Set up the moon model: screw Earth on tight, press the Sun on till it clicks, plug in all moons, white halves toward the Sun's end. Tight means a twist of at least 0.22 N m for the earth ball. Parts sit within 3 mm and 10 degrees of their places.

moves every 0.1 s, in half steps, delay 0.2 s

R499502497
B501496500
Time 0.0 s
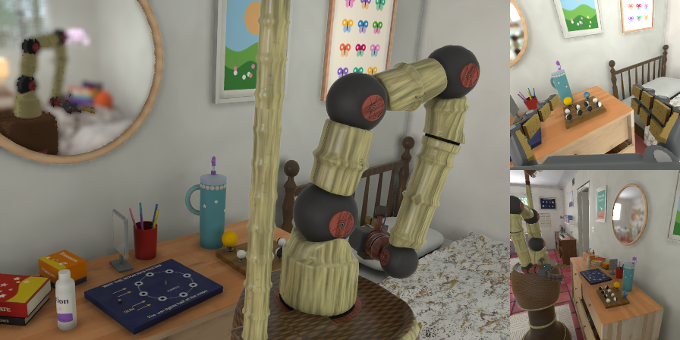C516 R568627568471507595595515528132e603521508

B502485500
B504472500
B506460499
B508452499
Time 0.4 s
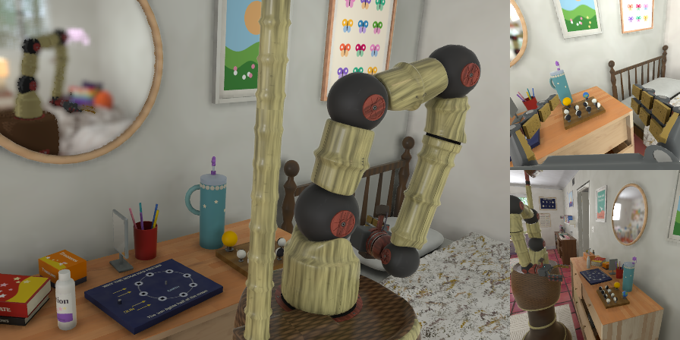C516 R570627570471507595595515528132e605521509

B508449500
B508451500
B507459499
B505471499
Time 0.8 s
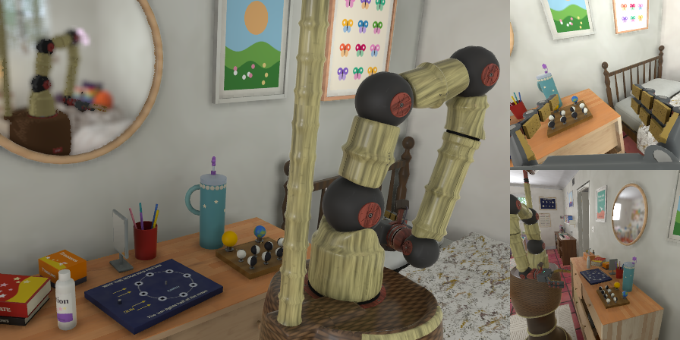C516 R587627584471508595595516528132e619521522

B502485500
hold
hold
hold
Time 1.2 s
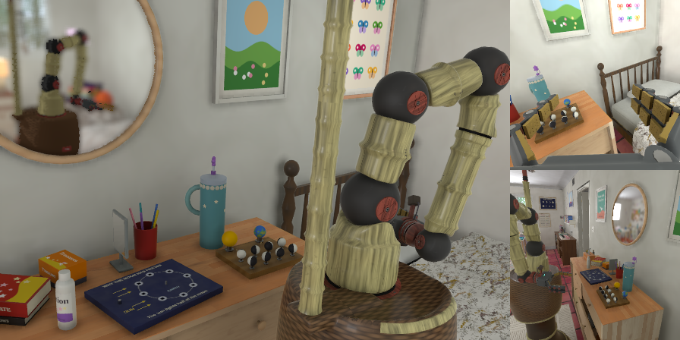C516 R595627591471508595595515528132e629520530

hold
R496498509498490499460
R482490516496480498460
R467482525494468495460
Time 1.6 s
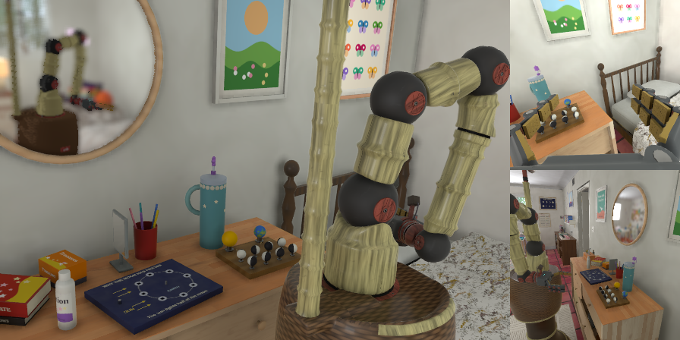C516 R594627591471508595595515528132e629521530

R455476532491456491500
R446470541491442487500
R441468548490434484460
R437468553489430480460
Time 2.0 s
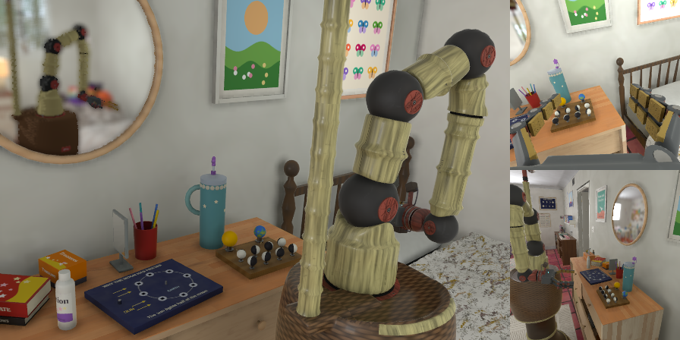C516 R587623597447514583585514552123e621512535

R435466552490430478460
R435468552492430474461
R438470551494430473500
R438470551498432471500
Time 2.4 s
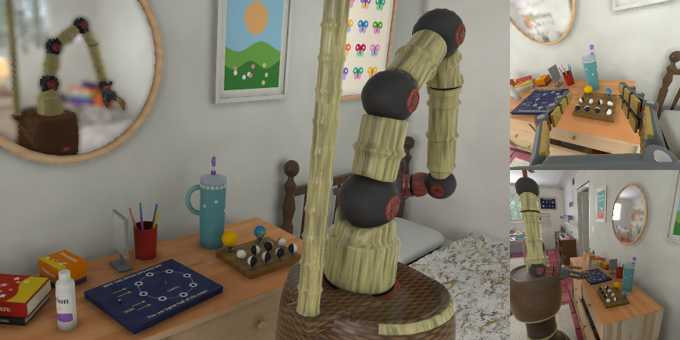C516 R574616608416529546550510586087e607502544

R438472549501432470500
R438476549505434469500
R439478552508434468500
R441478552512436468500
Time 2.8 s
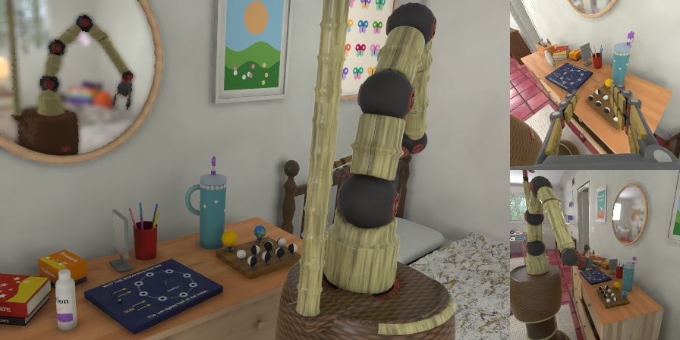C516 R561610619413549500503505600062e594498554

R441480552517436468500
R441482552518438469500
R440482554522438470500
R440486554526438472500
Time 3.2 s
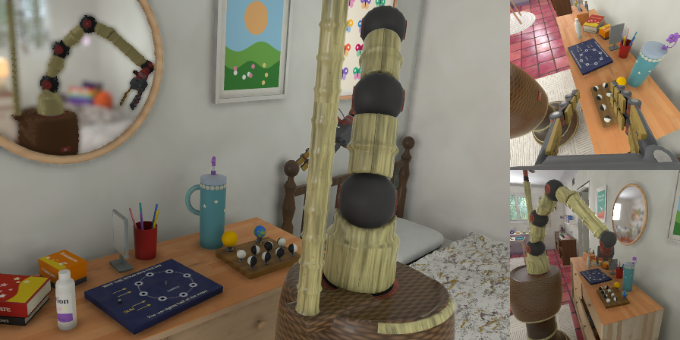C516 R549606631436570468457501590062e581500565

R440488554529438474500
R440488554532438477500
R442490555535438481500
R441492557538440484500
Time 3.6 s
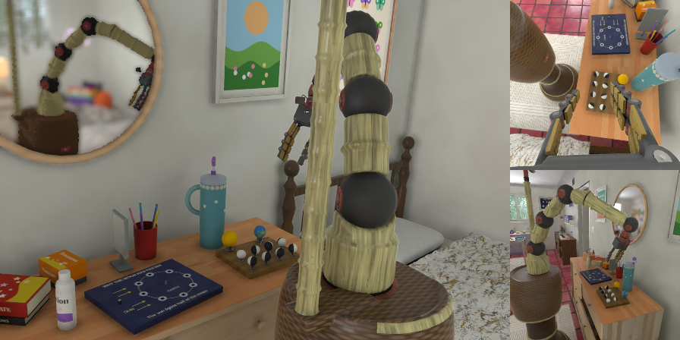C516 R536603644469587460421500561062e566504573

R441494557539440487500
R445496554539444491500
R450498548536448494500
R460500541529456498500
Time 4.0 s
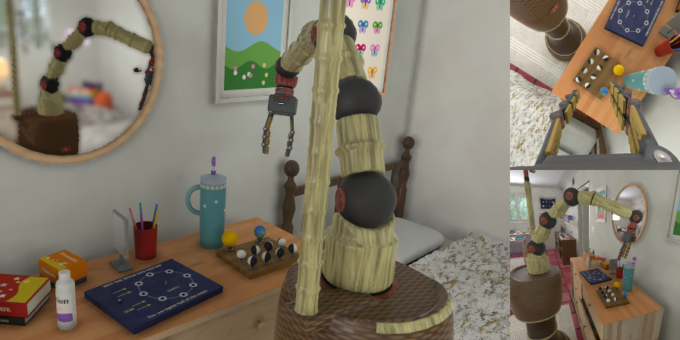C516 R523601657495597477402499520062e553505574

R468500532524466500500
R479502523519476502500
R487502514513484501500
R495500506506492501500
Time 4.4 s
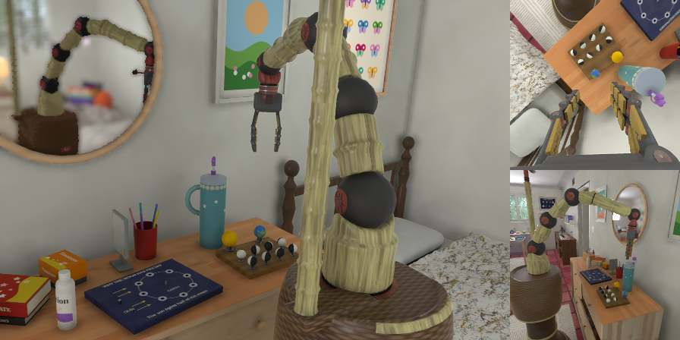C516 R515600665501600496401500490062e547505572

hold
R501502498
hold
hold
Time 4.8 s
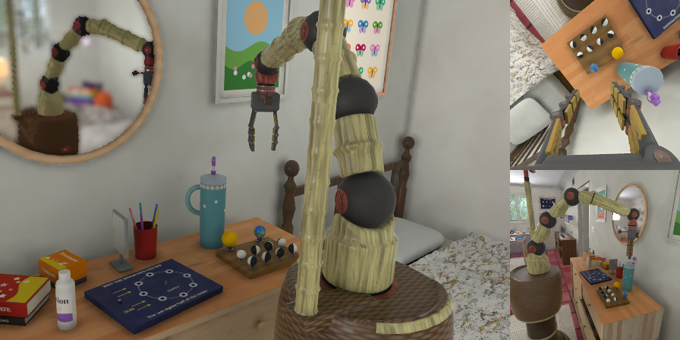C516 R513600667501600500401501484062e546504571

hold
R502502495
hold
R502502495
hold
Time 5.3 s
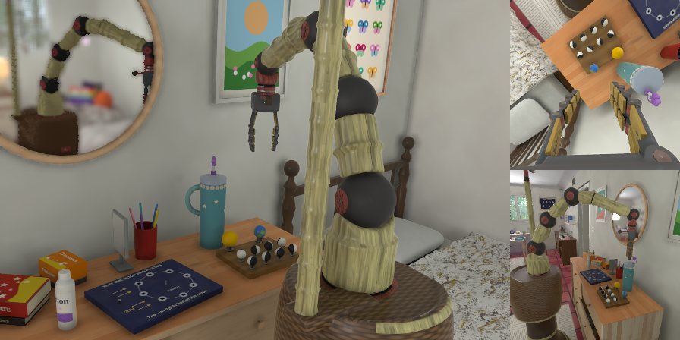C516 R513601667500600500401500485062e546504570

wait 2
R501502498
R501510498e498514510
R501520498e496524509
R502530496e497536507
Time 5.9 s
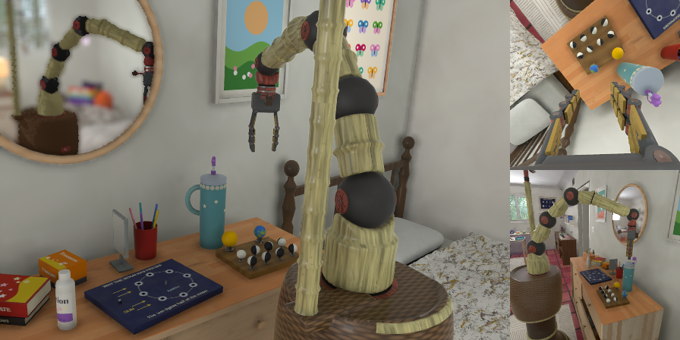C516 R514601667500600500401500485062e546504570

R502538496e497544507
R502546496e496548509
R501550498e495548511
R501542498e496544509
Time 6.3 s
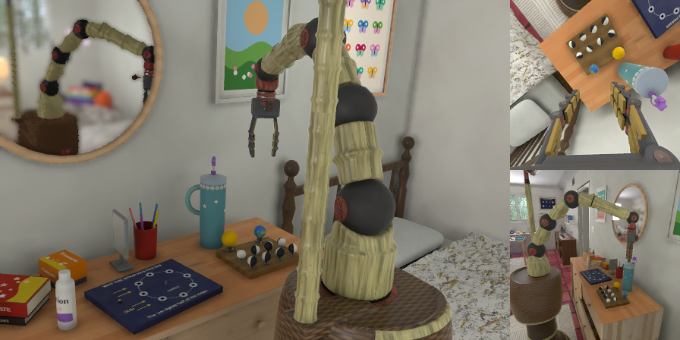C516 R514607667500600500401500485062e546509570

R502538496e497542507
R502534496e497542507
R500536496e497544507
R499538497e496546509
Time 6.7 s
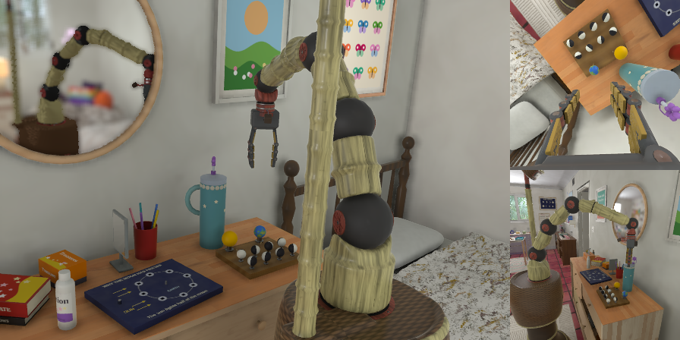C516 R514616667500600500401500485062e546517571

R501540498e496546509
R501540498e498544510
R501536498e497542507
R501536498e497542507
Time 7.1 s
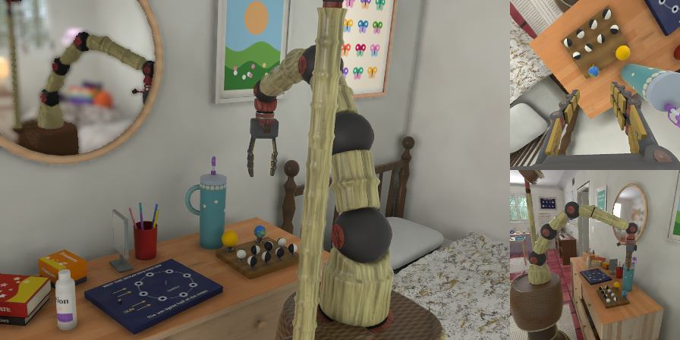C516 R514624666500600500401500485062e546526571

R501534498e497542507
R501536498e497542507
R502538496e497542507
R502536496e497542507
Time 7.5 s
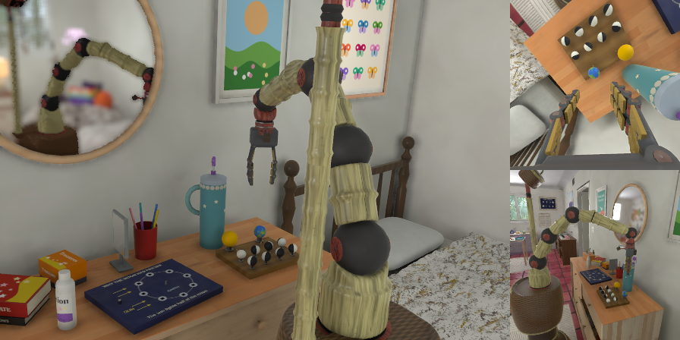C516 R514631667500600500401500485062e546533571

R501534498e497542507
R501534498e497542507
R501538498e497542507
R501538498e497542507
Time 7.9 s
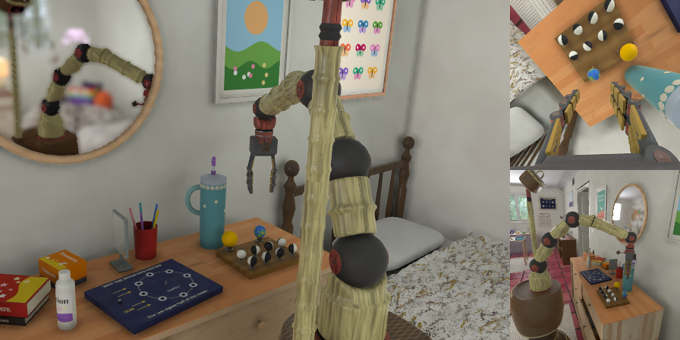C516 R514639667500600500401500485062e546541571

R499536497e497542507
R499536497e497542507
R501534498e498540505
R501534498e499540506
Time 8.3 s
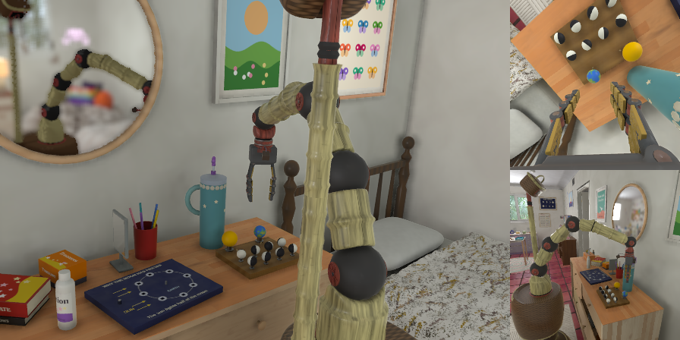C516 R514647667500600500401500485062e546548571

R501534498e498540505
R502534496e498540505
R501536498e497542507
R501536498e497542507
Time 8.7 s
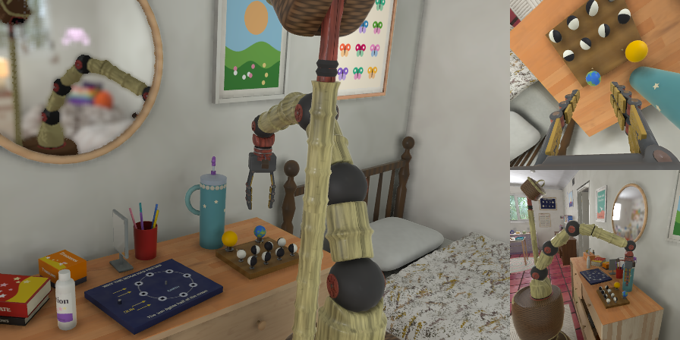C516 R514654667500600500401500485062e546556571

R501532498e498540505
R501522498e498536504
R501510498e499526502
Re498514505
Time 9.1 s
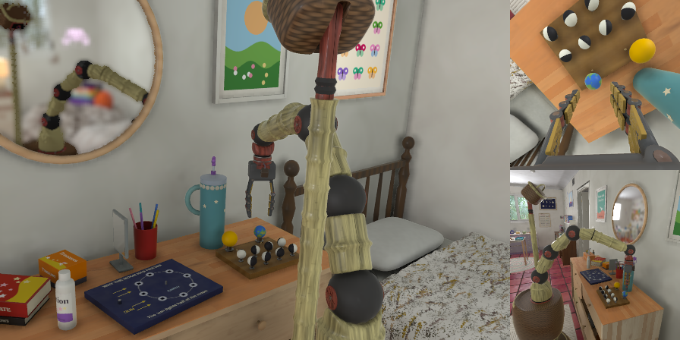C516 R514661667500600500401500485062e546563571

hold
hold
hold
R502504496
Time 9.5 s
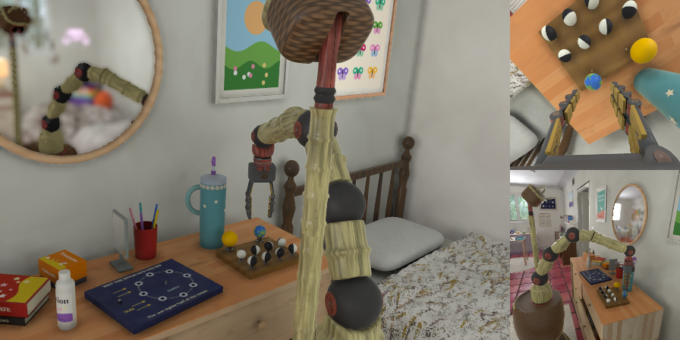C516 R514662667500600500401500485062e546566570

R504506491
R508512486501500503500
R508528488
R505546494
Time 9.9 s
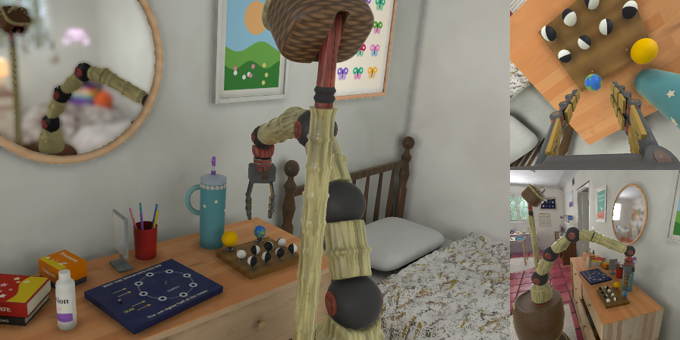C516 R514663666500600500401500485062e547565570

R501556498
R501556498
R501544498
R501534498
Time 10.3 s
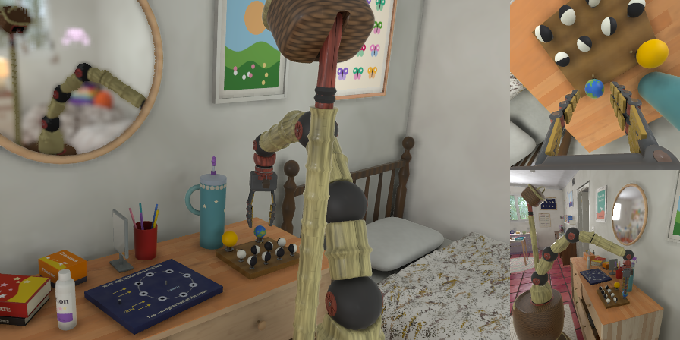C516 R515671665499600500401499485062e547567571

R501526498
R501520498
R501512498
hold
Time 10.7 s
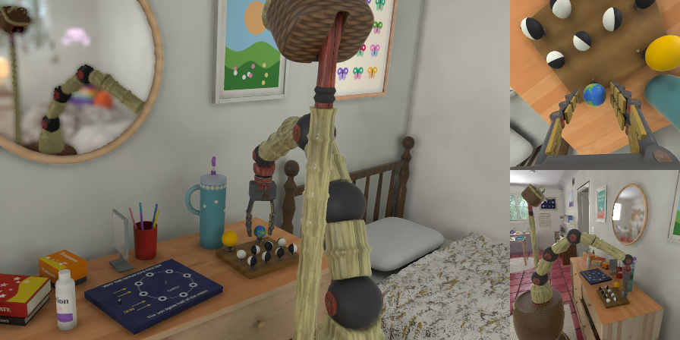C516 R515679665499600500401499485062e546569573

hold
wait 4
R499500497
hold
hold
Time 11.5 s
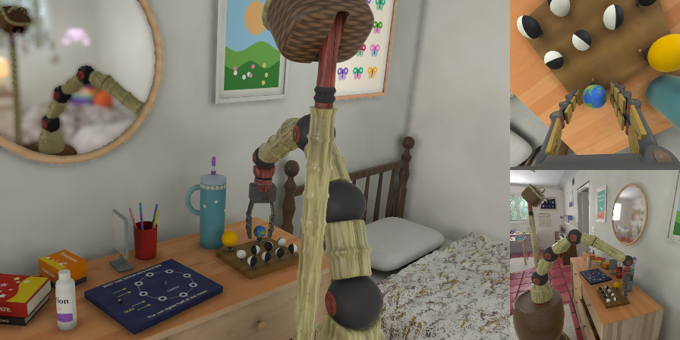C516 R515680665499600500401499485062e546569573

hold
R501500498500500500460
R501500498500500500460
R501502498500500500460
R501502498
R501500498500500500460
R501500498500500500460
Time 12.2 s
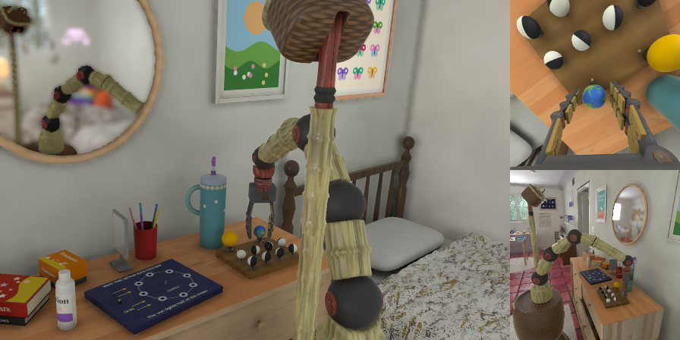C516 R515680665499600500401499485057e546569573

R501500498500500500460
R501502498500500500490
R501502498500500500490
R501502498500500500490
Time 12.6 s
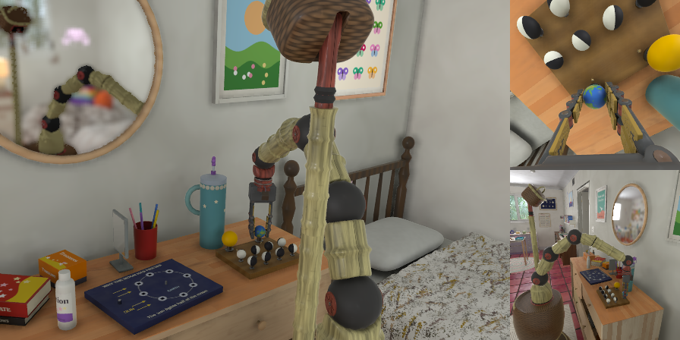C516 R515680665499600500401499485041e546569573

hold
hold
hold
hold
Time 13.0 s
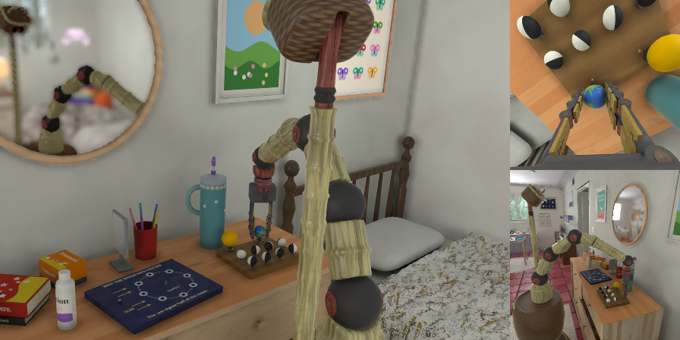C516 R515680665499600500401499485040e546569573

R501484498
R500468496500498500500
R499450487502490501500
R497446468500480500500
R488446440500458500500
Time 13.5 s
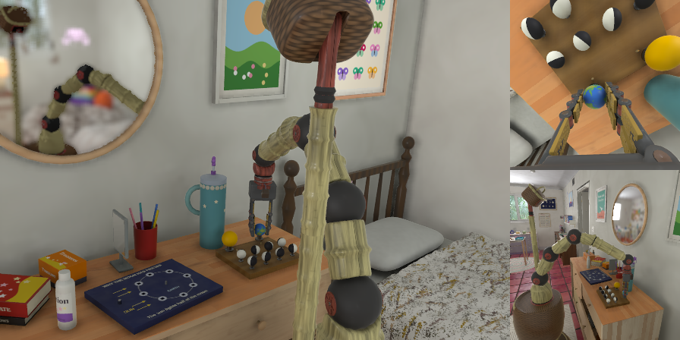C516 R515677665499600500401499484040e546568572

R476456412501434498500
R466468397501414498500
R458476393498404499500
R452484402498398499500
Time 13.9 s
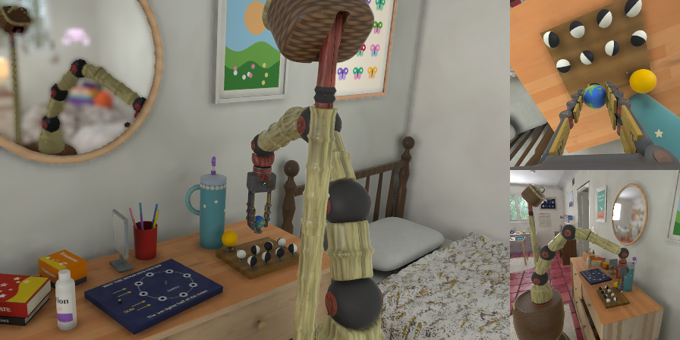C516 R512666653499600501410500456040e548560561

R449490409498396499500
R448494415498396499500
R449494420497398501500
R449494424497398501500
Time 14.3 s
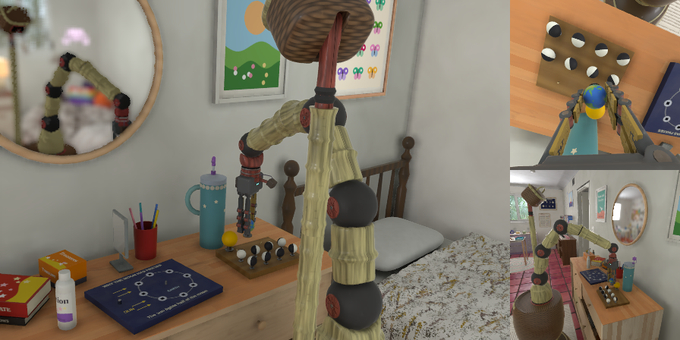C516 R503662632500600501463501407040e547553546

R448496426498398499500
R444500429500396500500
R443500428499396502500
R441502432497398501500
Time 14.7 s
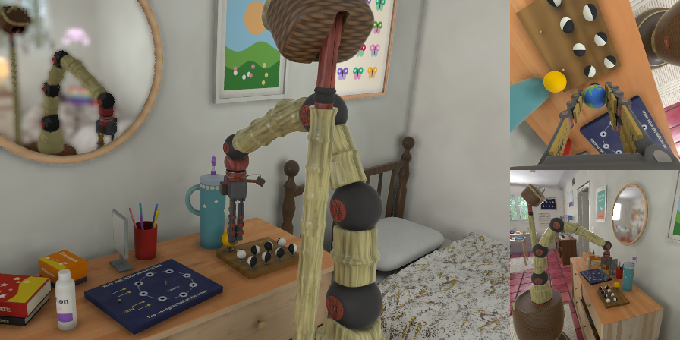C516 R492660616501600500537500407040e546550537

R438502433497398501500
R434506433499396502500
R429506433499396502500
R421508431499398502500
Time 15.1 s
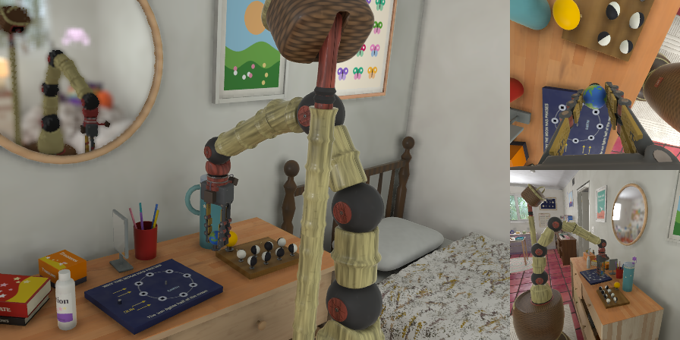C516 R479661601501600500591499458040e543549532

R414514433499400502500
R413522439499408502500
R416528449499420502500
R433536463499440502500
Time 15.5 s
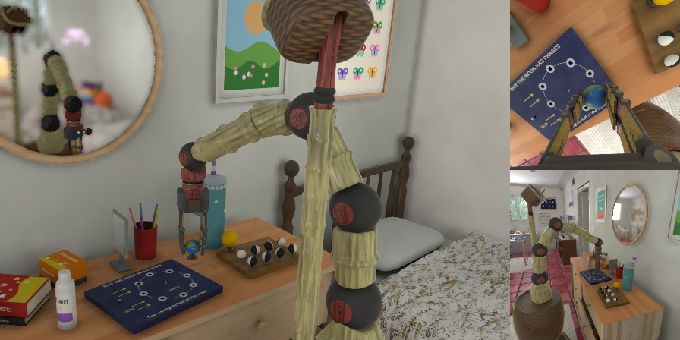C516 R462663587501600500595499531040e537550529

R453542479499458502500
R475540491498478504500
R492530499
R503516499499500502500
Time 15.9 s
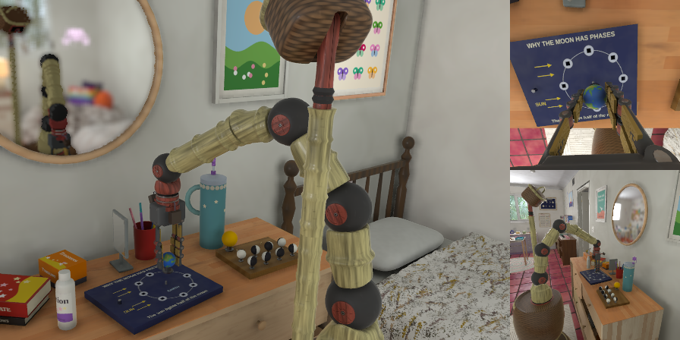C516 R447670578501600500571499571040e527554530

hold
hold
R502502501
hold
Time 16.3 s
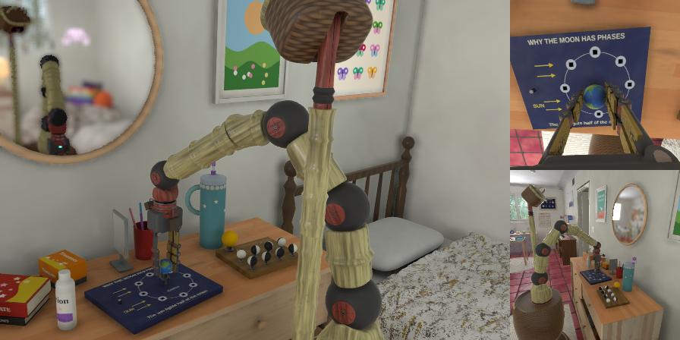C516 R446674578500600500568500573040e525556531

R504502502
R504500502
hold
hold
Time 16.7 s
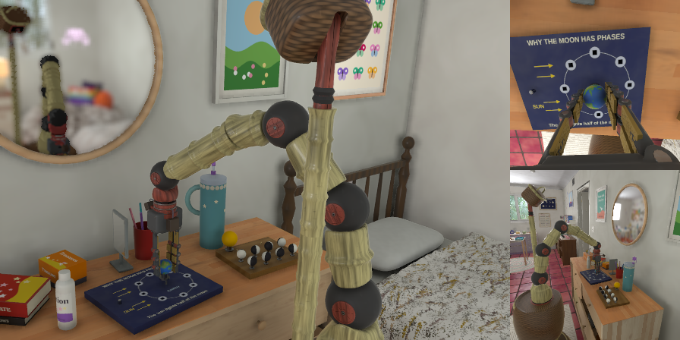C516 R446674578500600500568500573040e525556531

R503502499
R505504502
R507508503
R507510503
R504510500503500499500
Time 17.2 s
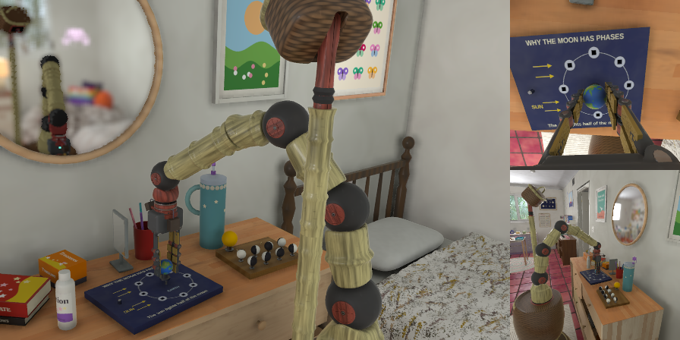C516 R446675579500600500568500573040e525556531

R503510499
R501510498
R502510501
R502510501499500502500
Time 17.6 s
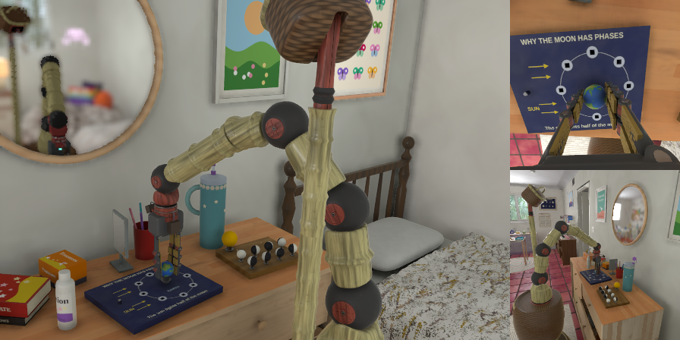C516 R446677579501600501568499573040e525556531

R502510501
R502510501
R502510501
R502500501
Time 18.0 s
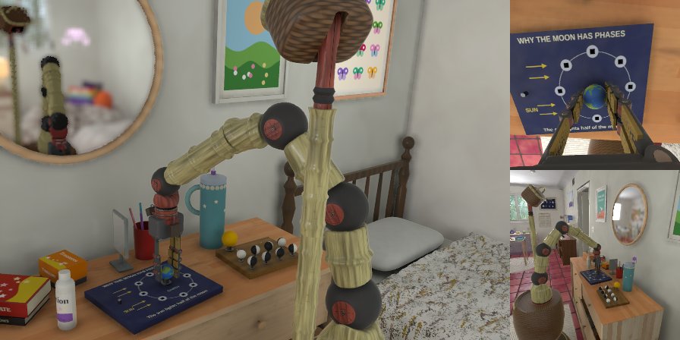C516 R446679579501600500568499573040e524557532

hold
hold
hold
hold
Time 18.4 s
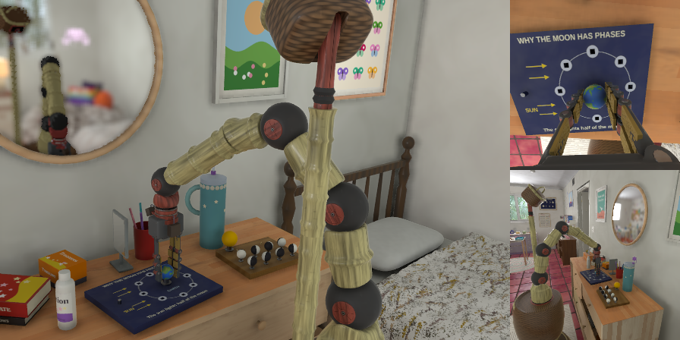C516 R446679579500600500568500573040e524557532

hold
R502502501
R502502501500504500500
R502502501500528500500
R502502501501556503500
R502502501501584503500
R502502501499602502500
R502502501499612502500
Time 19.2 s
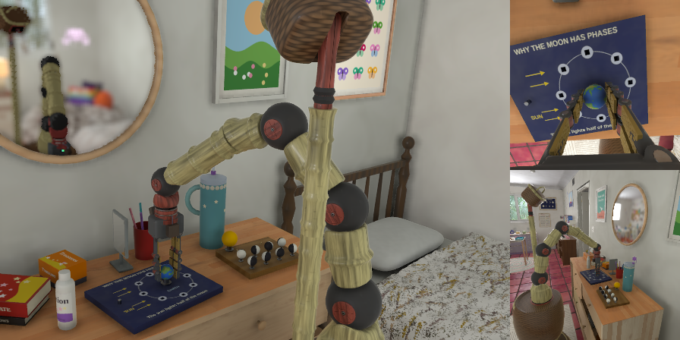C516 R446679579500600500581500558040e524557532

R502502501499614502500
R502502501501614503500
R502502501501614503500
R502502501501616503500
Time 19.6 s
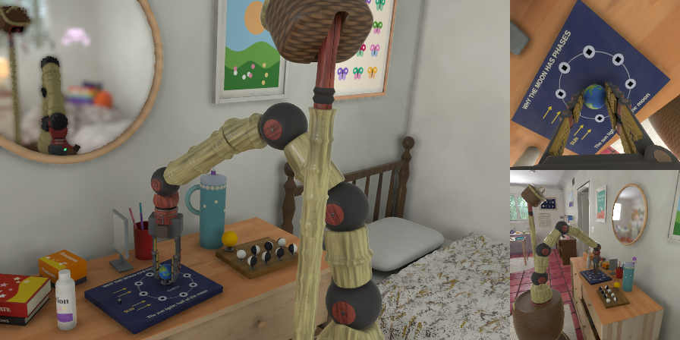C516 R446679579501600500599499485040e523557532

R502502501501614503500
R502502501501614503500
R502502501501614503500
R502502501502614501500
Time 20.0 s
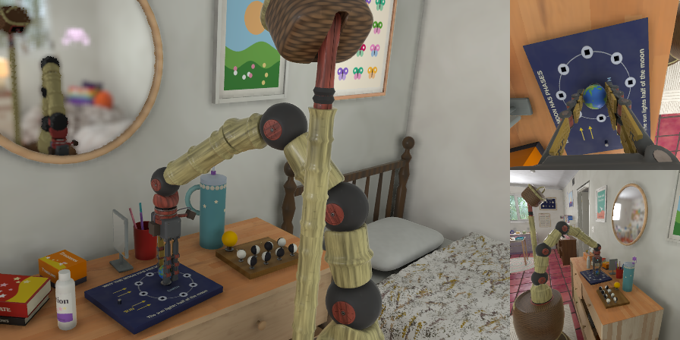C516 R446679579501600500555499417040e523557532

R502502501502614501500
R503502499502612501500
R503502499502612501500
R503502499502614501500
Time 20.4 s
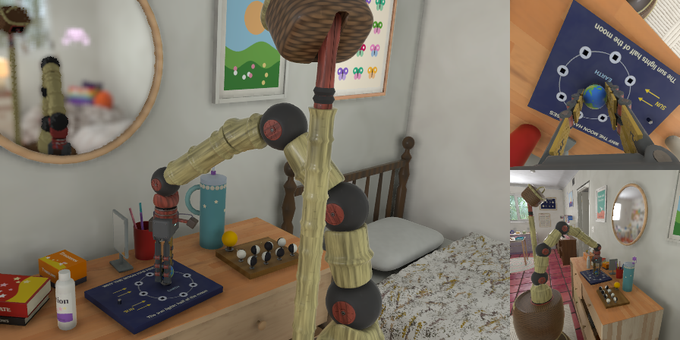C516 R446679579501600499475500403040e523557532

R503502499502614501500
R502504501502612501500
R502504501502612501500
R502504501502614501500
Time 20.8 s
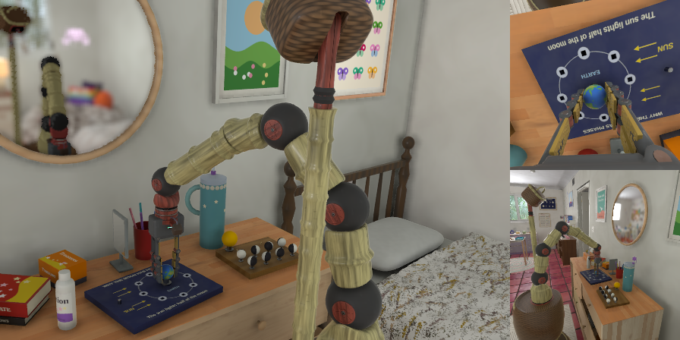C516 R446679579500600500412500453040e524557532

R502504501502614501500
R502504501500612500500
R502504501500612500500
R500504500500614500500
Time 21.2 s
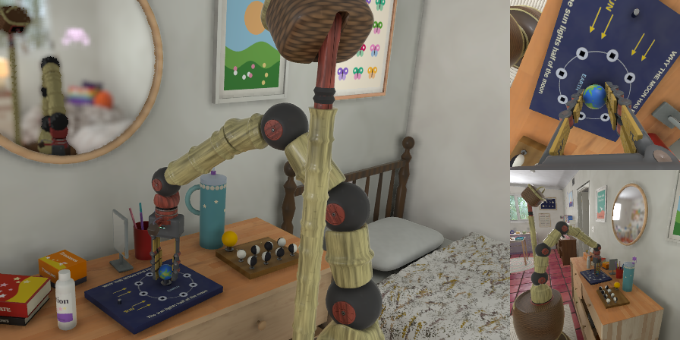C516 R446679579500600500405500533040e524557532

R500504500500614500500
R500504500500612500500
R502504501500610500500
R502504501500598500500
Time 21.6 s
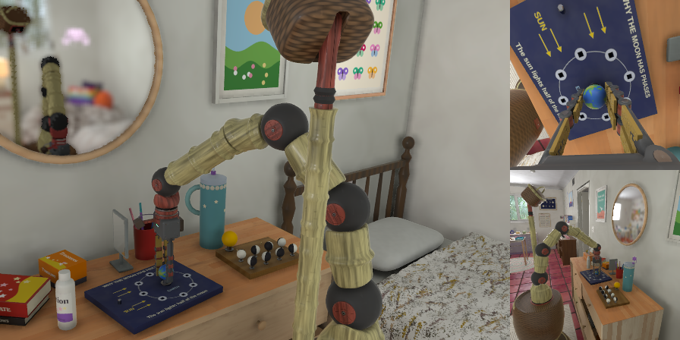C516 R447679579500600500460500592040e524558532

R502504501500578500500
R502504501500544500500
R502504501500516500500
hold
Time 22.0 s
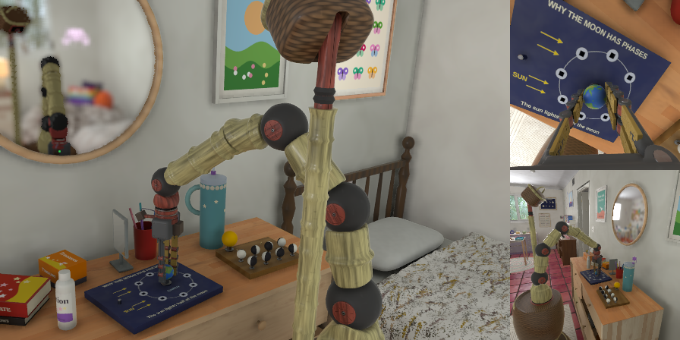C516 R446679579500600500529500596040e524558532

hold
R503500499500500500500
hold
hold
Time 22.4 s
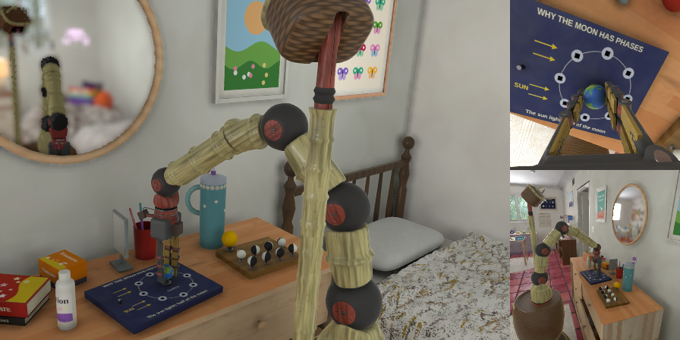C516 R446679579500600500536500593040e524558532

hold
R503500499500500500513
hold
hold
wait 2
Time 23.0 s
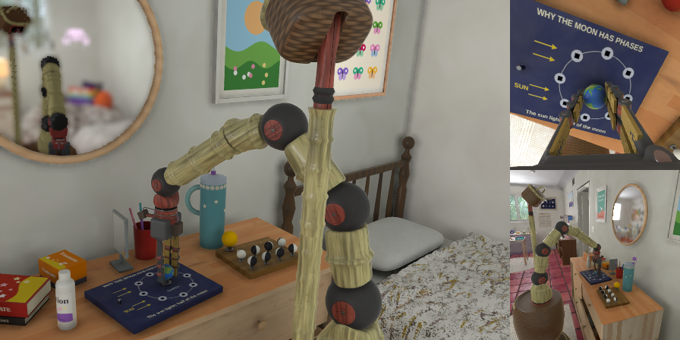C516 R446679579500600500536500593040e524557532

hold
hold
hold
R502502501500498500500
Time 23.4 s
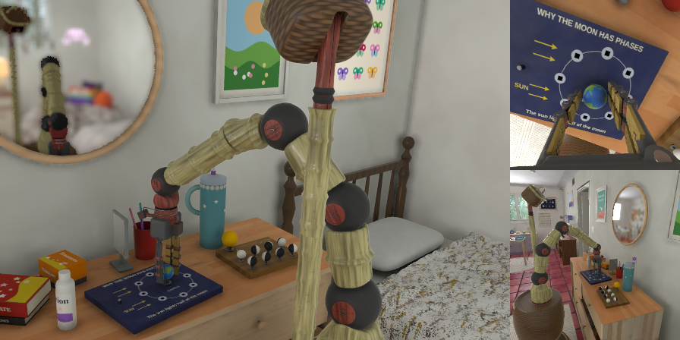C516 R446679579501600500536500593054e524557532

R502502501500476500500
R502502501500448500500
R503502499500420500500
R503502499500400500500
R503502499500390500500
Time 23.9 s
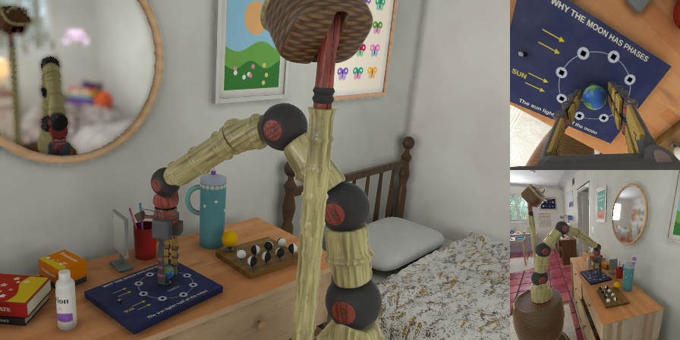C516 R446679579501600500512500599054e524558532

R503500499500388500500
R503500499500386500500
R503500499500386500500
R503502499500386500500
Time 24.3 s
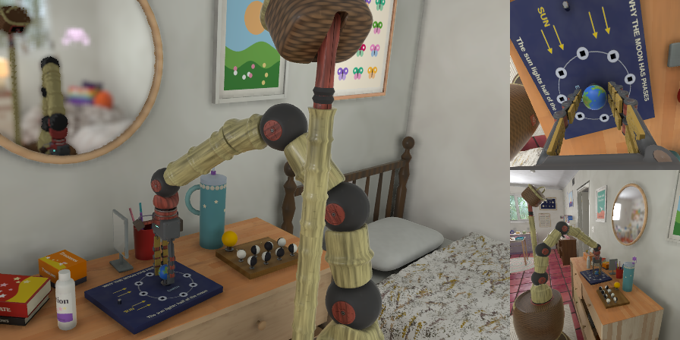C516 R446679579501600500437500578054e524558532

R503502499500388500500
R502500501500388500500
R502500501500386500500
R503500499500386500500
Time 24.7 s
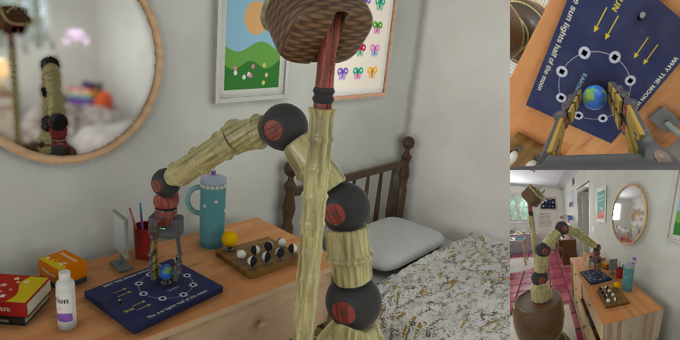C516 R446679579500600500400500506054e524558532

R503502499500386500500
R503500499500386500500
R503500499501388498500
R503500499501388498500
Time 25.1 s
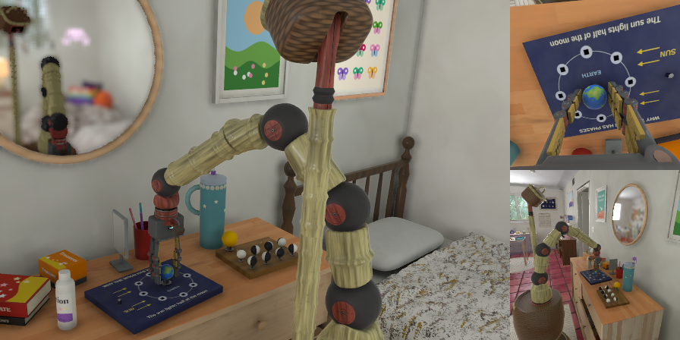C516 R446679579500600500429500430054e524558532

R503502499500386500500
R502502501500386500500
R504500500500386500500
R503500499500388500500
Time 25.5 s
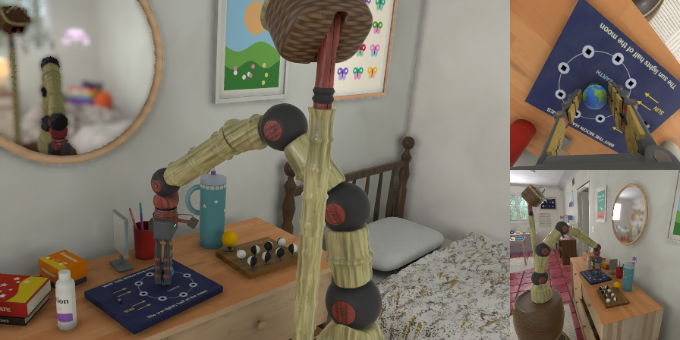C516 R446679579500600500504500400054e524558532

R503500499500388500500
R503502499500386500500
R503502499500386500500
R502500501500386500500
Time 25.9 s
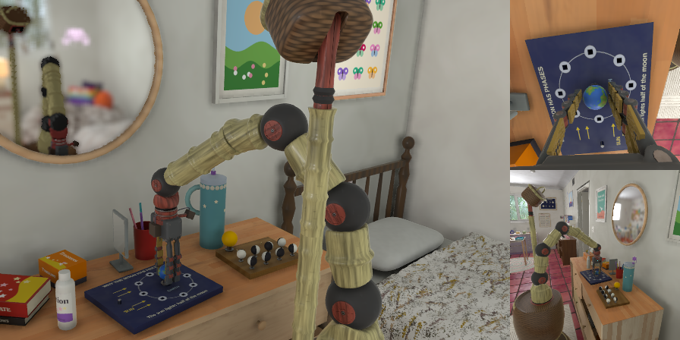C516 R446679579500600500576500435054e524558532

R502500501502388501500
R503500499502388501500
R503500497500388500500
R503500499500398500500
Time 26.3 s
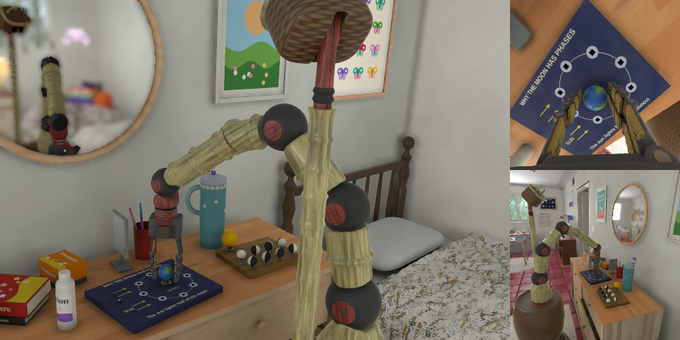C516 R446679579500600501599500512054e524558532

R502502501500416500500
R503500499500448500500
R503500499
hold
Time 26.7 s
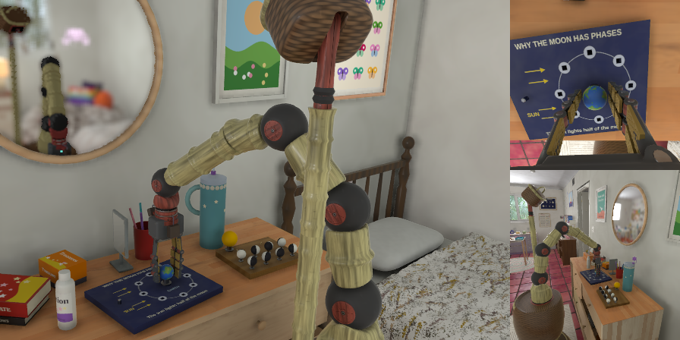C516 R446679579500600500569500572054e524558532

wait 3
R503500497
R503498497
hold
hold
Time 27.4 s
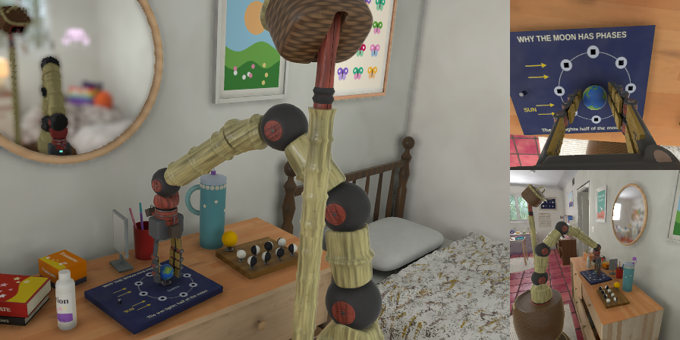C516 R446679579500600500567500575054e524558532

hold
R502500501500500500460
R502498501500500500460
R503498499500500500460
R503498499500504500500
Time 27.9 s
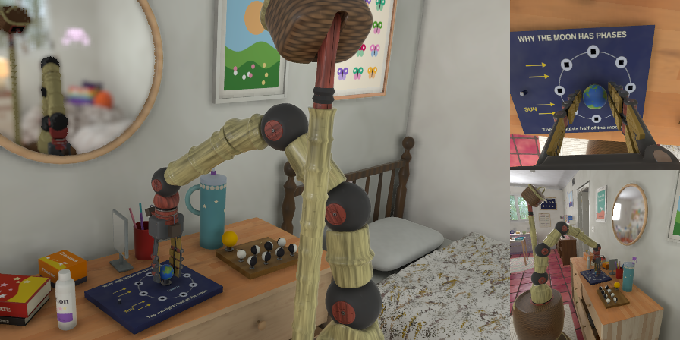C516 R446679579500600500567500574054e524558532

R503500499500526500500
R503500499500556500500
R503502499499584502460
R503500499499602502460
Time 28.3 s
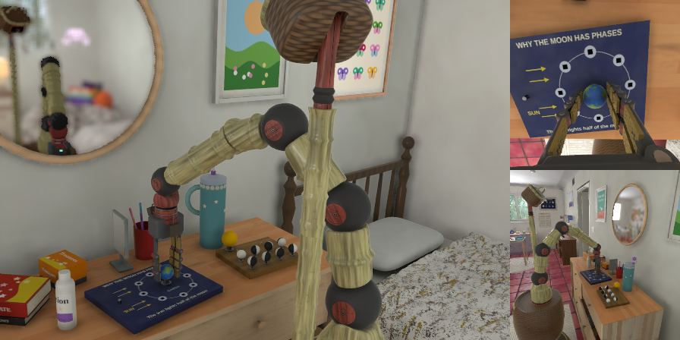C516 R447678579501600500576499565043e524558532

R502500501500612500500
R503500499500614500500
R503500499501614503500
R503500499500614500500
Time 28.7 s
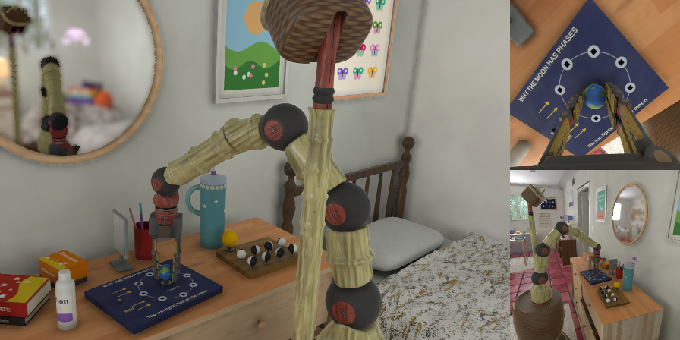C516 R446678579500600500600500496040e524558532

R503500499500614500500
R503500499502612501500
R503500499500612500500
R503500499501614503500
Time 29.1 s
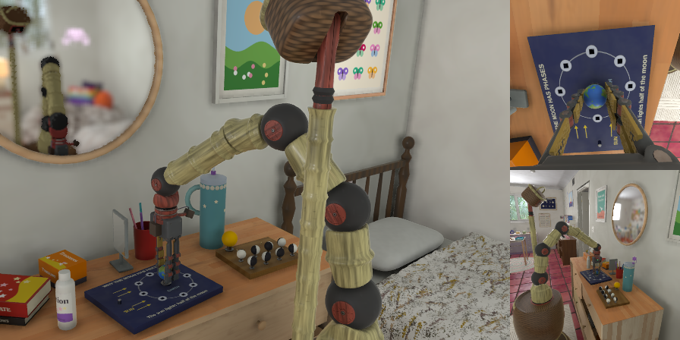C516 R446678579501600500564500423040e524558532

R503500499502614501500
R503502499500614500500
R503502499500614500500
R503502499500614500500
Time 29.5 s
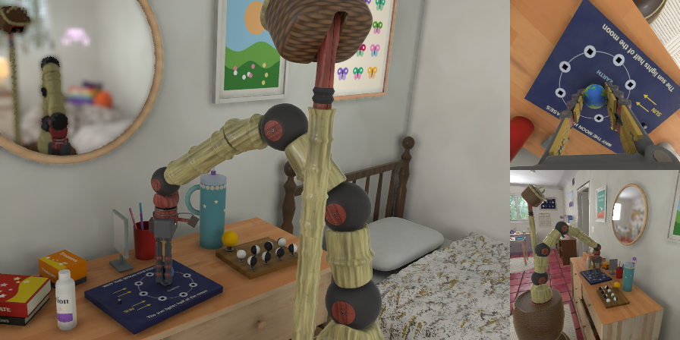C516 R446679579500600500487500401040e524558532

R503502499500612500500
R503502499500612500500
R503502499502614501500
R503502499500614500500
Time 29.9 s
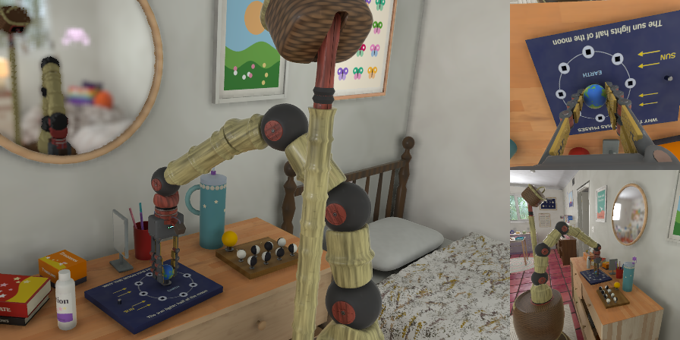C516 R446679579500600500418500442040e524558532

R503502499500614500500
R503502499500614500500
R503502499500614500500
R503502499502614501500
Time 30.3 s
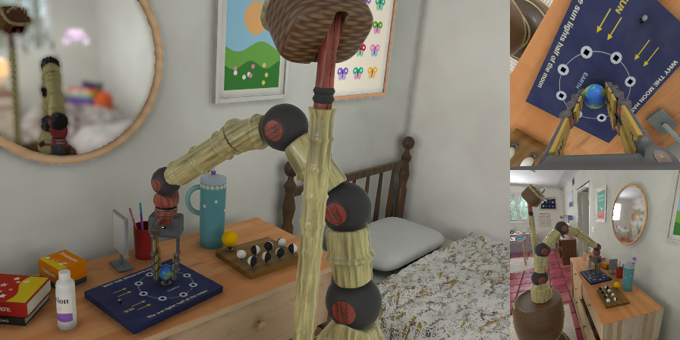C516 R446679579500600500402500522040e524558532

R503502499500612500500
R503502499499612502500
R503502499502614501500
R501502498500612500500
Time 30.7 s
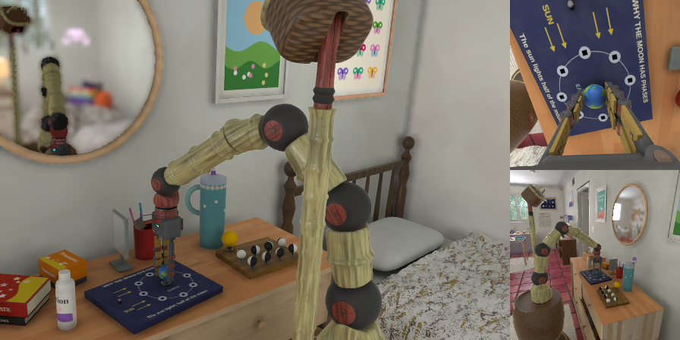C516 R447679579501600500450500587040e524558532

R501502498500598500500
R501502498502578501500
R503502499502544501500
R503502499500516500500
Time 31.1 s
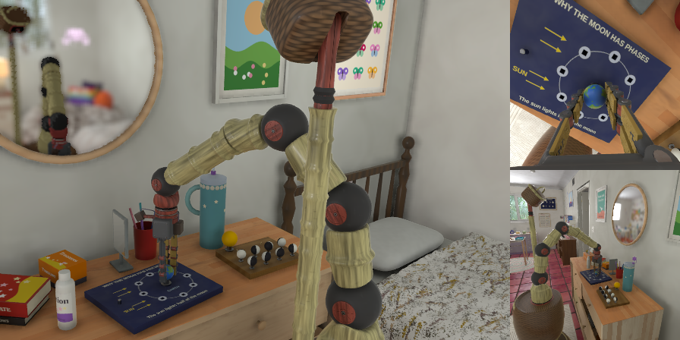C516 R447679579501600500523500597040e524558532

hold
hold
R503502499502500501513
hold
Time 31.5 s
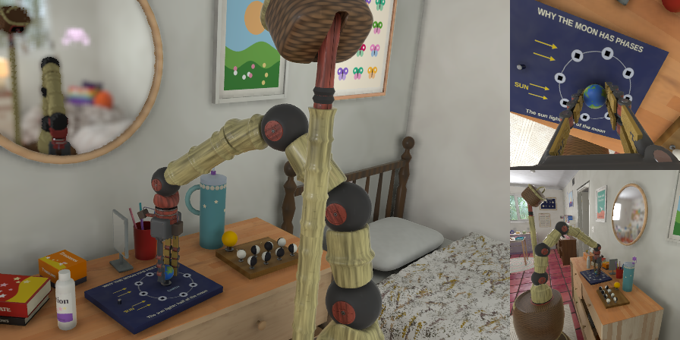C516 R447679579500600500536500593040e524558532

R501502498500498500500
hold
hold
hold
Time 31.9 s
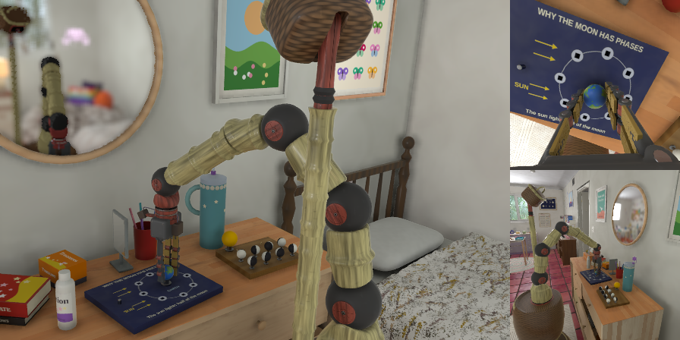C516 R446679579500600500535500593043e524558532

R504498502502496501500
R504498502500472500500
R503500499500444500500
R503502499500416500500
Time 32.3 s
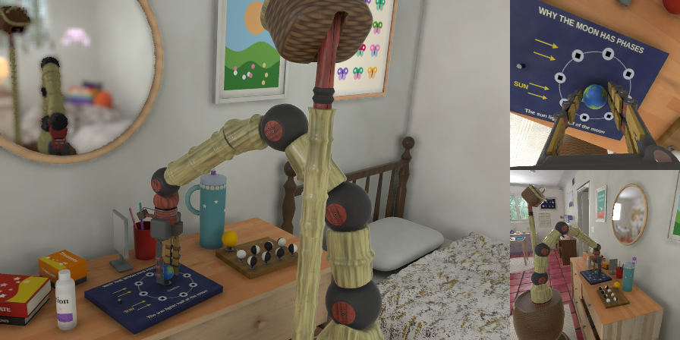C516 R446679579500600500532499595053e524558532

R503500499500398500500
R503500499500390500500
R502500501500386500500
R503500499500386500500
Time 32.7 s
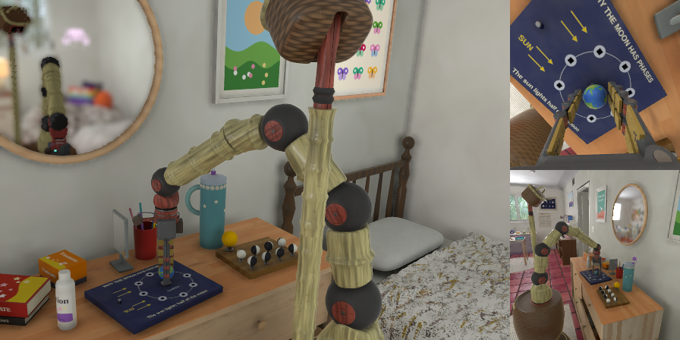C516 R446679579500600500469500595053e524558532

R503500499500386500500
R503500499500386500500
R503502499500388500500
R502500501500388500500
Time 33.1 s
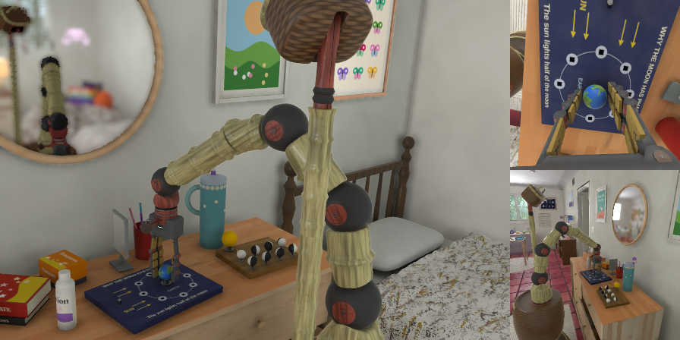C516 R446679579500600500409500541053e524558532

R502500501500386500500
R503500499500386500500
R503502499500388500500
R503500499500388500500
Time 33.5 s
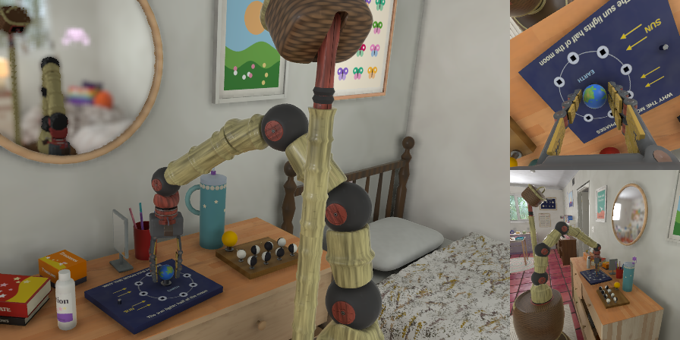C516 R446679579500600500408500460053e524558532

R503500499500386500500
R503500499502386501500
R502502501502386501500
R503502499501386498500
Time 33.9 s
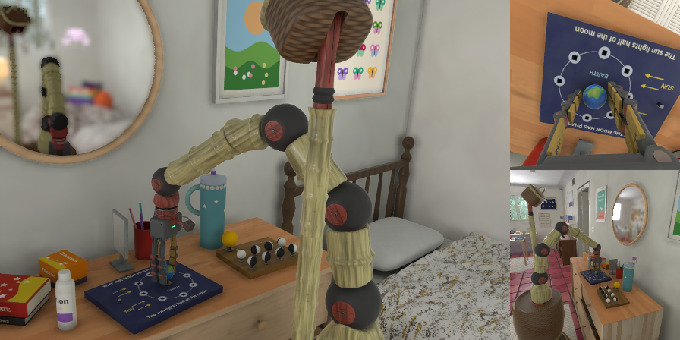C516 R446679579500600500467500406053e524558532

R503502499501388498500
R503500499500388500500
R503500499500386500500
R503500499500386500500
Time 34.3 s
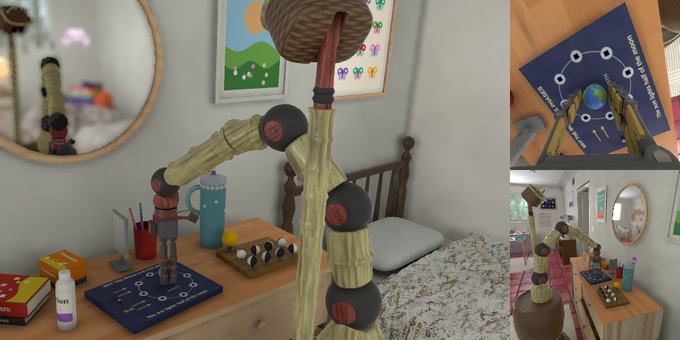C516 R446679579500600500547500412053e524558532

R502500501500386500500
R502500501500388500500
R503500499500388500500
R503500499500386500500
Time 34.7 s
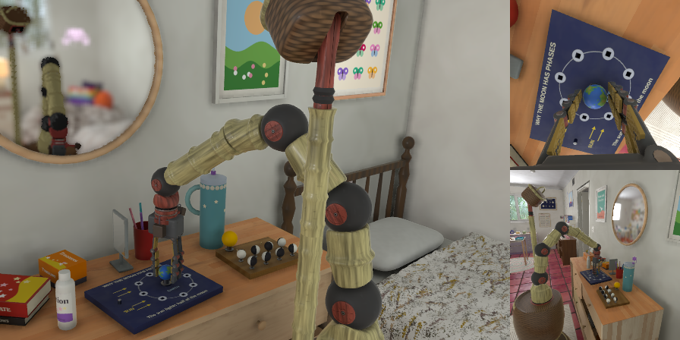C516 R446679579501600500597500476053e524558532

R503500499500388500500
R503502499500404500500
R503502499500424500500
R503500499500454500500
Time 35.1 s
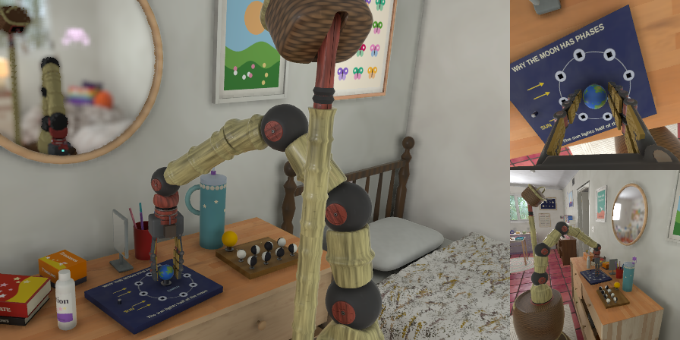C516 R446679579501600500584499554053e524558532

hold
hold
hold
R503502499499500502460
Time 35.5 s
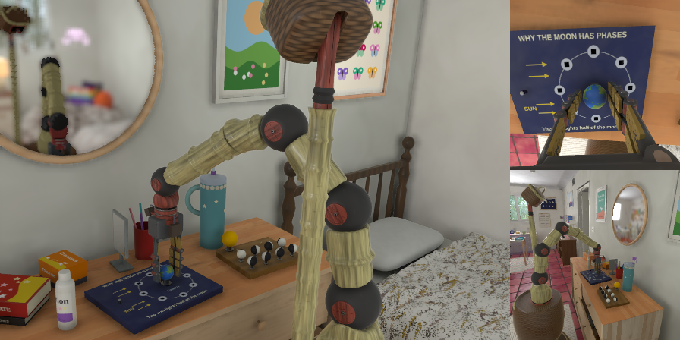C516 R446679579501600500566499575053e524558532

R503500499499500502460
R503500499500500500460
hold
hold
R503500499502502501460
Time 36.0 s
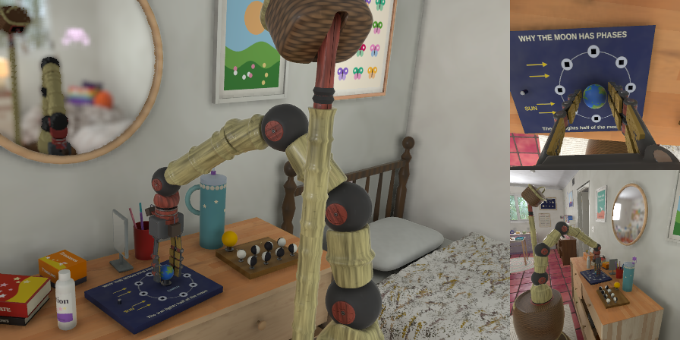C516 R446679579500600500566500575053e524558532

R503500499502502501460
R503500499500500500490
R503500499500500500490
R503500499500500500490
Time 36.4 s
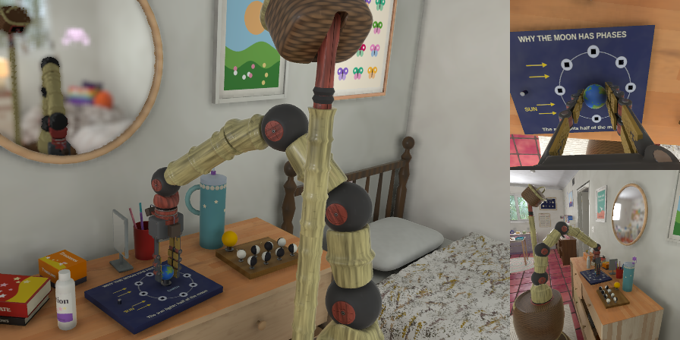C516 R446679579500600500567500574041e524558531

hold
hold
hold
hold
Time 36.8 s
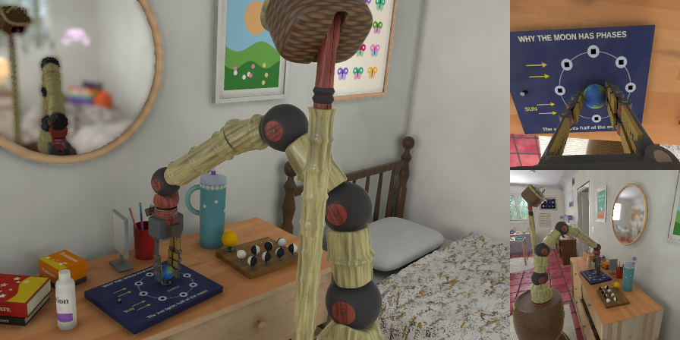C516 R446679579500600500567500574041e524558531

R503500499500514500500
R503500499500538500500
R503500499500566500500
R503500499500588500500
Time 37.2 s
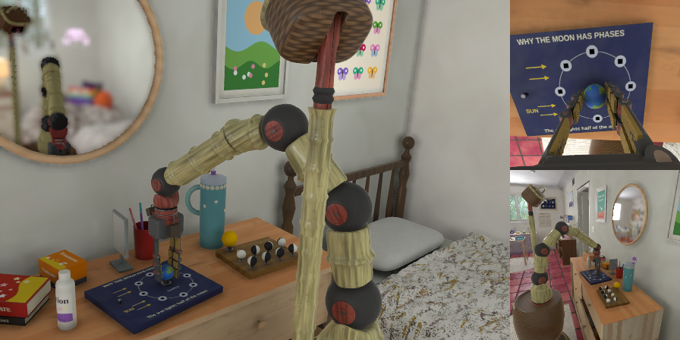C516 R446679579500600500572500569040e524558532

R503500499499600502500
R503500499499606502500
R503500499500606500500
R503500499499606502500
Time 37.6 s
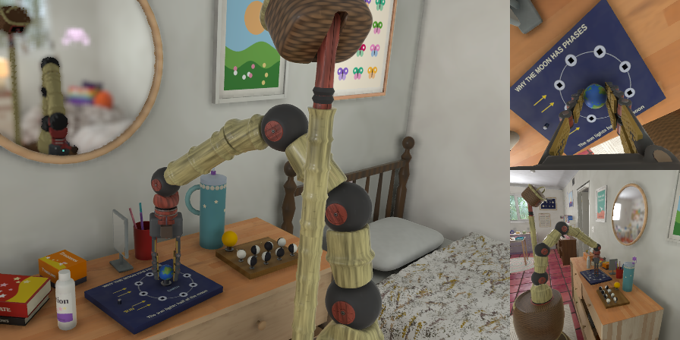C516 R446679579500600500599500512040e524558532

R504500500499606502500
R504500500501606503500
R503500499501606503500
R503500499501606503500
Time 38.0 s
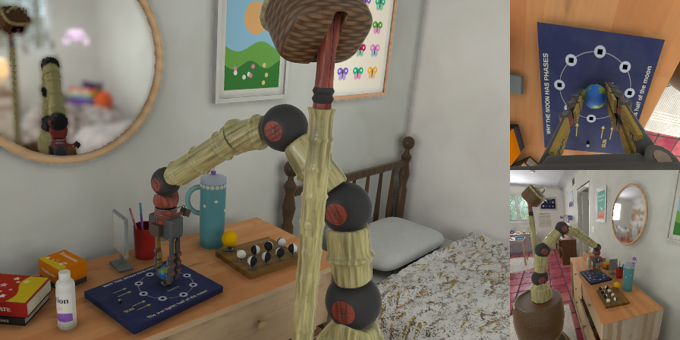C516 R446679579501600500579500439040e524558532

R503500499502606501500
R503502499502606501500
R503502499502606501500
R503502499502606501500
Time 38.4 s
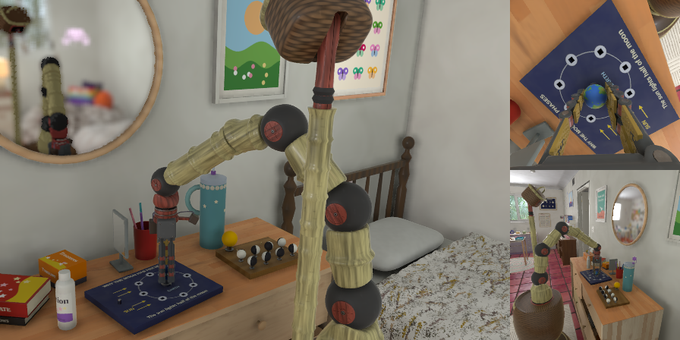C516 R446679579501600500513500401040e524558532

R503502497502606501500
R503502497502606501500
R503502497502598501500
R503502499502584501500
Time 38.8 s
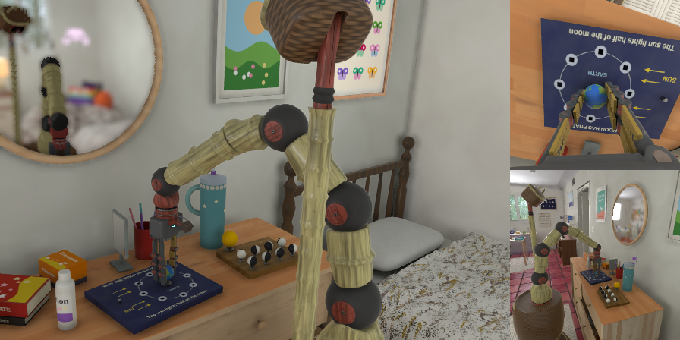C516 R446679579500600500440500420040e524558532

R503502499502570501500
R503500499502558501500
R503500499500550500500
R503500499500548500500
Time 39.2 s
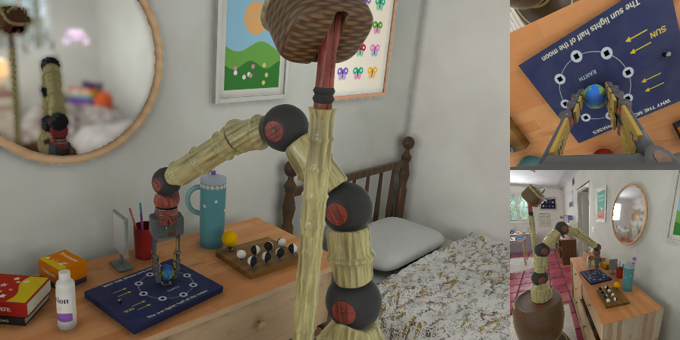C516 R447679579500600500406500467040e524558532

R503500499502548501500
R501500498500548500500
R501500498500548500500
R501500498500548500500
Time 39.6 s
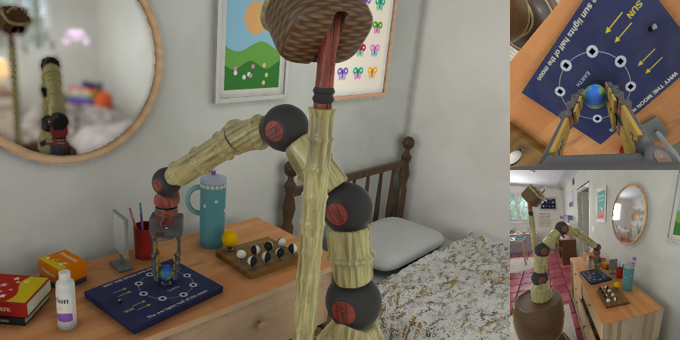C516 R447679579500600500400500502040e524558532

R503500499500548500500
R503500499500548500500
R503500499500550500500
R503500499500550500500
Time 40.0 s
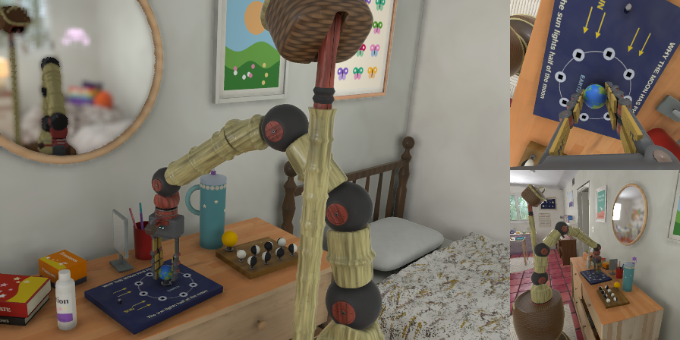C516 R447679579500600500407500537040e524558532

R501500498500548500500
R501500498500548500500
R503500499500548500500
R503500499500548500500
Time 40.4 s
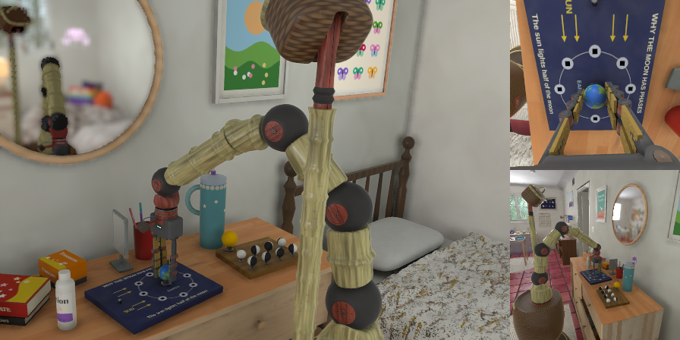C516 R447679579500600500426500567040e524558532

R503500499500548500500
R503500499500548500500
R503500499500548500500
R503500499500548500500
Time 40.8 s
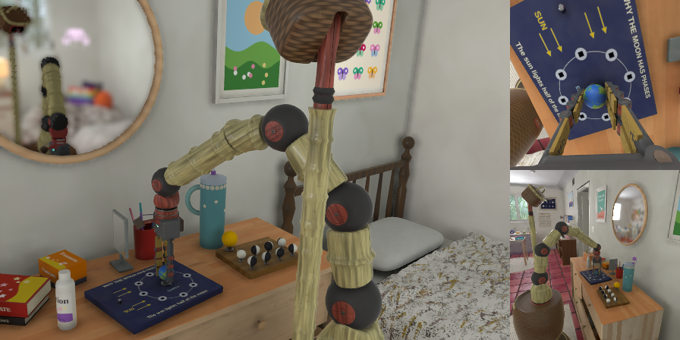C516 R447679579500600500454500589040e524558532

R503500499500548500500
R503500499500548500500
R503500499500548500500
R503500499500548500500
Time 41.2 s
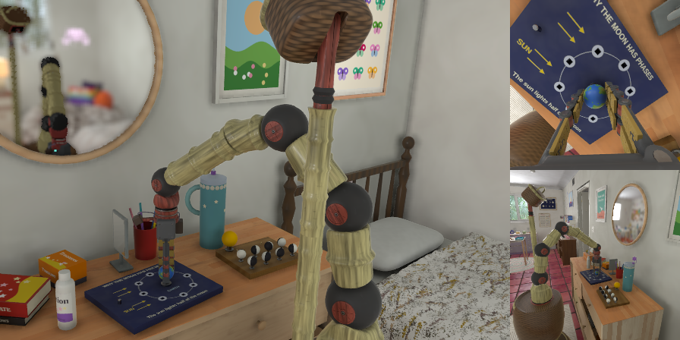C516 R447679579500600500488500599040e524558532

R503500499500548500500
R503500499500550500500
R503500499500538500500
R503500499500518500500
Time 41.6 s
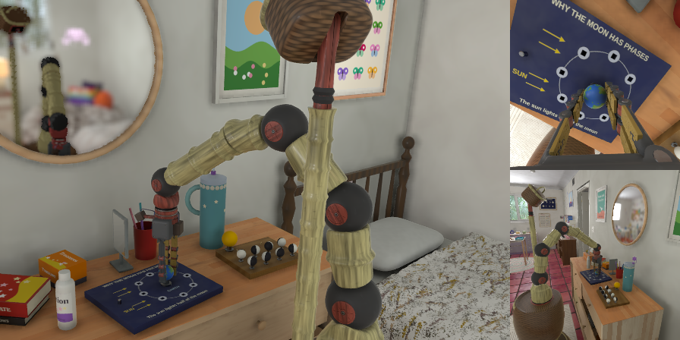C516 R447679579501600500524500597040e524558532

hold
hold
R503500499500500500513
hold
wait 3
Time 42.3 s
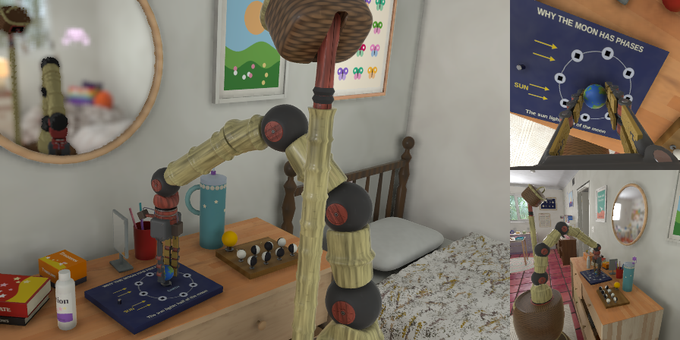C516 R446679579501600500536500593040e524558532

hold
hold
hold
R502500501501496503500
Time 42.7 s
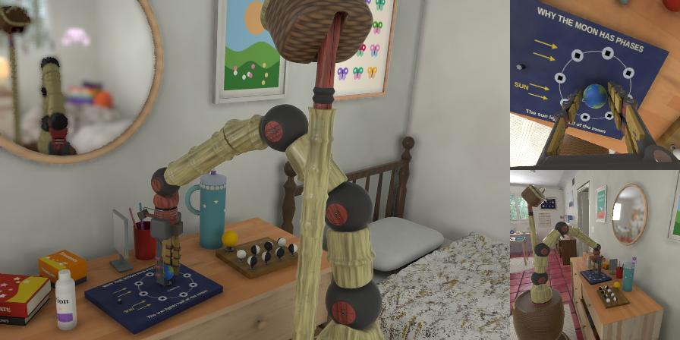C516 R447679579501600500536500593054e524558532

R502500501501472503500
R503500499500444500500
R503502499501418498500
R503502499500400500500
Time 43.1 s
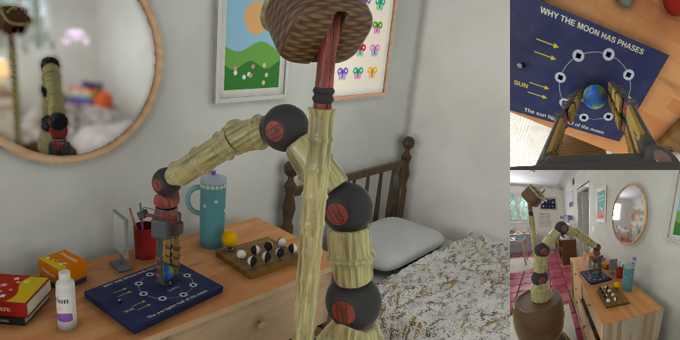C516 R446679579500600500528500596054e525558531

R503500499500390500500
R503500499500388500500
R503500499500388500500
R503502499500388500500
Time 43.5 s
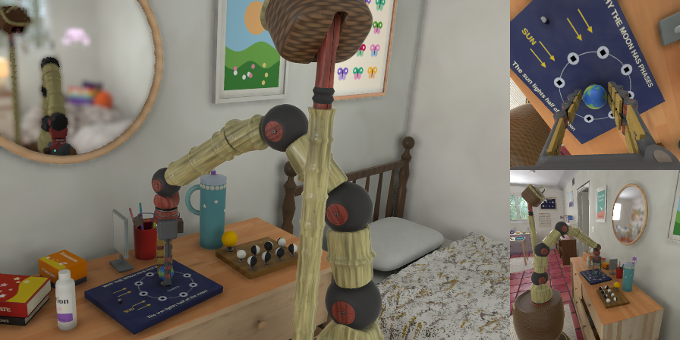C516 R446679579500600500461500592054e524558531

R503500499500388500500
R503500499501388498500
R502500501500388500500
R502500501500390500500
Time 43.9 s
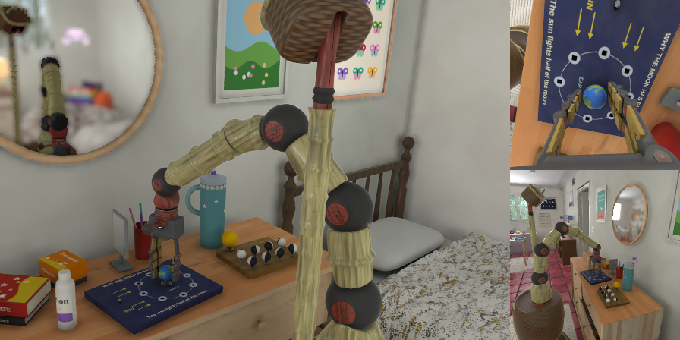C516 R446679579500600500406500534054e524558532

R504500500500390500500
R503500499500390500500
R503502499500404500500
R502502501502424501500
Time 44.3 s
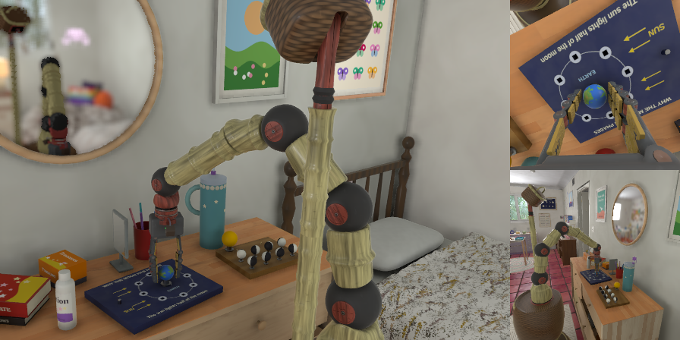C516 R447679579500600500411500455054e524558532

R503500499502456501500
R503500499500484500500
R503500499
hold
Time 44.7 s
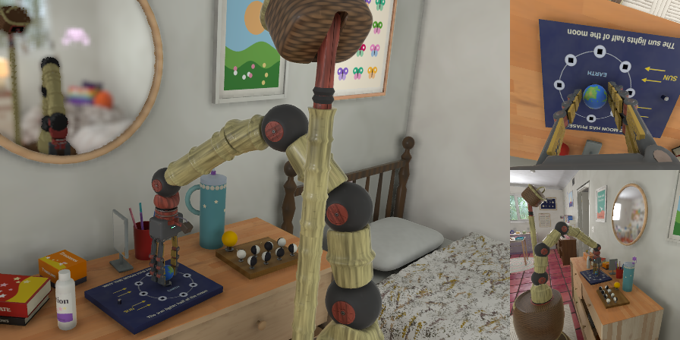C516 R446679579500600500448500415054e525558531

R503500499500500500460
R503500499500500500460
R500500500500500500460
hold
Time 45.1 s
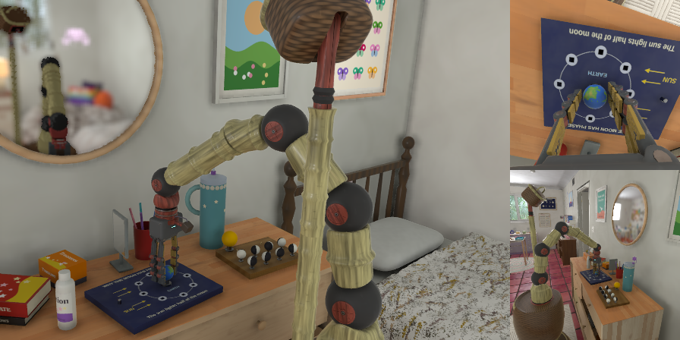C516 R447679579500600500449500414054e524558532

R502502501500500500460
R503502499500500500460
R503502499500500500490
R503502499500502500490
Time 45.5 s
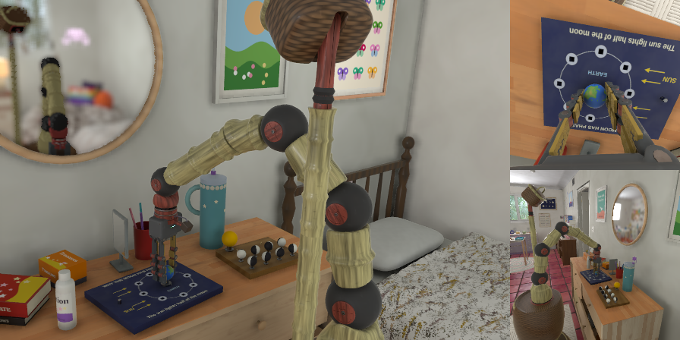C516 R446679579501600500449500414041e524558532

R503502499500502500490
hold
hold
hold
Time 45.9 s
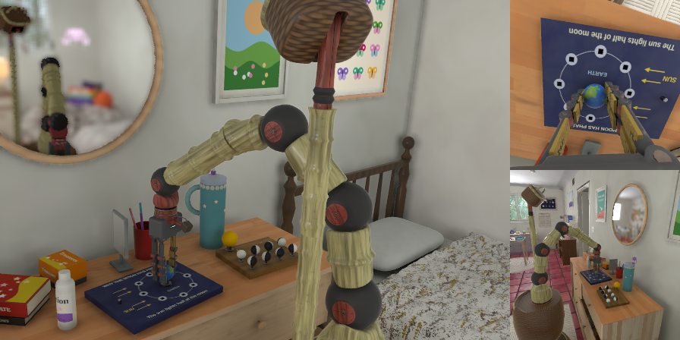C516 R446679579501600500448500415040e524558532

R503502499500502500500
R503502499500518500500
R503502499500536500500
R503502499499546502500
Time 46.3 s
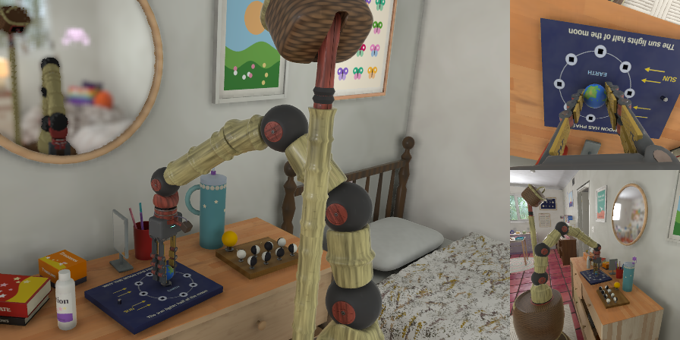C516 R446679579501600500447500415040e524558532

R503502499501548503500
R503502499500548500500
R503502499500548500500
R503502499500548500500
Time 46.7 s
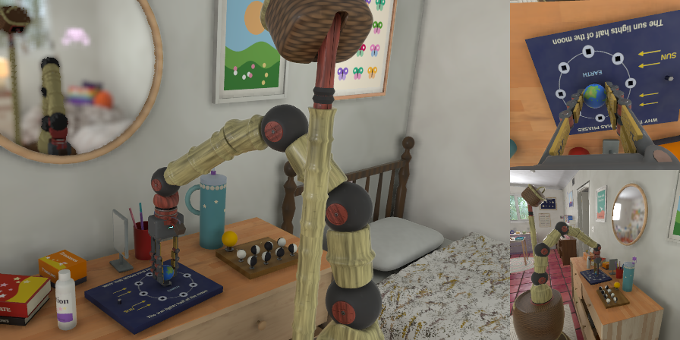C516 R446679579500600500422500438040e524558532

R503502499500548500500
R503502499500546500500
R503502499499546502500
R501502498499548502500
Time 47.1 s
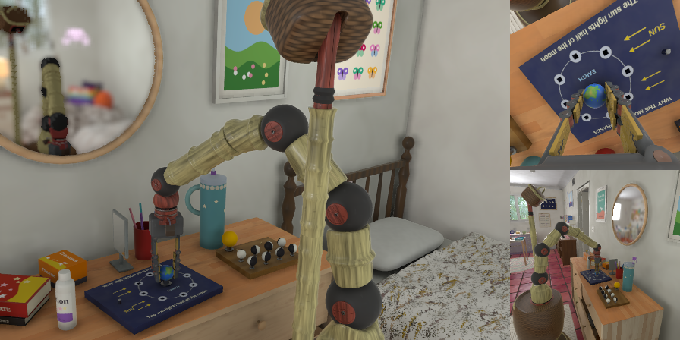C516 R446679579501600500405501468040e524558532

R503500499500492500500
hold
hold
hold
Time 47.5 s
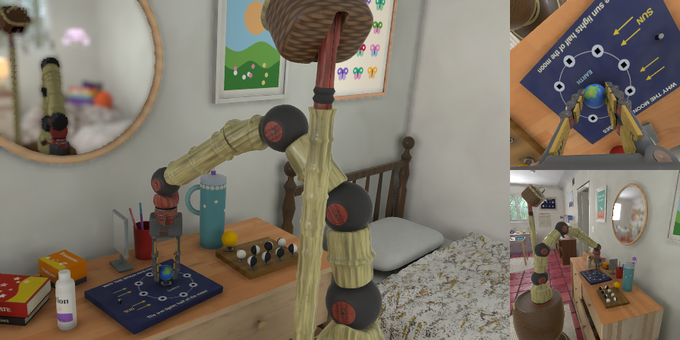C516 R446679579501600500402501478040e524558532

hold
R503500499500506500500
R503500499500512500500
R503500499500516500500
R503500499500518500500
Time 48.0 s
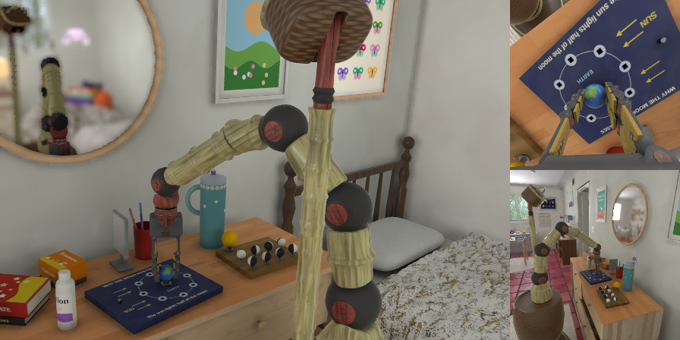C516 R446679579501600500402501480040e524558532

R503500499500518500500
R503500499500518500500
R503500499500518500500
R503500499500518500500
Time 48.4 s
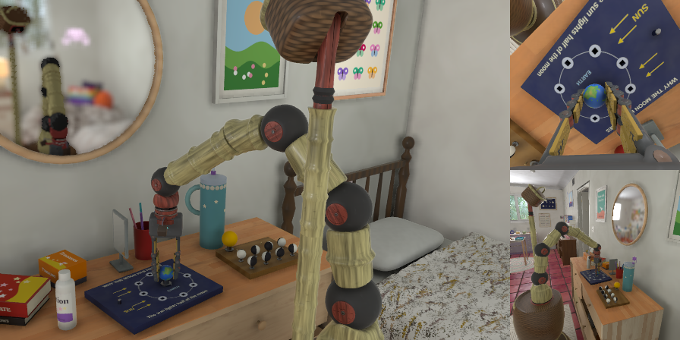C516 R446679579501600500400501492040e524558532

R503500499500518500500
R503500499500518500500
R503500499500518500500
R503500499500518500500
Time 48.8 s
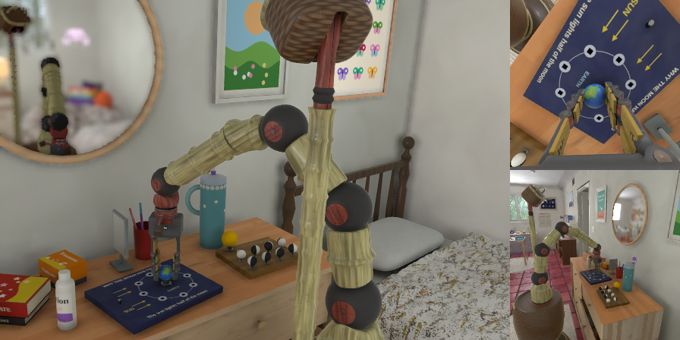C516 R446679579501600500400501504040e524558532

R503500499500500500500
hold
hold
hold
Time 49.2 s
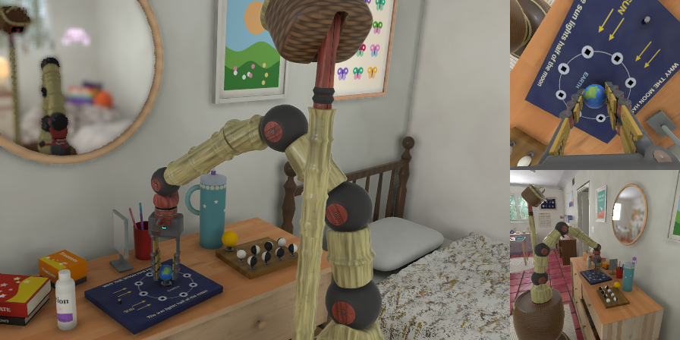C516 R446679579501600500400501508040e524558532

hold
hold
R503500499500504500500
R503500499500508500500
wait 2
R503500499500506500500
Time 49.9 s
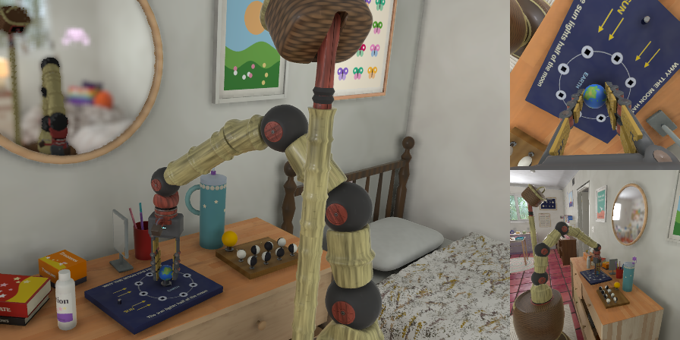C516 R446679579501600500400501510040e524558532

R503500499500508500500
hold
hold
R503500499500508500519
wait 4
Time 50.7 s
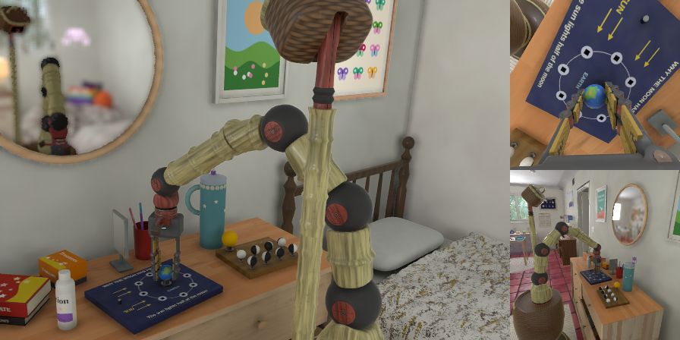C516 R446679579501600500401501511042e524558532

R502502501
hold
hold
hold
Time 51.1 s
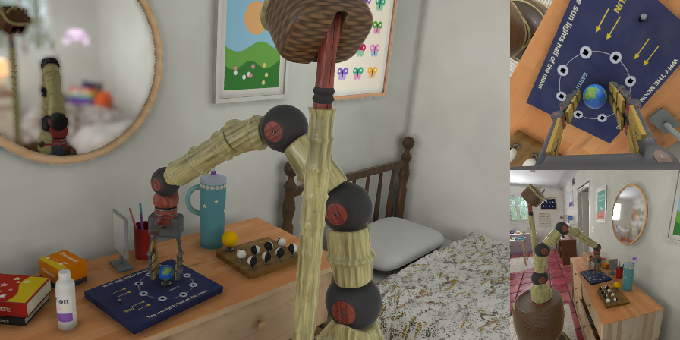C516 R446679579501600500401501514059e524558532

R503484499500500500512
R503468499
R504450500
R509446504
R519450522504496500500
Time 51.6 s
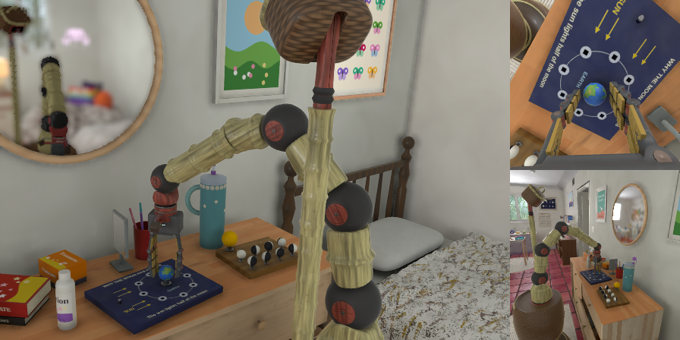C516 R446676579501600500401501514059e525557531

R532462541509490500500
R553472563513482499500
R567476581520476500500
R576480594526470501500
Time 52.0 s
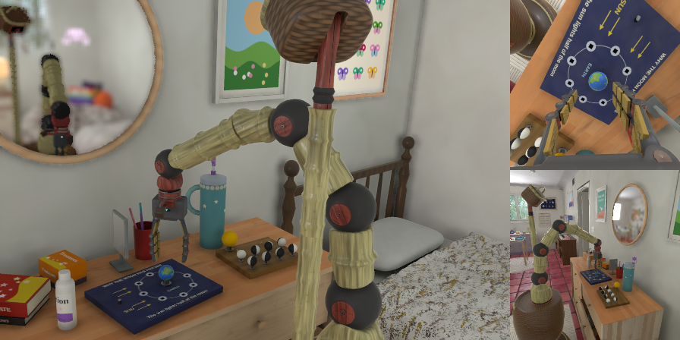C516 R450665584501600503401501510071e530554529

R579482597530466501500
R581486598534462502500
R580486600535462505500
R583490599533462509500
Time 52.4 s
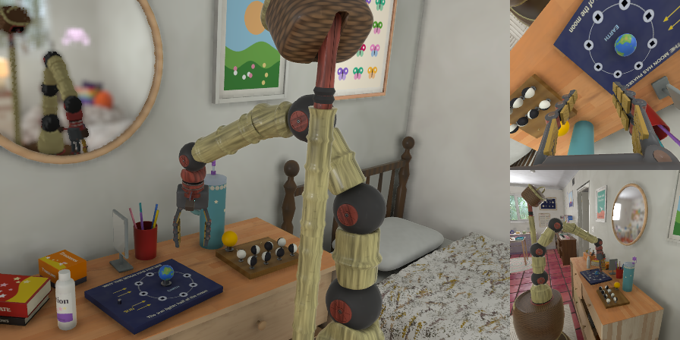C516 R464661602497598519401500489071e540551528

R580492595529466509500
R572496588525472509500
R563502579519478506500
R548512563515484505500
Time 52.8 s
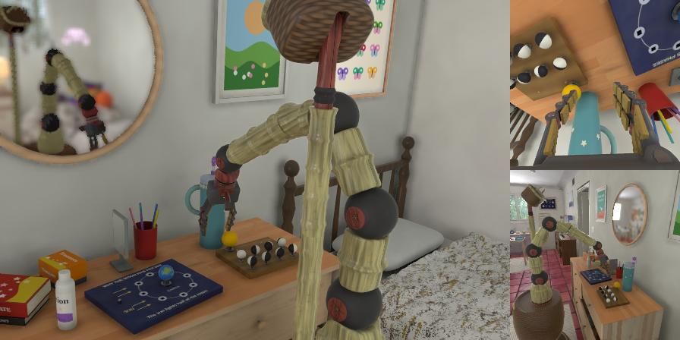C516 R481658623484591538407499463071e552549525

R534522546512490503500
R518526528505494502500
R507526514502498501500
R502516505
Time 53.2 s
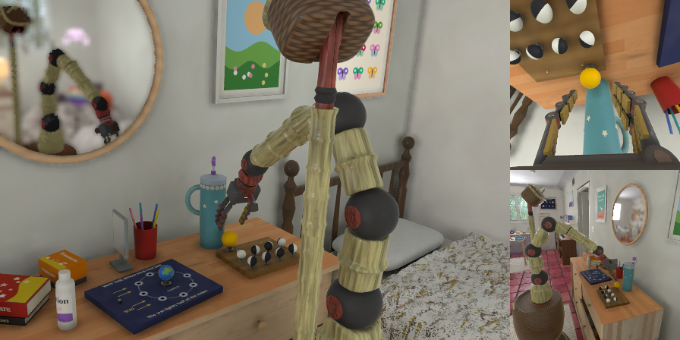C516 R491660637475586545413499451071e555549528

hold
R503500499
hold
R503504499
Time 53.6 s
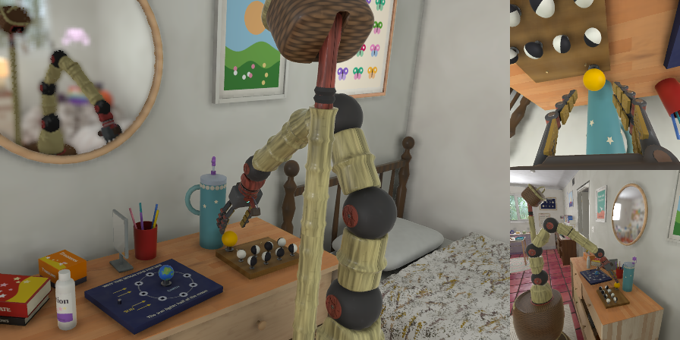C516 R491664639474585545413500450071e554550530

R499514502
R497528507
R497544512
R496550514
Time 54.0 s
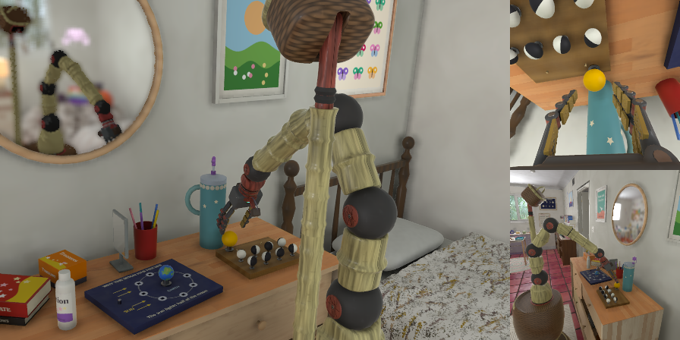C516 R491665639474585545413500450071e553551531

R497548512
R496538509
R498528505
R501520503
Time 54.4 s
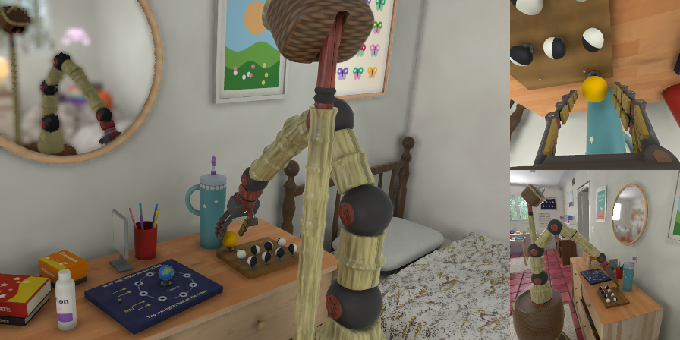C516 R490674642474586545413500450071e550554537

R502510501
hold
hold
R503502499
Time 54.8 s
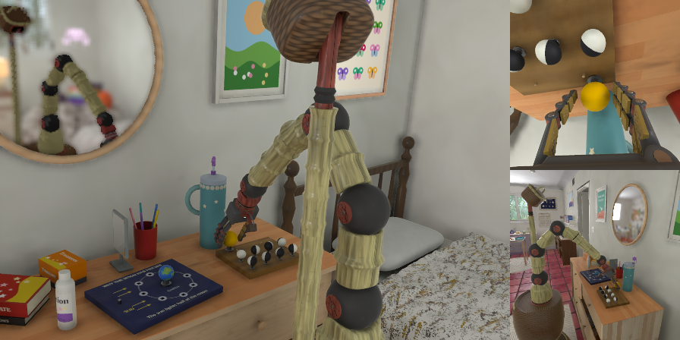C516 R489678643474585545413500450071e548556540

R503502499500500500460
R503502499500502500460
R503500499500500500460
hold
R503502499500500500500
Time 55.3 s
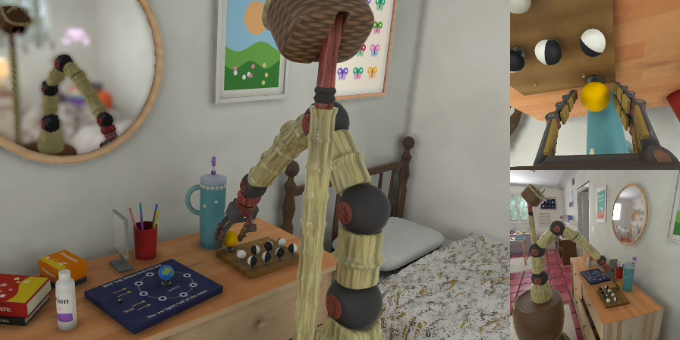C516 R489678643474585545413500451071e548556540

R501502498500500500460
R501502498500500500460
R502500501500500500460
R502500501500500500490
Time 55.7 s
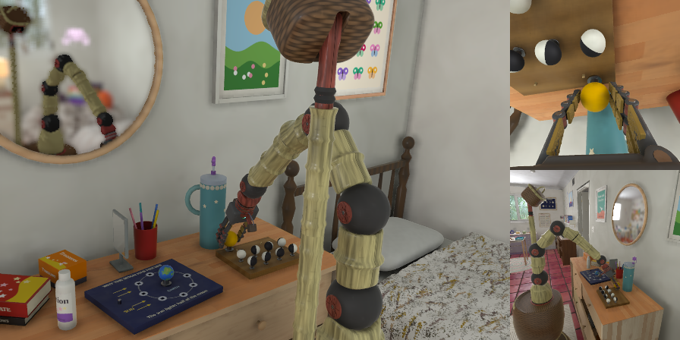C516 R489679643474586545413500450052e548556540

R503500499502500501490
R503500499502500501490
hold
hold
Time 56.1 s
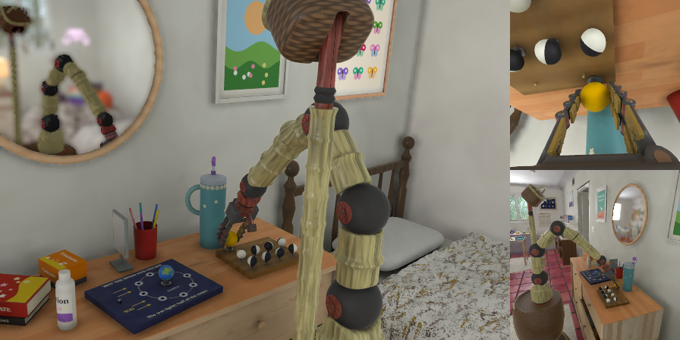C516 R489679643474585545413500451050e548556540

hold
hold
hold
R501484498
R499468497
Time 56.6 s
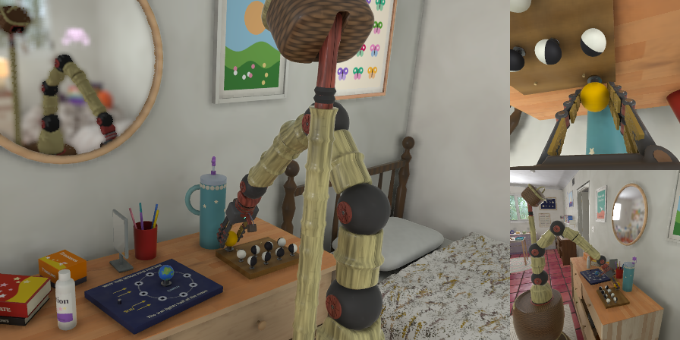C516 R489678643474585545413500451049e548556540

R489458491
R473460481500498500500
R448464464500492500500
R426472445498488499500
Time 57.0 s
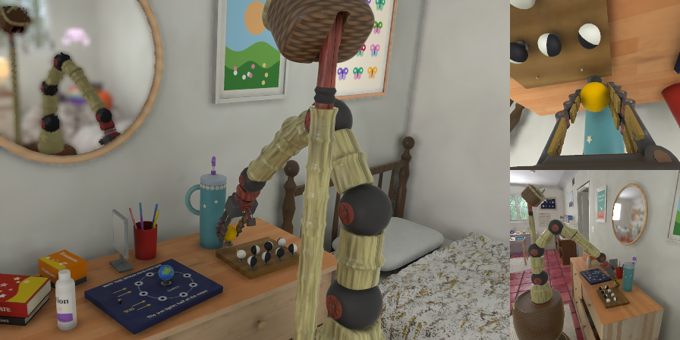C516 R488672642474585545413500450049e549554537

R413480426500482500500
R405484413499478502500
R407484405499474502500
R409486400499472502500
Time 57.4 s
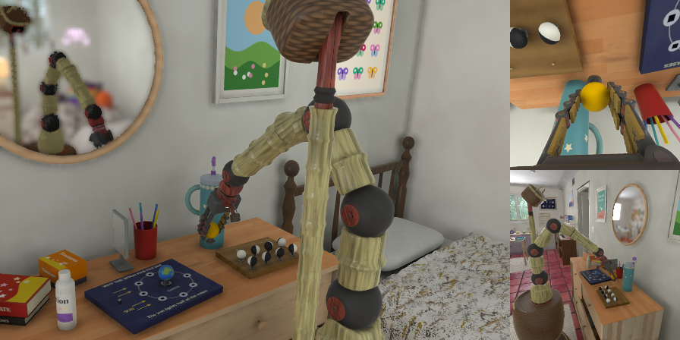C516 R471666629471585543419501442049e548552532

R413488397499470502500
R416490394497468501500
R420490391497468501500
R423494388499468502500
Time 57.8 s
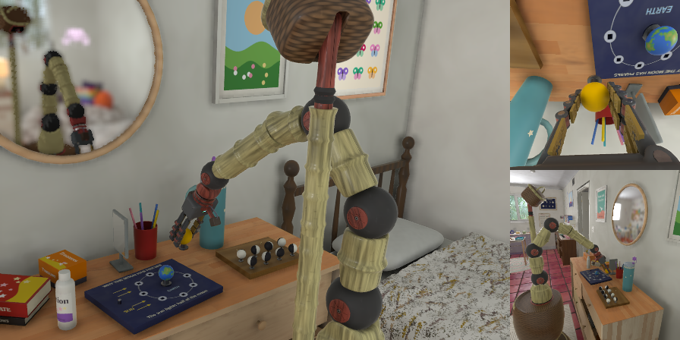C516 R452663608463585536432501427049e546551525

R427496386499470502500
R429498385497470501500
R433502382497472501500
R440506381497474501500
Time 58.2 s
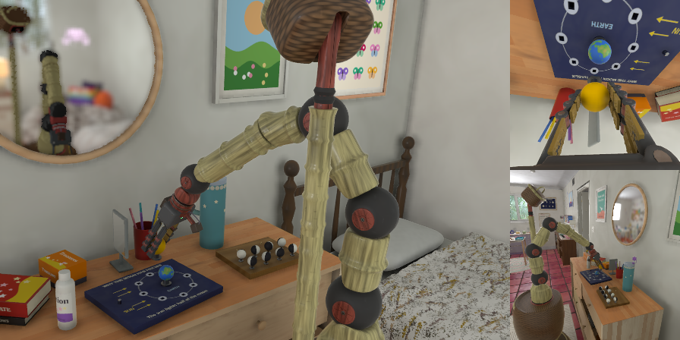C516 R436662585456586528449501414049e544550520

R449514385497478501500
R460522394498480504500
R474534418499484502500
R485542441497490501500
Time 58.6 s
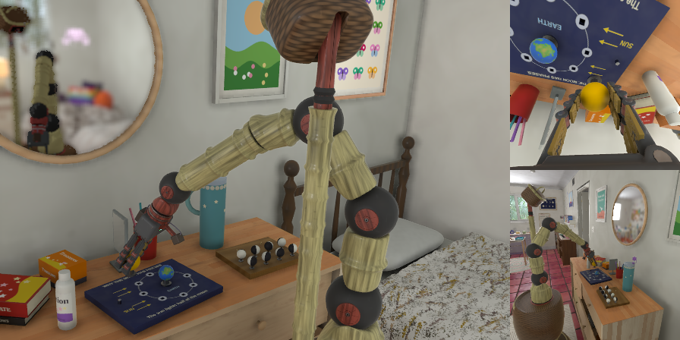C516 R424664561452586519464501407049e541550516

R494542469497494501500
R501534487
R503518497
hold
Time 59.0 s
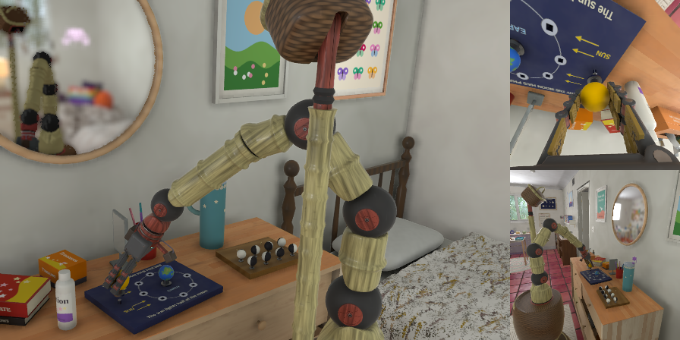C516 R420672550451586515471500404049e537552514

hold
hold
R502504501
R502508501
R502510501
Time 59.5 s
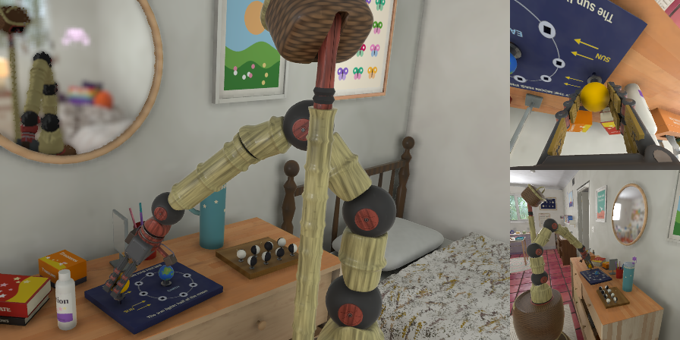C516 R420673550450586515471500404049e536553515

R503510499
R503510499
R503510499
R502512501
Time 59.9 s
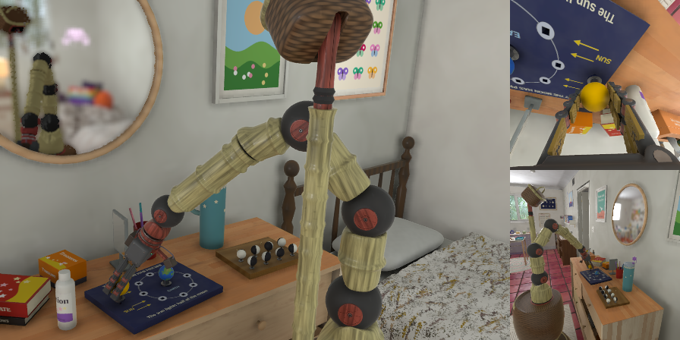C516 R420675550451586515471500404049e535553515

R502512501
R502508501
R502508501
R502510501
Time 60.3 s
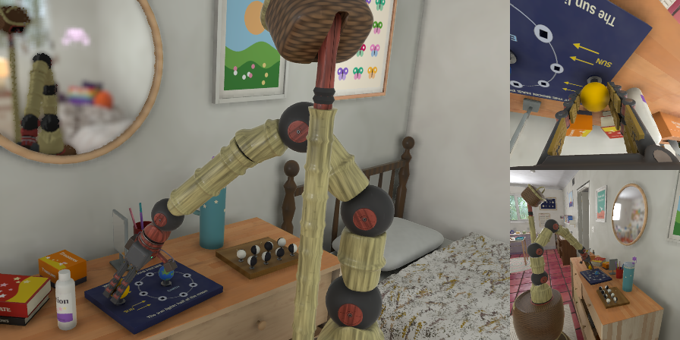C516 R420678550451586515471500404049e533554515

R502512501502500501500
R502516501
R502500501500500500500
hold
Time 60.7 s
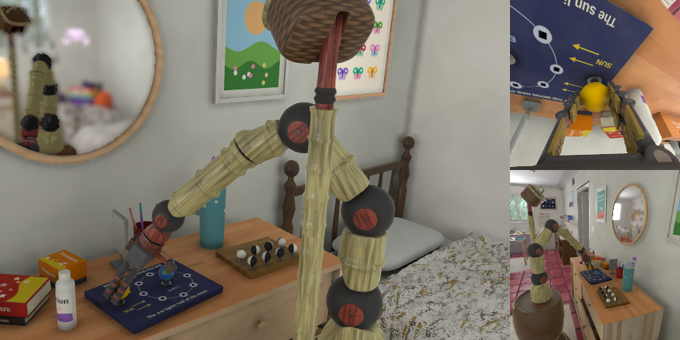C516 R420678550450585515471500404049e533554516

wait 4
R500500500500500500520
hold
hold
hold
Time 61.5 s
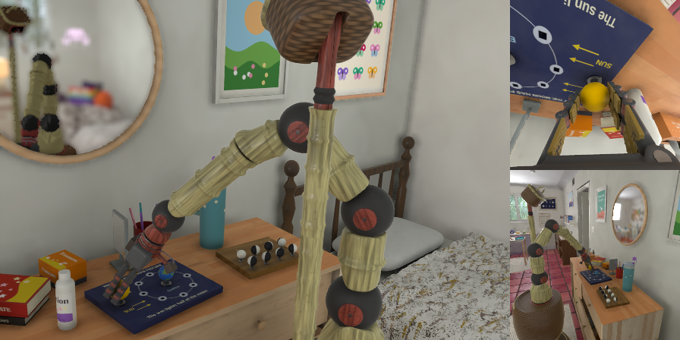C516 R420678550450585515471500404049e533554515

hold
hold
hold
hold
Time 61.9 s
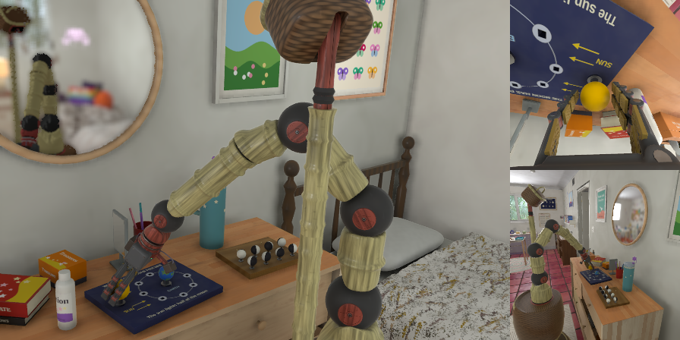C516 R420678550450585515471500404070e533554516

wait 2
R507484499
R510466498502500501497
R512448497
R516446498500502500500
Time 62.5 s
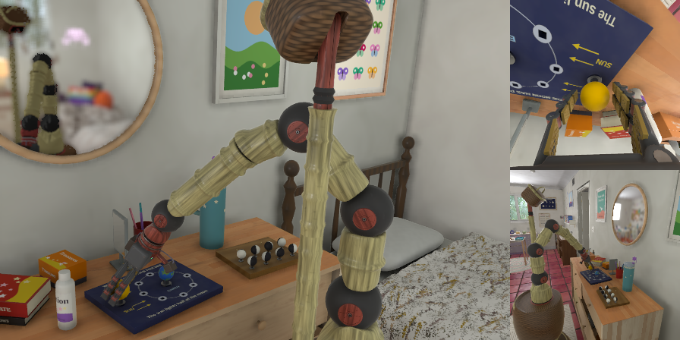C516 R420677550450586515471500404069e534554515

R530454511498504499500
R548466526498510499500
R571478543500518500500
R590484554501526498500
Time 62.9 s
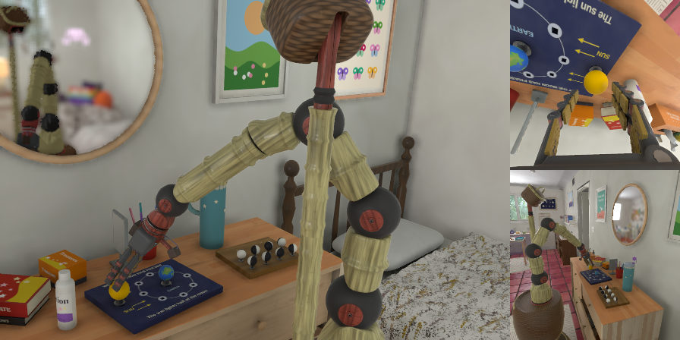C516 R424666550450585516469500405066e542550513

R603490564501536498500
R609494569501542498500
R613500571501546498500
R612500573501550498500
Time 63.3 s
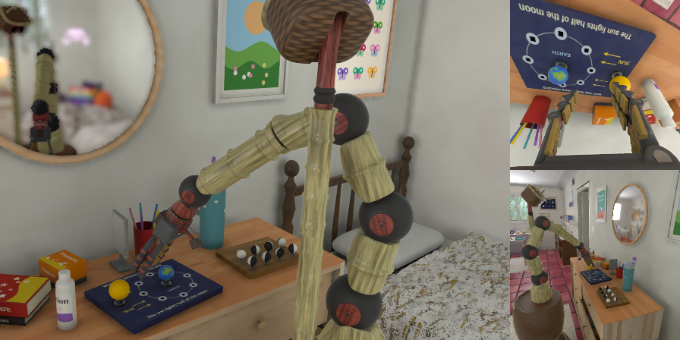C516 R441662561454585524453500412066e554548510

R612500573499552497500
R612500573499554497500
R613502571501554498500
R613504571501552498500
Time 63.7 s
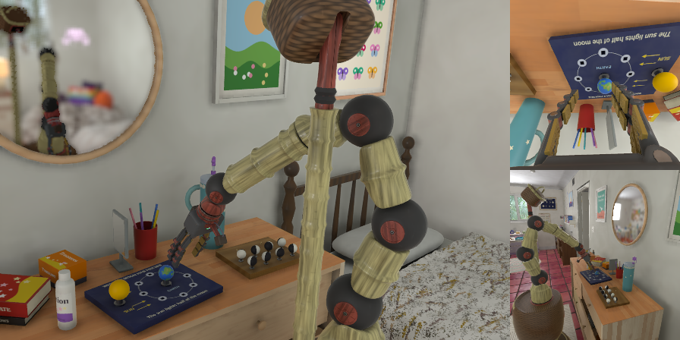C516 R464662576465586537426499433066e565548506

R613504571501548498500
R611506570501546498500
R605510565501538498500
R592512559501530498500
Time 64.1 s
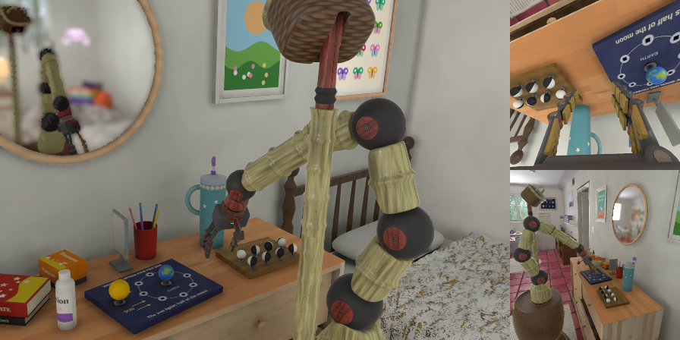C516 R487662591481586547407499464066e570549503

R574518549501522498500
R555526538501516498500
R531528525501510498500
R511526514
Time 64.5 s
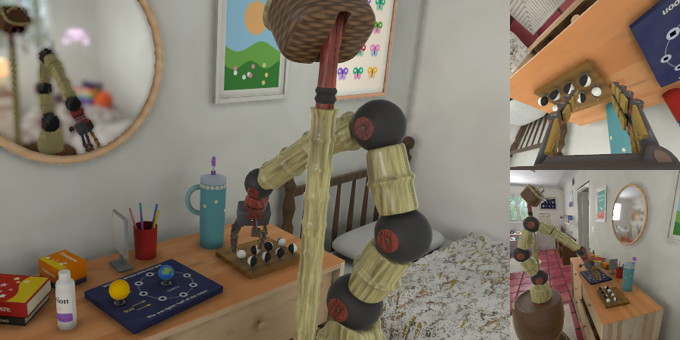C516 R506664604492587549401499485066e569549503

R504516506
hold
R503502499
hold
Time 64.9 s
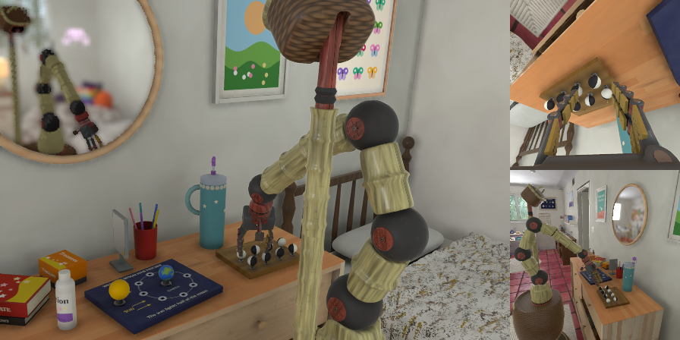C516 R510669607495587549401500490066e567550506

hold
hold
R500512504500500500477
R500524509
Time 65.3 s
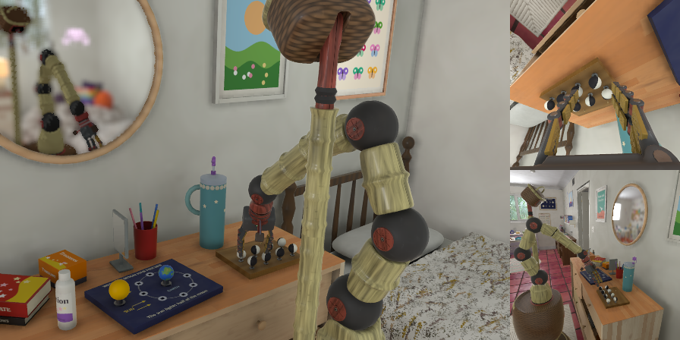C516 R510669607495587550401500490066e567550506

R501536513
R501542512
R502538510
R501532507
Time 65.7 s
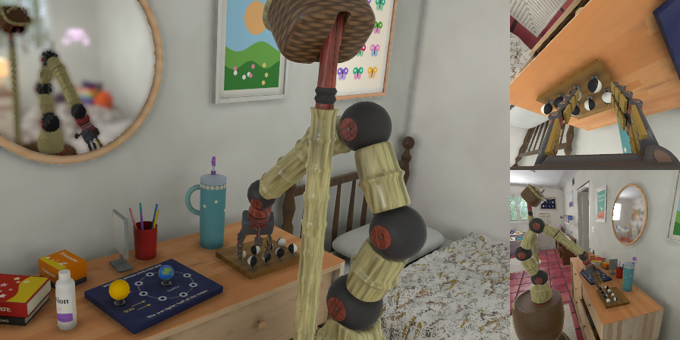C516 R509675609495587549401500490061e564551510

R502524505
R503518503
R502508501
hold
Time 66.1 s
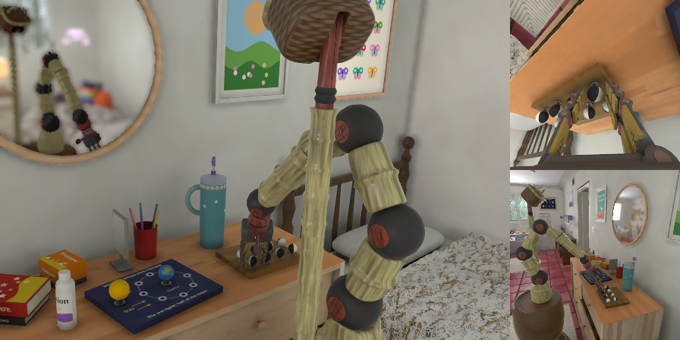C516 R509681611495587549401500490043e561554514

hold
R502502501
R502502501500500500460
R503502499500500500460
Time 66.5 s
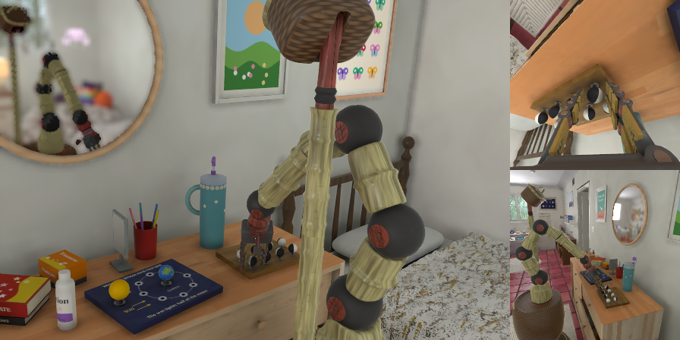C516 R509681611495587550401500490043e561554514

R503500499500500500460
hold
R503502499500500500460
R501502498500500500464
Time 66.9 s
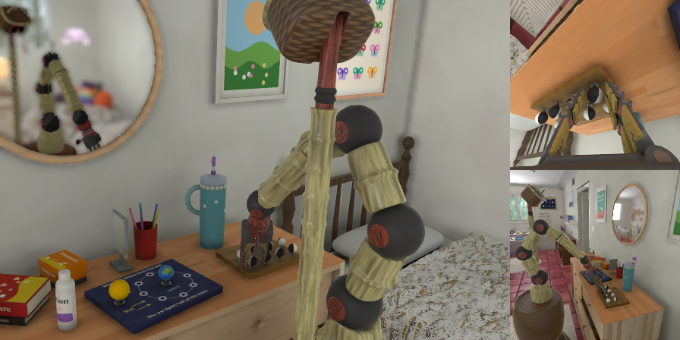C516 R509681611495587549401500490040e561554514

hold
R502502501
hold
hold
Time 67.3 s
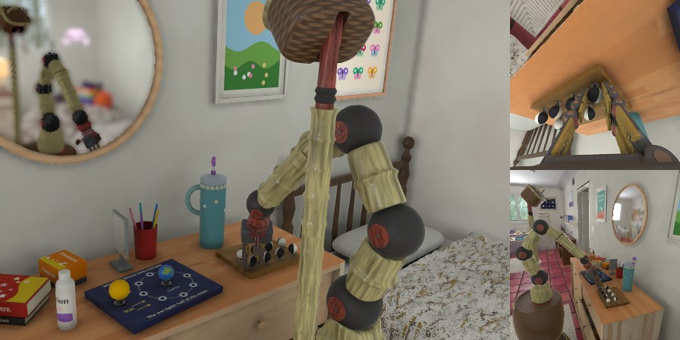C516 R509681611495587549401500490027e561554514

hold
hold
R503488499
R501472498
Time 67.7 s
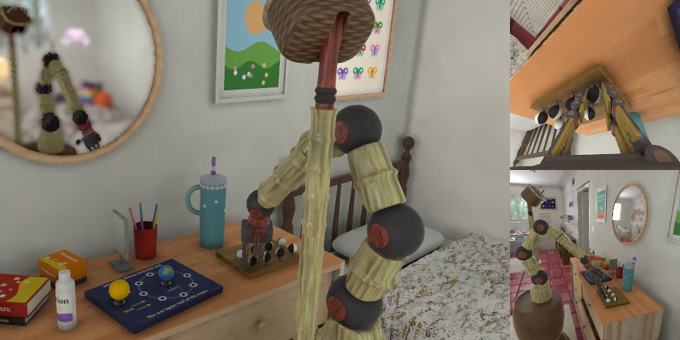C516 R509681611495587549401500490027e561554514

R493460497500498500500
R481458494500494500500
R455466488500484500500
R429476481500472500500
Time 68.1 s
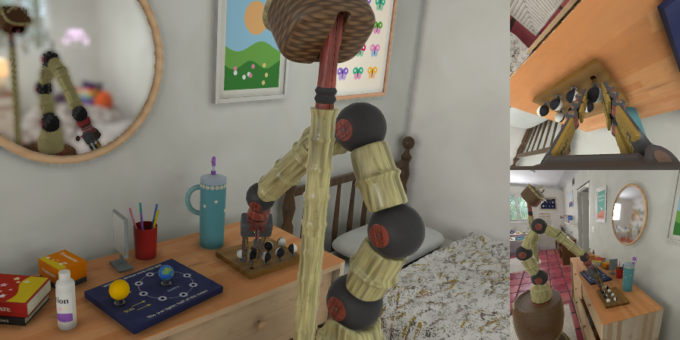C516 R508675611494587550401500488027e562552512

R403486476500458500500
R389490474500448500500
R387494473499442502500
R392494473499438502500
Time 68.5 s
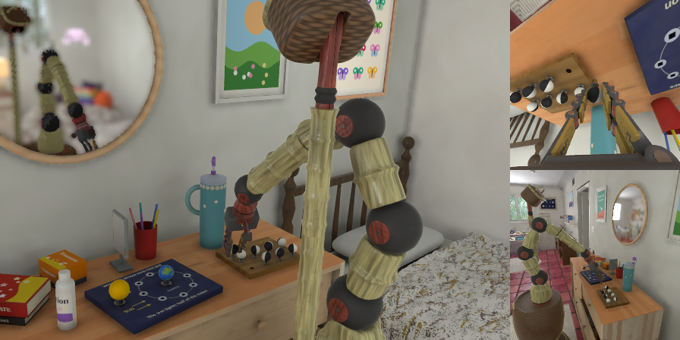C516 R491670607484587547406501466027e561550512

R395496475499438502500
R399496476499438502500
R397498475499438502500
R389498474499438502500
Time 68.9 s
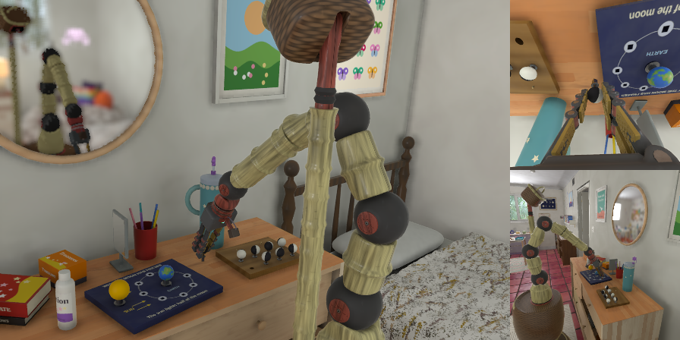C516 R468669601467587536429502430027e554548518

R387502473499444502500
R397506475499452502500
R415512479501462503500
R437518485500474504500
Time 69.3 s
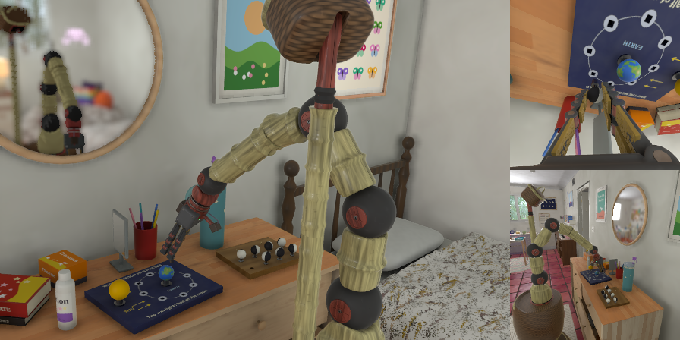C516 R445669596456588519464501407027e544551525

R459524488501484503500
R483528494499492502500
R496524498
hold
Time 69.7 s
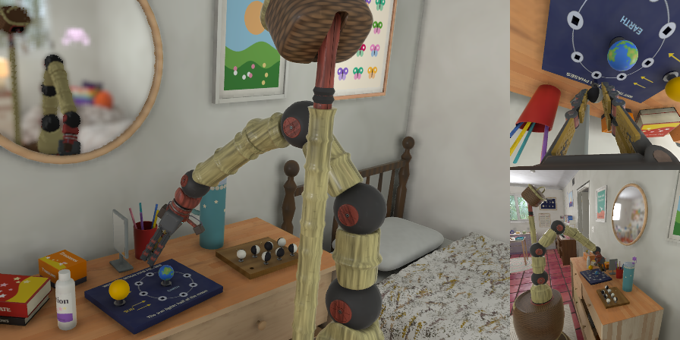C516 R433673593453587511480501402027e535555531

hold
hold
hold
R503502499
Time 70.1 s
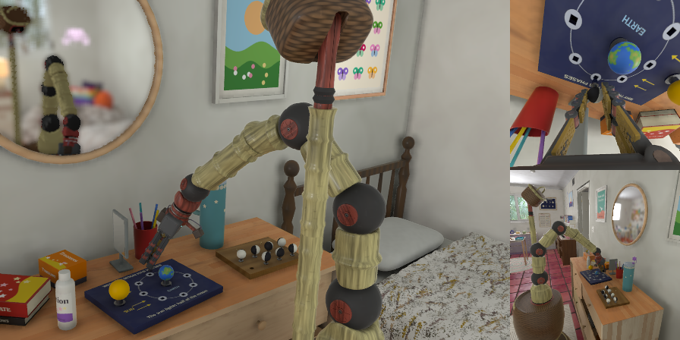C516 R432675593452587510480501402027e534557532

R502506496
R502508496500502500500
R503510497
R503510499
R503512499
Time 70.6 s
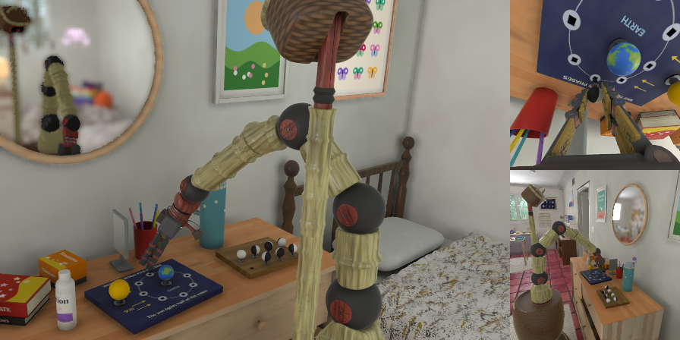C516 R432676593452587510480501402027e533557532

R503512499
R504512500
R504512502
R504512502
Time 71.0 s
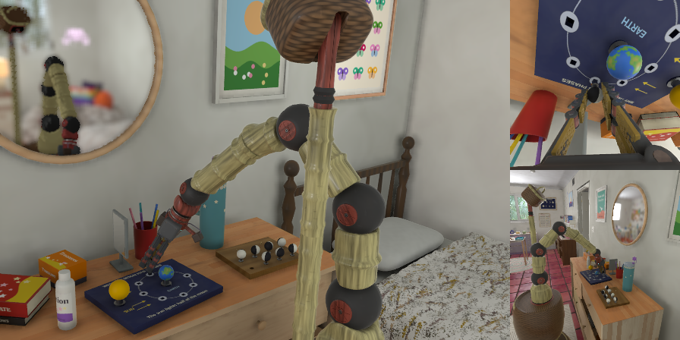C516 R432678592452587511480501402027e533558533

R504514500
R504514500
R504514500
R504514500
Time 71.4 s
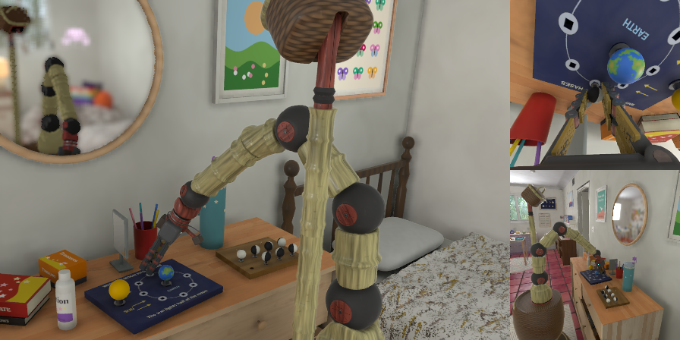C516 R432680592452587510480500402027e532559533

R504518500
R502524501
R502528501
R503532499
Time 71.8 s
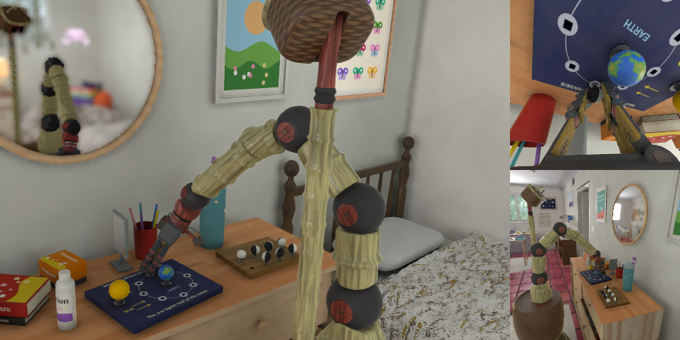C516 R432681592451587510480500402027e532559534

R500502500500500500500
R502502501
hold
hold
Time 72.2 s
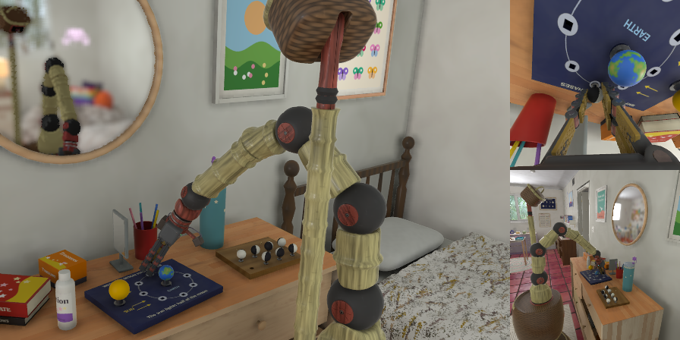C516 R432681592451587510480500402027e532559534

hold
hold
R503500499
hold
hold
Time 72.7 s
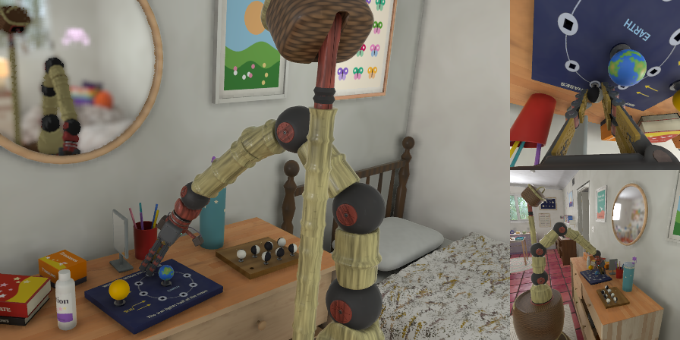C516 R432681593451587510480500402027e532559534

hold
hold
R503500499500500500514
hold
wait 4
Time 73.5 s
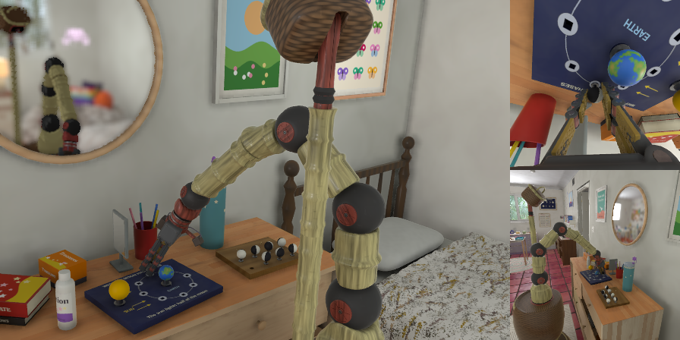C516 R432681592452587510480500402028e532559533

hold
hold
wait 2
R506488501501500498503
R510472498
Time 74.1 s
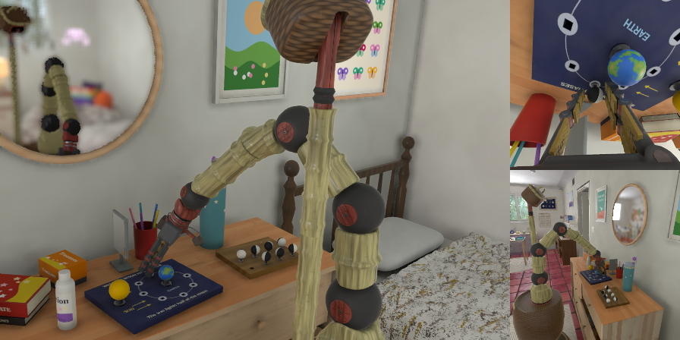C516 R432681592452587510480500402041e532559533

R514458498
R524454500500502500500
R544458509500510500500
R567468517500520500500
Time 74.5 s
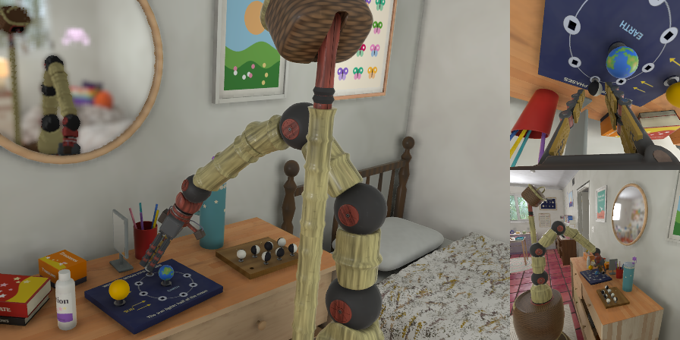C516 R434674592452587511480501402041e535557531

R592476524500530500500
R610482528500540500500
R620486530500550500500
R624490532500556500500
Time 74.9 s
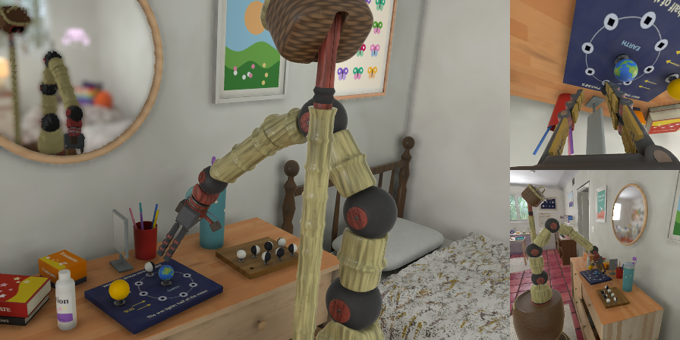C516 R449668596454587518464501407044e545552526

R624492532500560500500
R626494533501562498500
R626494533501562498500
R625494535501562498500
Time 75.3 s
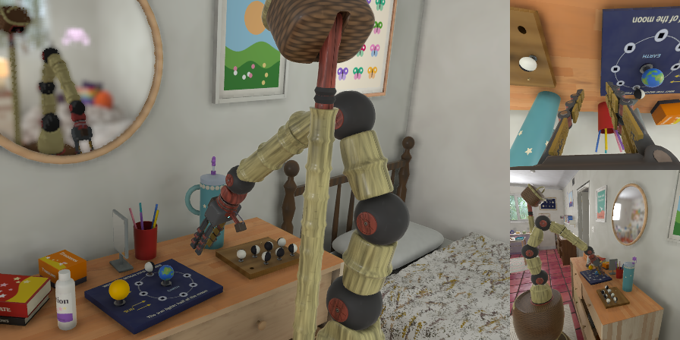C516 R475665603464587535430500429044e557547517

R625496535501560498500
R621498533501554498500
R612502529501544498500
R598506527501536498500
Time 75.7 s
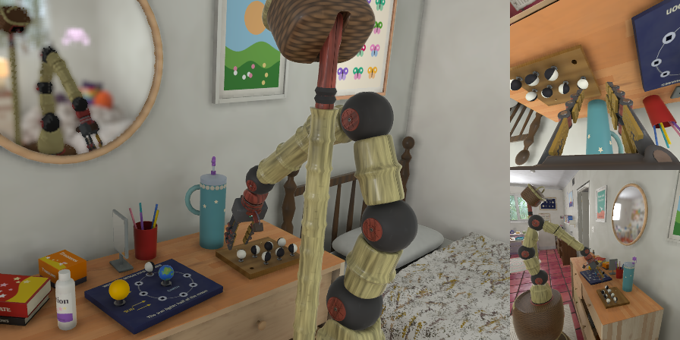C516 R500664610482587547407500464044e565546509

R578516522501526498500
R554524520501518498500
R531528514
R514526508
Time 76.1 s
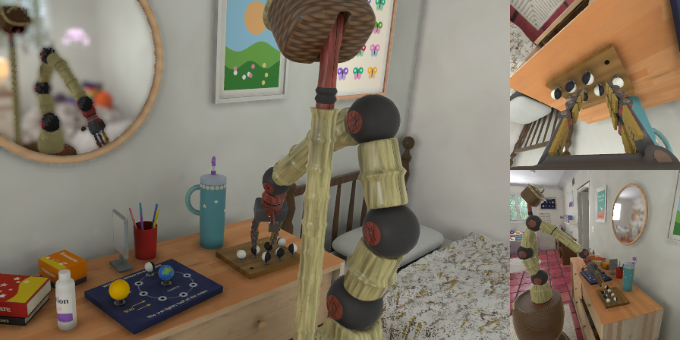C516 R519665615493587550401500486044e567547506

R505516504
hold
hold
hold
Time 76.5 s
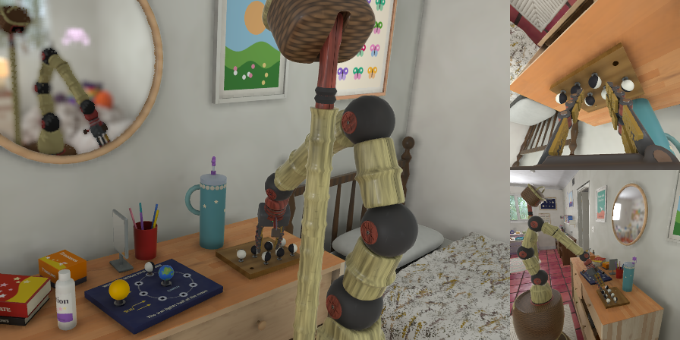C516 R521670617495587550401500488044e566548509

R501518503
R500536509500502500500
R501548513
R501548513
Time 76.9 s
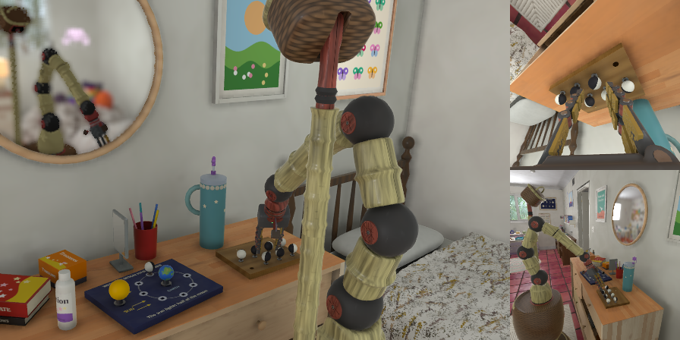C516 R521672617495587550401500489044e565548510

R503540508
R502526505
R501512503
hold
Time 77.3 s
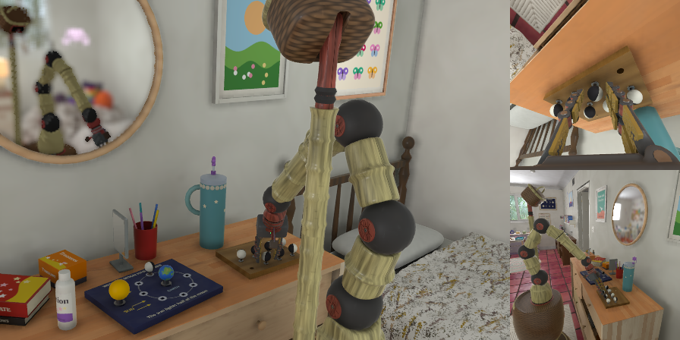C516 R521681620495587550401501489044e562552517

hold
hold
R501502498500500500460
R501502498500500500460
R503502499500500500460
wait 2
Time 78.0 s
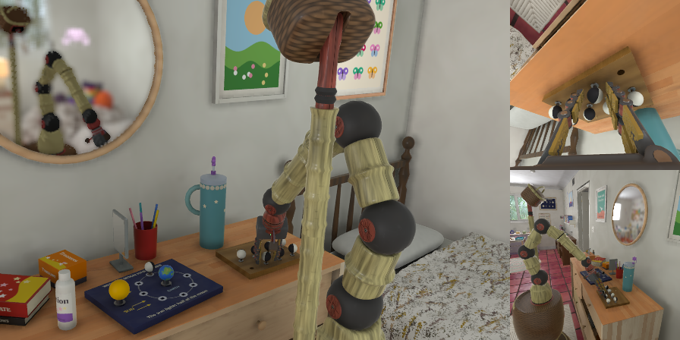C516 R521682620495587550401501489044e561552518

R501502498502500501460
hold
hold
hold
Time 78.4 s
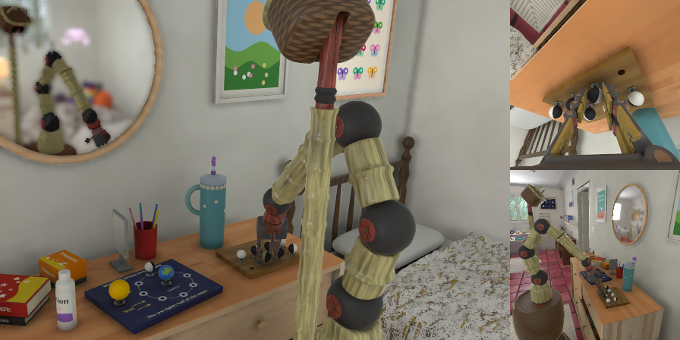C516 R521682620495587550401500489028e561552518

hold
hold
hold
hold
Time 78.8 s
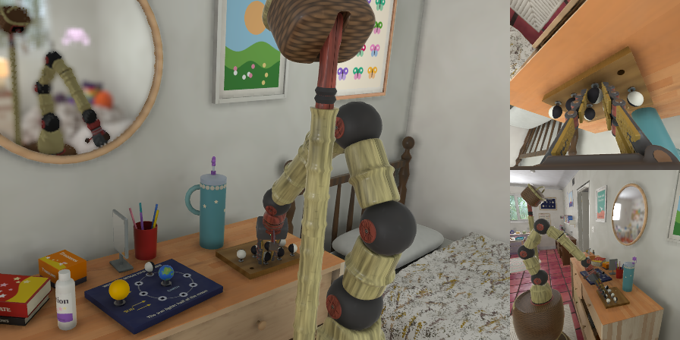C516 R521682620495586550401500489027e561553518

hold
R503486499
R501468498
R492452494500496500500
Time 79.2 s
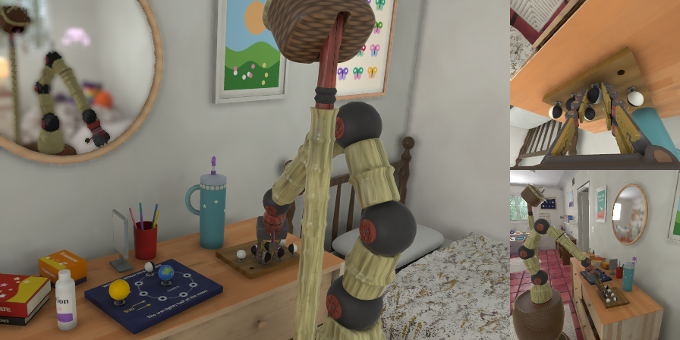C516 R521682620495586550401500489027e561553517

R479446488498492499500
R453444479498486499500
R428448465499478502500
R406456455500470500500
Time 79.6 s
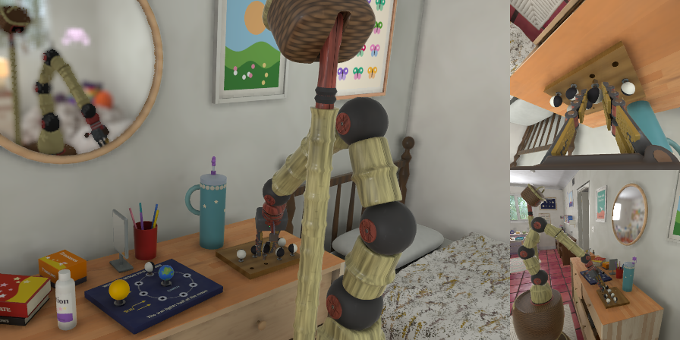C516 R519672619494586550401501487027e564549513

R395464450500462500500
R387472449499458502500
R385476448499454502500
R386480446499450502500
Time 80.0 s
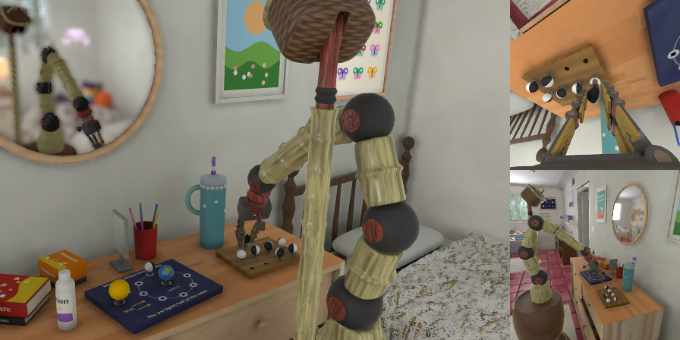C516 R500662611485586548406502467027e565547509

R386484446497448501500
R383488447499448502500
R383492447499448502500
R384500445499448502500
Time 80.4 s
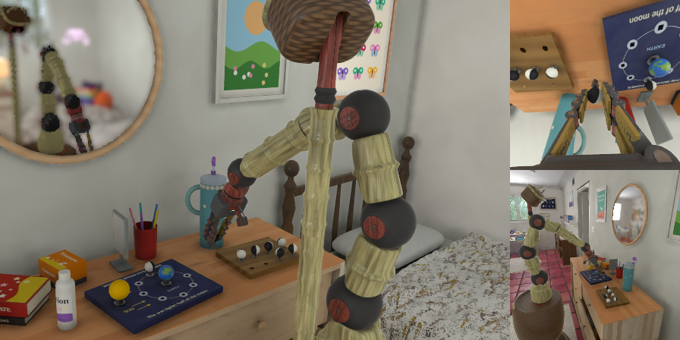C516 R476658600470587540422502437027e562545510

R383506447499450502500
R385516448499454502500
R391526451501458503500
R406542455501466503500
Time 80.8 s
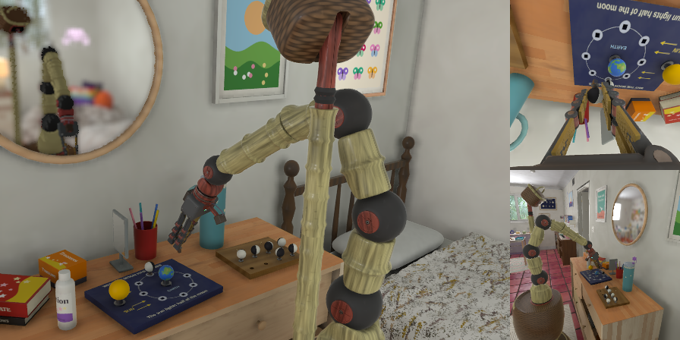C516 R452657589459587527449502414027e553546516

R424554464499472502500
R452560476499480502500
R474558488501486503500
R491548496501492503500
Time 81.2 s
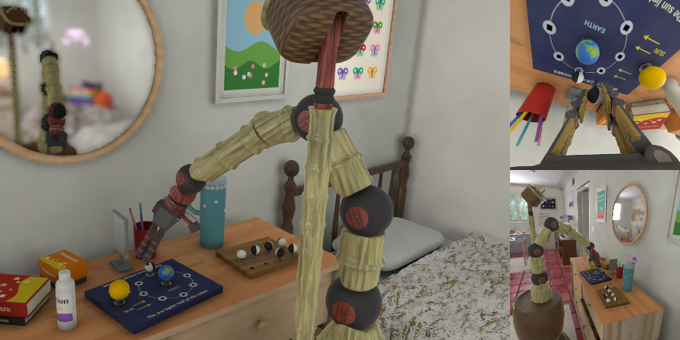C516 R431665579454587515473502404027e540551522

R501534498
R503518499
hold
hold
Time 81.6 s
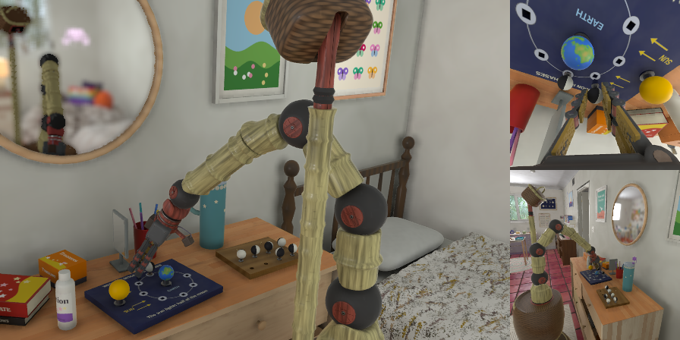C516 R427675578452587512479502402027e534554526

hold
R504502502
R504506502
R504508500498498499500
R503510499
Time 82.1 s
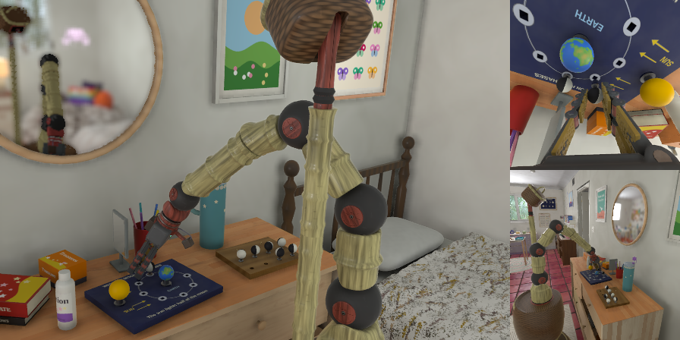C516 R427676578452587512479502402027e533555526

R502510501500500500500
R503512499
R503512499
R504512500
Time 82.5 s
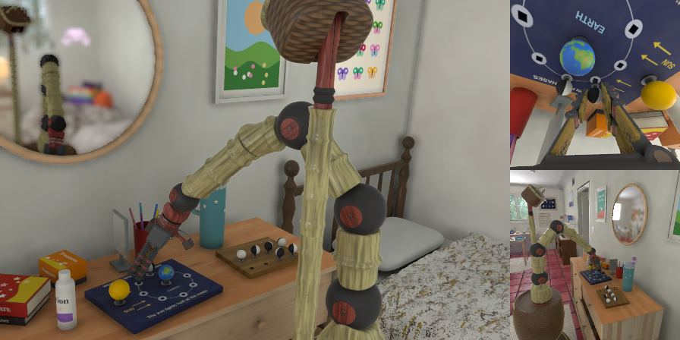C516 R427678578452587512480502402027e532555527

R504512500
R503512499
R503514499
R503514499
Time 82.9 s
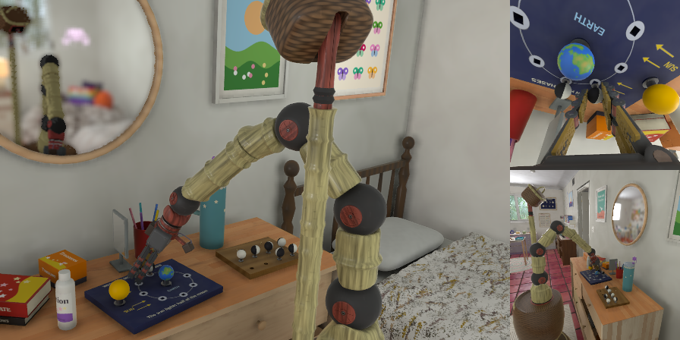C516 R427680578452587512480502402027e532556527

R504514500
R504514500
R504520500
R504524500
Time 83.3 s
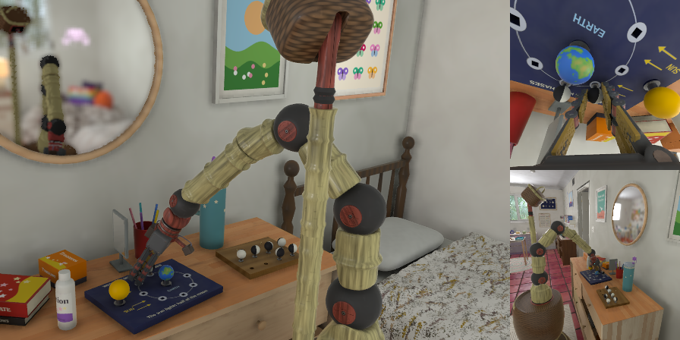C516 R427681578452587512480502402027e531557527

R504528500
R504532500
R504538500
R502502501501500498500
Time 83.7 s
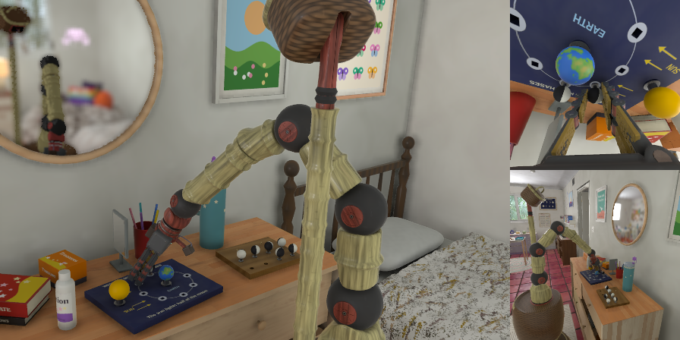C516 R427681578451586512480502402027e531557528

hold
hold
hold
hold
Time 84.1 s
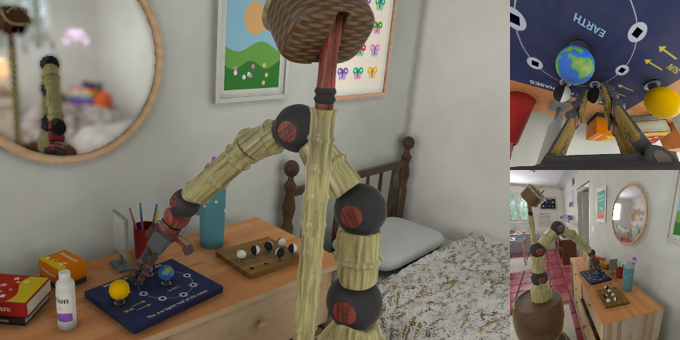C516 R427681578452587512480502402027e531557528

hold
R503500499
hold
hold
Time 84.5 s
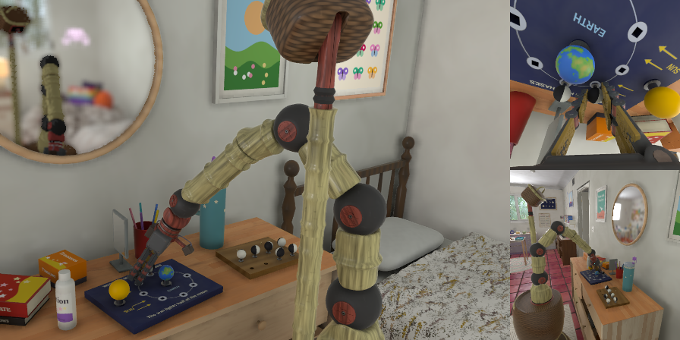C516 R427681578452587512480502402027e531557527

hold
R503500499500500500514
hold
hold
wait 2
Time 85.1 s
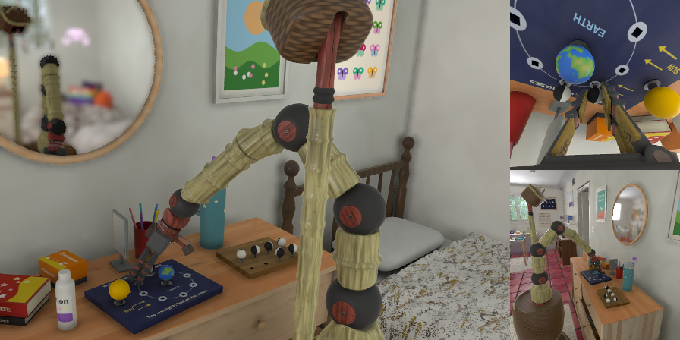C516 R427681578452587512480502402028e531557527

hold
hold
hold
R507486499
R511468500500500500503
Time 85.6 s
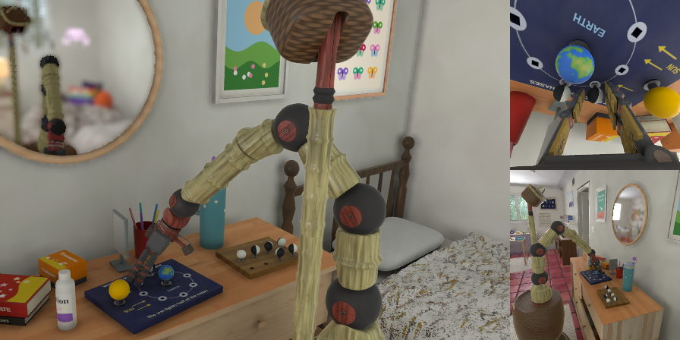C516 R427681578452587512480502402041e531557527

R518448504500502500500
R526442512500506500500
R544444533500512500500
R565454556498520499500
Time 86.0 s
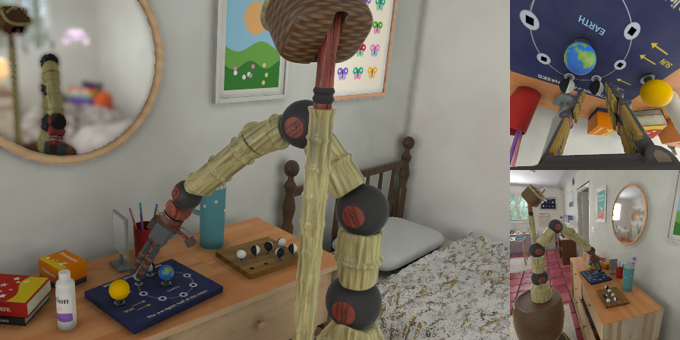C516 R429673579452587513479502402041e535554525

R587466570498530499500
R604478576500538500500
R613486575500544500500
R617490571500546500500
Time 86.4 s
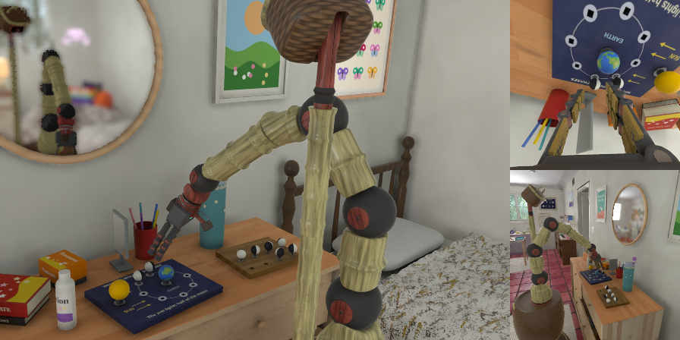C516 R444664591455587520462501407044e544550523

R619496567500550500500
R623500562501552498500
R625502559501554498500
R627502555501554498500
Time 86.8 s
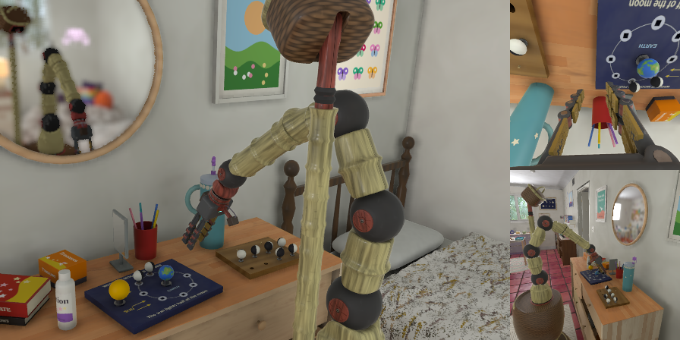C516 R468662605463587533434500425044e554547519

R628504551500554500500
R631506546500552500500
R633508540501548498500
R633508536501544498500
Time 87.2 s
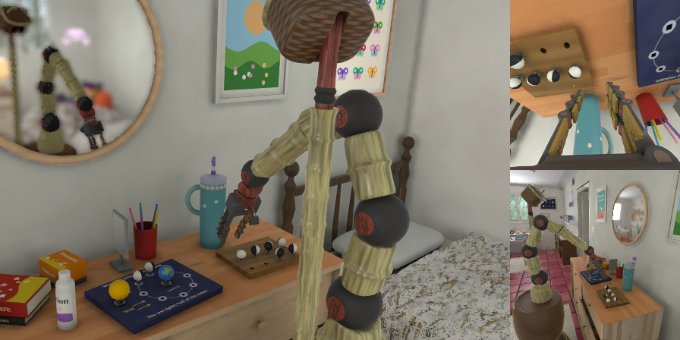C516 R494662616477587544411499455044e560546515

R625510530501538498500
R613514522501532498500
R593522513501524498500
R571526508501516498500
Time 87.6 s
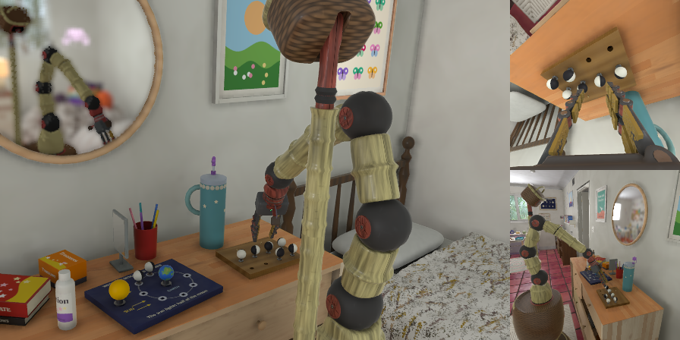C516 R520664624490587549402499482044e564546512

R541528506501510498500
R517528506
R505518504
hold
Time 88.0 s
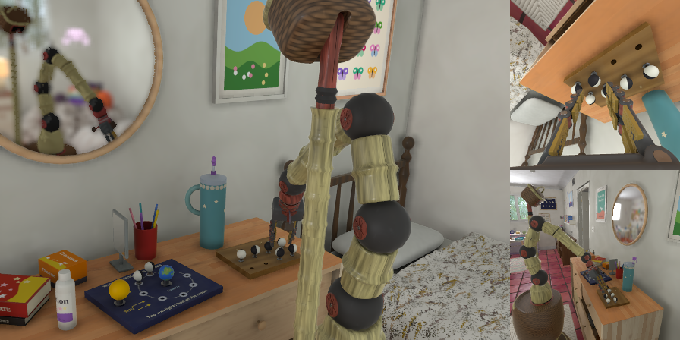C516 R532669626496587550400499493044e565547512

hold
hold
R501520503
R499536508
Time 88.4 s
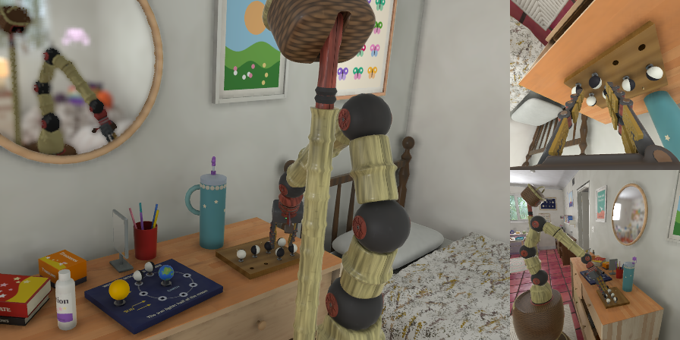C516 R533670626496587550400500493044e565548514

R499548513
R499546513500500500500
R501538507
R503526503
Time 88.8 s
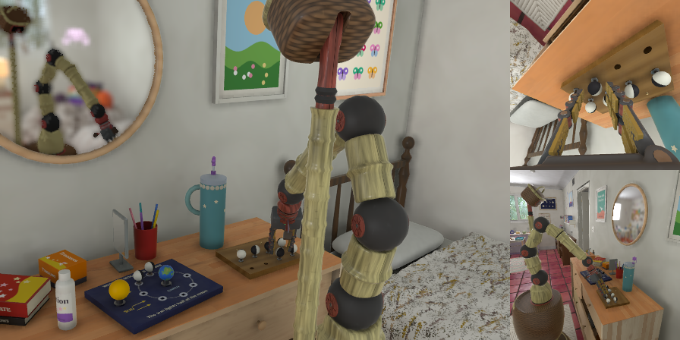C516 R532677628496587550400500493044e563550519

R502514501
hold
hold
hold
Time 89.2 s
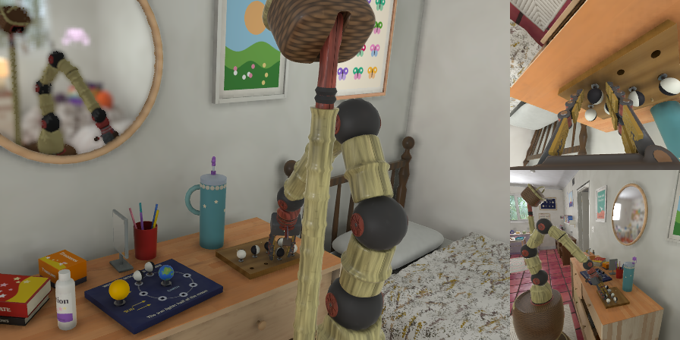C516 R532682629496587550400500493044e562552523

R501500498500500500460
R501502498500500500460
R501502498500500500460
hold
R503500499500500500460
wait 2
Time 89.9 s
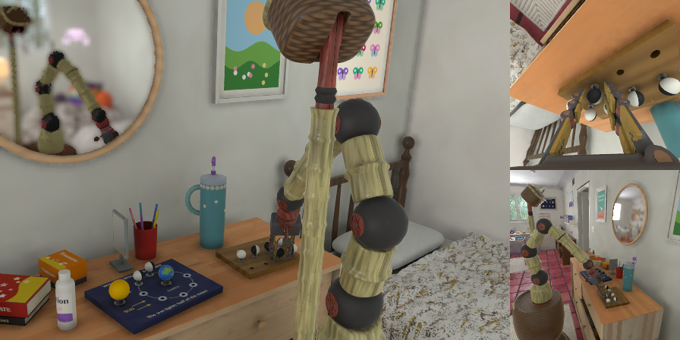C516 R532682629497587550400500493034e562552523

R500502500
hold
hold
hold
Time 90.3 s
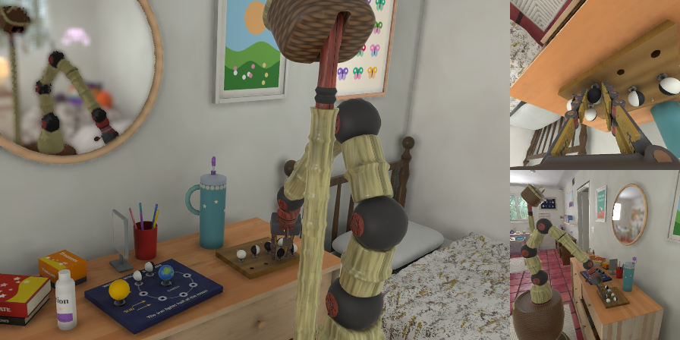C516 R532682629497587549400500493027e561552523

hold
R501486498
R501470498500498500500
R494452493500496500500
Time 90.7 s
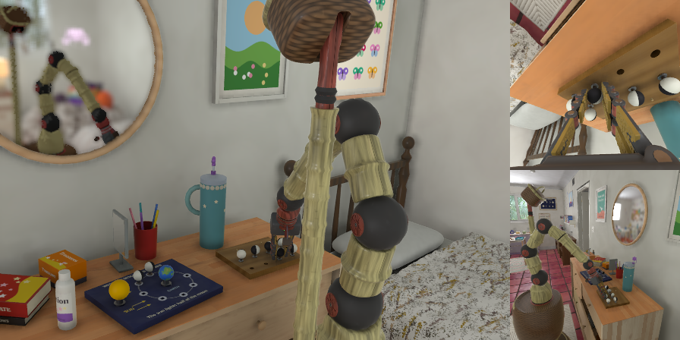C516 R532682629497587550400500493027e561552523

R484448482500490500500
R459450468500478500500
R436460453500466500500
R410474446498450499500
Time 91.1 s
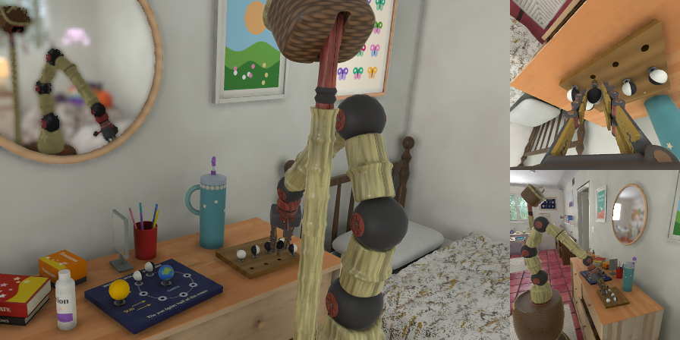C516 R530673628495587550401500489027e563548517

R395484441497438501500
R394494448497434501500
R398498454499434502500
R398502458499432502500
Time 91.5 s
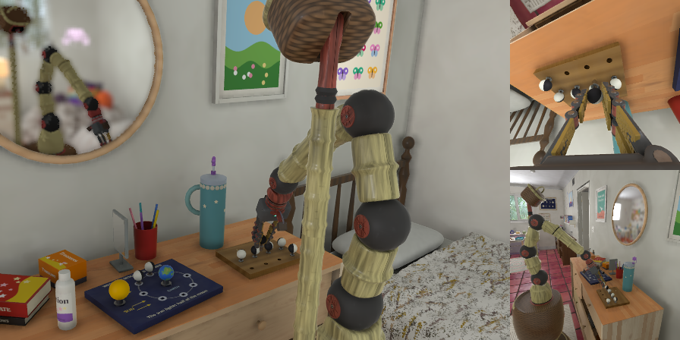C516 R513666617480587545409501458027e565545511

R395504461499430502500
R389504463499426502500
R386508466499426502500
R384510470498428504500
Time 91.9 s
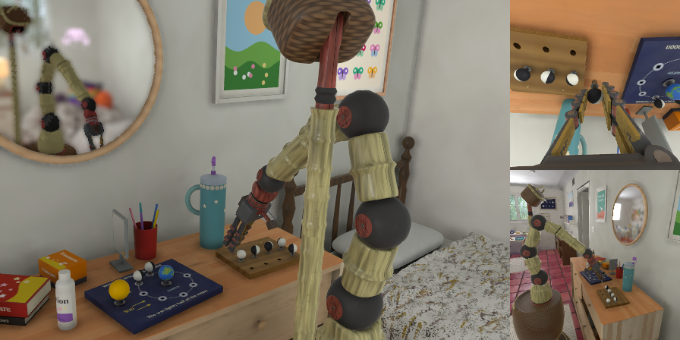C516 R492666608462587530439501421027e562546514

R382512471498432504500
R387514478499442502500
R400518483499452502500
R421524491499464502500
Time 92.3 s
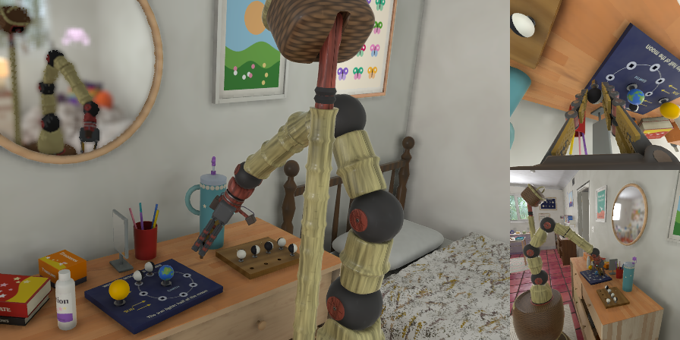C516 R467667602452588507486500401027e552551526

R441528495499476502500
R464530497501486503500
R486528498
R500520500
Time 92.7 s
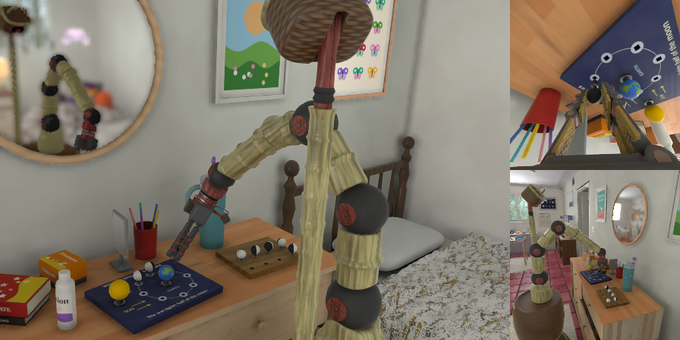C516 R449672599452588493514500401027e540556537

hold
R502502501
hold
hold
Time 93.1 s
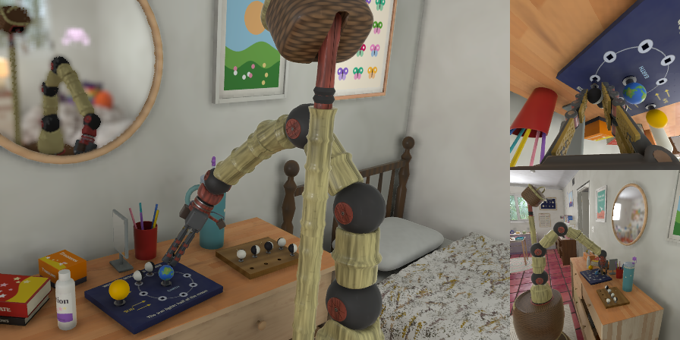C516 R447675599452587492516500401027e538558539

hold
R503502499
R501504498
R501508498497500501500
R501510498
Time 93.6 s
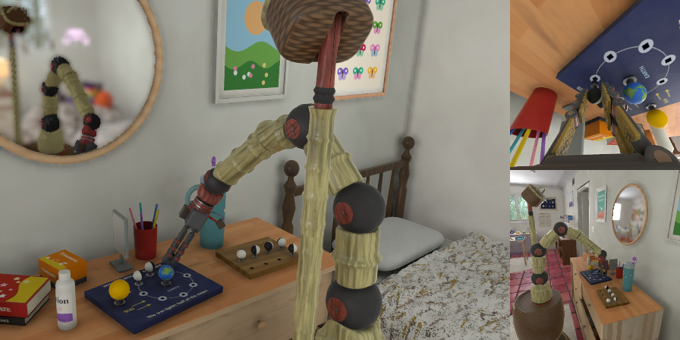C516 R447676599452587492516500401027e538558539

R503512499
R503512499
R503512497
R503512499
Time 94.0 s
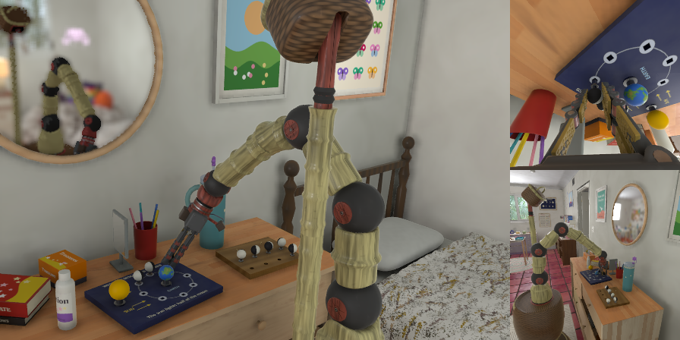C516 R446677599451587491516499401027e537559540

R503512499
R503514499
R503514499
R503514499
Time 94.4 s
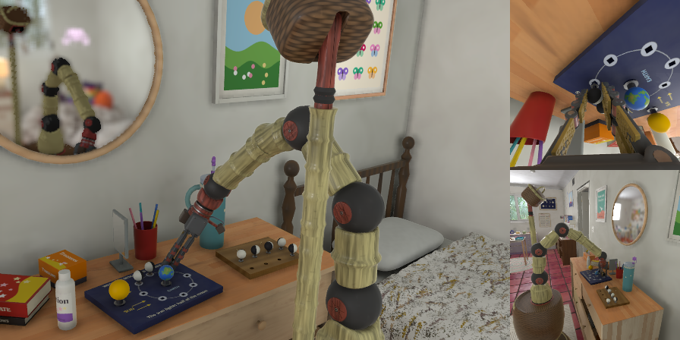C516 R446680599451587491516499401027e537560541

R503514499
R503514499
R503518499
R503522499
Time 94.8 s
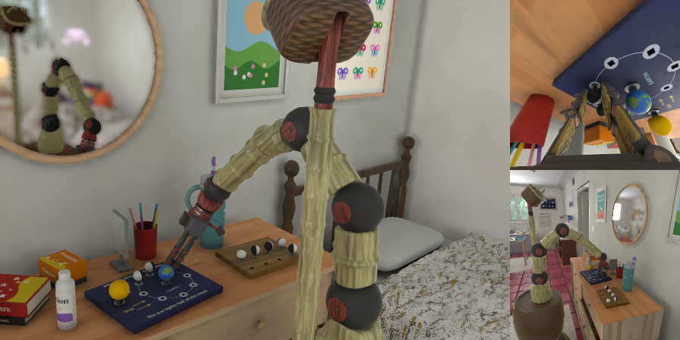C516 R446681599451587491516499401027e536560541

R503528499
R503532499
R502502501500500500500
R502502501501500498500
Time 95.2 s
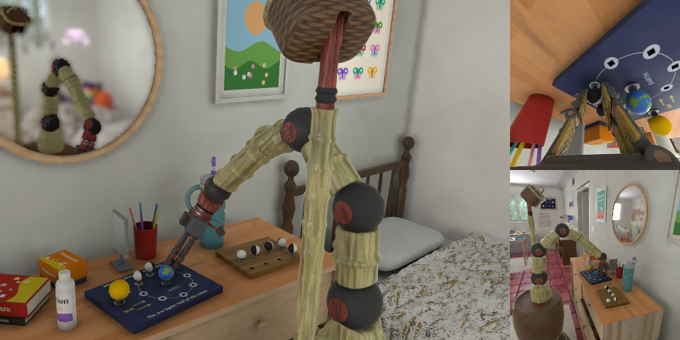C516 R446681599451587491516499401027e536561542

hold
hold
hold
hold
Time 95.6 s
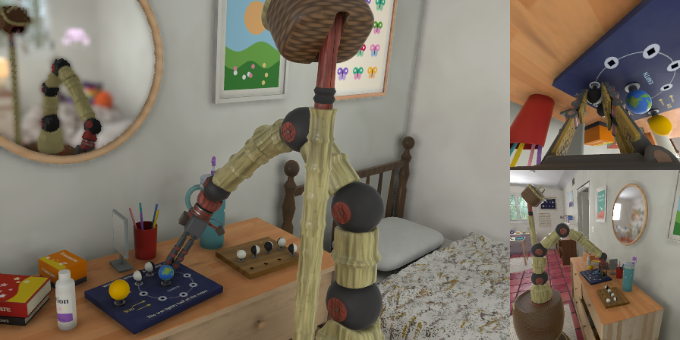C516 R446681599452587491516499401027e536561542

R503500499500500500500
hold
hold
hold
R503500499500500500514
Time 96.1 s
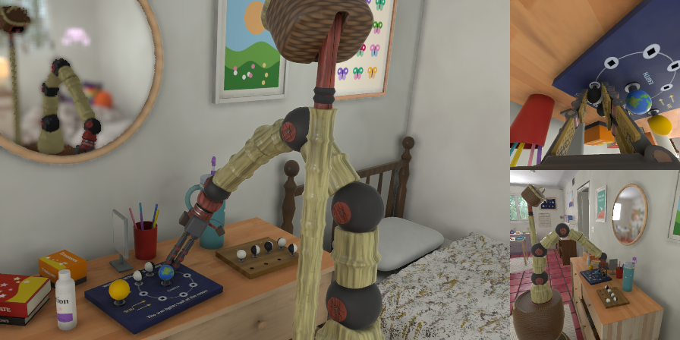C516 R446681599451587491516499401027e536561542

hold
hold
hold
hold
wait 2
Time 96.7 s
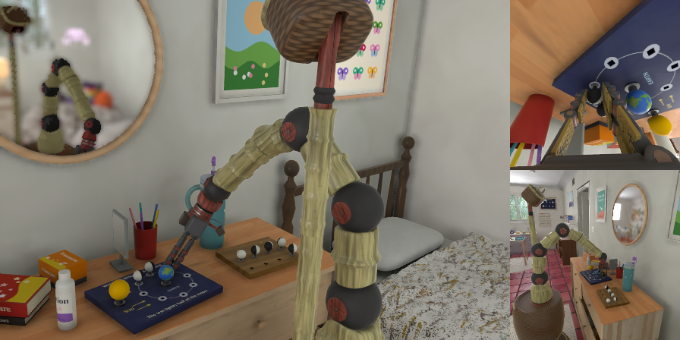C516 R446681599451587491516499401033e536561541

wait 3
R506486501502500501500
R511470500502502501503
R517456501
R524454504500506500500
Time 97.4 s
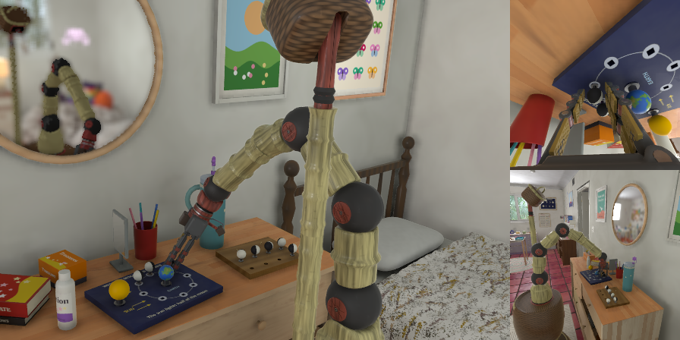C516 R447680599451587491516499401041e537560541

R546460514500522500500
R570470525500538500500
R589478531500554500500
R594484534500566500500
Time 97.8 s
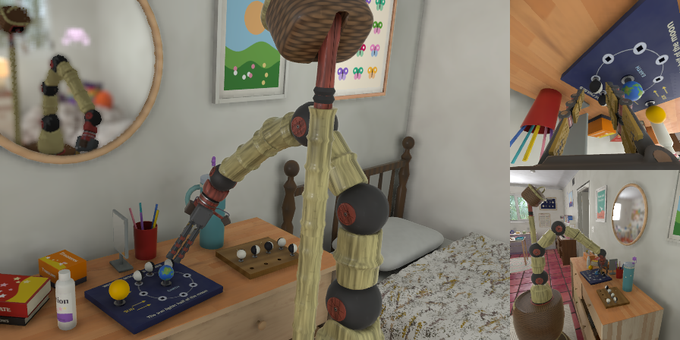C516 R452671601451587496509500400044e543556536

R593490533500572500500
R584492532500574500500
R574496527499568497500
R564496523499562497500
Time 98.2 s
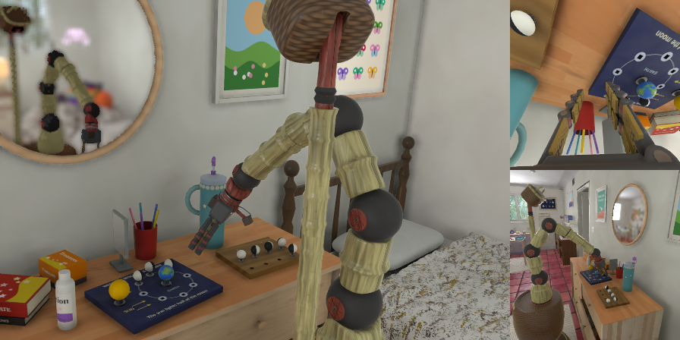C516 R471667608453586517465500406044e554550525

R558498522501556498500
R554498520501554498500
R553498519500552500500
R553498519500554500500
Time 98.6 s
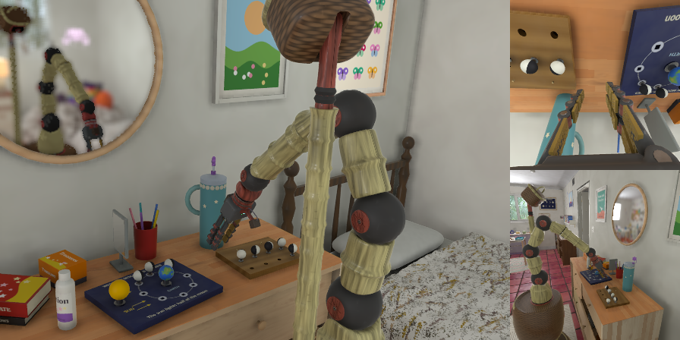C516 R484666613466587536427500432044e558546519

R558498522501558498500
R561498525501562498500
R566496528501568498500
R572496530501574498500
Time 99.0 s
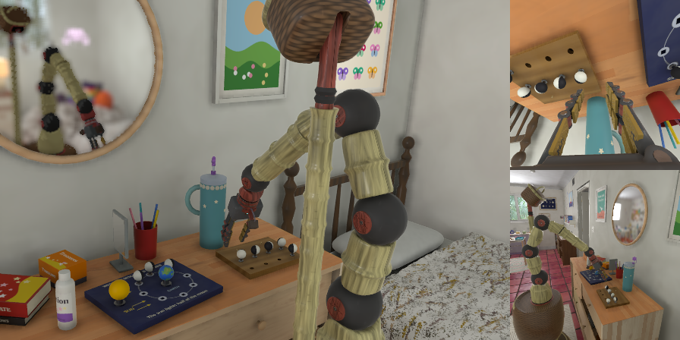C516 R495665617482587546406499465044e559546516

R576498532501576498500
R578498531501574498500
R584500533501574498500
R589500536503574499500
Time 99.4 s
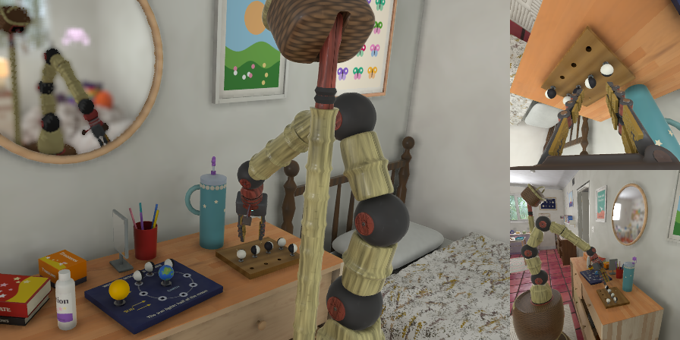C516 R510664623507587549401499516044e557548519

R591504537501568498500
R587508535501560498500
R576516530501548498500
R560524523501534498500
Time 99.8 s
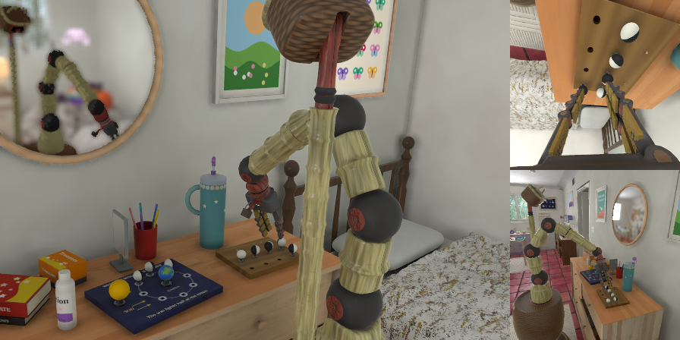C516 R527664631531587539422500562044e554551528

R537528515
R518526508500506500500
hold
hold
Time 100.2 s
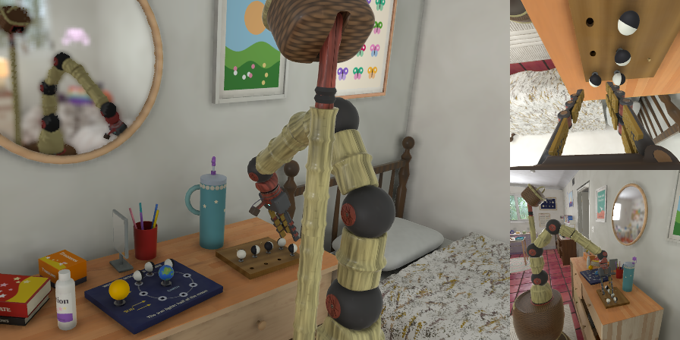C516 R540668636540587530440500580044e553553536

hold
R501502498
hold
hold
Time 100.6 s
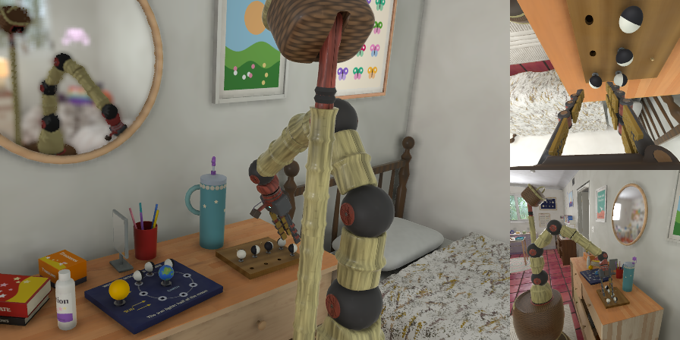C516 R540669636540587529441500581044e552554537

R500502500
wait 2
R503504499
R506518501
R509536504
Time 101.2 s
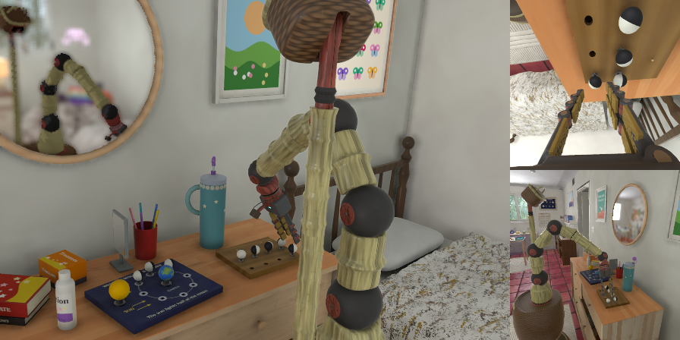C516 R540670637540587529441500581044e552554537

R512546508501498498500
R512548508
R511538505
R507526503
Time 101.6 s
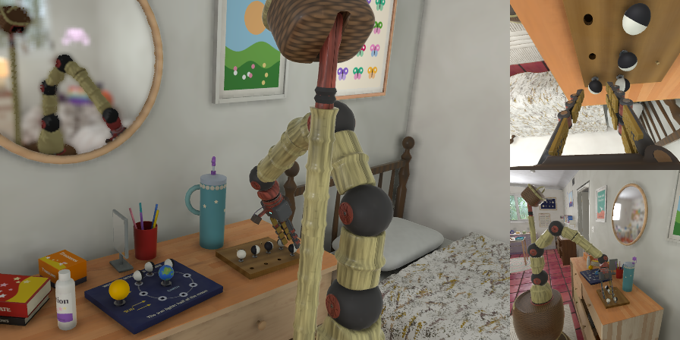C516 R541676638540587530441500580044e551556540

R504514500
hold
hold
hold
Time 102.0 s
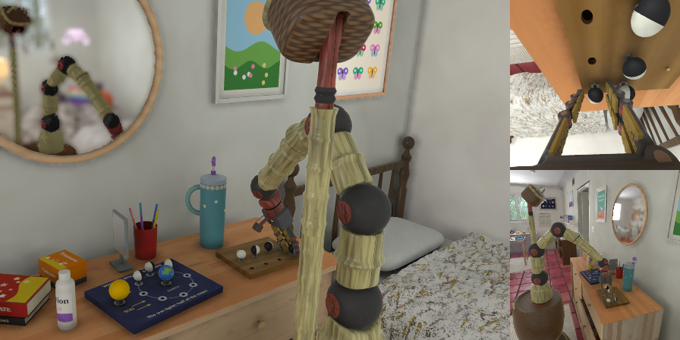C516 R543682639541586530440500580044e550558543

hold
R500500500500500500460
R501500498500500500460
R501500498500500500460
R503502499
R503502499500500500460
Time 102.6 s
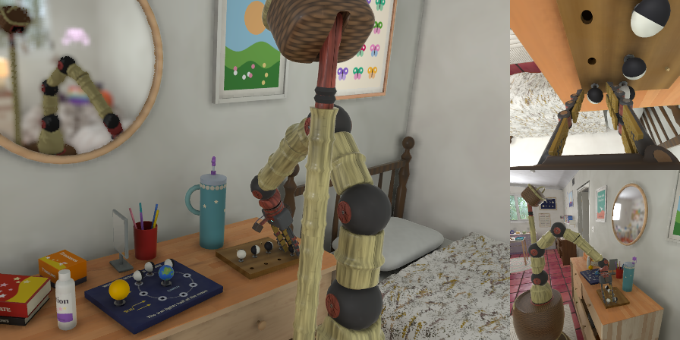C516 R543682639541586530440500580044e550558543

R503502499500500500463
hold
hold
hold
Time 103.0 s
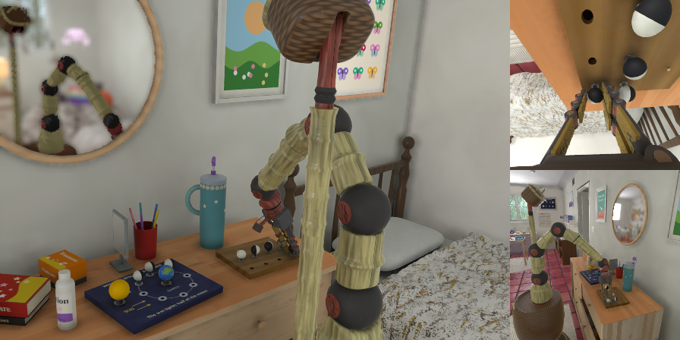C516 R543682639541586530440500580028e550558543

hold
hold
hold
R501486498
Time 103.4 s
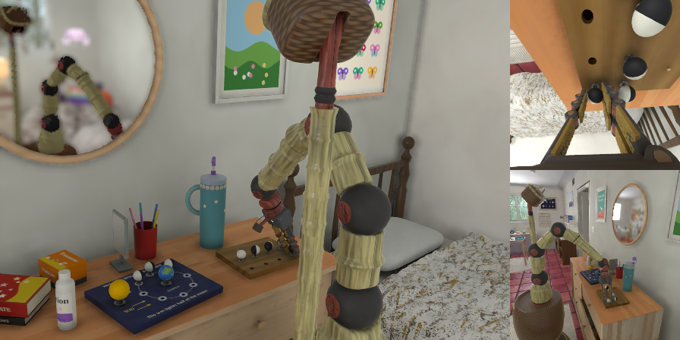C516 R543682639541586530440500580027e550558543

R500470496
R495460487501496503500
R487462470500488500500
R470468449500472500500
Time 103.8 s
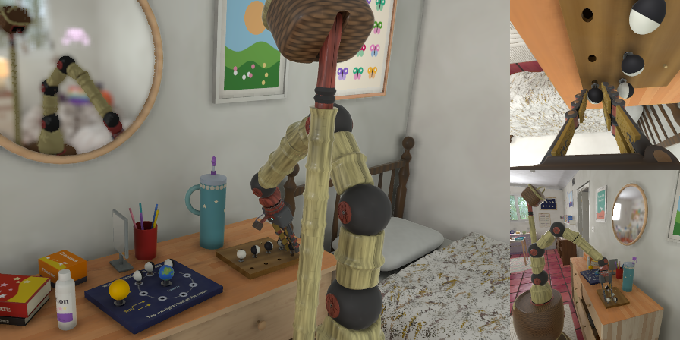C516 R543679639541586530440500580027e551557542

R454476431500456500500
R442482419498442499500
R437486417498432499500
R433490424498426499500
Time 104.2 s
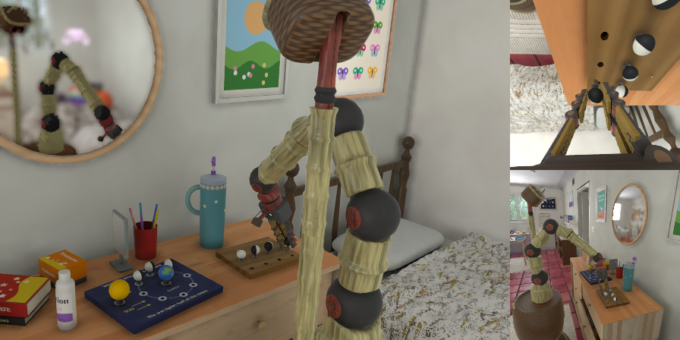C516 R537672629534586538426499567027e555552528

R436492432497426501500e548492423
R439494440497426501500e545494435
R440496444497426501500
R443494450497428501500
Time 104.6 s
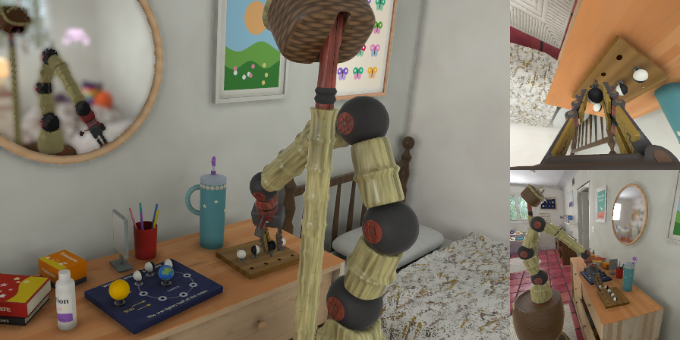C516 R523668613512586550402501522027e565549510

R448496455497432501500
R454498462499440502500
R459498468500448500500
R464500473500452500500
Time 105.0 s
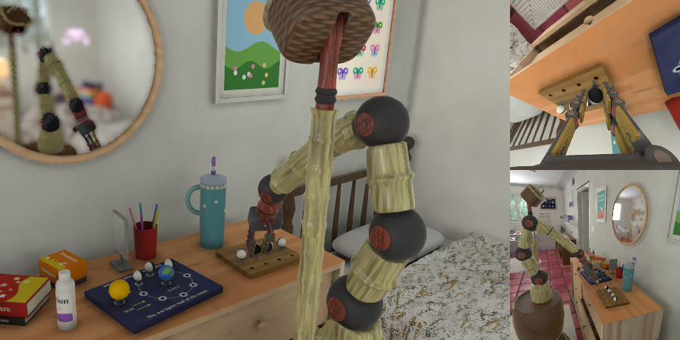C516 R511667601486587548404501471027e571546501

R463498475499452502500
R463498475499452502500
R461496474500452500500
R458496472500446500500
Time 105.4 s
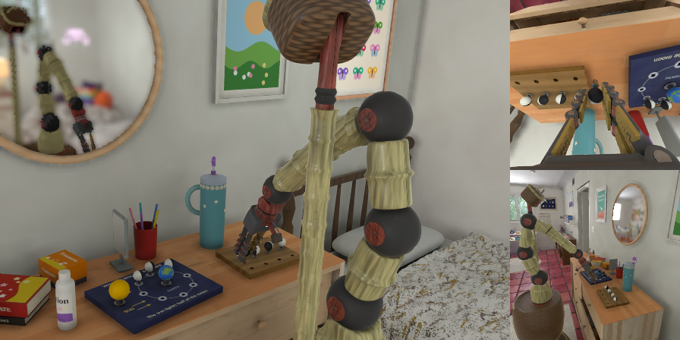C516 R503667595470587540421501438027e572544500

R449496468499436502500
R439496466499428502500
R435496464499424502500
R435498464499424502500
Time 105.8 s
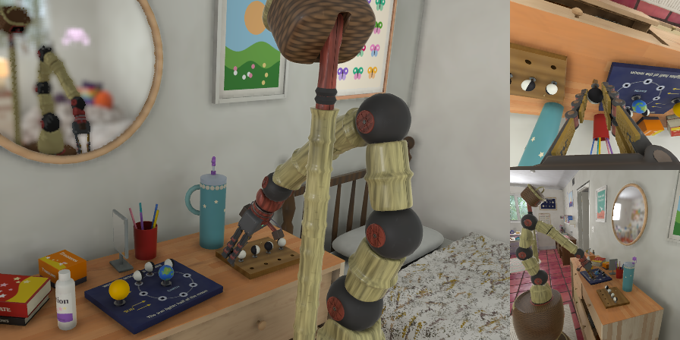C516 R493666589458587525451502413027e570546501

R432498465499424502500
R431498464499424502500
R428500465499424502500
R425502466499424502500
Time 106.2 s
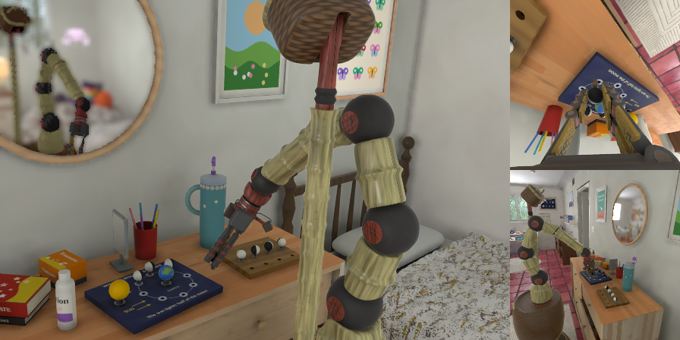C516 R479665581451587500504502400027e564548511

R421502466499424502500
R415504466499426502500
R408506465499426502500
R405512468499430502500
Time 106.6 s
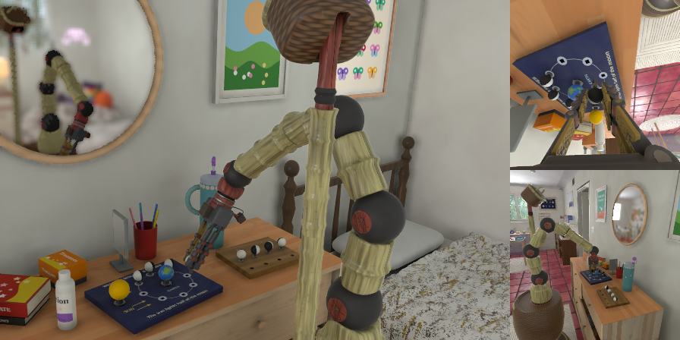C516 R463665574459587474556501417027e551551525

R405518472499436502500
R416528477498446504500
R436536486498460504500
R459538494499476502500
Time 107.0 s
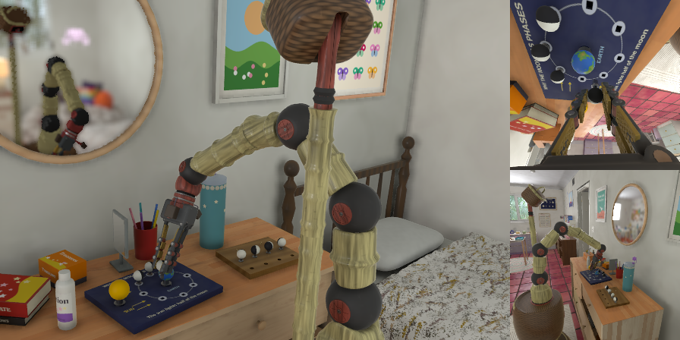C516 R443667567478587456589500455027e530559537

R483534499501490503500
R498524499501498503500
hold
hold
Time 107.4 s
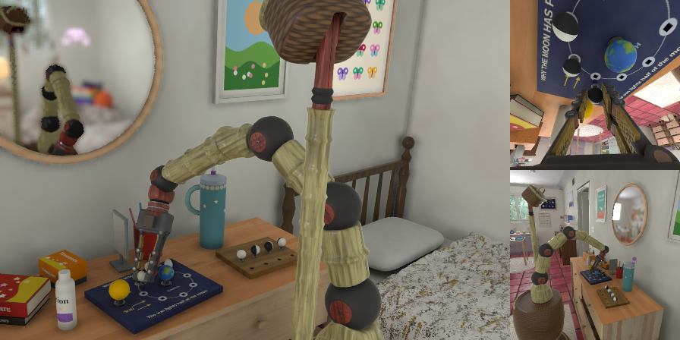C516 R433675565487587452597501475027e517567543

hold
hold
R503502499
R503504499
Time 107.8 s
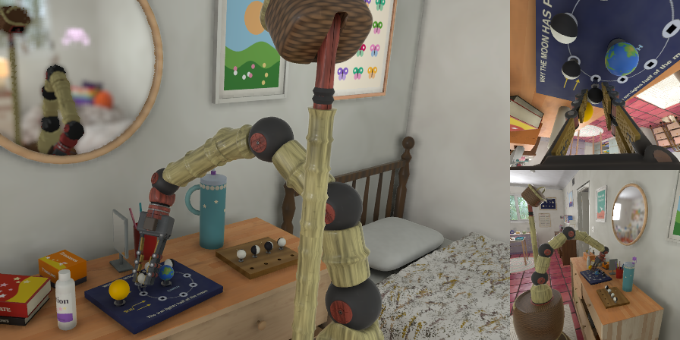C516 R433676565486587452597501475027e517568543

R503508497499498502500
R503510499
R503512499
R503510499
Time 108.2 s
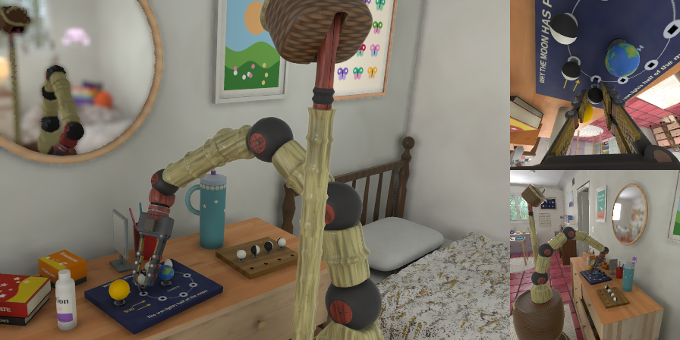C516 R433677565486587452597502476027e517568543

R503514499
R503518499
R503522499
R503528499
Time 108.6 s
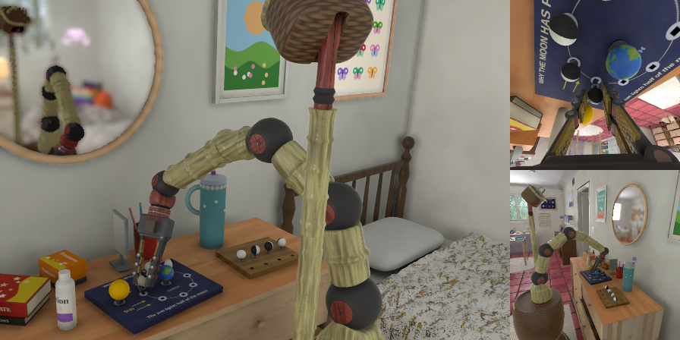C516 R433678565486586452597502476027e516569544

R503532499
R502502501
R503502499
hold
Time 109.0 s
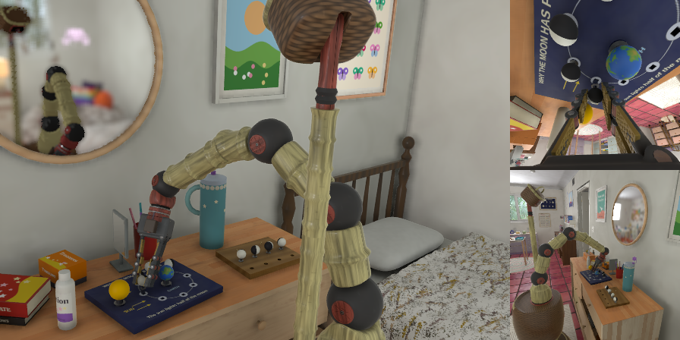C516 R433678565486586451597502476027e516569544

hold
hold
hold
R506500496
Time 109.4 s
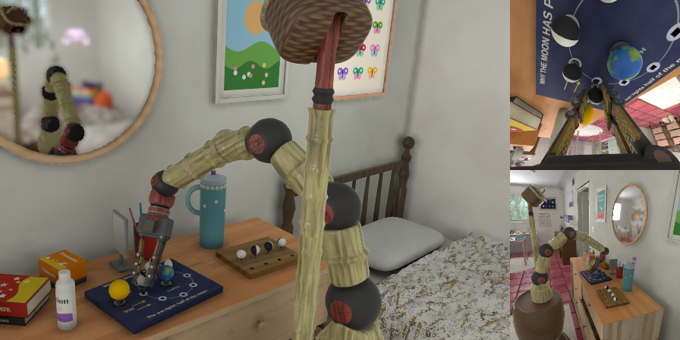C516 R433678566486587452597502476027e516569544

R507498494
R506494496
R503492497
hold
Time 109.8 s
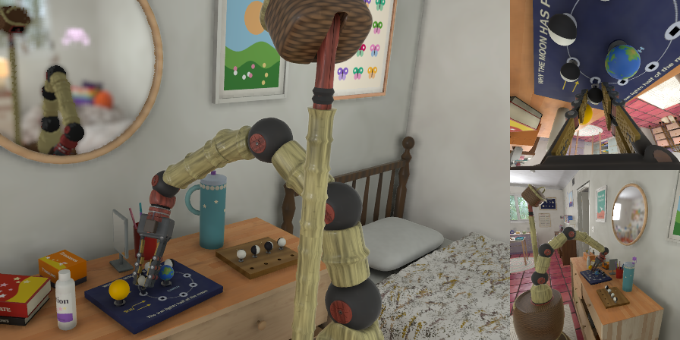C516 R433678565486586452597502476027e517568543

hold
R503500499
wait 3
R504500500
hold
hold
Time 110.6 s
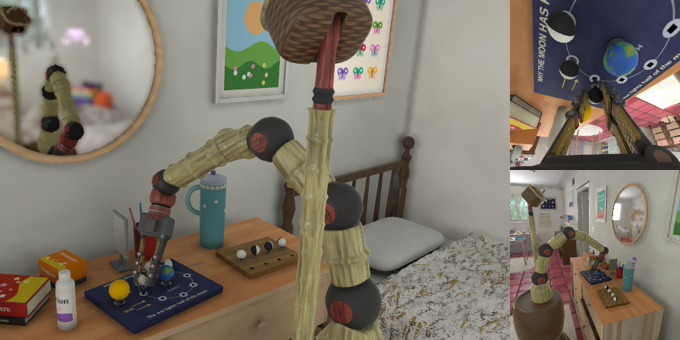C516 R433677565486586452597502476027e517568543

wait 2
R500502500
R500506500
R500510500
R502512501
R503512499
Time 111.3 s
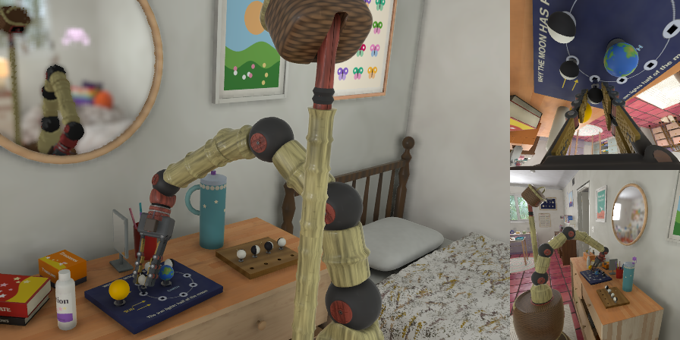C516 R433677565486586452597502476027e517568543

R503512499
R503514499
R503516499
R503518499
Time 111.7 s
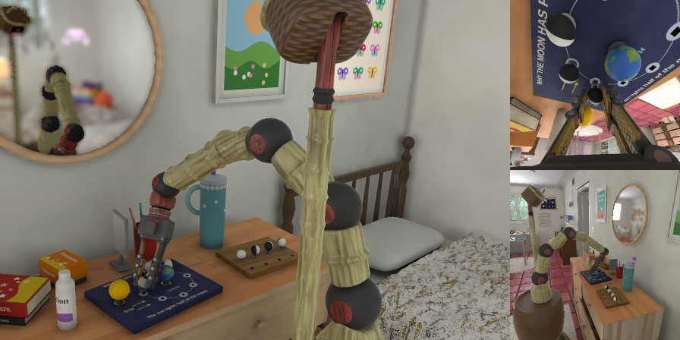C516 R433679565486586452597502476027e517569544

R503518499
R503518499
R503518499
R503522499
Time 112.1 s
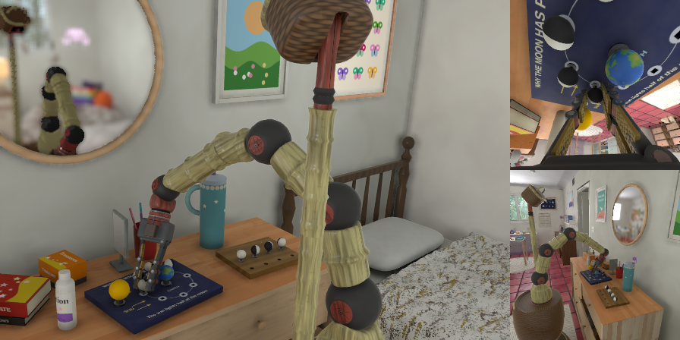C516 R433681565486586451597502476027e516570544

R503526499
R503532499501500498500
R502502501500500500500
R503502499
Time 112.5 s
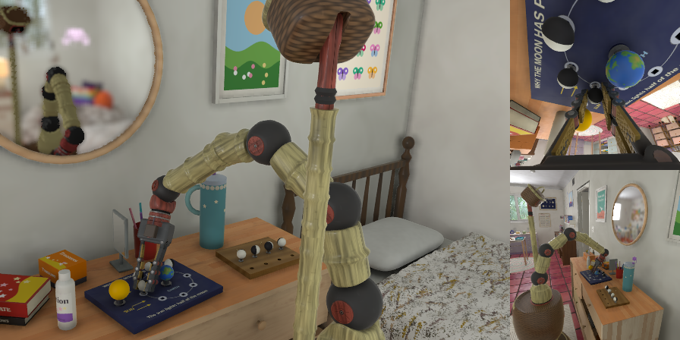C516 R433681565486586451597502476027e515570545

hold
hold
hold
hold
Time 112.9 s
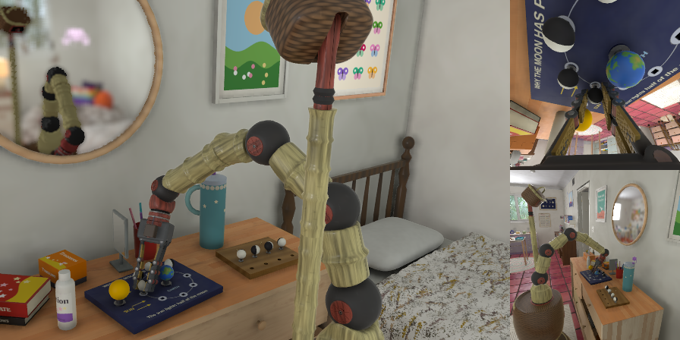C516 R433681565487586451597501476027e515570545

R503502499502500501514
R503502497
hold
R503502499500502500500
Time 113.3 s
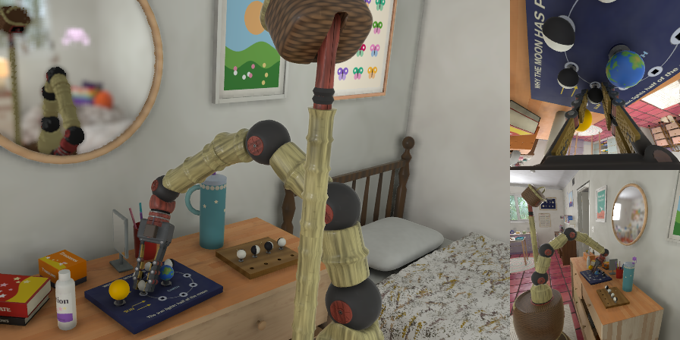C516 R433681565487586451597502476027e516570544

hold
R503500499500500500500
hold
R503500499
hold
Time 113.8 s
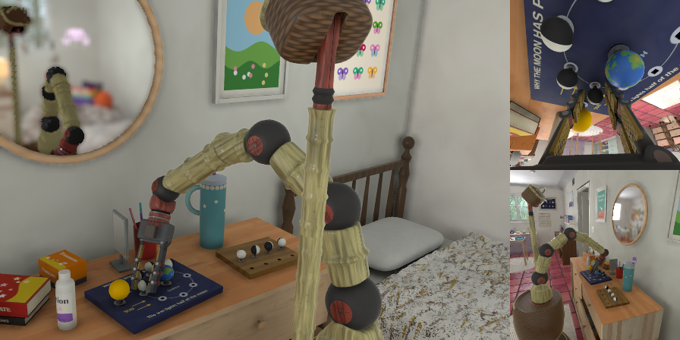C516 R433682565487586451597501476041e516570544

hold
R504486502500500500503
R505468504
R508448510500502500500
R517440516500506500500
R536442532500516500500
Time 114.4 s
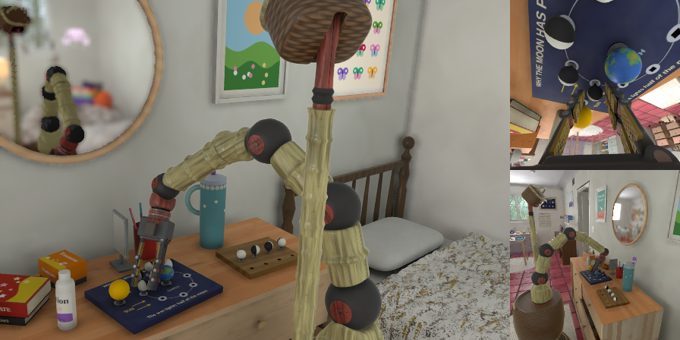C516 R433678565487586451597501476041e517569544

R558450546500526500500
R580462560500540500500
R593474571500548500500
R599484573501556498500
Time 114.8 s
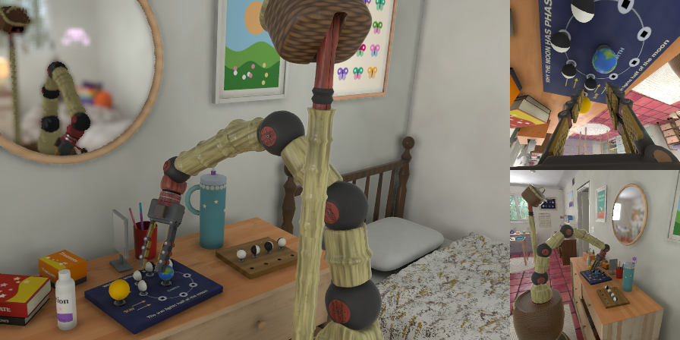C516 R440666572481586453594501465044e526563542

R599492573501562498500
R600496574501566498500
R602498575499566497500
R602500575499566497500
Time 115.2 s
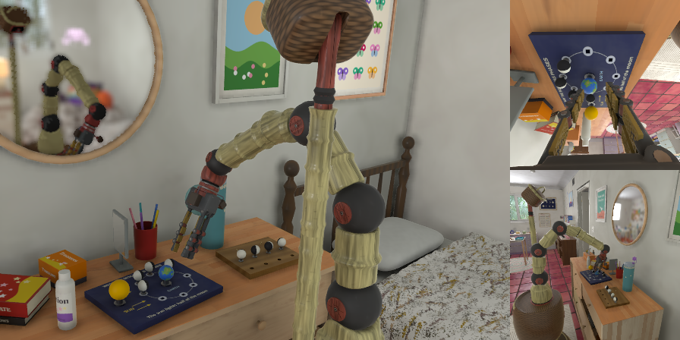C516 R460662587464586464572501431044e542556538

R602504575501566498500
R600506574501562498500
R599508573500556496500
R588510568500548496500
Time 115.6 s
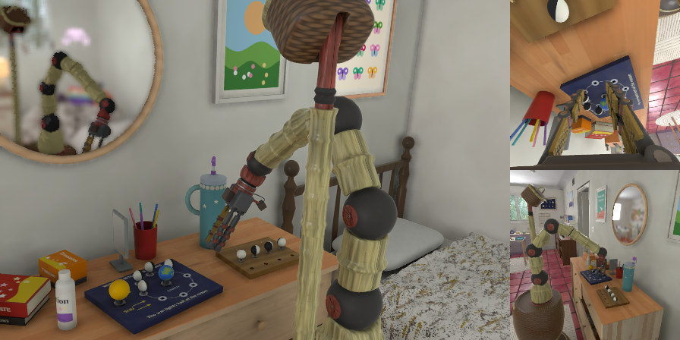C516 R481662603452586485531500405044e555552532

R574514560501538498500
R558520546501526498500
R542526534501516498500
R519528522501508498500
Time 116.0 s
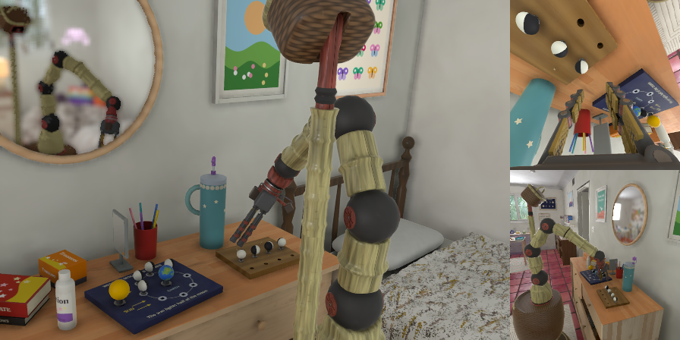C516 R500663618450587501496499400044e561551530

R503528508
R498518499
hold
hold
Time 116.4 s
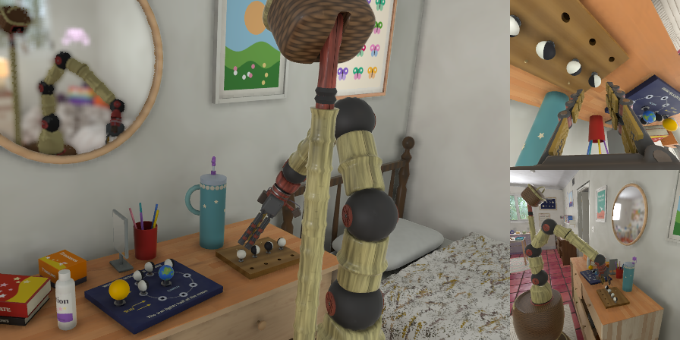C516 R505669623451587505488499401044e561553534

hold
hold
hold
R498502499
hold
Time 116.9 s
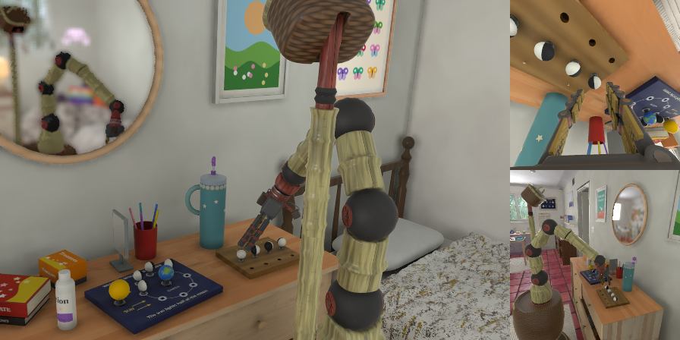C516 R505669623451587505489500401044e561553534

hold
hold
R496518498
R491536500
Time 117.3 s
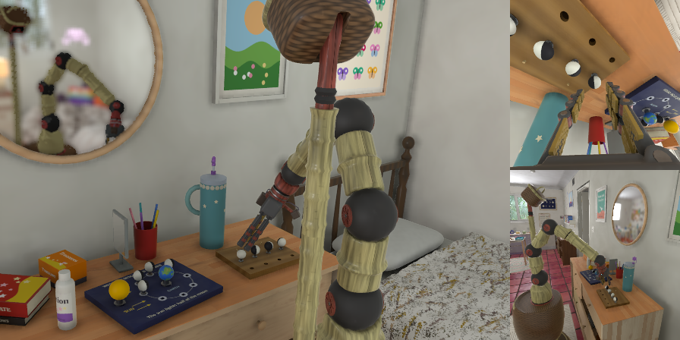C516 R504670623451587505489500401044e561553534

R488548501
R488548501502502501500
R492540499
R494526499
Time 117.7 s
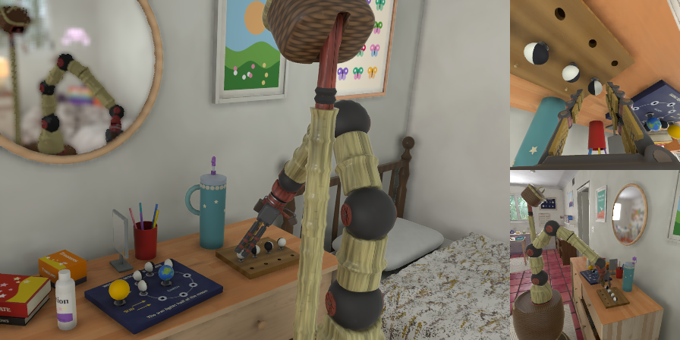C516 R502677623451587505489500401044e559555538

R498512499
hold
hold
hold
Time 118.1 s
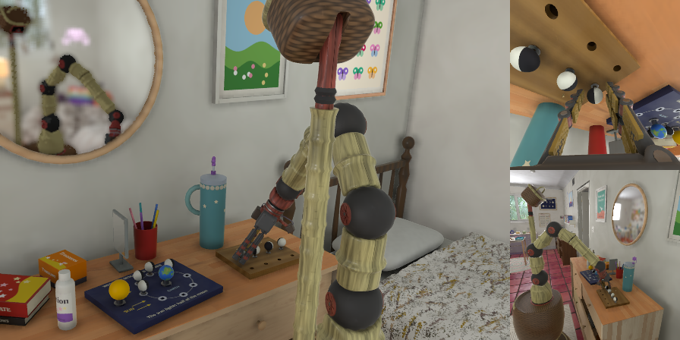C516 R501682623451587506488500401044e558557541

hold
R500502500500500500460
R501502498500500500460
R501500498500500500460
R503500499
hold
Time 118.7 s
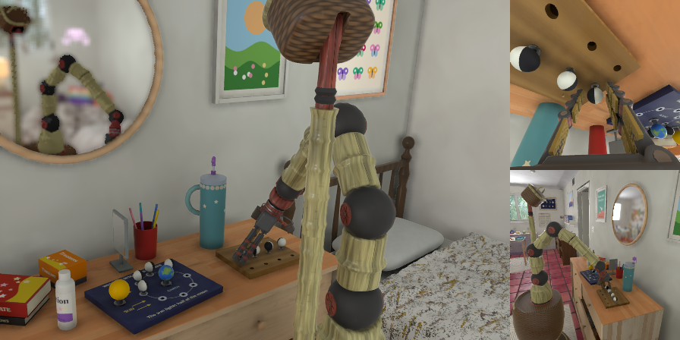C516 R501682623451587506488500401044e558557541

R501502498500500500460
hold
hold
hold
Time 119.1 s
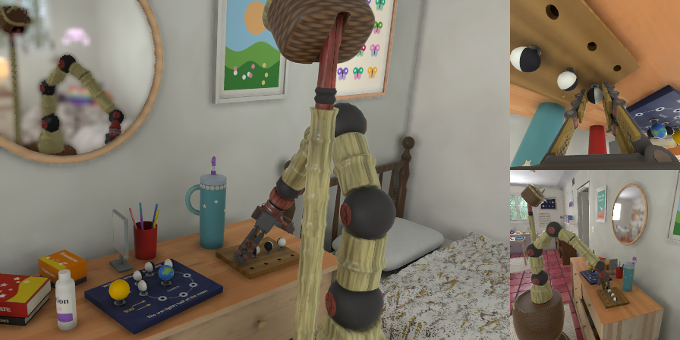C516 R501682623451587506488500401028e558557541

hold
hold
hold
hold
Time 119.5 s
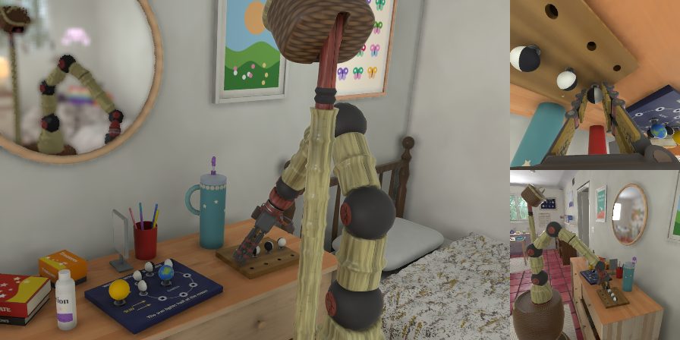C516 R501682623451587506488500401027e558557540

hold
R503486499
R501470498
R494456495500502500500
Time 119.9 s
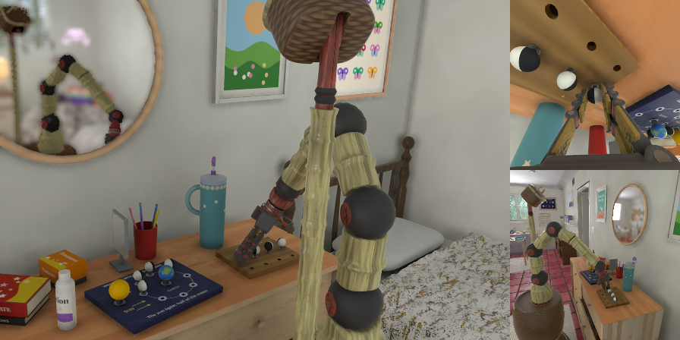C516 R501682623451587506488500401026e558557540

R484456486500506500500
R465464471500514500500
R444474455500524500500
R422484440500536500500
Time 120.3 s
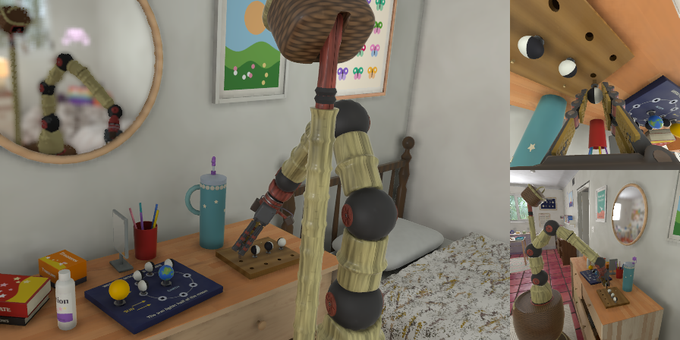C516 R499674622451587507486500401026e559554535

R410488431499544502500
R419494437499542502500
R435498449499536502500
R445500457499532502500
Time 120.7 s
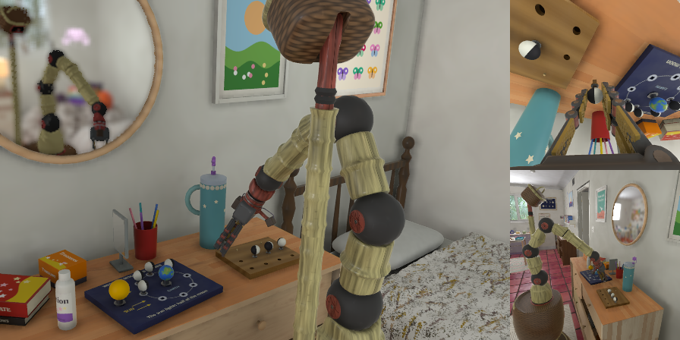C516 R484669611455587519462501408026e558550523

R446500458499530502500
R446502458499526502500
R450506460499524502500
R458518466497520501500e469498506
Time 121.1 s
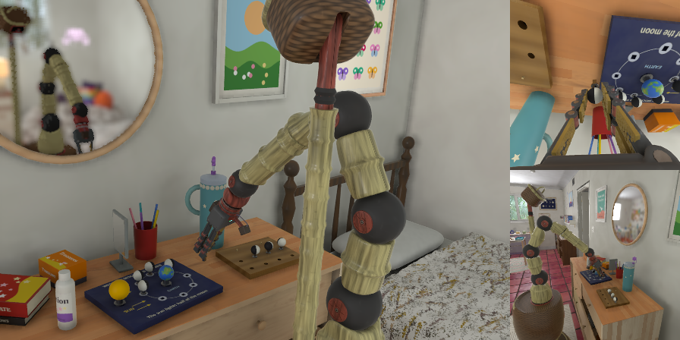C516 R471669601461587530441501420026e555547519

R468526474499514502500e469504510
R482530485499508502500e475506511
R497528492e483508508
R503516497e491504505
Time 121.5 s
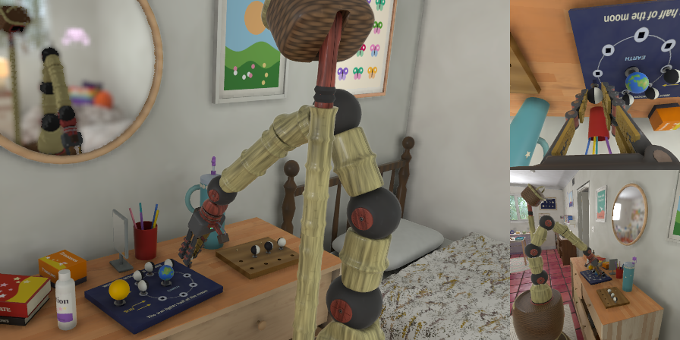C516 R461672594466587535430501429026e549547519

Re495502502
hold
hold
hold
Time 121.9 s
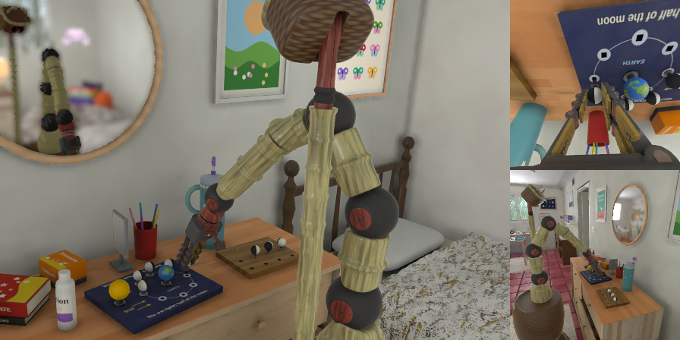C516 R461676593466587535429500430026e547548520

hold
hold
R504500502
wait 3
R503502499
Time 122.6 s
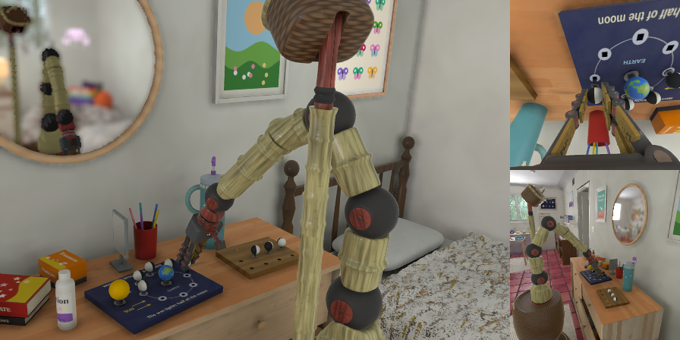C516 R461676593466587535429500430026e547548521

R501506498501500498500
R501508498
R503510499
R503510499
R503512499
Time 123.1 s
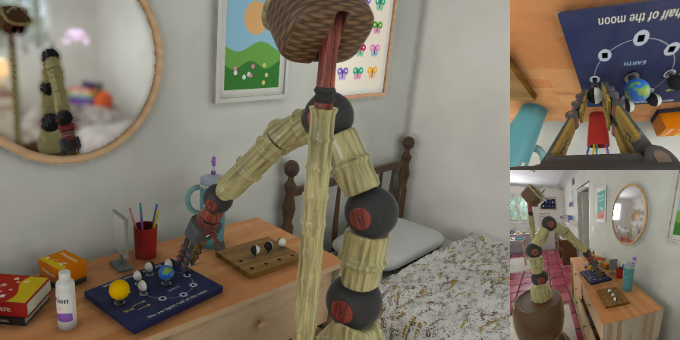C516 R460677593467587535429501430026e547548521

R503512499
R503512499
R503514499
R504514500
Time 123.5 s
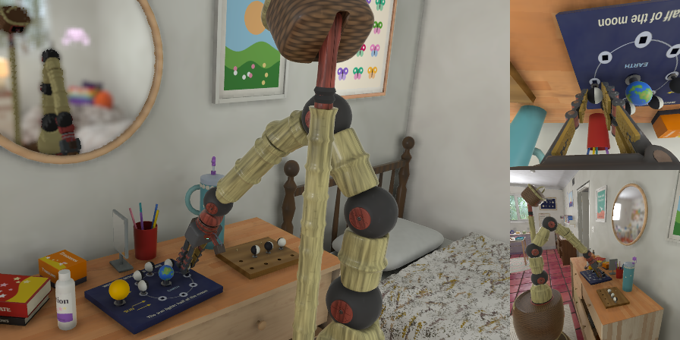C516 R460679593466587535429501430026e546549522

R504514500
R503514499
R503514499
R503516499
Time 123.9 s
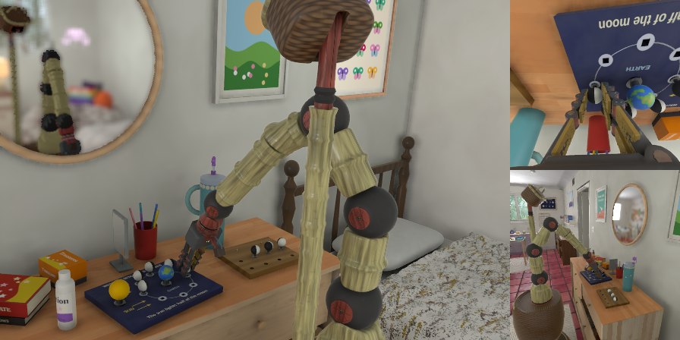C516 R460681593466587535429501430026e545550523

R504520500
R504524500
R504528500
R504534500
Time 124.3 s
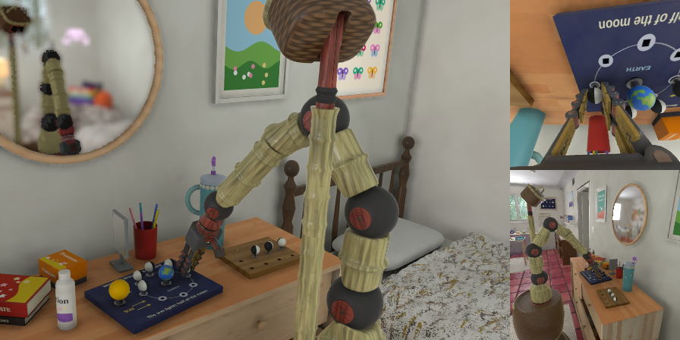C516 R460681593466587536429501430026e544550523

R502502501498500499500
R503502499
hold
hold
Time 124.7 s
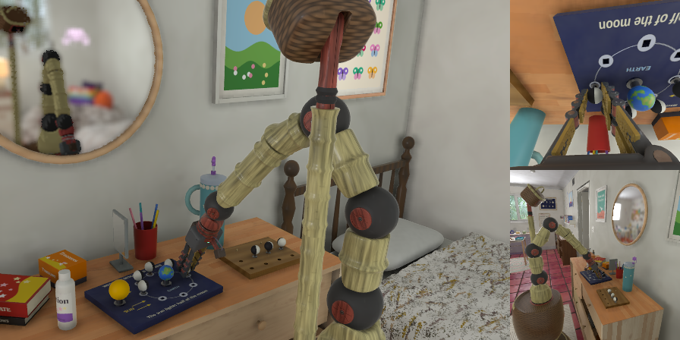C516 R460681593466587535429501430026e544550523

hold
hold
R503502499498502499515
hold
hold
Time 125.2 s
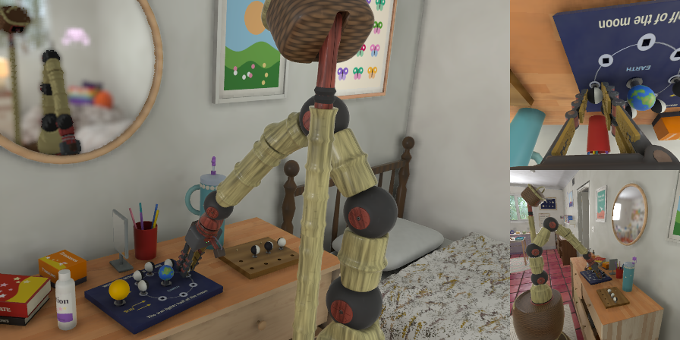C516 R460681593466587535429501430026e545550523

hold
R503500499
hold
hold
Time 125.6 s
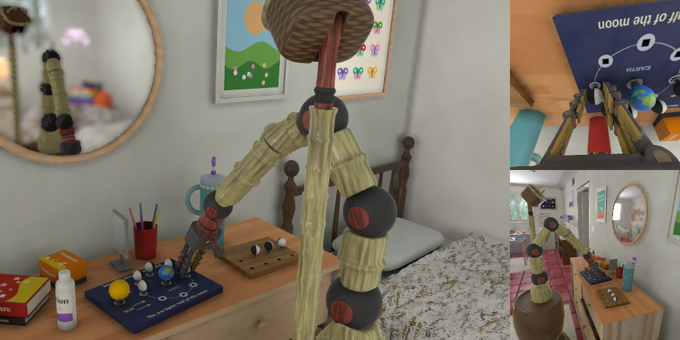C516 R460681593467588535428501430037e544550523

hold
R503486497
R507468494
R512452497500502500500
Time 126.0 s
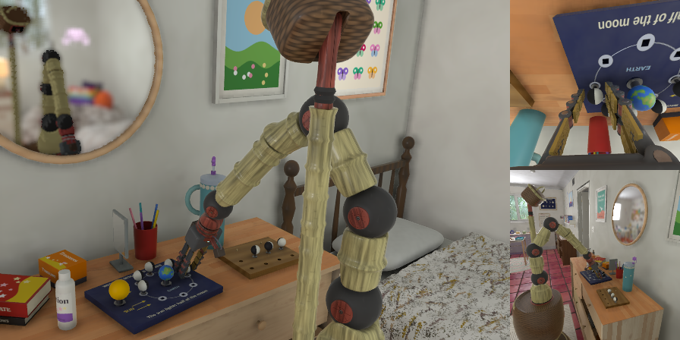C516 R461681593467588535428501430042e544550523

R521448503500508500500
R537456521500524500500
R553468537500542500500
R564478549500558500500
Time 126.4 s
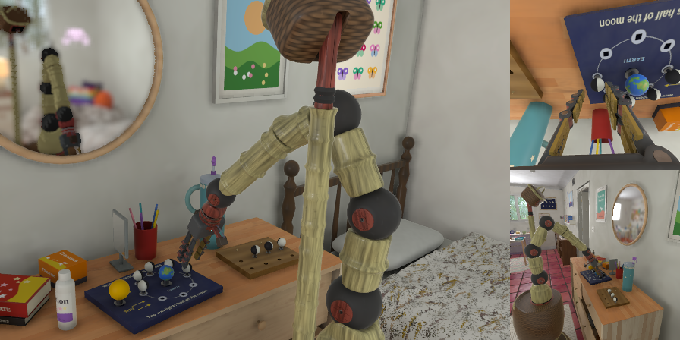C516 R464671593468587536425500433042e550547519

R566482552500570500500
R566488552502576501500
R565490551503576499500
R565492549501576498500
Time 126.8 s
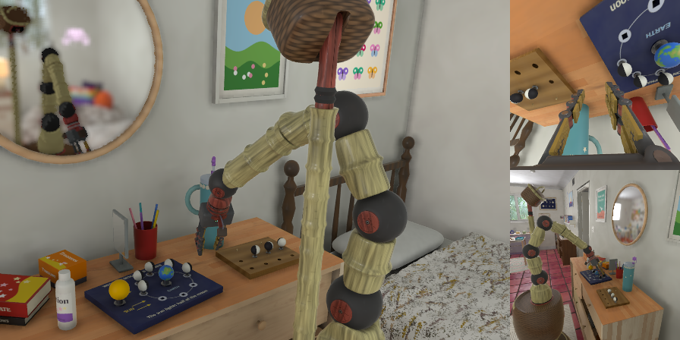C516 R476666603486588546404500471042e553547517

R563492550500578500500
R565496551502578501500
R566496552503576499500
R566500552501570498500
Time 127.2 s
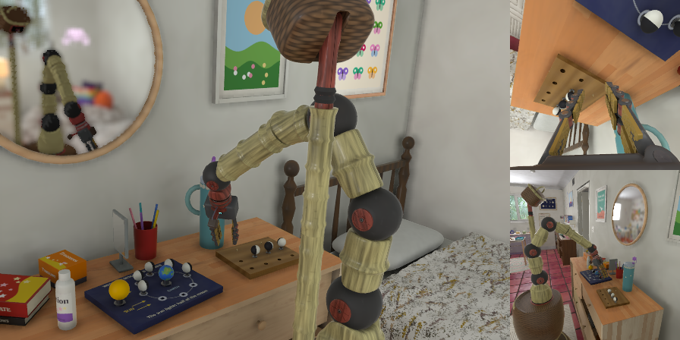C516 R489664614512588546403500526042e549549522

R565504551501562498500
R561514545503550499500
R552522536503538499500
R533528524500522500500
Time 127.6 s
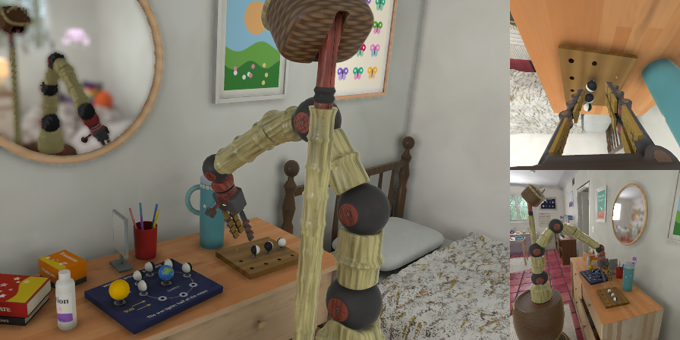C516 R502664625533587535427500568042e542553532

R517528512
R505518502
hold
hold
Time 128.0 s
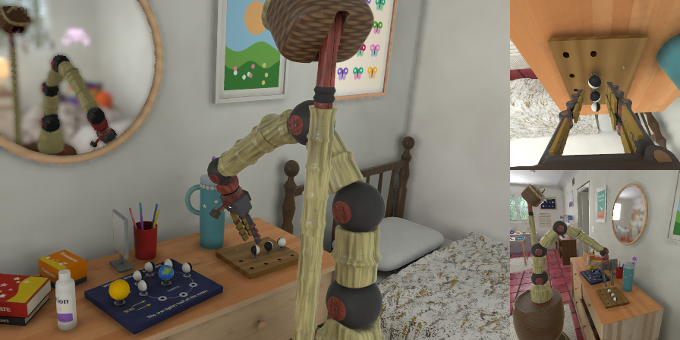C516 R508669630538587530437500577042e540556539

hold
R508518506
R514536508502500501500
R516548509
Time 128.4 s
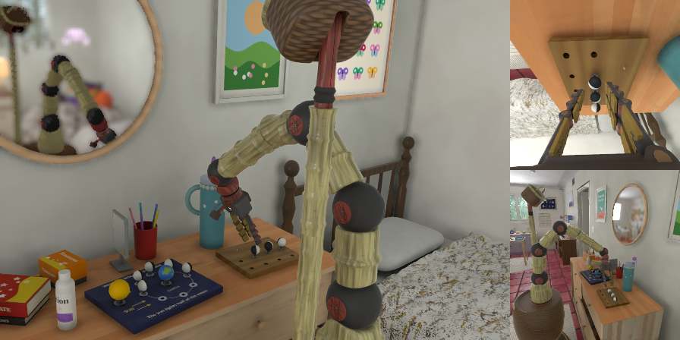C516 R508670630538587531436500577042e540556539

R512546508
R508538506
R507528503
R506514501
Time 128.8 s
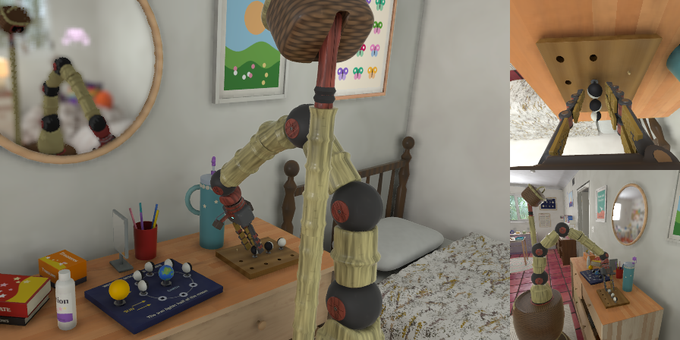C516 R510679632538587531437500577042e538559543

hold
R503500499500500500500
hold
R502502501500500500460
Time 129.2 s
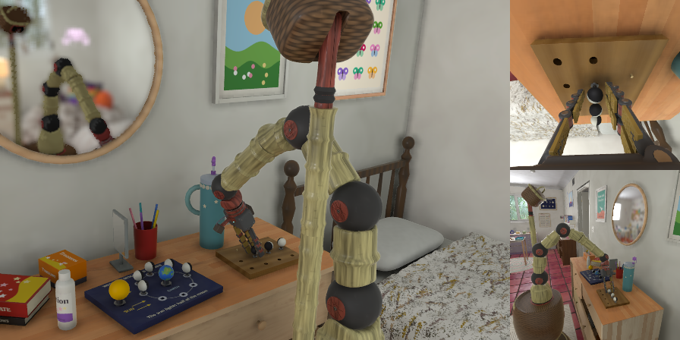C516 R511681632538587531436500577042e538560544

hold
hold
hold
hold
hold
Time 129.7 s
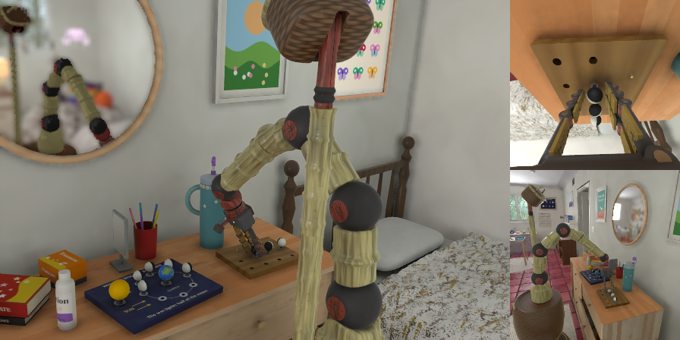C516 R511682632538587531437500577042e537560544

hold
hold
hold
hold
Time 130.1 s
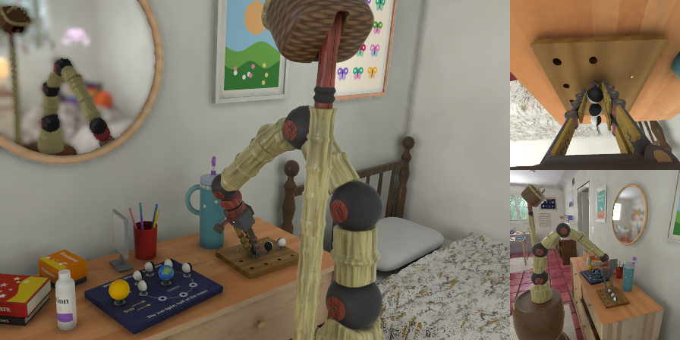C516 R511681632538587531437500577028e537560544

hold
hold
hold
hold
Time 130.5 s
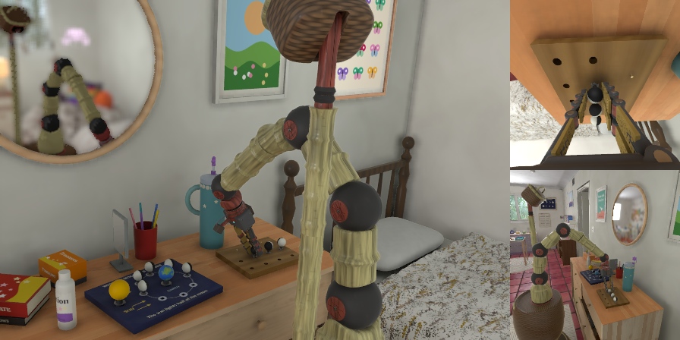C516 R511681632538587531437500577027e537560544

R503484499
R502468496
R494458489500492500500
R484462477500482500500
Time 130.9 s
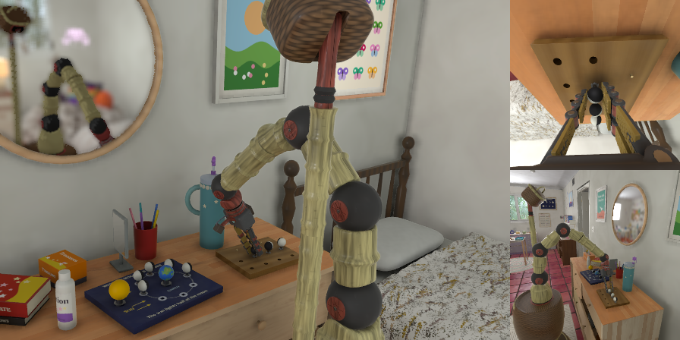C516 R511681632538587531436500577027e538560544

R471470463500466500500
R459480451500450500500
R456488443500436500500
R454492442500428500500
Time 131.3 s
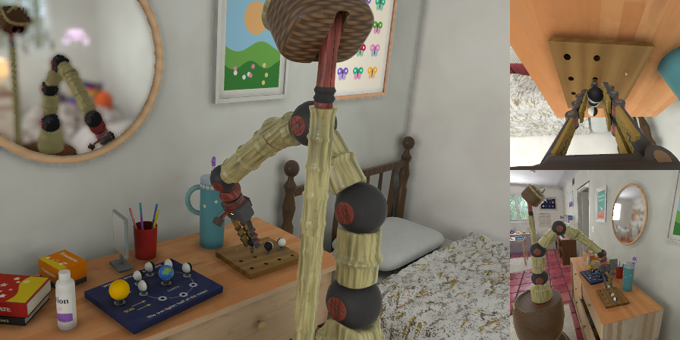C516 R507672628533587536427500568027e542555536

R458496443497426501500
R460496449497424501500
R462498454499424502500
R463498455499426502500
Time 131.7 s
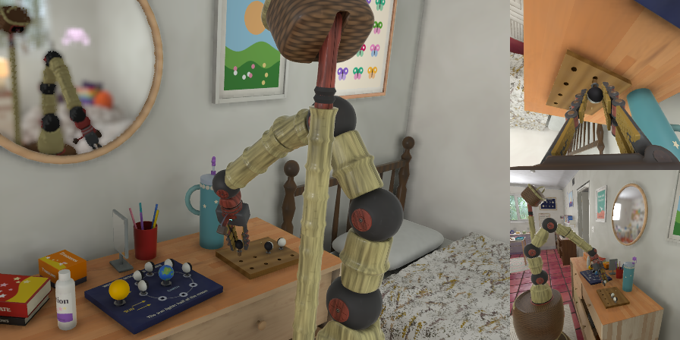C516 R497670616512587548403500524027e550551523

R468500459497432501500
R474500466498438499500
R476502471498444499500
R478500475499452502500
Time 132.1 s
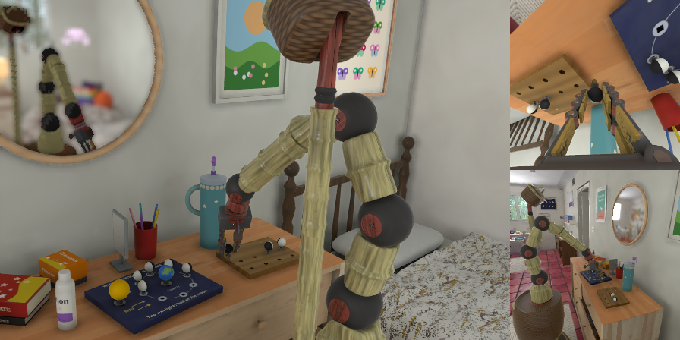C516 R489670606486587547404500472027e558547515

R481500478499456502500
R483500479499458502500
R481500478500458500500
R482500477500456500500
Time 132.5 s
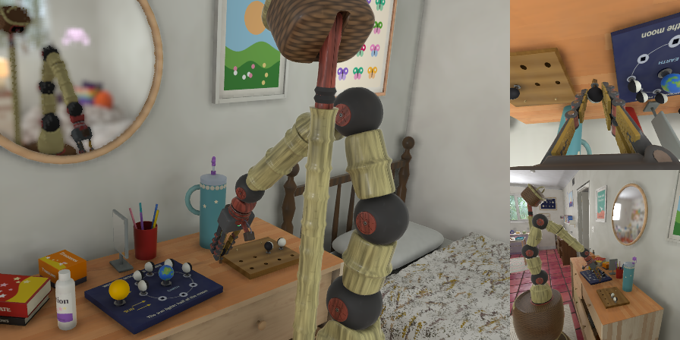C516 R484669600470587539421500439027e560544513

R480500476500454500500
R477500474499448502500
R473500468499436502500
R466500463499426502500
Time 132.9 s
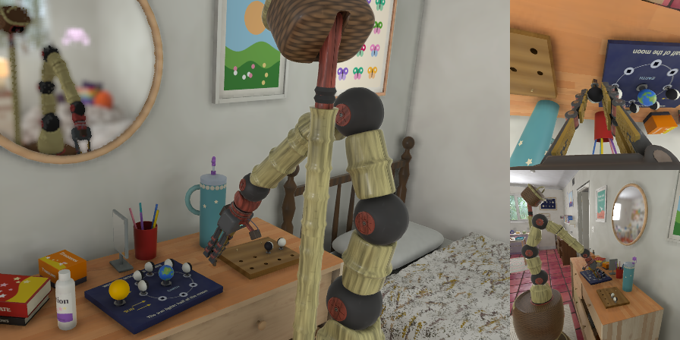C516 R480669595460587527444500417027e561545514

R464498459500424500500
R464500459500424500500
R463502457498422499500
R462502454498422499500
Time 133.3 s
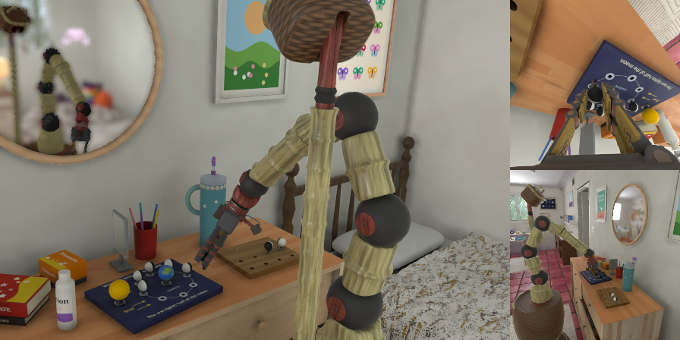C516 R473669588452587504490499401027e558548518

R460502453498422499500
R459502451499422502500
R456504447499424502500
R454506446500426500500
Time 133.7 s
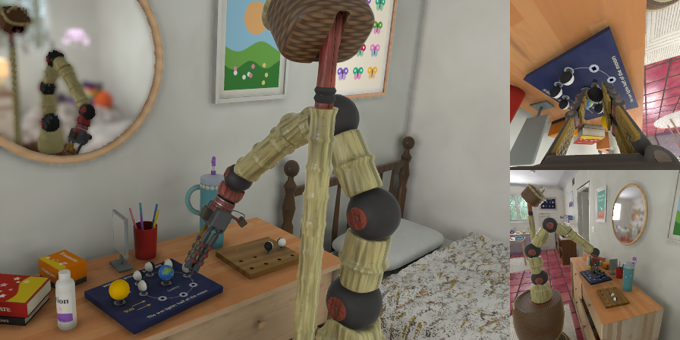C516 R464669579458588477544498410027e549551527

R454508446500432500500
R457512450498442499500
R463518455497454501500
R472524465499466502500
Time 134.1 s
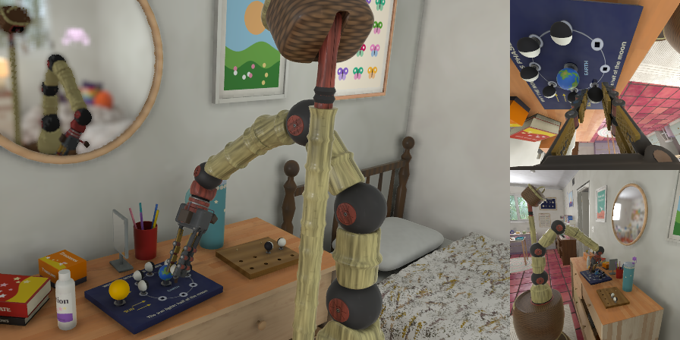C516 R454670567476588459584498446027e536556535

R487528481
R497524492499496502500
hold
hold
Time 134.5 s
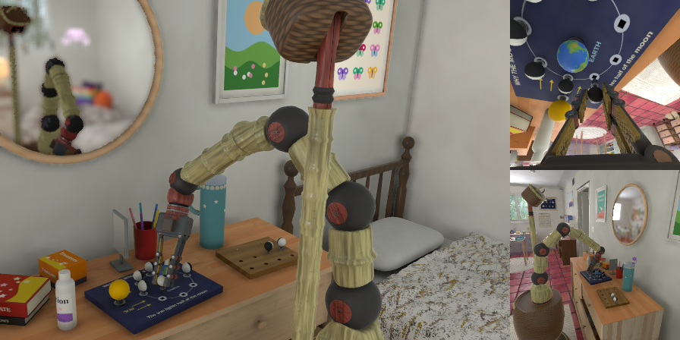C516 R447675560487588453595497469027e527560537

hold
hold
R503502499
R503506499
R503508499
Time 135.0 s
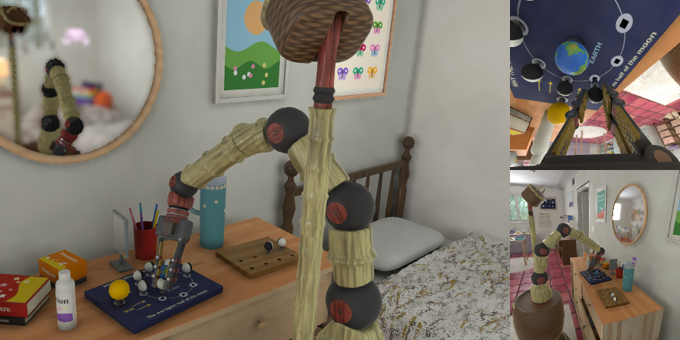C516 R447676560487587453595498469027e527561538

R503510499
R503512499
R503512499
R502514501502500501500
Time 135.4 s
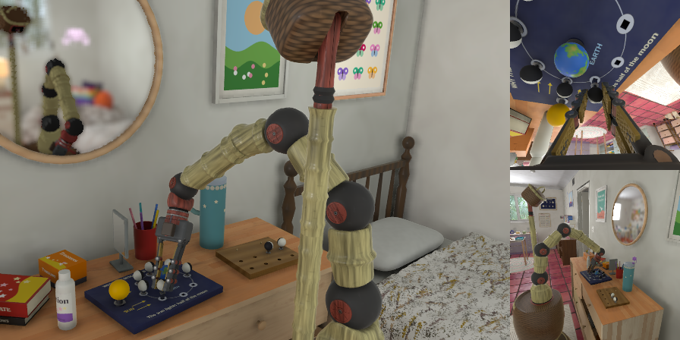C516 R447677560487587453595498469027e526561538

R502514501
R502514501
R502514501
R502514501
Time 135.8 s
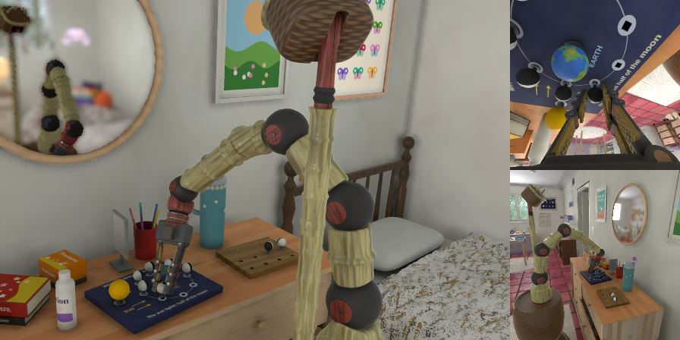C516 R447680560487587453595498469027e525562539

R502514501
R502518501
R502524501
R502528501
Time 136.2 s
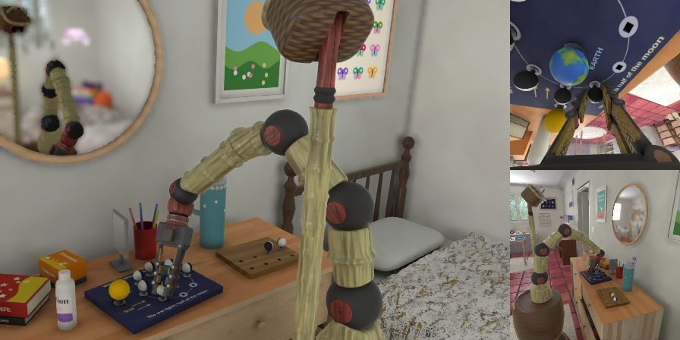C516 R447681560487587453595498469027e525562539

R500502500500500500500
hold
hold
hold
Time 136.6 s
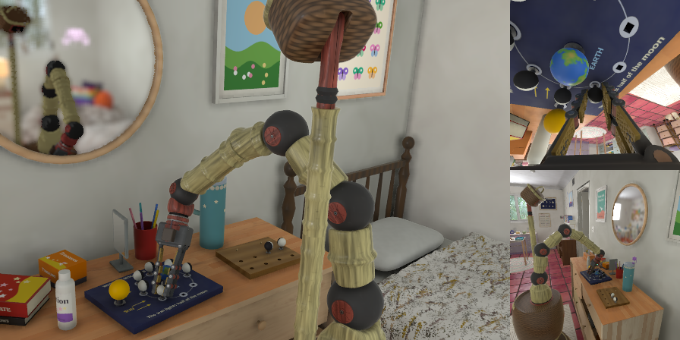C516 R447681560487587452595498470027e524563540

hold
R502502501
R503500499500500500500
hold
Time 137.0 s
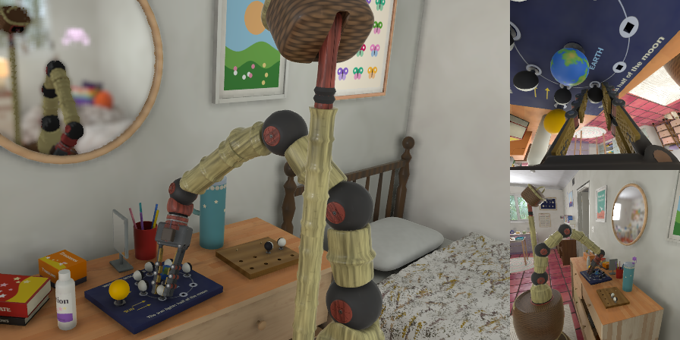C516 R447681560487587452595498470027e525563539

hold
hold
R503500499500500500514
hold
hold
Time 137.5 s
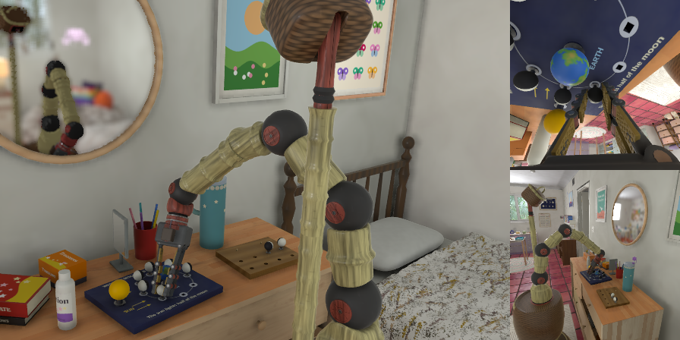C516 R447681560487587452595497470027e525563539

hold
hold
hold
hold
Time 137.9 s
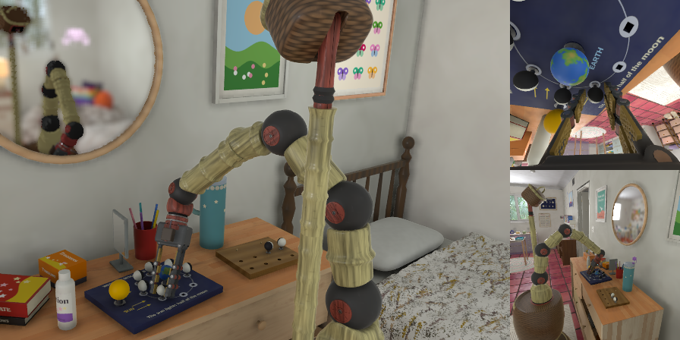C516 R447681560487587452595497470041e525563539

hold
R504486502501500503500
R505470504503502503500
R511454509502504501503
R522454514500510500500
R540462527500526500500
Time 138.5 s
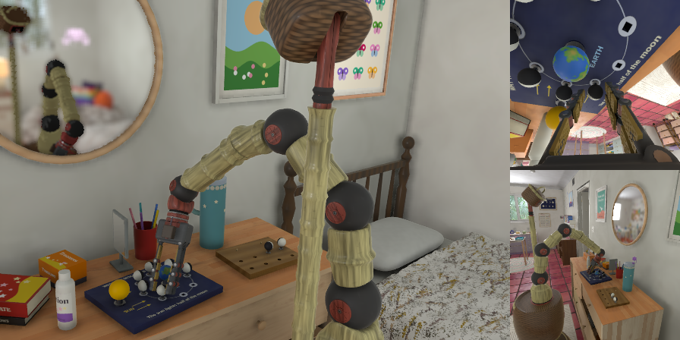C516 R447678560486587453595499469041e527561538

R561472539500544500500
R572480546499560502500
R574486551499570502500
R570492549500574500500
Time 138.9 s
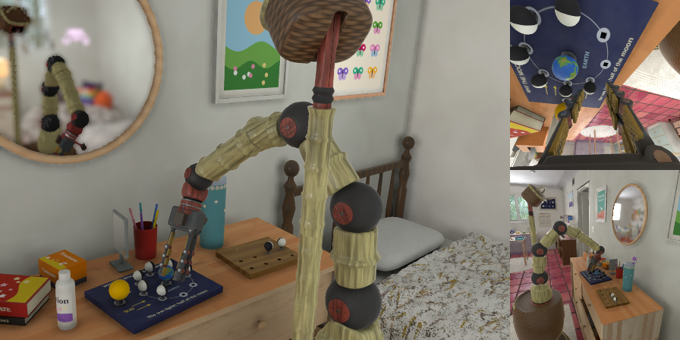C516 R455670566478587457588499452044e537556534

R562492548500574500500
R556494545500576500500
R555496544501576498500
R554496542501576498500
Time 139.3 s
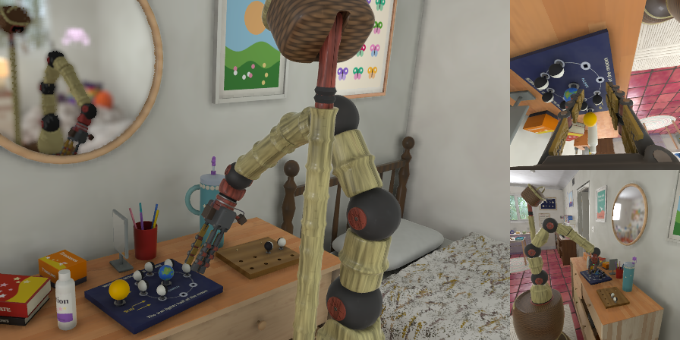C516 R469667576457587474551499414044e552550525

R551496543501574498500
R548496544500574500500
R545498542500576500500
R543498541501574498500
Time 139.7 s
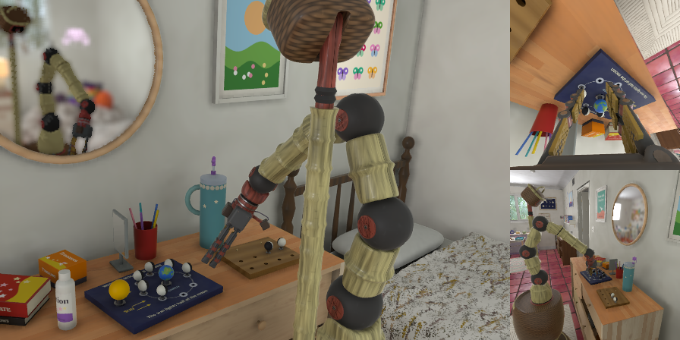C516 R480666586450587500498499400044e562548514

R541498540501572498500
R534498535501562498500
R528500530501552498500
R525498527500548500500
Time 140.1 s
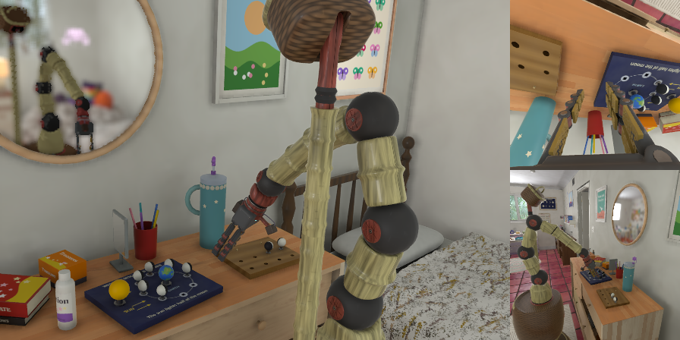C516 R490665595457587526446499416044e567545507

R525500527500546500500
R525498527500546500500
R525500527500546500500
R525498531500548500500
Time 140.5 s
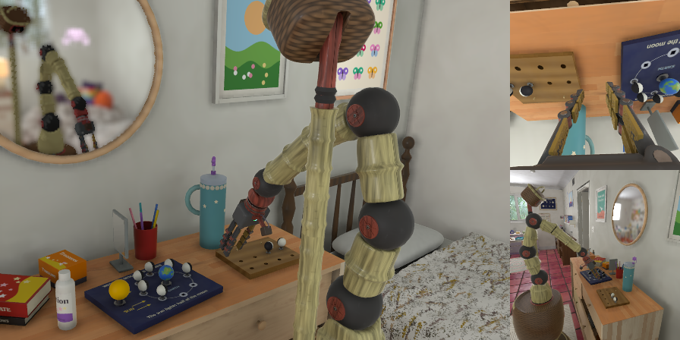C516 R495665601469587539420499440044e567543507

R533498539500558500500
R538496548502570501500
R542498552501576498500
R544500557501578498500
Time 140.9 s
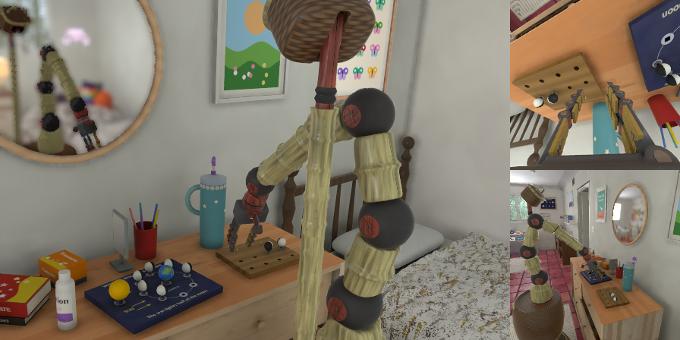C516 R500664607485587547404498473044e564544509

R544502562500578500500
R547502565500576500500
R548504568500570500500
R544508568500564500500
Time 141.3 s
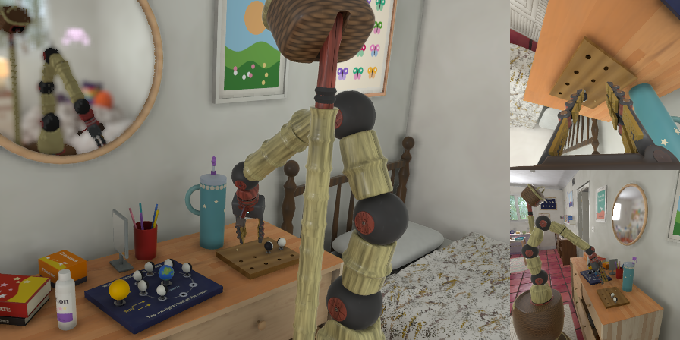C516 R509664620512587548404499527044e556547519

R538516561500554500500
R532522552500540500500
R521526531500522500500
R513524515
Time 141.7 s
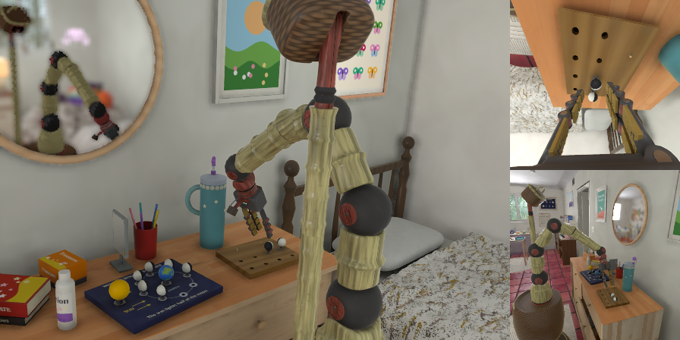C516 R517665634532587536426499568044e547552535

R505516502
R503506499502500501500
hold
hold
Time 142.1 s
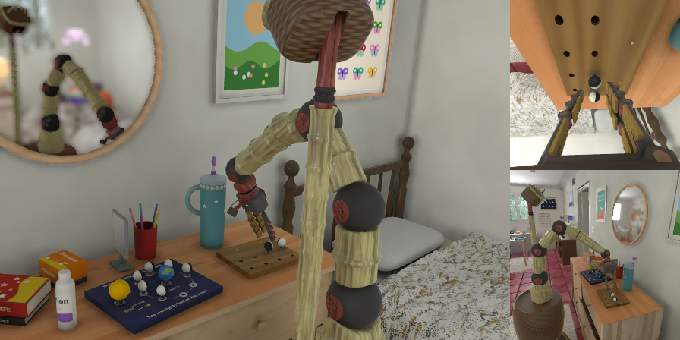C516 R520670639536587533433499575044e544555541

R505520502
R510536507
R513548510499500497500
R511546509
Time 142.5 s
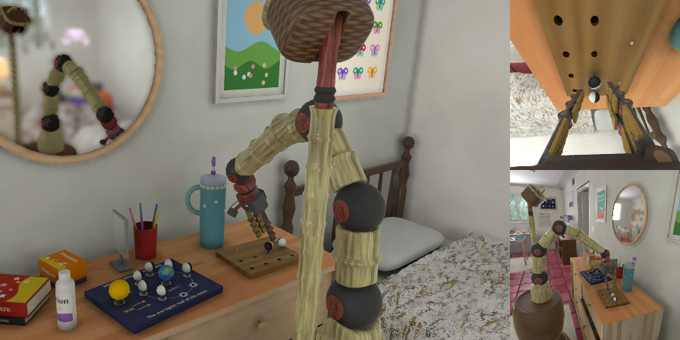C516 R520671639536587533433499575044e544555542

R508538506
R507526503
R506514501
hold
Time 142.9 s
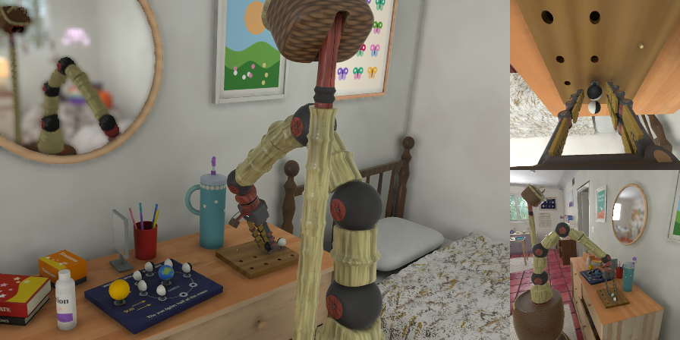C516 R522680641537587532434500575044e542559547

R501500498
hold
hold
hold
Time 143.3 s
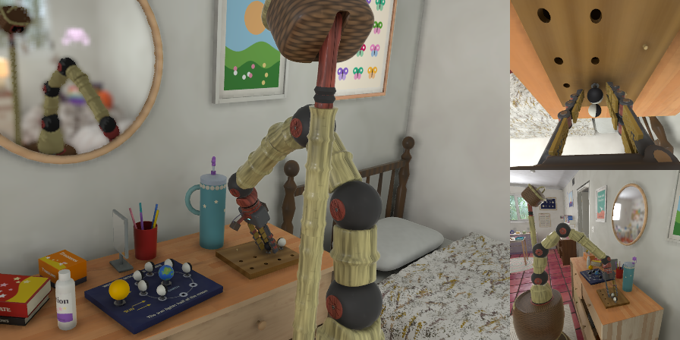C516 R522682641537587533433500575044e542559547

R503502499500500500460
R503502499500500500460
R503502499500500500460
hold
R500500500
R500500500502500501463
hold
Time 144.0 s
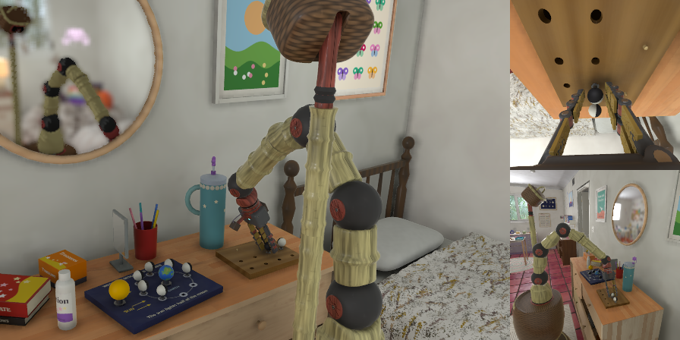C516 R522682641537587533433500575038e542559547

hold
hold
hold
hold
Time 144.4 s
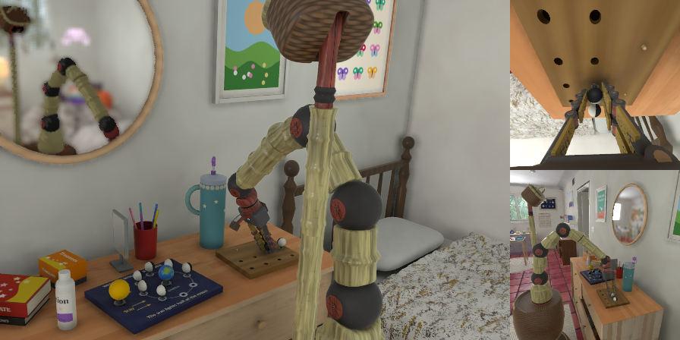C516 R522682641537587533434499575028e542559547

hold
hold
hold
R503484499
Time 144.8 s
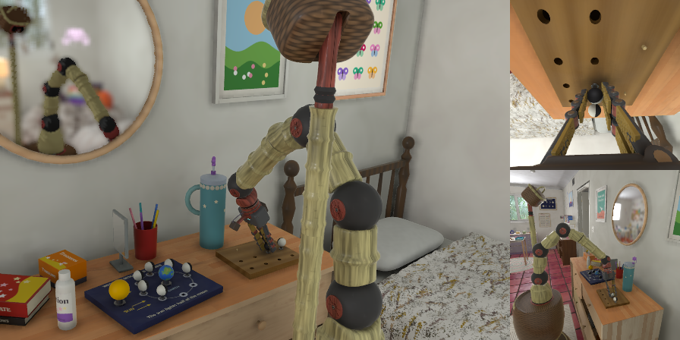C516 R522682641537587533433499575027e542559547

R502468496499498502500
R494458489499492502500
R484460477500482500500
R470468460501466498500
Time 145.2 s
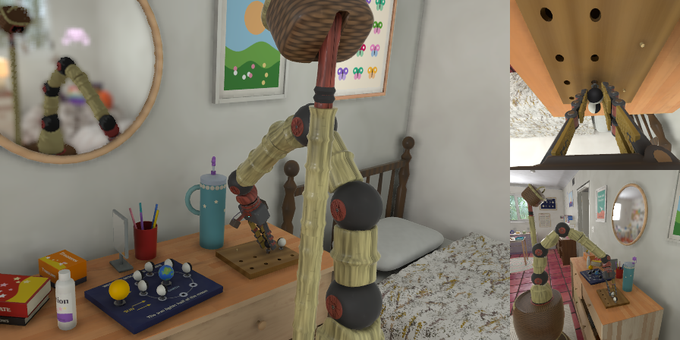C516 R522678641536587533433499574027e543558545

R456478447501450498500
R450488440498436499500
R450492440498428499500
R455496444497424501500
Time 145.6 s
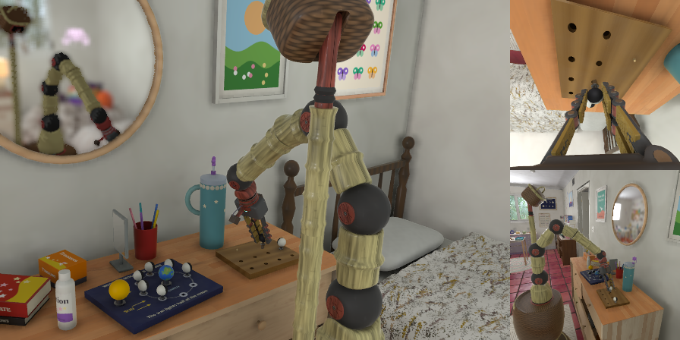C516 R516671633528587542417500556027e547553534

R458498448497422501500
R461498451499424502500
R463500455500426500500
R468500464500436500500
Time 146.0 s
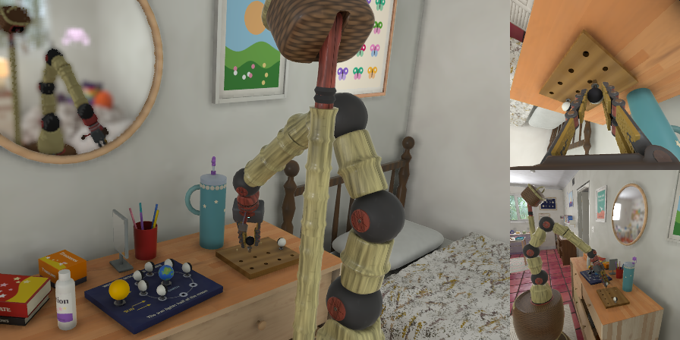C516 R506670621503587549400501505027e555548521

R476502471498448499500
R478502475497456501500
R480500476499456502500
R480500476500458500500
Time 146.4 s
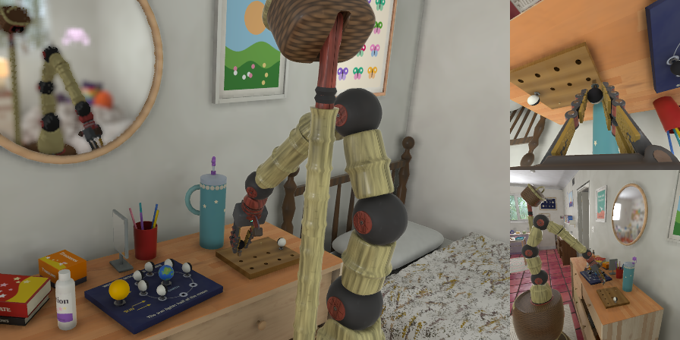C516 R498669613481587546408501460027e560545516

R479500478500458500500
R479500478500458500500
R475500473499450502500
R467500465499438502500
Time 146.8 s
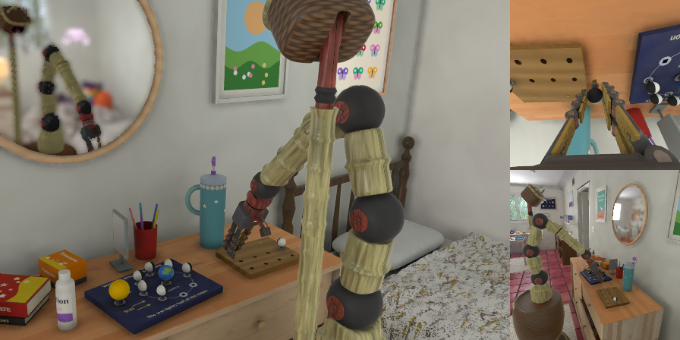C516 R494669608468587538425501434027e561544515

R464500459500428500500
R459500455500424500500
R455500453500424500500
R452502450499422502500
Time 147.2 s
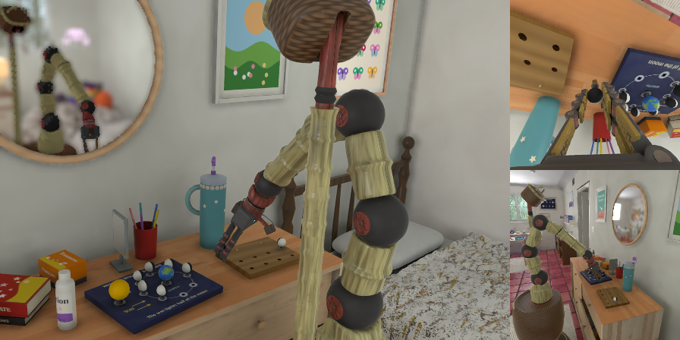C516 R487669601456587521459501409027e561546516

R451506447499424502500
R450508445499432502500
R455514449500442500500
R462520454500452500500
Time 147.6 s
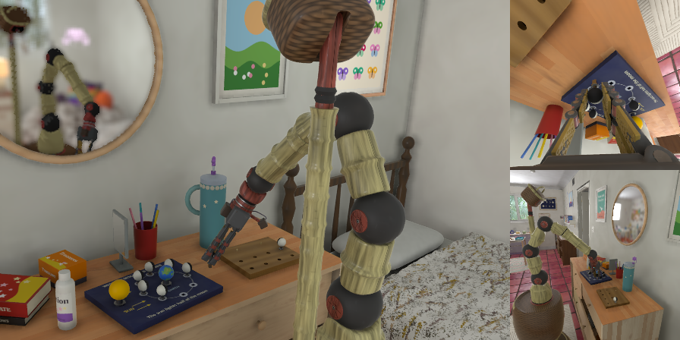C516 R477669591451587495513501401027e557549523

R473526468499468502500
R488530483499486502500
R498524495
R503512499
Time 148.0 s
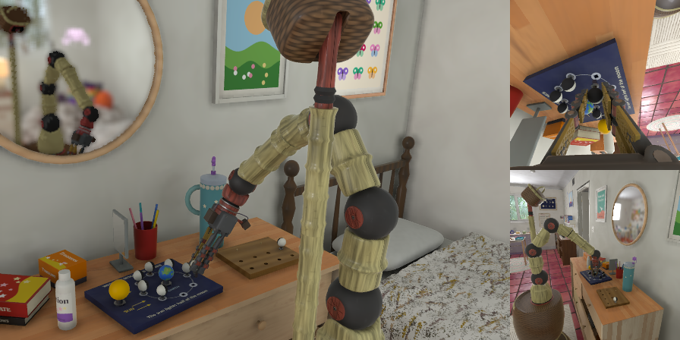C516 R468673581456587478546501411027e550551529

hold
hold
hold
R501504498
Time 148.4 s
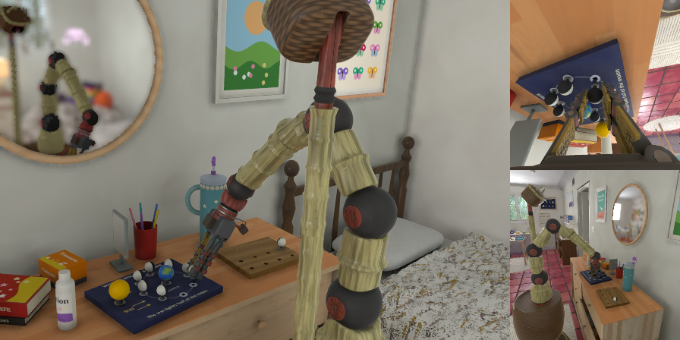C516 R467676581456587478547501412027e548552531

R501508498501500498500
R501510498
R502510501
R502510501
R502510501
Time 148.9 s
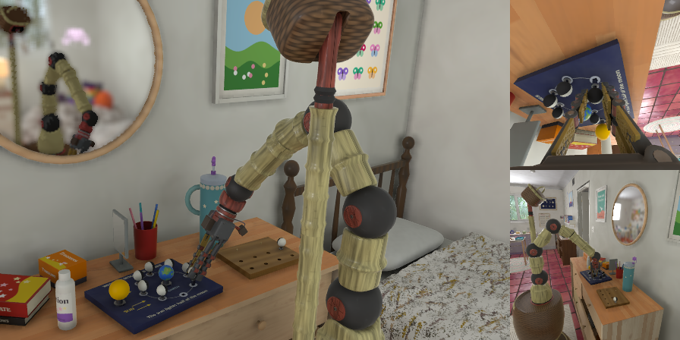C516 R467677580457588478547501412027e548553531

R502512501
R502514501
R502512501
R502512501
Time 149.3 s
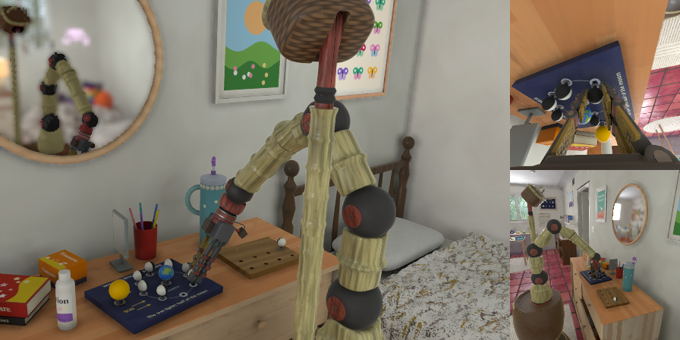C516 R467679580457587478547501412027e547553532

R502514501
R502514501
R502514501
R502518501
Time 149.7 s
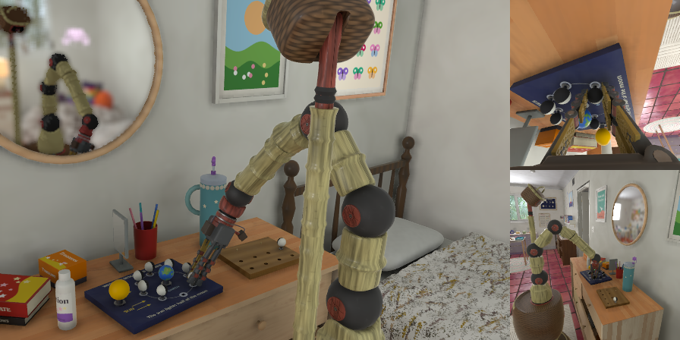C516 R467681580457587477547501412027e546554533

R502522501
R502526501
R502502501500500500500
hold
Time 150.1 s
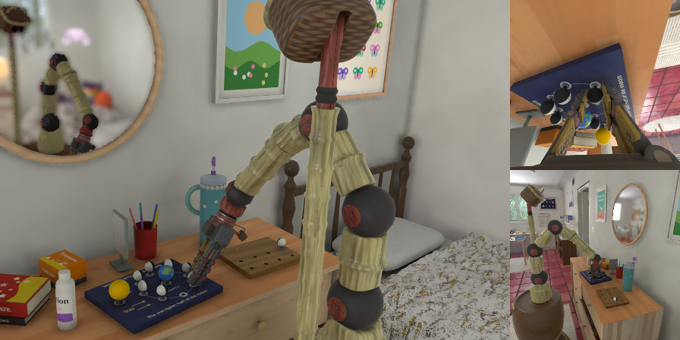C516 R467681581457587477548500412027e546555534

hold
hold
hold
hold
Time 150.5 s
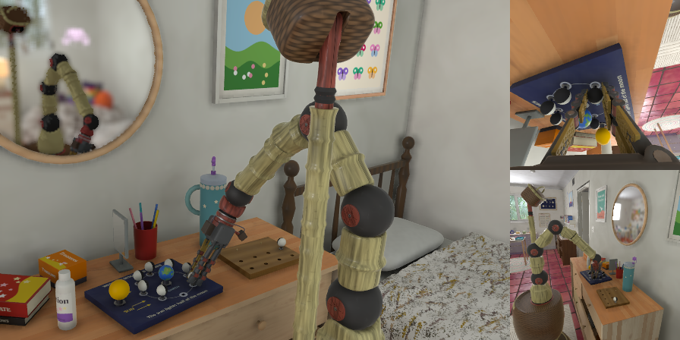C516 R467681581457587476548499412027e546555534

R503500499500500500500
hold
hold
hold
R503500499500500500514
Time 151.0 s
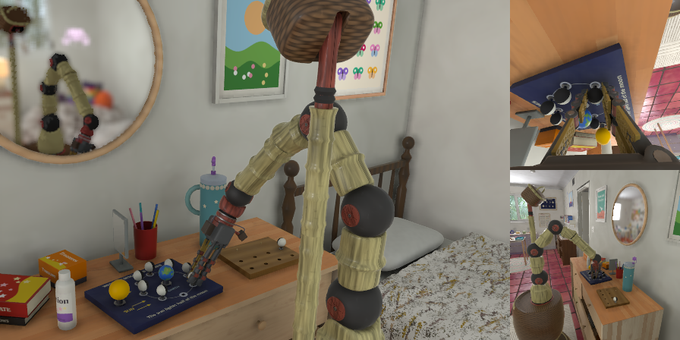C516 R467681581457587476548499412027e546554534

hold
hold
hold
hold
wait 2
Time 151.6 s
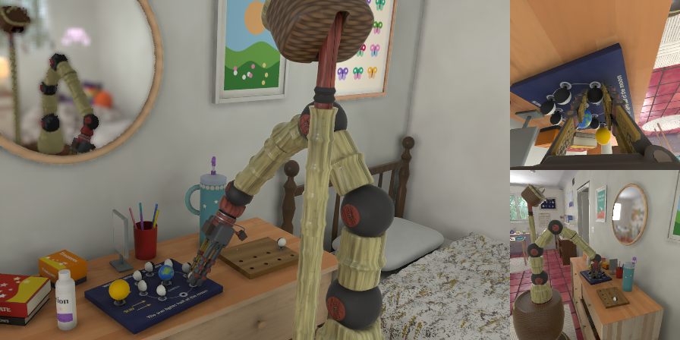C516 R467681581457587476548499412030e546554534

hold
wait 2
R506486501504500502500
R510470502504500502503
R515454507502502501500
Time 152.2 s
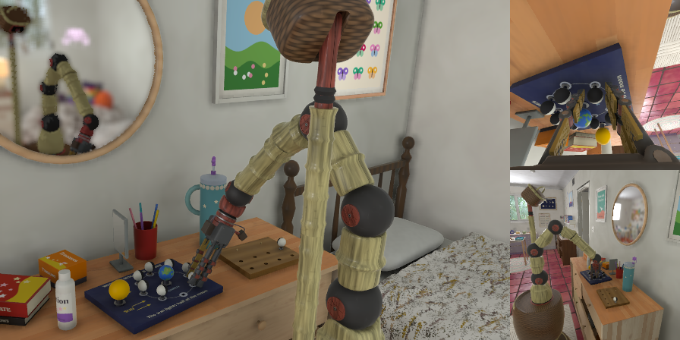C516 R467681581457587476548499412041e546554534

R521452516
R541458536500506500500
R560470556500510500500
R579478573500516500500
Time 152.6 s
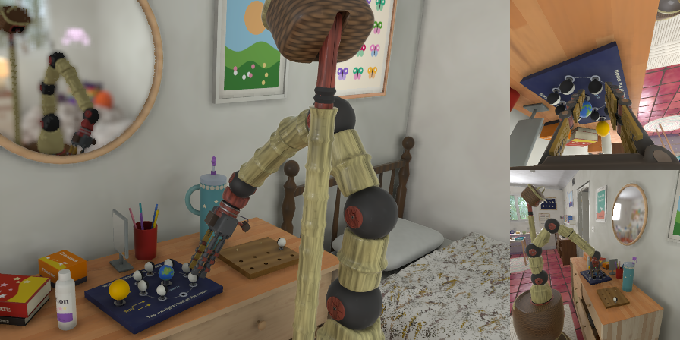C516 R470673582456587478547501412041e550552530

R591482585500520500500
R598488590501524498500
R599490591501526498500
R599492591501528498500
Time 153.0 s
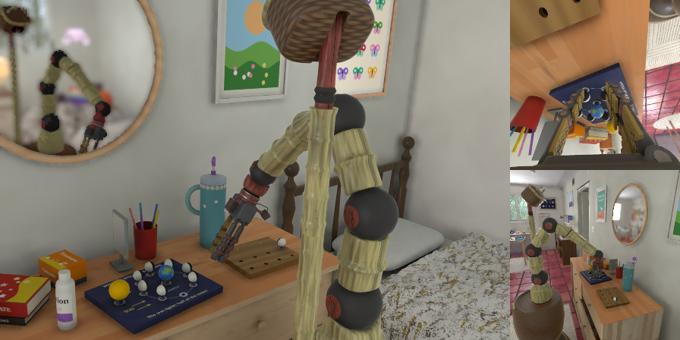C516 R485667597454587483537501407044e556550530

R599494591500528500500
R599496591500528500500
R598494593501528498500
R597496590501528498500
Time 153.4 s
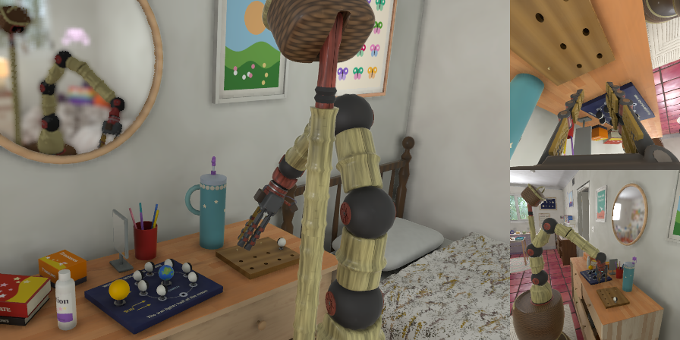C516 R505665616451587491518501402044e561551535

R594498589503526499500
R588502582503522499500
R577506572501516498500
R560514558501512498500
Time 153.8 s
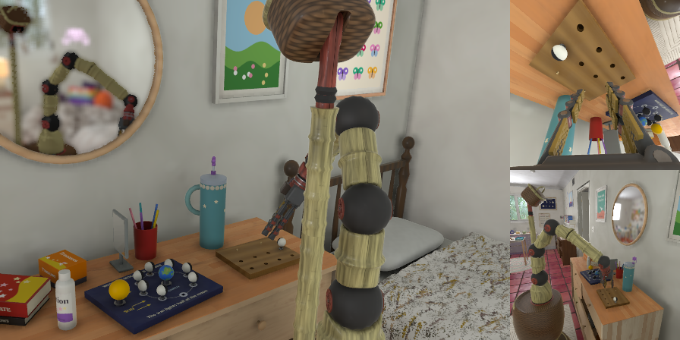C516 R525663636450587501499501400044e566553544

R543522546501508498500
R522526525
R505528509503502499500
R496518500
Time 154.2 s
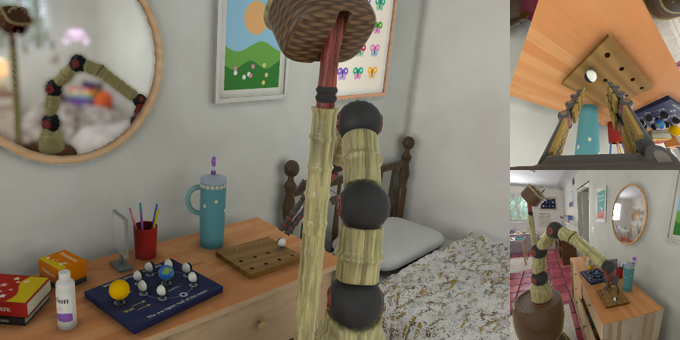C516 R538666649451587505490500400044e570557553

hold
hold
hold
hold
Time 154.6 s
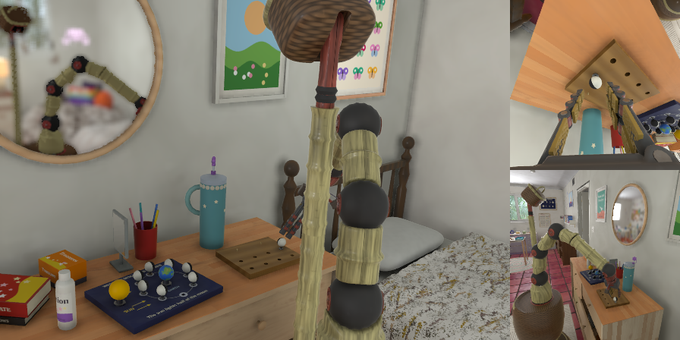C516 R539669650451587506489501401044e570558555

hold
R497500497
R496500494
hold
R499502497
hold
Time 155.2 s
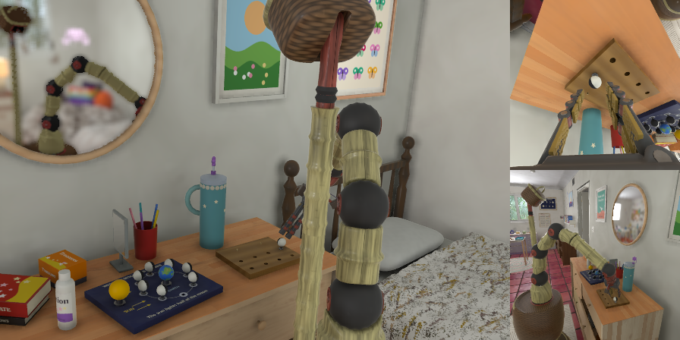C516 R539669650451587506489501401044e570558554

hold
R496512498
R492524499
R487536499498500499500
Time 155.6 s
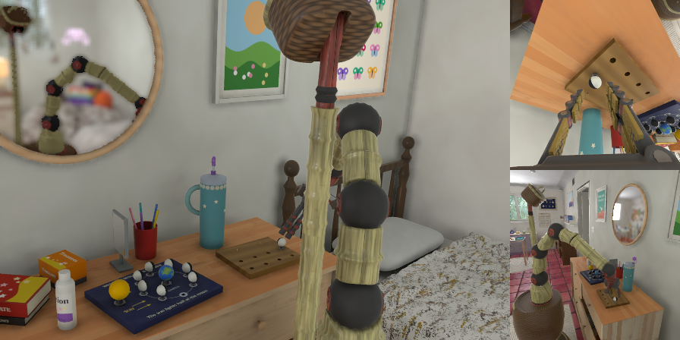C516 R538669650451587506489501401044e570558554

R487540501
R489538500
R492532499
R493524497
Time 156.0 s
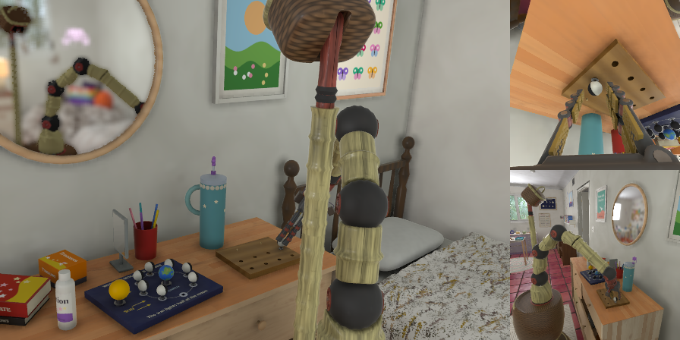C516 R536677651451587505489500401044e569561558

R495518498
hold
R498502499
hold
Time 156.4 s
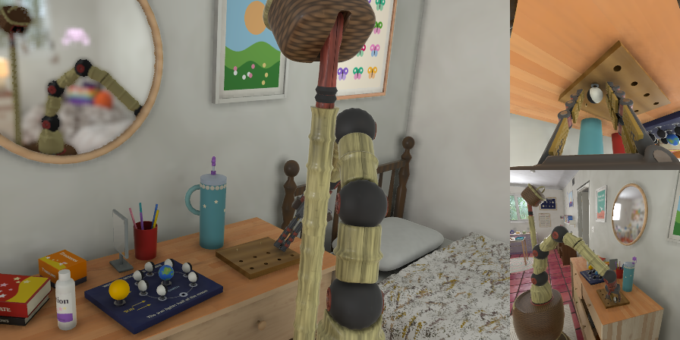C516 R535682651451587505489500401044e569563560

hold
R501500498500502500460
R501500498500502500460
R499500497500500500460
hold
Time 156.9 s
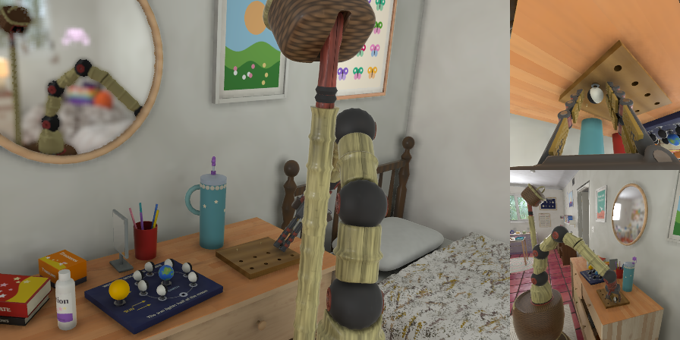C516 R535682651451587506489500401044e569563560

R499502497500500500462
hold
hold
hold
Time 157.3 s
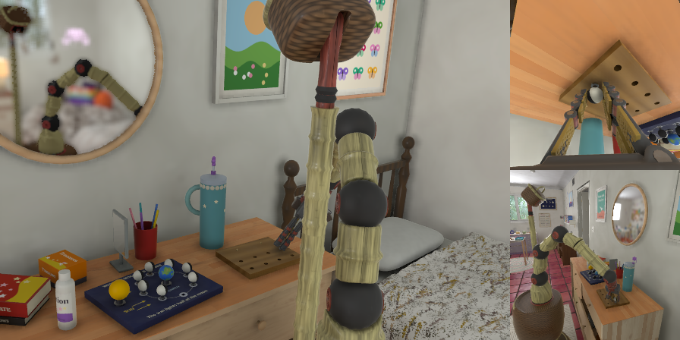C516 R535682651451587506489500401028e569563560

hold
hold
hold
hold
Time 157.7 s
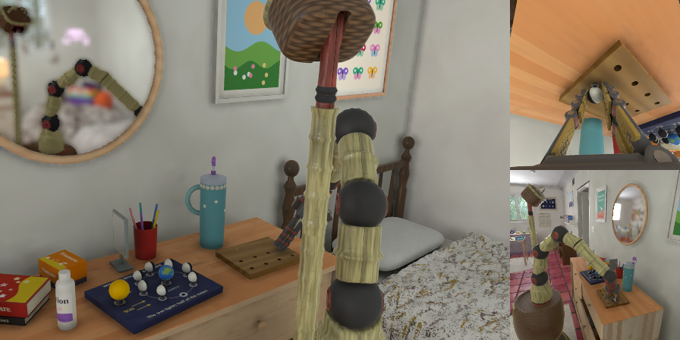C516 R535682651451587506489500401027e569563560

R499484497
R500466496
R495450487500502500500
R487446470500506500500
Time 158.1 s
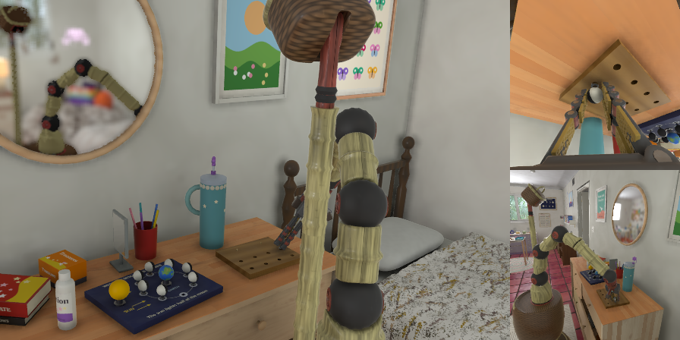C516 R535680651451587506488500401027e569562560

R471450443500514500500
R456460418500522500500
R440474400500530500500
R431482394500536500500
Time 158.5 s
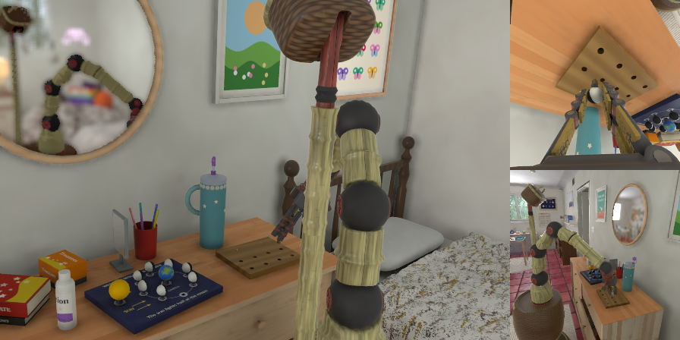C516 R531669643452587510481500402027e568556549

R426492392499542502500
R424496396499544502500
R429500404497542501500
R435500416497538501500
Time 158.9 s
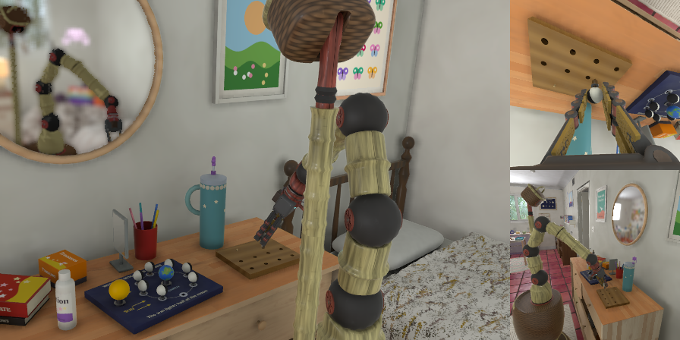C516 R516666621457587524454501411027e565548523

R442502430497534503500
R453504444498528504500
R462504454499522502500
R464504458497522501500
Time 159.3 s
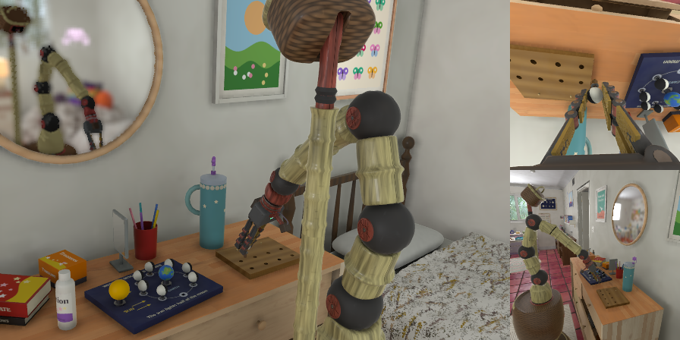C516 R503666604465587534432501427027e567545507

R464502458497522501500
R463504455499522502500
R461504456499522502500
R459504455499522502500
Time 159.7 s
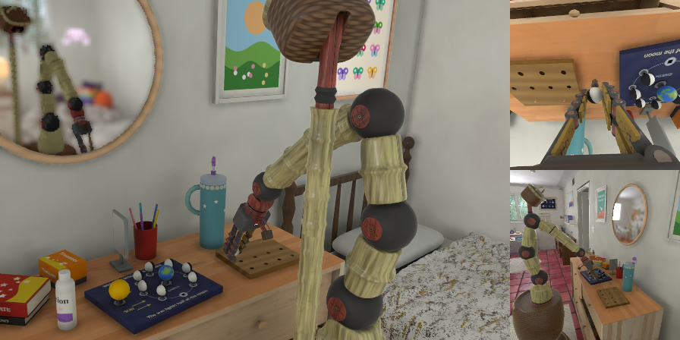C516 R495666595471587539421501438027e568543504

R458504457499524502500
R448506446499528502500
R428510430499534502500
R416512423499534502500
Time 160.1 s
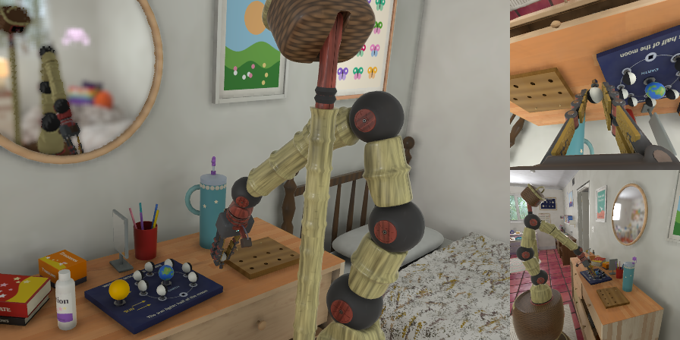C516 R485667585478587544412501453027e568545504

R415516426499530502500
R427522438497524503500
R442526454497518503500
R463528470497510503500
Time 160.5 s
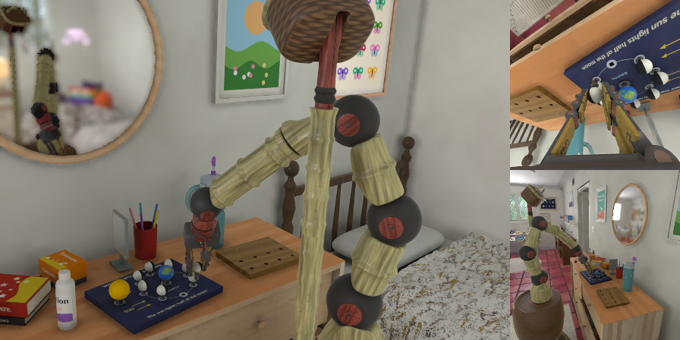C516 R468669570489587549403502474027e558548508

R484530486499504502500
R497522497
R503512499
hold
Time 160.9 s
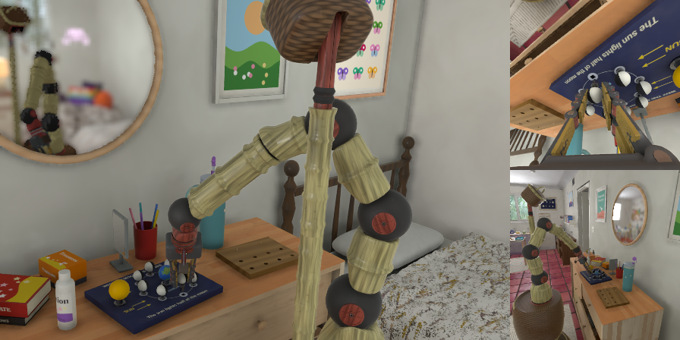C516 R460675564491587549402501481027e547551510

hold
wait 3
R505500502
Re514524498
hold
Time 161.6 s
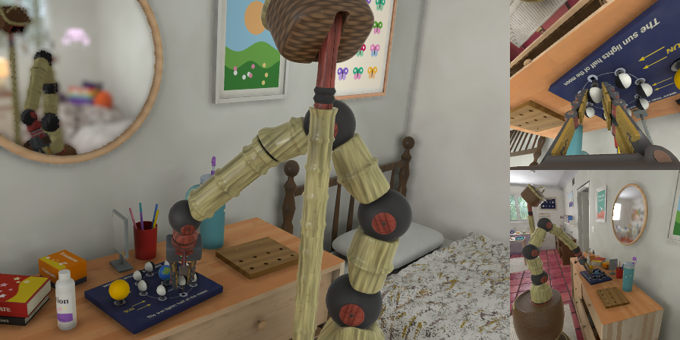C516 R461676564491587549402501481027e546551510

hold
hold
R502502501
R504504502
R505508502499500497500
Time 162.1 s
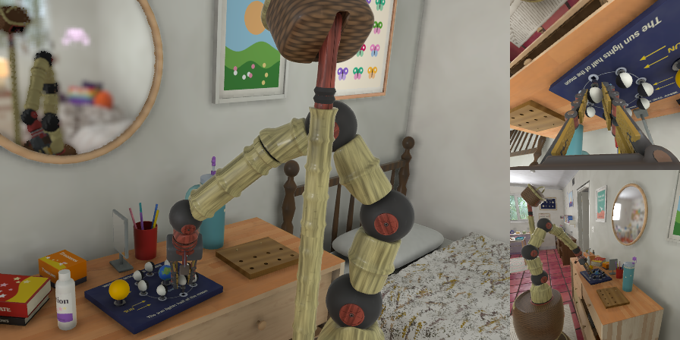C516 R461675565491587549402501481027e547552510

R506510501
R503510499
R503512499
R503512499
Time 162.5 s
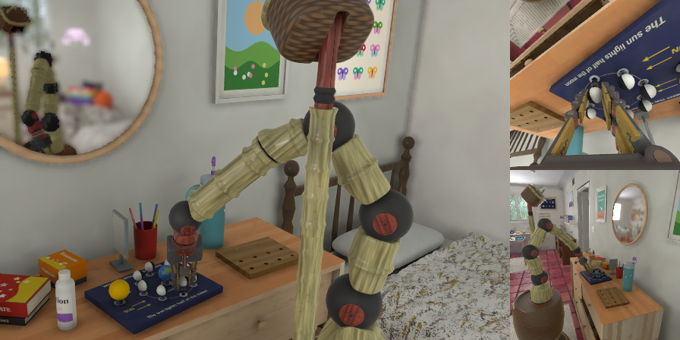C516 R461677565492587548402502481027e546552511

R503512499
R503512499
R502512501
R502512501
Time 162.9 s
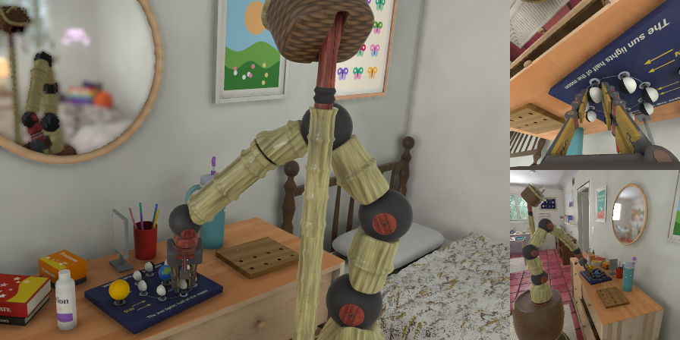C516 R461679565492587548402502481027e545553511

R502514501
R503514499
R503514499
R503518499
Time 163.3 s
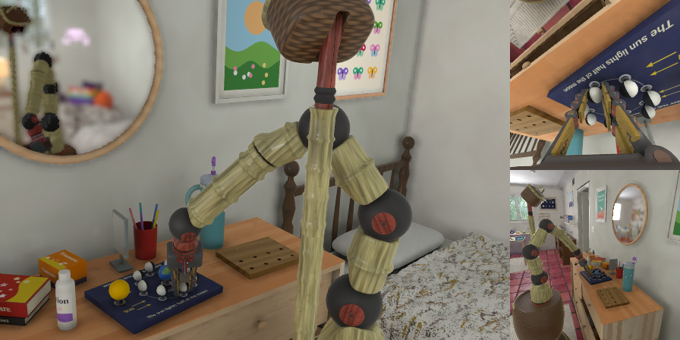C516 R461681565492587548402502481027e543553511

R503522499
R502526501
R502532501
R502502501
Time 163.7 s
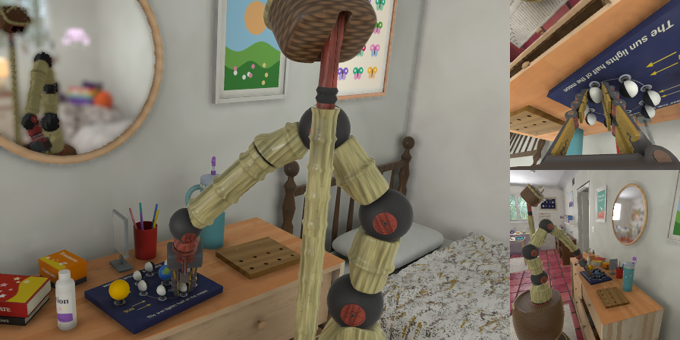C516 R461681565492587549402502481027e543554511

hold
R502502501
hold
hold
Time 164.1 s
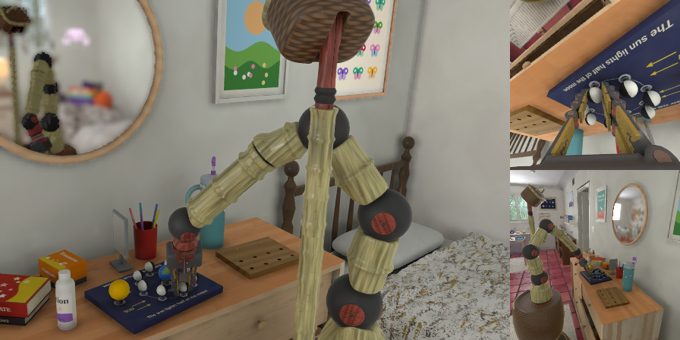C516 R461681565493587548402503481027e543553511

hold
R503500499
hold
hold
hold
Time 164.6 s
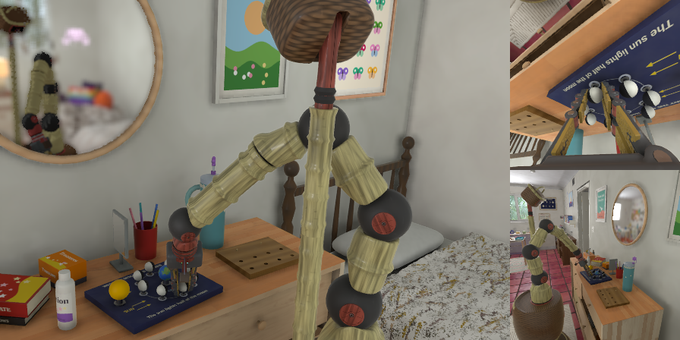C516 R461681565492587548402502481027e543553511

R503500499500500500514
hold
hold
hold
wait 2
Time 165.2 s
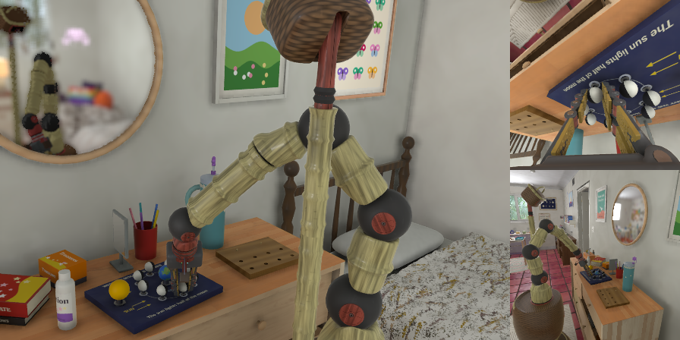C516 R461681565492587548402502481031e543553511

hold
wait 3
R503486497
R505468494
R508444486499500502500
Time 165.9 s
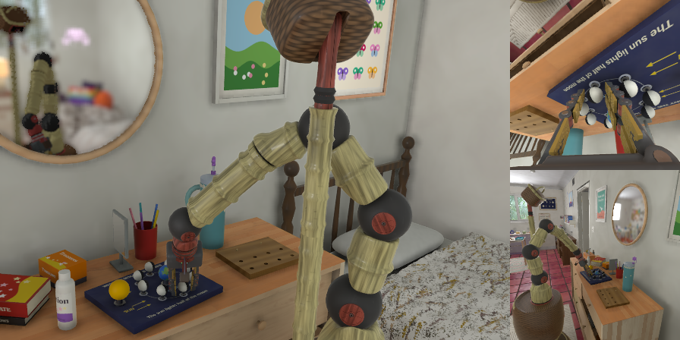C516 R461681565493587548402502481041e543553511

R513426482
R519412478
R525410474
R527420475
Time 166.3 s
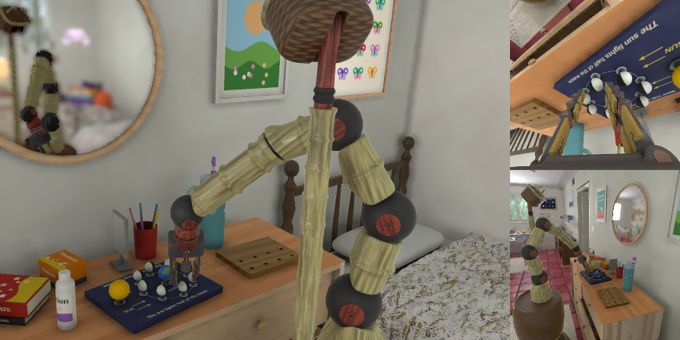C516 R463670563492587548402501481041e551550509

R523436478
R519456482
R514472489
R510486493
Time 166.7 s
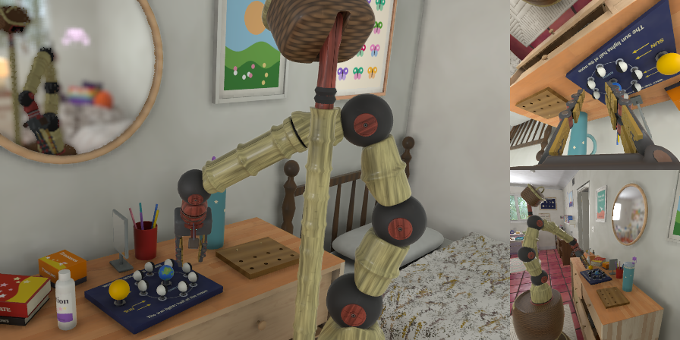C516 R467653558491587548402501480041e565547505

hold
R503502499
hold
hold
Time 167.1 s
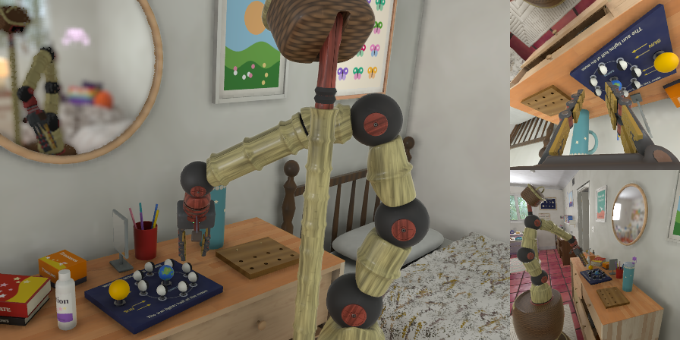C516 R469649556492587548402501481041e568546504

hold
hold
hold
hold
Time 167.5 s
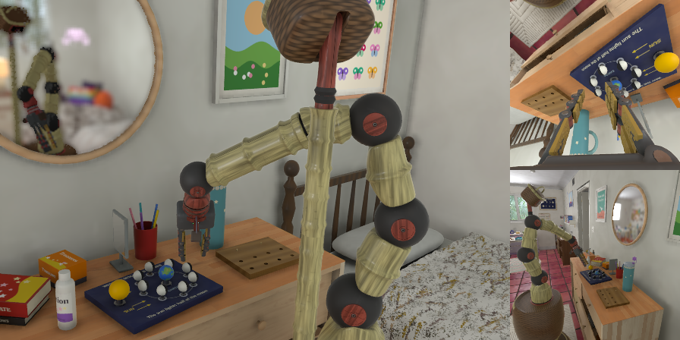C516 R469649556492587548402502481041e568546505

hold
hold
hold
hold
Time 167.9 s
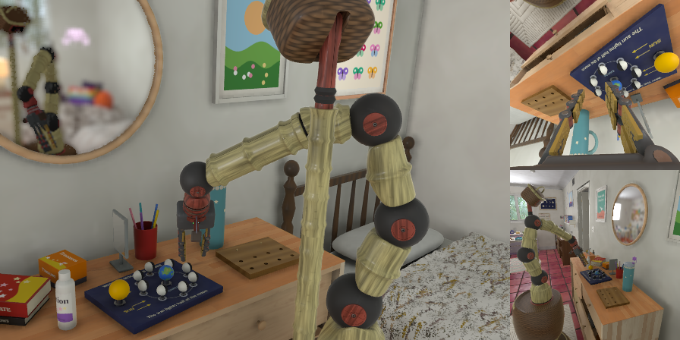C516 R469649556492587548402502481041e568546505

done
